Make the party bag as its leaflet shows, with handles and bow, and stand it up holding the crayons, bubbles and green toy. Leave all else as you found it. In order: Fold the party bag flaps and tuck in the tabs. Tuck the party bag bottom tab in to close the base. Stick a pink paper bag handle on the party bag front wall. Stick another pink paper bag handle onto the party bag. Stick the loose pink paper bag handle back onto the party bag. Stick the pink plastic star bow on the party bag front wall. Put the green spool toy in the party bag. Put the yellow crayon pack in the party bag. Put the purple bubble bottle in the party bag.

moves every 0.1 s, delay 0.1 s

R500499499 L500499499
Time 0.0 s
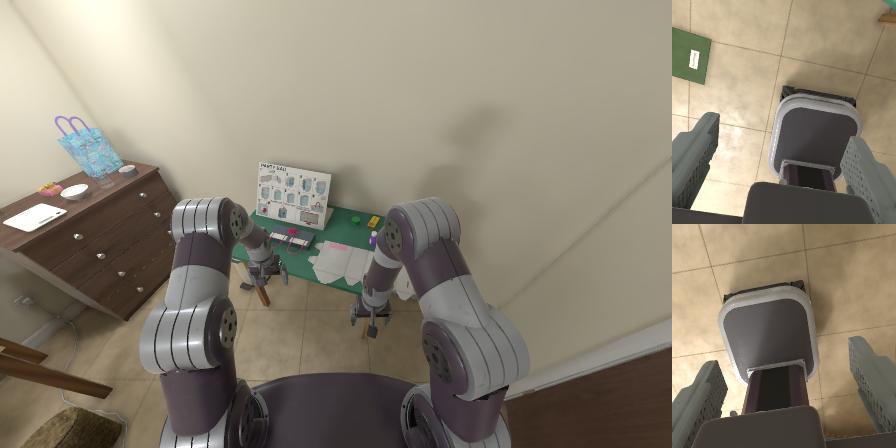C544 R526685328500600500600500501094e532560310 L442678361500600501600500501094e447566318

R500499499500514500500 L500499499500486500500
R500500499500536500500 L500499499500464500500
R501500499500551500500 L501499499500449500500
R501499499500556500500 L501499499500444500500
R500499499500557500500 L501499499500443500500
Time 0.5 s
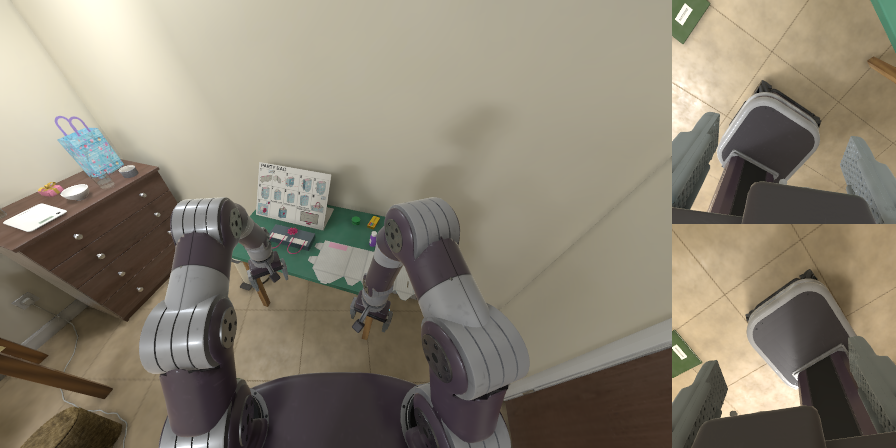C544 R527685328500600500587500450094e533561310 L442678361500600501585500552094e447566318

R500499499500556500500 L500499499500444500500
R500499499501557500500 L500499499500443500500
R500499499501556500500 L500499499500444500500
R500500499500542500500 L500499499500458500500
R501500499500520500500 L500499499501480500500
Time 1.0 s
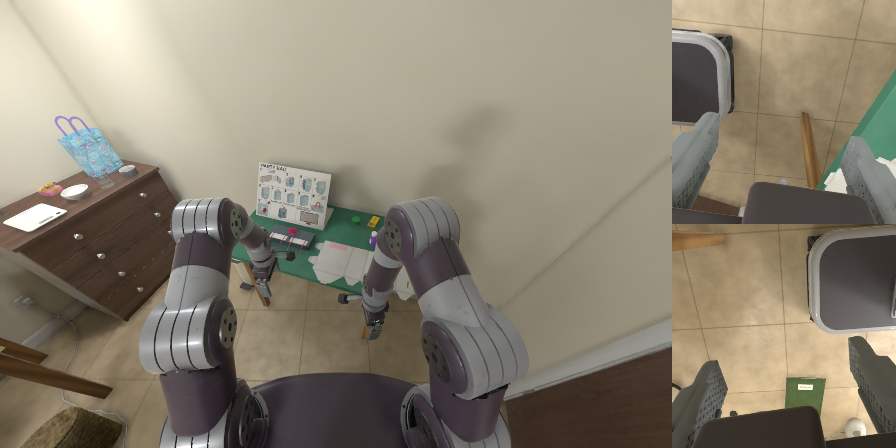C544 R526685328500600501504501400094e532560310 L442678361500600500501500600094e447566318

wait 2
R500499499
hold
R500499499 L501499499
L501499498
R500498498
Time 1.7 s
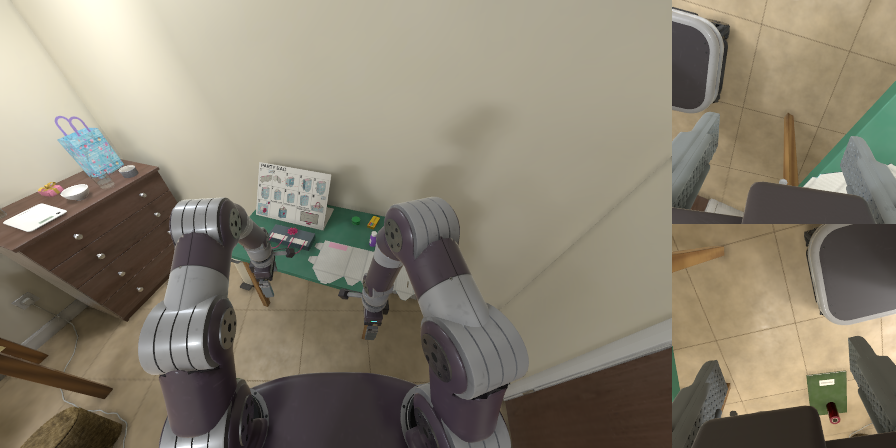C544 R526685328500600500494500400094e532560310 L442678361500600501491499600094e447566318

hold
hold
hold
R509488508509504502500 L514484507512502500500
R516477516518508505500 L528470514525504499500
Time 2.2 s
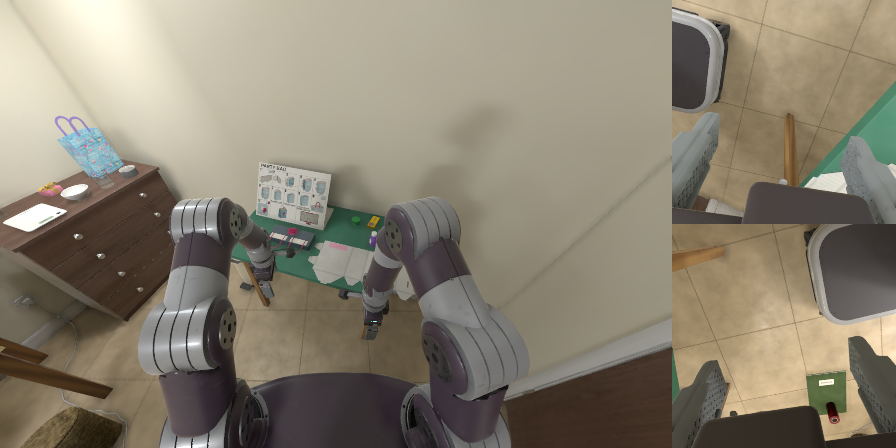C544 R526685327500600500494500400094e532560310 L442678360500600501492499600094e447565318

R521470518522509505500 L536462516531505499500
R522470517522508503500 L534463515530505499500
R520474518520507501500 L528468515526504499500
R516478516517505499500 L523474513522503499500
R514480515515504498500 L522476512520503499500
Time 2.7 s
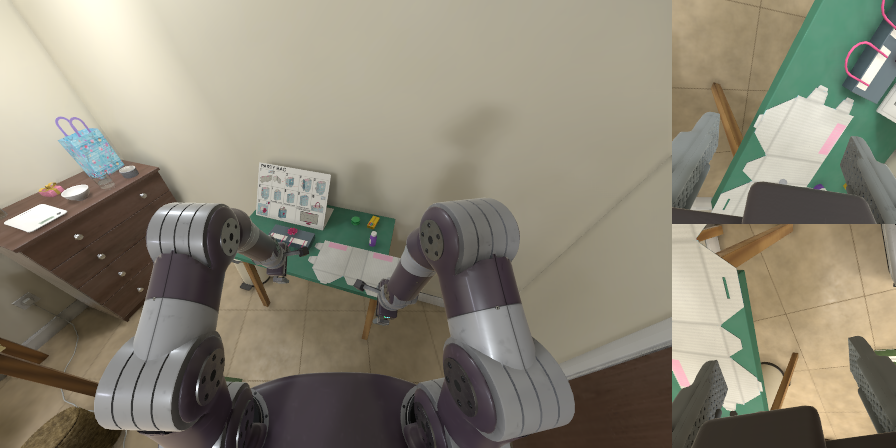C544 R535671337496594535480534408094e541551298 L457662369503588547499453588094e454556300

R513482513514504498500e503497494 L520478510519503499500e504517464
R512483511513504498500e503495493 L519479509517503499500e504506481
R512483511513503498500e503497491 L520480509516503499500e505499492
R511483512513503497500 L520480509516503499500e505497497
R514479515515504496500 L523476511521503499500e508498501
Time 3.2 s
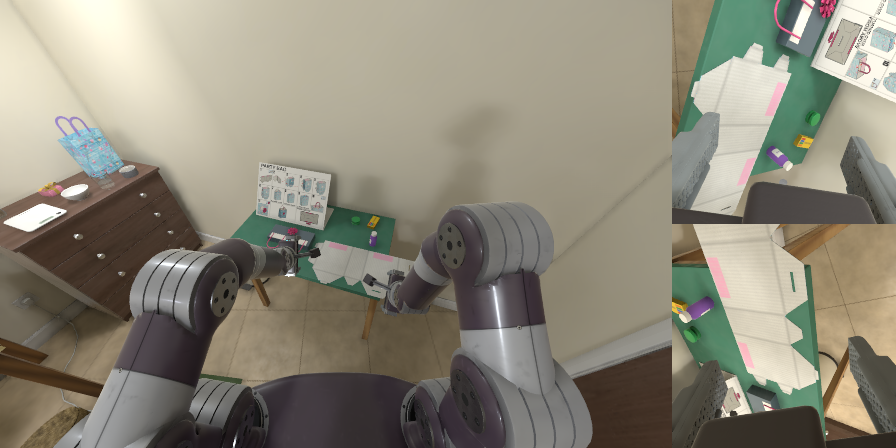C544 R542662344501582557475556421094e544548292 L468650374507569572502427569094e457561286

R519472519520505494500e501498498 L529468515527504499500e511498509
R523469521522505492500e502504494 L533464517530505499500e515502516
R523468522523505490500e501506497 L534465517531506499500e517507521
R522467522522506489500 L523476511522504499500e513507518
R522466523522506489500 L510489504
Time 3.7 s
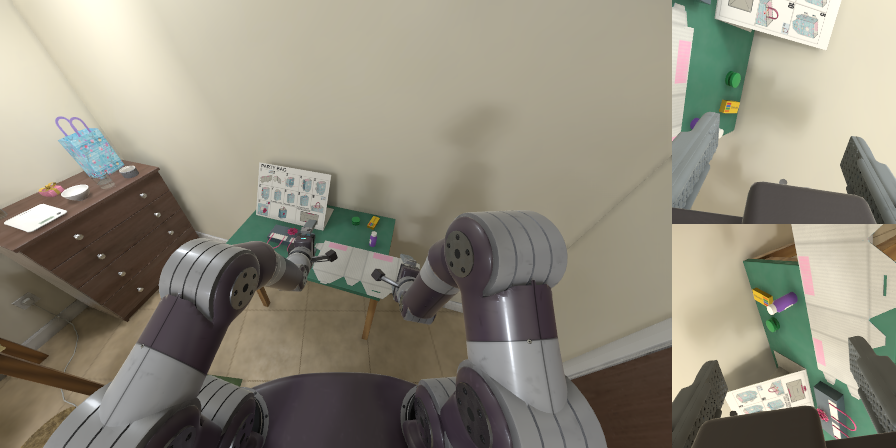C544 R552648354515557581478582446094e545549290 L483635382514529595504404529094e463561291

R522468522521507488500
R521469520520507487500
R514478513515505490500
R506491505
hold
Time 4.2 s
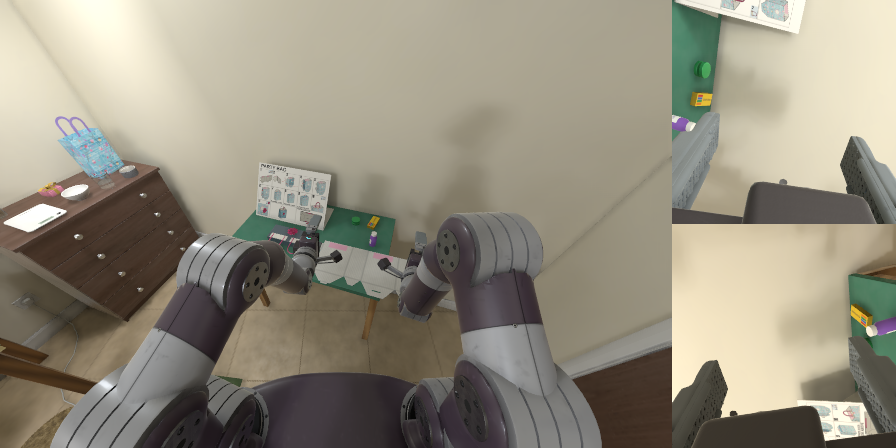C544 R563633364532522592493597479094e545553295 L486633383516521596504402521094e464562293

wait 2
R499499499
L499499499
R499499500
L499499499
R499499499
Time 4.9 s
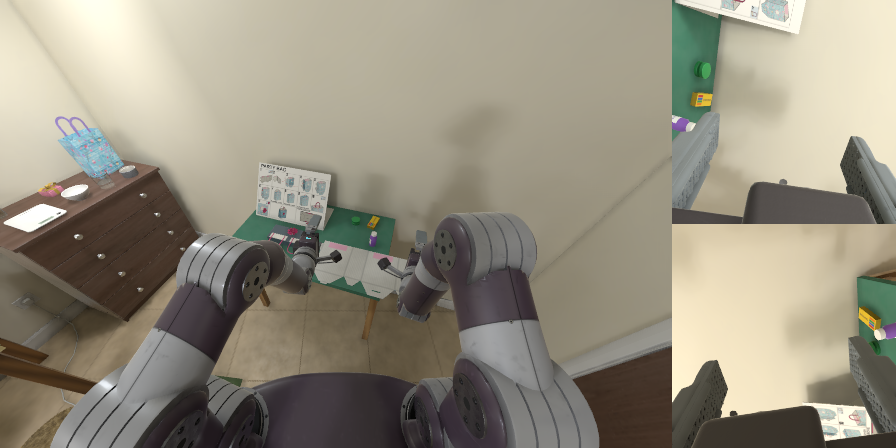C544 R563633365532521592493598480094e545554296 L485633383516521596504402521094e464562293

hold
hold
B498498502
B492491509
B482480519
B473469529
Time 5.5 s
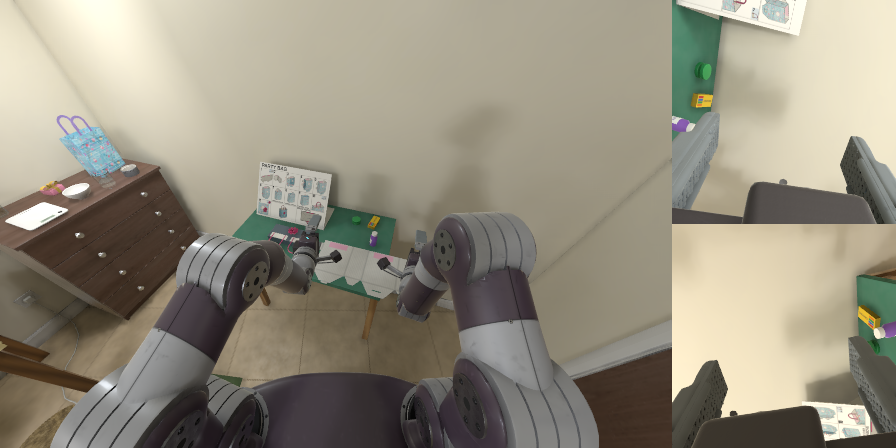C544 R563633364532521592494598480094e546554294 L486633383516521596503402521094e465562292

B466461537
B462457542
B462457542
B467461537
B473469530
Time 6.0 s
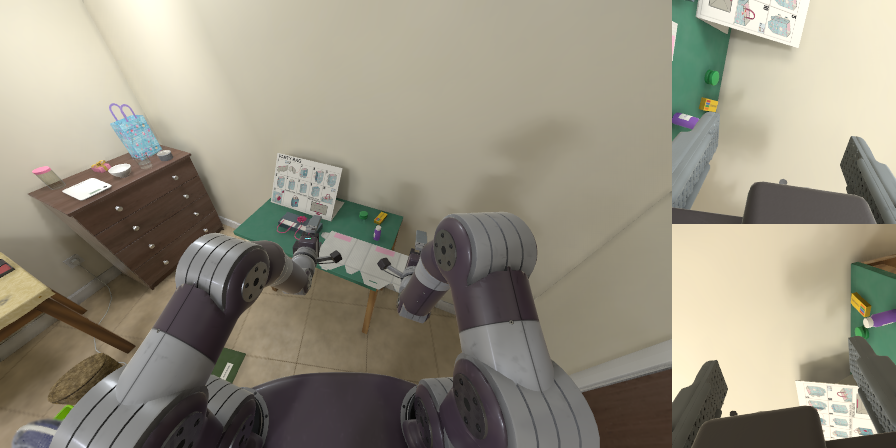C544 R563632365532521592493598481094e544554297 L485632383516521597504402520094e464562294

B482480520
hold
hold
hold
hold
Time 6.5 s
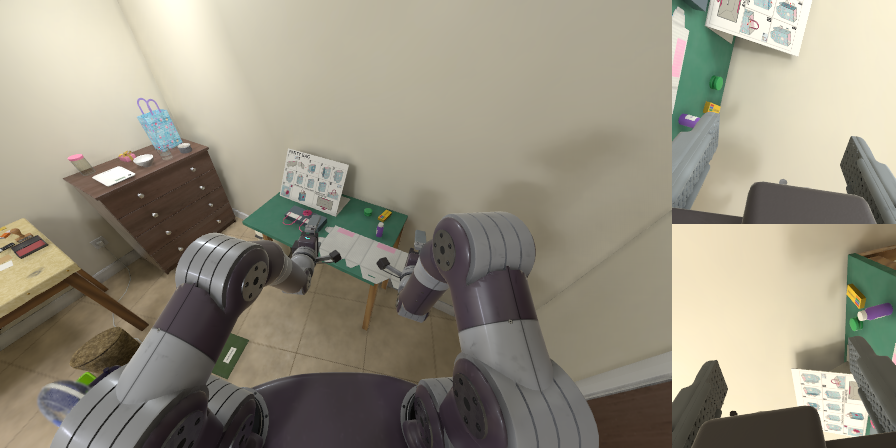C544 R562633365532521592493598481094e544554296 L484632384516521597504402521094e463562294

hold
hold
hold
hold
hold
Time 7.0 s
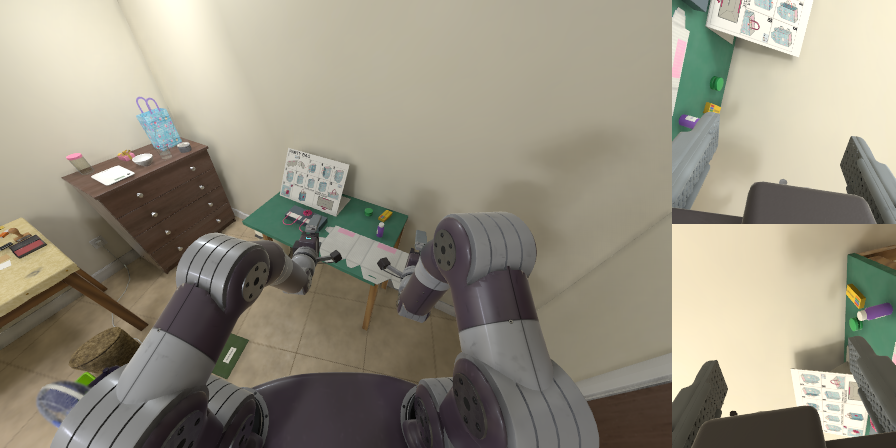C544 R563633365532521592493598480094e545554296 L485632383516521596504402521094e464562293

hold
hold
R500500498 L500500498
R500503499e500504500 L500503499e500504500
R500508499e500509500 L500508499e500509500
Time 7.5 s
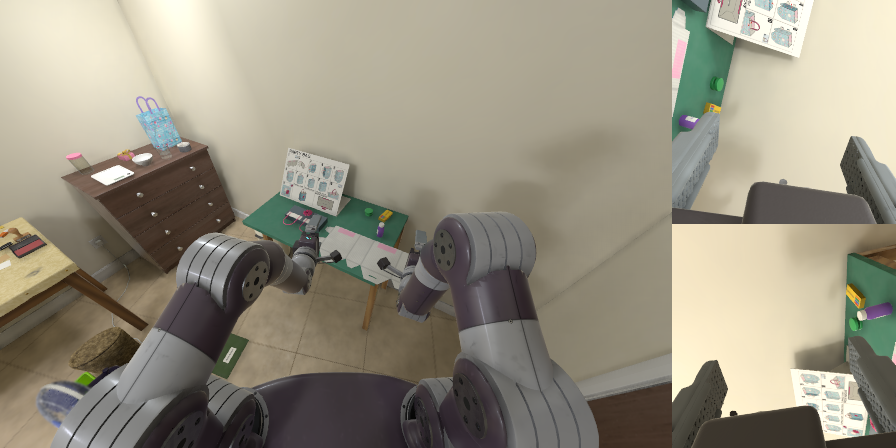C544 R563633365532521592493598480094e545554296 L485633383516521596504402521094e464562293

R500512499e500513499 L500512499e500513499
R499516499e500517499 L500516499e500517499
R499520499e500521500 L499520499e500521500
R500524499e500524502 L499524499e500523502
R500527499e500527505 L500527499e501525503
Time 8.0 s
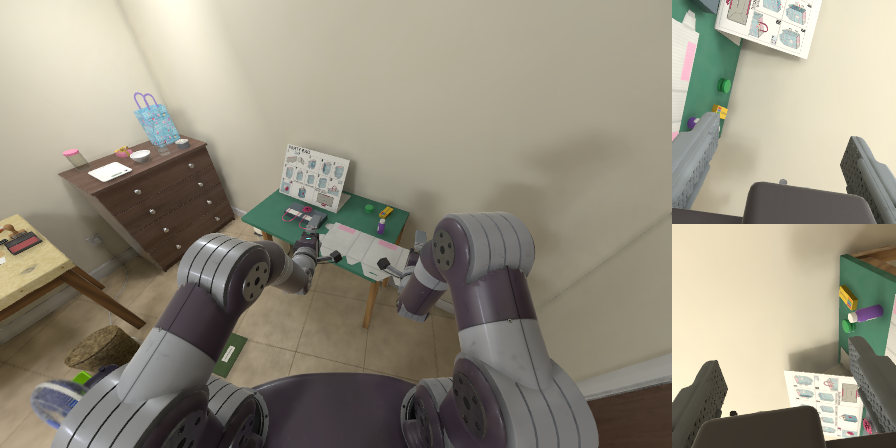C544 R563633365532521592493598480094e545554296 L485633383516521596504402521094e464562293

R500526499e500526503 L500525499e501525502
R500524499e500524501 L500523499e500524500
R500521498e500522499 L499521499e500523499
R499520498e500522499 L500521498e500522499
R499521499e500522499 L500521498e500522500
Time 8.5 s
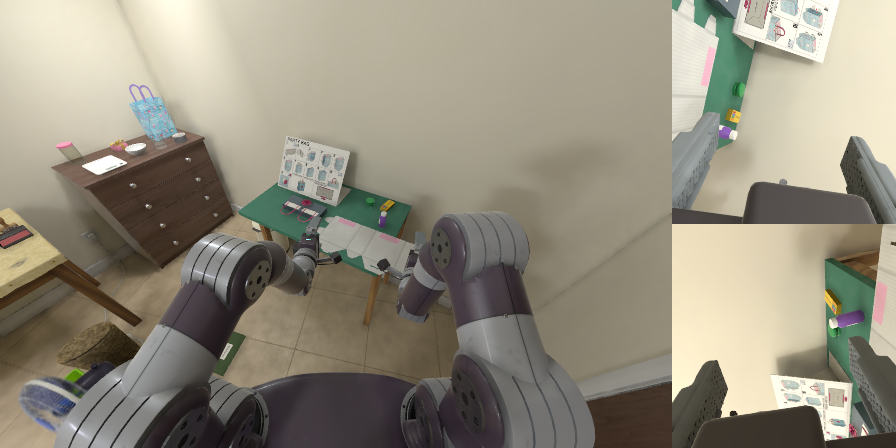C544 R563634365532521592493598480094e545555297 L485634383516521596504402521094e465563294

R500522499e500522500 L500521499e500522500
R500522499e500523501 L499522500e500523500
R500522499e500523501 L499522499e500523500
R499521499e500522499 L500521499e500522500
R500521499e500522499 L500521499e500522500
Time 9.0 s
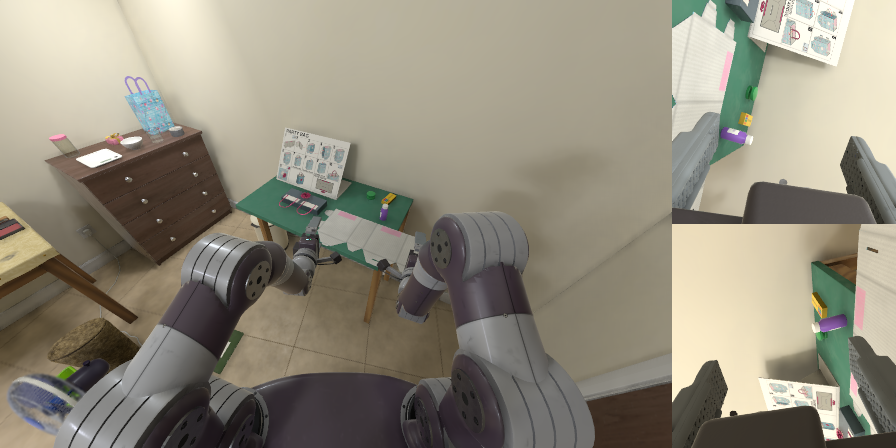C544 R563635365532521592493598480094e545555297 L485634383516521596504402521094e465563294

R500522499e500523500 L500522499e500523500
R500521499e500522499 L500521499e500522499
R499520499e500521499 L500520499e500522499
R499521499e500522500 L500521498e500522500
R500522499e500522501 L499521499e500522500
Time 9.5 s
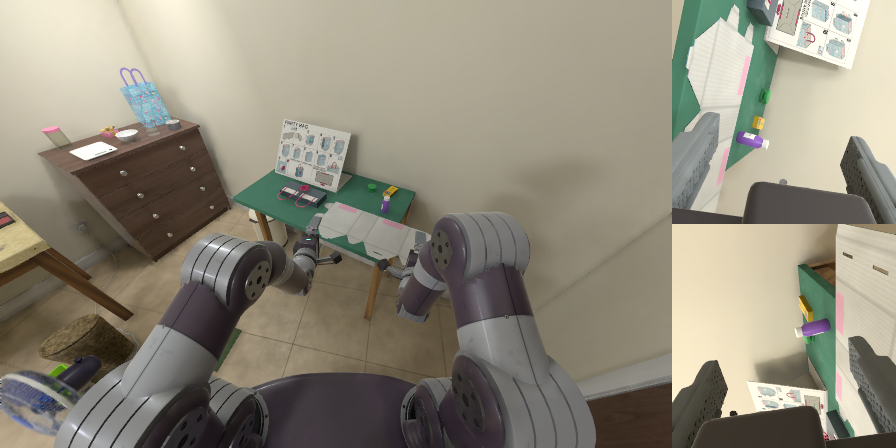C544 R563634365532521592493598480094e545555297 L485634383516521596504402521094e465563294

R500521499e500522500 L499521499e500522500
R500520499e500521499 L500520499e500522500
R500520499e500521500 L500521499e500522500
R500521499e500522501 L500522499e500522500
R500521499e500521500 L500520499e500521500
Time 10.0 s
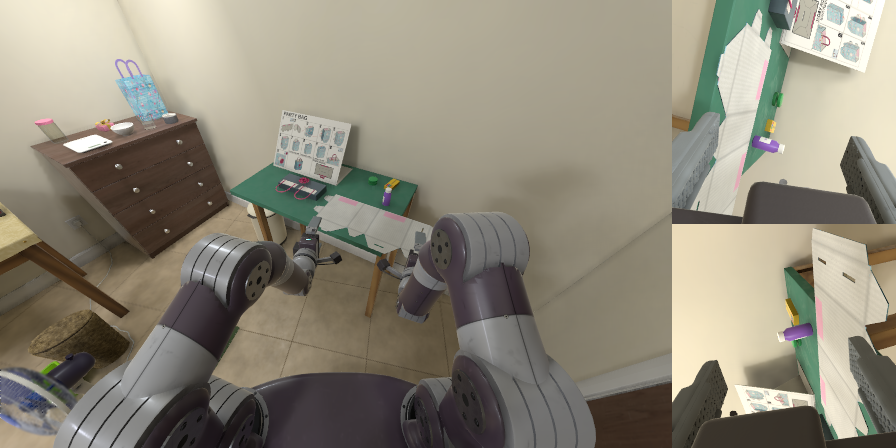C544 R563634365532521592493598480094e545555297 L485634383516521596504402521094e465563294

R499520499e500521499 L500520499e500521500
R500520499e500521499 L500520499e500521500
R500519499e500521499 L499520499e500521499
R500517499e500519497 L499517499e499519498
R499513499e500515495 L500513499e499516496
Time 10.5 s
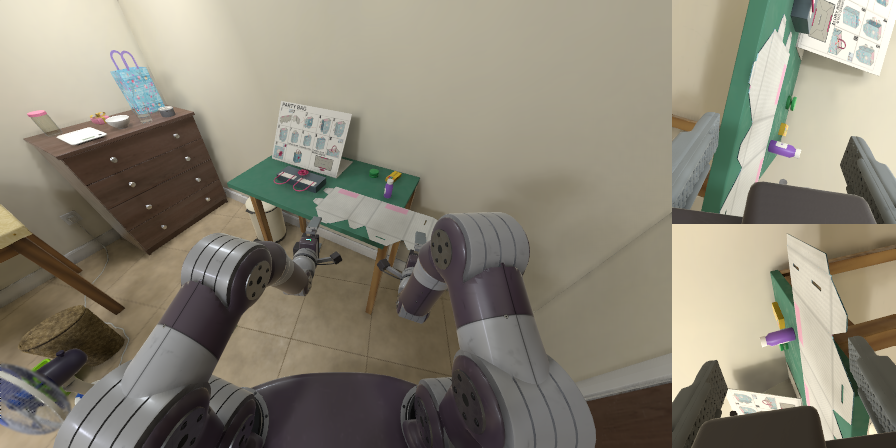C544 R563634365532521592493598480094e545555297 L485634383516521596504402521094e465563294

R499510498e500511496 L500509499e499512497
R500505499 L500505499
hold
hold
hold
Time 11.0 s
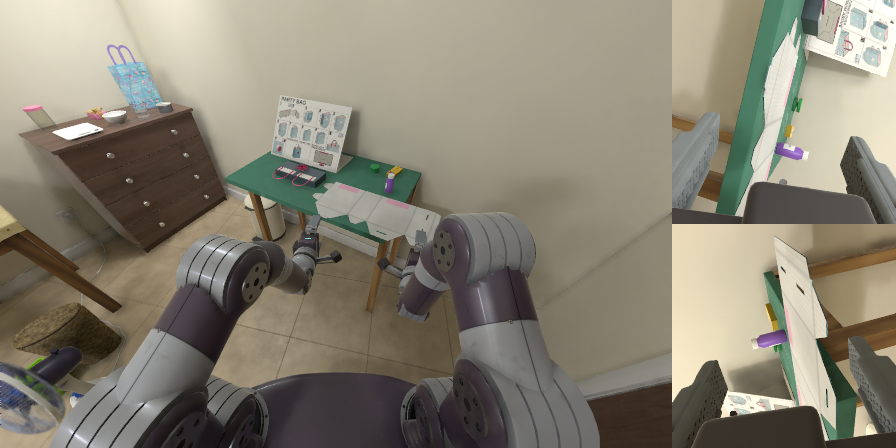C544 R563633365532521592493598480094e545554296 L485633383516521596504402521094e464563293

hold
R500512502506500498460
R502525506512500496460
R504530512513500495466
R506526517512500496500
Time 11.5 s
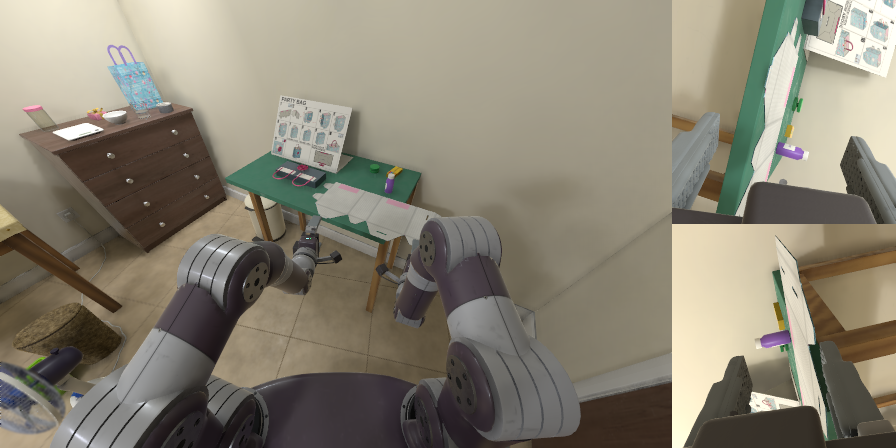C544 R564641368533508594498600493045e545569308 L485633383516521596504402521094e464563293

R508517524508499498500
R510508530504499499500
R512501533
R512499533
R509499524
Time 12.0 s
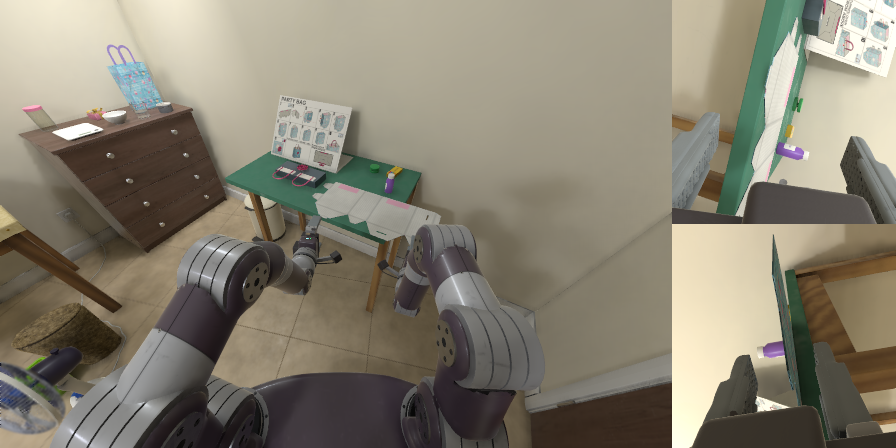C544 R569646382533499594500600501045e549579316 L485633383516521596504402521094e464563293

R505499513
R502499505
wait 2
R499499499500500500460
R499499499500500500460
R500499499500500500460
hold
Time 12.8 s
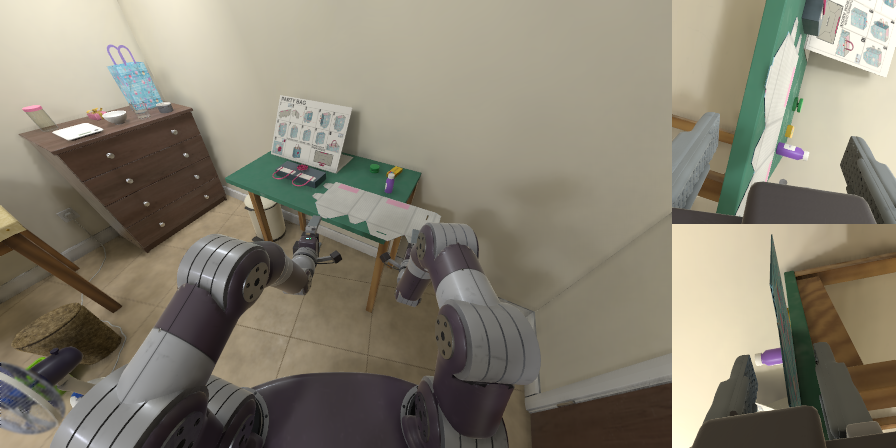C544 R570646387533500595500600500045e551579317 L485633383516521596504402521094e464563293

hold
R499499499500500500467
hold
hold
R499499498 L500499499
R496499489 L502498498
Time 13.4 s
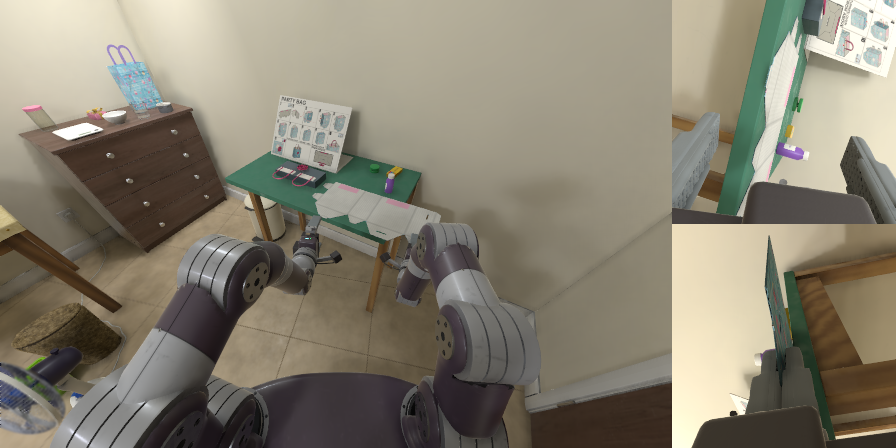C544 R570646387533500595500600500005e551579317 L485633383516521596504402521094e464563293

R492498478 L505497496
R490497473 L507497494
R490497473 L507497494
R490498473 L507498495
R489499473 L507498496
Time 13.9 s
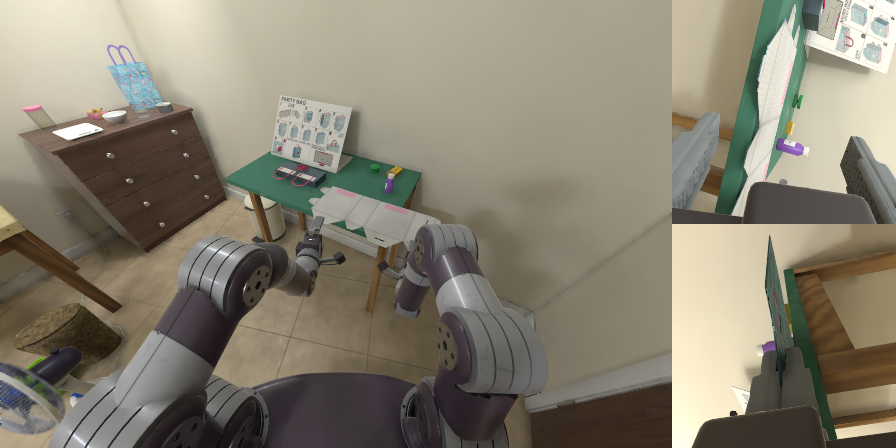C544 R567645377533500595500600500005e548577314 L488632381516521596504402521094e465562292

R489498473 L507497495
R490498475 L506497495
R494499484
R498499494 L501499499
hold
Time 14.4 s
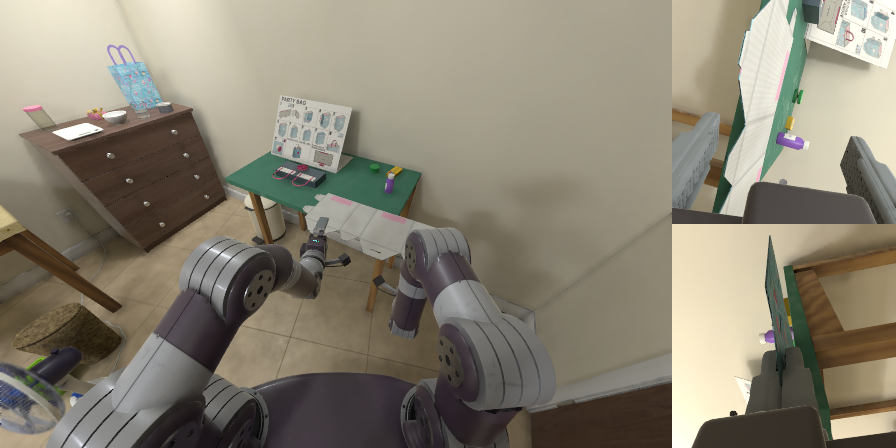C544 R562645365533500595500600500005e544577312 L491632380516521596504402521094e467561290

hold
L501513504506500499460
R500499499500501500500 L503526510512500498460
L503532516514500498469
L504528520513500498500
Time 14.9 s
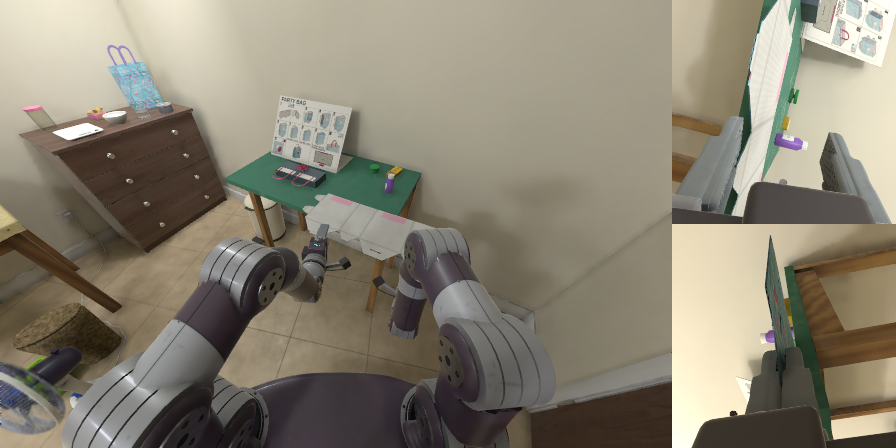C544 R562645365533500594500600500005e543577312 L492637382516513598502401513054e470569296

L505519526509500498500
L506509532505500499500
L506502537
L505501536
L504500526
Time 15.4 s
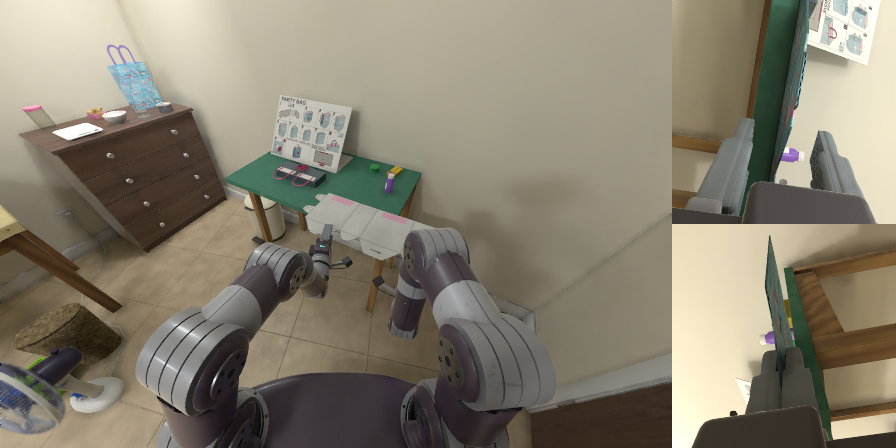C544 R562645365533500594500600500005e543577311 L495646398516499599500400499045e473586310

L502499514
hold
hold
hold
L500499500500500500460
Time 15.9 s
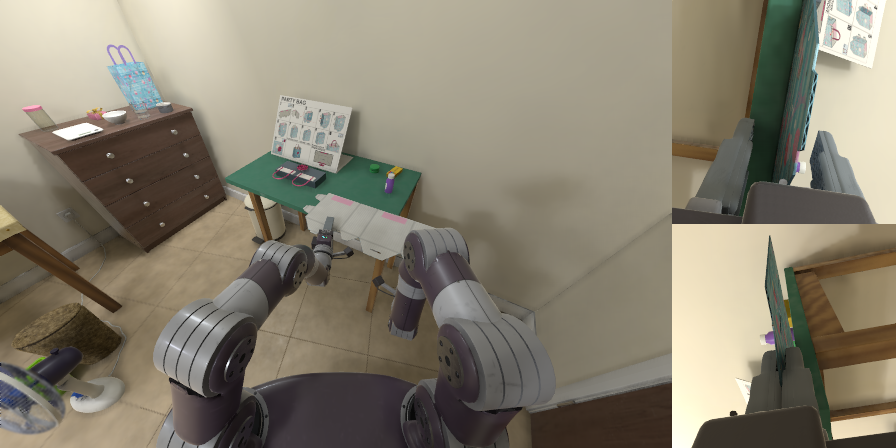C544 R562645365533500594500600500005e543577311 L496646405516500599500400500045e473589313

L500499500500500500460
L500499499500500500460
L499499499
hold
hold
R494495502500500499500 L495485502504500507500
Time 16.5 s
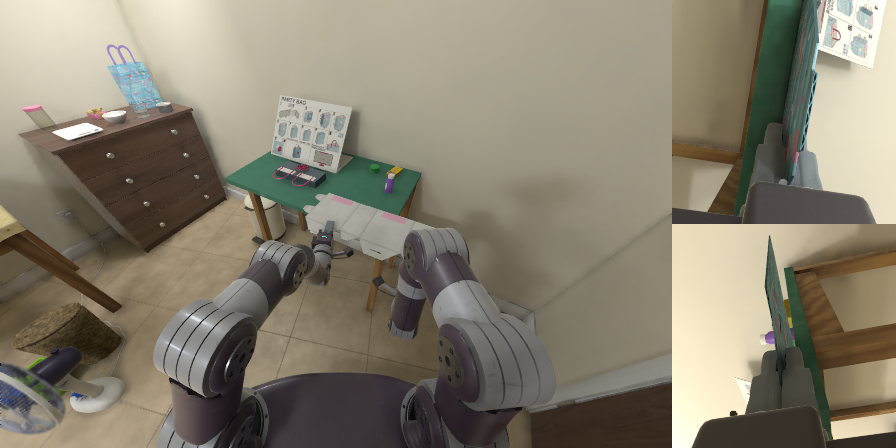C544 R562645365533500594500600500005e543577311 L496646405516500599500400500005e473589313

R488492505 L490471505508500514500
R485490507499499498500 L488463505510500517500
R485489507499499498500 L489464505510500517500
R486489507499500498500 L491465504510500518500
R486490507499500498500 L491465504510500518500
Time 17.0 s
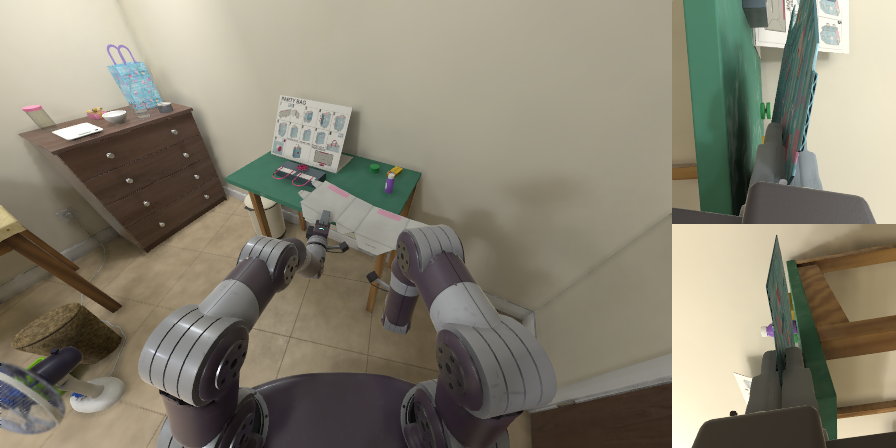C544 R557642368533500594503600499005e539574310 L492633408518492598522403488005e469583312

R486490507499499498500 L493464503511500517500
R486490507499499498500 L494465503511500517500
R486490507499499498500 L495466502510499517500
R486490507499499498500 L495466501510499517500
R486489507499499498500 L496467501510500517500
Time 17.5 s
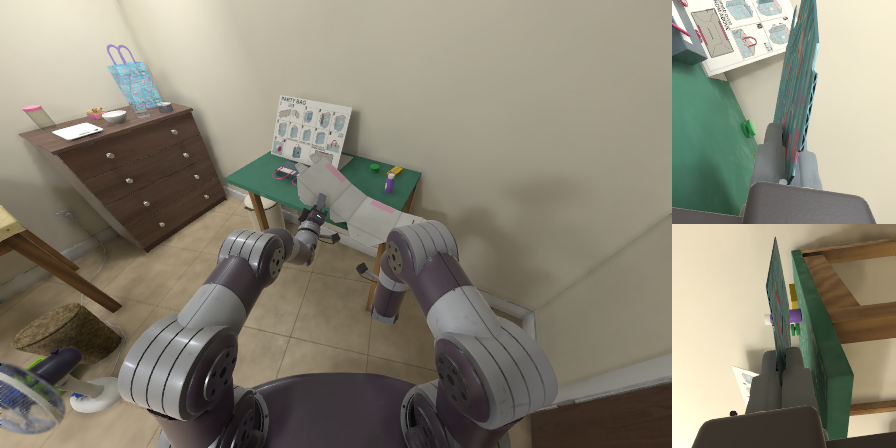C544 R550637371534501594506600497005e533569307 L488615410522481596551419472005e464576309

R486490507 L497468501510500517500
R487490507499500498500 L498468500511500517500
R487490506 L499469499511500517500
R487490506498499498500 L500470499510500517500
R487491506498499498500 L501471499510500517500
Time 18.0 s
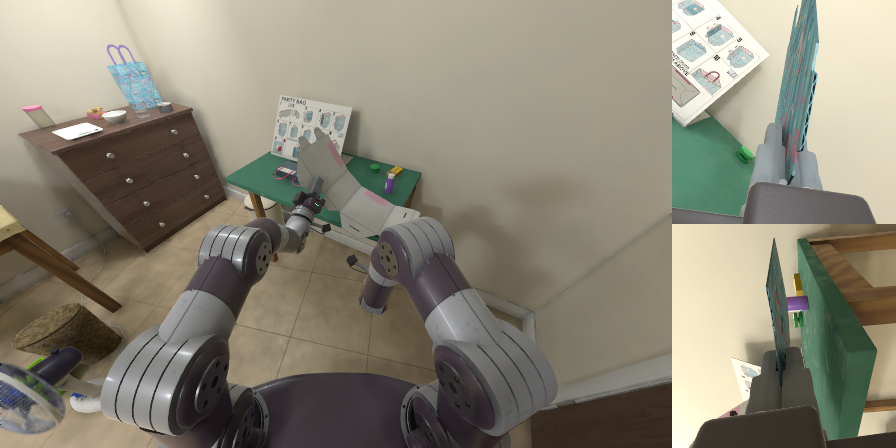C544 R543632375534501594509600496005e530566304 L486599410530472591573445459005e461570306

R486495507499499498500 L501475498510500517500
R486498507499499498500 L501480498511500517500
R487500507499499498500 L503484498511500517500
R487500506499500498500 L504484497511500517500
R487501506499499498500 L504485496510500517500
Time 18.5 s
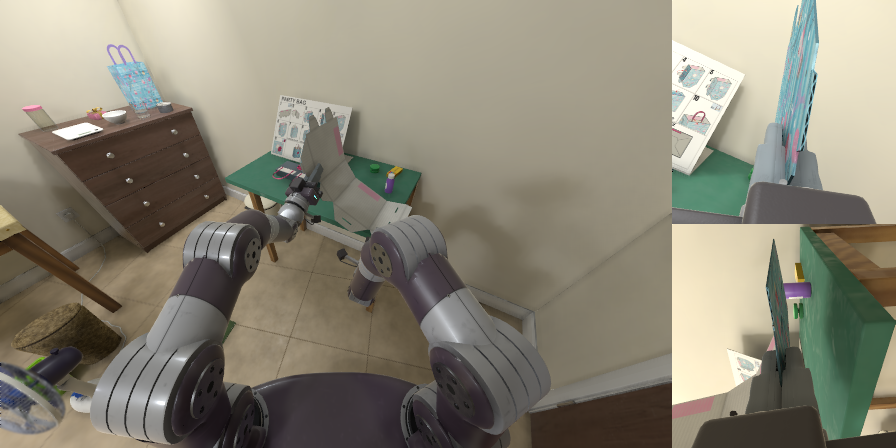C544 R536630379534502594512599493005e526565304 L487588410539467586585478452005e458567304

R487500506499499498500 L504487496510501517500
R487500507499499498500 L505487497510501517500
R487500507 L505489497510500517500
R487500507498499498500 L506490496510500517500
R487500506 L506490495511500518500
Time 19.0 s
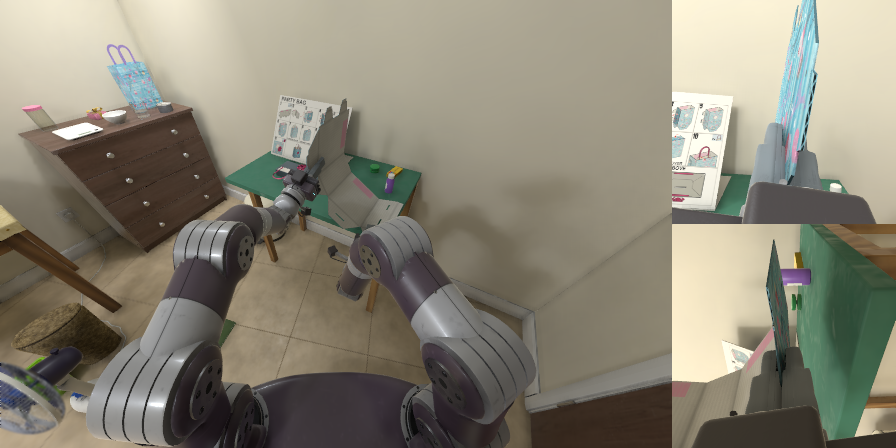C544 R529631383534502594515598492005e522567305 L490581408550466580586514452005e456565304

R486499506499499498500 L506491495511501518500
R487500507499499498500 L506492495510501517500
R487500507499499498500 L507494496510501517500
R487499507499500498500 L507495496510500517500
R487499506 L507496495510500517500
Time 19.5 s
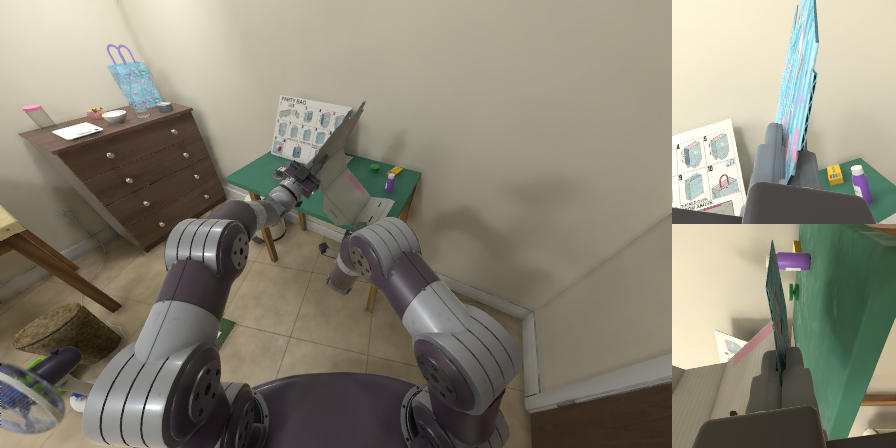C544 R522632387534503594519598490005e519568306 L493577406561470574576549457005e455563303

R487500506499499499500 L506497495510501517500
R487500507499499498500 L506498495510501517500
R487500507498499498500 L507499496510500517500
R487500507499499498500 L507500496510500517500
R487499506499499498500 L506501495510501518500
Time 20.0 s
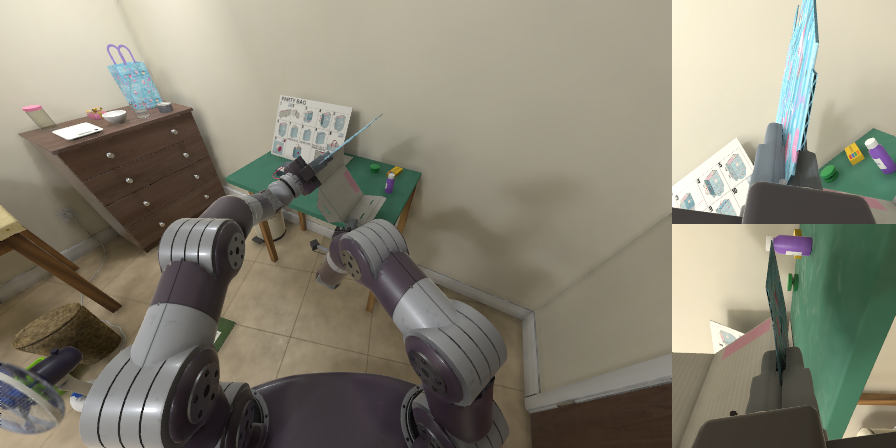C544 R515632391534504594522597488005e515571307 L496577405568478569557576469005e454562301

R487499506499499498500 L505502496510501518500
R487500506499499498500 L505503496510501517500
R488500507499500498500 L506504496510501517500
R488500507 L505504496510501517500
R487499507499499499500 L504505497510501518500
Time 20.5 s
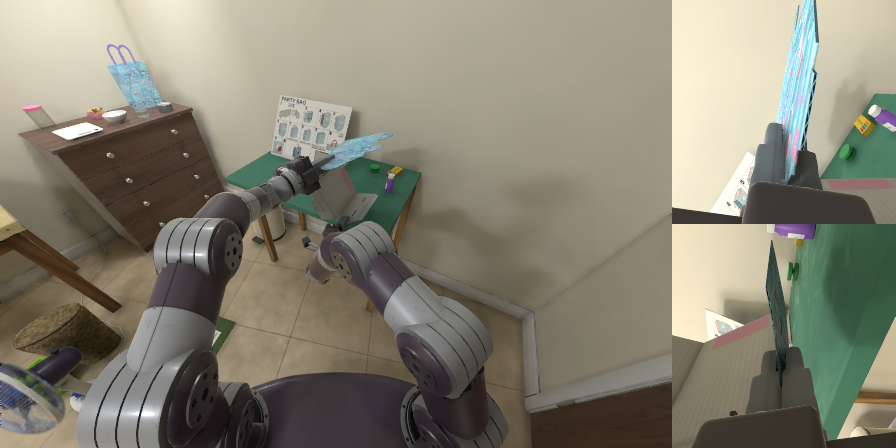C544 R507632395535505594526596486005e511574309 L499579403574489566526596486005e454560300

R487500506499499498500 L504506497510500518500
R487500506499499498500 L504507497509500517500
R487499506499499498500 L503508497509501517500
R487500507498499498500 L503508498510501518500
R487499507 L502509498510501518500
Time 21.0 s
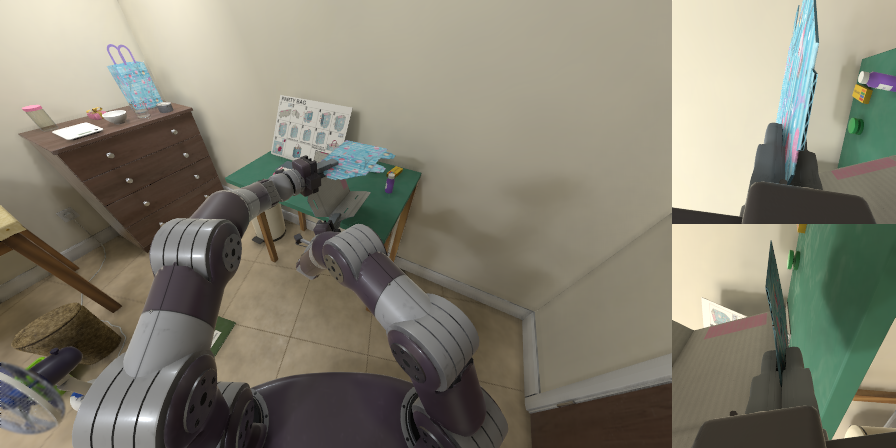C544 R501633399535505594529595484005e508577310 L500582402576501565498600502005e454560299

R487500506499499498500 L502509498509501517500
R487500506499499498500 L501510498509501517500
R487500507499499498500 L501510498510501518500
R488500507 L500511499510501518500
R488499507499499499500 L499511499509500518500
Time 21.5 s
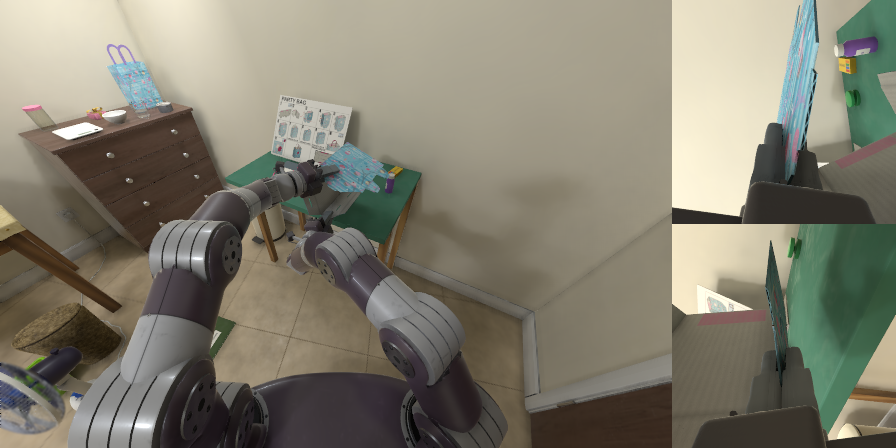C544 R494633403535506593532593482005e505580312 L501588402574513567467592519005e455560298

R487499507499499498500 L498512500509500517500
R487499507499499498500 L498512500509501517500
R487500507499499498500 L497512500509501518500
R488499507499499498500 L497512500509500518500
R488499506e498503502 L497512500509500518500e502507497
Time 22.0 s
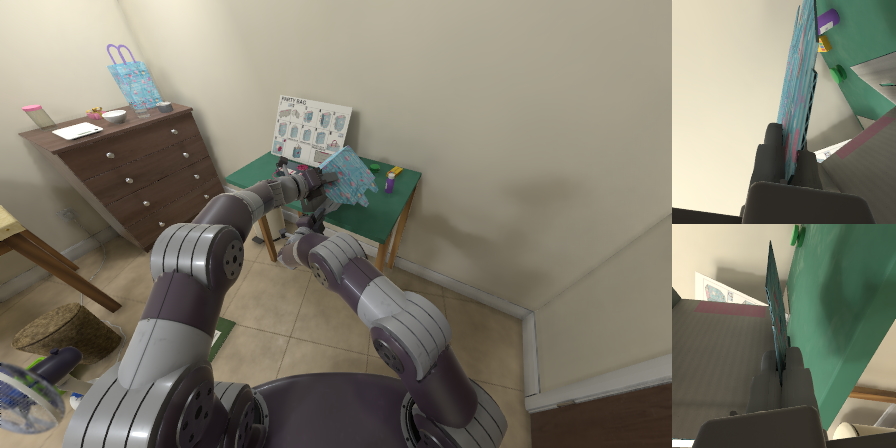C544 R487633407536506593535592481005e501585313 L499594403568523570440573534005e456560297

R488500506498499499500e495507504 L496512501509501518500e501507499
R488500507498499498500 L494512502509501518500
R487500508 L494513502510500518500
R487500507499498498500 L494513502509500517500
R487500507 L493513502509500517500
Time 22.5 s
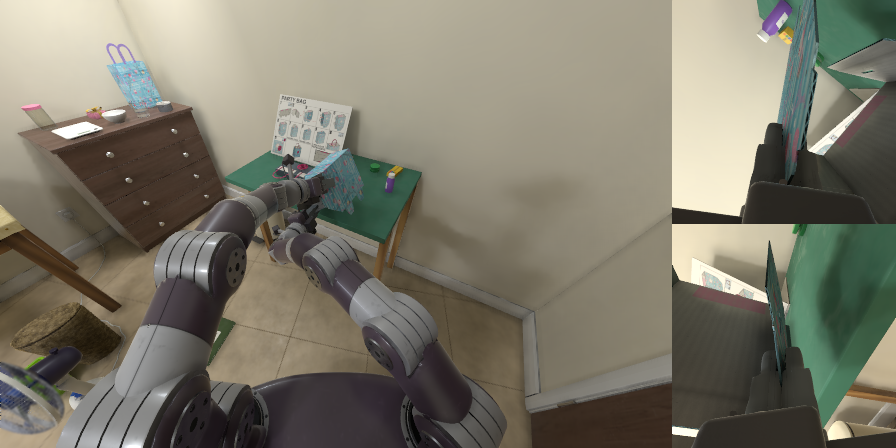C544 R480633410536507593537590478005e498589315 L497600404559530575421543544005e456563295

R488499507499499498500 L492513502509501518500
R488500507 L492513502509500518500
R489499507499499499500 L493511502508500517500
R493499504 L496507501505500511500
R498499502
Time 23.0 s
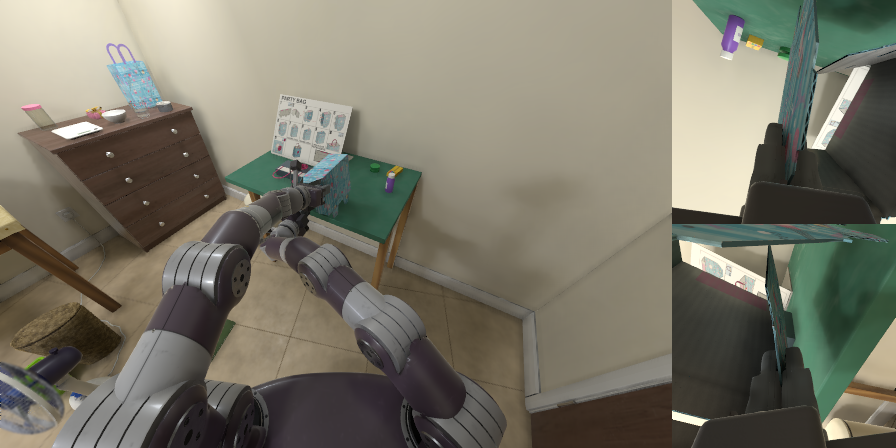C544 R474633414536508593540589477005e495597316 L493607407549533580413509549005e457567294

hold
L500499498
R502500500
R502504500502499505500
R503507499504499510500 L500499499
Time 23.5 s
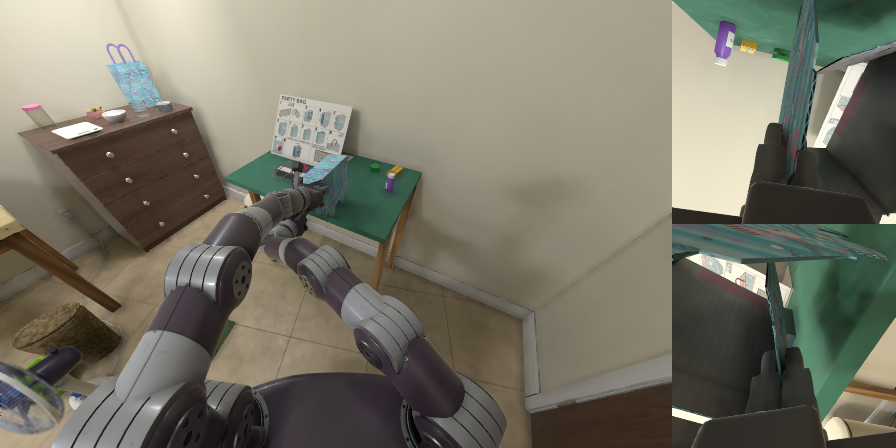C544 R473634414536508593540589477005e494597316 L492608407548534581413505549005e457568294

R504509499506499512500
R505509499506499512500 L500499499
R505509498506499512500 L500500499
R505508498506500512500
R505508498507500512500 L500500499
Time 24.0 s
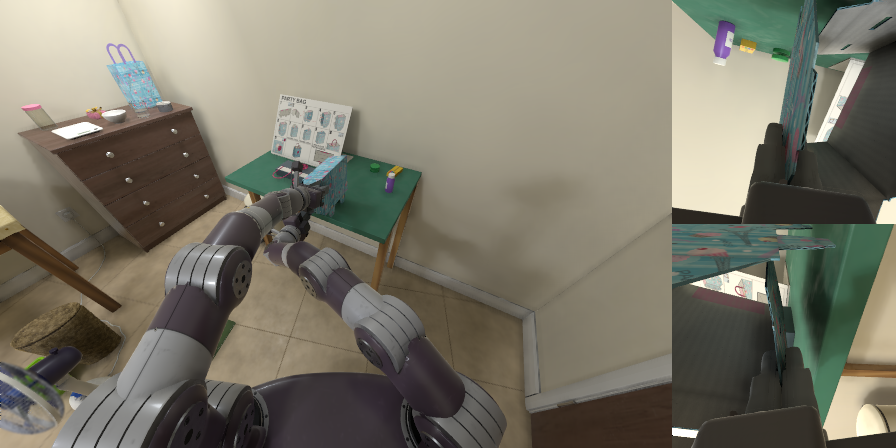C544 R474639414534505594521597487005e495600316 L492608407548534581413505549005e457568295

R505508498507500512500 L499501499
R505508497507499512500
R505507497506499511500 L500501498
R509505495 L504504496
R513502493501500502500 L508507494
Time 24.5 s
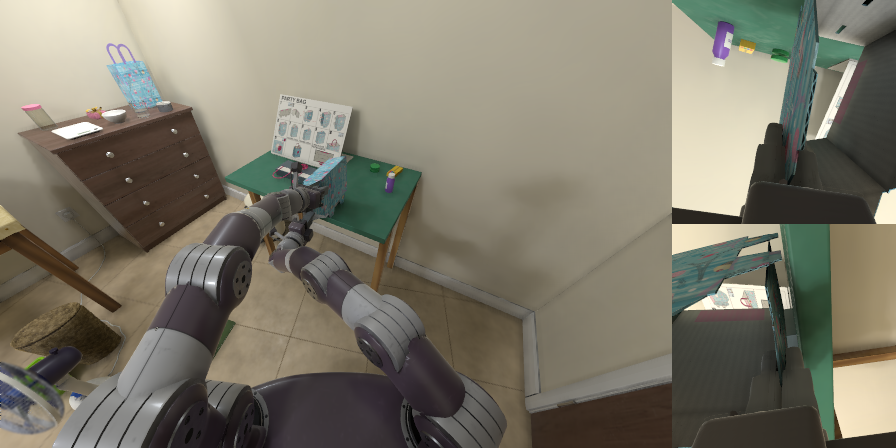C544 R476643412533501594500600499005e496603317 L492609407548533581413505549005e457568295

R512500493 L506506495
R508499495 L502506498
R506500496 L499508500
R505501497
R497498501 L503502498
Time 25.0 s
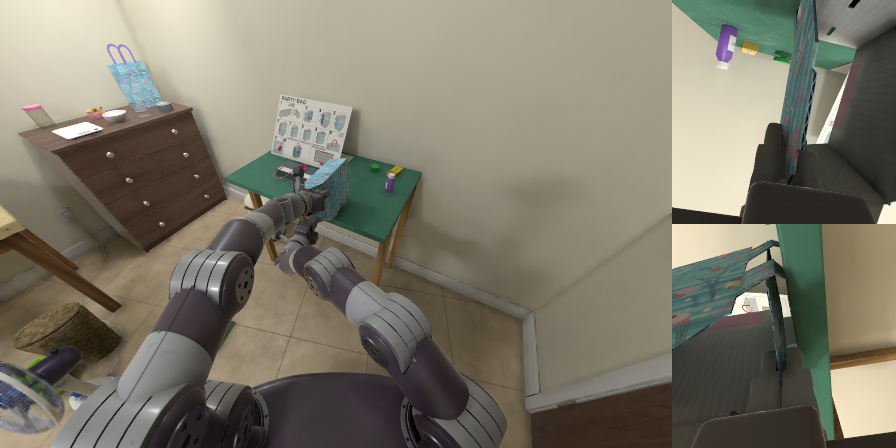C544 R481644410533501594500600499005e498599317 L493611407548532581413506549005e457571294

R489495506 L506496496
R488496506 L508495494
R492499504 L510498493
R497501502 L511502493
L512504492
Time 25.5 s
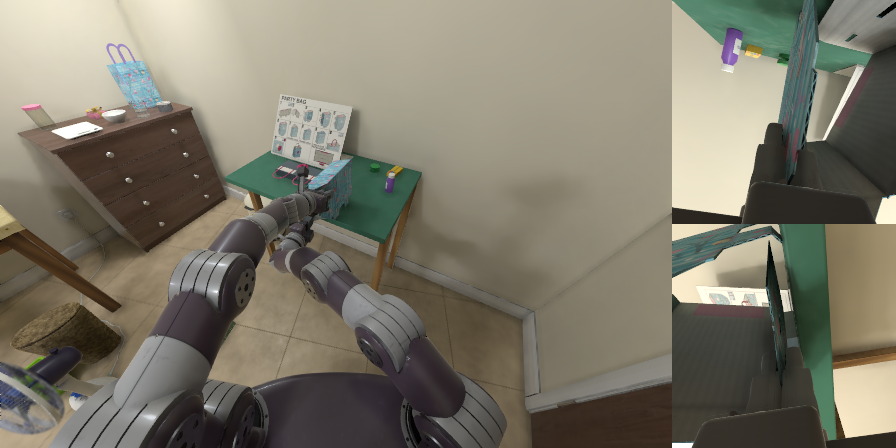C544 R477643412534501594500600499005e496603317 L497611405548533581413505549005e458570293

R501500500 L512509492
R502500499 L510513493
R504498497 L505517496
R507497496e501496499 L502520498498500502500e502503505
R509497495498500496500e504488498 L500516500e502498506
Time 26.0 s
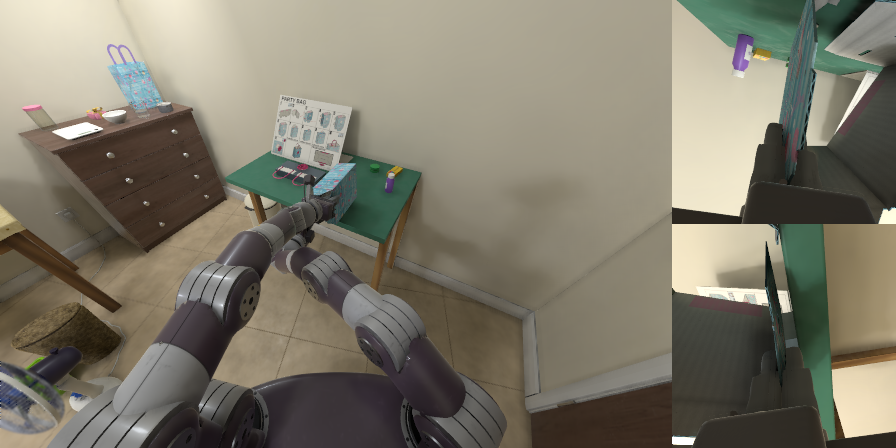C544 R478643412534501594500600499005e496603317 L501616403548532581413506549005e459574291

R512496494496499492500e503492500 Le501495503
R513496492494499490500
R513496492494499489500
R510494495493500489500 L500500498
R507493497493500488500
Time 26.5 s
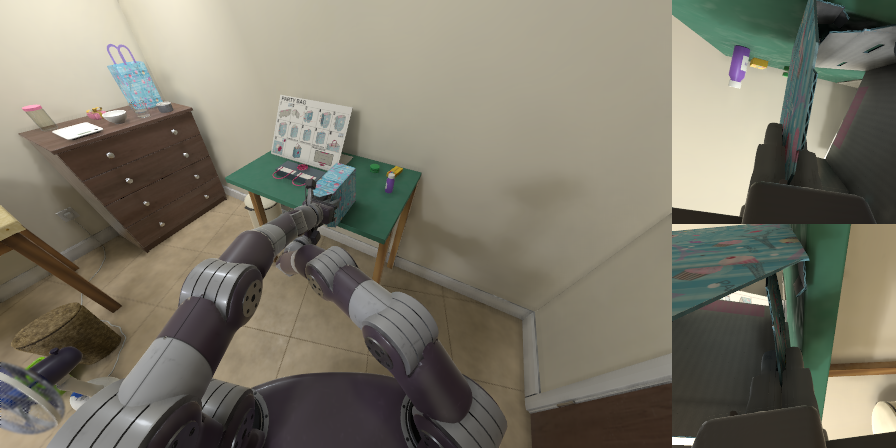C544 R483643408533503594515598491005e499597315 L501618402548534581413505549005e460575292

R506492498493500488500
R506492498493500487500
R506492498493500487500
R507493497493499489500
R509497496497499496500
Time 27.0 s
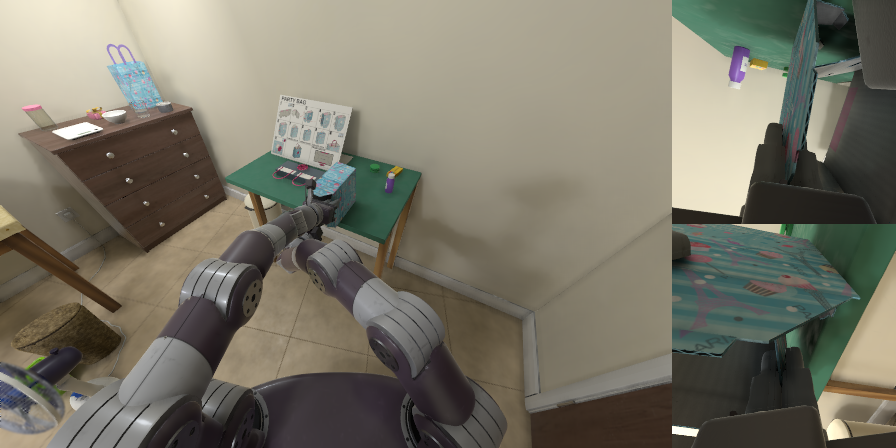C544 R486639407535508593538590478005e500589314 L501619402548534581413505549005e460575292

R510503495502500504500
R507504497505500508500
R504504499505500510500
R503503500505500510500
R502503499506500510500
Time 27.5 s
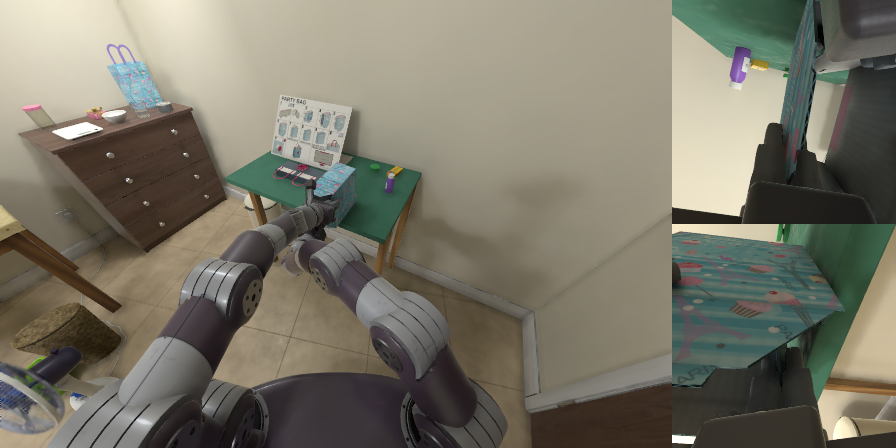C544 R488641406534507594529594483005e501589314 L501619402548534581413506549005e460574292

R502504499506500510500
R502504499506500511500
R503503499506500511500
R504502499506500511500
R504502498506500511500
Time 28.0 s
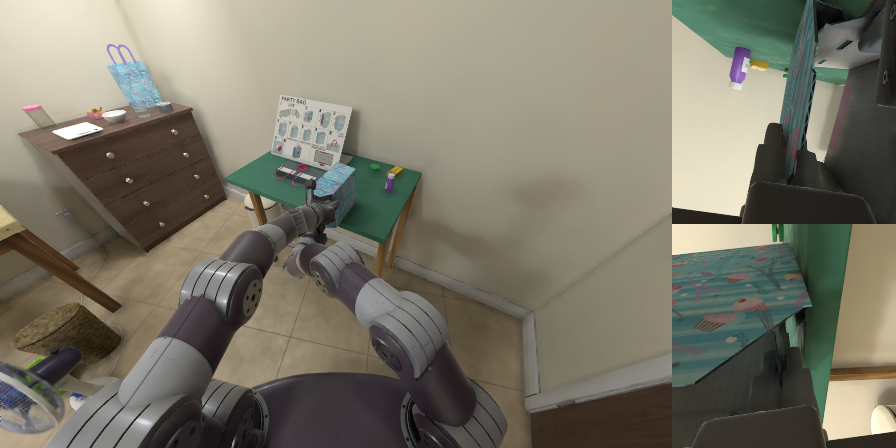C544 R489643405533503594511599493005e501592314 L501619402548534581413506549005e460574292

R504502498506500510500
R503501499504500506500
R502500499501500503500
hold
hold
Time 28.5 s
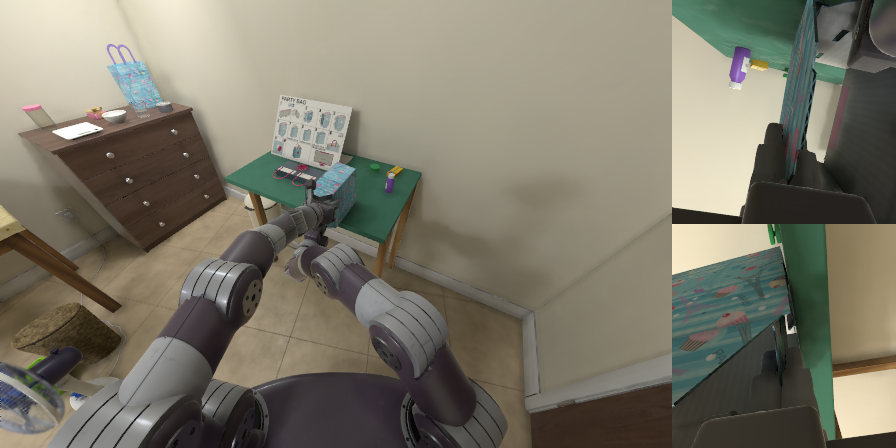C544 R490644405533501594500600499005e502594314 L501619402548534581413506549005e460574292

hold
R500499500
R494499504 L499499500
R487499508
R483499510e490511506 L499500500e500500501
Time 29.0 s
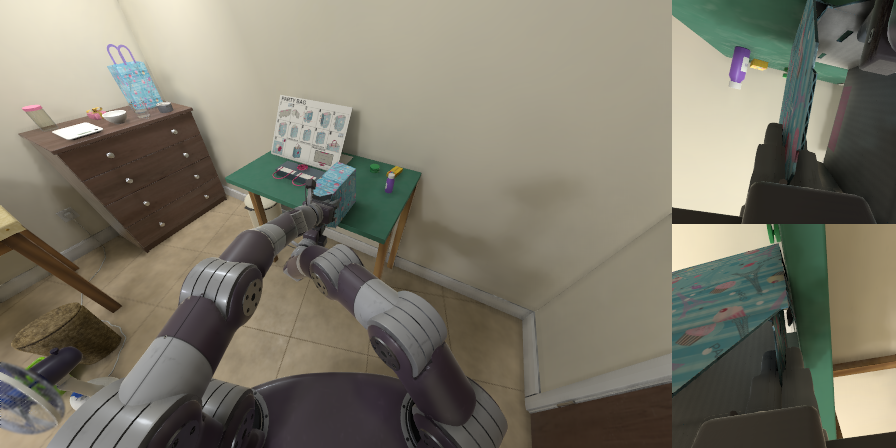C544 R488644406534501594500600499005e501594314 L501619403548534581413506549005e460574292

R482500510
R487503507
R493505503
R501504499
R507500496
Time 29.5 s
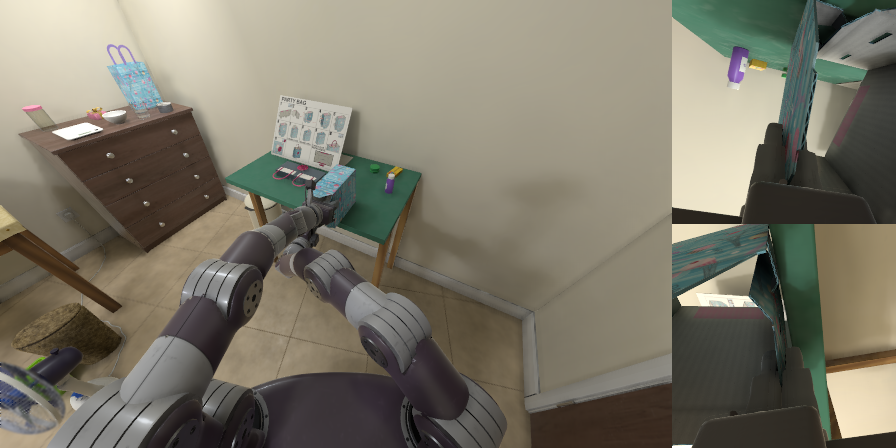C544 R481646410534501594500600499005e497601316 L500619403548534581413505549005e460575292

R510499494
R511500494
R514502493
R515504492
R512498494
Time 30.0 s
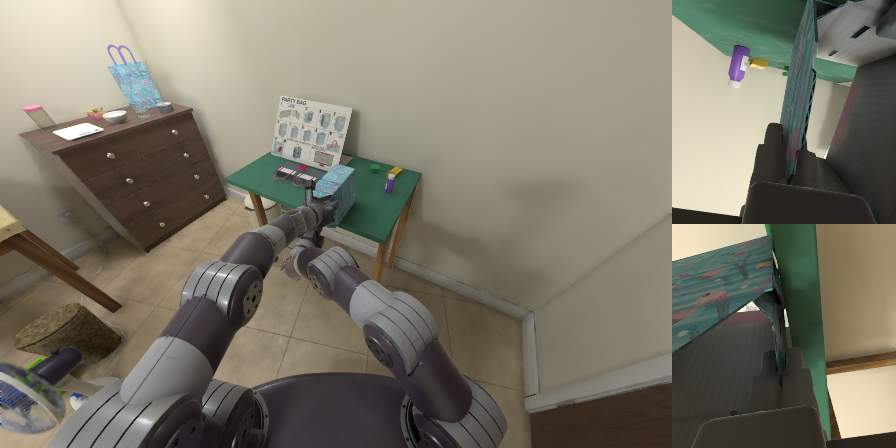C544 R487646407533501594500600499005e499597316 L500619403548534581413506549005e460575293

R508489496
R509490494
R510496493
R508500496
R504503498
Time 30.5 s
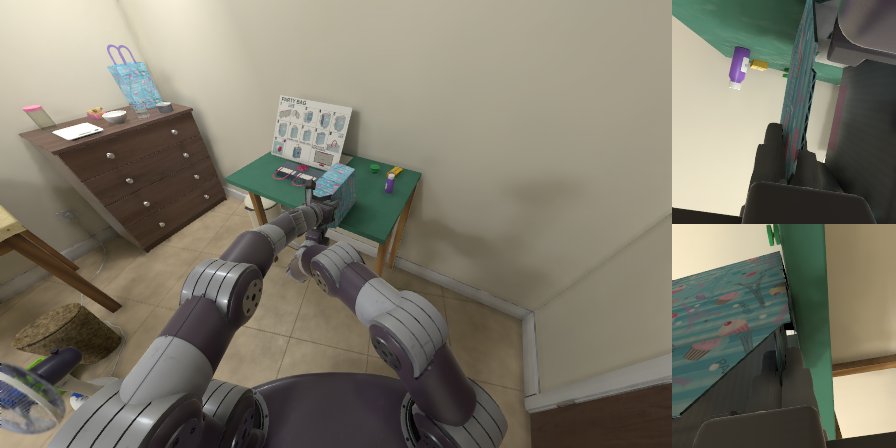C544 R491644404533501594500600499005e502593315 L501619402548534581413506549005e460575292

R502506499 L500499499500500502500
R500507499 L501498498501500504500
R500504500 L503499497503500506500
R500502500 L505499496504500507500
R500500500 L504500497502500505500
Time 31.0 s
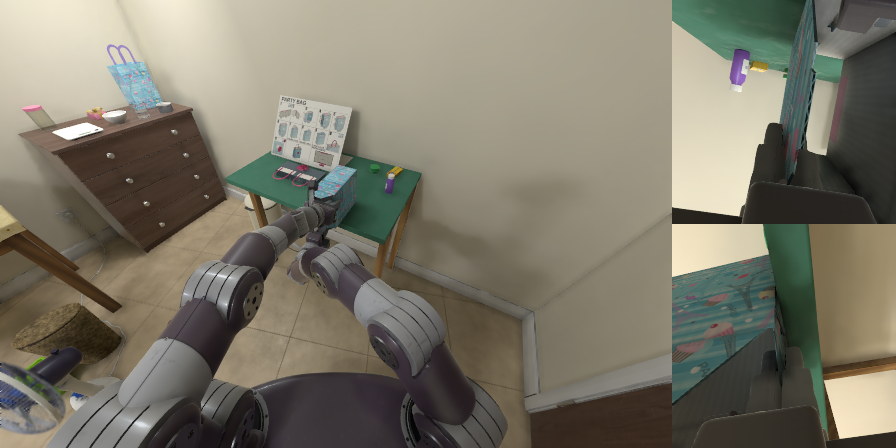C544 R491647404533501594500600499005e501595315 L502619402547534582413501549005e460575292

L502499498
hold
hold
R501496499 L496499501498500498500
R501493499 L494499502496500494500
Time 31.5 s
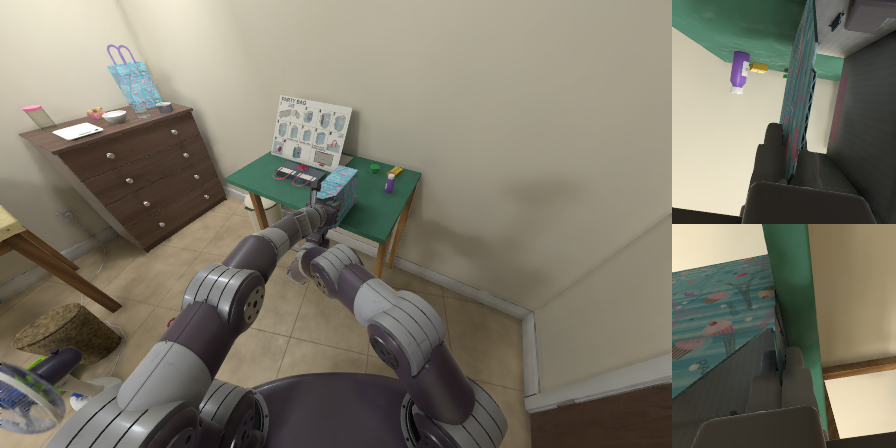C544 R491647404533501594500600499005e501595315 L502619402546535582413499549005e461576291

R500491500 L494500502
R498492501 L497501500499499499500
hold
R500497500
hold
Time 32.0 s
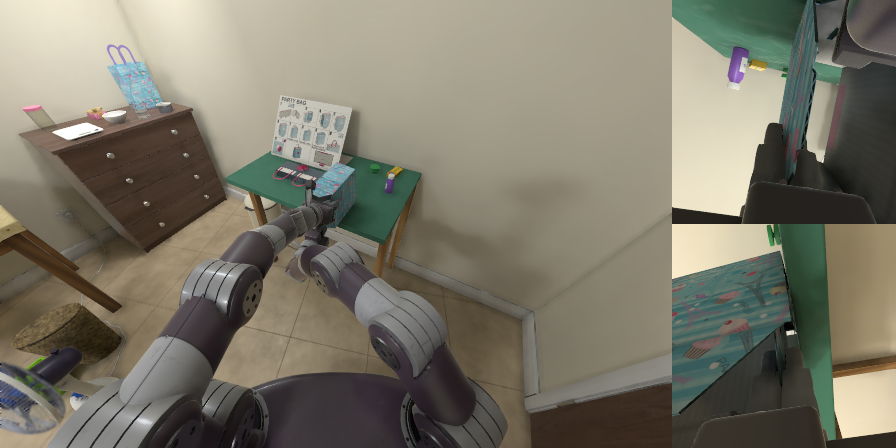C544 R490644405533501594500600499005e501593315 L500619403548534581413505549005e460575292

hold
R493499504
R485499508
R481499511
R482500511
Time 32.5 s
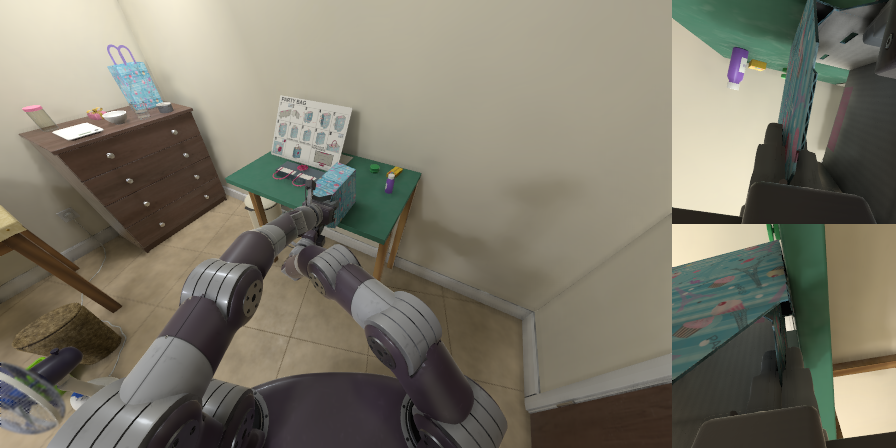C544 R486644407534501594500600499005e500595315 L500619403547534581413505549005e460575292

R487503508
R493506504
R501505499
R507501496
R510499494
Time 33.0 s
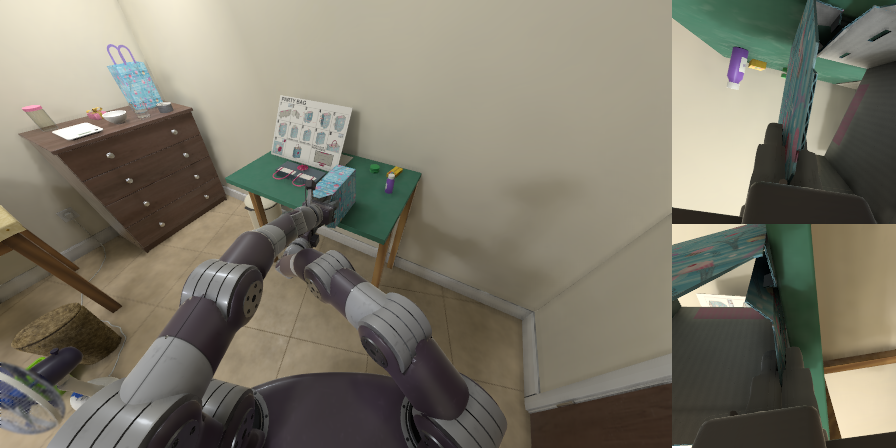C544 R482646409534501594500600499005e498601316 L500620403548534581413505549005e460575292

R511499494
R513501494
R514502493
R510502495
hold
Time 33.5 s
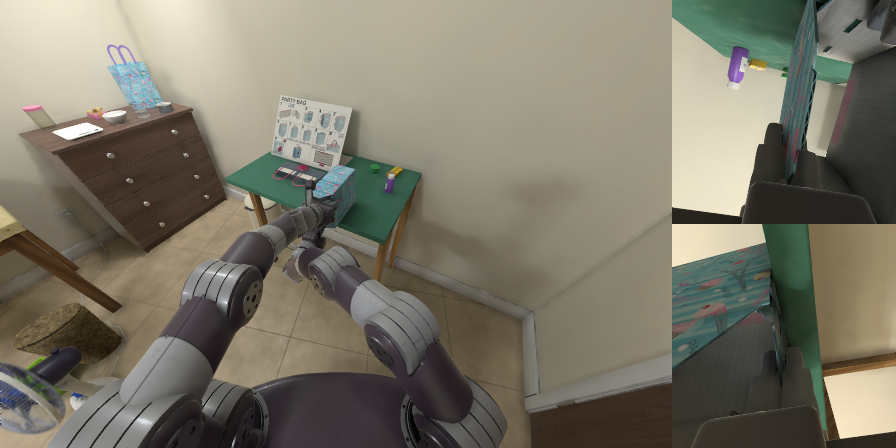C544 R488647406533501594500600499005e500597315 L500619403548534581413505549005e460575292

R502501499
hold
hold
hold
hold
hold
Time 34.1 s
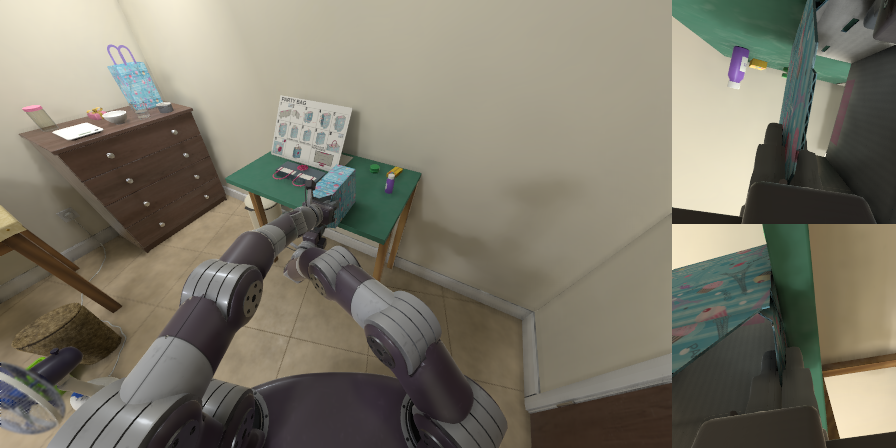C544 R488647406533501594500600499005e500597315 L500619403548534581413506549005e460575292

hold
R502500499
R503495498
R505489497
R508489496
R510495494
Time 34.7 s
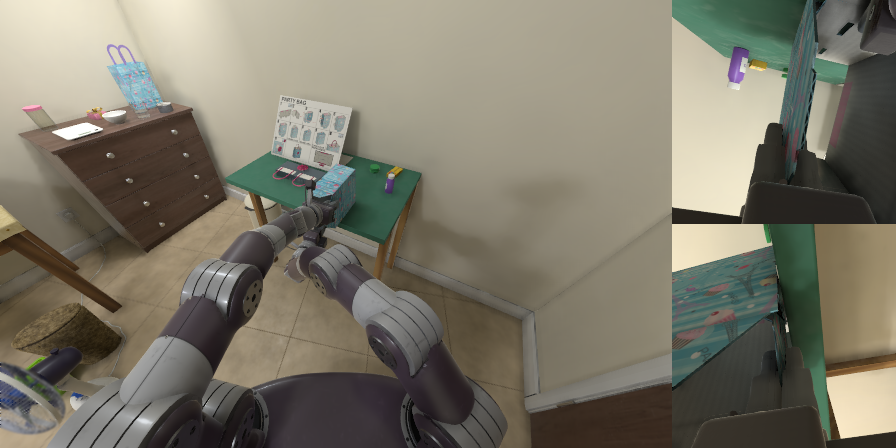C544 R489645405533501594500600499005e501594315 L500619402548534581413506549005e460575292

R508498496
R504499498
R502502499
R501504499
R501507500 L500498499
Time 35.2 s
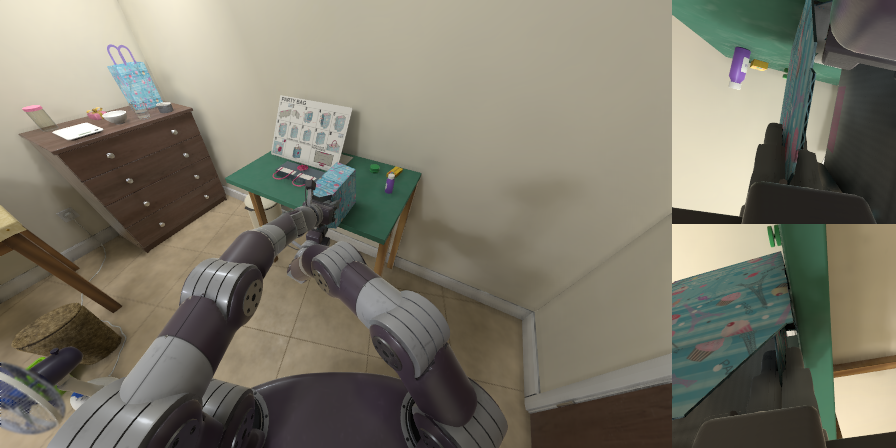C544 R491644404533501594500600499005e502592314 L501620402548534581413506549005e460575292

R501506500 L501498499501500503500
R500504500 L503499497503500506500
L505499496504500507500
L504499496502500506500
R500500500
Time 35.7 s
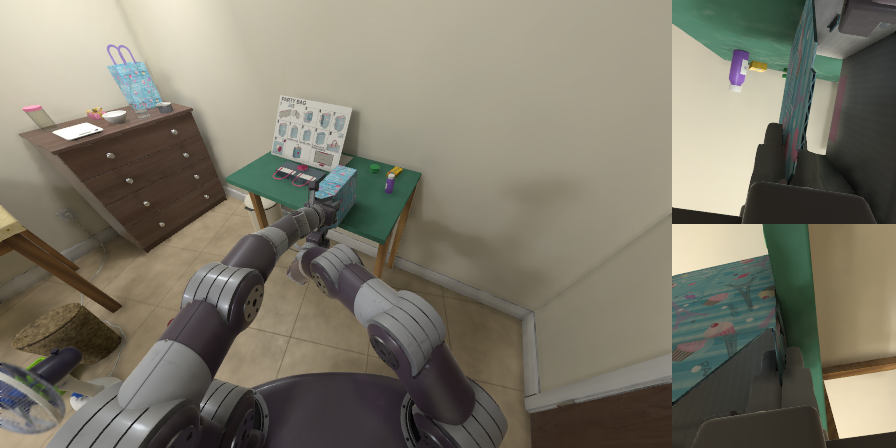C544 R491647404533501594500600499005e501595315 L502620402546534582413500549005e460576291

hold
hold
L500499499500500501500
R501497500 L498499500499500499500
R500491500 L495498502497500495500
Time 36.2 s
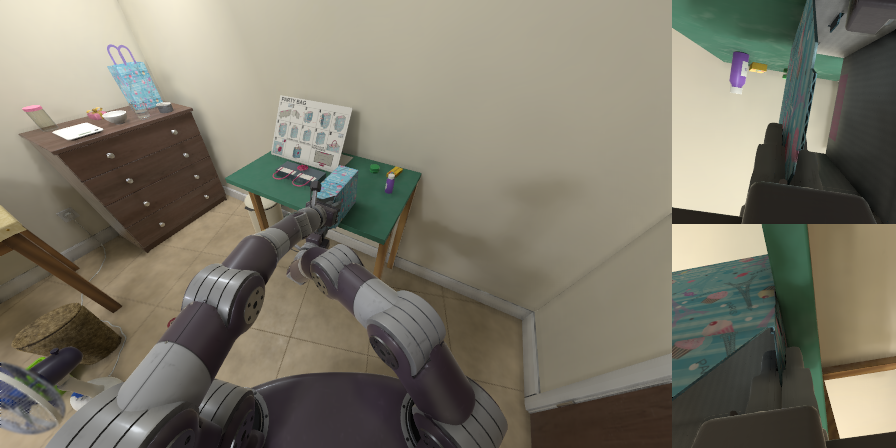C544 R491647404534501594499600499005e501595315 L502620402545534582413498549005e461576291

R497488502499500498500e501496499 L494499502496500495500e498489508
R491489504497500494500e500500499 Le499492506
R488493506495500491500 L499501499499500500500
R487495507495499490500
R489494507495499490500
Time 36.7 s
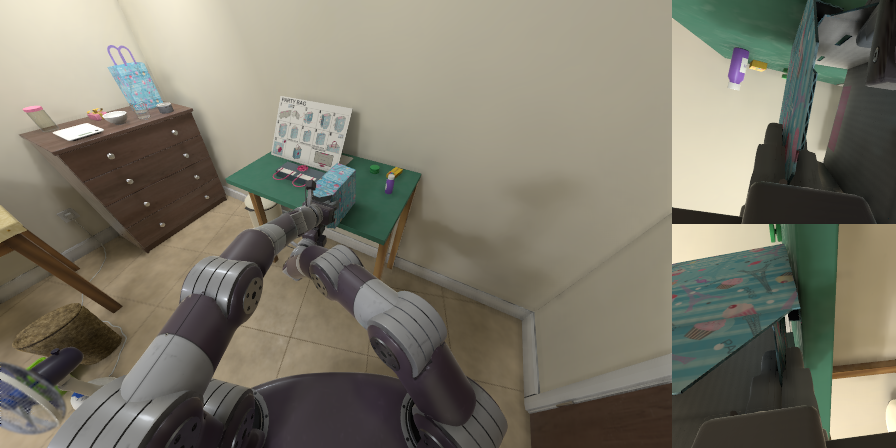C544 R488644406534503594508600494005e501595314 L500620403548535581413505549005e460574293

R493494505494499489500
R496494503493499489500
R497494502494499489500
R497494502494499489500
R497494503494500489500
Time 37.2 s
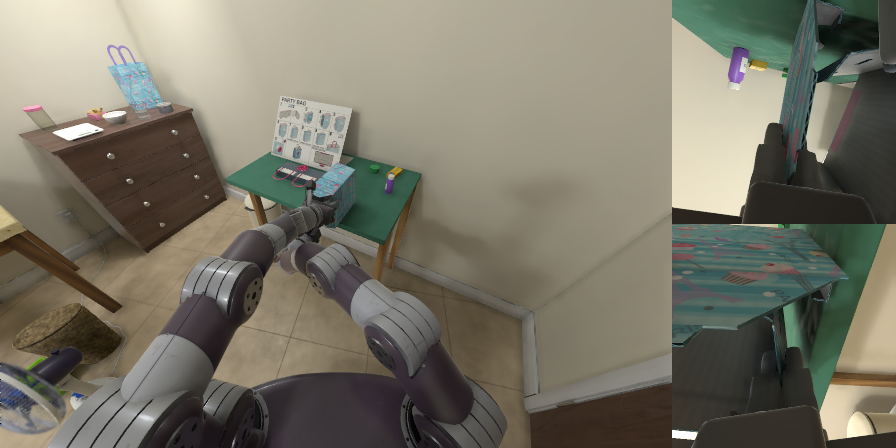C544 R484641408534506594527595484005e499594315 L500620403548534581413505549005e460575293

R498495502495499492500
R499497501497499496500
hold
hold
hold
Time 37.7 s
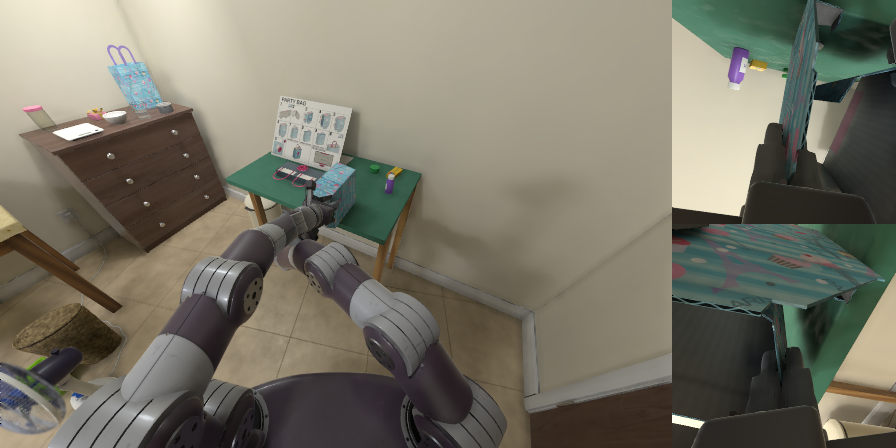C544 R482640409535508593538590478005e499593315 L500620403548534581413505549005e460574293

R504502499502499506500
R506504498504499511500 L501500499498500501500
R507504497506499513500
R507503497507500513500
R507504497507500513500
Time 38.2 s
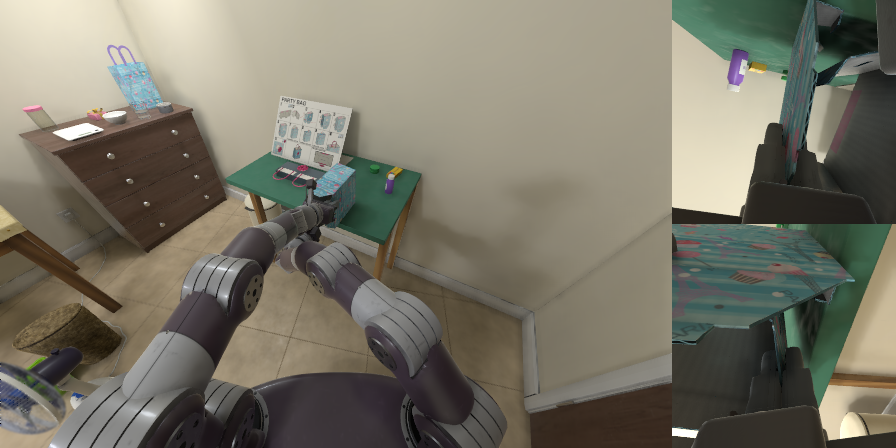C544 R484642408534507594525596484005e499593314 L501620403548536580413505549005e460574294

R508504496507500513500
R512505494508500515500
R515505491509500516500
R513501493510500516500
R508497496509500516500
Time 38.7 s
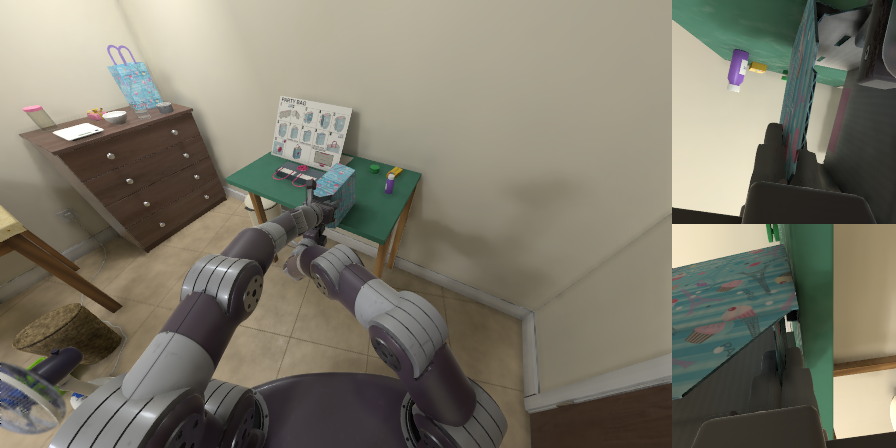C544 R489644405533502594499600498005e501594314 L501620403548536580413505549005e460574293

R506495497509501516500
R505495497509501516500
R504494498509500515500
R504494498509500515500
R504495498508501514500
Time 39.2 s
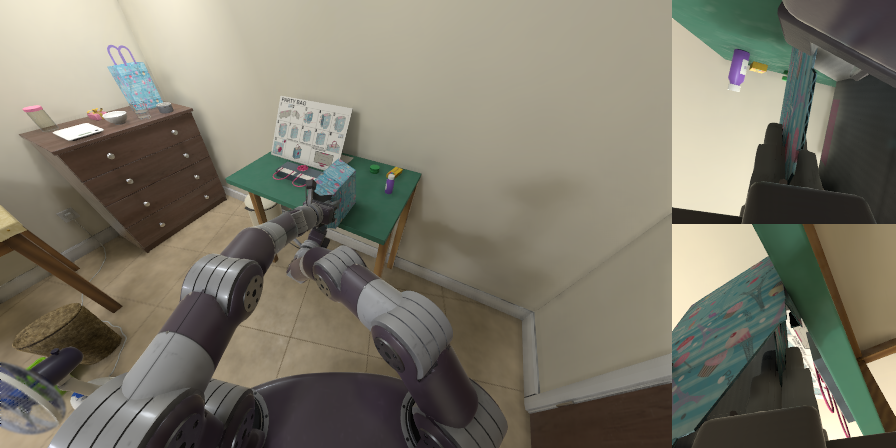C544 R491642404534497594472595513005e503594313 L501620403548535580413506549005e460574293

R504496498508501514500
R504496498508500514500
R504495498508500513500
R503497498505500508500
hold
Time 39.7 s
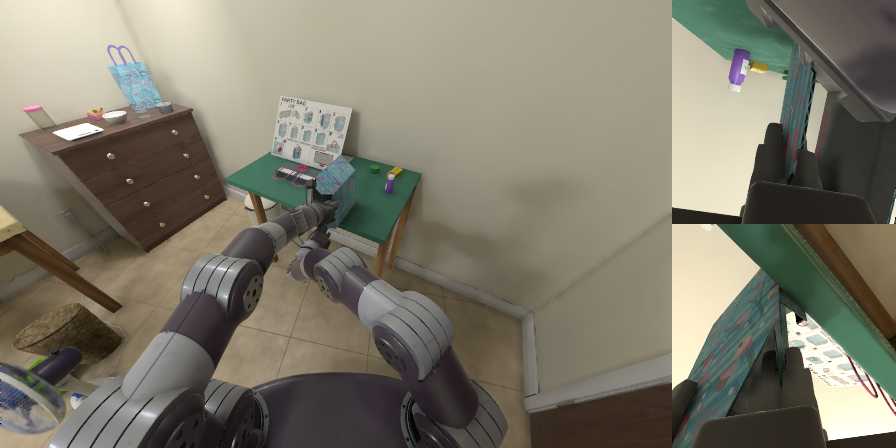C544 R493640404536492593450583526005e503595313 L501620403548535580413506549005e460574294

hold
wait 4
R501499500499500499500
R499500501497500494500
R496501502494500489500
R494502503493500486500
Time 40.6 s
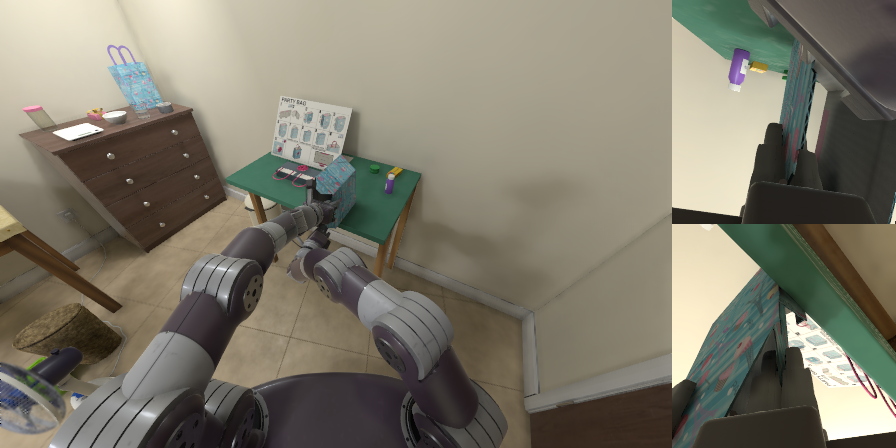C544 R492640404535493593454585524005e503595313 L501620403548535580413506549005e460574294

R494502503492500486500
R495502503492499486500
R494503503492499486500
R490504505492499485500
R486506508492499485500
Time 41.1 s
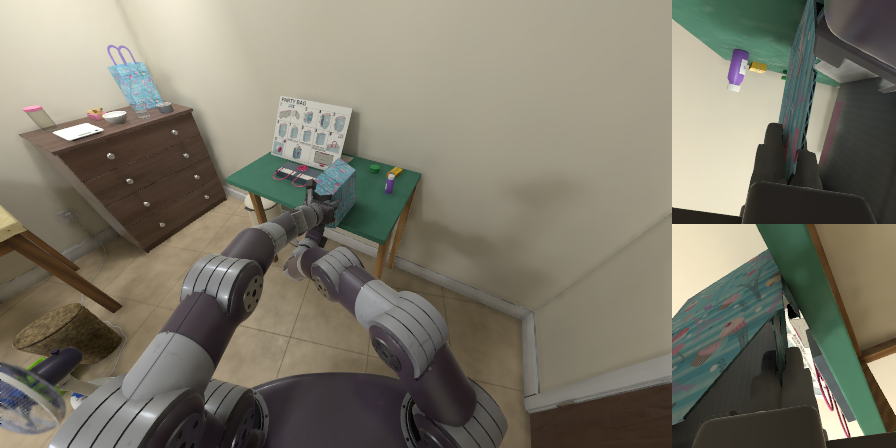C544 R489642406534498594477597511005e502596314 L501620403548536580413505549005e460574293

R484506509491499484500
R485507509492499485500e492509506 Le500500501
R489508506495499491500
R495510503
R498507500
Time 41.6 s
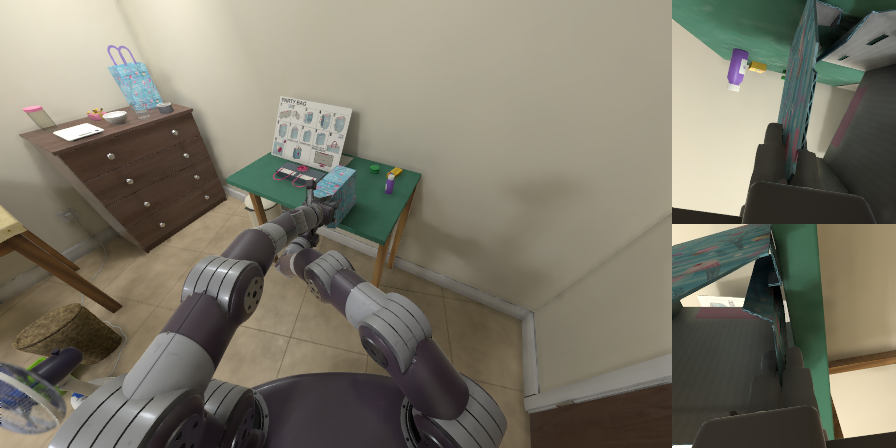C544 R482647410534502594499600498005e498601316 L501620403548535580413505549005e460574293

R500503500
hold
hold
R502500499
R504500498
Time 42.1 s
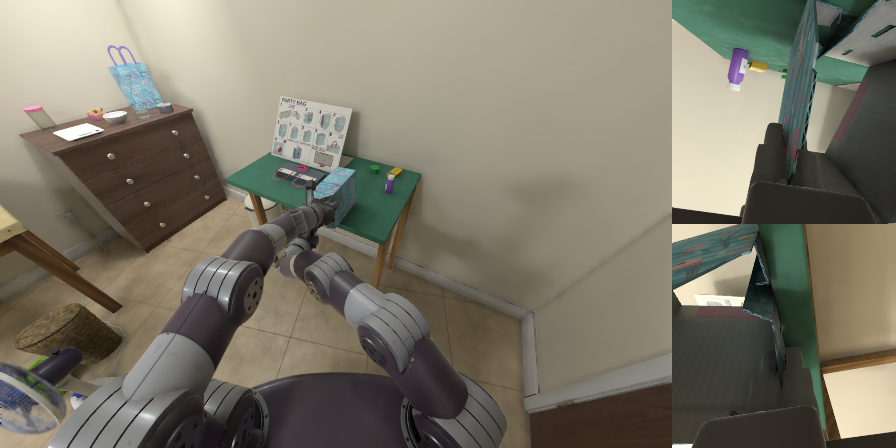C544 R481648410534502594499600499005e497603316 L501620403548535581413505549005e460575293

R506500497
R506500497
R505499497
R504498498
R504498498
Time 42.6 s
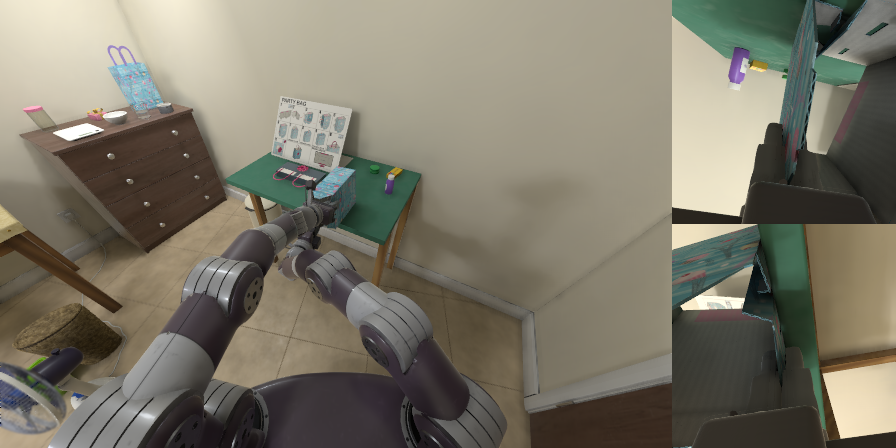C544 R483648409533502594499600499005e498601316 L501620403548535580413506549005e460575293

R504498498
R506498497
R508499496
R511500494500500500500
R513501493
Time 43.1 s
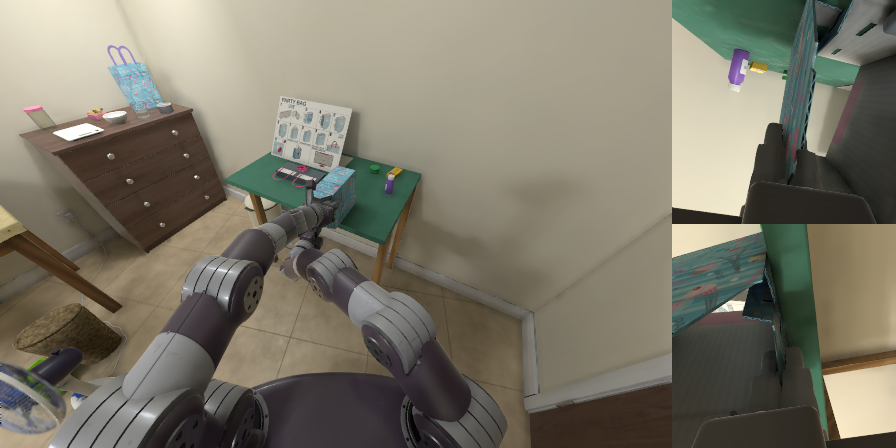C544 R485648407533502594499600499005e499600316 L501620403548535580413506549005e460574293

R510501495
R506501497
hold
hold
hold
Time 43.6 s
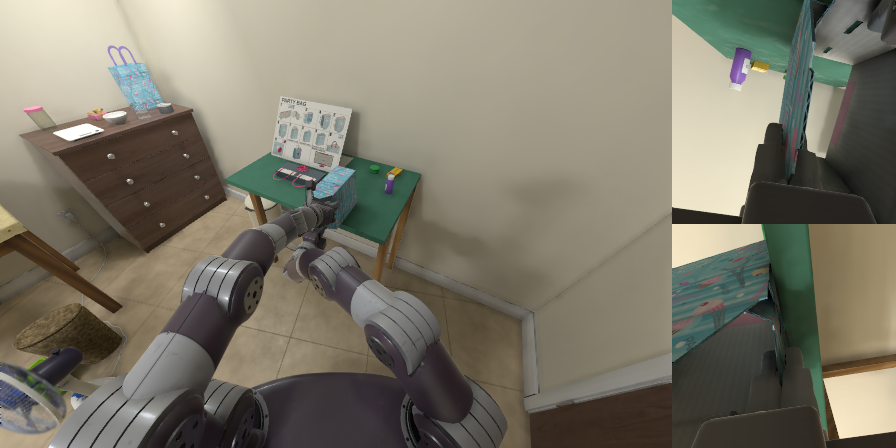C544 R488648406534501594500600499005e500598316 L501620403549535580413507549005e460575294

hold
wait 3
R502501499
R503496498
R504490497
R507490496
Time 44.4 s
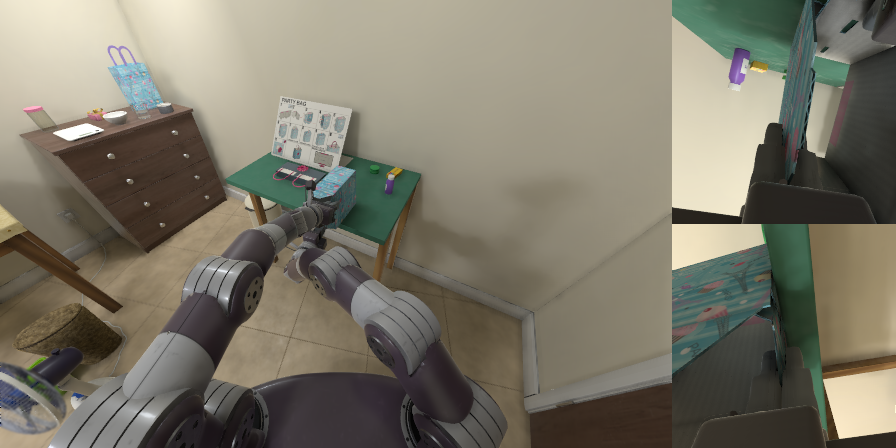C544 R489648406534502594499600498005e500597315 L501620403548535580413506549005e460574293

R510495494
hold
R504499498
R502502499
R502504499
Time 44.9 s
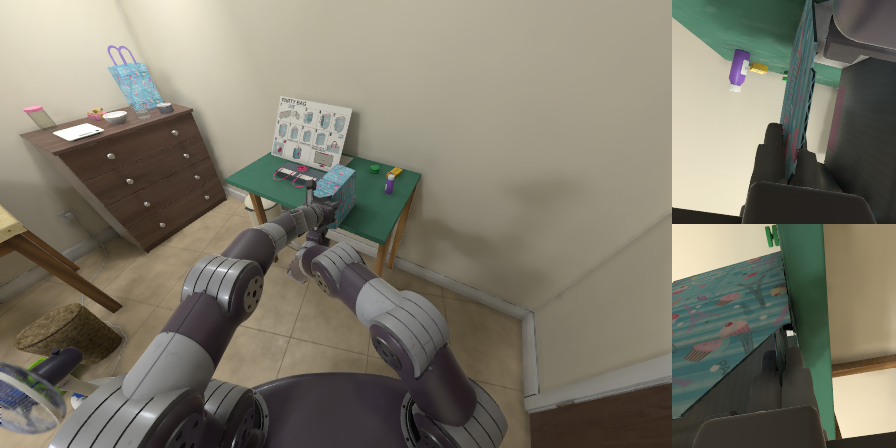C544 R491645404533502594499600498005e502593314 L501620403548536580413506549005e460574293

R501507499 L500499499501500502500
R500507500 L501499499502500504500
R500505500 L503499497503500506500
R500502500 L505499496503500507500
L504498497502500506500
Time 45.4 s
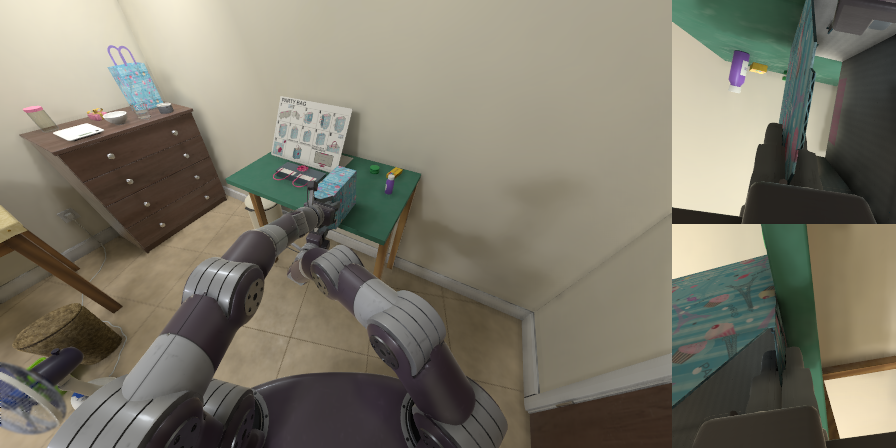C544 R491648404534501594499600499005e501596315 L502621402547535581413501549005e461576292

hold
hold
R500502499499500499525 L501498499500500502525
hold
hold
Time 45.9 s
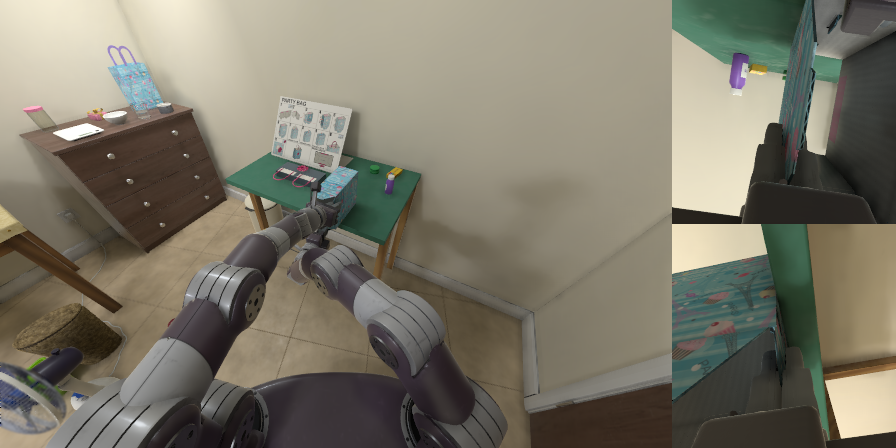C544 R491648404534501594499600499017e501596315 L502620402546535582413498549016e461576292

hold
R499498496 L499500495499500501500
R493498480 L490500480494500503500
R487498462 L480499464488500507500
R484497453 L475497454485500509500
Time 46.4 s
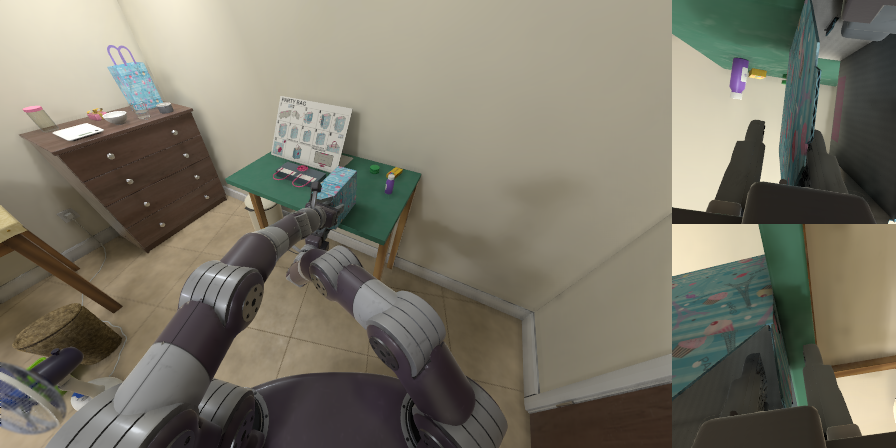C544 R490648401534502594499600498030e500595313 L501621398544539580413497549030e460572289

R485498454499499500540 L475498454484500509500
R493500467495495498540 L478498472489500506500
R503501480490492496540 L483496492
R509502486487489496524 L485494503
R510502486486488496500 L485492503499500500500
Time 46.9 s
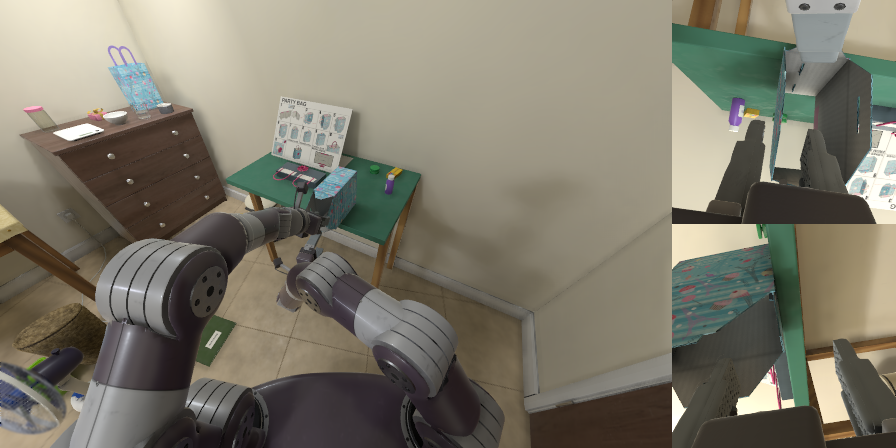C544 R485648383527508596503600491087e498586303 L489619383539558571413497550030e457552282

R510502485486488497500 L485492503
R511502484485489497500 L486492503499498498500
R512503483485489498500 L491494502492487485500
R512503482484489499500 L497497500484475471500
R512503482484489499500 L501499500480469464500
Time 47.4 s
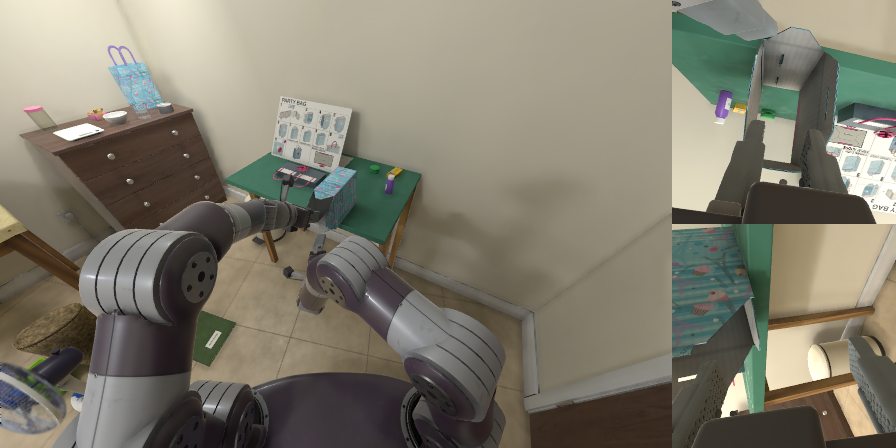C544 R490650375507531595513594468094e508570298 L481616385539559571410508543030e455549284

R513503481484489499500 L501499500479467462500
R513503480484490499500 L500499499479467462500
R514503479484490499500 L500499499479468462500
R514503478484490498500 L501499499479468462500
R514504478483490497500 L501499499479468463500
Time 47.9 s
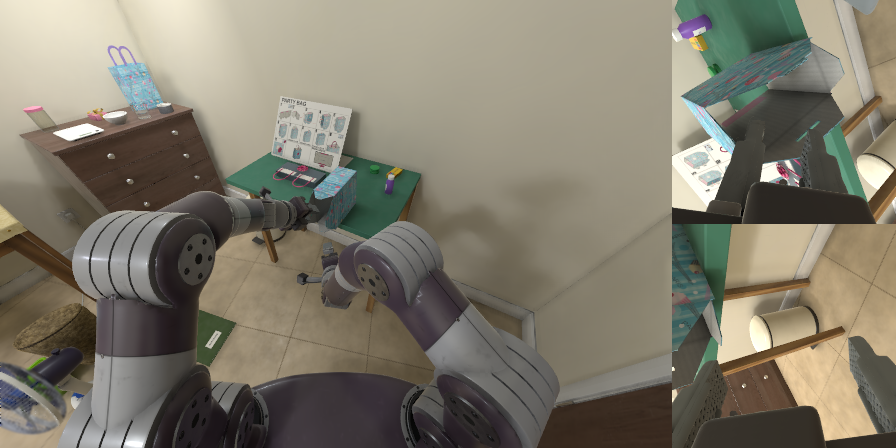C544 R496651365490556582523582447094e521558293 L481616385539559571433571478030e455545286

R514504478483490497500 L501499499480468463500
R515503477484490497500 L500499499480468463500
R515504477485490495500 L500499499479468462500
R515504477485490494500 L500498499479468462500
R514503478485489493500 L500499500479468462500
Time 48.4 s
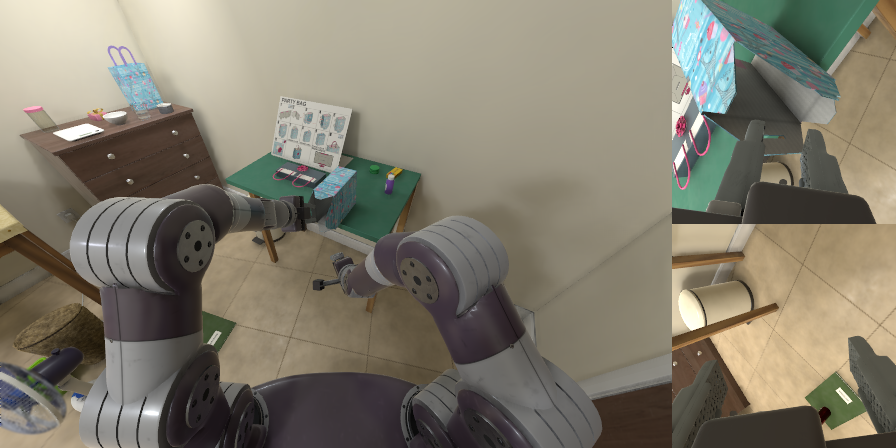C544 R503654354481577561538563432094e532550287 L481616385539559571514572432030e455542288

R514503479486489493500 L500499500480469463500
R511502483488491493500 L500499499483473468500
R509501486491493493500 L501499498486478474500
R508502488492493494500 L501499499487481477500
R507503488492492494500 L502504495492489481500
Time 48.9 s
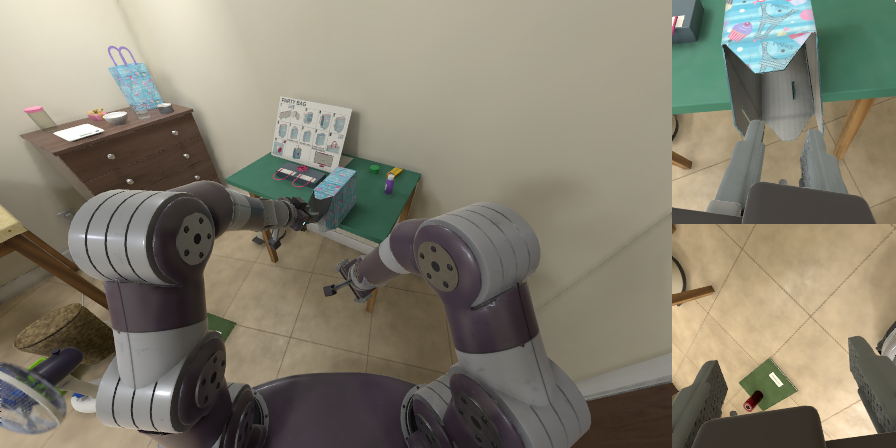C544 R509655344483590540557542429094e535544288 L481616385539559571579519441030e455541289

R508503486492492492500 L503508489501499487500
R510503486492492491500 L503510485507506490500
R511503486491491489500 L502512484509508490500
R510502485491490489500 L503514483510509489500
R510502485491489488500 L504515482511509489500
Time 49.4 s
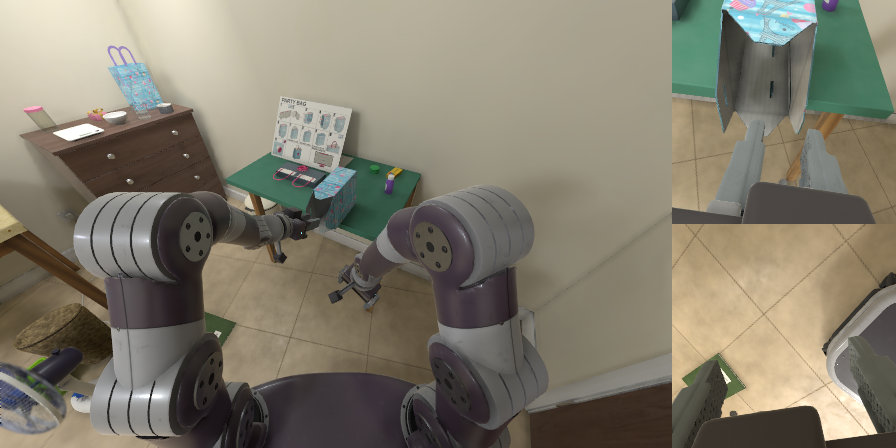C544 R514657337491597523572522434094e534542291 L483620380551548572582498443030e453543291

R509502485491488488500 L505515481511509488500
R509502486492488488500 L505516481511510488500
R508501488493490489500e496502501 L505515481510510488500e486526534
R505500492496494493500e494502502 L505515481510510488500e492515521
Re497500501 L505515480510510488500e486535533
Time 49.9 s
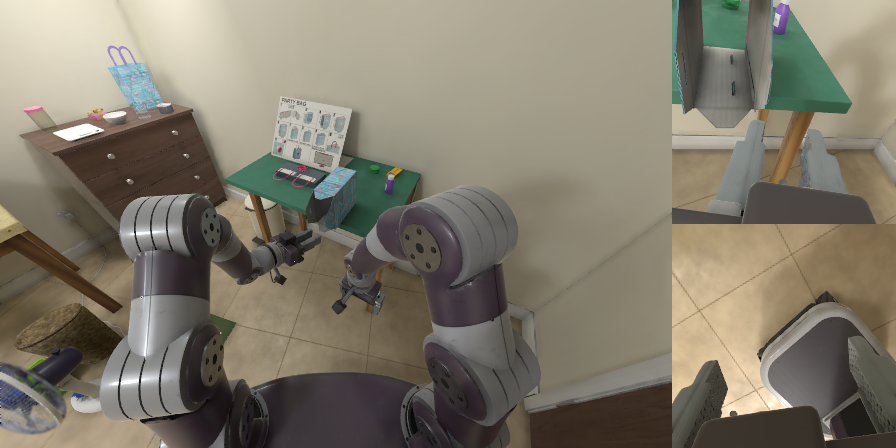C544 R519658330509599509586497449094e531543291 L485628371570522568571494429030e447553304

L505516480511510488500
R500500500500500500500 L504515483510509489500
L503508489506506493500
L502503494
hold
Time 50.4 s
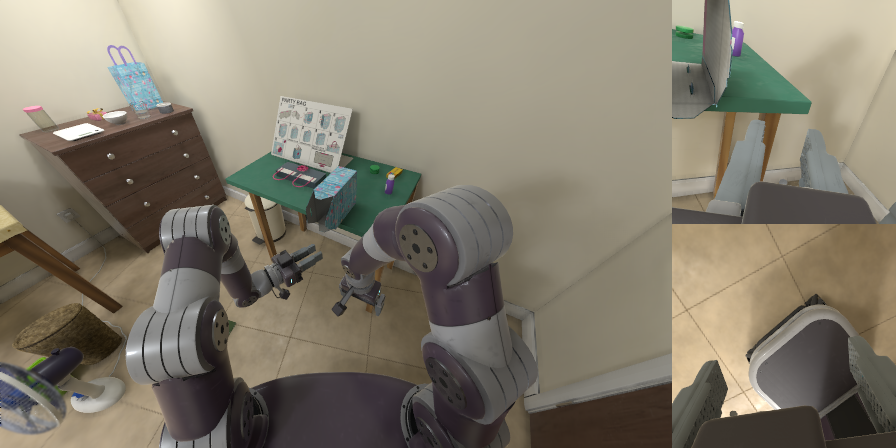C544 R519658329511599508587494451094e531543291 L487636362581498558558495419030e441570317

L501499499
hold
hold
R501500499 L501499499
hold
hold
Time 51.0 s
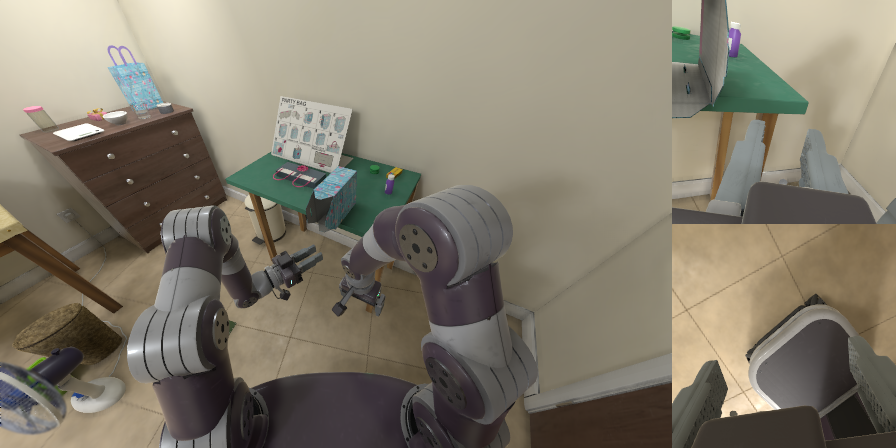C544 R519658329511599508587494451094e531543292 L487636362581498558558494419030e441570318

L501499500
R501498499 L501498500
R501494499e500495501 L500494499e500496501
R500489499e499490501 L500489499e500491501
R500485500e499485502 L500484499e500486501
R500481500e499482501 L501481499e501482501
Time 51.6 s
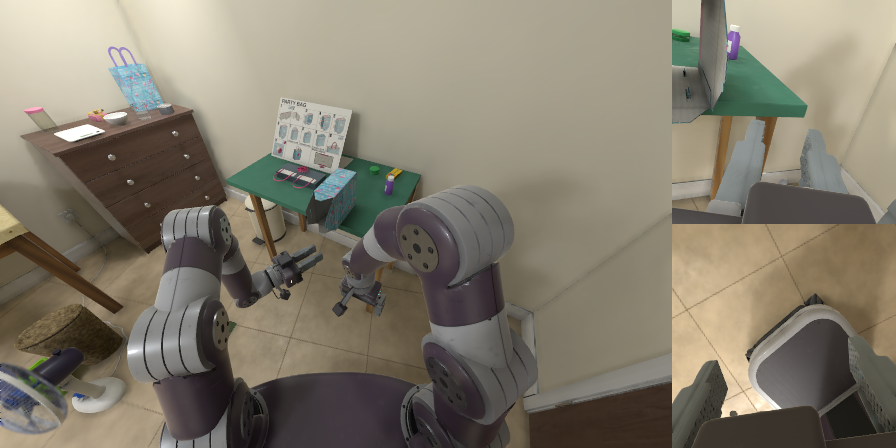C544 R519658329511599508587494451094e531543292 L487636362581498558558494419030e441570318

R500476499e500478499 L501476499e501478499
R500472499e502476496 L501472499e501475497
R501473499e502477497 L500472499e501475498
R501476499e500478500 L500476499e500478500
R500477499e499478501 L500477499e500479501
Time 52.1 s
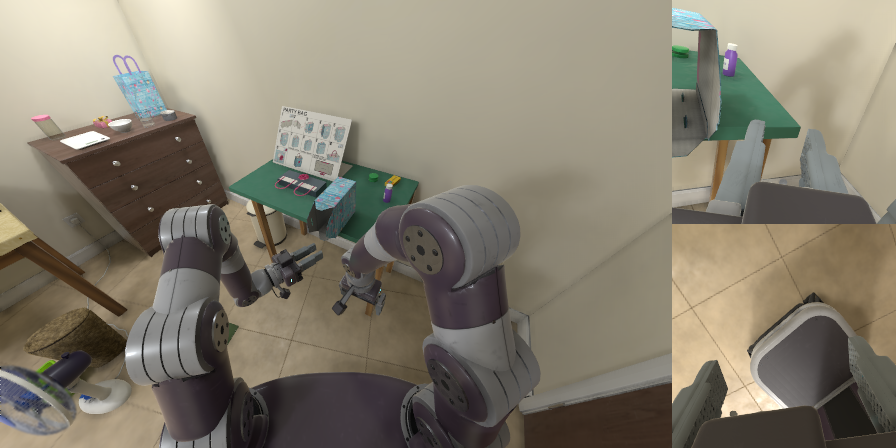C544 R519657329511599508587494451094e531542291 L487634362581498558558494419030e442568317

R500476500e499478501 L500477499e500478500
R500477500e500478500 L500477499e500479500
R501479499e500479501 L501478499e500480501
R501478499e500479500 L501478499e501480501
R501478499e499479501 L501478499e500480501
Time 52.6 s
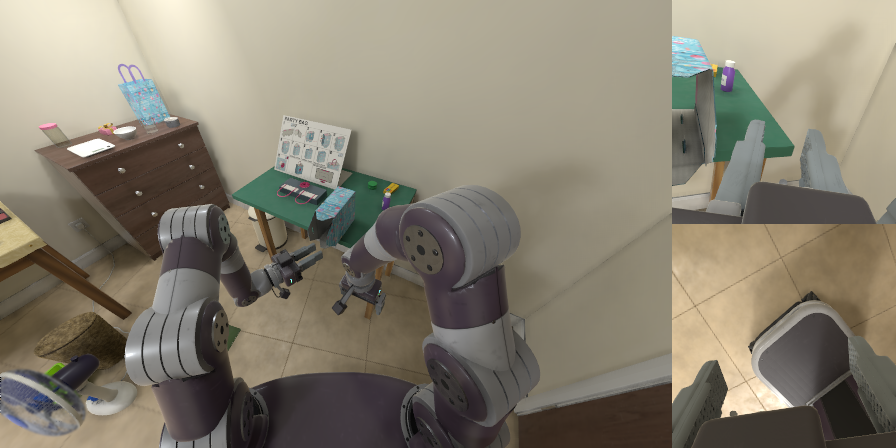C544 R519657329511599508587494451094e531542291 L487634362581498558558494419030e442568317

R500478499e499479501 L500477499e500479500
R500477499e499478500 L500477499e500479500
R500476499e500478500 L500476499e500478500
R500477499e500478500 L501477499e500479500
R500479499e499479502 L501479499e500481501
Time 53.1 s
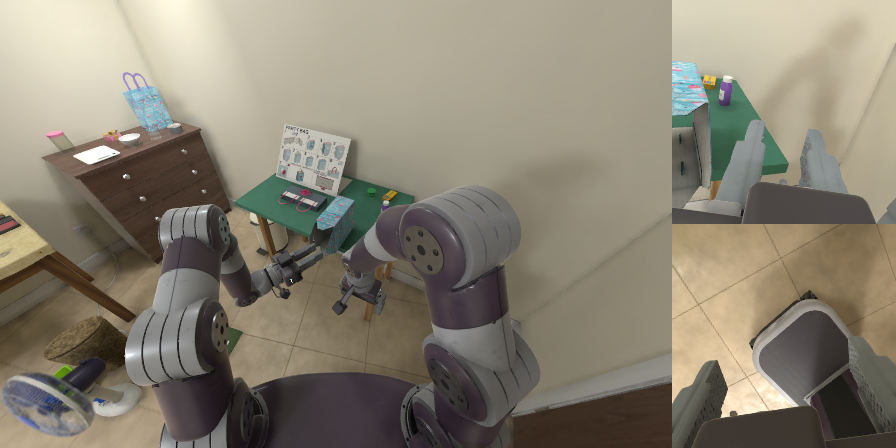C544 R519657329511599508587494451094e531542290 L487634362581498558558494419030e442568317

R501478499e499479501 L500478499e500480501
R501477499e500478500 L500476499e500478500
R500477499e500478500 L500476499e500478500
R500478499e499479501 L501478499e500480501
R501478499e500479501 L501478499e500480501
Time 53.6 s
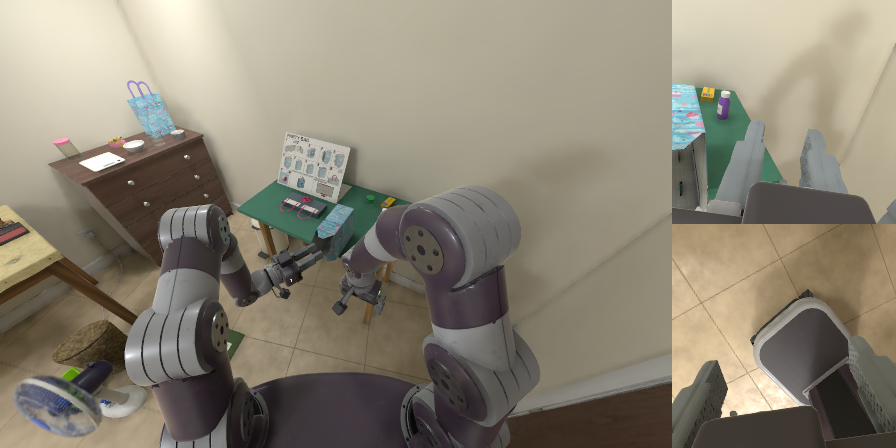C544 R519657329511599508587494451094e531542290 L487634362581498558558494419030e442568316

R501477500e500479501 L501478499e500479501
R500480499e499480502 L500479499e500481502
R500484499e497482505 L500484499e499485504
R501489499e498487504 L500489499e500490503
R501494499e499494502 L501494499
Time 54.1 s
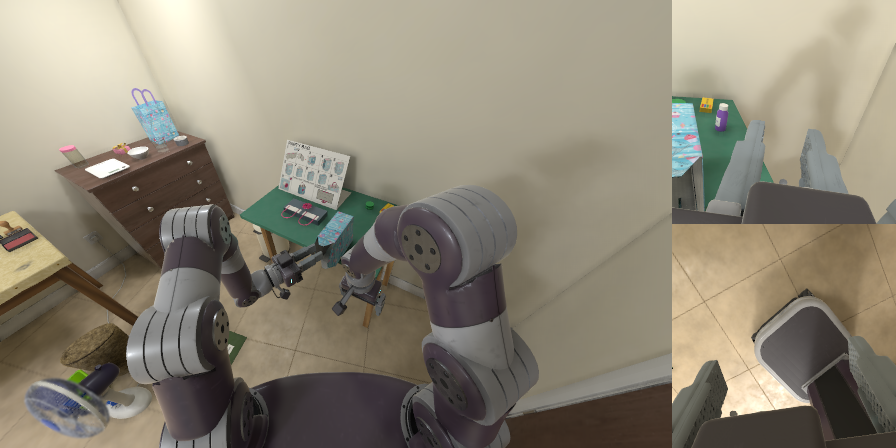C544 R519658329511599508587494451094e531543291 L487635362581498558558494419030e441570318

L501497499
hold
hold
hold
B501501500
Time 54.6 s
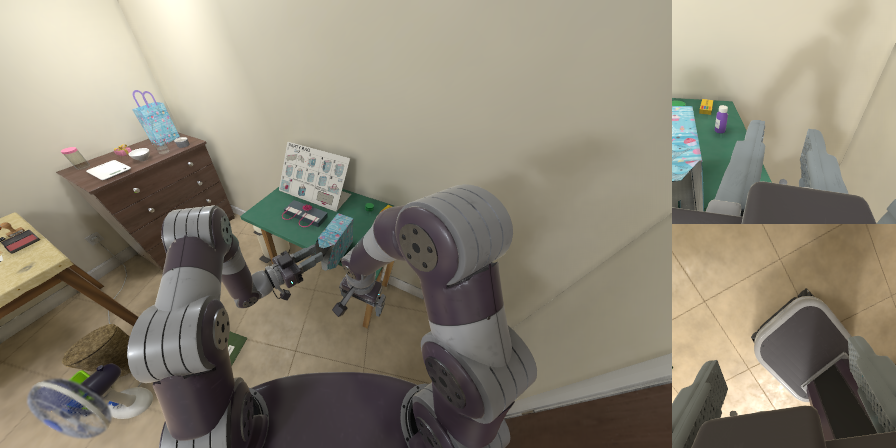C544 R519658329511599508587494451094e531543292 L487636362581498558558494419030e441570318

B506507500
B514516500
B522526500
L495501503500500499500 B530535501
B536542501
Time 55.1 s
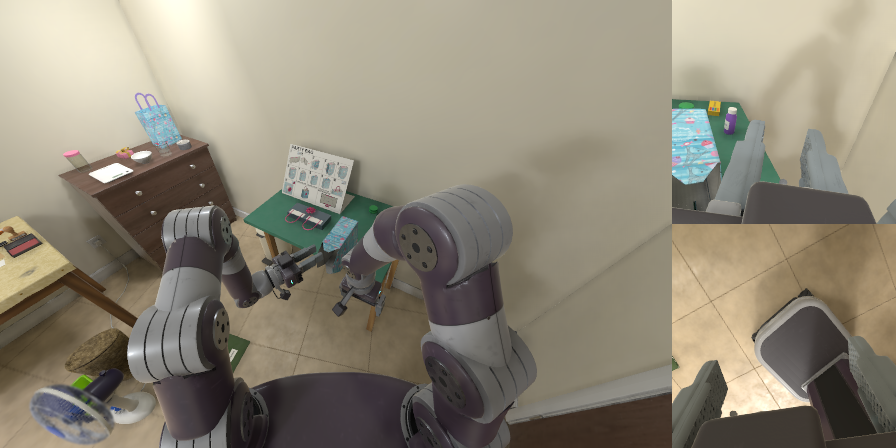C544 R519658330511599508587495451094e531543291 L486636363581498558558495419030e442570317

L498500501 B540546501
B542549500
B543550500
B541547501
B537542501
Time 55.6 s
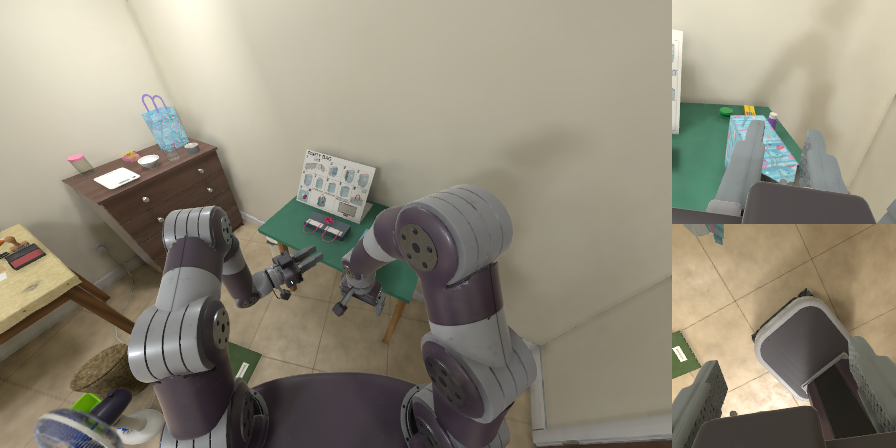C544 R519658329511599508587494451094e533543289 L487636362581497558558494419030e444570316

B531536501
R502499498500500500500 B523527500
B516518500
hold
R503499498
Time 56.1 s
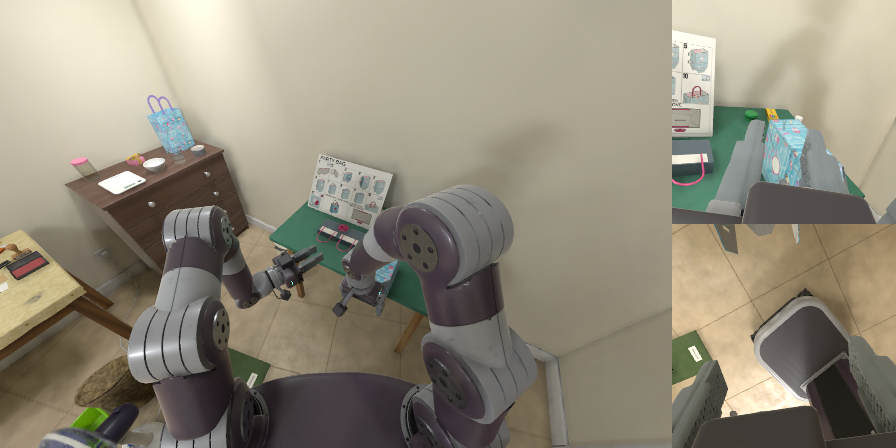C544 R520658329512599507587493451094e532543290 L488636361581497558558494419030e443570317

hold
hold
hold
hold
hold
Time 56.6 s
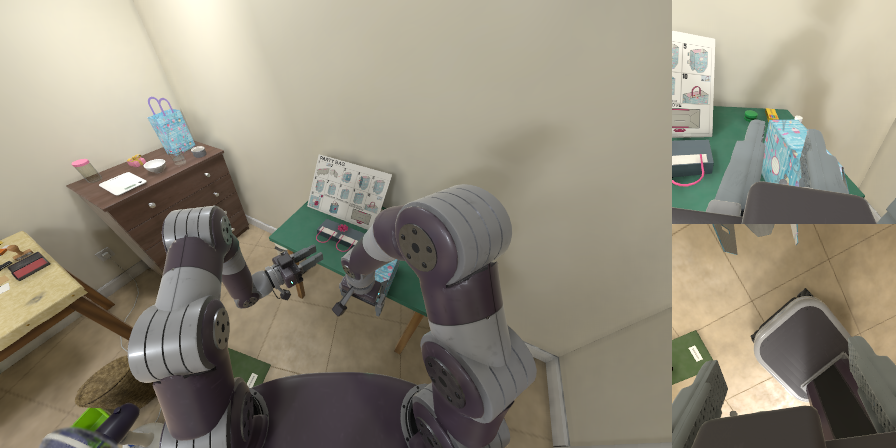C544 R519658330511599508587494451094e531543292 L487636362581497558558494419030e441570318

hold
hold
R509501514 L501518497500501501500
R518502531500500501500 L500538496500502501500
R522503539 L500548496500502501500
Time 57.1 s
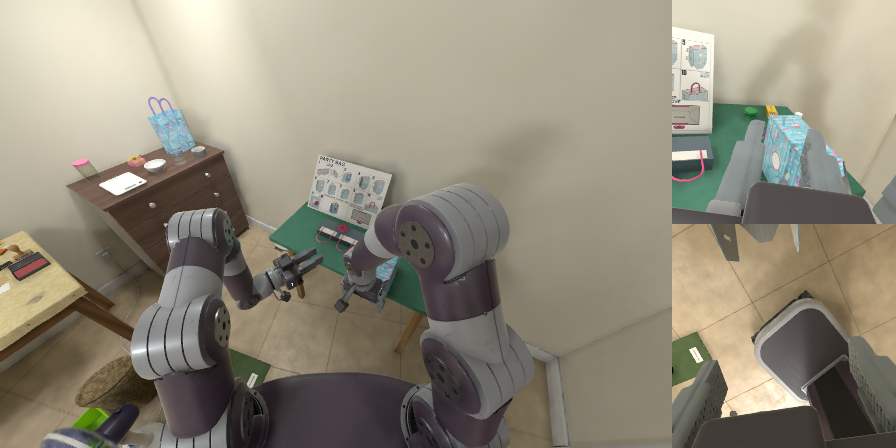C544 R522659334511599508587494451094e531544294 L487641362582498557557495418030e441573320

R522503539 L501547495500501502500
R523502538 L504546492500501502500
R523501536501500501500 L507545490
R523502537 L511544489
R523503538 L514543488499499501500
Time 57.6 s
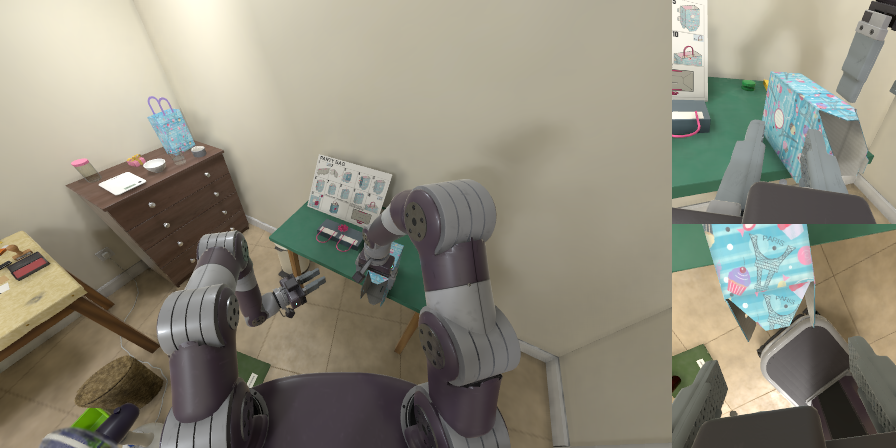C544 R533660353509599507587496451094e537549305 L489666359583499555555496417030e439596328

R522503539 L517541487499498502500
R522505537501500500500 L519540486500497502500
R520515531 L520539485500497501500
R516525525501499501500 L519537485
R511535516 L512523490499498500500
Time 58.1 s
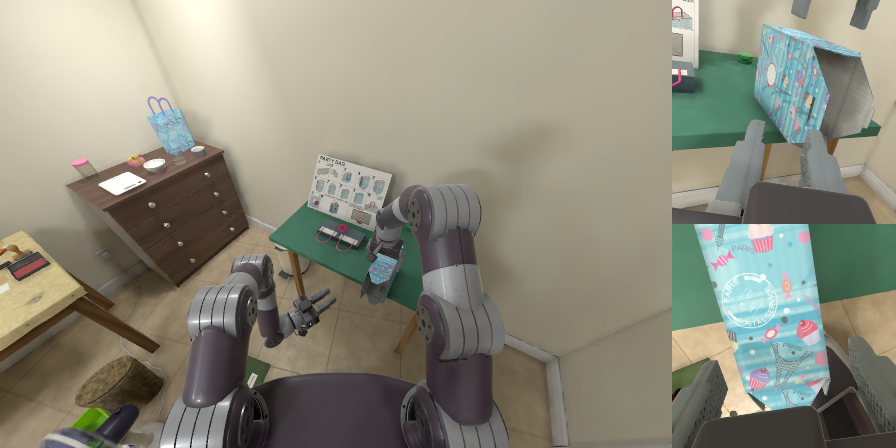C544 R544667373508599507587497451094e543561320 L499689351582500558558496418030e451623329

R506540508501500500500 L504508496
R504543503
R503540501 L500499499500500501500
R502526501
hold
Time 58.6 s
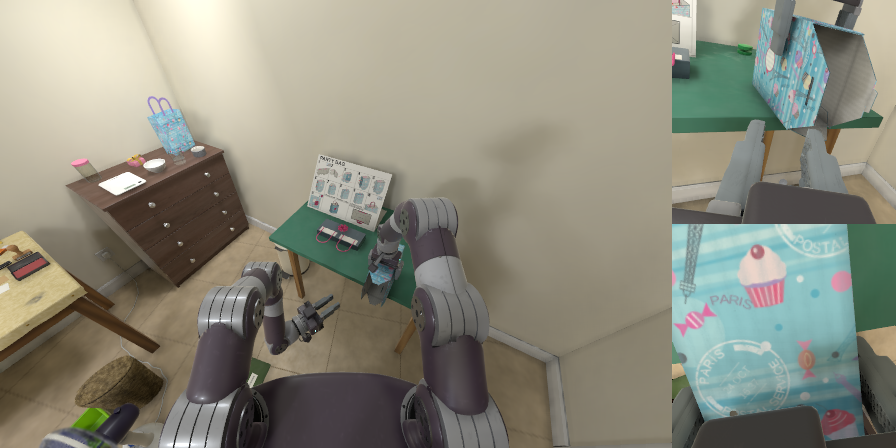C544 R546686376508599507587496451094e544573328 L501692350581500559559496419030e453625329

hold
hold
hold
R500499499500500500460
R500499499500500500460
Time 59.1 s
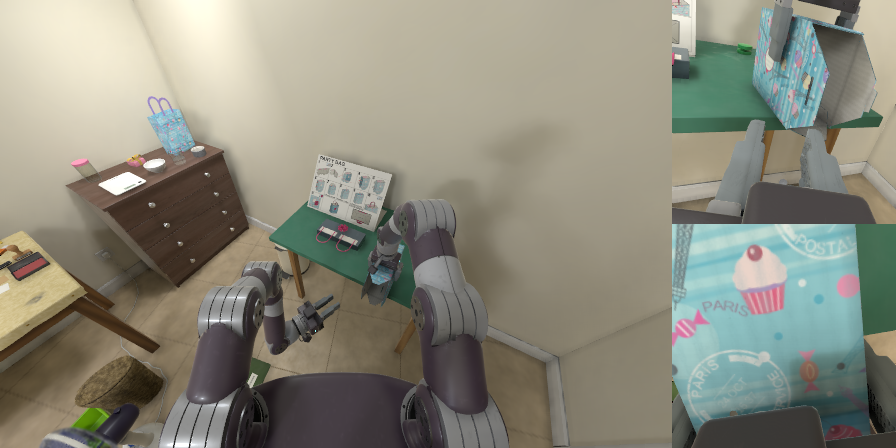C544 R546687376508599508587497451094e544575329 L501692350581500559559496419030e453625329

R500499499500500500460
R500499499500500500490
R500499500500500500490 L503499499
R504500507500500500490 L519500500500498500500
R509500514 L536501501500495500500
R512501518 L546501501500494500500
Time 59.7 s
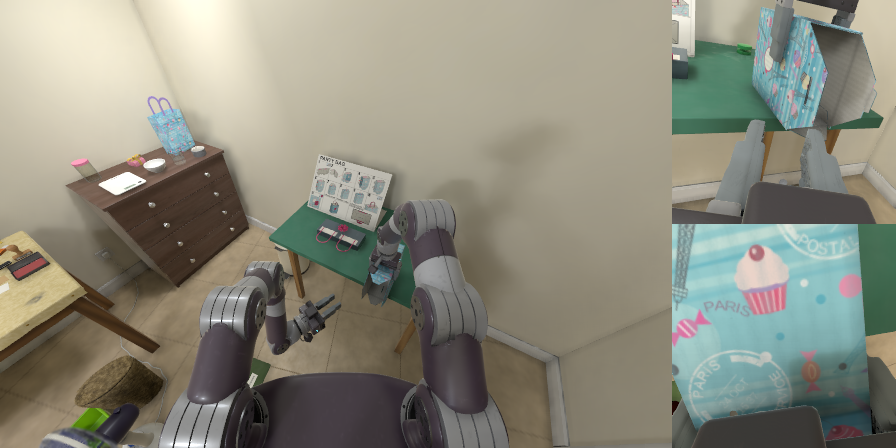C544 R547687377508599507587496451085e545576330 L504692351580500559559496420030e458625329

R512502516 L548501499500493501500
R506502509 L545500495500490501500
R502502503 L543499490500487501500
L542499487500485501500
L540498489500484501500
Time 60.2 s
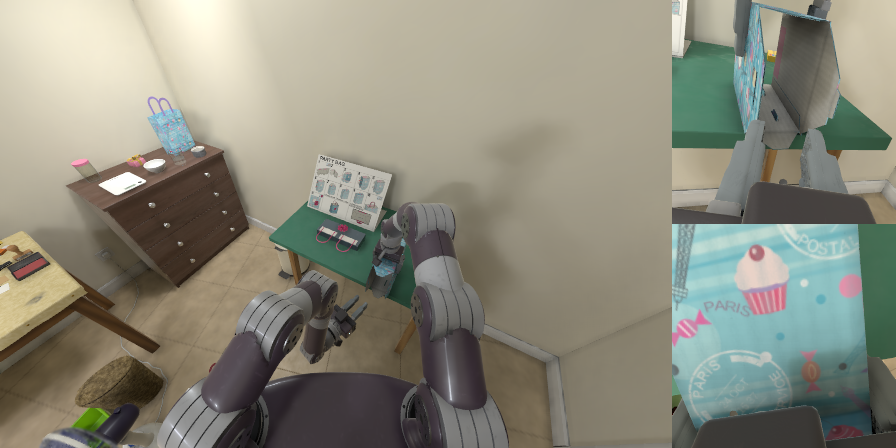C544 R550687384508599507587497451085e547580332 L527692350571501571571496429030e492625317

L532498497500482501500
L522499505500482501500
L512499505500488500500
L504499502
hold
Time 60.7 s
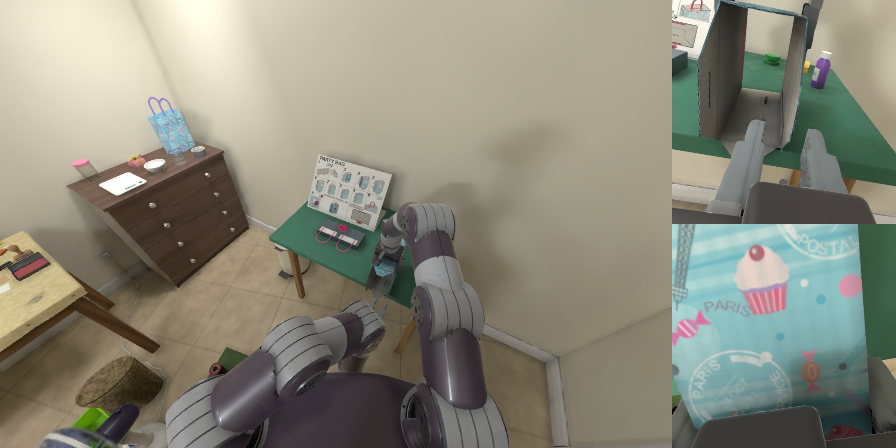C544 R550687385508599507587497451085e547580333 L542692349550501587587497450030e513623298

hold
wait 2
L499499499
L498499499
hold
hold
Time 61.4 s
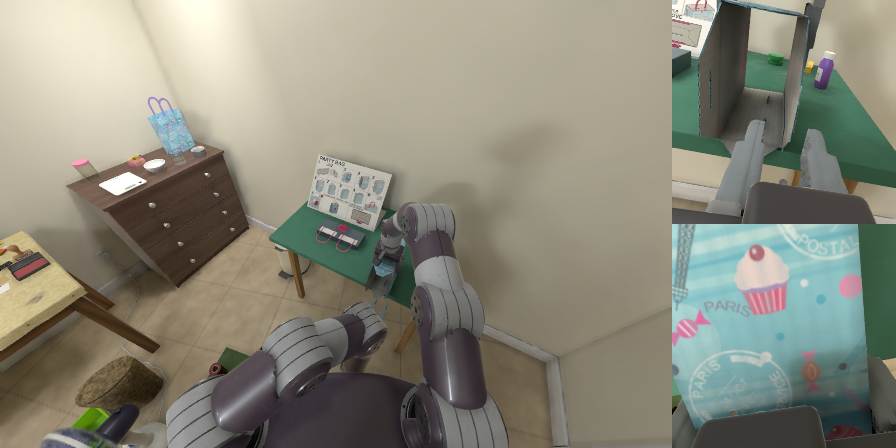C544 R550687385508599507587497451085e547580332 L542692349549501587587497451030e514623298

hold
L506497503500499499490
L512494507500499498500
L513494510501499498500
L511496510
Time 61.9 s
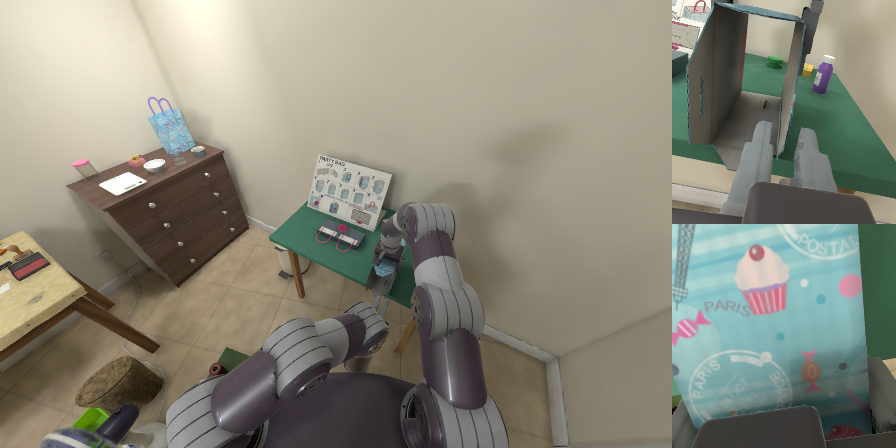C544 R550687385508599507587497451085e547580332 L545690351548500588588495452020e514622298

L506498507500500499500
hold
hold
hold
L499499499500500500480
hold
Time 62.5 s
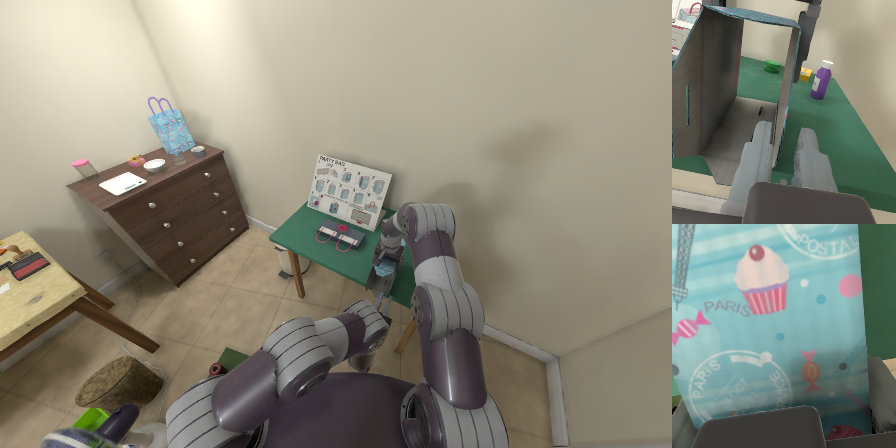C544 R550687385508599507587497451085e547580332 L548690354548499588588495452020e514622298

hold
hold
L500499500500501500500
L500499500500507500500
L499500500500514499500
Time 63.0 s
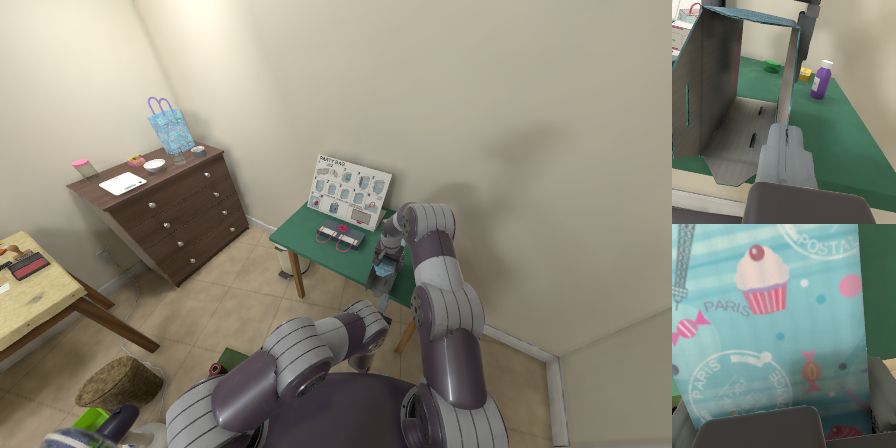C544 R550687385508599507587497451085e547580332 L548690354548499588588495452000e514622299

L499500500500517499500
L499500500500518499500
L500500500501518499500
L500500500500518499500
L499499500500518499500
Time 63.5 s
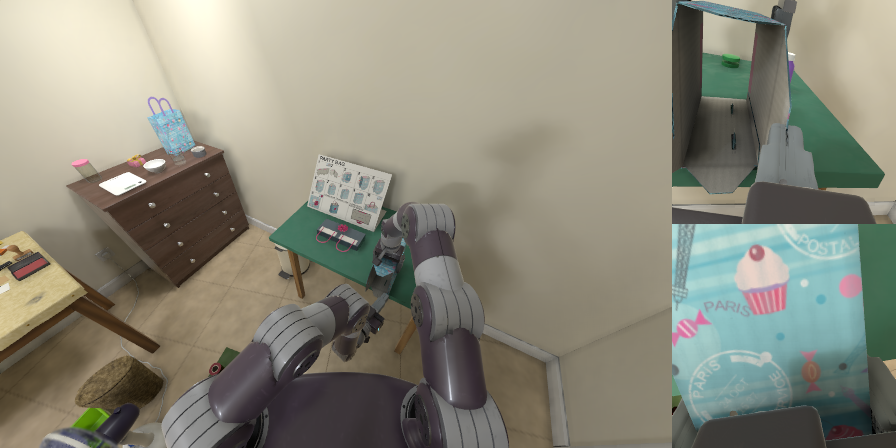C544 R550687385508599508588497452085e547580332 L547690354572498569569496428000e502623312

L499500500500518499500
L500499500500518499500
L500499499500518499500
L500499500500518499500
L500499500500518499500
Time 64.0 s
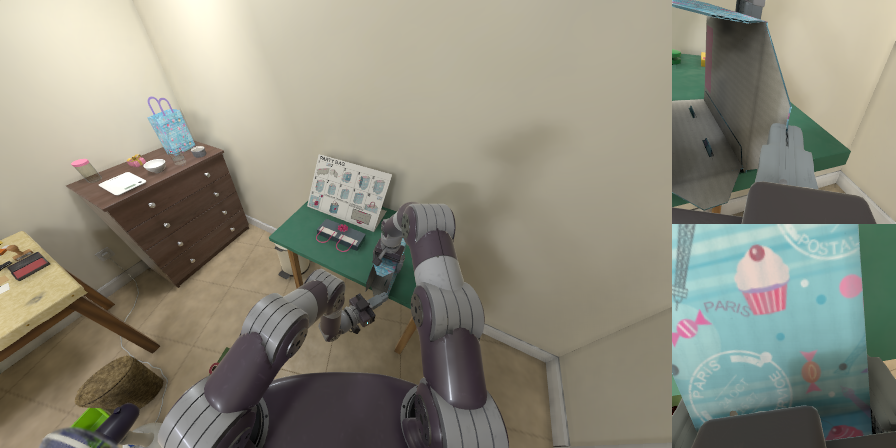C544 R551687384508599507588497452085e547580332 L547690354589497546546496411000e491624321

L500499500500518499500
L500499500500518499500
L500499500501517499500
L500499500501516499513
L499499500500510499500
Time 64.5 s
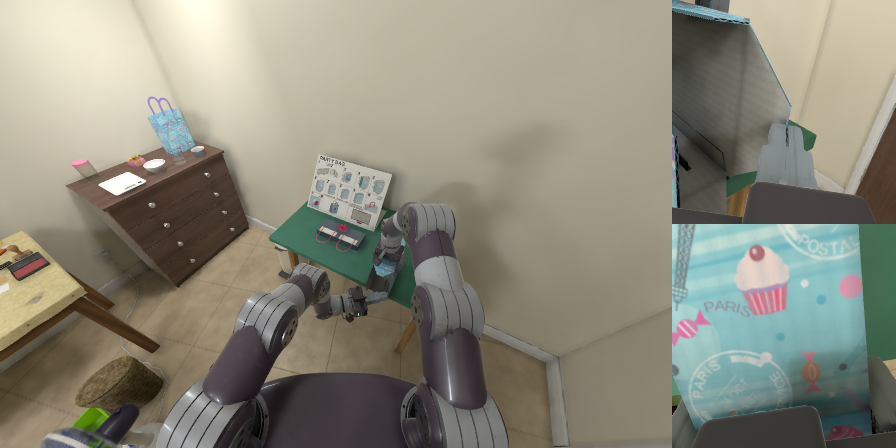C544 R551687384508599507588496452085e547580332 L547690354599496515515498401000e482627327

hold
hold
hold
L494499499500496500500
L489499498500492500500
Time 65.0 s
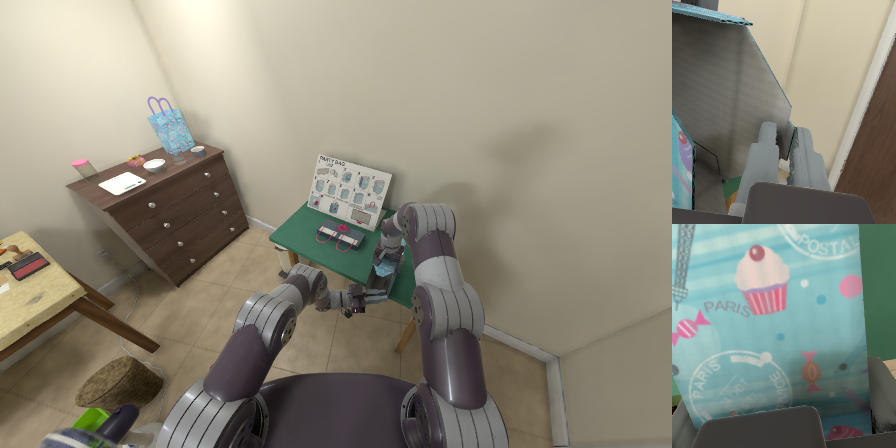C544 R551687384508599507588497452085e547580332 L547690354600495506506498400013e480629328

L492499497499487500500
L498500497499484500500
L501500496499482500500
L501500496499481501500
L501499497500481501500
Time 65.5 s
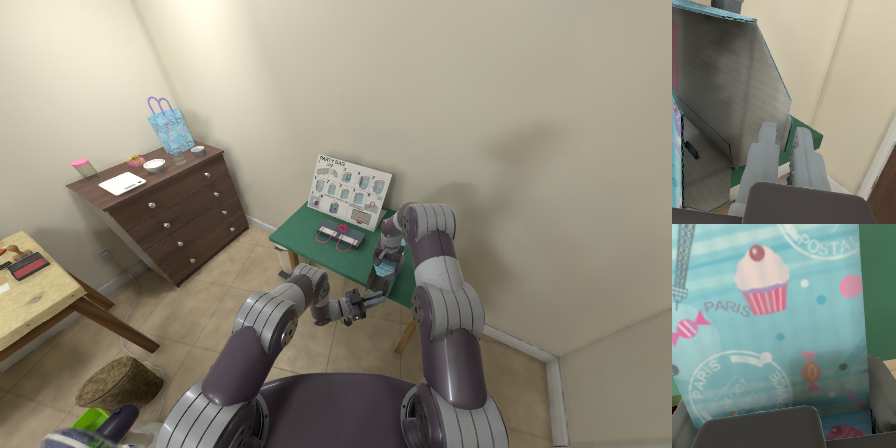C544 R551687384508599507588497452085e547580332 L545690353596496529529496404013e484625325

L501499497500481500500e528498485
L501500497499481500500
L502500497499481501500
L502499497500481501500
L501498496500481500500
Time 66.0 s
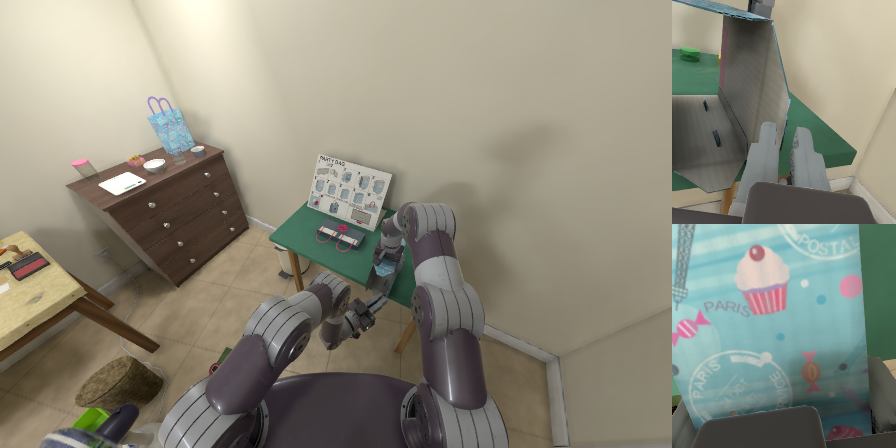C544 R550687384508599507588497452085e547580332 L545690352581498559559495419013e498623316

L501499497500481500500
L501499497499481500500
L502499497499480500500
L501499496499481500500
L501499497500488500500
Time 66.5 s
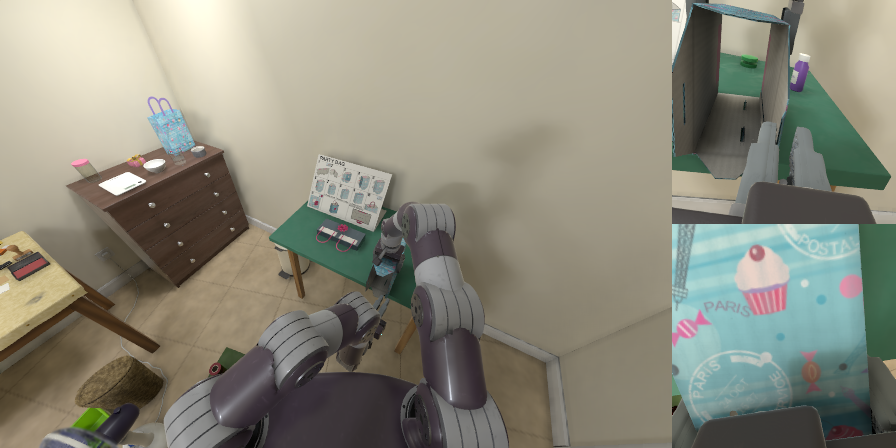C544 R550687385508599507588497452085e547580332 L546689351557499582582495443013e512622302

hold
hold
hold
L502498502499499499497
L504497505
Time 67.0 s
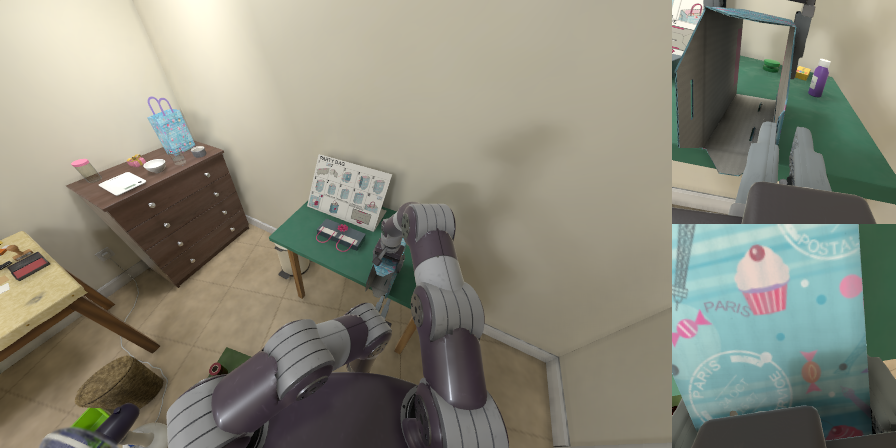C544 R550687385508599507587497452085e547580332 L546689350548499588588495452013e515622297

L504498506
L503499505
L502499506
L502499507
L502499507
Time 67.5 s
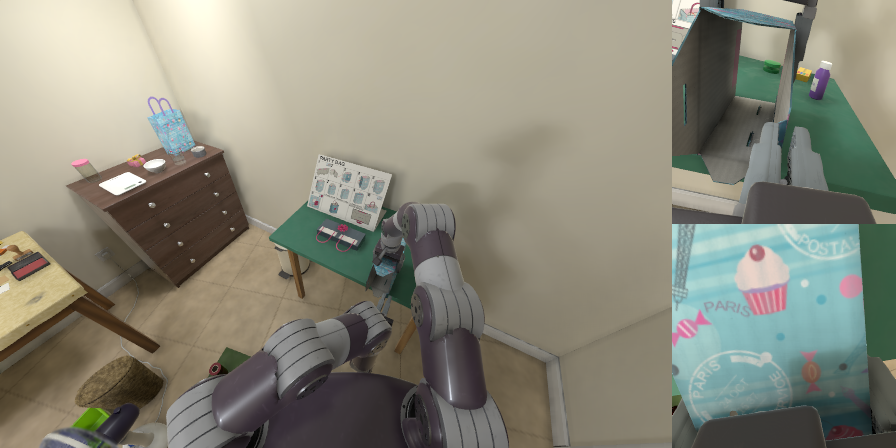C544 R550687385508599507588497452085e547580332 L548689353547500588588494453010e515622298

L502499505
L501499503
hold
hold
L499500499500500500497
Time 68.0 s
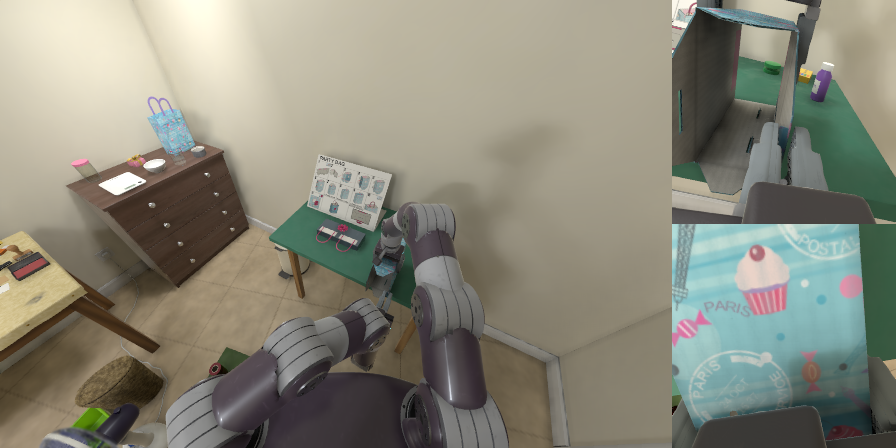C544 R550687385508599507588497452085e547580332 L549689356547500588588494453010e515622299

hold
hold
L499499499
L499499500
L500499502
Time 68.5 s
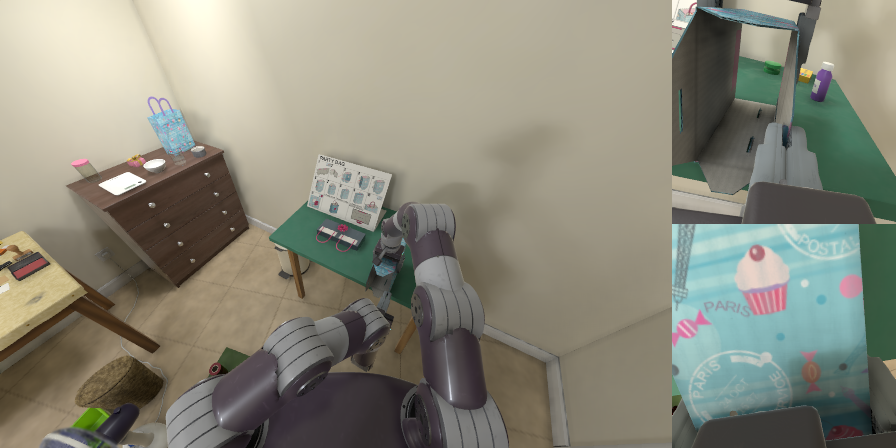C544 R550687385508599507588497452085e547580332 L549689355547500588588494453005e515622299

L501499504
L501499504
hold
hold
L500499499500500500495
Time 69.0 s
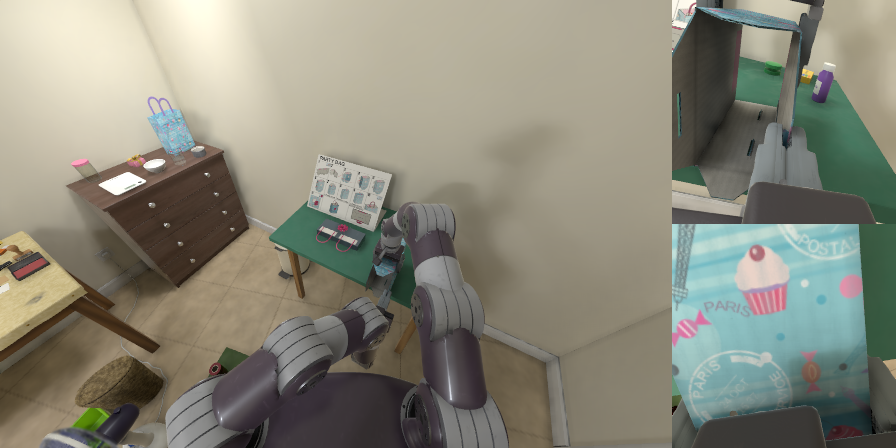C544 R550687385508599507588497452085e547580332 L550689357547500588588494453004e514622300

hold
hold
L500499499500501499500
hold
hold
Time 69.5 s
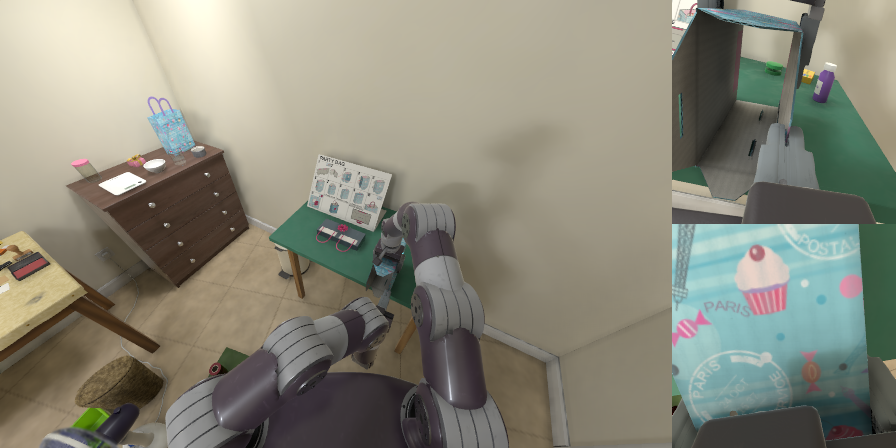C544 R551687384508599507588497452085e547580332 L549689357547500588588495453001e514622300

hold
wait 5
L500499499499501499525
hold
hold
L499499499500500500500
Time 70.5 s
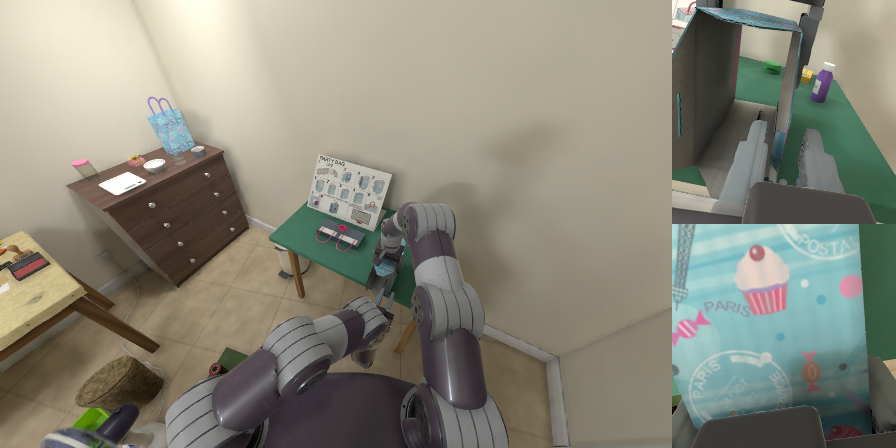C544 R550687385508599507588497452085e547580332 L550689357547500588588494453026e514622300

L495499493
L489499483
L488499482
L492500490
hold
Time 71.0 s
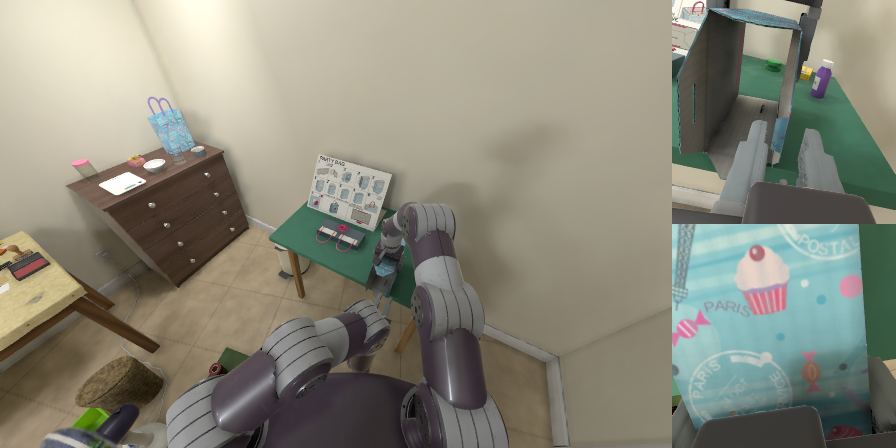C544 R550687385508599507588497452085e547580332 L546689352548500588588494453026e515621298

hold
hold
L488491506501505499474
L478482512501510499500
L479475517501510499500
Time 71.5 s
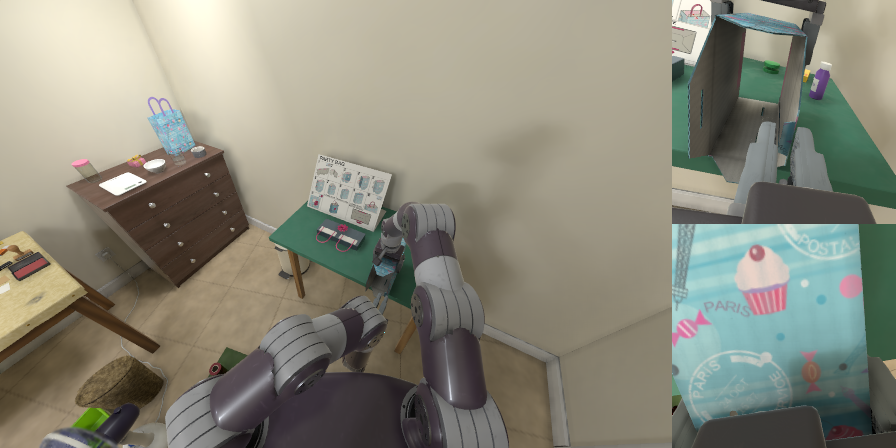C544 R550687385508599507588497452085e546580332 L543687353551499586586494449000e513620300

L487470519501507499500
L494464516500504499500
L498462512500502500500
L503466513
L507475516
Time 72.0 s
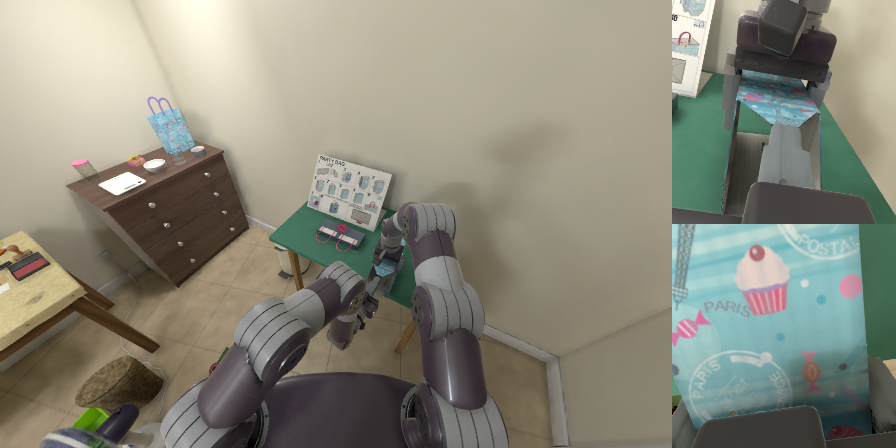C544 R550687385508599507587497452085e547580332 L539670361559499581580494441000e502605311

L508497516
L509520514
L509533513
L510532515
L512519522
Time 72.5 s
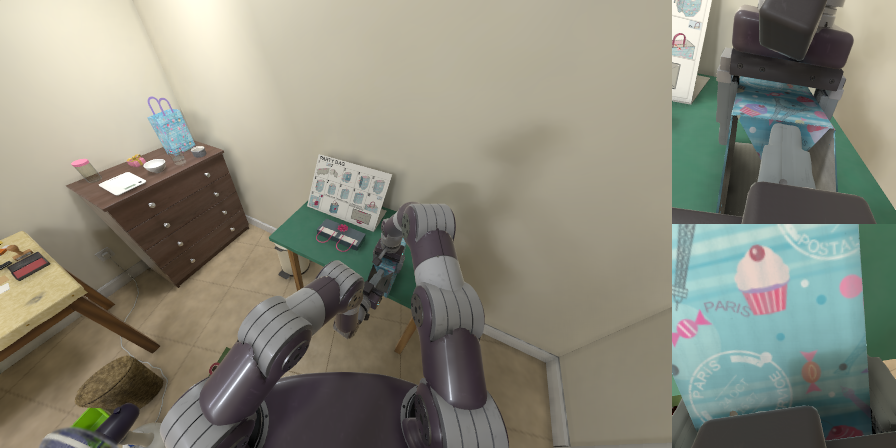C544 R550687384508599507587497452085e547580332 L544675370559498581581494441000e502607314

L514503527
L509497519
L502498505
L497499493
L492502483
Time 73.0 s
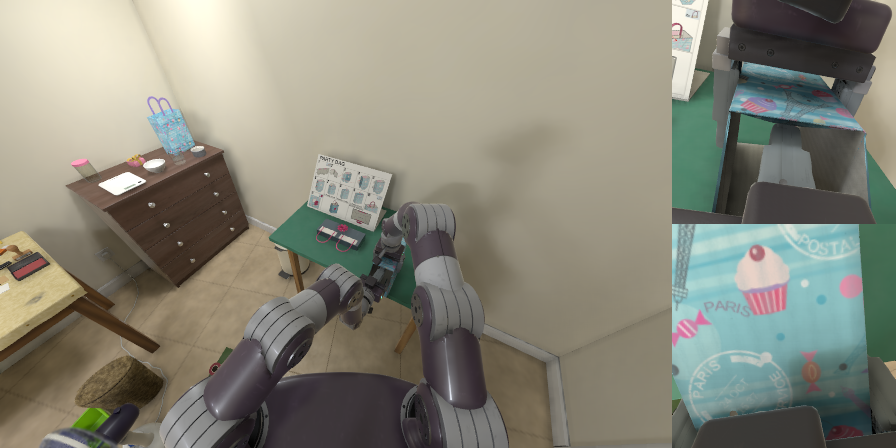C544 R551687385508599507587497451085e547580332 L547678377558499581581494442000e501613315

L488505476
L487508475
L490518478
L492528482
L493533483
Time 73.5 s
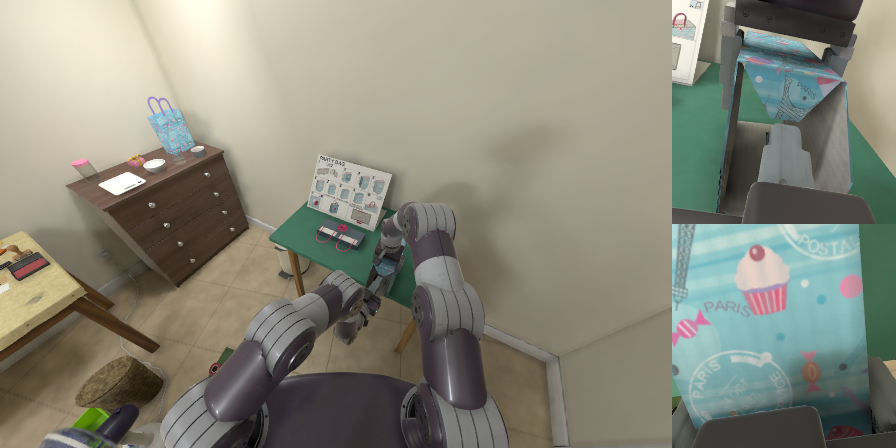C544 R550687385508599508587497451085e547580332 L543685366559499581581494441000e502616313

L493534484
L494534485
L496535487
L499535493
L502535500
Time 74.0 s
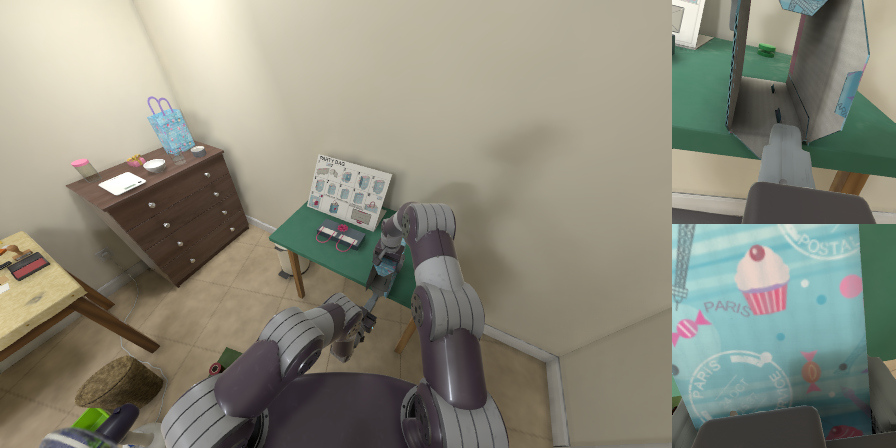C544 R550687385508599508587497451085e547580332 L540703360559498581581494441000e503634309

L506526510
L509515517
L508493516
L505474513
L505465514
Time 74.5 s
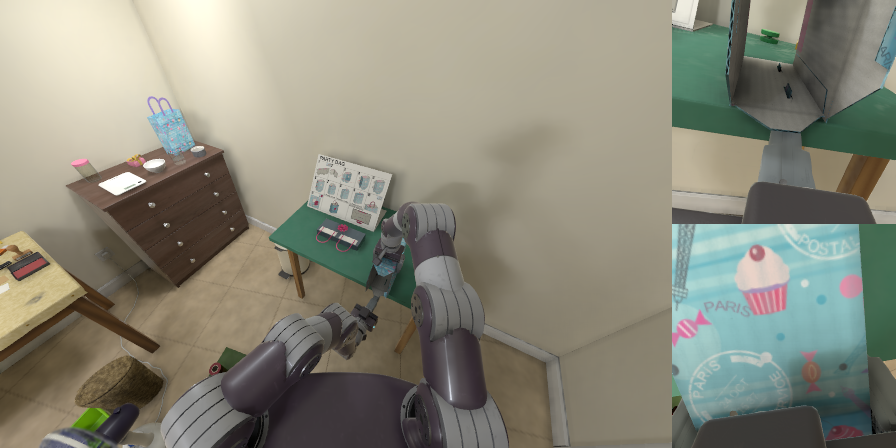C544 R550687384508599507587497451085e547580332 L544710366559498581581494441000e500646308

L507467518
L512481525
L514496528
L510502519
L502501505
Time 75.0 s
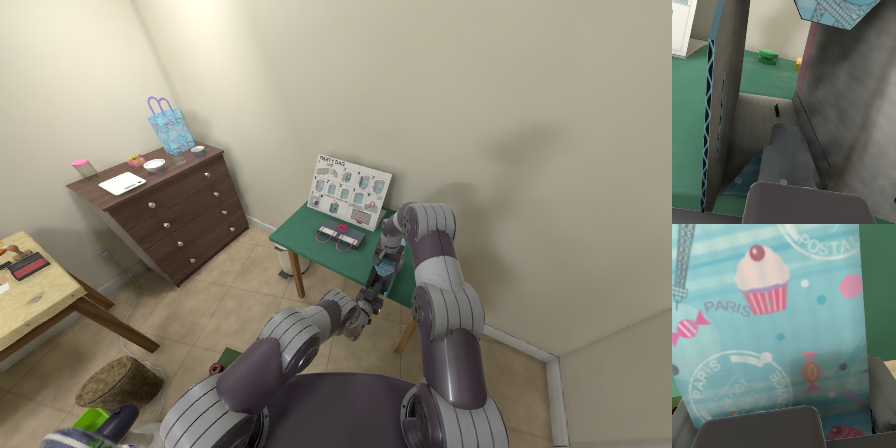C544 R551687385508599508587497451085e547580332 L549700377559498581581494441000e501636313

L496498492
L491496483
L487494477
L486493474500501499500e503489499
Re501502501 L483489471501505499500e499487504
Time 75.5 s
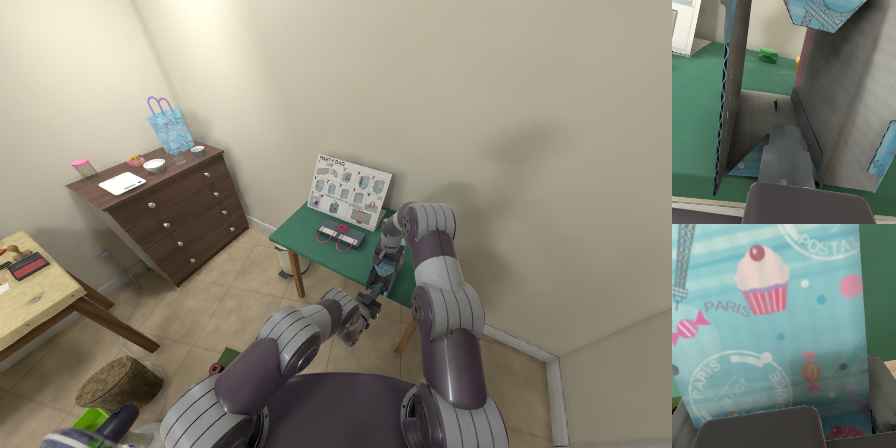C544 R550687385508599508587497451085e547580332 L545699370559499581581494441000e501634312

L480486468501509499500
L479483466501511499500
L479483467501511499540
L484487476501510499540
L488492485501510499540
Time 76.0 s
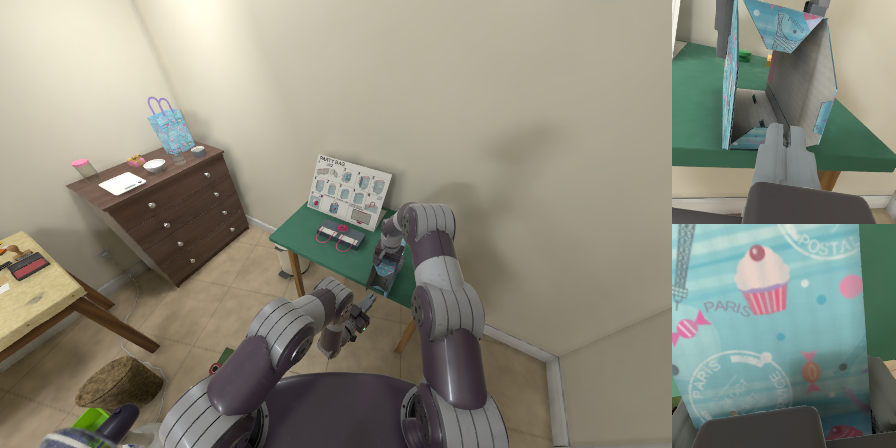C544 R551687385508599508587497451085e547580332 L535692354571499571570494429019e498626315

L490494490501510499540
L490494491501510499540
L494496494501507499521
hold
L499499498
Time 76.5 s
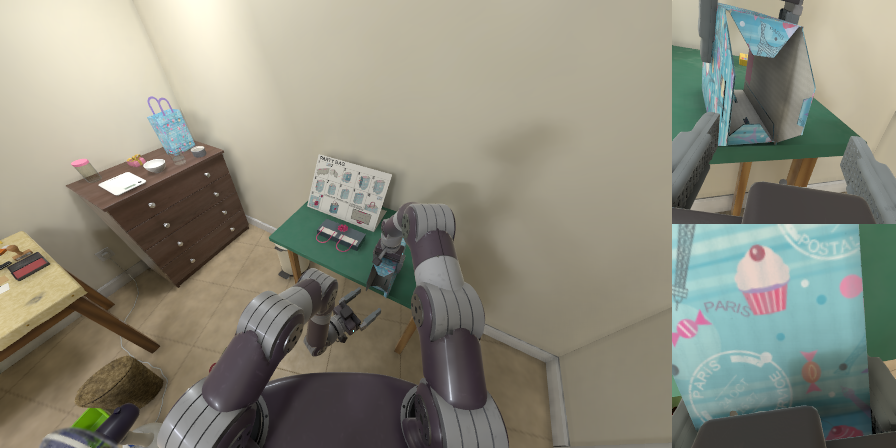C544 R551687385508599507587497451085e547580332 L532690350580497560560494420094e489624321

hold
hold
hold
L504500510501500500500
L510500520501500501500
L513499525
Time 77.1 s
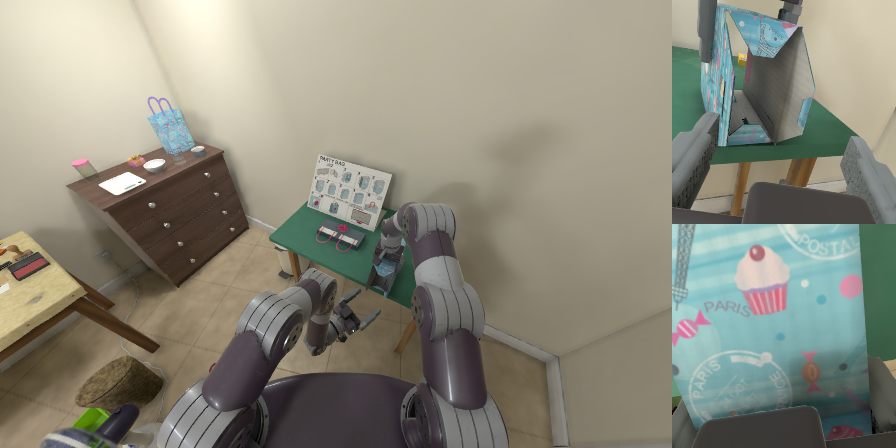C544 R551687385508599508587497451085e547580332 L532690352580497560559495420094e488625321

L515498523
L519498516500498500500
L521498508500496501500
L518499504500494501500
L513498503500493500500
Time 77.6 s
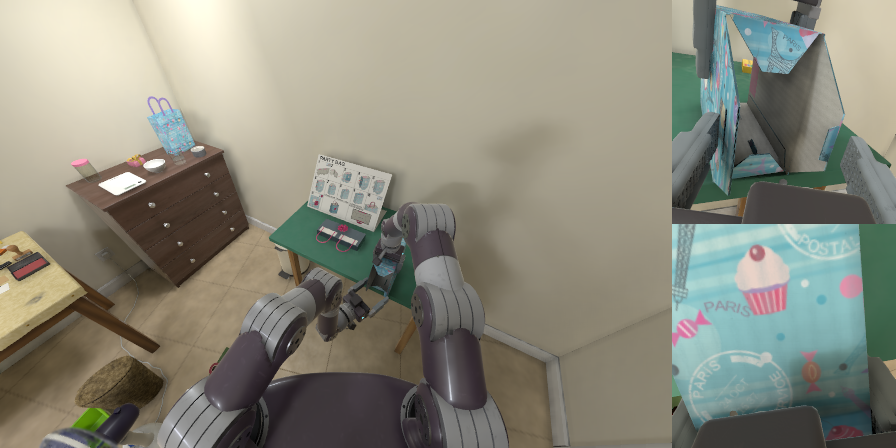C544 R551687384508599507587497451085e547580332 L542690362578497562562496422094e494624319

L512498504500493500500
L512498505500493500500
L511498506500493500500
L509498507500494500500
L504498506500496500500
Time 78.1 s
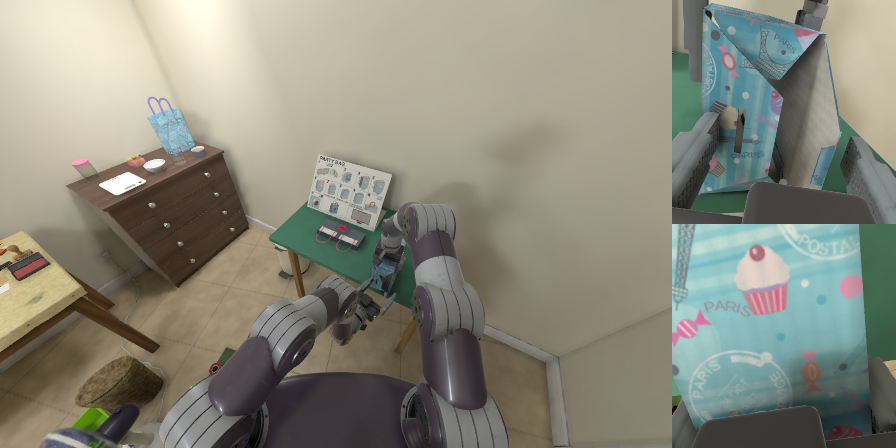C544 R551687385508599507588497452085e547580332 L547690364570497572572496430094e500624315

L498498506500499500485
L495498507
L495498507500502500482
L494498508
L494498507500500500485
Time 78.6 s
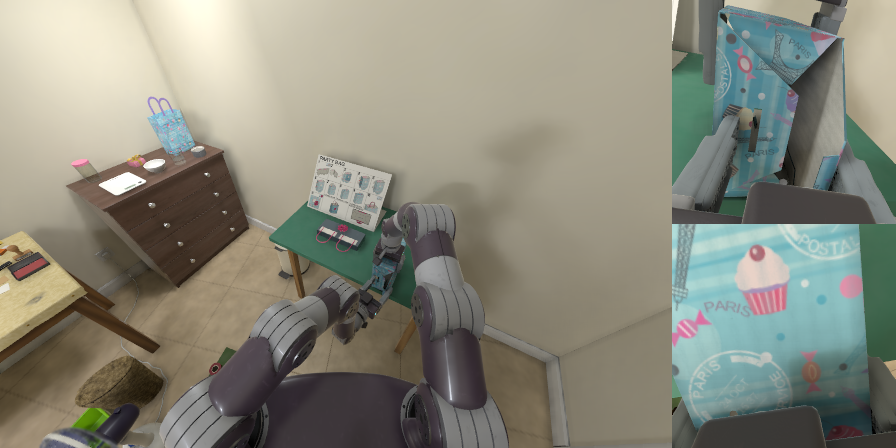C544 R551687385508599507587497451085e547580332 L546690367567498574574495433064e500624315

L493499508
L493499507501500499500
R499502495 L494499506501500499485
hold
hold
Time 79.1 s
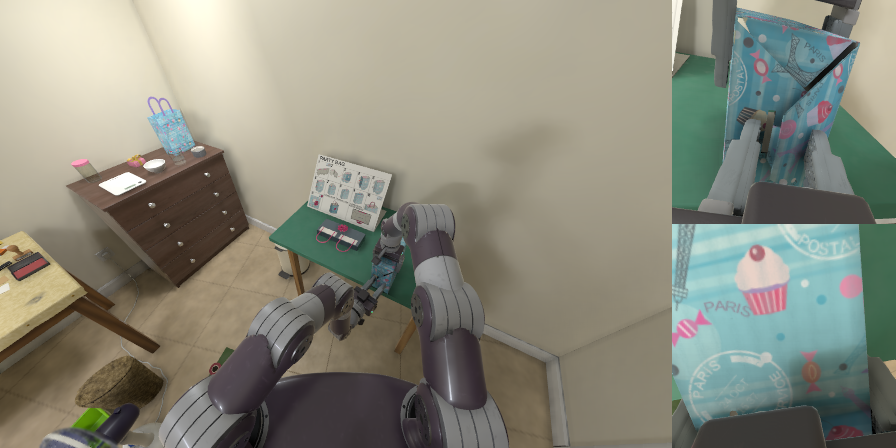C544 R550687385508599508587497450085e547580332 L544690370568497573573496432033e497625318

L498498502
L498498502499496500500
L498498503499492500500
L499499503500489500500
L499499502500487500500
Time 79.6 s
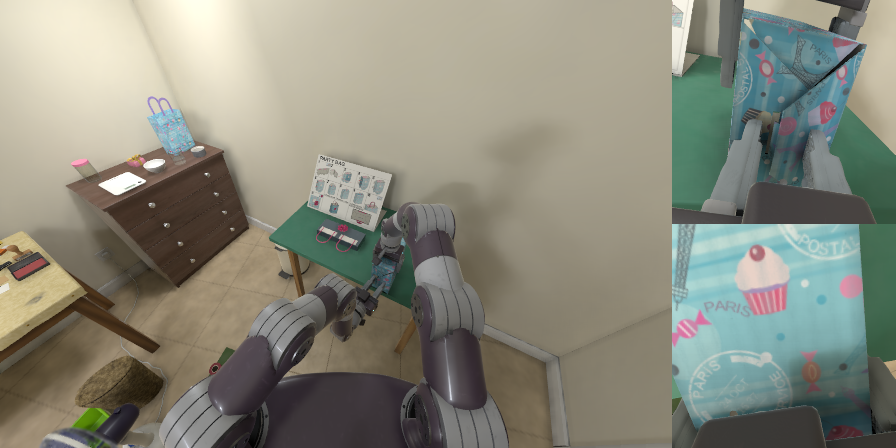C544 R550687385508599508587497451085e547580332 L543690370563498578578495437033e499624316

L499499502499487500500
L500498502499488501500
L500498502500488501500
L500498502500487500500
L501499503500490500500
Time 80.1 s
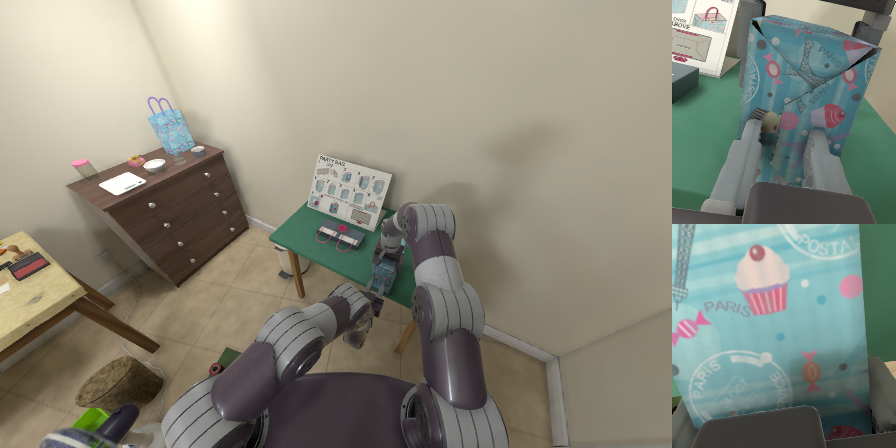C544 R550687385508599508588497452085e547580332 L543690371544499590589495456034e507624310

L501499503500495500500
L498498498
L494498488
L491498479
L489499475
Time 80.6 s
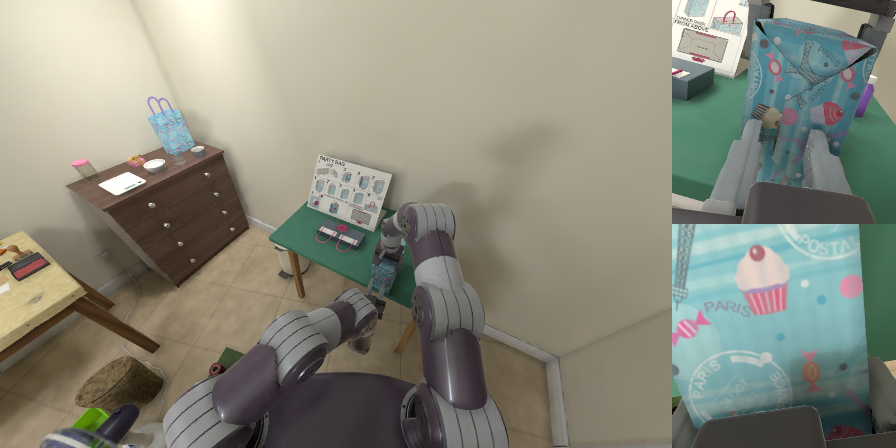C544 R550687385508599507587497451085e547580332 L542690368538500592592495462034e510624306

L491499480
L495499489
hold
hold
R499478498503499500500 L476500497493493508496
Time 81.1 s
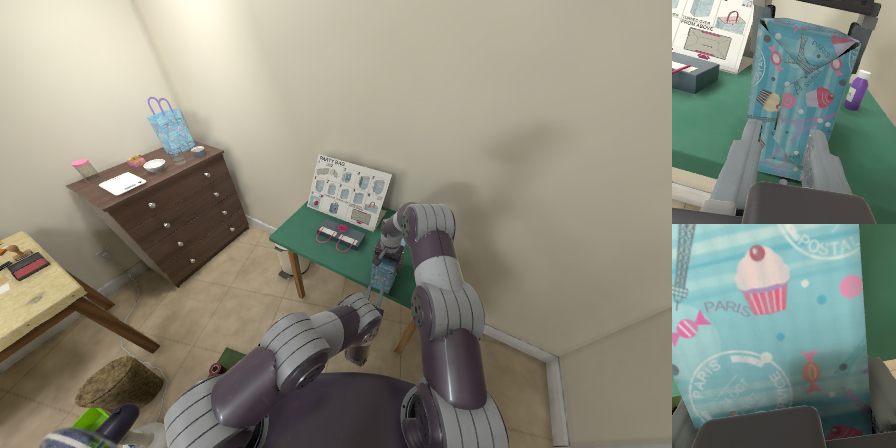C544 R550687385508599507587497451085e547580332 L539690361538500592592495462034e511623303

R499456498506497499500 L453501493486486517500
R497454499508490498500 L442500489483483521500
R496469498508482496500 L442501489482483521500
R495479500508476494500 L442502491482483521500
R494482502508475494500 L442502491482483522500
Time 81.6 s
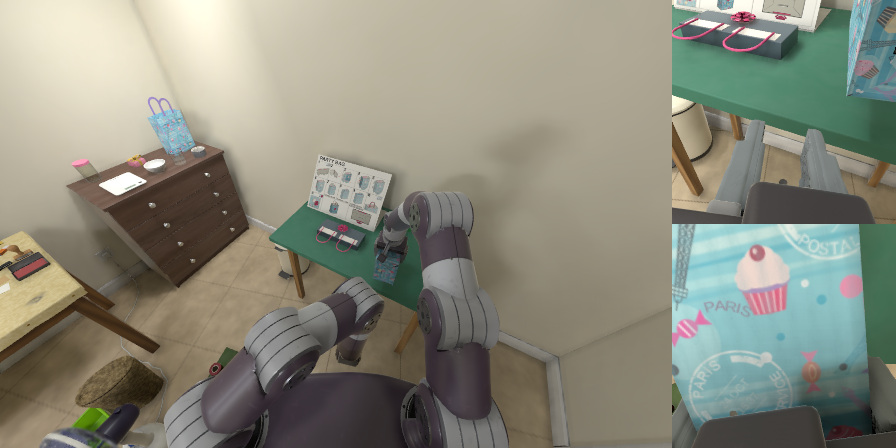C544 R550671385509597521595498468085e546567324 L516691358511532594597517483030e510607303

R492484502508475494500 L442502491482482522500
R491484501508476494500 L442501490481482522500
R489485501509476494500 L442501489481482522500
R488486502509476494500 L446501490483483520500
R487487503509476493500 L465501493489489513500
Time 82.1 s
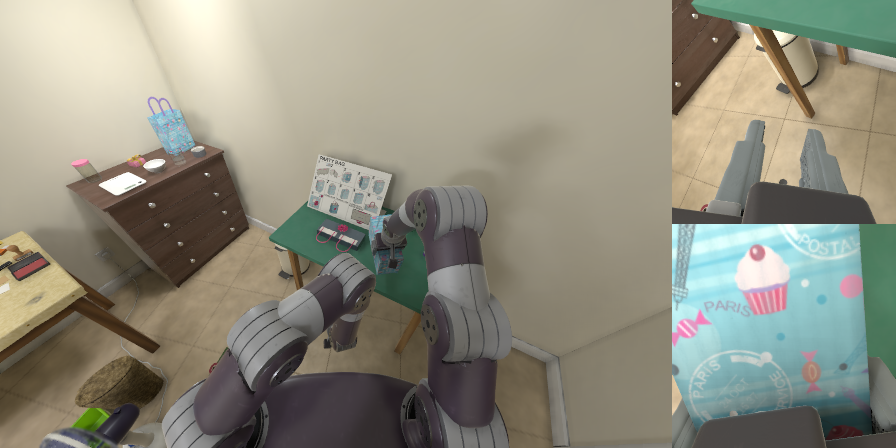C544 R546663386506592539599488512085e545559317 L486692354468556576586551499030e505592307

R487488504509476493500
R486489503509476493500 L497500498
R485490502510476493500
R485490502511477493500
R485490502511477492500
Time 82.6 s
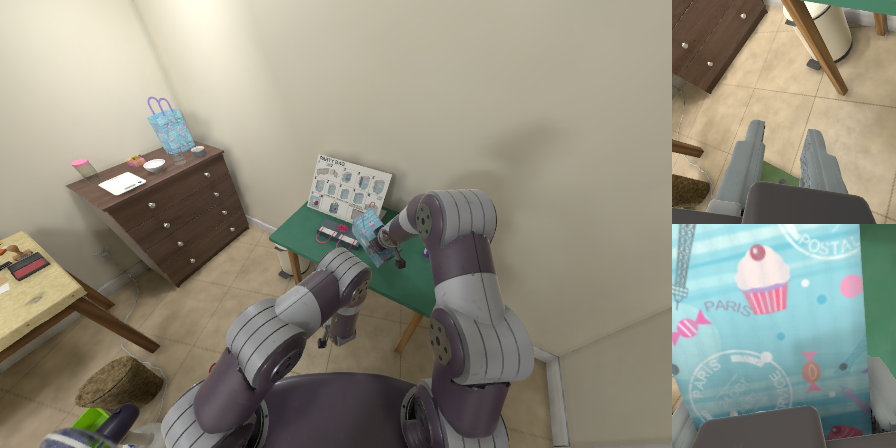C544 R539658388497583555582471549085e544557311 L480693352459558570582557501030e503591309

R485491502511477492500
R484491503511477492500
R485490504512478492500
R485490504513478492500
R485490503513478492500
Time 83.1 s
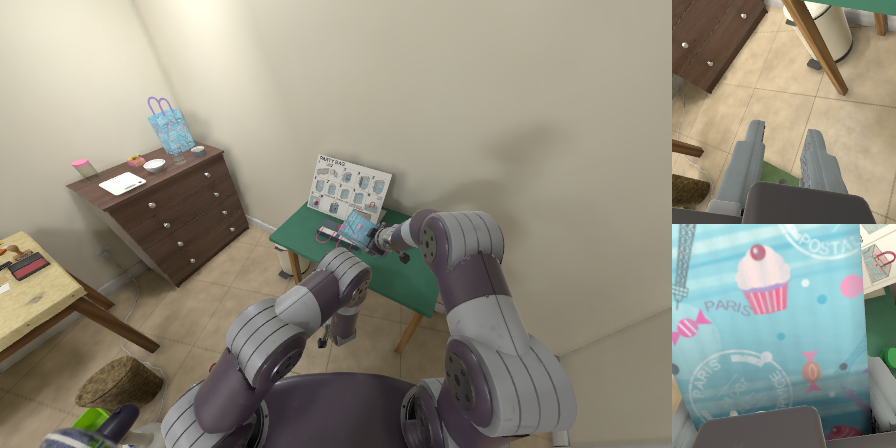C544 R531653391483572568551447568085e544561304 L480693352459558570582557501030e503591309

R484489503514479492500
R484489504515479492500
R484490504515480492500
R485490503516480492500
R485489503517480491500
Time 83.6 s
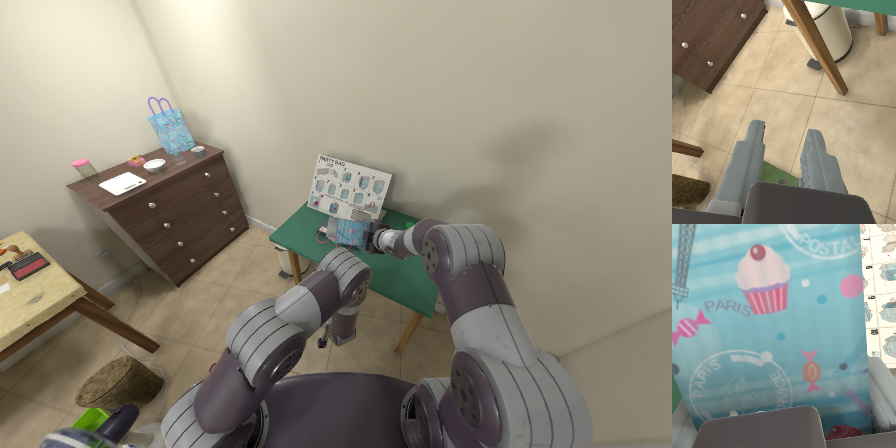C544 R523648393466557575515425564085e545565301 L480693352459558570582557501030e503591309

R485489503517481491500
R484489504517482492500
R484489504518482493500
R485490503519482492500
R485490503520483492500
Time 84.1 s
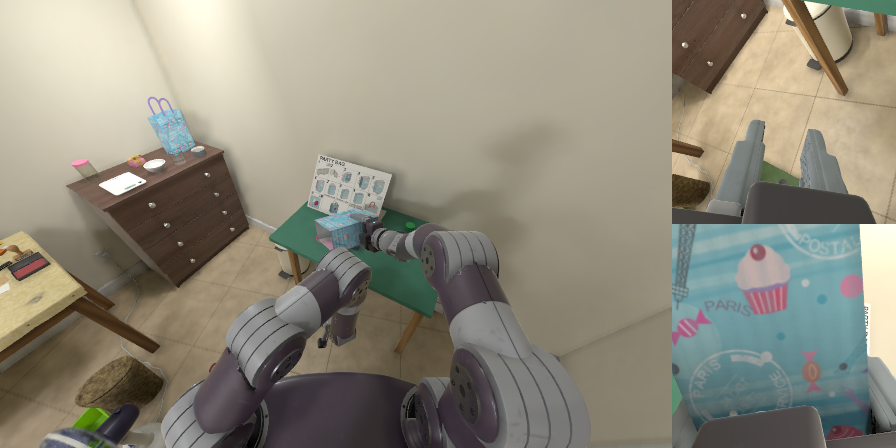C544 R515642396447539575483408536085e547570303 L480693352459558570582557501030e503591309

R485490503520484493500
R485489503520484493500
R485490503521484493500
R485490504522485494500
R486490504522486495500
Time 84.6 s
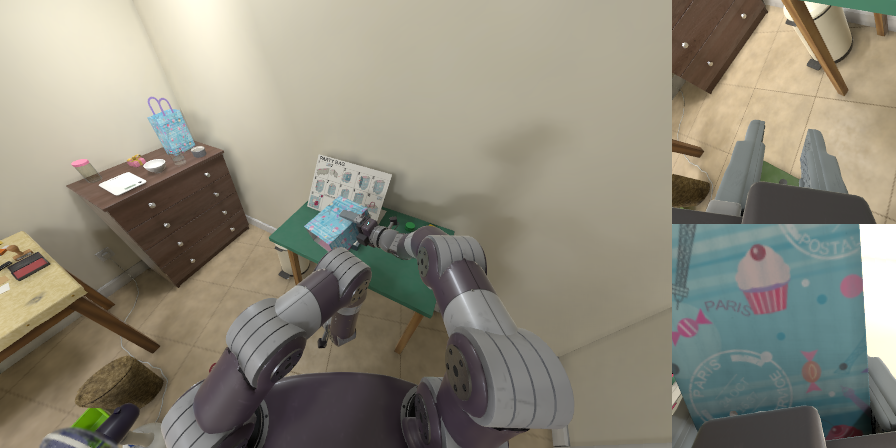C544 R508637398430521568465406493085e548577307 L480693352459558570582557501030e503591309

R487490503522487495500
R488491502521488495500
R492494501514492497500
hold
R499498499
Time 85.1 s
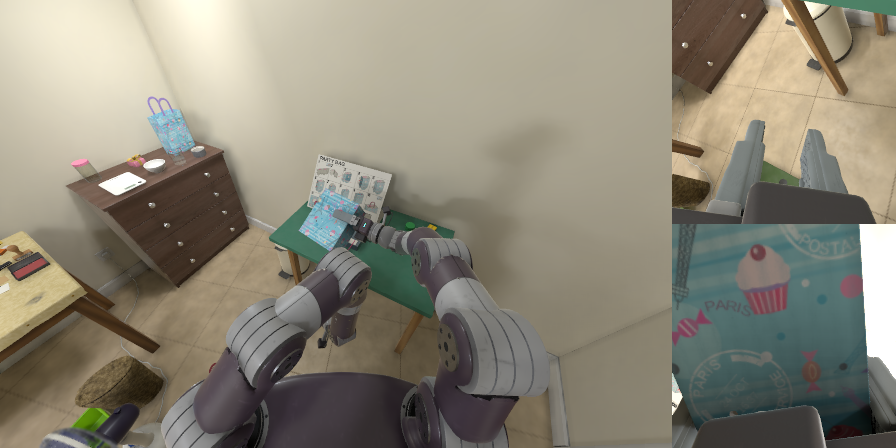C544 R502634399419506558463417457085e549585313 L480693352459558570582557501030e503591309

hold
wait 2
R499499499
R498498499
hold
hold
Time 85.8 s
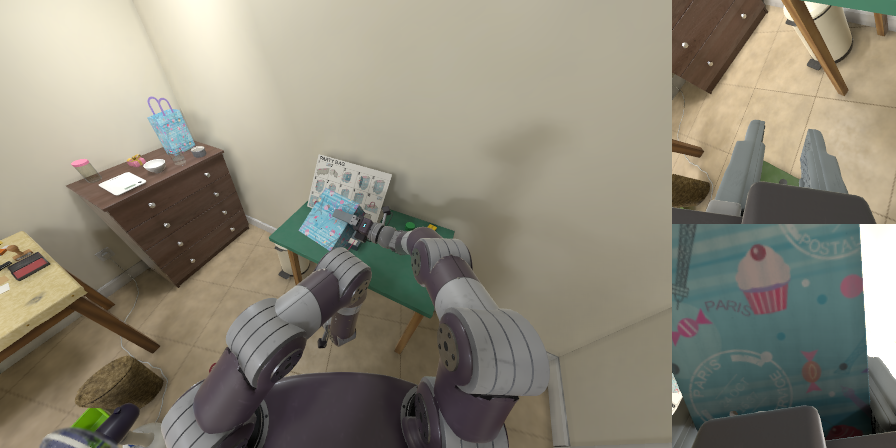C544 R502634400419506558463417457085e549585313 L480693352459558570582557501030e503591309

hold
B503502497
B510506487
B520513472
B531519458
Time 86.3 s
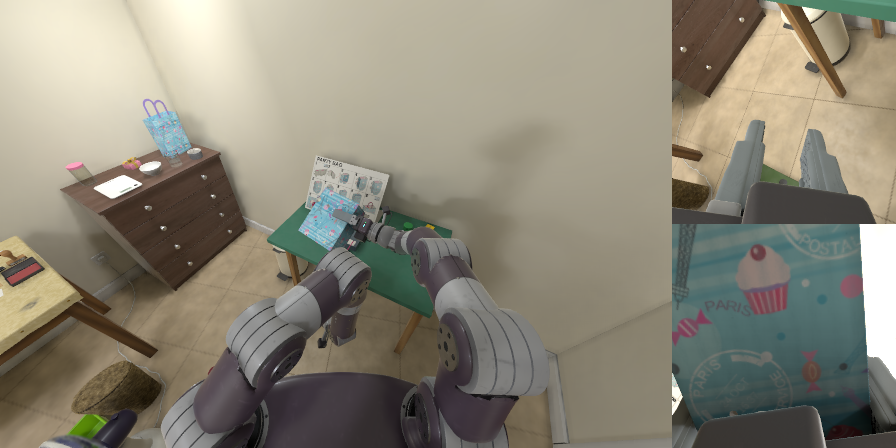C544 R502633400419506558463417457085e548586314 L480693353459558570582557501030e503591310

B542525446
B550529436
B554531429
R500500500500499500500 B557532425
R501499499 B557532426
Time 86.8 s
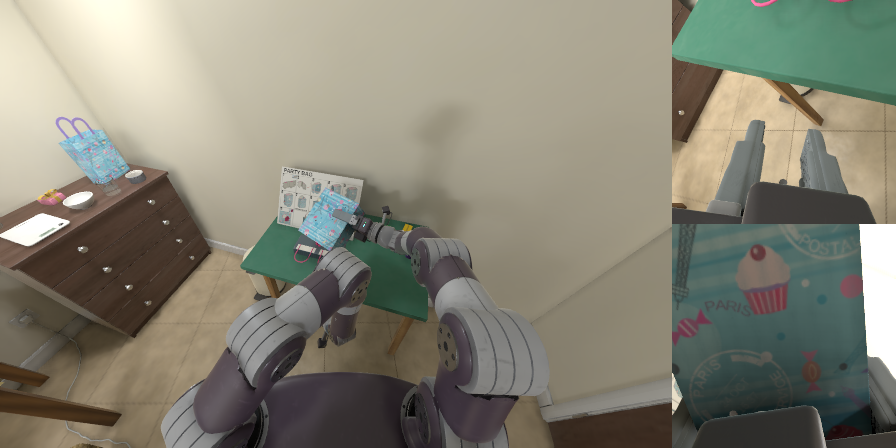C544 R502634400419506558463417458085e549586312 L481693353459558570582557501030e504591307

B555531428
B549528435
B542525444
B534520455
B523514469
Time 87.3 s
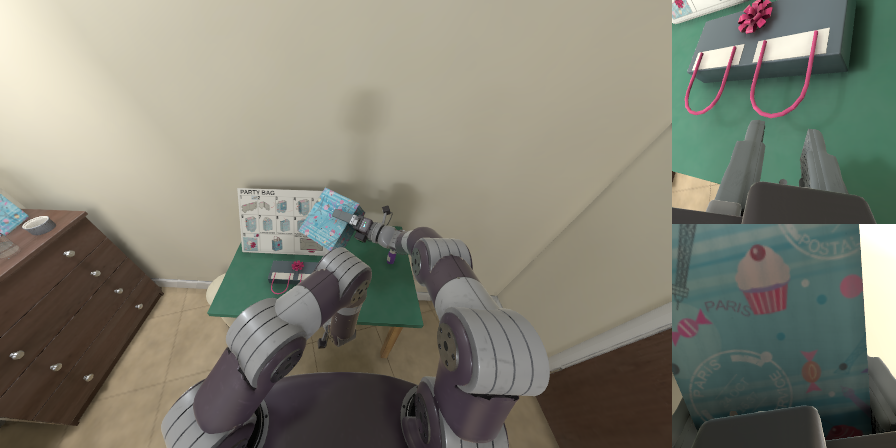C544 R502634399418507557463417457085e550585311 L481693352459558570582557501030e504591306

L501498498 B511507485
hold
hold
hold
hold
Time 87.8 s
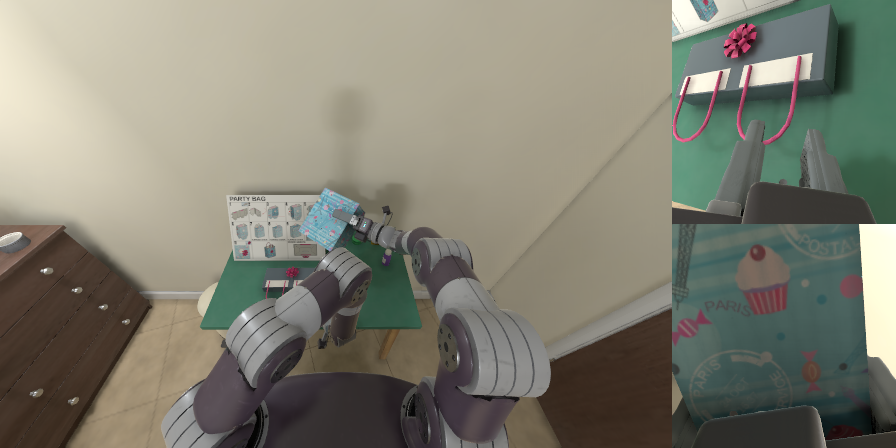C544 R502633399418506557464417457085e549585314 L480693352459558570582557501030e503591310

hold
hold
hold
L498505510
L496513522
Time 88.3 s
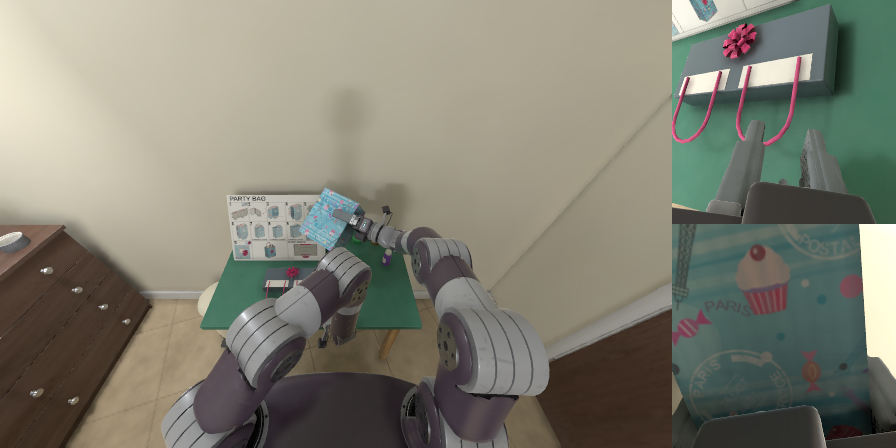C544 R502633400418506557464417457085e549586313 L480693353459558570582557501030e503591309

L491517526
L489517522
L491512515
L495506507
hold
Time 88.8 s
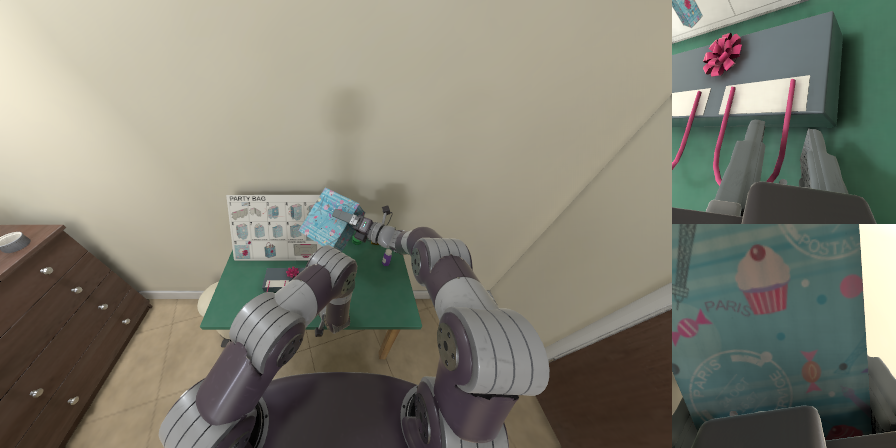C544 R502634399418506557463417457085e549586313 L477701364458558570582557502030e498599317

L499500500
hold
L499499500500500500470
hold
L500499499
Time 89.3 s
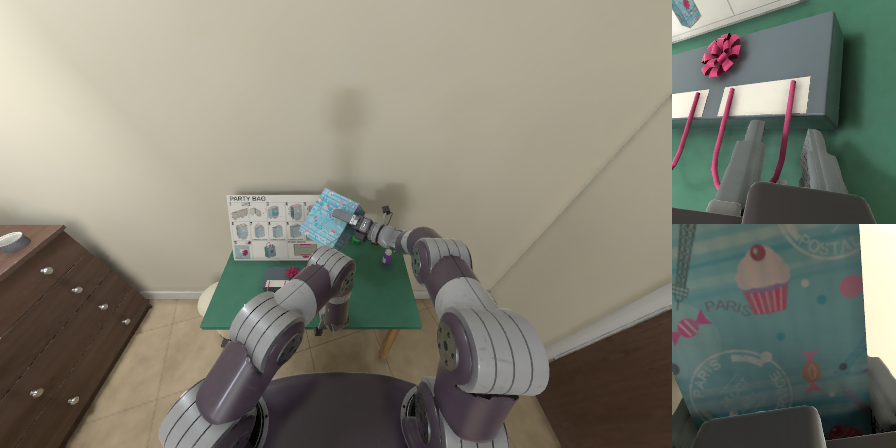C544 R502634399418506557464417457085e549586313 L476701364458558570582557501015e497600318

hold
hold
hold
hold
hold
L499480499504505498500
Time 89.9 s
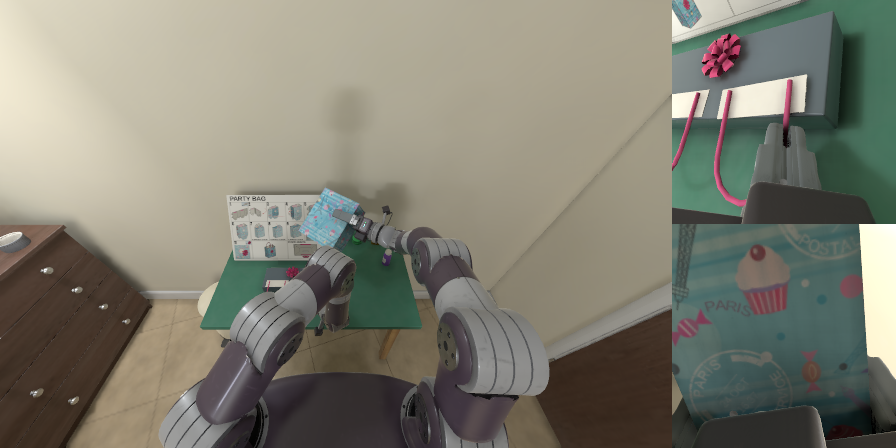C544 R502634400418506557464417457085e549586313 L476701364458558570582558501004e497600318

L498462498508510497500
L497458495514516496500
L496463492519520495500
L496467489521524493500
L498469488521525492500
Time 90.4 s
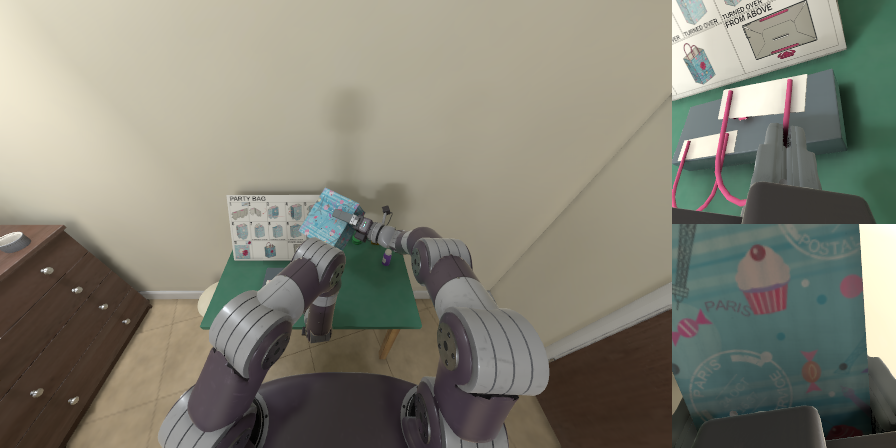C544 R502633400418506557464417457085e549586313 L475684362482543589585553492004e492591316

L501469490521525492500
L504469495521524492500
Re500499500 L512470509518519493500e459508510
L519474520513514495500e478496504
L516484517507508498500e492494502
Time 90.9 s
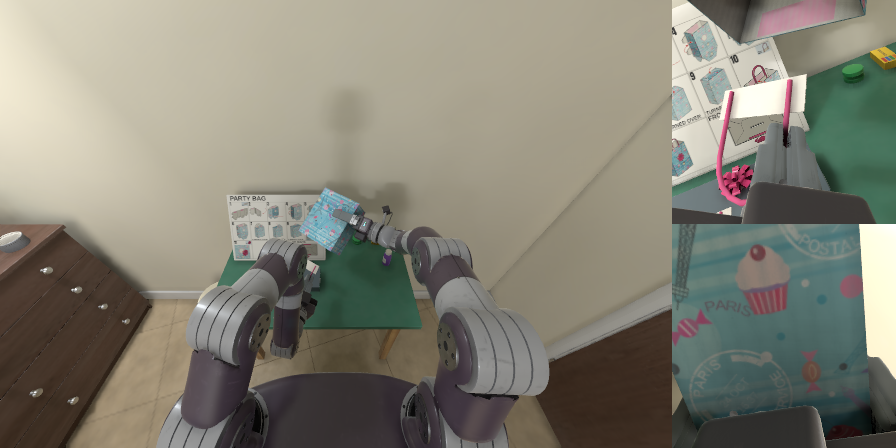C544 R502633399418506557463417457085e549585313 L479668362521511597585547476004e473597323

L507493506e497498502
Le499500501
hold
hold
hold
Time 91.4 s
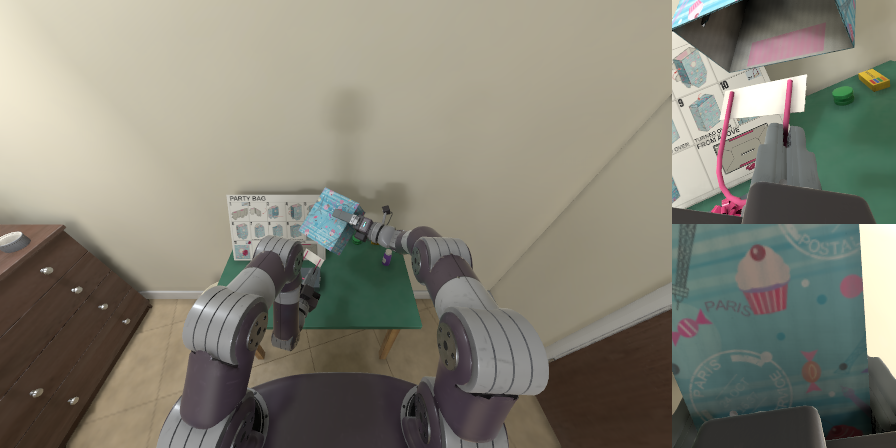C544 R502633400418506557463417457085e549585313 L481666365526507596584548474004e470595323

L506495508498499502509
L513491517495497505500
L517488521494497506500
L517486521495497505500
L516485520497498503509
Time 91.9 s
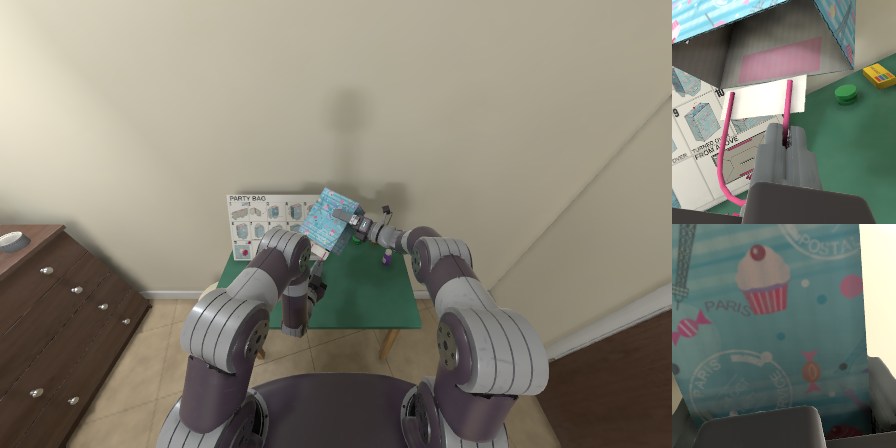C544 R502633400418506557464417457085e549585313 L487662374522515597582552474004e476585320

L515486518
L511494512
L506501507
L503505503
L502506502
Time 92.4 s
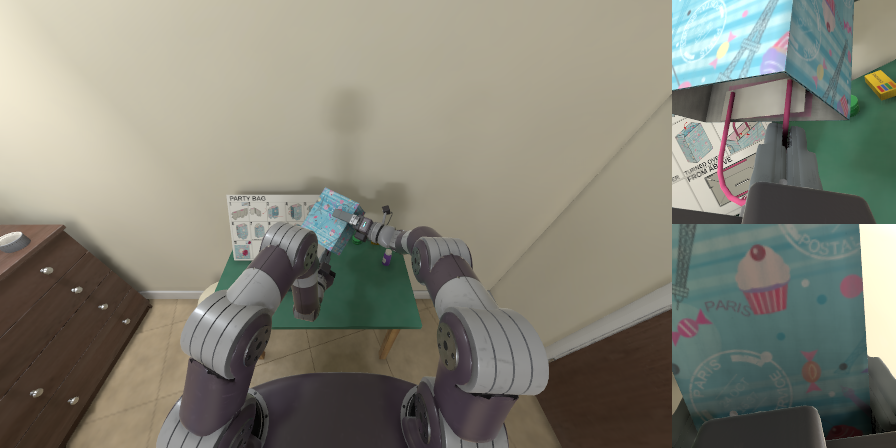C544 R502633400418506557463417457085e549585313 L492659380521516596581552474005e479582318

L503507502
L503506502
L502504501499501500509
hold
hold
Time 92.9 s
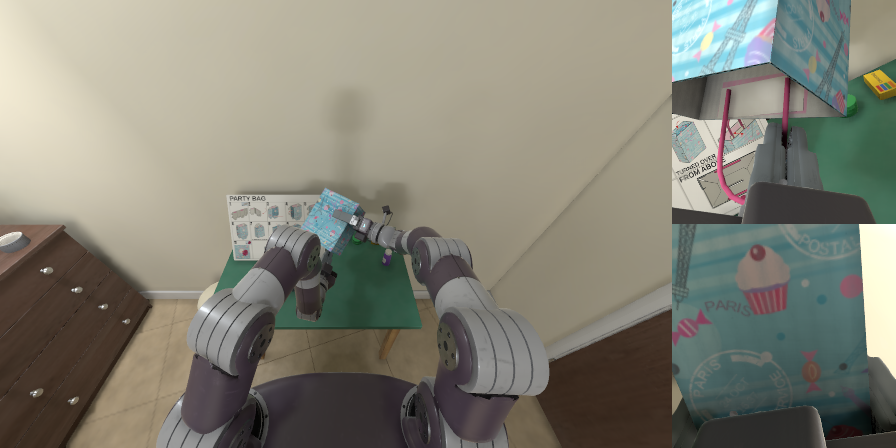C544 R502634400419507558462419456085e549585313 L494662381521516597582552474005e480585320

hold
hold
hold
L500501500499500501513
hold
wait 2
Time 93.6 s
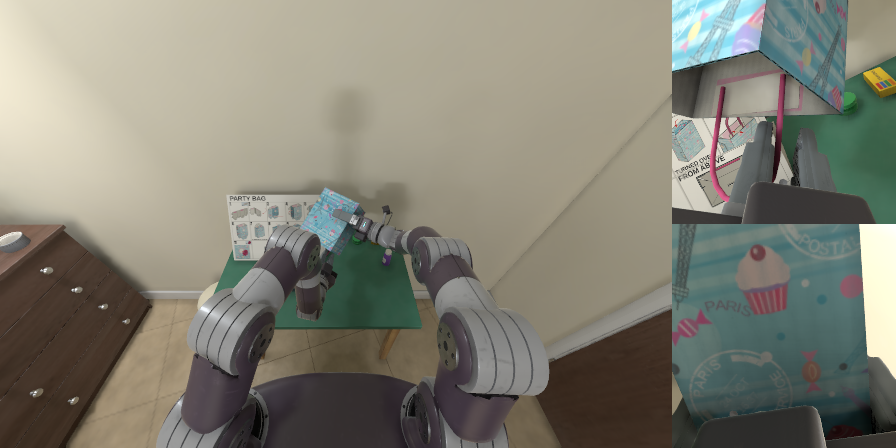C544 R502633399418506557463417457085e549585313 L494662381520517596581552474018e480585320

L497499490
L492500475
L486504466
L482511465
L480517466
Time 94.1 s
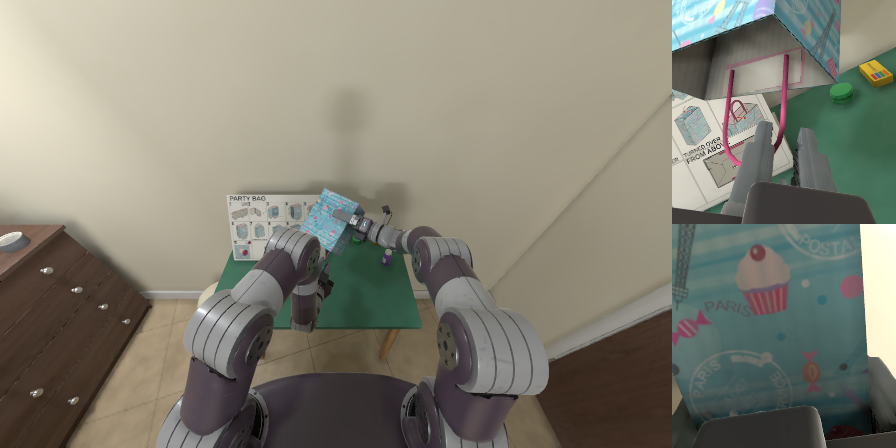C544 R502633400418507557463417457085e549585314 L489665370521517596581552473018e479587319

L479518467
L476520472497495501511
L470523481491487503500
R499500495496500504500 L466526486486480504500
R498503489489501512500 L465526488484477505500
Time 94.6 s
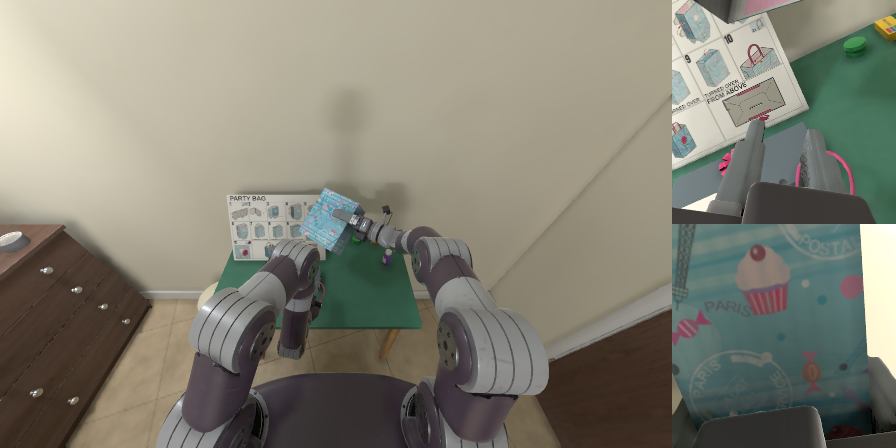C544 R502633399418506557464417458085e549585313 L477675359509525596583552478029e479595319

R497506484483502517500 L464526488483476505500
R497506483481501519500 L464525488483477505500
R497506482481501519500 L464525487482477505500
R496507483481501519500 L465525488482476505500
R496506483481501519500 L473520490486481504500
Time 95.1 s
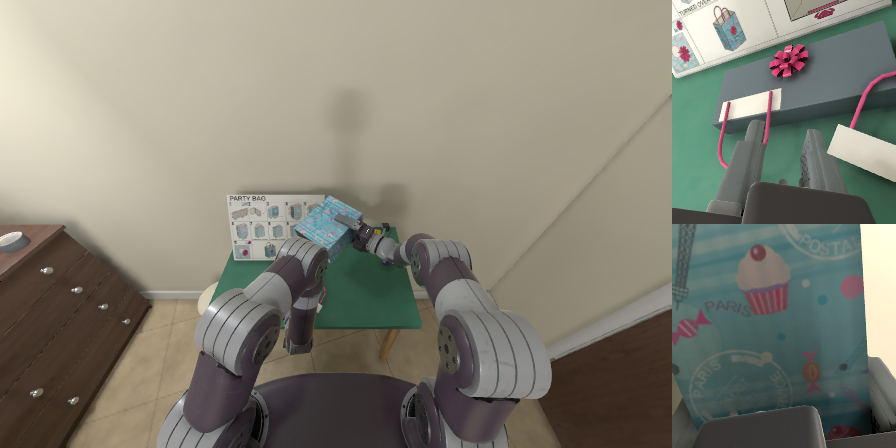C544 R501637392419499559492401487085e548586312 L459689353470552580583555496029e483592319

R496507483481501519500 L487510494493490502500
R497506482481501519500 L496502497
R497506482481501519500
R497506483481501519500
R496506483481502519500
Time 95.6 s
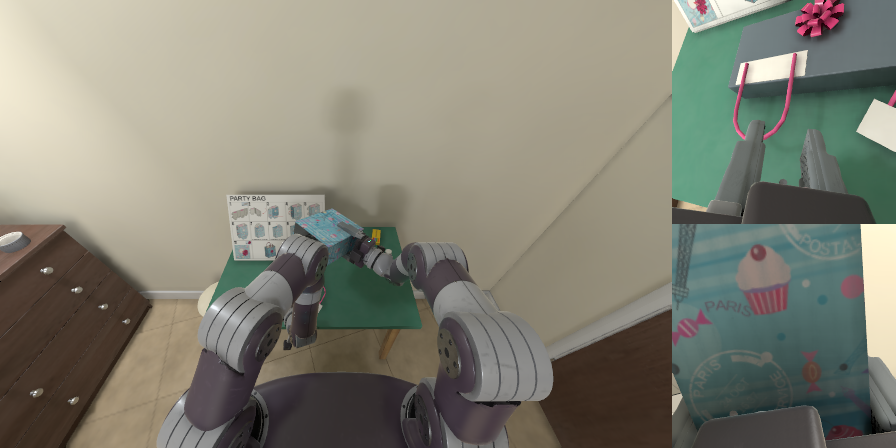C544 R500641383422493562527406522085e547586311 L454693351459558571582557501029e483592320

R496506483481502519500
R497506483481501519500
R497507483482501519500
R497506483482501519500
R497506483481501519500
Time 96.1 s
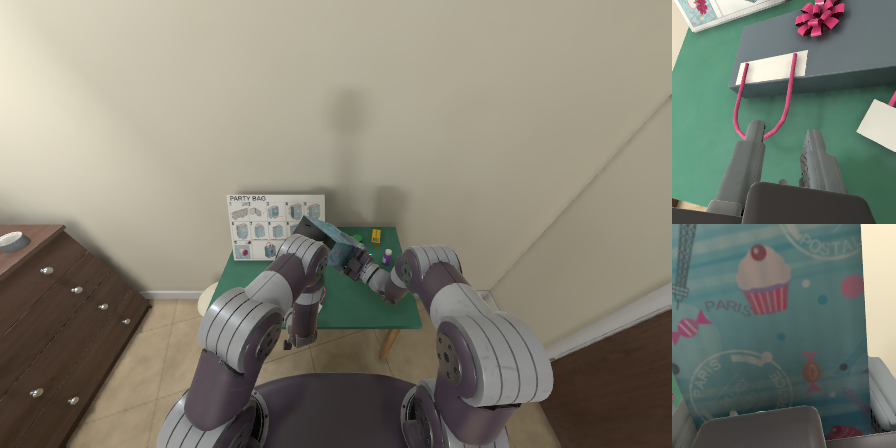C544 R498645375427489568556434550085e544587310 L454693351458558570582557501029e483592320

R497507483481501519500
R497507482481501519500
R496506482482501519500
R497506483482502518500
R497506483481501518500
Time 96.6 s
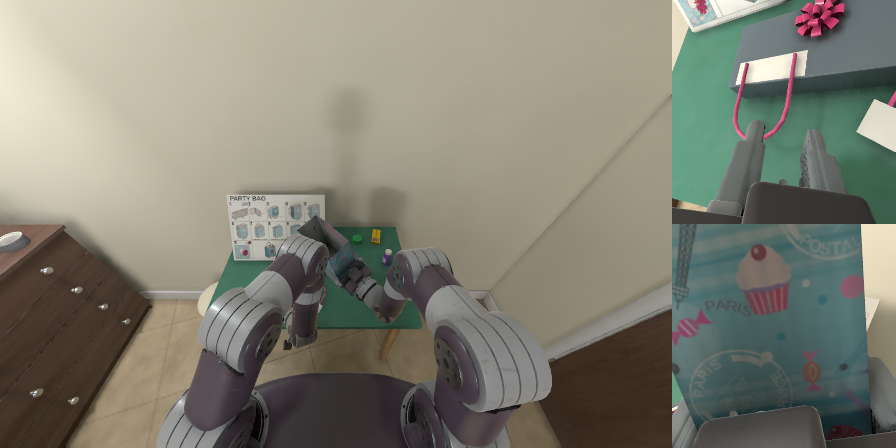C544 R497649366433489573573477564085e540588309 L454693351458558570582557501029e483592320

R497505487485501515500
R498502493
R499500497498500502500
hold
hold
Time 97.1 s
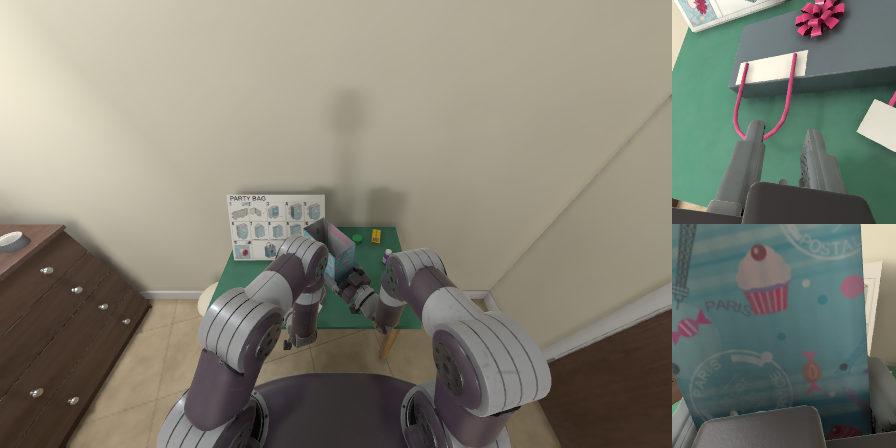C544 R496651362435491576576501565085e537588308 L454693351459558570582557501029e483592320

B501500498
B503500493
B505500490
B503500493
hold
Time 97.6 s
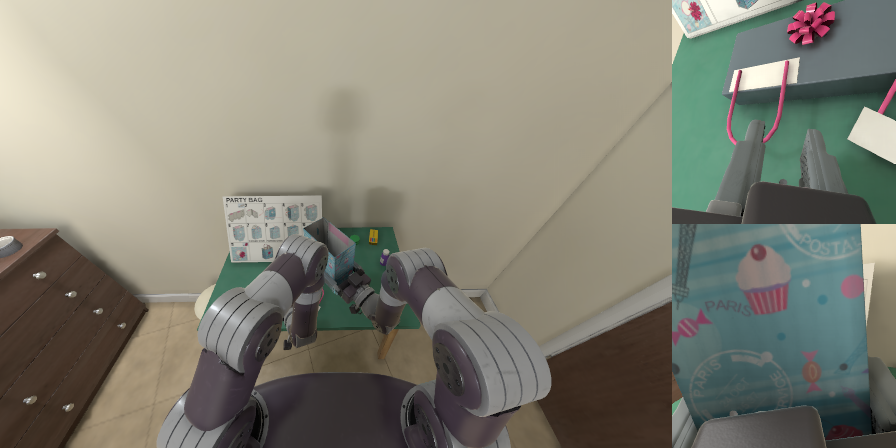C544 R496650362435491576576501565085e536588308 L454693352459558570582557501029e483592320

R500499498
hold
hold
hold
L493506509500498500500
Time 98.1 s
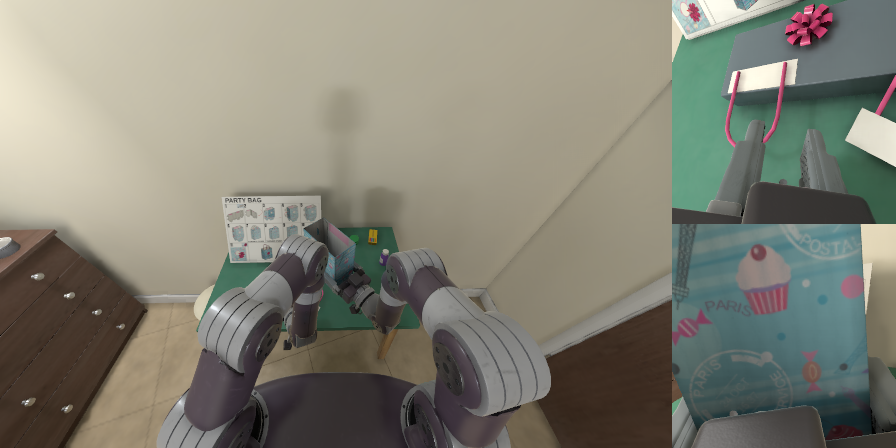C544 R496651362435491576576501565085e537588308 L454693351459558570582557501029e483592320

L486513518500497500500
L483517522
L485516520
L490512514
L495506507
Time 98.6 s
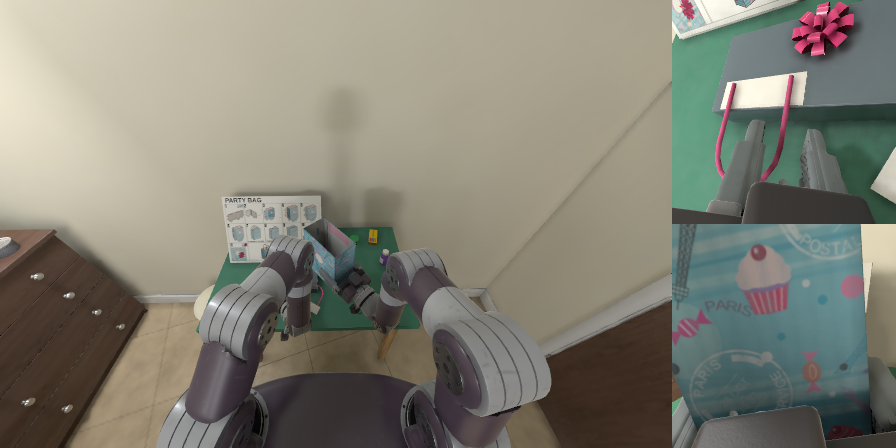C544 R496651362435491576576501565085e537588308 L447700361456558569582558504029e476598326

L498501502500500500500
hold
hold
L500499500500500500470
hold
hold
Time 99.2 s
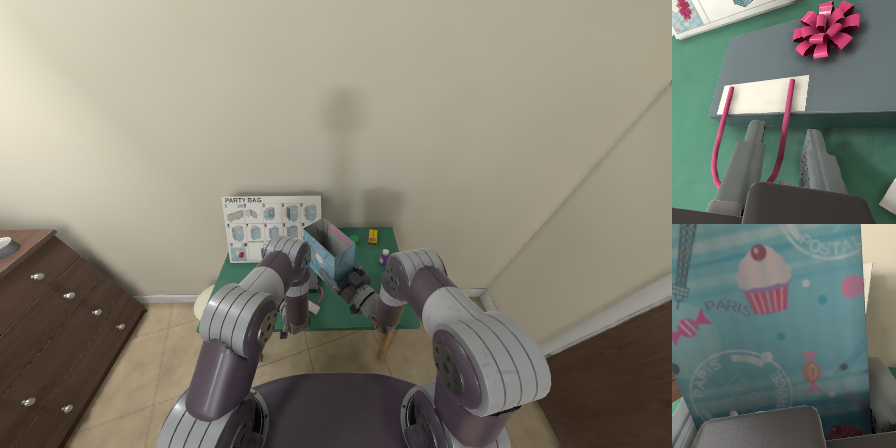C544 R496651362435491576576501565085e537588308 L446701362456558569582558503021e474599327

L501500499
hold
hold
L500499499500500499500
hold
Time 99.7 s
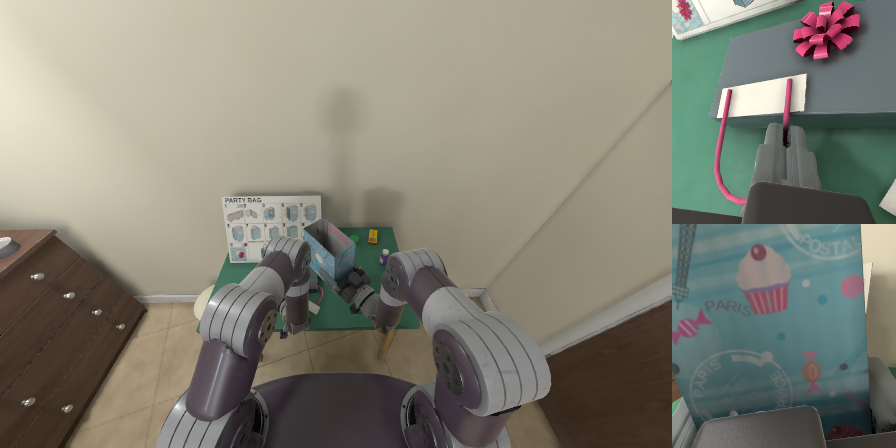C544 R496651362435491576576501565085e537588308 L446701362456558569581558503004e474599327

L500500499
L500496499
L500476499502500499500
L500453500504500499500
L500441500506499499500
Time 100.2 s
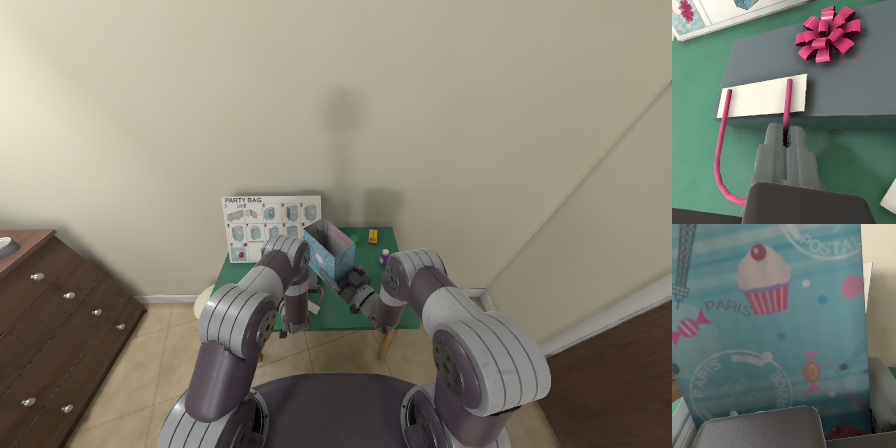C544 R496651362435491576576501565085e537588308 L446697362457558570582557504004e473596326

L500440500507499499500
L500439500508500498500
L499440500508502498500
L499445500506509502500
L499450500504518506500
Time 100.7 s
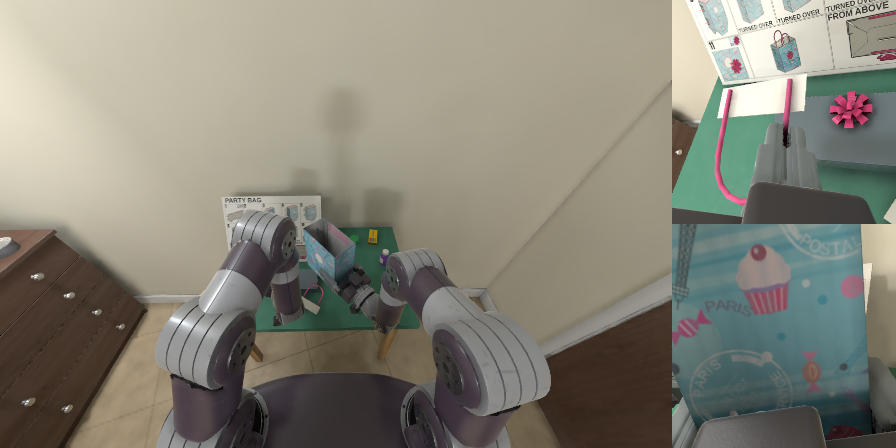C544 R496651362435491576576501565085e537588308 L446667362460551576584553509004e469569314

L499452501504524509500
L500454501505528512500
L502457500506528514500
L504458500508528516500e471480467
L508460502510527517500
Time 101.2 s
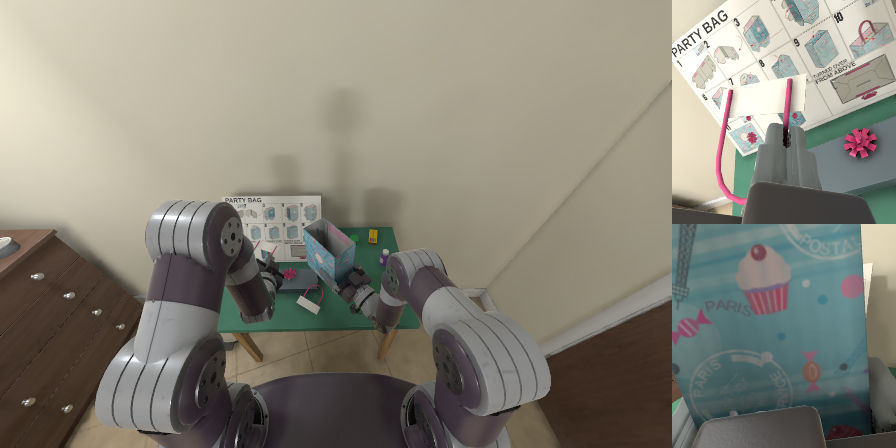C544 R496651362435491576576501565085e537588308 L447643362487540591572567481004e454552299

L512464502511526517500
L516467503511526517500
L519471504511526518500
L521475505511526518500
L522478504511526518500
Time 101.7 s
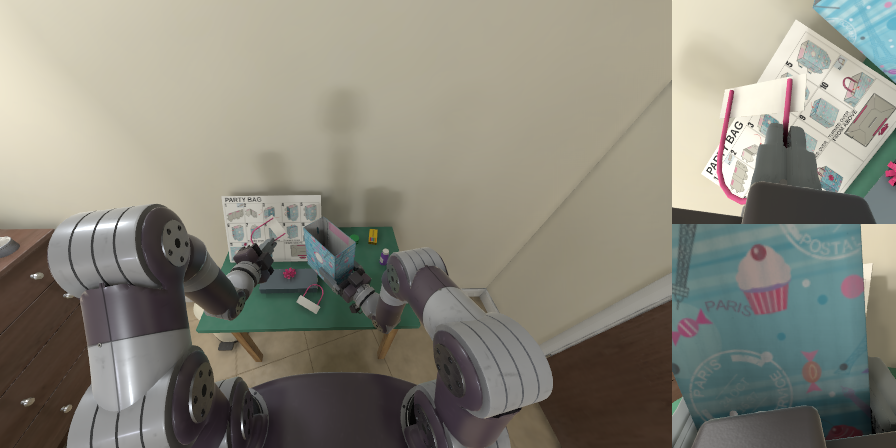C544 R496650362435491576576501565085e537587308 L453624364520524595534589470004e446545288

L521480504512525518500
L521481504513525518500
L520482503513525518500
L519482503514524518500
L518483503515523518500
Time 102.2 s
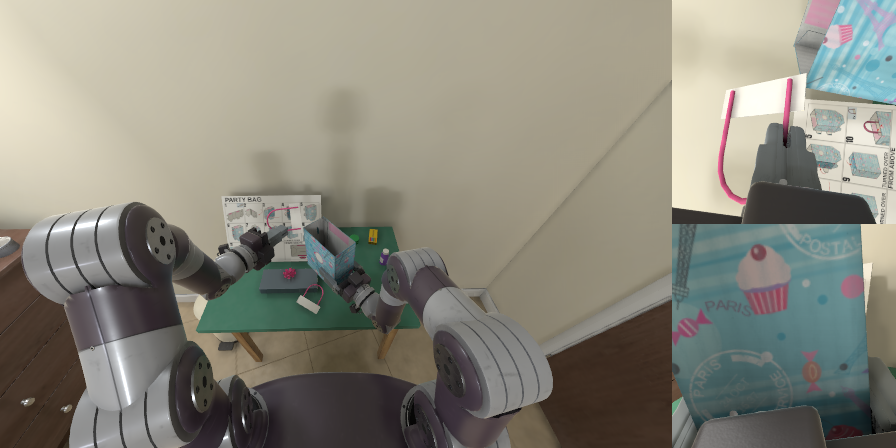C544 R496650362435491576576501565085e537588308 L464614366554518582492598484004e443544287

L517484503515523518500
L517485502515523518500
L516485502516522518500
L516486502517522519500
L515486502517521519500
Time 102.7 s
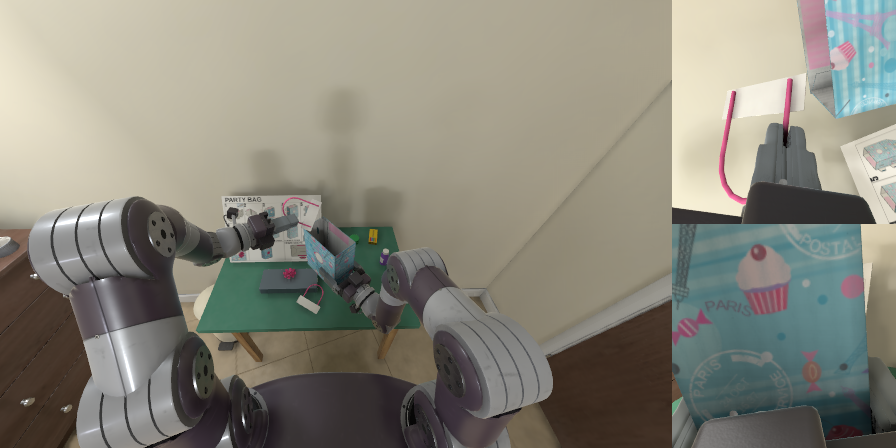C544 R496650362435491576576501565085e537587308 L473607368577521560460590520004e442544289

L514487502517521518500
L514487502516520518500
L514487502517520518500
L514488501517520518500
L514488501517520518500
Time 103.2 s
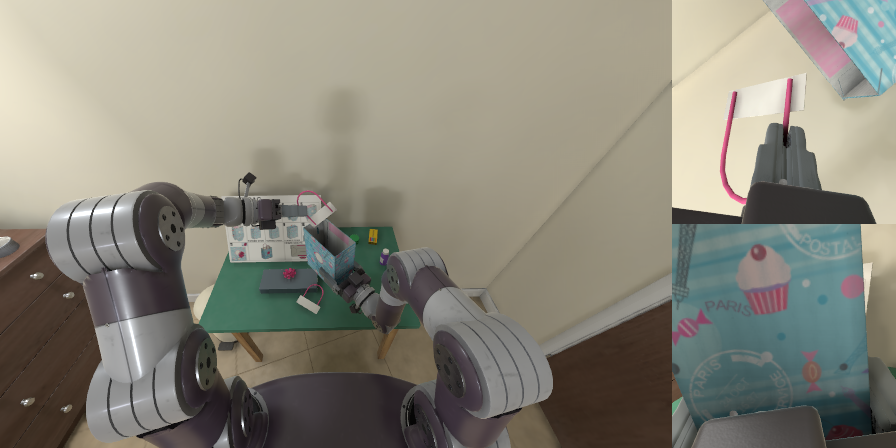C544 R496650362435491576576501565085e537587308 L480600370586534537449561561003e444544292

L514488502518520518500
L514489502518520518500
L514490502517519517500
L516492503517520517500
L517498503516520518500
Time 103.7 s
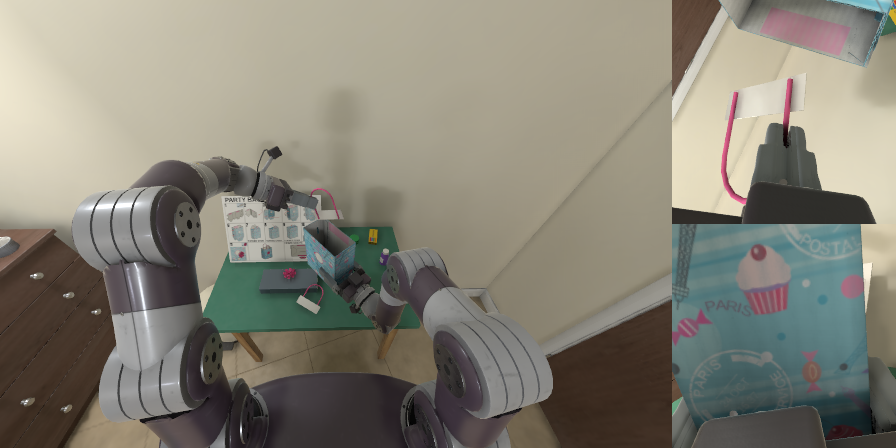C544 R496650362435491576576501565085e537587308 L488595372581556519467517593003e449544296

L516514504510518516500
L513527505504515512500
L508522504501509507500
L503508501
L500500498
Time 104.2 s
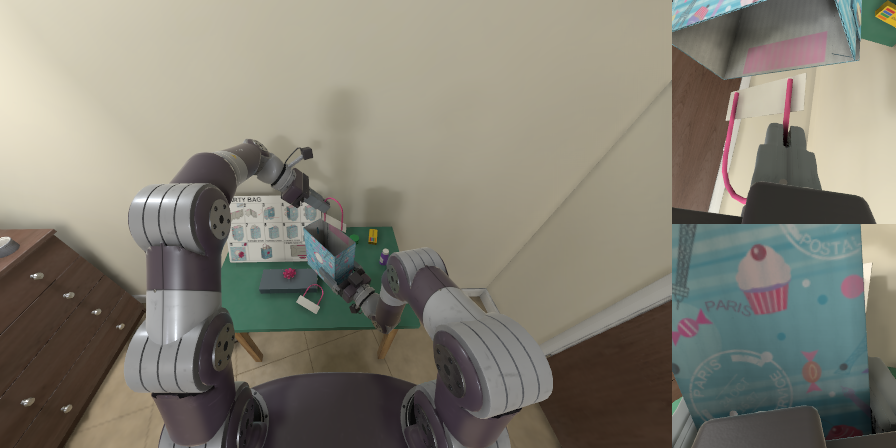C544 R496650362435491576576501565085e537587308 L494602374571570507490501600003e453548303

hold
hold
hold
hold
hold
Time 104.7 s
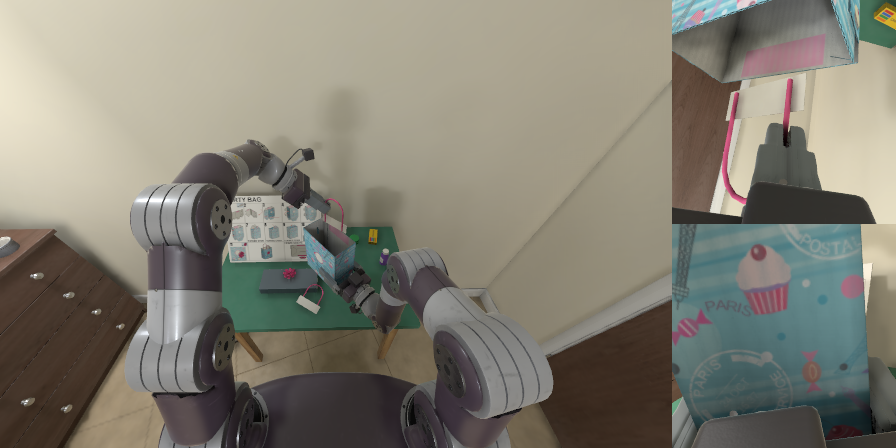C544 R496650362435491576576501565085e537587308 L494602374570571507490500599003e453548303

hold
L501506500502505496509
L502513501504509493500
L502520502504510492500
L502523502503508494500
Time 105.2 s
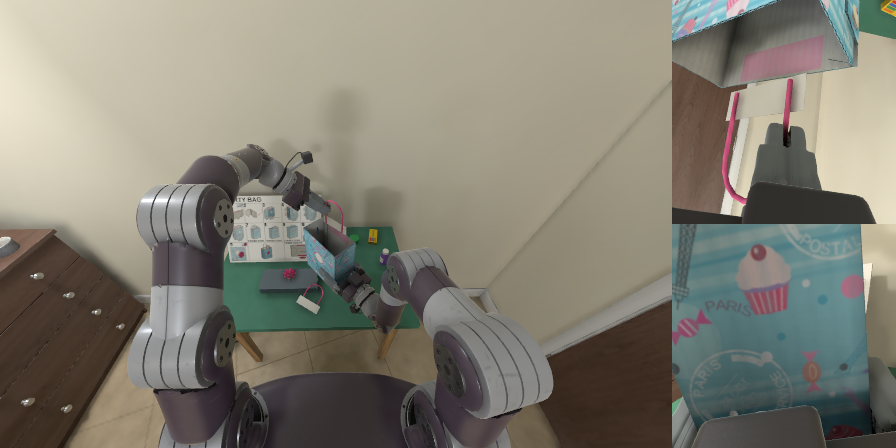C544 R496650362435491576576501565085e537587308 L495605375574567504496498600003e452551306

L502525501502505496500
L502524500
L504515501
L506505503500500501509
L507499504
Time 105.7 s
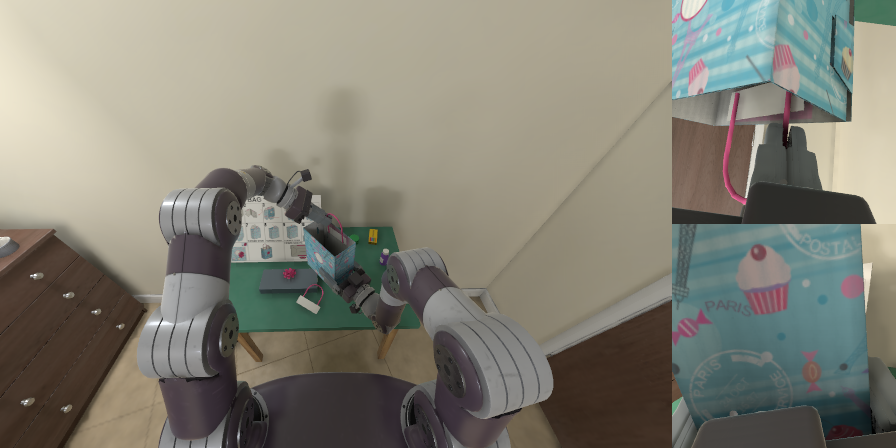C544 R496650362435491576576501565085e537587308 L496617376578562500504495600004e452556312

L507499505
L507499505500499499500
L506499504
L504499502501499499509
L503499501
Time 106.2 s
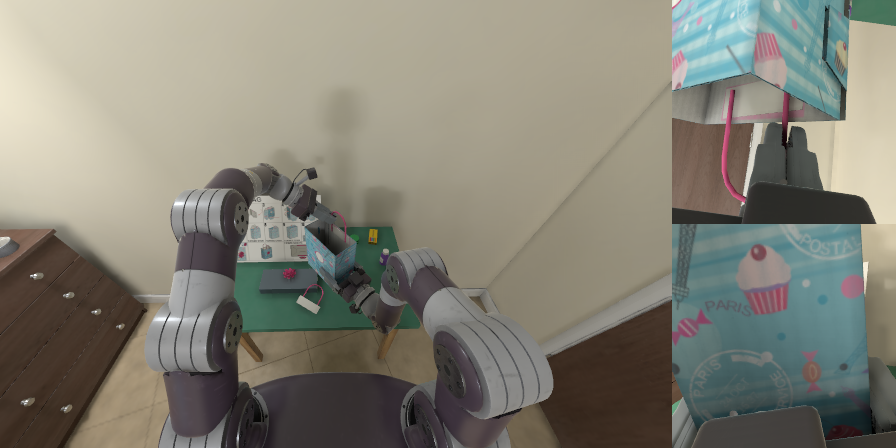C544 R497650362437491577577503564085e537587308 L499617378578563499504496600005e453558314

hold
hold
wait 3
L501499500501500500522
hold
hold
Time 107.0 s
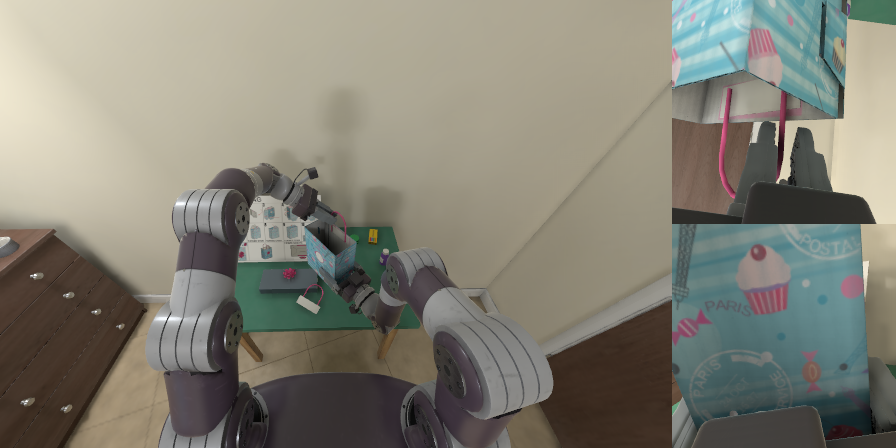C544 R496650362436491576576502564085e537587308 L499617379578563499504496600027e453558315

L501499499
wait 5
L500499498
hold
hold
hold
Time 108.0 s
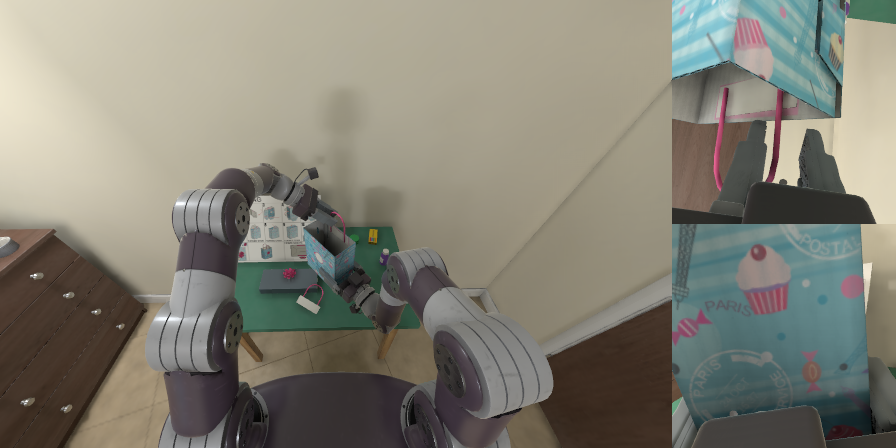C544 R496650362435491576576501565085e537587308 L500617379578563500504495600027e453558314

L492493498
L484486497
L480483496
L481482497
L484479498
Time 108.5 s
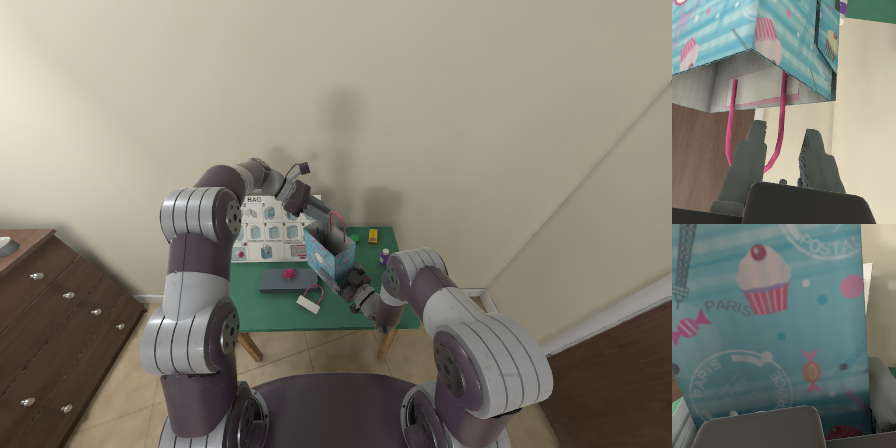C544 R496650362435491576576501565085e537587308 L493612378578563500504495600027e451557313

L487475499
L489473499
R503499499 L489474499
R515500498 L493483498
R529500498
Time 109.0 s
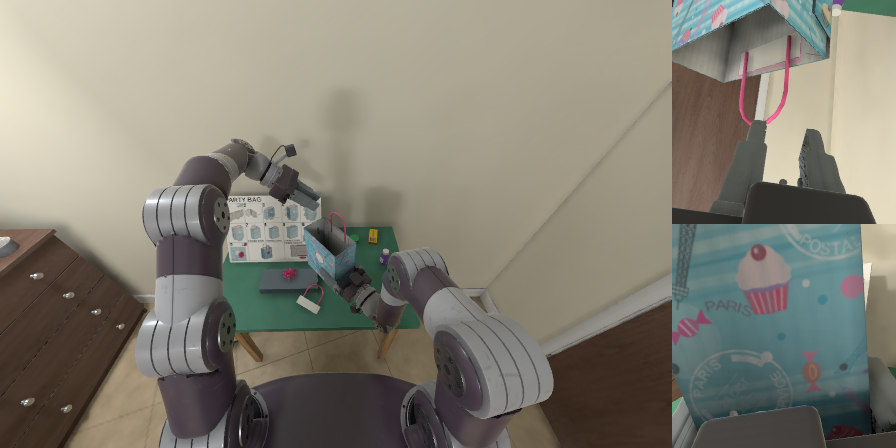C544 R497650362435491576576501565085e537587308 L487600378578563500504495600027e448554311

R537500499501500500500
R539500500 L502501499499499499490
R538500500501500500500 L501507497493491494500
R534500499 L499514495487481489500
R521499499 L498518494484476487500
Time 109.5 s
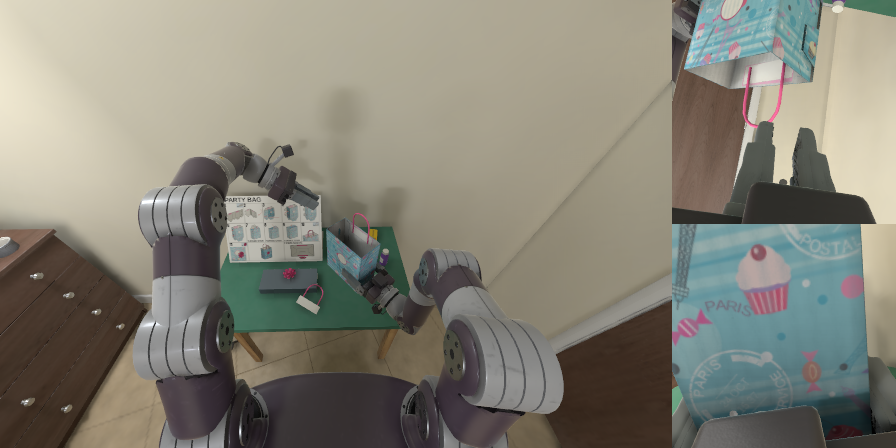C544 R516651362435491575576500565085e552588308 L486601377581558502495502600017e447554310

R508499499 L498519493483475487500
L497519494484476489500
L498520494483475490500
L498521494483475491500
L499522493483474491500
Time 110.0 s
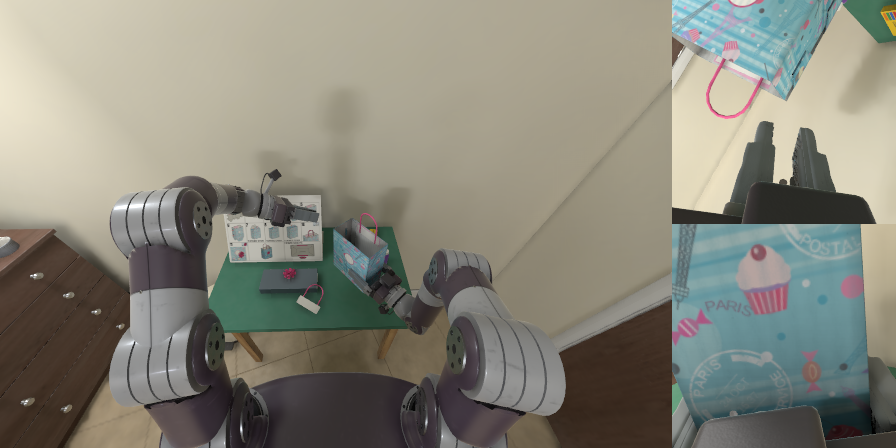C544 R520651362435491576576500565085e557588308 L486612375586544526457536583017e445551303

L498522493483474492500
L498523492482474493500
L498524492483475495500
L498526492483474496500
L499527492482474496500
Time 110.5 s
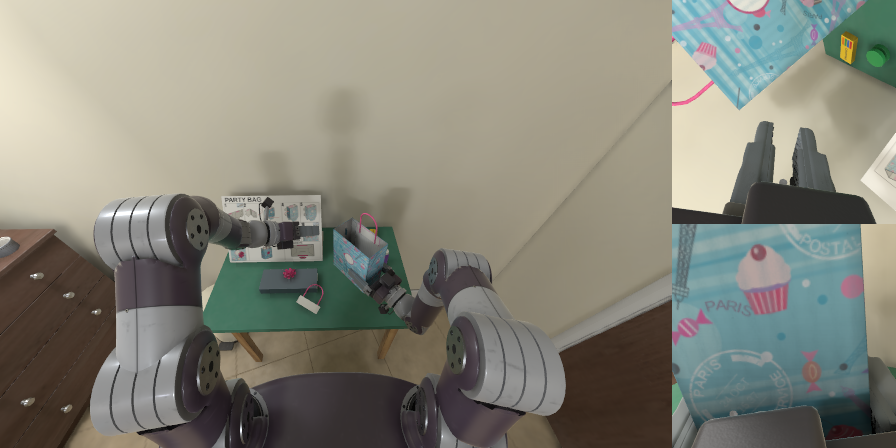C544 R520651362435491576576500565085e557588308 L485626372572545553433565535017e448548296

L498528492482474496500
L498528492482474497500
L498529491481474498500
L497529491481474498500
L497530491481474498500
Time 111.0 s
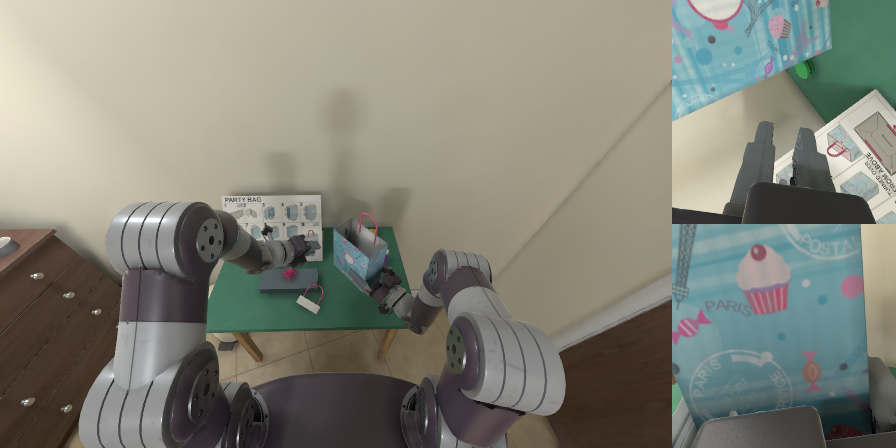C544 R520651362435491576576500565085e557588308 L484640369550560563433573484017e453548294

L497530491481475498500
L498529491481475498500
L498528492481474498500
L498528492481474498500
L497528492481474497500
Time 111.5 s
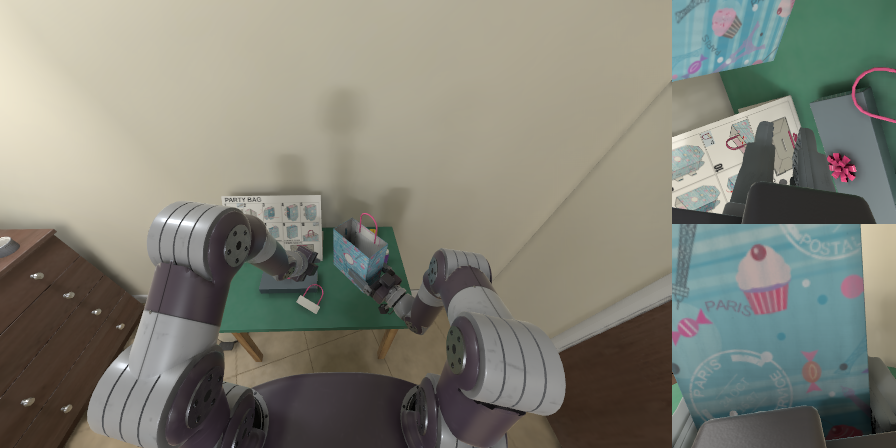C544 R520651362435491576576500565085e557588308 L482656365525579556457561433017e460551297

L497527492482474497500
L497525493482474497500
L498524492483474496500
L498524493484473495500
L498523493484473495500
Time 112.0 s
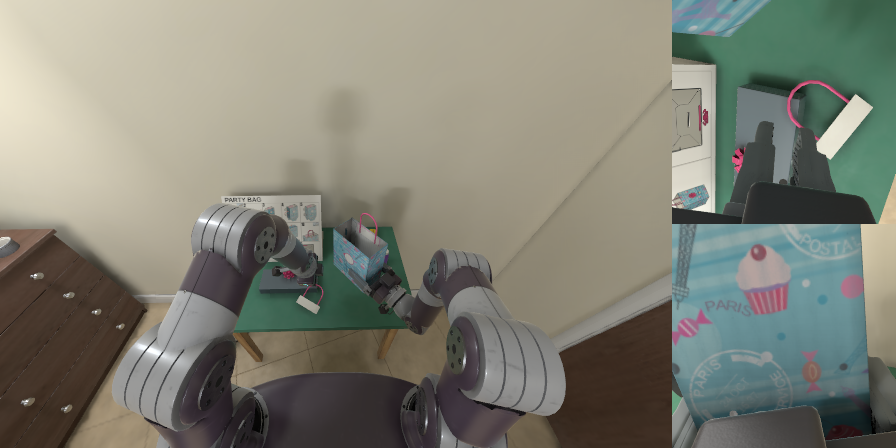C544 R520651362435491576576500565085e557588308 L481670361509593535500535406017e465558304

L498522493484474494500
L498522494484473493500
L498522494484473492500
L498521494484474492500
L498520494485474491500
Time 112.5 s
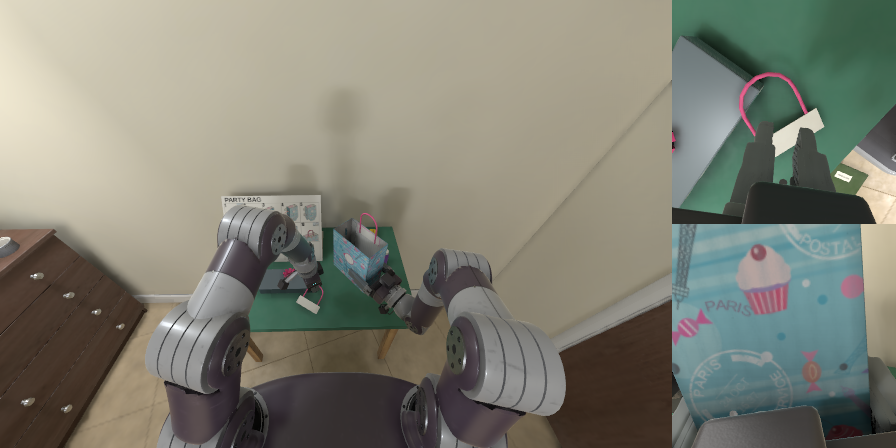C544 R520651362435491576576500565085e557588308 L481683358510599510548504413017e466567314

L498519494485474491500
L498519494485474490500
L498518495486476490500
L499511496491485493500
hold
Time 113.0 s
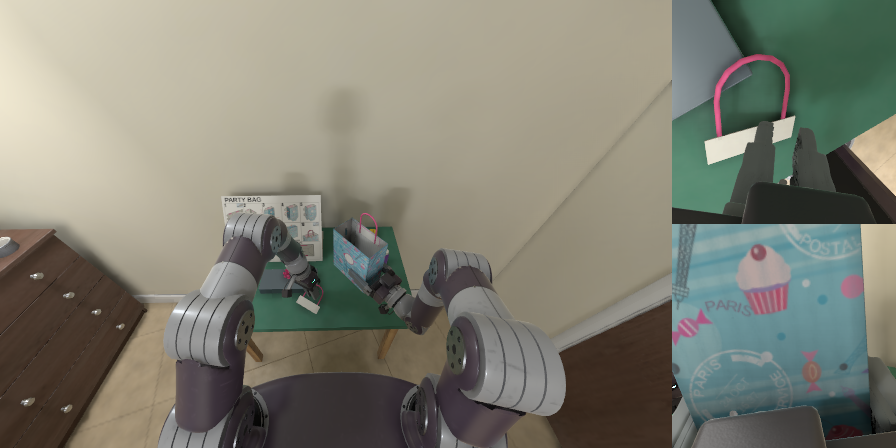C544 R520651362435491576576500565085e557588308 L480693356526596491579473445017e461579323

L500499499500499500500
hold
hold
L499499499
hold
L503504502
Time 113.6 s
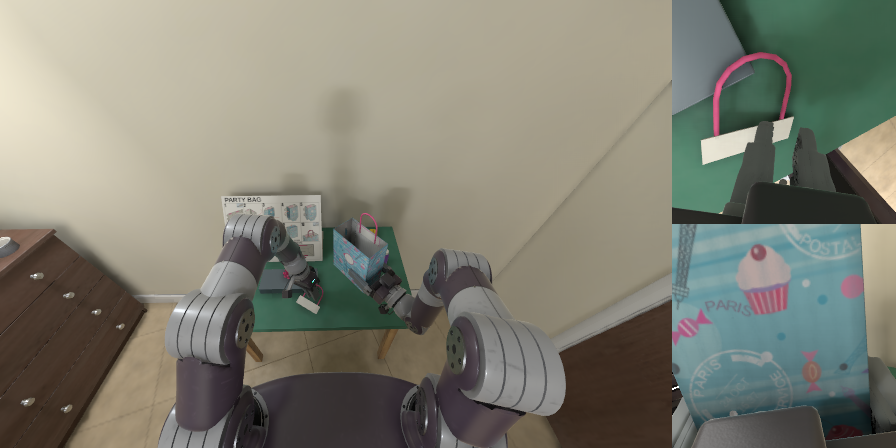C544 R520651362435491576576500565085e557588308 L480693356527596490580472447017e460580324

L510514508499500501500
L514523509498500501500
L513528505499500501500
L509524500
L505515498
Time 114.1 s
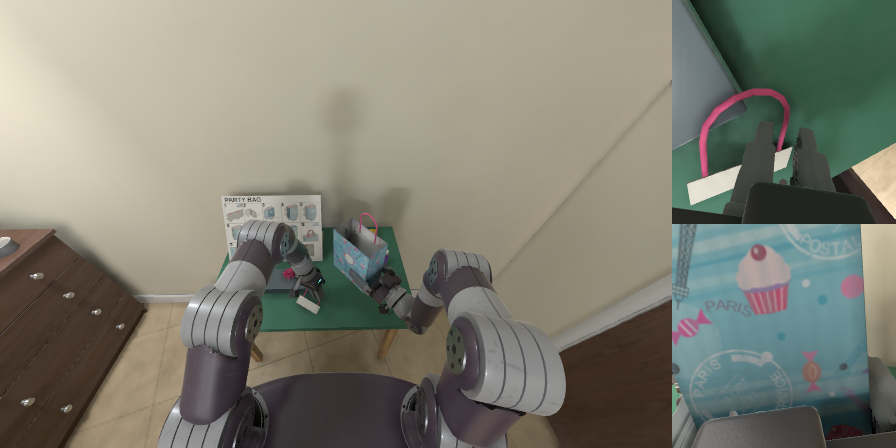C544 R520651362435491576576500565085e557588308 L485702359526596488581472448017e464589328

L502507498
hold
L500500499500500500500
hold
hold
L499499499500500500482
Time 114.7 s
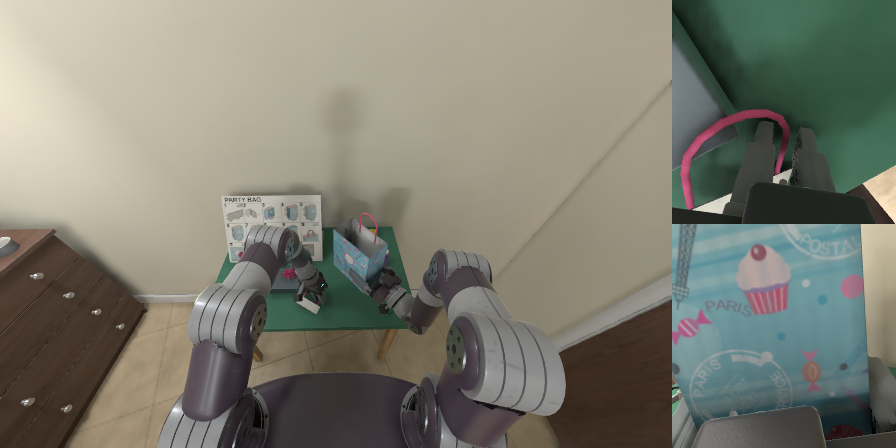C544 R520651362435491576576500565085e557588308 L486706358526596488581472448017e465592329

hold
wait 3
L500499499
hold
hold
hold
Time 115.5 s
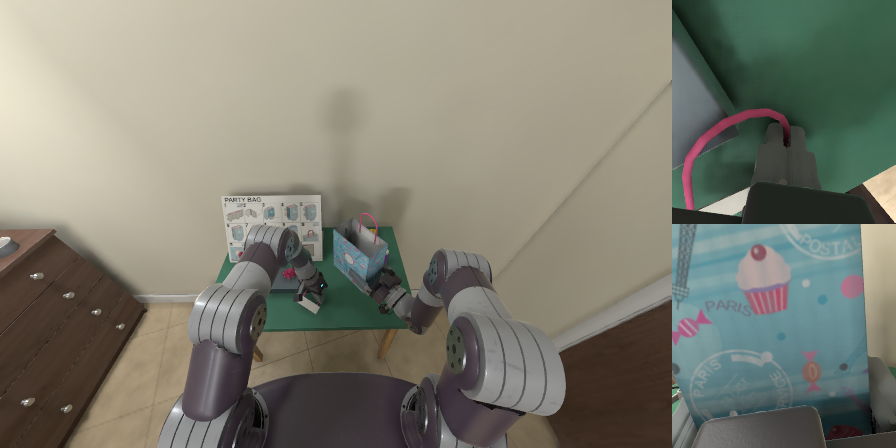C544 R520651362435491576576500565085e557588308 L486706358526596488581472448003e465592329

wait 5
L500478499504502502500
L500459499508505504500
L500456498514510509500
L500464497518514513500
L501467496521516512500
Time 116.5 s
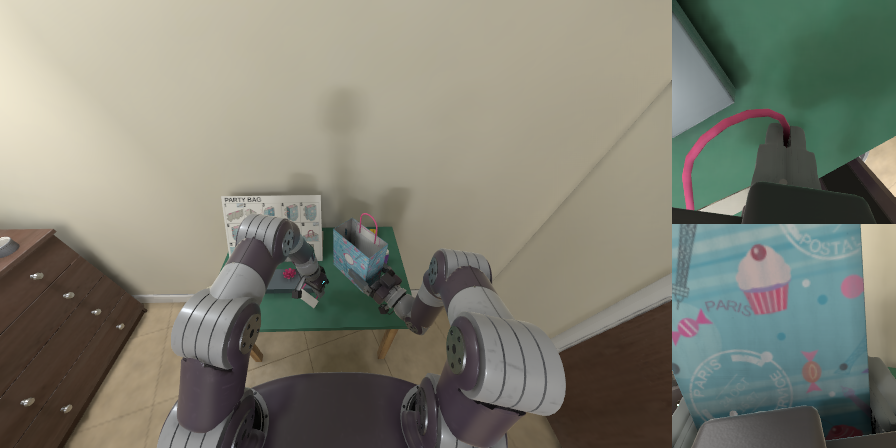C544 R520651362435491576576500565085e557588308 L486691358514599504575492435003e469575320

L500467497523516509500
L501471497519513504500
L503477496514510499500
L502482496511507497500
L501482497510507497500
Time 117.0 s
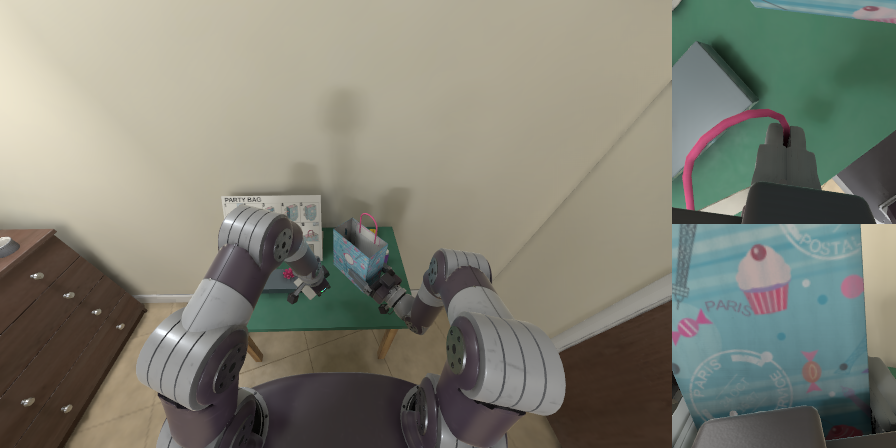C544 R520651362435491576576500565085e557588308 L487678357511594531561518423003e470563309

L501477497512508494500
L501467495516510487500
L503460492517510480500
L504457492515509476500
L505458493511509473500
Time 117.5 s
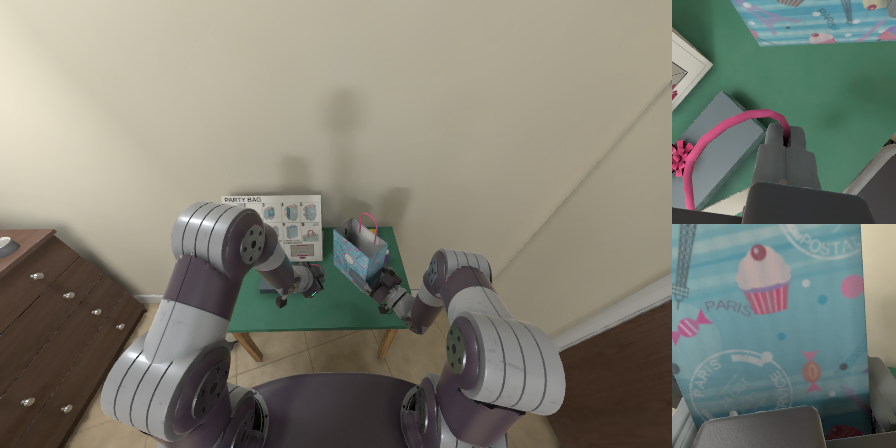C544 R520651362435491575576500565085e557589308 L488662354535579551554527420003e463554300

L504459494508509471500
L503460494505510470500
L503462495502513471500
L503463495500516473500
L502465495500519476500
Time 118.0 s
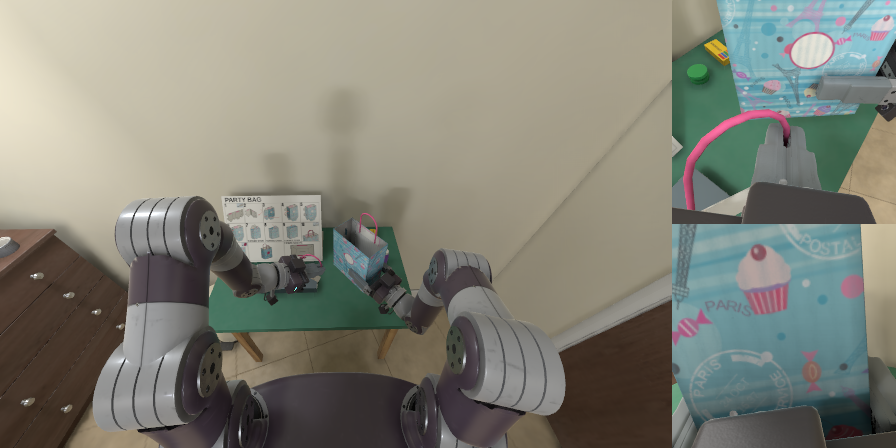C544 R520651362435491576576500565085e557588308 L490640351579543543545508411003e447551301

L502466495500523479500
L501469496500526483500
L500476497501523489500
L500488498501513495500
hold
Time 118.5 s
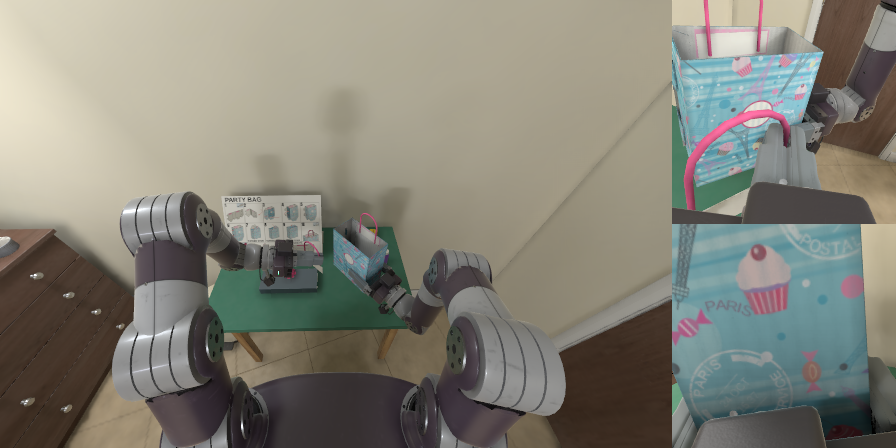C544 R520651362435491576576500565085e557588308 L491627348597522510511500401003e442556308

L500499500
hold
L503493501500500500509
L509479501499501501500
L515467501498502502500
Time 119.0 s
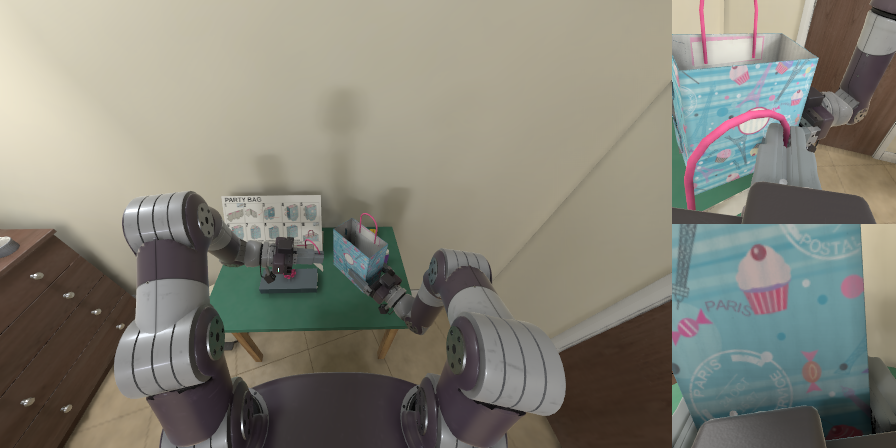C544 R520651362435491576576500565085e557588308 L492625349597521509509499400004e442556308

L517462501498502502500
L518462501498502502509
L518463502497502502500
L522469504498501502500
L529478507499501501500
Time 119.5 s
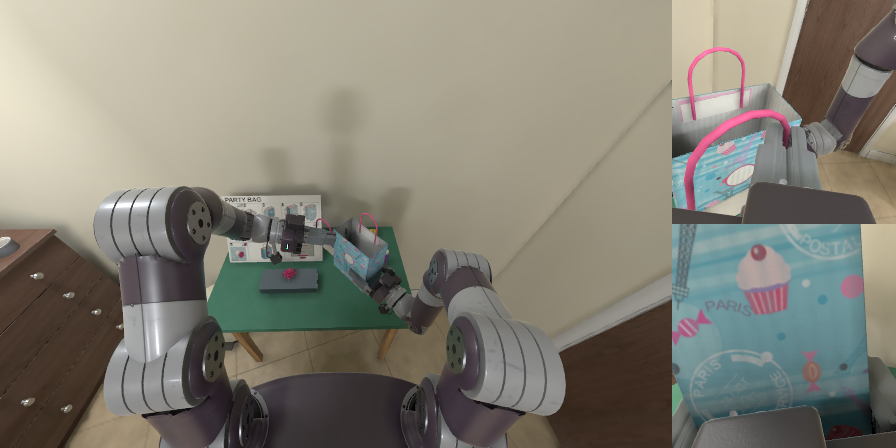C544 R520651362435491576576500565085e557588308 L501606350596526505506495400004e448546298

L535488510
L538495512
L536502511
L530512509
L520519505
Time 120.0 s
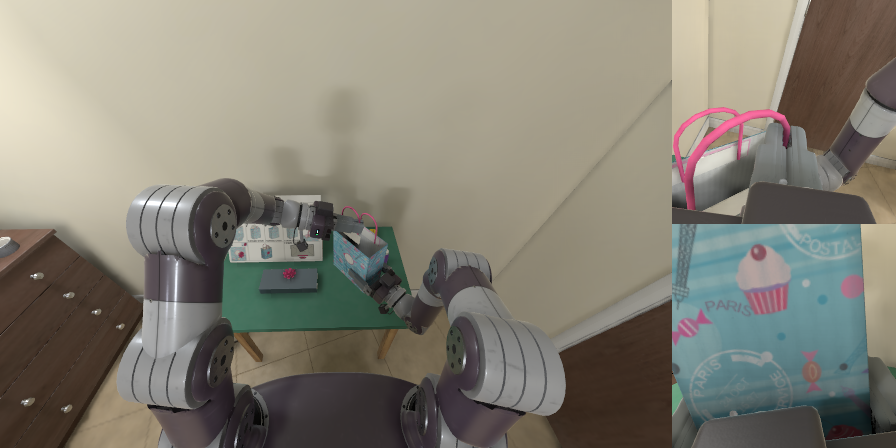C544 R520651362435491576576500565085e557588308 L519603356596527503505494400004e456546299

L507523500
L497524496
L494523495
L494519494
L493510494
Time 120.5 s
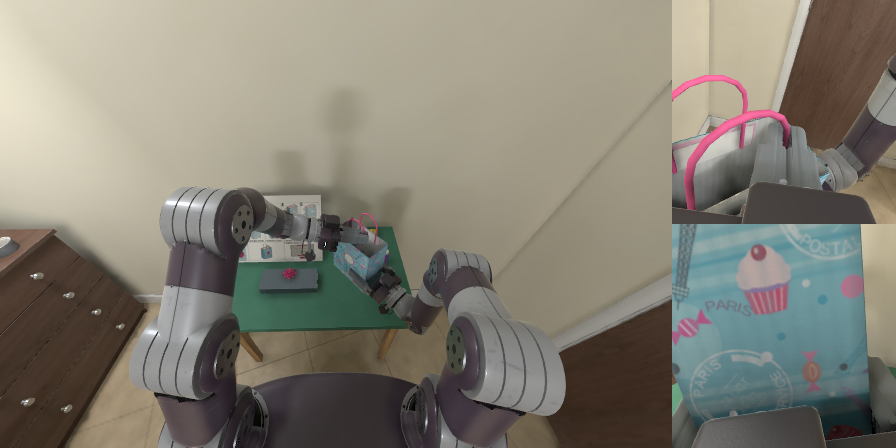C544 R520651362435491576576500565085e557588308 L522615356596526504506495400004e459551305

L492502493
L492499493
L493499493
L494499493
L495499494
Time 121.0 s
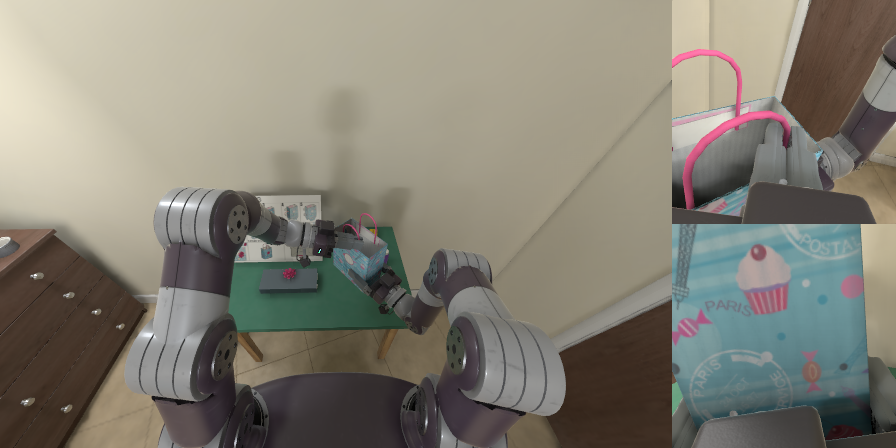C544 R520651362435491575576499565085e557588308 L518616353596526505506495400005e457551304

L496499495499501501509
hold
hold
L499499498499500500500
hold
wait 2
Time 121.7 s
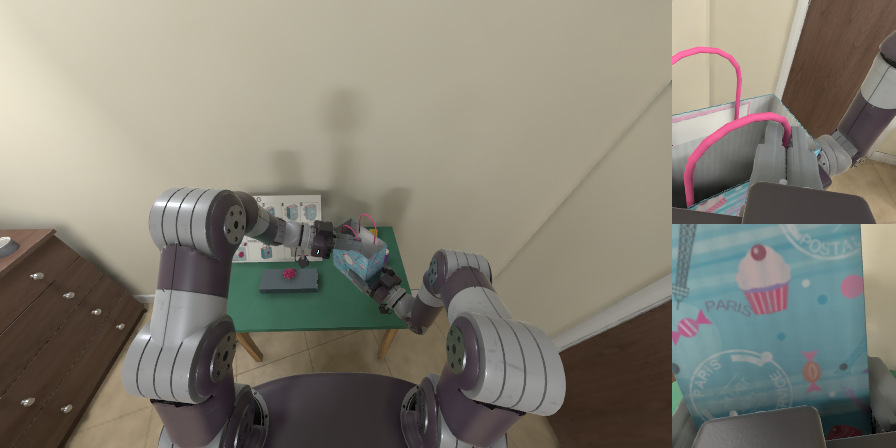C544 R520651362435491575575498566085e557589308 L517616352596527505506495400005e457550303

L498499497499501500523
hold
hold
hold
hold
hold
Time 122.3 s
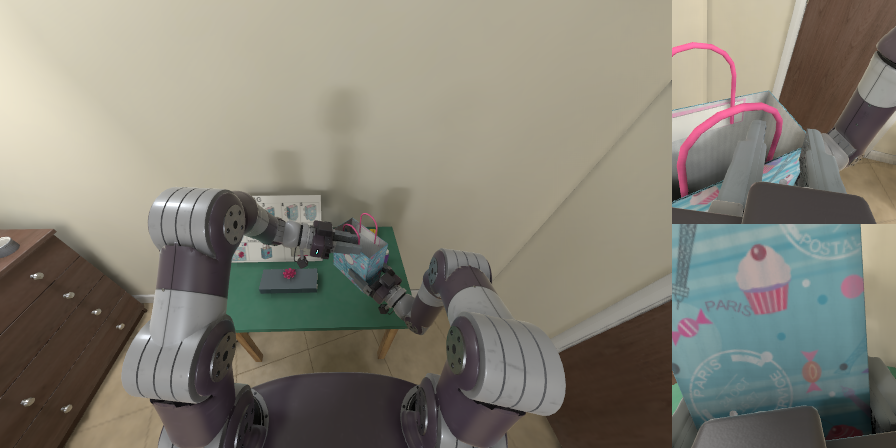C544 R520651362435491576576500565085e557588308 L517616352596527504505494400028e456550304

L486495498
L472491498
L465490497
L466492498500498500500
L472505504499487503500
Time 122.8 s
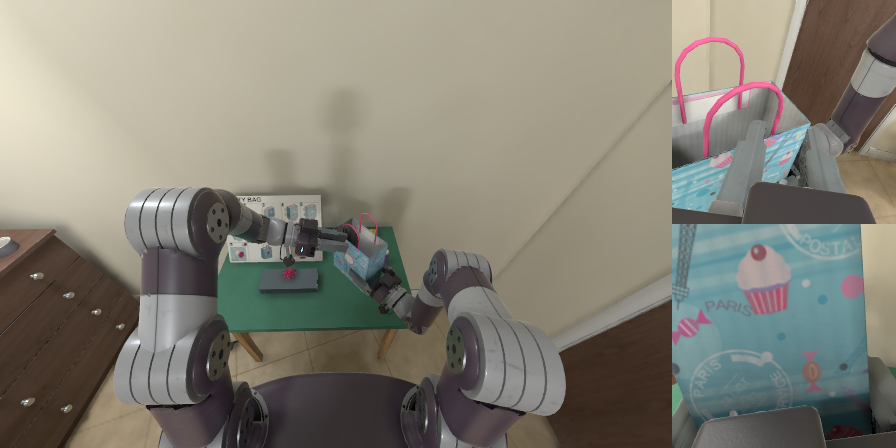C544 R520651362435491576576500565085e557588308 L506613351596527504506494400028e452549302

L478520509498476507500
L480530511497471511500
L478534513496471514540
L475537514496472518540
L473539515495473520527
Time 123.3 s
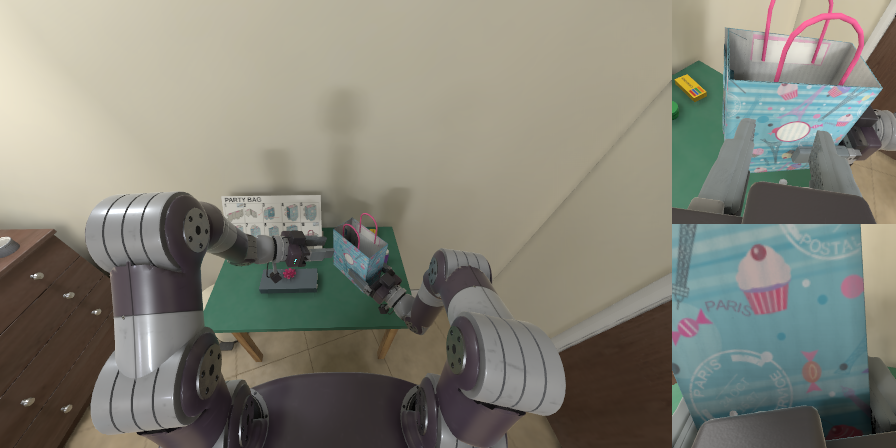C544 R520651362435491576576500565085e557588309 L494626358581542541548495412058e449545295

L473540516493475522500
L472542516491477524500
L471542516489478524500
L470543516486478523500
L470542515483478520500
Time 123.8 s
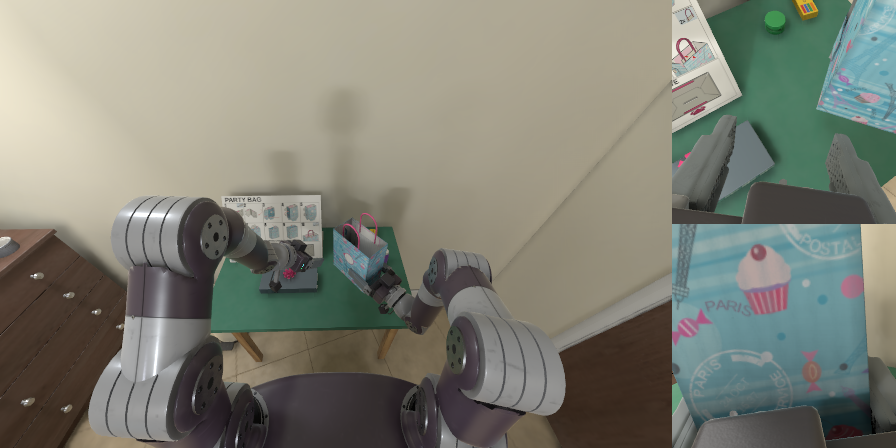C544 R520651362435491576576500565085e557588309 L479647367536573558579509439070e455547295

L471541515482479517500
L472539517481478514500
L472537517481478511500
L473537516480478506500
L473537517479476501500
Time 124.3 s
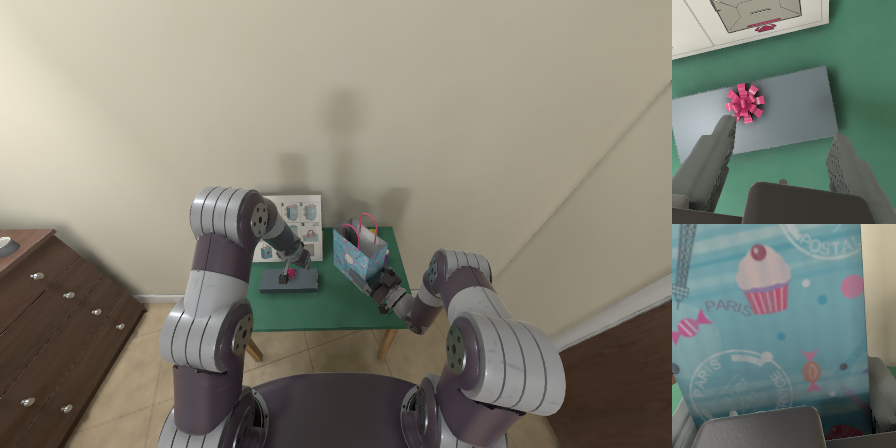C544 R520651362435491576576500565085e556588308 L465669376497594535594514469070e461557313

L474538516479476495500
L476536514481477491500
L484525509488484492500
hold
L499500500500499499500
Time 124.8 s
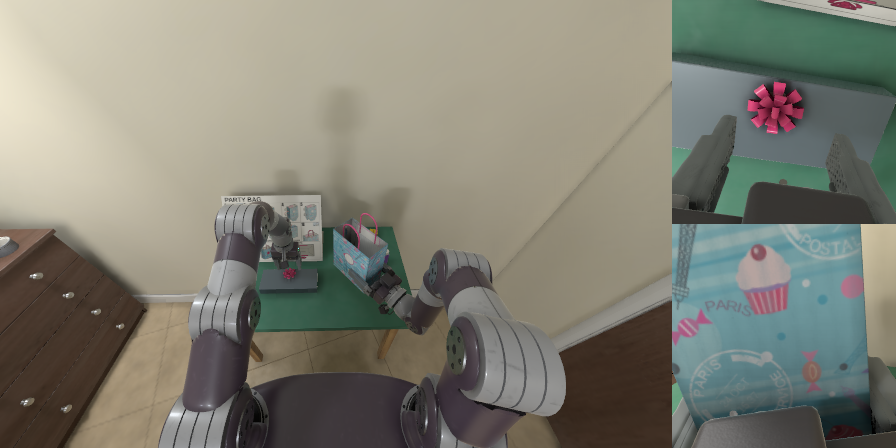C544 R520651362435491576576500565085e557588307 L454686382500600503600500501070e454579330

L501498499
hold
hold
hold
hold
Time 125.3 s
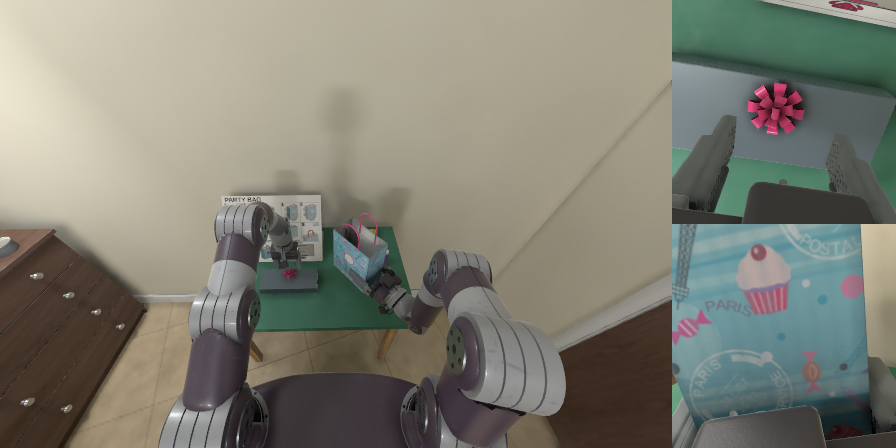C544 R520651362435491576576500565085e557588308 L454685383501600503600499501070e453580331

L499499500
hold
hold
hold
L497511500
L494523502
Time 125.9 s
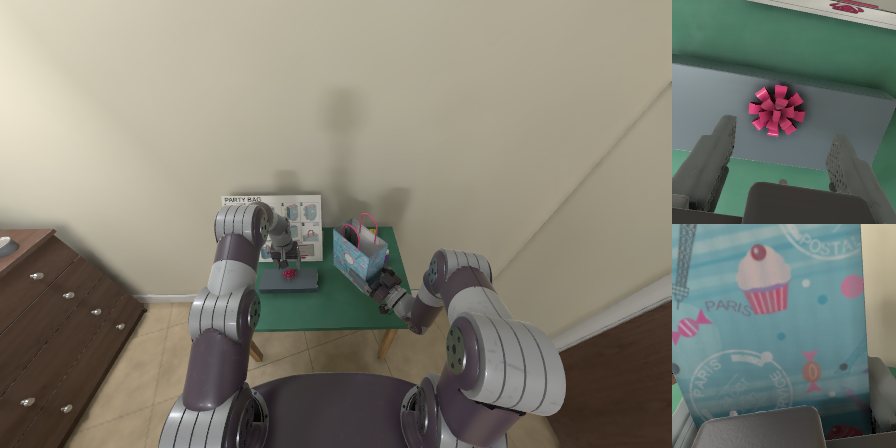C544 R520651362435491576576500565085e557588308 L454686383500600503600499501070e453581332

L494529501
L497528500
L499521499501500501500
L500512499
L500504499
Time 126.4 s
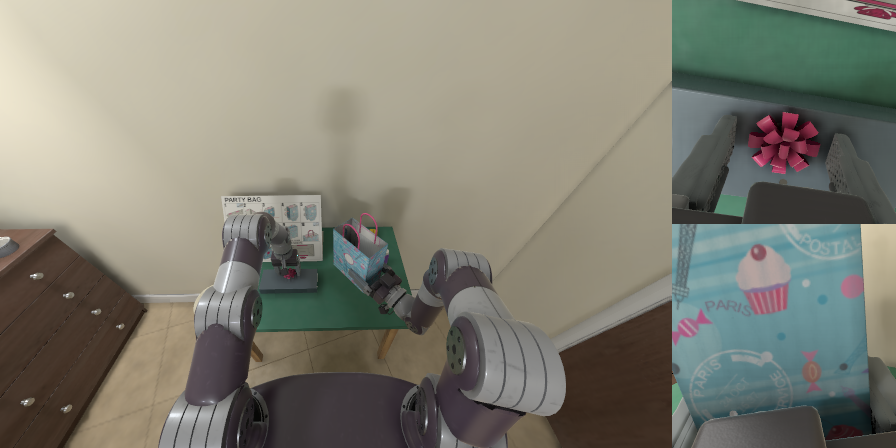C544 R520651362435491576576500565085e557588308 L452699384500600503600500501070e452590335

hold
hold
L500500499
L500497499500500500497
hold
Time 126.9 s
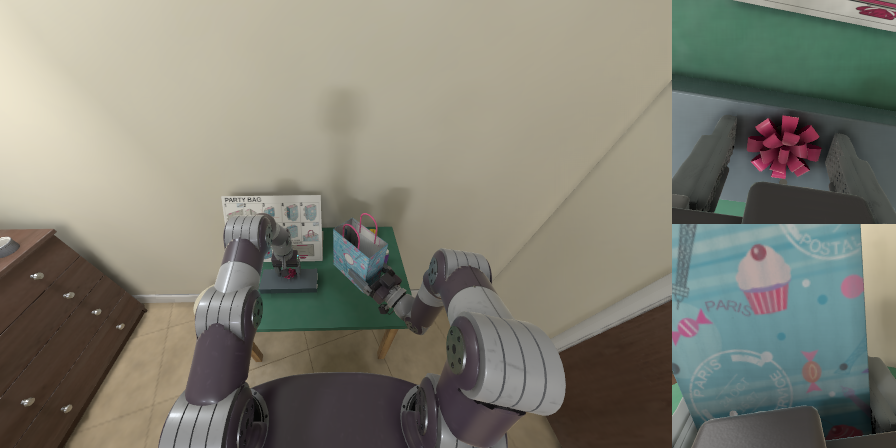C544 R520651362435491576576500565085e557589308 L452699384500600504600500501070e452591336

L500497499500500500497
hold
L500498499500500500497
hold
L500499499500500500497
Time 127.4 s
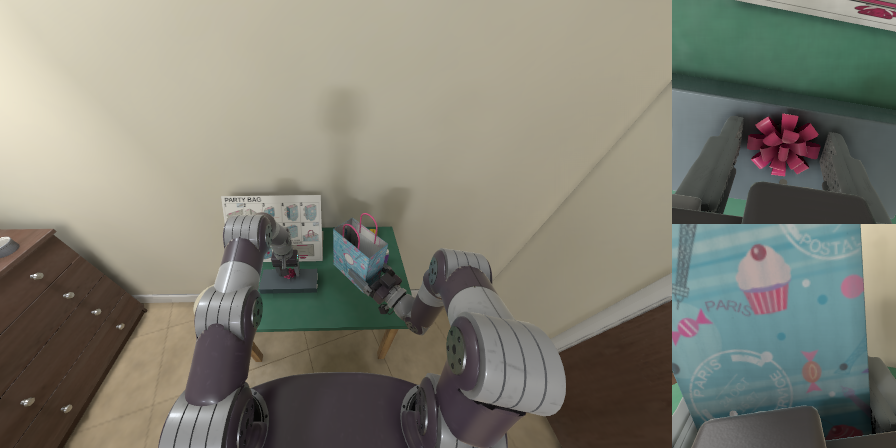C544 R520651362435491576576500565085e557588308 L452698384500600503600500501061e452590335

hold
L500499499501500500497
hold
L500499499500500500497
hold
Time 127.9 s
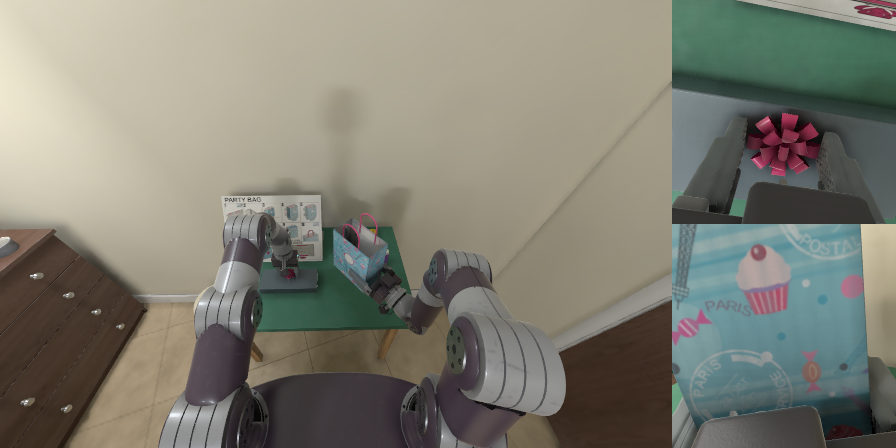C544 R520651362435491576576500565085e557588308 L452698384500600504600500501055e452590335

L499499499500500500497
hold
hold
hold
hold
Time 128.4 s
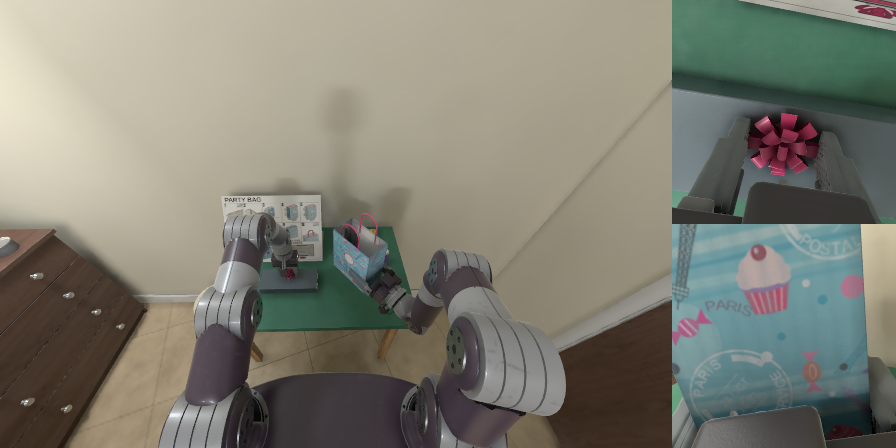C544 R520651362435491576576500565085e557588308 L452698384500600504600500501051e452590335

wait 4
L501499499
hold
hold
hold
L502477497505502501500
L505457494511506502500
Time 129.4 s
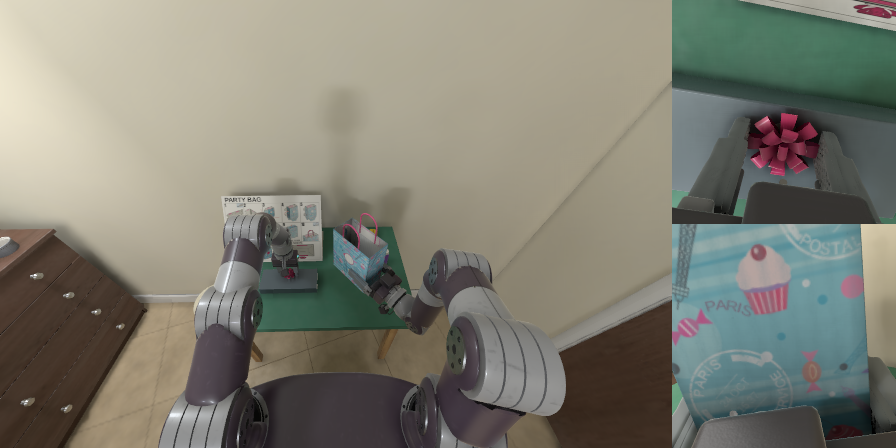C544 R520651362435491576576500565085e557588308 L452698384500600504600500501051e452590335

L513451487517512503500
L521458480521517503500
L526463476522519501500
L529467475522520498500
L530469474523519495500
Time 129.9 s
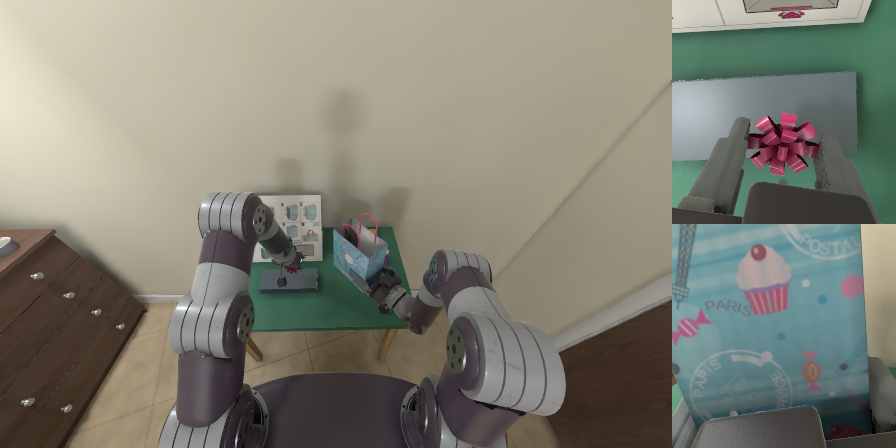C544 R520651362435491576576500565085e557588308 L461675376503592538597507476051e457564321

L531470473524518493500
L531469473523517490500
L531469473523516487500
L531469474523514484500
L531469474522514482500
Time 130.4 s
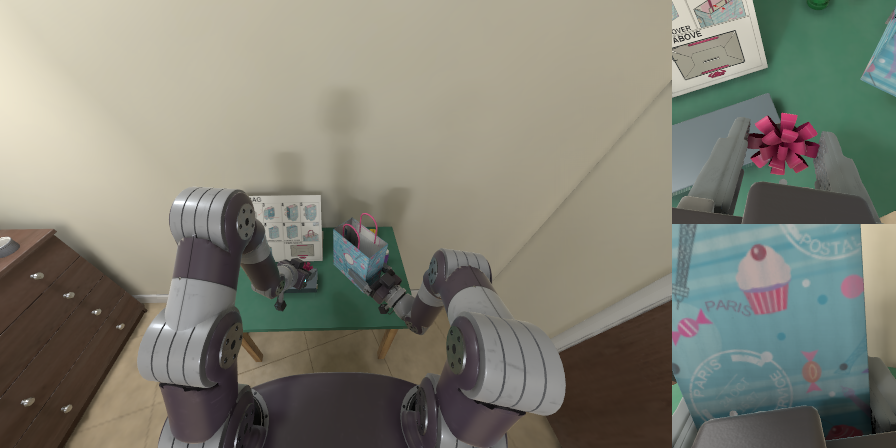C544 R520651362435491576576500565085e557589308 L477659362531566568587509451051e458554309

L530469475521513480500
L529470476521512478500
L530471478520512477500
L530474484519513478500
L533481498518514481500
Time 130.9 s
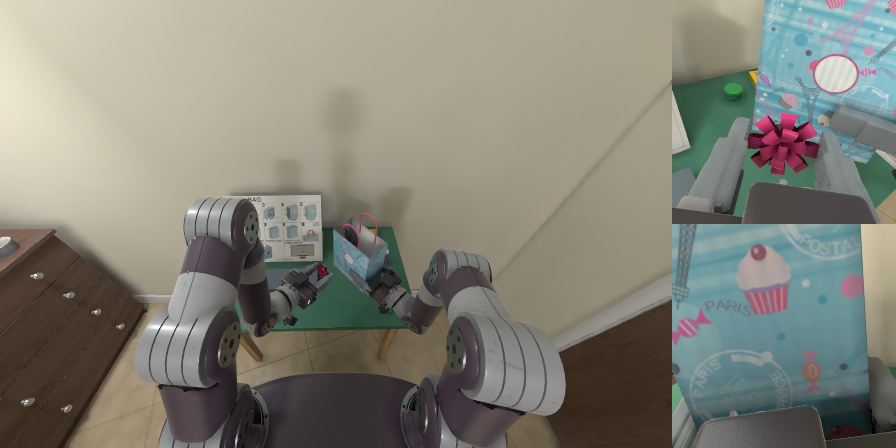C544 R520651362435491576576500565085e557588308 L493644350563523574576500435051e456562314

L534490510515513486500
L523496510510509492500
hold
hold
hold
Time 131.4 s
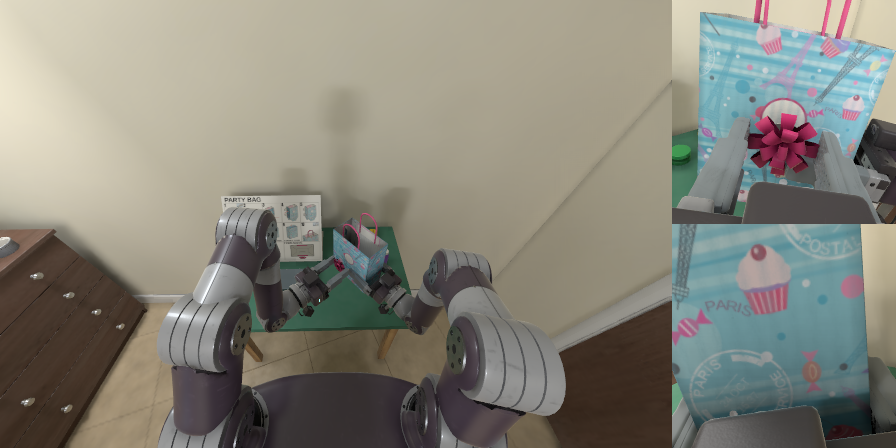C544 R520651362435491576576500565085e556588308 L504640352576498565565501424051e460573321

hold
hold
L500500500
L500500500
hold
hold
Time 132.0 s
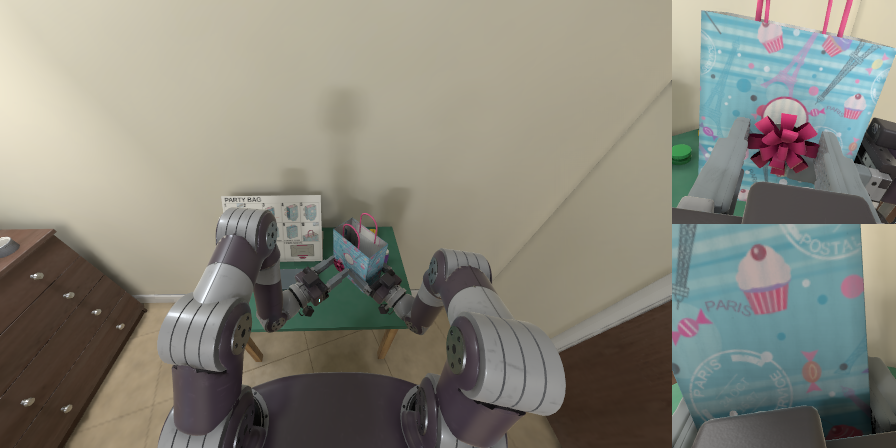C544 R520651362435491576576500565085e557588308 L504640353576498565565501424051e460574321

L509499508500499499500
L518499515501499498500
L517499512
L509499506
L505499503
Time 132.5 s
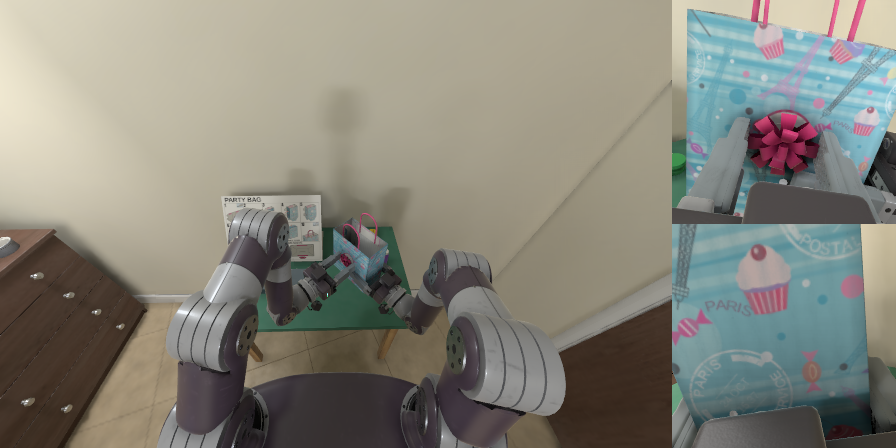C544 R520651362435491576576500565085e556588308 L510640357575496566566500425051e465574321

L503499503
hold
L502499501
hold
hold
L502499500500500500513
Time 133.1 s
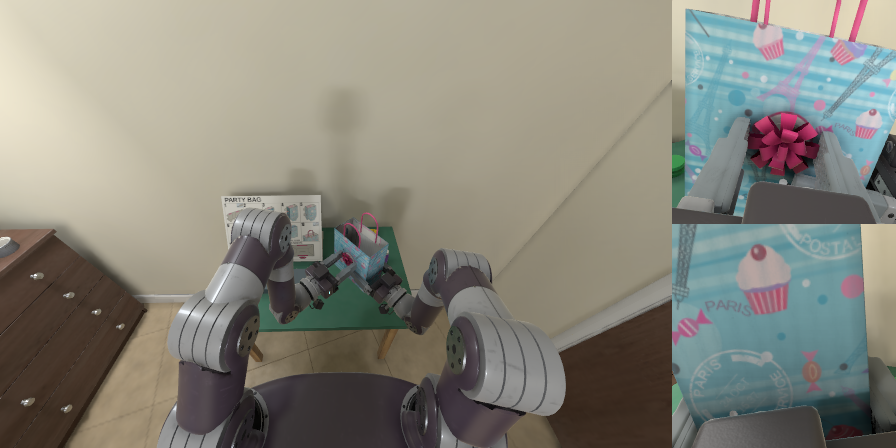C544 R520651362436491576577501564085e557588308 L511640358575496566566500425051e467574321

hold
hold
hold
L497499497
L490500490
L484500485
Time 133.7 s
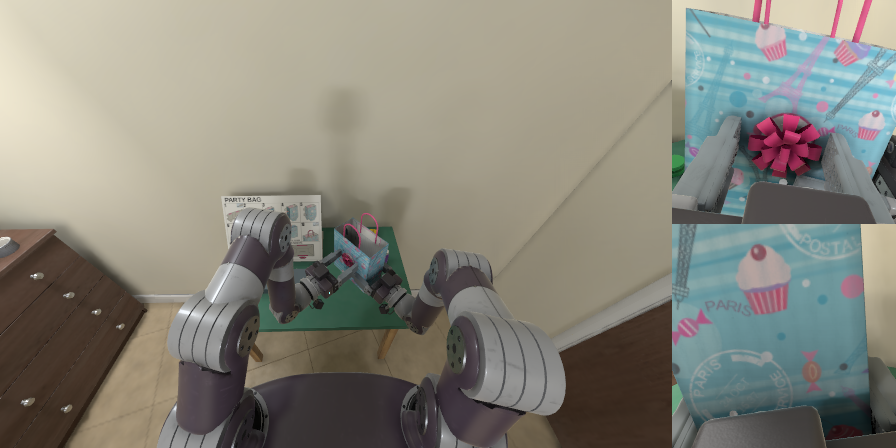C544 R520651362435491576576501565085e557589308 L510640358575497566566500425064e466574321

L482500483
L479506491495497504508
L473517504487493512500
R505498498499496496500 L468525514481489518500
R513498496497488489500 L464529517478487520500
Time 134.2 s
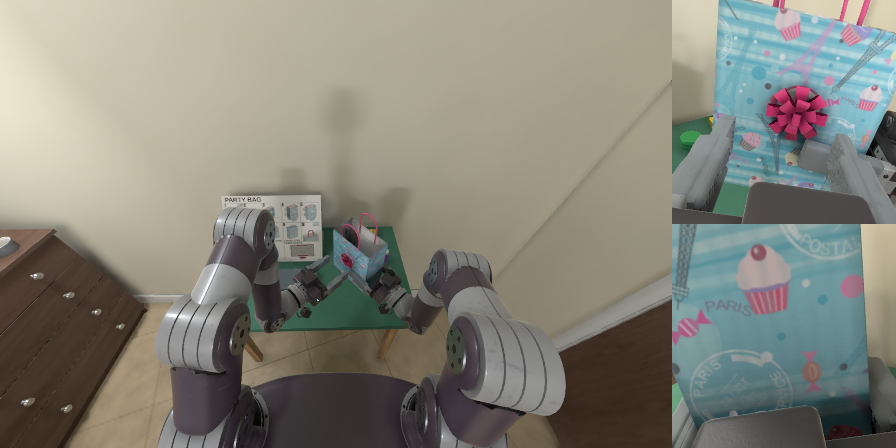C544 R520651362435491576576500565085e557588308 L500644354572508569569499428072e459572320

R520498494495483484500 L464530518477486519500
R524499493494481482500 L463531519476485518500
R524499493493481482500 L466534524475484517500
R523499494493481482500 L471537530475484516500
R523499495494480481500 L481539536476485515500
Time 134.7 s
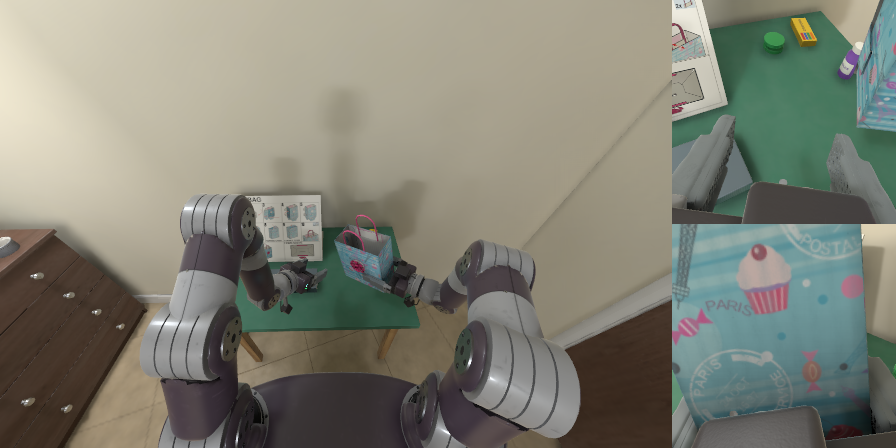C544 R529650360418515555554490584085e567578304 L482660365544556570585498448072e455560315

R523499494494480481500 L493537540477486513500
R524499494493481481500 L503535542479485511500
R524498494493481482500 L509533543481484508500
R523498493494481482500 L511532542482483505500
R523498493494480482500 L511532543483481503500
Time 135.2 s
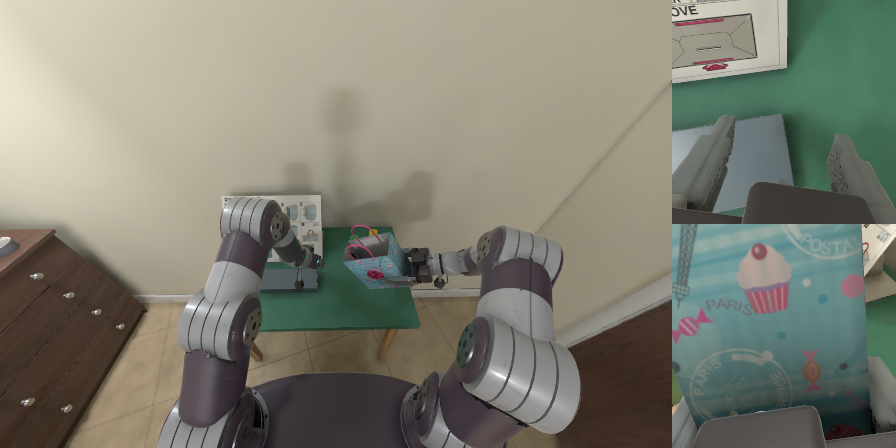C544 R542650357415548522518488598085e571570304 L479680386514586549596500472072e464571324

R523498494493480481500 L508524534487485501500
R522498494493481481500 L503511517494492501500
R517498495495485485500
R508498496
hold
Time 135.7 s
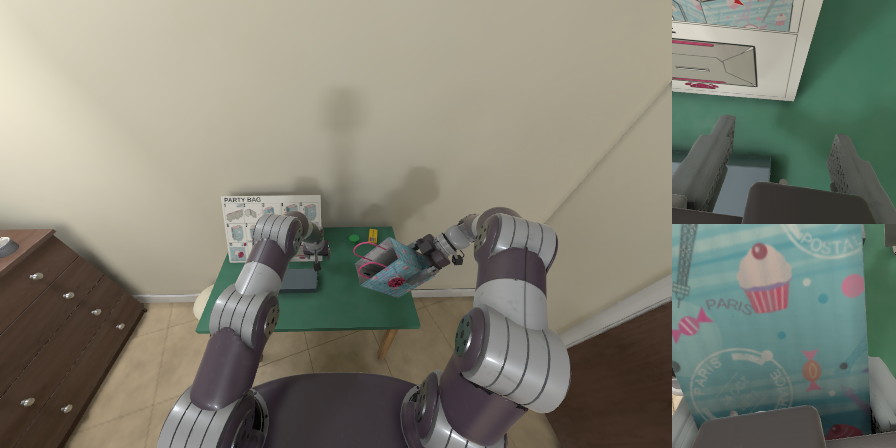C544 R553649354432573490484498599085e570567308 L482690399502594533600500493072e470587331

hold
L500500500
hold
hold
R498499497 L499499498
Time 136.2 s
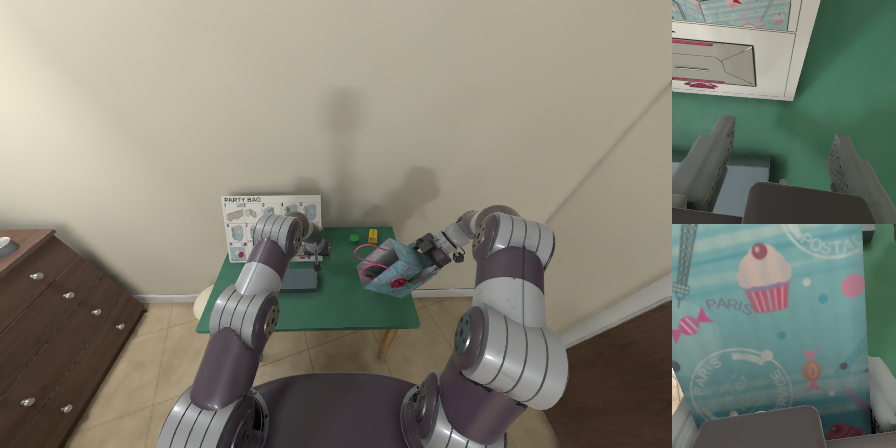C544 R554649354433574488482499598085e570568308 L482690400502594534600500493072e470587332

hold
hold
hold
L499499499
B504494500
B511483500
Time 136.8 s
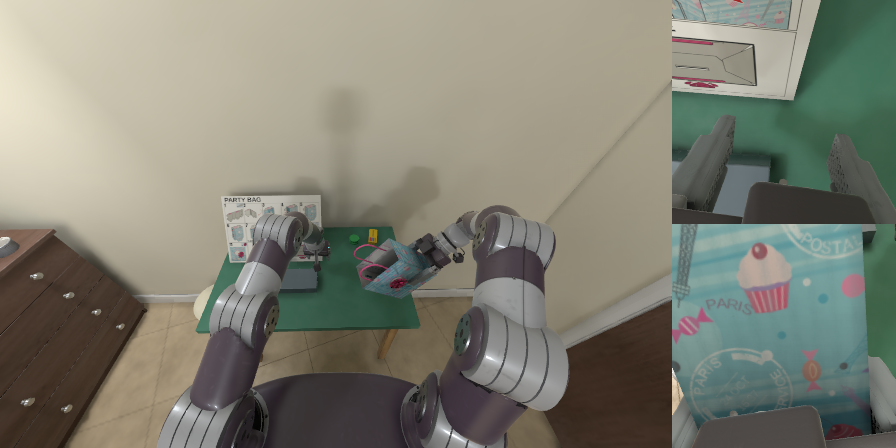C544 R553649354433574488482499598085e569568308 L482690400502594534600500492072e470587332

B519470500
B526459500
B531452500
B534448499
B534448499
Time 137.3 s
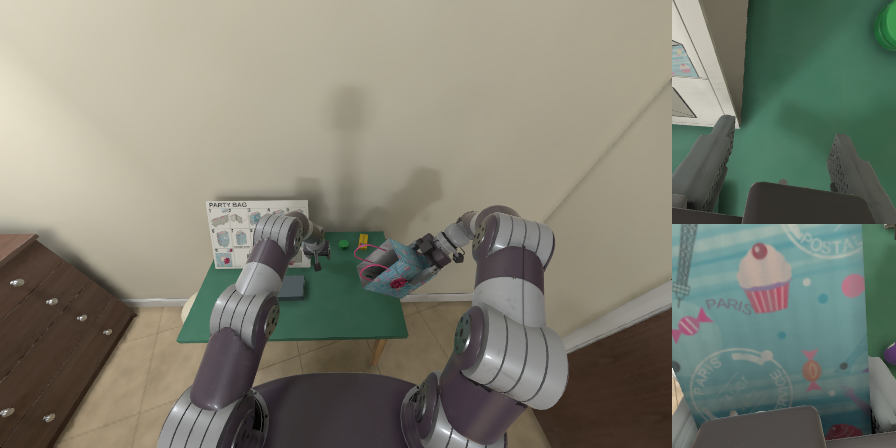C544 R554650354433574488482499598085e570568309 L483690400502594534600500492072e470588332

B532451500
B528458500
B522466500
B514478500
hold
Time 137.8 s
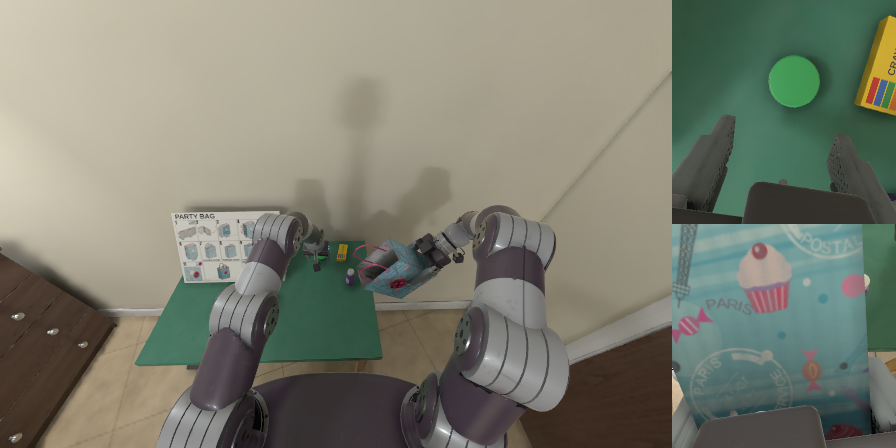C544 R553650353433573488482499598085e568567307 L481690399502594534600500492072e468587331

hold
hold
hold
hold
hold
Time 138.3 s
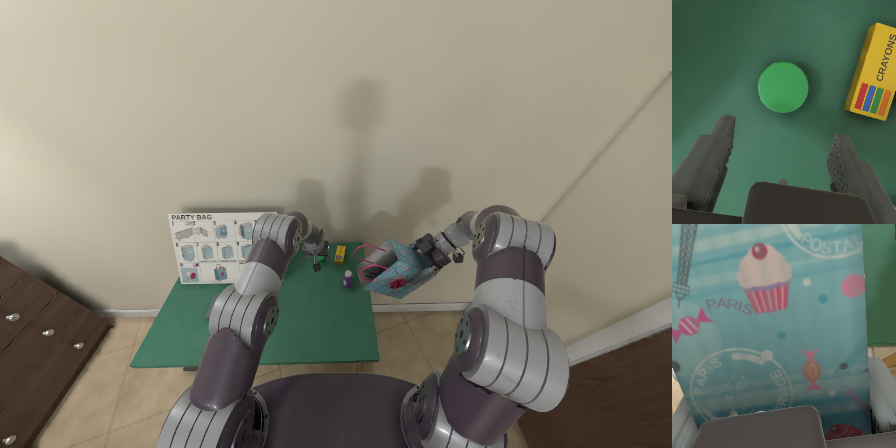C544 R554649354434574489482499598085e570567309 L482690400503594534600500493072e470587333

hold
R498498498
hold
hold
hold
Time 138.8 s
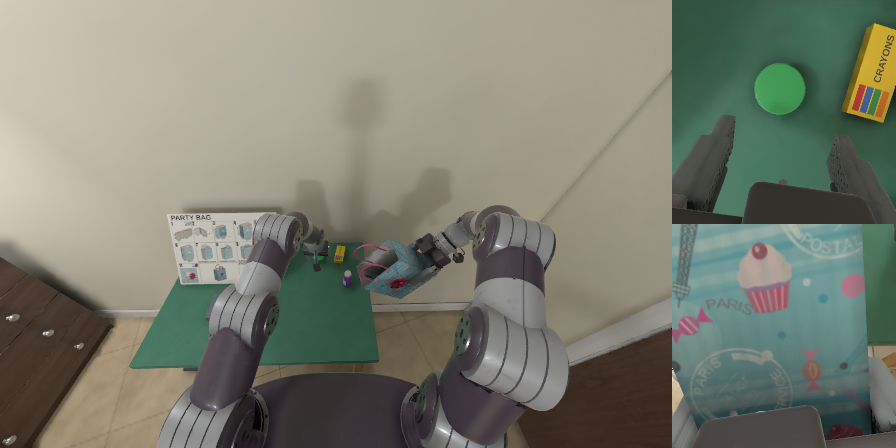C544 R553649354433574489482499598085e570567308 L482690400502594534600500492072e470587332

L497511509
L494522517
L495530518
L497530515
L499524509
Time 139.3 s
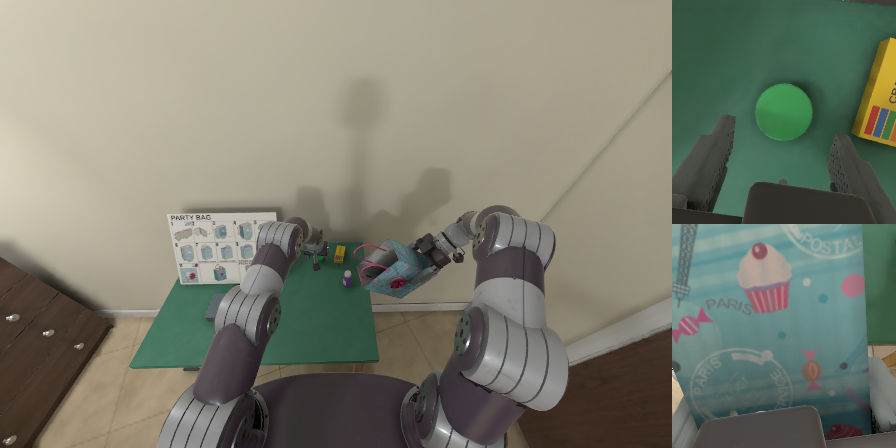C544 R553649354433574489482499598085e570567308 L481698405502594533600500492072e469598335

L499513504
hold
L499500499
hold
hold
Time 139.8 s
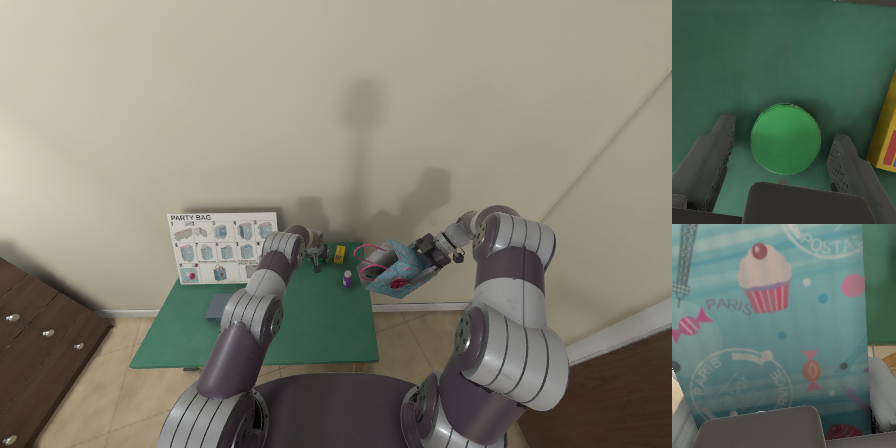C544 R553649354433574488482499598085e569567308 L481705408502594534600500492072e469606337

L500499499501500500460
L500499499501500500460
L499499499500500500460
L499499499500500499460
L499499499500500499490
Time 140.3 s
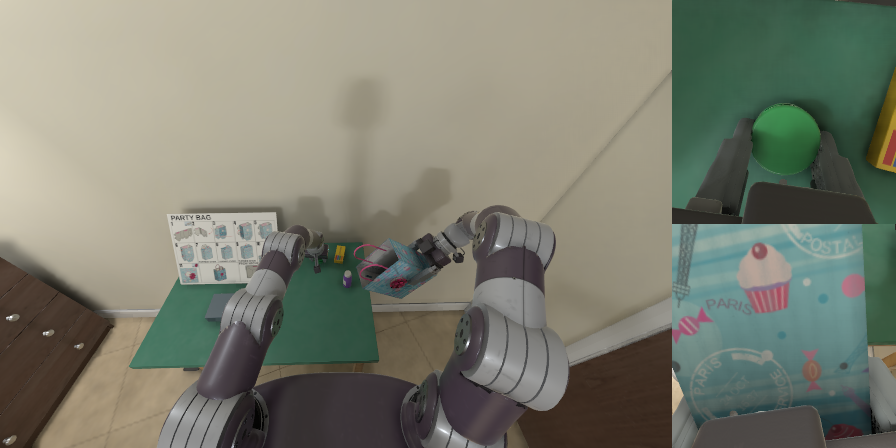C544 R553649354433574488482499598085e569567308 L481705408502594534600500492045e469606336

L499499499500500500490
L499499499500500500490
hold
hold
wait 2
L500477496503503501500
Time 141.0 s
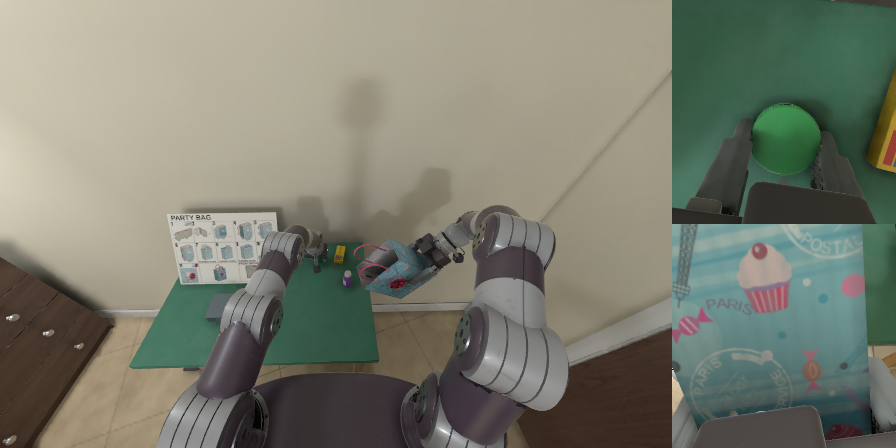C544 R553649354433574488482499598085e569567308 L481705408503594534600500492045e468606336

L502455492506507503500
L505447482509514504500
L507453471510519505500
L510457464511522502500
L512461460510523499500
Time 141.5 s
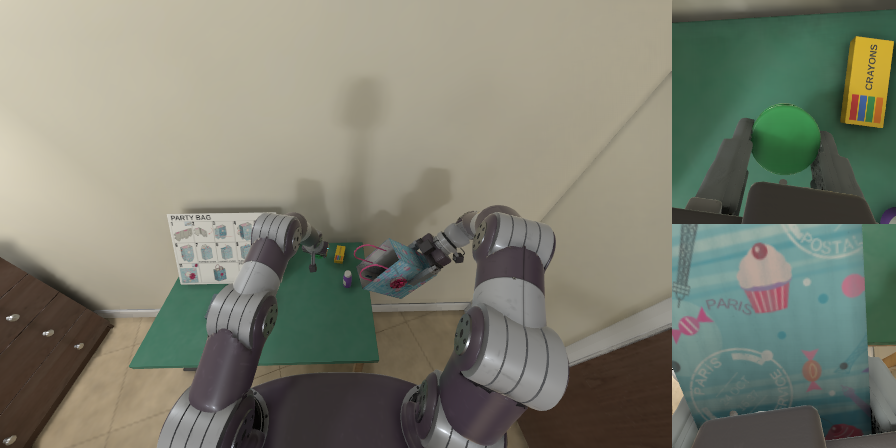C544 R553649354433574488482499598085e569568308 L483687401505589545597507475045e469584330

L512462456511523496500
L513464454511523493500
L514463455510522490500
L514461456510522487500
L513460456510522484500
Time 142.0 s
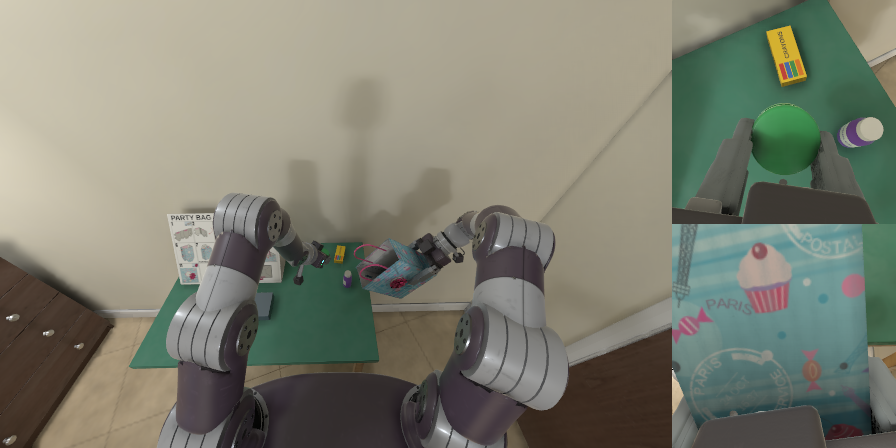C544 R553649354433574488482499598085e570568309 L489667381532577555580509441045e464562316

L513460455509522482500
L514459455508521481500
L514459455508521480500
L515459456507523479500
L518462460507524480500
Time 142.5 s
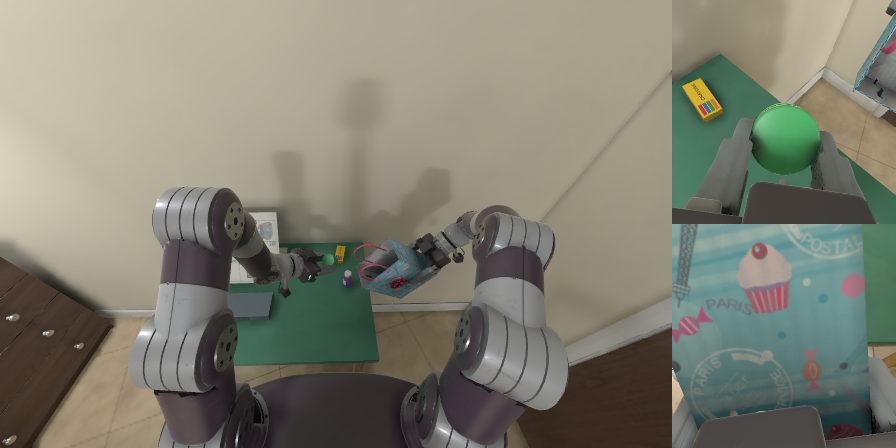C544 R553649354433574488482499598085e570568309 L496646358570553547555502417045e454551306

L527475472506525484500
L534488485505524488500
L525496493503516493500
Re500499500 L510498497e504507503
hold
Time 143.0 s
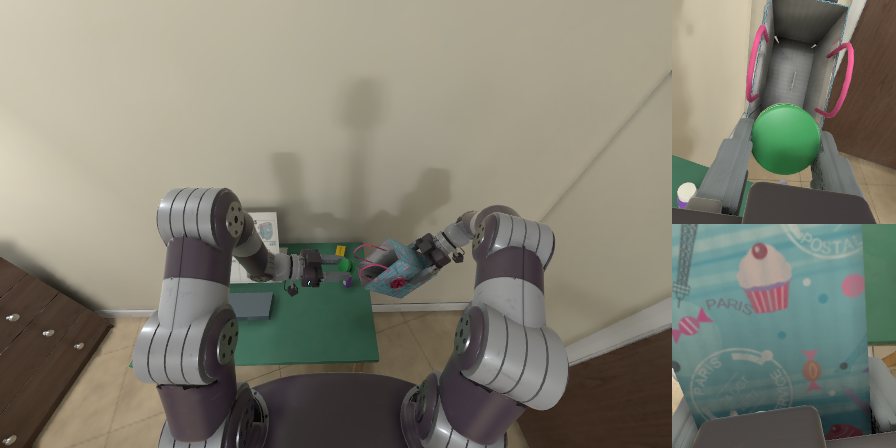C544 R553649354433574488482499598085e569568309 L509636346594530518519500402045e453554310

hold
hold
hold
L500500501
hold
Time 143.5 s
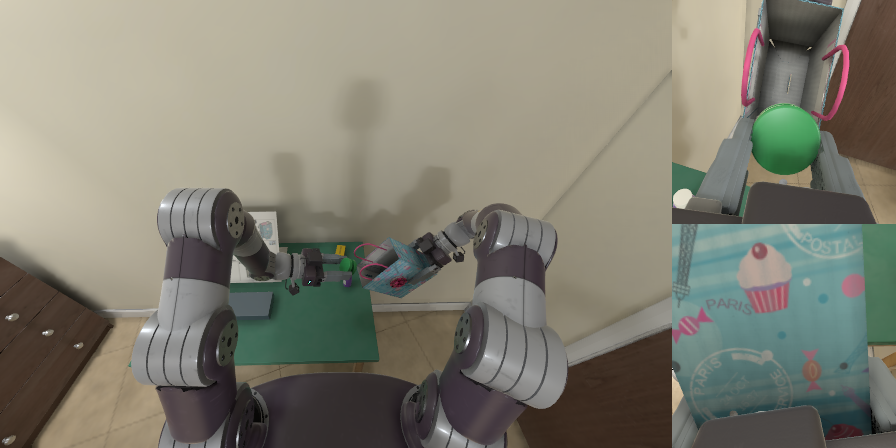C544 R553648354433574489482499598085e570566309 L509634346594530518519500402045e453554309

L499499500
hold
L499499499
hold
L503502499
L510508499
L516512500
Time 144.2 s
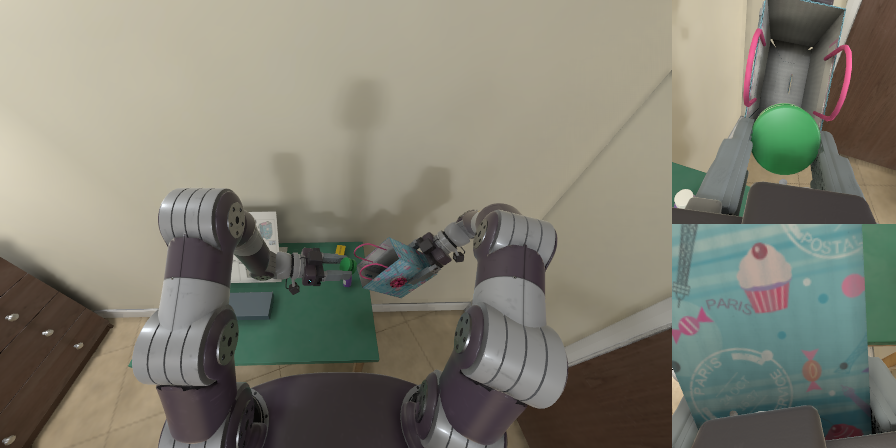C544 R553648354433574488482499598085e570567309 L510635346594530518518500402045e454555310

L518513501
L516512502
L514510502
L510507500
L504503499
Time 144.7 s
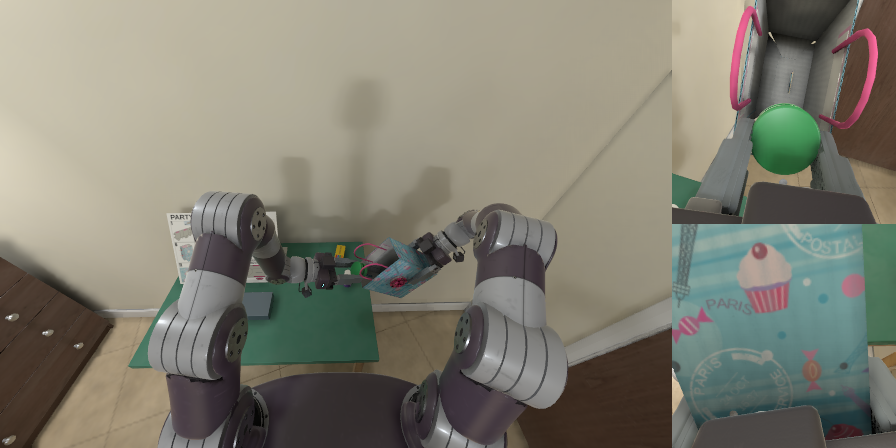C544 R553648354433574488482499598085e569566309 L518641347594530518518500402045e460560314

L500500499500500500511
hold
hold
hold
hold
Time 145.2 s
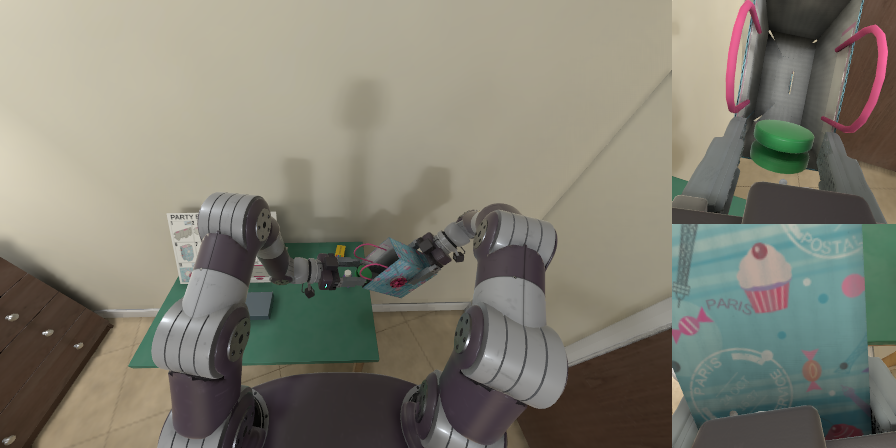C544 R553648354433574488482499598085e570566309 L520642348594530518518500402056e461561315

hold
hold
hold
L499499498
L499499497
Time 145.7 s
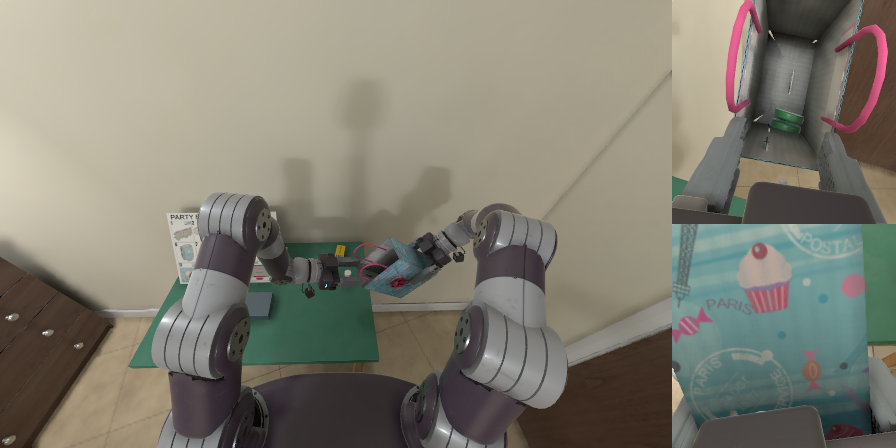C544 R553648354433574488482499598085e570566309 L520642348594530518518500402056e461561315

hold
L499499499
hold
L497499499
L489498497
L479496495
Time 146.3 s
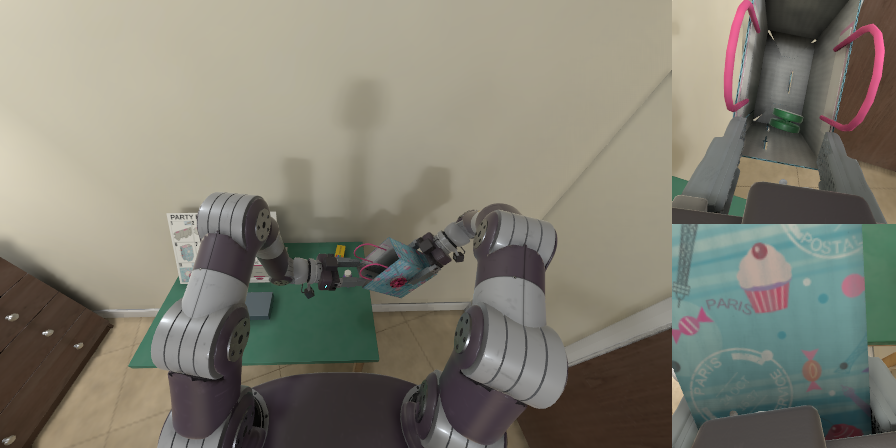C544 R553649354433574488482499598085e570566309 L519642347594530518518500402056e461561315

L474496494
L474497495502500501508
L478504503510499507500
R501499497 L483511511518497514500
R511501489500500503500 L486514515522497519500
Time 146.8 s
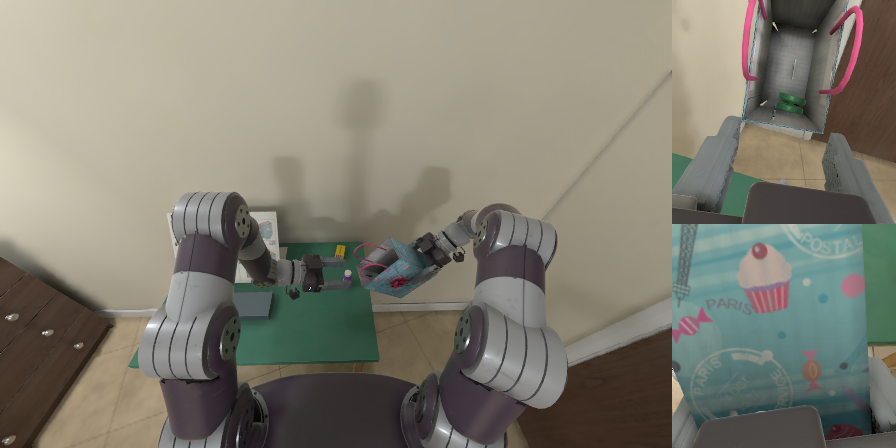C544 R554648354433574488482499598085e570567309 L508642346593532520519507402064e453559313

R522502479499500506500 L486514515522498521500
R527503474498500507500 L486514516522500523500
R526504475498499506500 L485515516521502524500
R516503483 L484516517519503524500
L483516517518504525500
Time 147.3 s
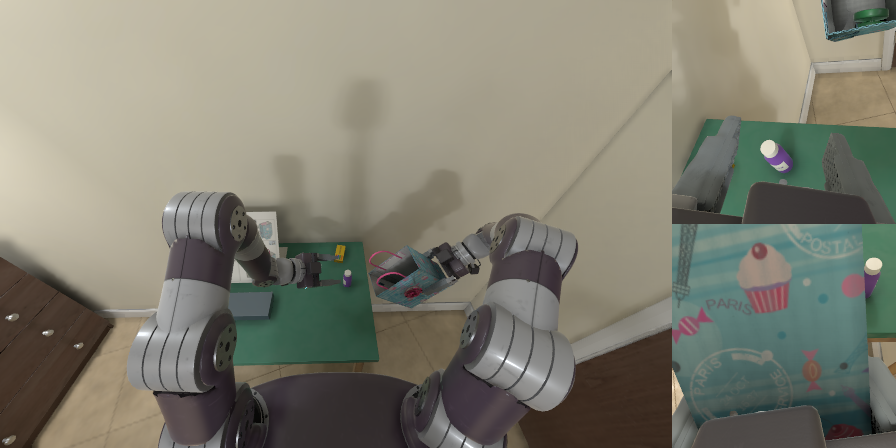C544 R564650345427567487482499598085e577569306 L500650355577552538509550414064e454556309

L483516517517505526500
R499499499500500500500 L483516517515507526500
L484516518514508527500
L485517519513509527500
L489518520511511527500
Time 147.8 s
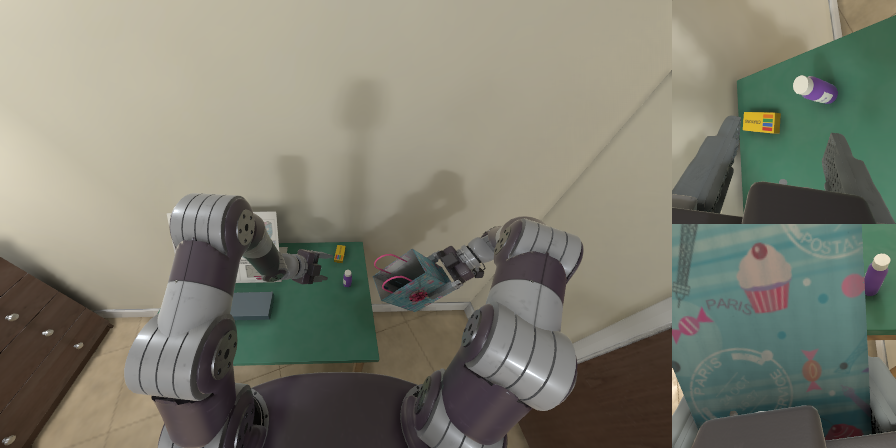C544 R565650343427567487482499598085e579569306 L492659365554569549473569433064e457556308

L492518522509513527500
L496519523507514527500
L501519524506515526500
L506519524505517525500
L510518524504518524500
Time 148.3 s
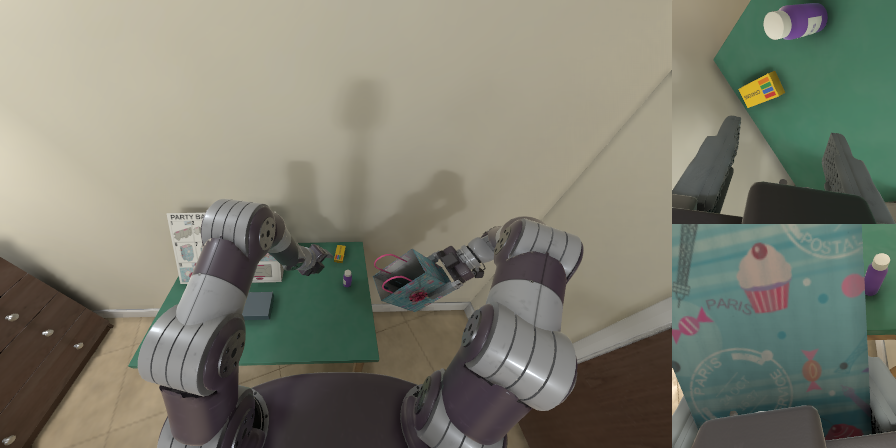C544 R565651343427567487482499598085e578569306 L489669377531581550429554455064e464563313

L511517522503518522500
L511515522501517519500
L510512521500515516500
L508510516500511511500
L506507512500508507500
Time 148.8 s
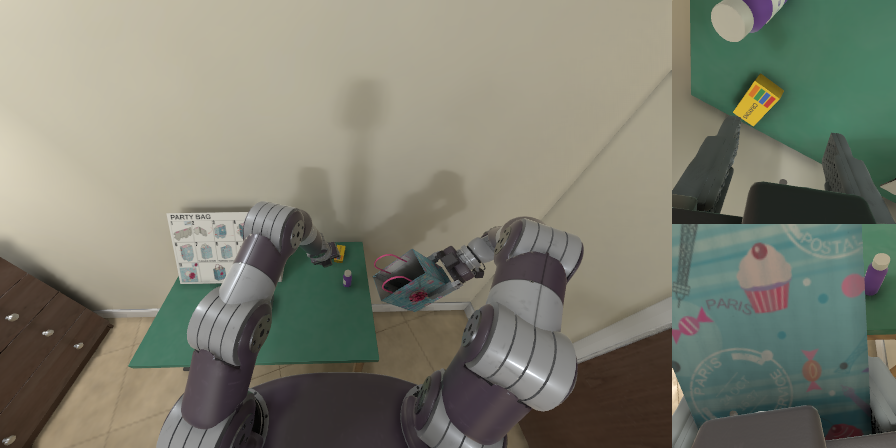C544 R565651343427567487482499598085e578569306 L494678388514588546404524483064e473572323

L505505509499507506500
L505505509498508506500
L505506510499508505500
L506509512499510506500
L510515520497516509500
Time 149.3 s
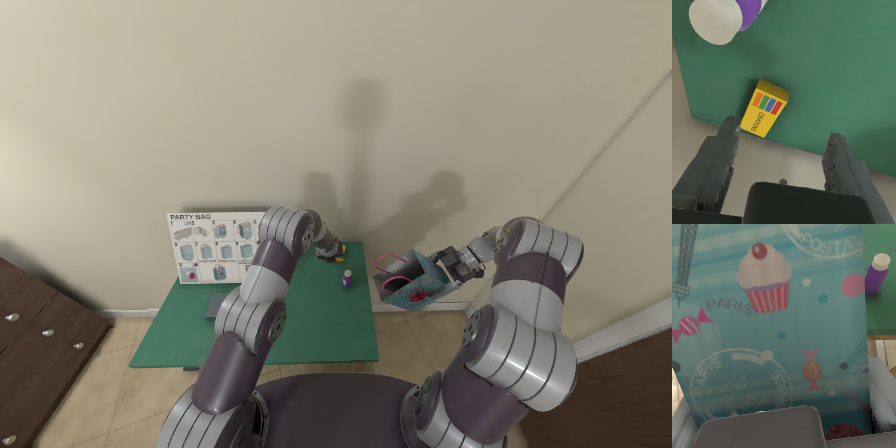C544 R565651343427567487482499598085e578569306 L498682394509590543401512496064e477578326

L514520525496520510500
L510514517497515507500
L503504505
hold
hold
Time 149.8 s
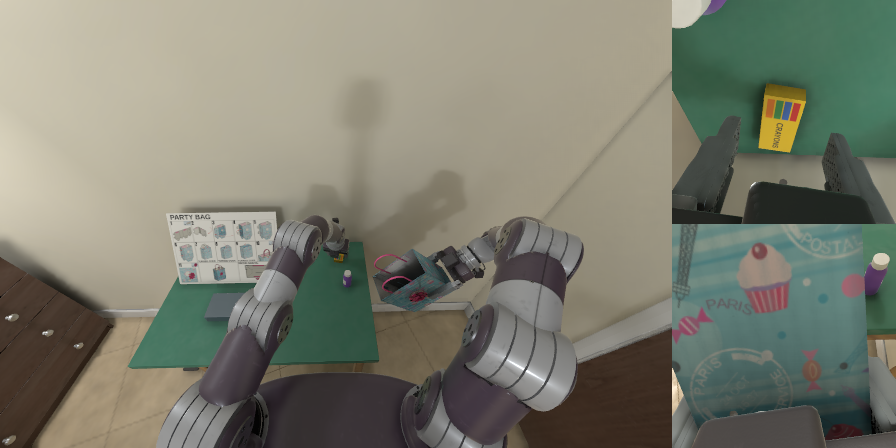C544 R565651343427567487482499598085e578569305 L502689402507593536402500519064e479592330

L499499499
hold
R500499500
R500499500
hold
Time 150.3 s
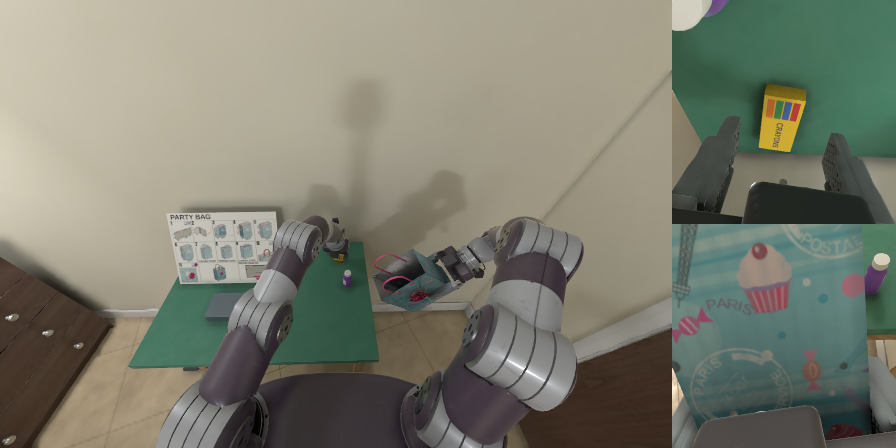C544 R565651343427567487481499598085e578569306 L502689402507593536402500519064e479592331

hold
L500513502501499499500
L502528505
L502535509500499500500
L502532510500499500500
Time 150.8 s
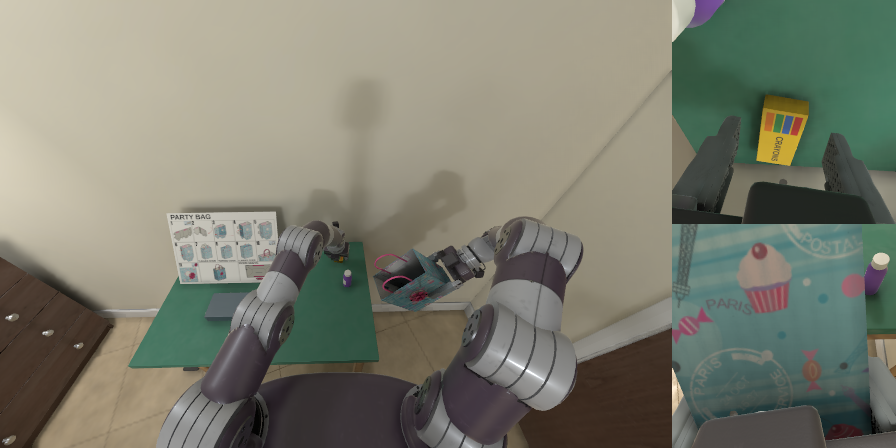C544 R566651344427567487482499598085e578569306 L503696404507593537402500518064e480597332

L501522507
L500512504
hold
hold
L499499499
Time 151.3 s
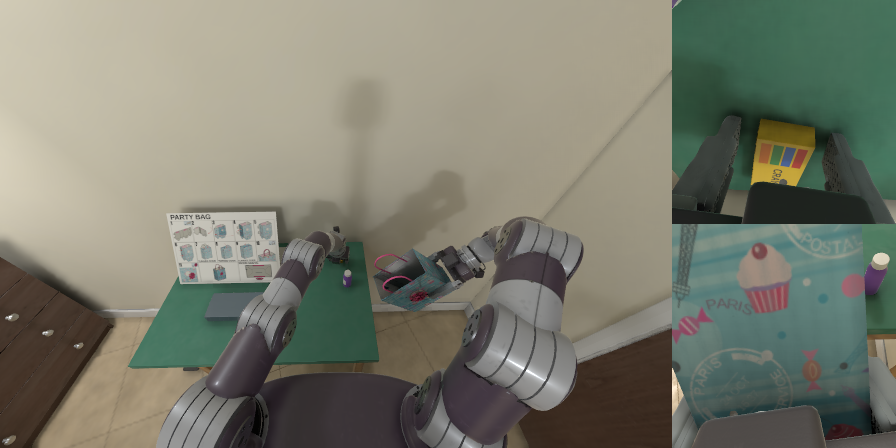C544 R565651343427567487482499598085e578569306 L504705407507593537401500517064e480610334

hold
L499499499500500500460
L499499499500500500460
L499499499500500500460
L499499499500500500490
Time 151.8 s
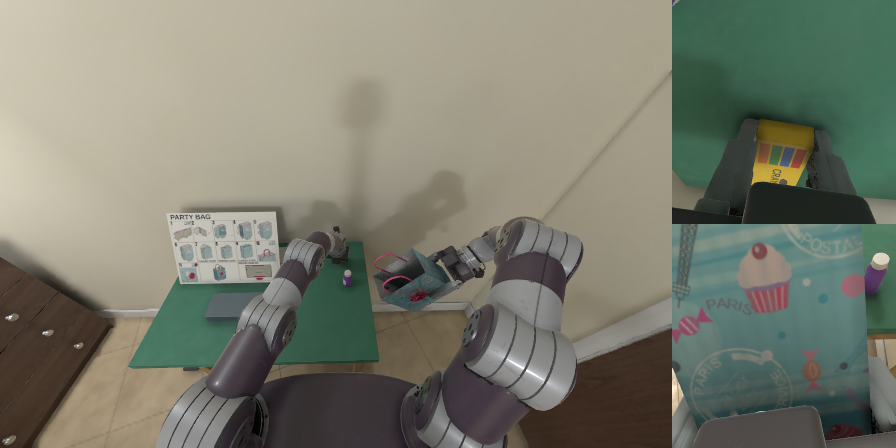C544 R565651343427567487482499598085e578569306 L504705407506593537401500517038e480610334

L499499499500500500490
L499499499500500500490
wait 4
L500475496503496497500
L500453491505491493500
L500447481506487488500
L499455472506484484500
L500461466505482479500
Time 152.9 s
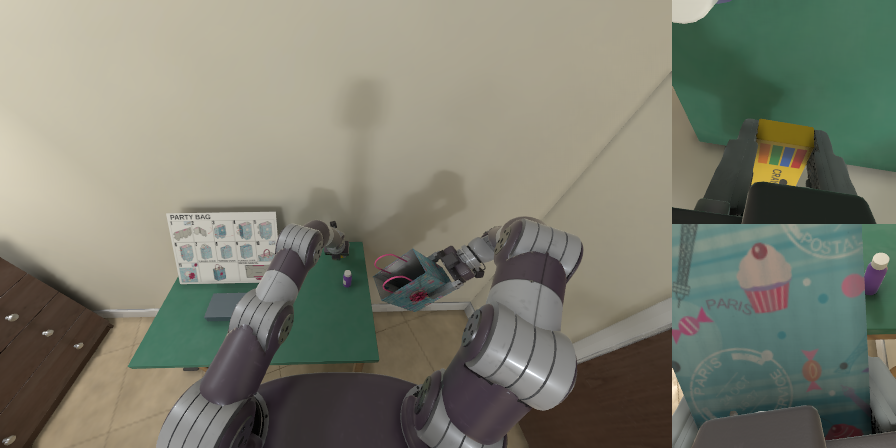C544 R565651343427567487481499598085e578569305 L504691404511589544401509507038e480592331

L501464463504482475500
L501466462503483473500
L503468462501486471500
L502470465499487470500
L501471467497488470500
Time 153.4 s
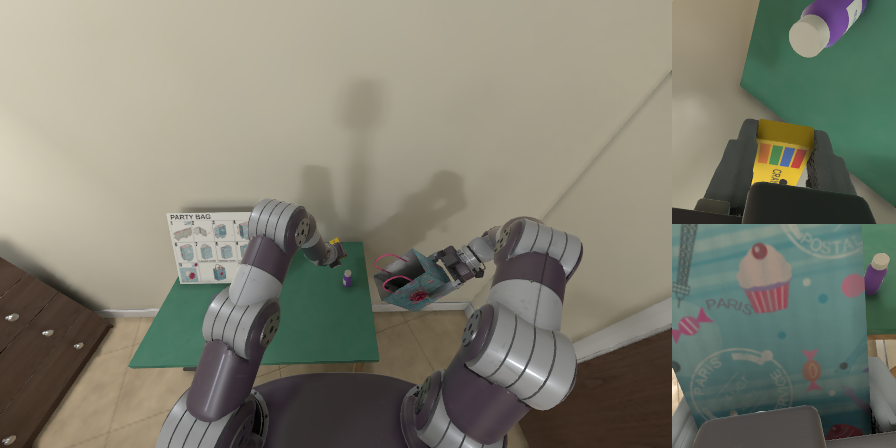C544 R566651344427567487481499598085e578569306 L504672386532576557416551480038e474569321

L501472469496489469500
L501472470495490469500e486488496
L501473471494492469500e486492499
L501473472493493469500e486496500
L501475473491494468500e486499501
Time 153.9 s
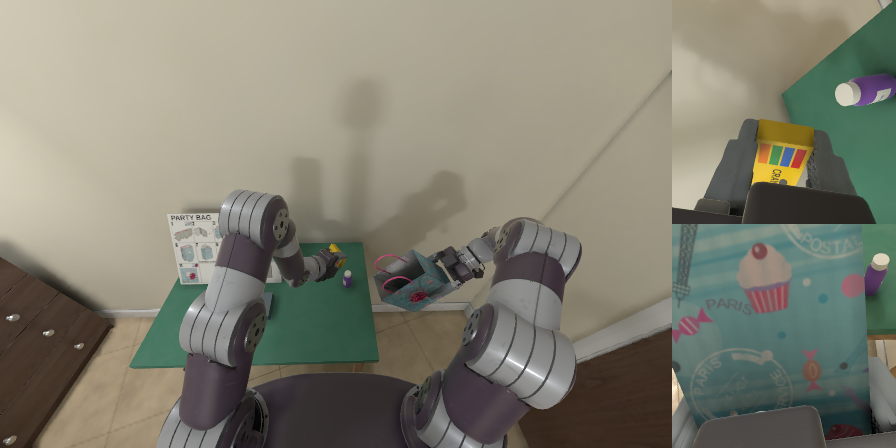C544 R566652344427567487481499598085e579570306 L505659371557556560459583462038e467561317

L500474474491495468500e486501503
L500475474490496469500e486504503
L500475474489497469500
L501475474488499468500
L501475475488501469500
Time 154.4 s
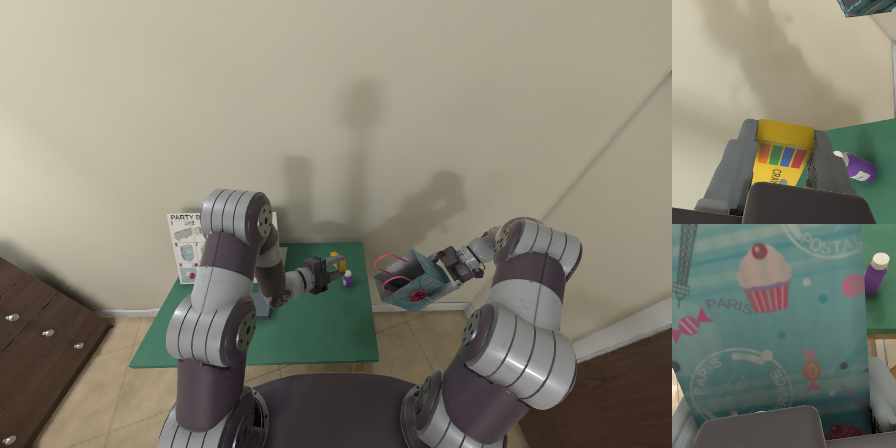C544 R566651344427567487482499598085e579570306 L505646357575530559510583445038e461560317

L500476475487503470500
L500476475486504470500
L500477476486506470500
L500477476486508470500
L500477477486510471500
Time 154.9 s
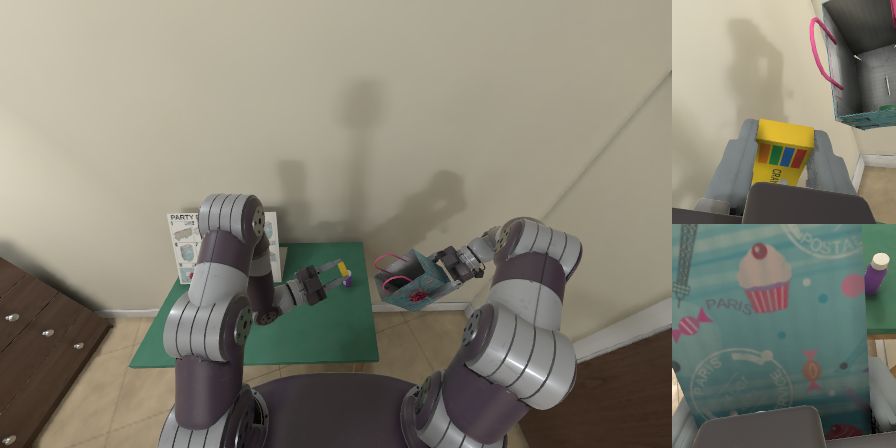C544 R566651344427567487482499598085e579570306 L506634344586501551543552426038e456566321

L501478477487511473500
L501482480489512477500
L502486485492511482500
L502489488493510486500
L503490489494509487500
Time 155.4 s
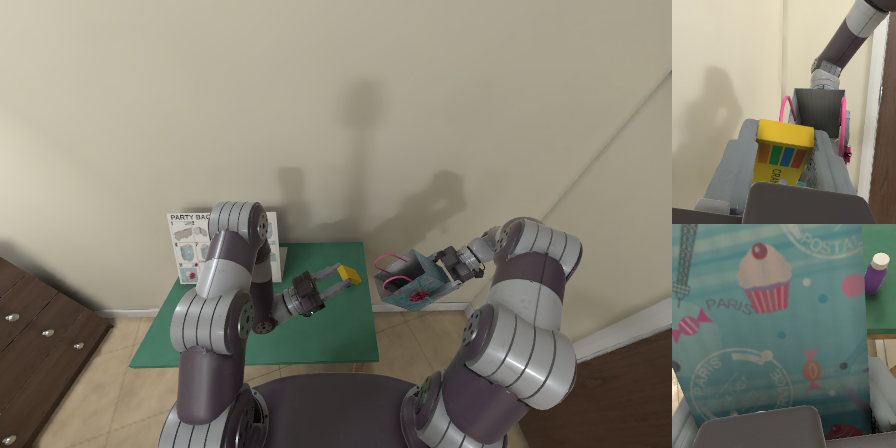C544 R566651344427567487482499598085e579570306 L507625334589474537542514410038e455574326

L512494491495513488500
L524500494497518488500
L522502496499515491500
L511501496
L502499498499502500500
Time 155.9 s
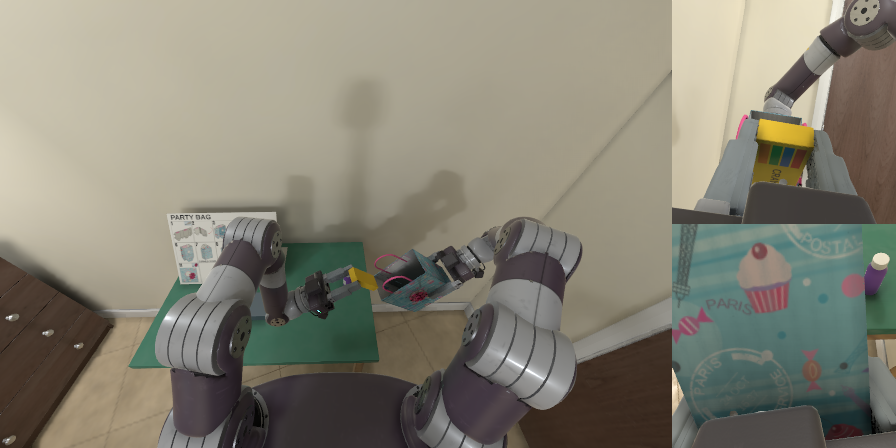C544 R566651344427567487481499598085e579570306 L515623331589458517520501402038e462580318

L498499500
Le497503484
Le499503484
hold
hold
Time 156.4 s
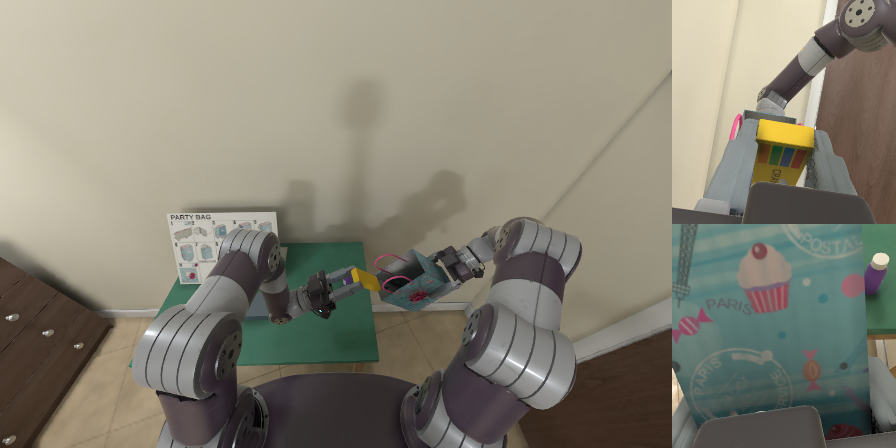C544 R566651344427567487481499598085e579570306 L515623331589458516518500402038e462580313

L508509500
L516519502
L521524503500499500500
L521523503
L521523503
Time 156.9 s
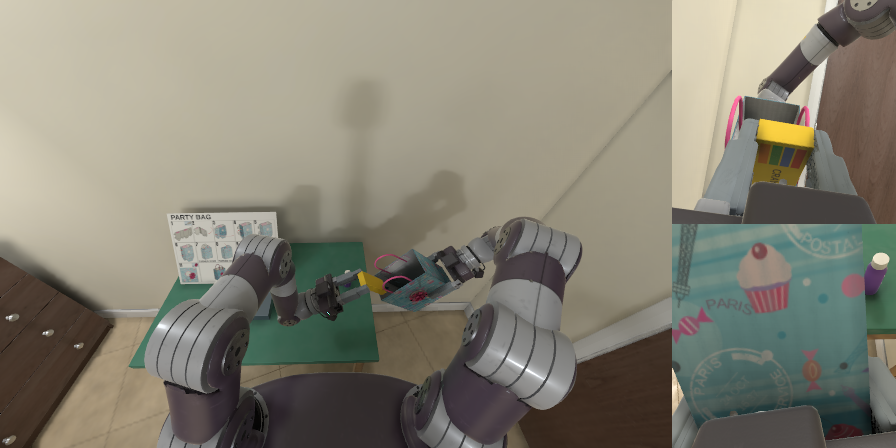C544 R566651344427567487482499598085e579570306 L521629332589457516518500402038e467587315

L519522502
L516518502
L513514501
L507508500
L502502499500500500515
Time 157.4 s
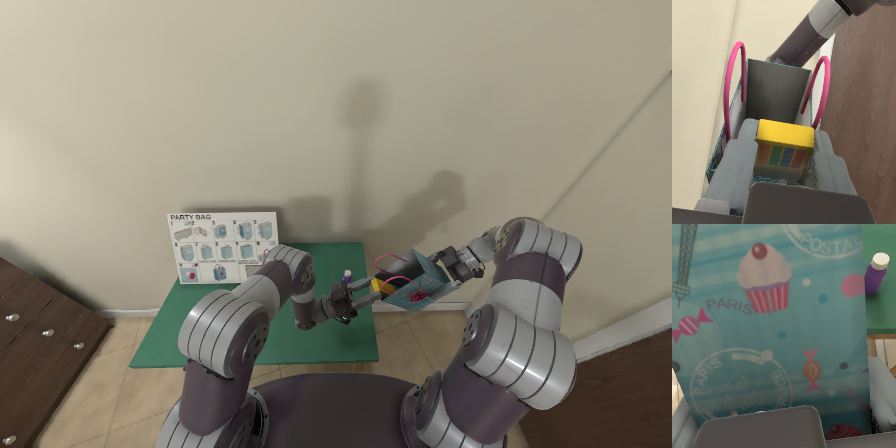C544 R565651344427567487482499598085e578570306 L531640334589457517518500402038e477598317

hold
hold
Le495500493
Le495500493
hold
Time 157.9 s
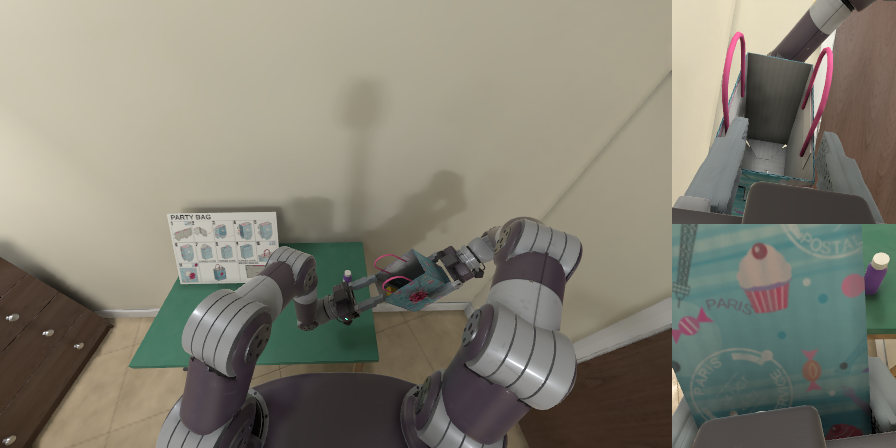C544 R566651344427567487482499598085e579570306 L532640334589457517518500402053e476598316

hold
Re500500501 L488497497e490498497
L478495495e482496496
L473494494e477494496
L474495496500499501500e477493496
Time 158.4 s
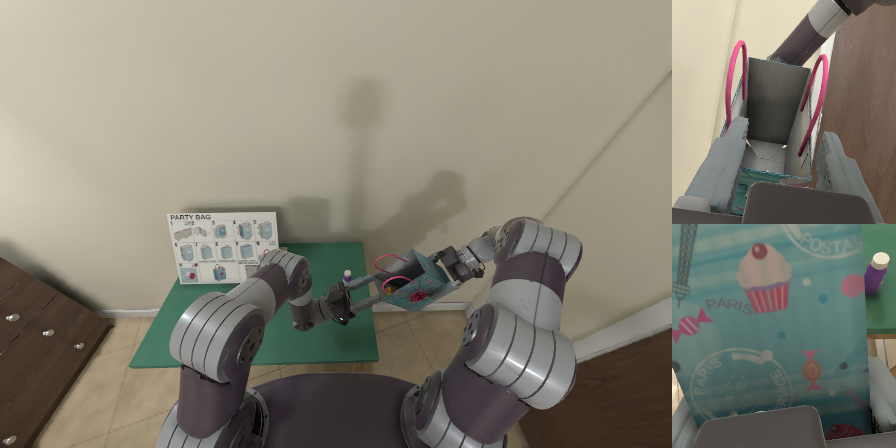C544 R565651344427567487482499598085e578569306 L527640333589458517518500402053e472597315

L478508508496497510500e475490496
Re499502500 L482522522492494519500e475484500
L484530529490492524500
L485531529489491526500
L485531529488491526500
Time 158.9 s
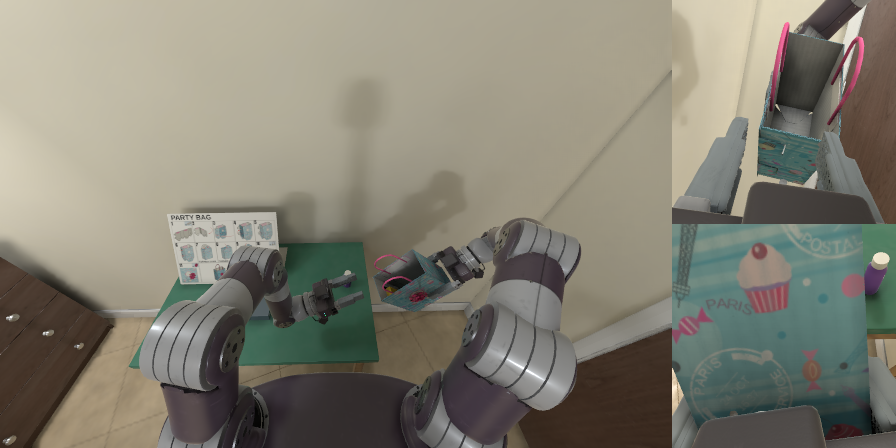C544 R566651344427567487482499598085e579570306 L517647340594480527527496404053e460591314

L484531528489491526500
L484531529489491526500
L484531529489491527500
L485531529489491527500
L485531529488491527500
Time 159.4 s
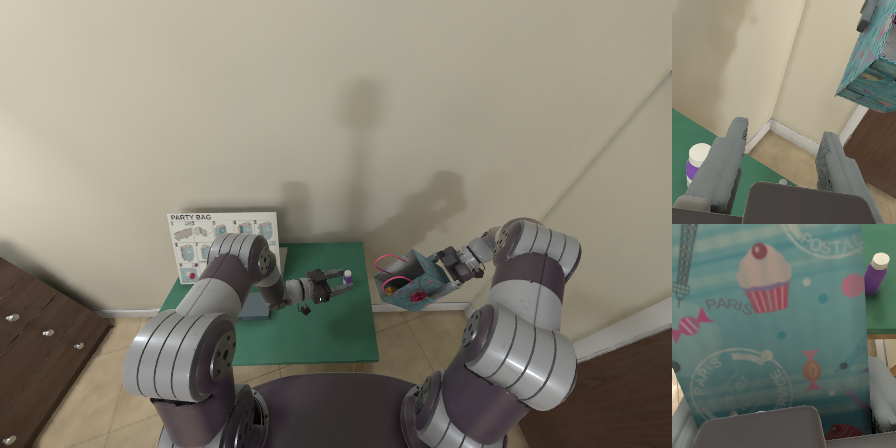C544 R566651344427567487482499598085e579570306 L509664356586530540544494411053e457581313

L485531529488491527500
L485528527490492525500
L490517517494494516500
L496505506498497507500
hold
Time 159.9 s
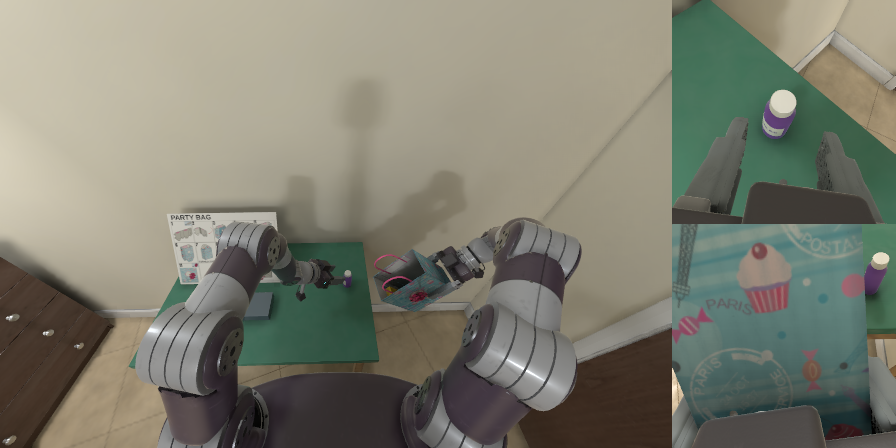C544 R566651344427567487482499598085e578570306 L502678370560568542558499418053e462577315

hold
hold
hold
L500500499
L500500499
hold
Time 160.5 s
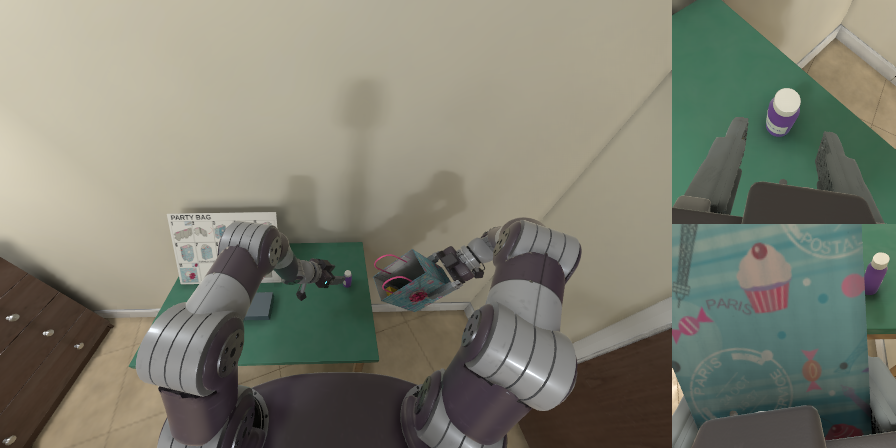C544 R566651344427567487482499598085e579570306 L502678370558569542558500419053e462577315

hold
L511506507
L522513515
L526520518
L522521516500500500500
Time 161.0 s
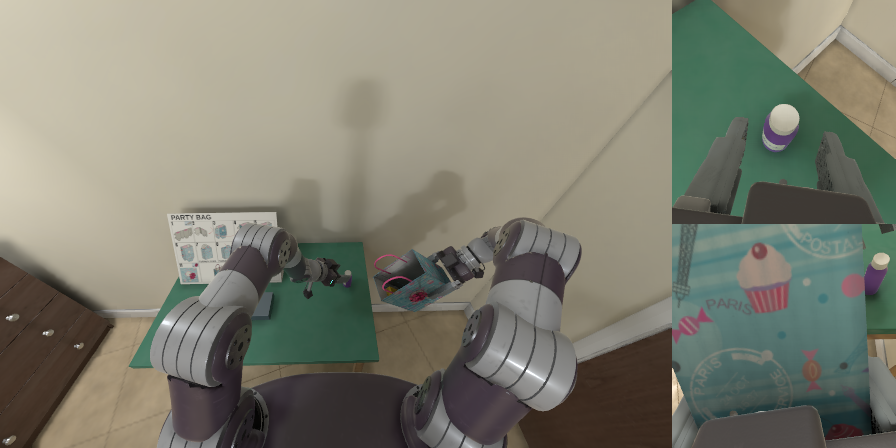C544 R566651344427567487482499598085e579570306 L509682374558569542558500419053e466581317

L515516510
L507507505
L502502501
hold
hold
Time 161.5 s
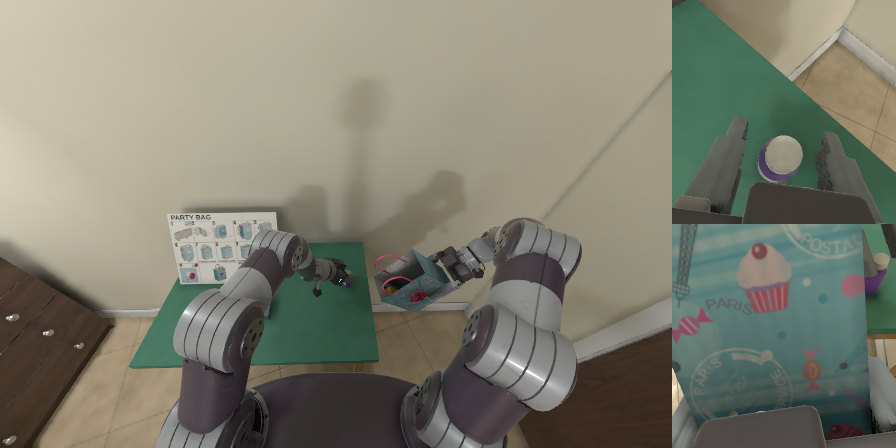C544 R566651344427567487482499598085e578570306 L514688379558569542558500419053e470589321

hold
L499500499500500500460
L499499499500500500460
L499499499500500500460
L499500498500500500490
L499501499500500500490
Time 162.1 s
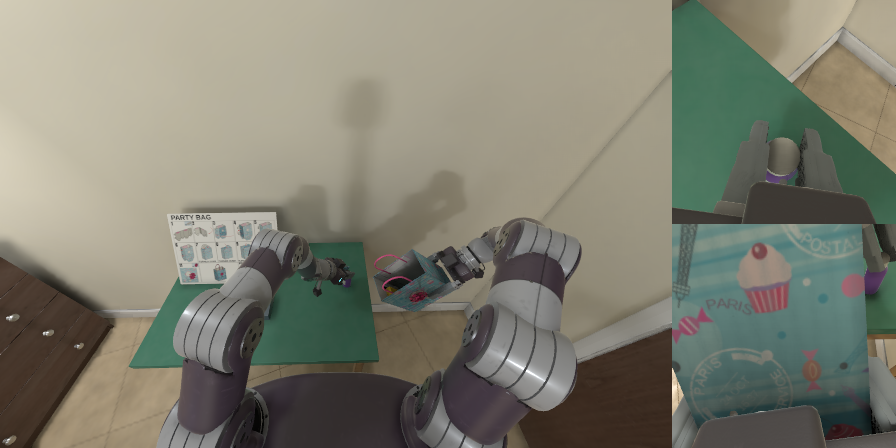C544 R566651344427567487482499598085e578570306 L514688379559569542558500419024e470588321

L499501499499500500490
L499501499499500500490
hold
hold
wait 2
L498482498
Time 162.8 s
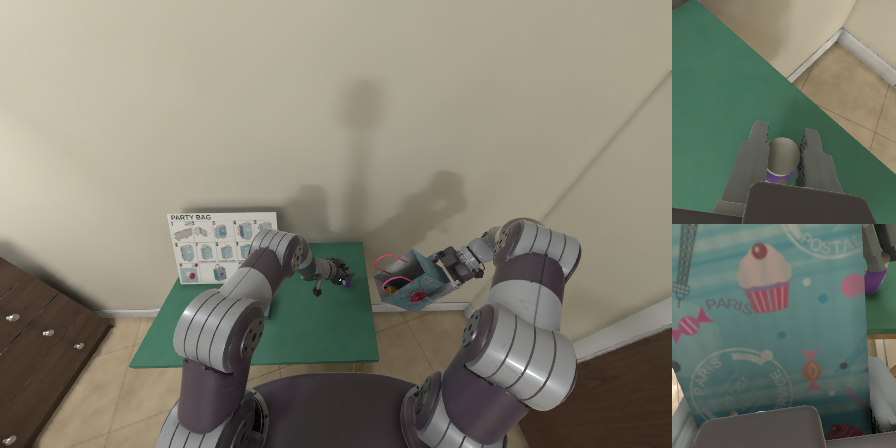C544 R566651344427567487482499598085e578570306 L514688379559569542558500419024e470588321

L495464497500499500500
L489453495500498500500
L481456491500497500500
L474459489500496500500
L471462488500496500500
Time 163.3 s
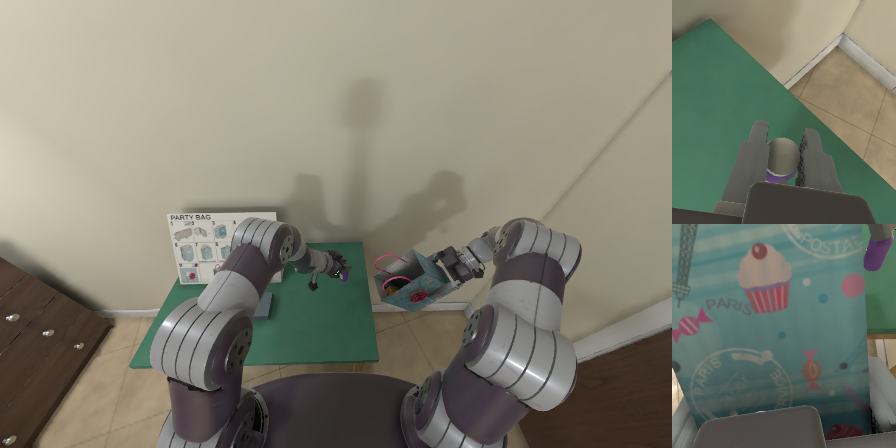C544 R566651344427567487481499598085e578570306 L510672377557570544561500421024e467574315

L470463488500496500500
L470464488500496500500
L470464487500496500500
L470464487500496500500
L469464487500496500500
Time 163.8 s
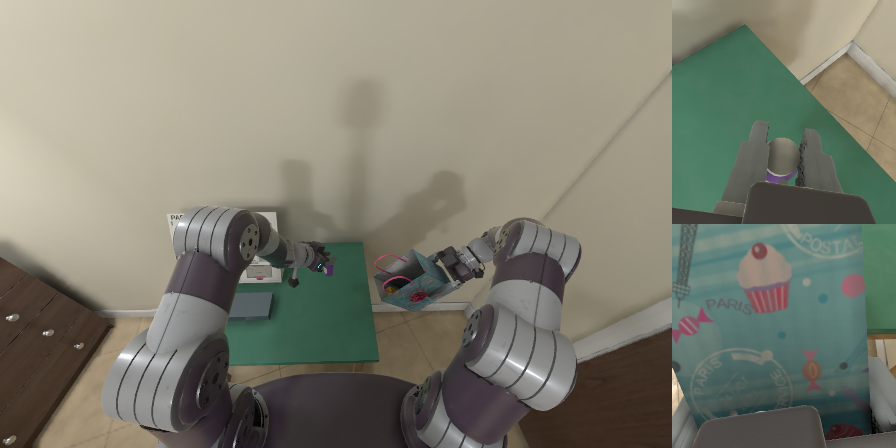C544 R566651344427567487481499598085e579570306 L495653370553569548567500426024e458557303

L469464487500496499500
L470464487500496499500
L469464487499496500500
L469464487499496500500
L469464487500496500500
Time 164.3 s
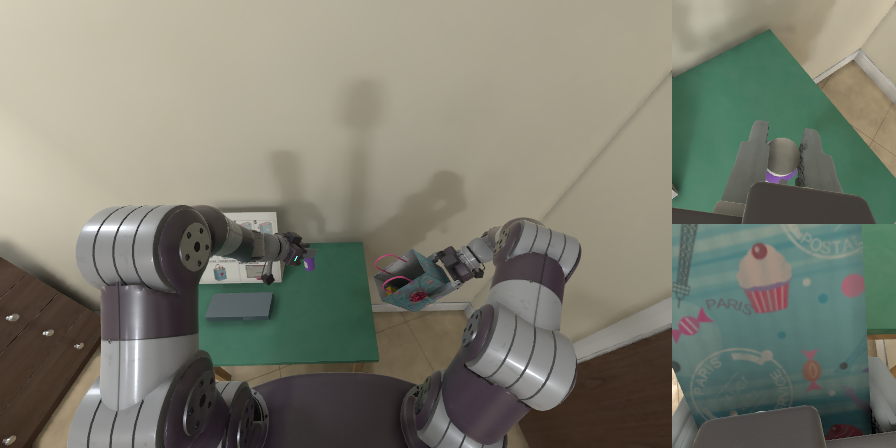C544 R566651344427567487481499598085e579570306 L479635364550569552573500431024e451544287

L469464487500496500500
L471467488500496501500
L481479492
L492491497500499500500
hold
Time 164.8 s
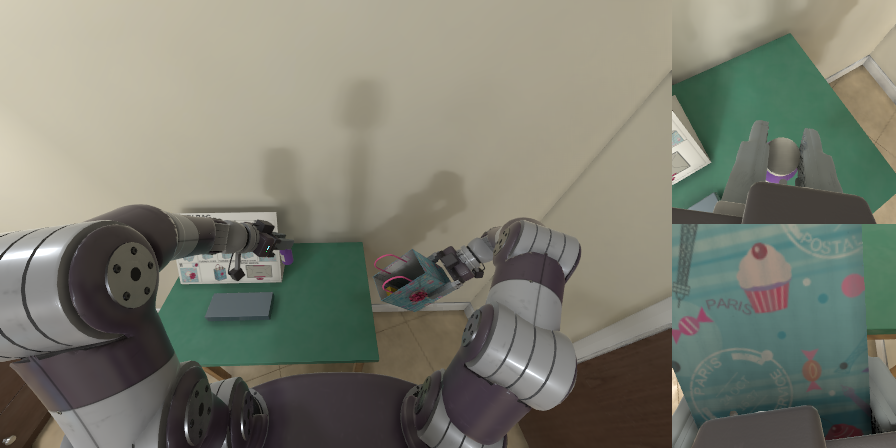C544 R566651344427567487481499598085e579570306 L465619358546569556577500436024e449537273

hold
hold
hold
L499498498
L499498498
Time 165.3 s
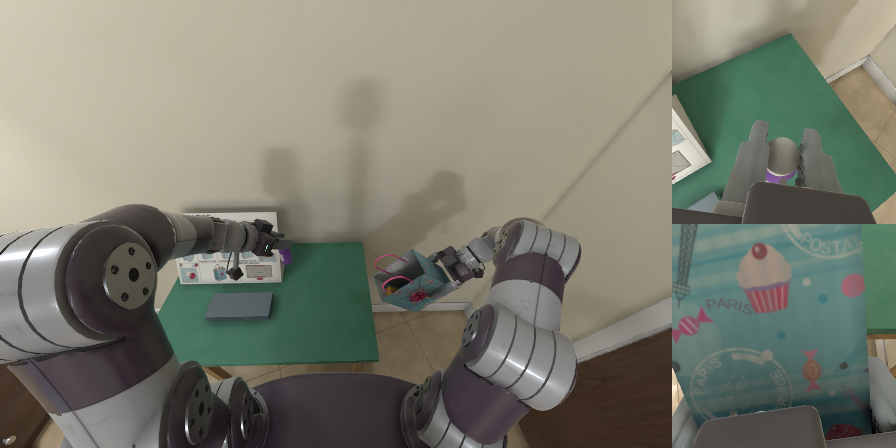C544 R566651344427567487482499598085e579570306 L465619358546569555577500436024e449537273

L499498498
hold
hold
hold
B496500500
B485500500
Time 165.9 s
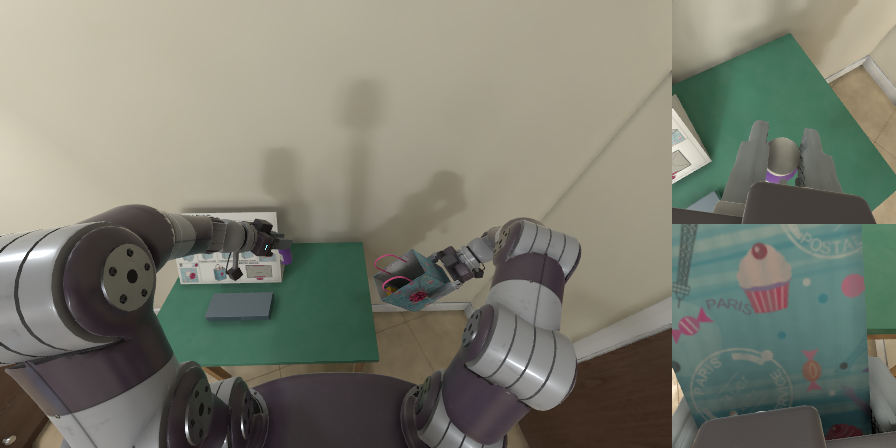C544 R566651344427567487482499598085e579570306 L464619358546569555577500436024e449537272

B469499500
B455499500
B446499500
B442500500
B445499500
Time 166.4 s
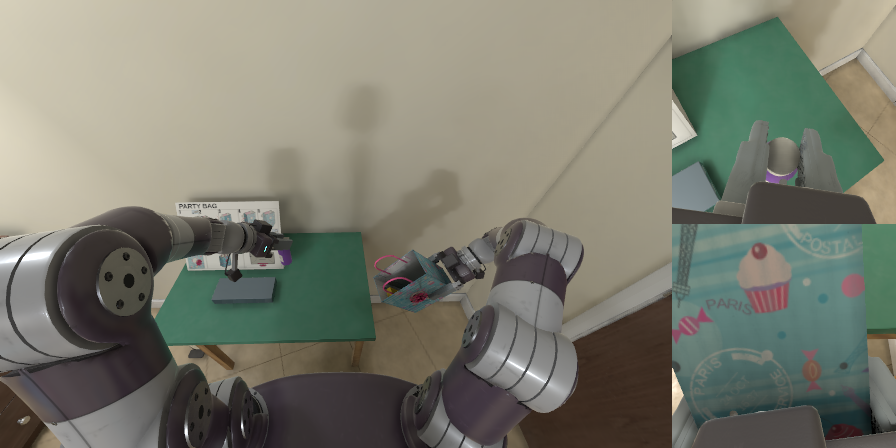C544 R566651343427567487482499598085e578570309 L464618357546569556577500436024e449537274

B453499500
B465499501
B481500500
hold
hold
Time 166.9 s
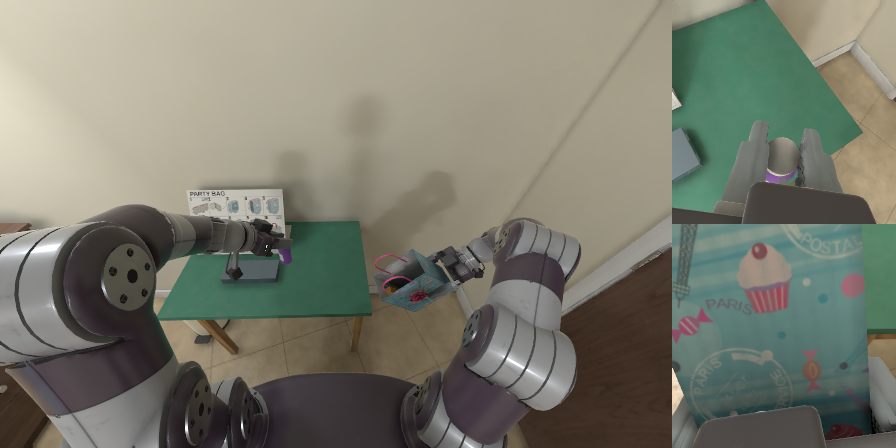C544 R566651345427567487482499598085e578570309 L464618359546569556577500436024e449537275

hold
hold
hold
hold
hold
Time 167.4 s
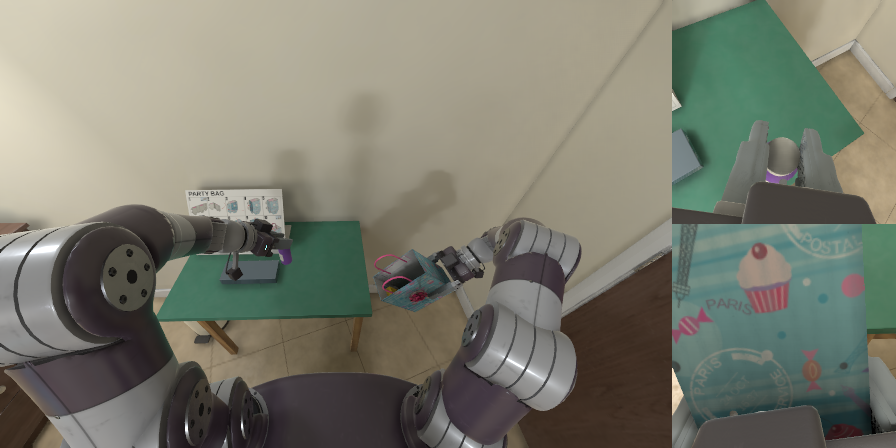C544 R566651344427567487482499598085e579570306 L464618358546569556577500436024e449537272

hold
R486502504502507503500
R474504508504514505500
R468505509505518506500
R467505509505518507500
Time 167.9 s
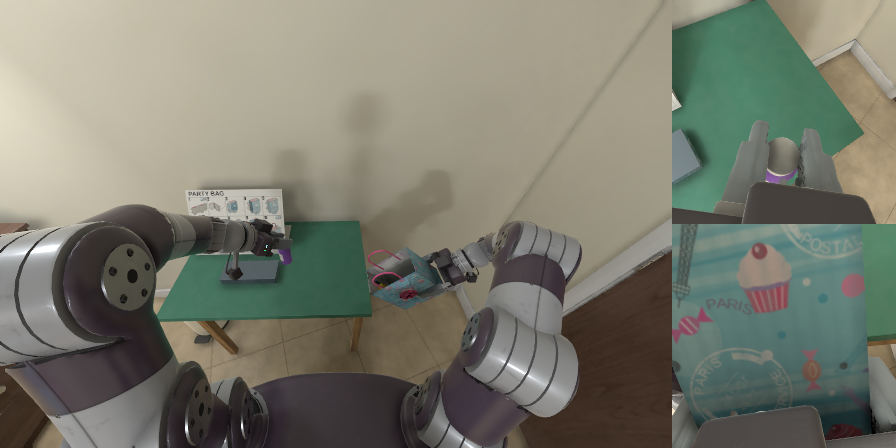C544 R559653346423564499494495600085e577569305 L464619358546569555577500436024e449537272

R467505510506518507500
R467505511506518507500
R468505510505518507500
R468505510505518507500
R468505510505518507500
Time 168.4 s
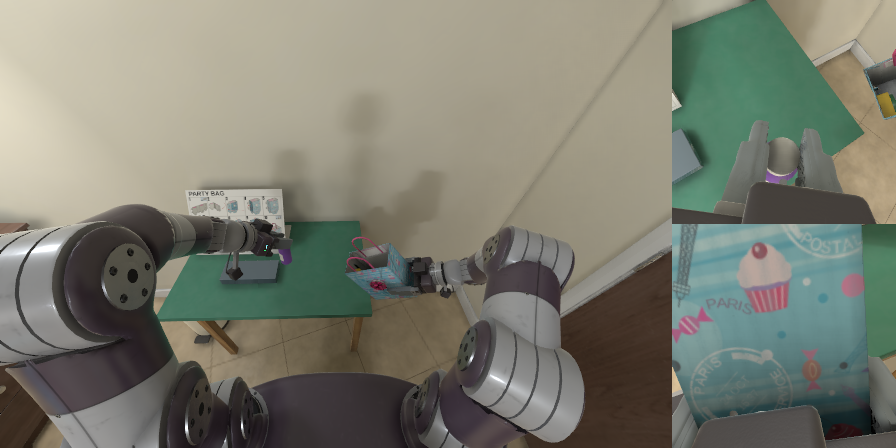C544 R542656352420553530527488595085e571568301 L464619358546569555577500436024e449537272

R468505510505518507500
R468505510505518507500
R468505509505518507500
R468505509505518507500
R468506509506517506500
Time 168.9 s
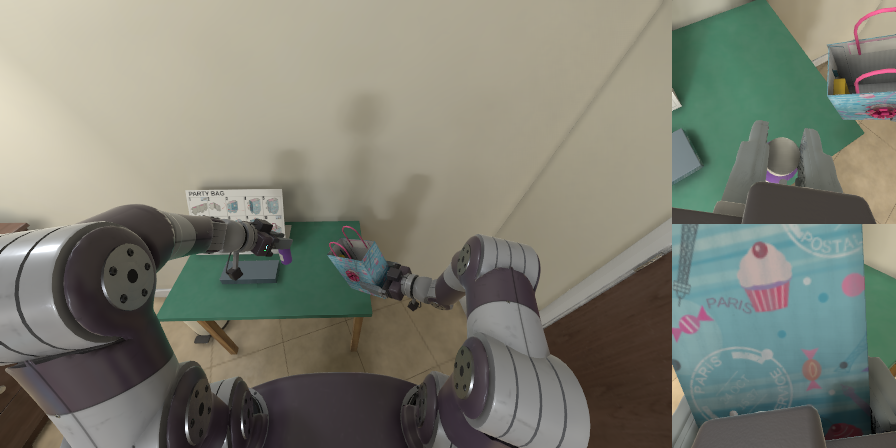C544 R526660358429540558558485580085e562572301 L464619358546569555577500436024e449537272

R469506509506517506500
R469506509505518507500e464518499 Le500499500
R469505509505518507500e460518501
R469505510505518506500e456518506
R469506510505518506500e452519505 Le500500499
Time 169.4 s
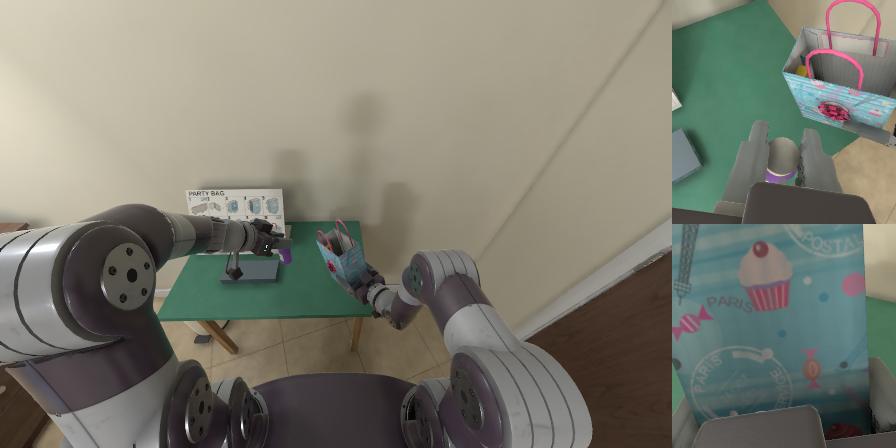C544 R509663364448526581582488556085e544580302 L465618358546569556577500436024e450537272

R469506510506518506500
R469506509506518506500
R469507508505517507500
R470510507505517507500
R473516505505517506500
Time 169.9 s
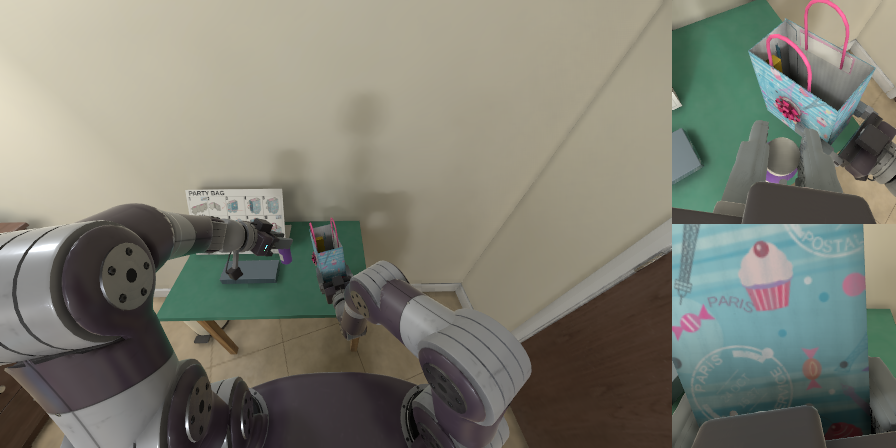C544 R493667370474513596596494527085e520591302 L465618358546569555577500436024e450537272

R481529498504513505500
R490538492503509504500
R497532491503504502500
R500519493504501501500
R501513494505500501500
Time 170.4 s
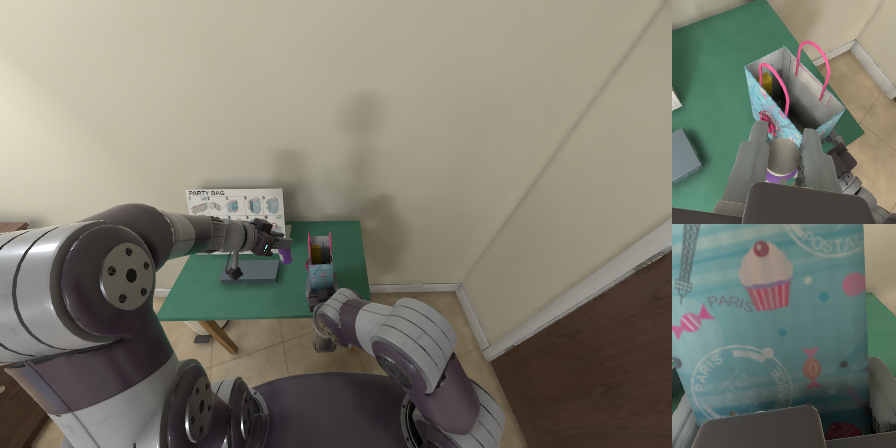C544 R486682369491505599600500509085e505611299 L465618358546569555577500436024e450537272

R502512494506500501500
R501512495506500500500
R501511495507499500500
R501510495507499501500
R501509495506500501500
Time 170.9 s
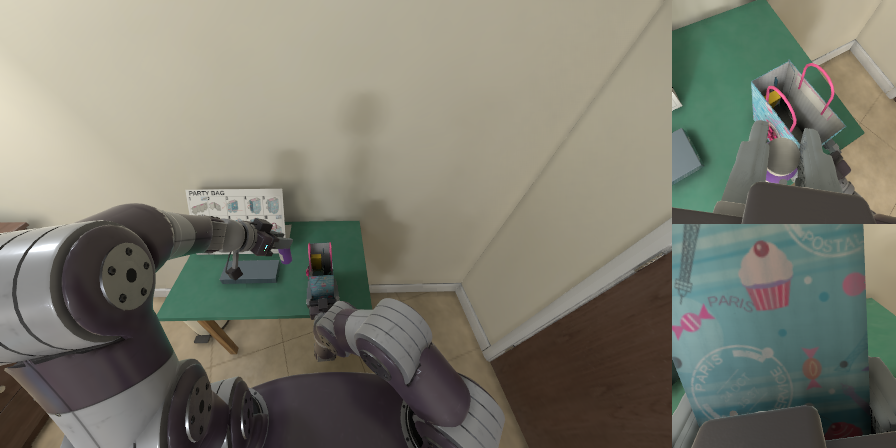C544 R487688367491494599600499509085e504624298 L465618358546569555577500436024e450537272

R501505496
R501501497
hold
hold
R501499499501500500500
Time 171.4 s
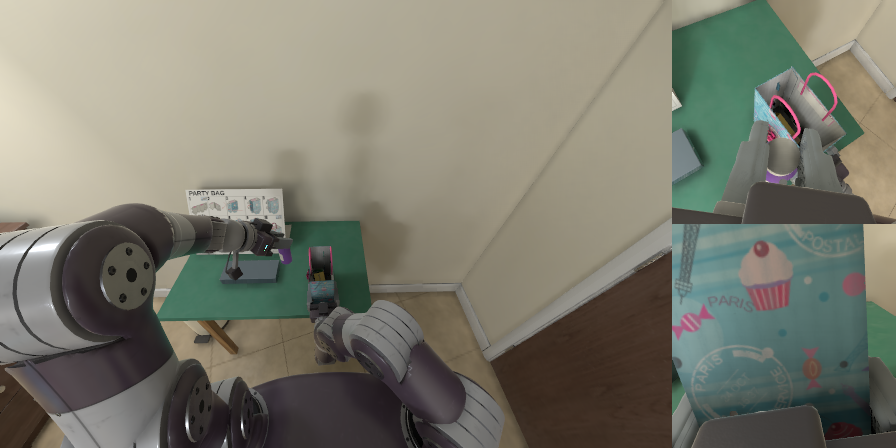C544 R487690366491490599600500509085e504629298 L465618358546569555577500436024e450537272

hold
R501500499
R500501499
R500501499
R501501499
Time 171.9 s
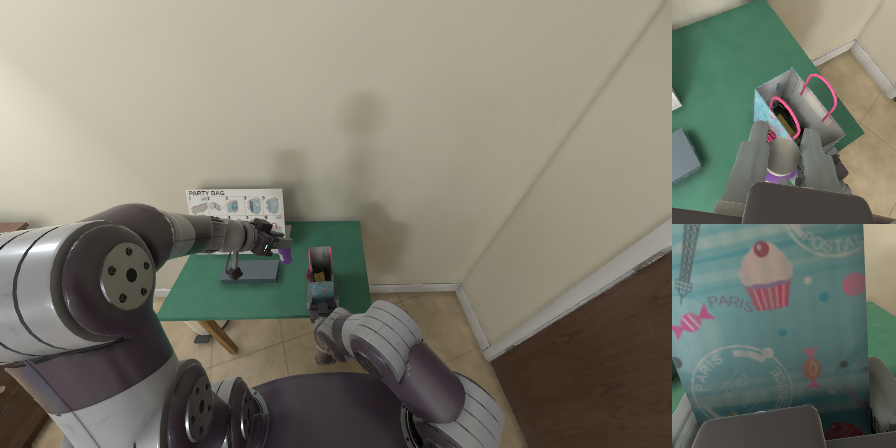C544 R486691366491490599600500509085e504630298 L465618358546569555577500436024e450537272

hold
R501499499
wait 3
R502499498
R503499498
hold
hold
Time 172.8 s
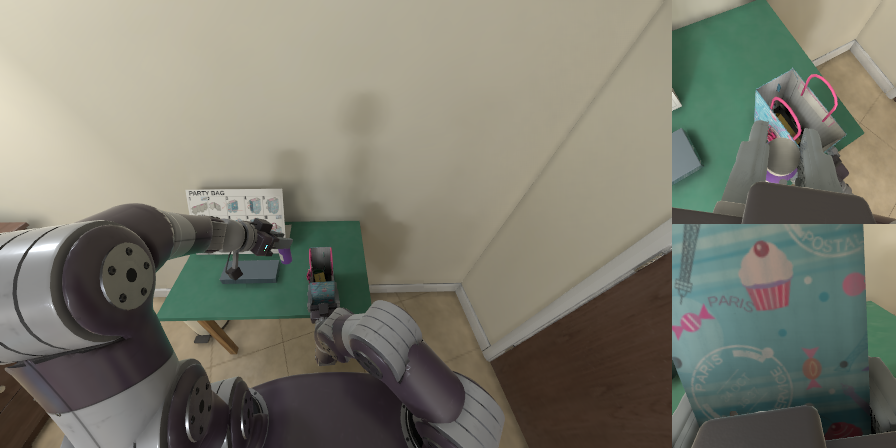C544 R487691365491490599600500509085e504631298 L465618358546569555577500436024e450537272

hold
R501500499e497501503
R501502499e496502504
hold
hold
hold
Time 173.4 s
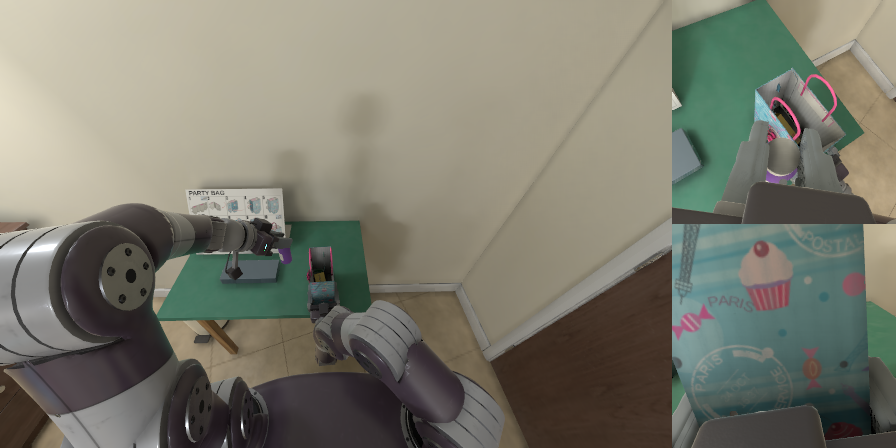C544 R487691366491490599600499509085e503630299 L465618358546569556577500436024e450537272

R501501499 L515499500
R501500499500500501510 L530499501
L538499501
L535499500
Re494500506 L522499499
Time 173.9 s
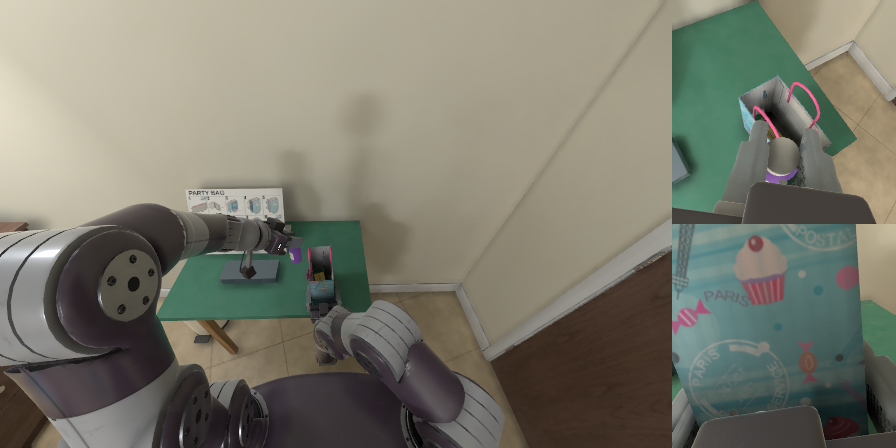C544 R487691365491490599600499509094e503630299 L474618359546569556577500437024e452537271

Re488498511 L509498498
R500499500e485498514 Le500499499
R500499500e485499513 Le500498500
Re486499512 Le500498501
Re487500511 L501500499e500498501
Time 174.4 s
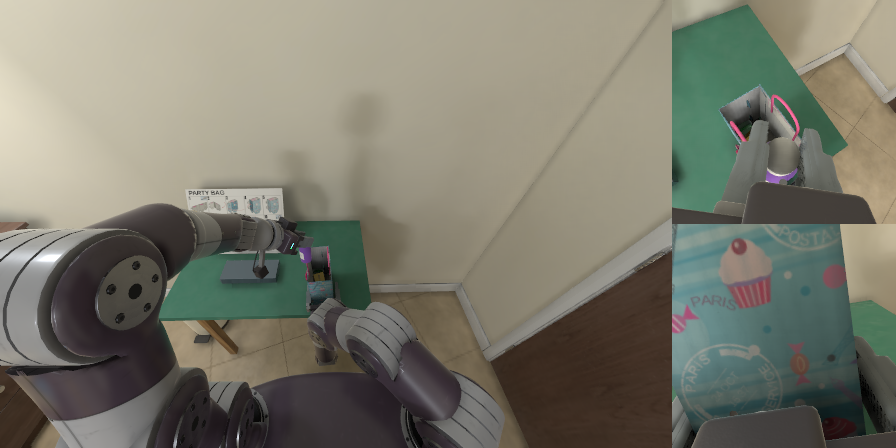C544 R487691365491490599600500509094e497629304 L480618359546569556577500436024e453536271

Re489500510
Re489501510 Le500500499
Re490501509 Le500499500
Re491501508 Le500498501
hold
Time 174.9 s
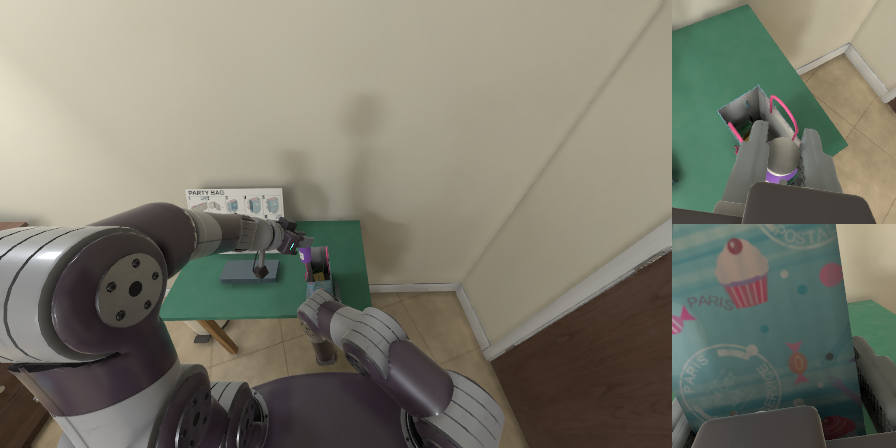C544 R487691365491490599600500509094e491629309 L480618359546569556577500436024e453536272

Re494501505 Le500499500
R501499494 L506501499
R503499480 L518506499
R503498469 L526513499500500501500
R504498464 L523522499
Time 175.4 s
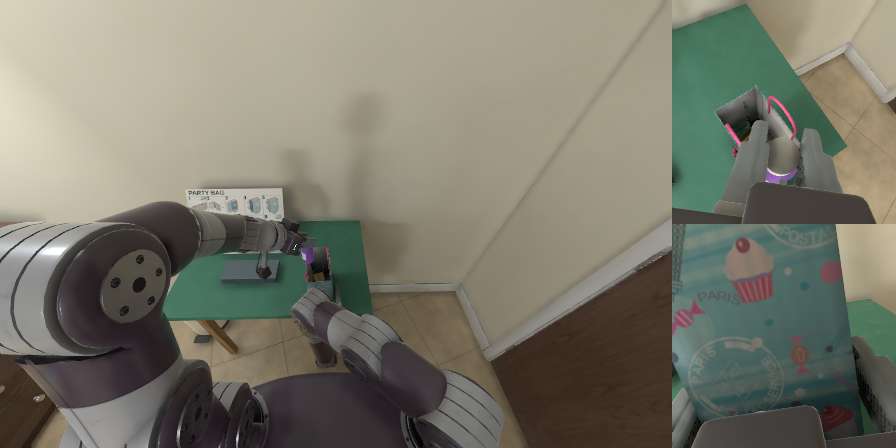C544 R488691362491490599600500509094e487629309 L483619359546569555577499436024e454536273

R504498467 L516529499
R502498476 L508533499
R501499486 L503535498
R501499494 L500535498
R505499497500499500500 L500530498
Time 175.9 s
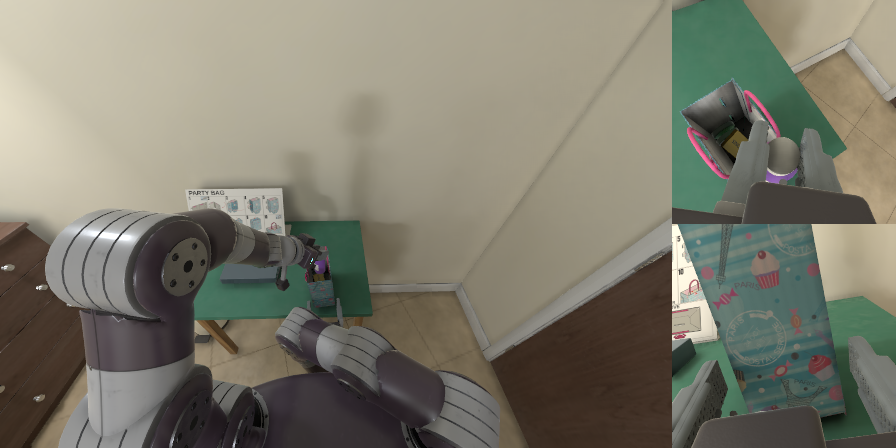C544 R489691348491490599600500509094e481630298 L490634359546570555577500436024e457542283

R513499497500496500500 L500516499
R520500496500494500500 L500504499
R521500496500493501500e524508513 Le499503496
R518500496501494501500e533502506 Le499503495
R516498496501495500500
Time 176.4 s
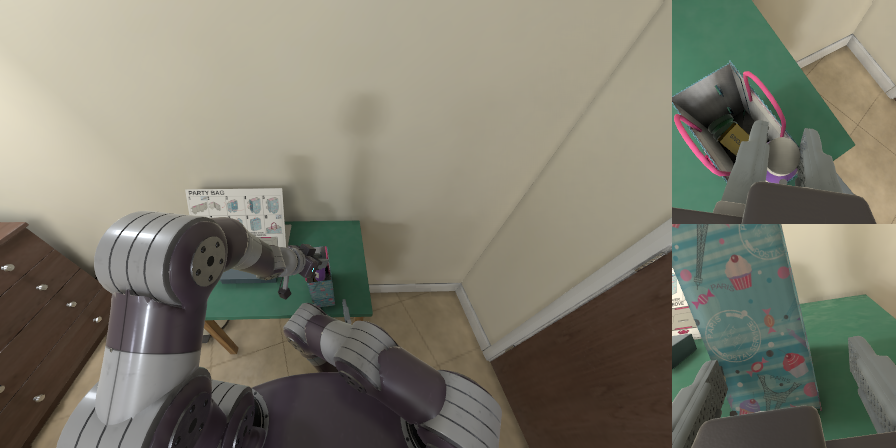C544 R495691347484490598599500516094e486633302 L490643359546570555577500436024e457547287

R516499495500495500500 L501499498
R515500496500496500500
R515499496500496500500
R520500495500494500500
R529500494500490500500
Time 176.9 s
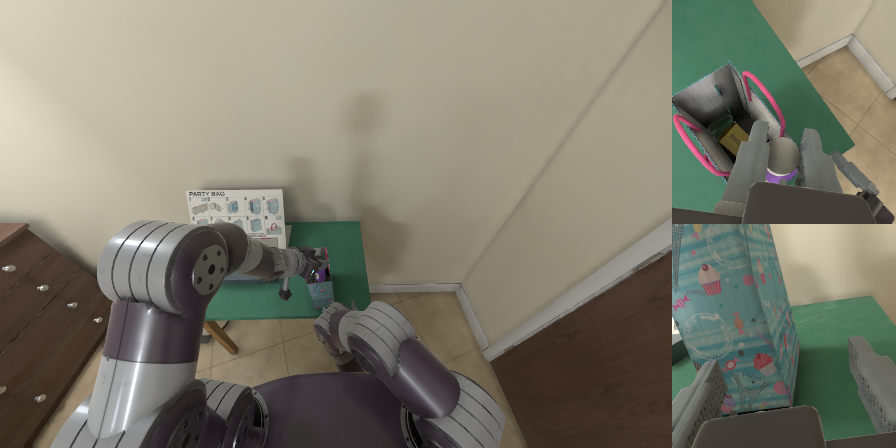C544 R503692345476490596597500524094e503633303 L490644359546570555577500436024e457549286

R536499492500488500500e587494499 Le500500499
R537499491500488500500e588497505
R528498491500490500500
hold
R502499498
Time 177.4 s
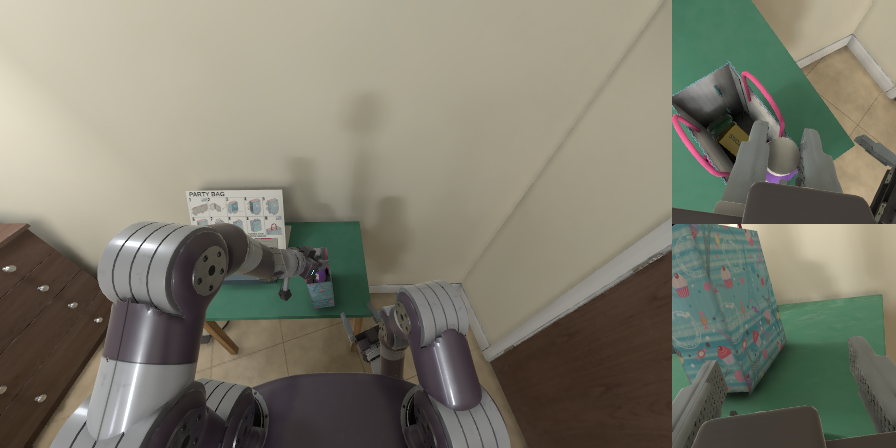C544 R518693343459490591591500541094e540632303 L489644359546570555577500436024e456549286

hold
hold
L497504501501499497500
L493513504501498494500
L492521504501498494500
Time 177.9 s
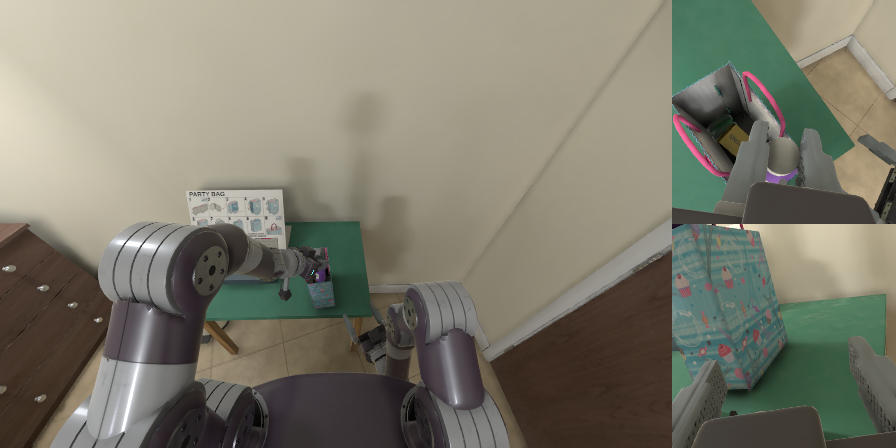C544 R519692342458490590590500543094e543632304 L489645359547569556577499437024e456550287

L495525501
L499524499501499499500
L501520498
L502512498
L501505499500500500510
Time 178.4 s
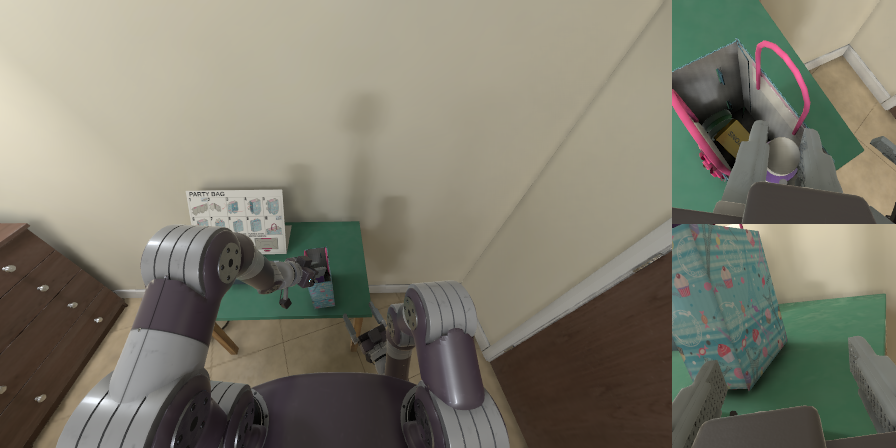C544 R519693342458490590591500543094e543632304 L487657361549565557578495438024e456559295

L500501499500500500506
hold
hold
hold
hold
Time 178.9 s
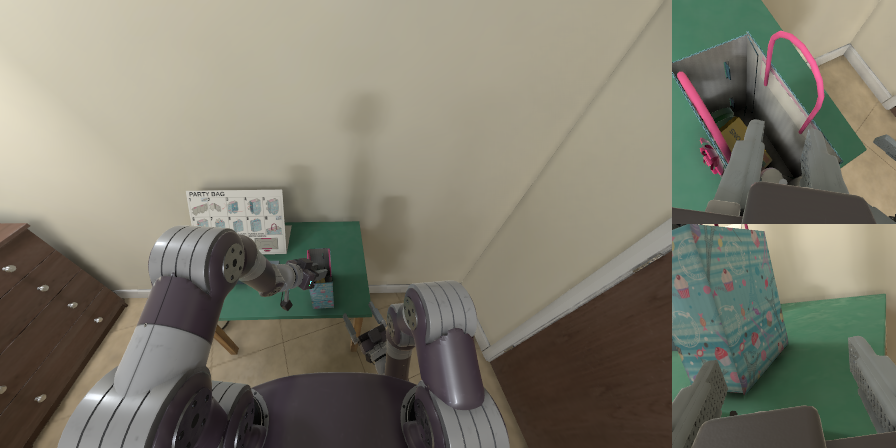C544 R519693342458490590591500543094e543632304 L487659361549565557578495438030e456560296

hold
hold
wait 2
L504493497
L506484495
L505472495
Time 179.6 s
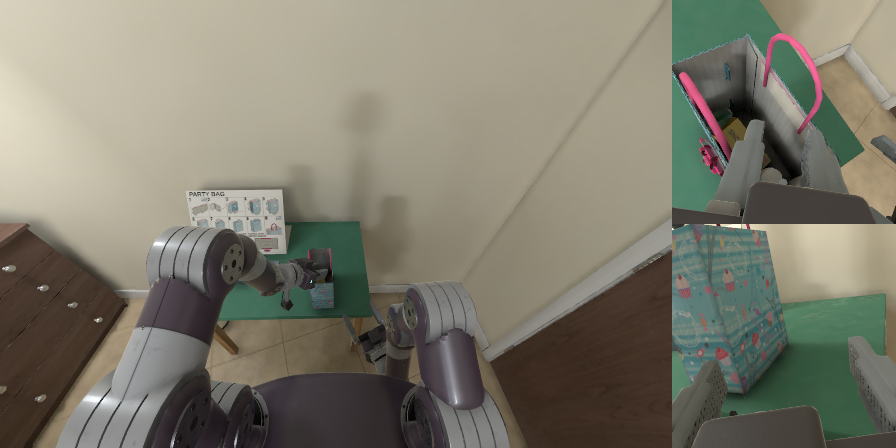C544 R519693342458490590591500543094e543632304 L489656360549565558579495438030e456558293

L503463497
L498459498
L491460499
L479468501
L468477502
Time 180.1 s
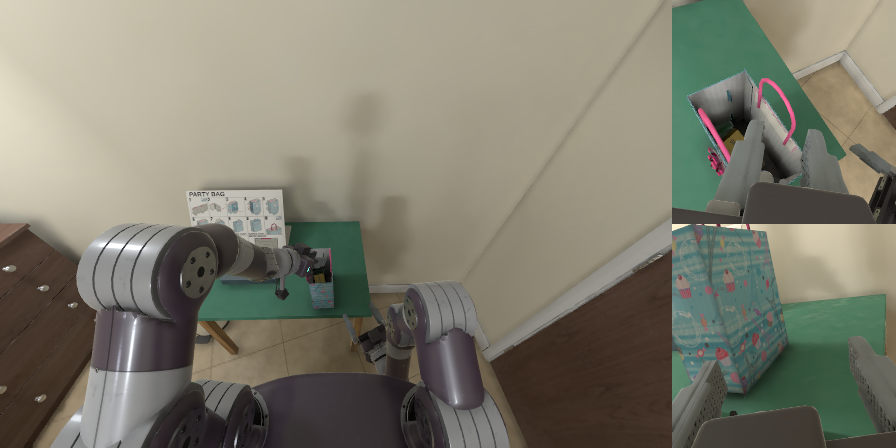C544 R519692342458490590590500543094e543632304 L487638359549565558579496438030e455547284

L462483502
L460486502
L460487502499500500500
L462488501
L476492500
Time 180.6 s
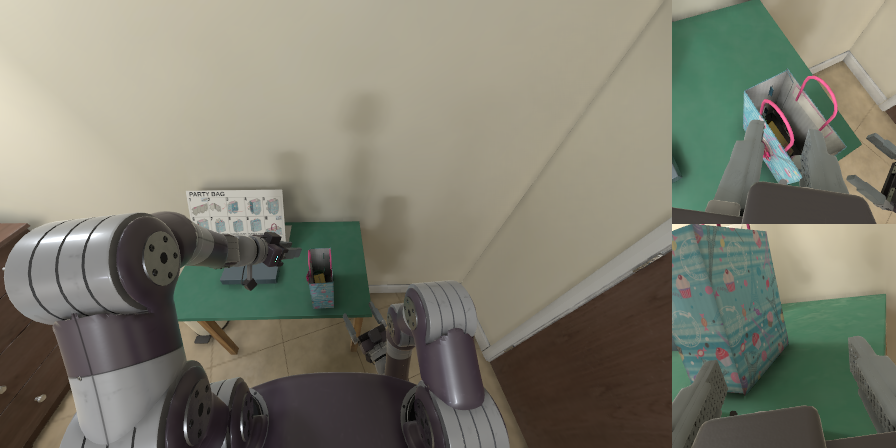C544 R519692342458490590590500543094e543632304 L467630360549566557578495438030e449542281

L490497500
hold
hold
hold
hold
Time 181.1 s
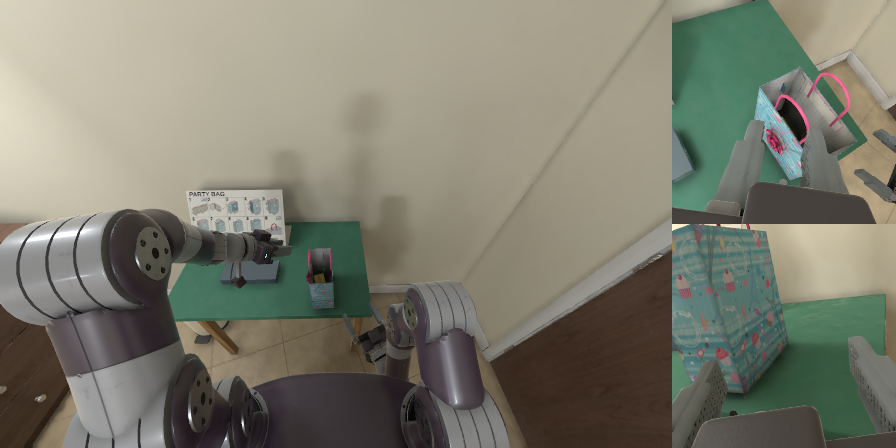C544 R519693342458490590591500543094e543632304 L462629360549566557578495438030e446541281

hold
hold
hold
hold
hold
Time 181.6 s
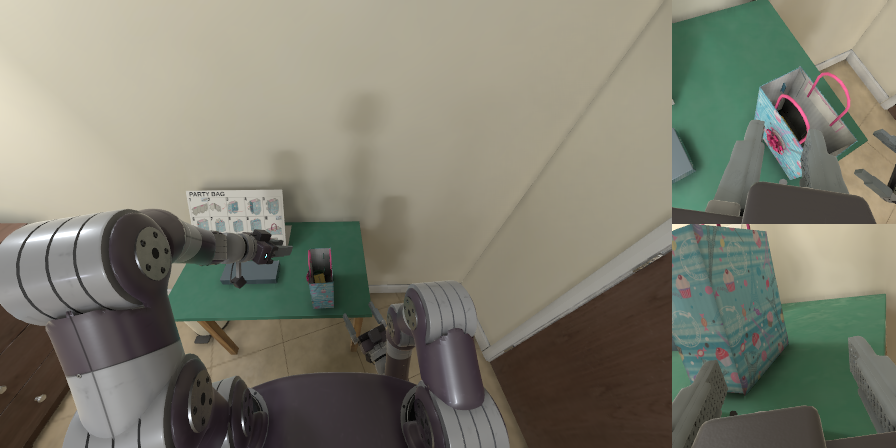C544 R519692342458490590591500543094e543632304 L462629360549566557578495438030e447541281

done
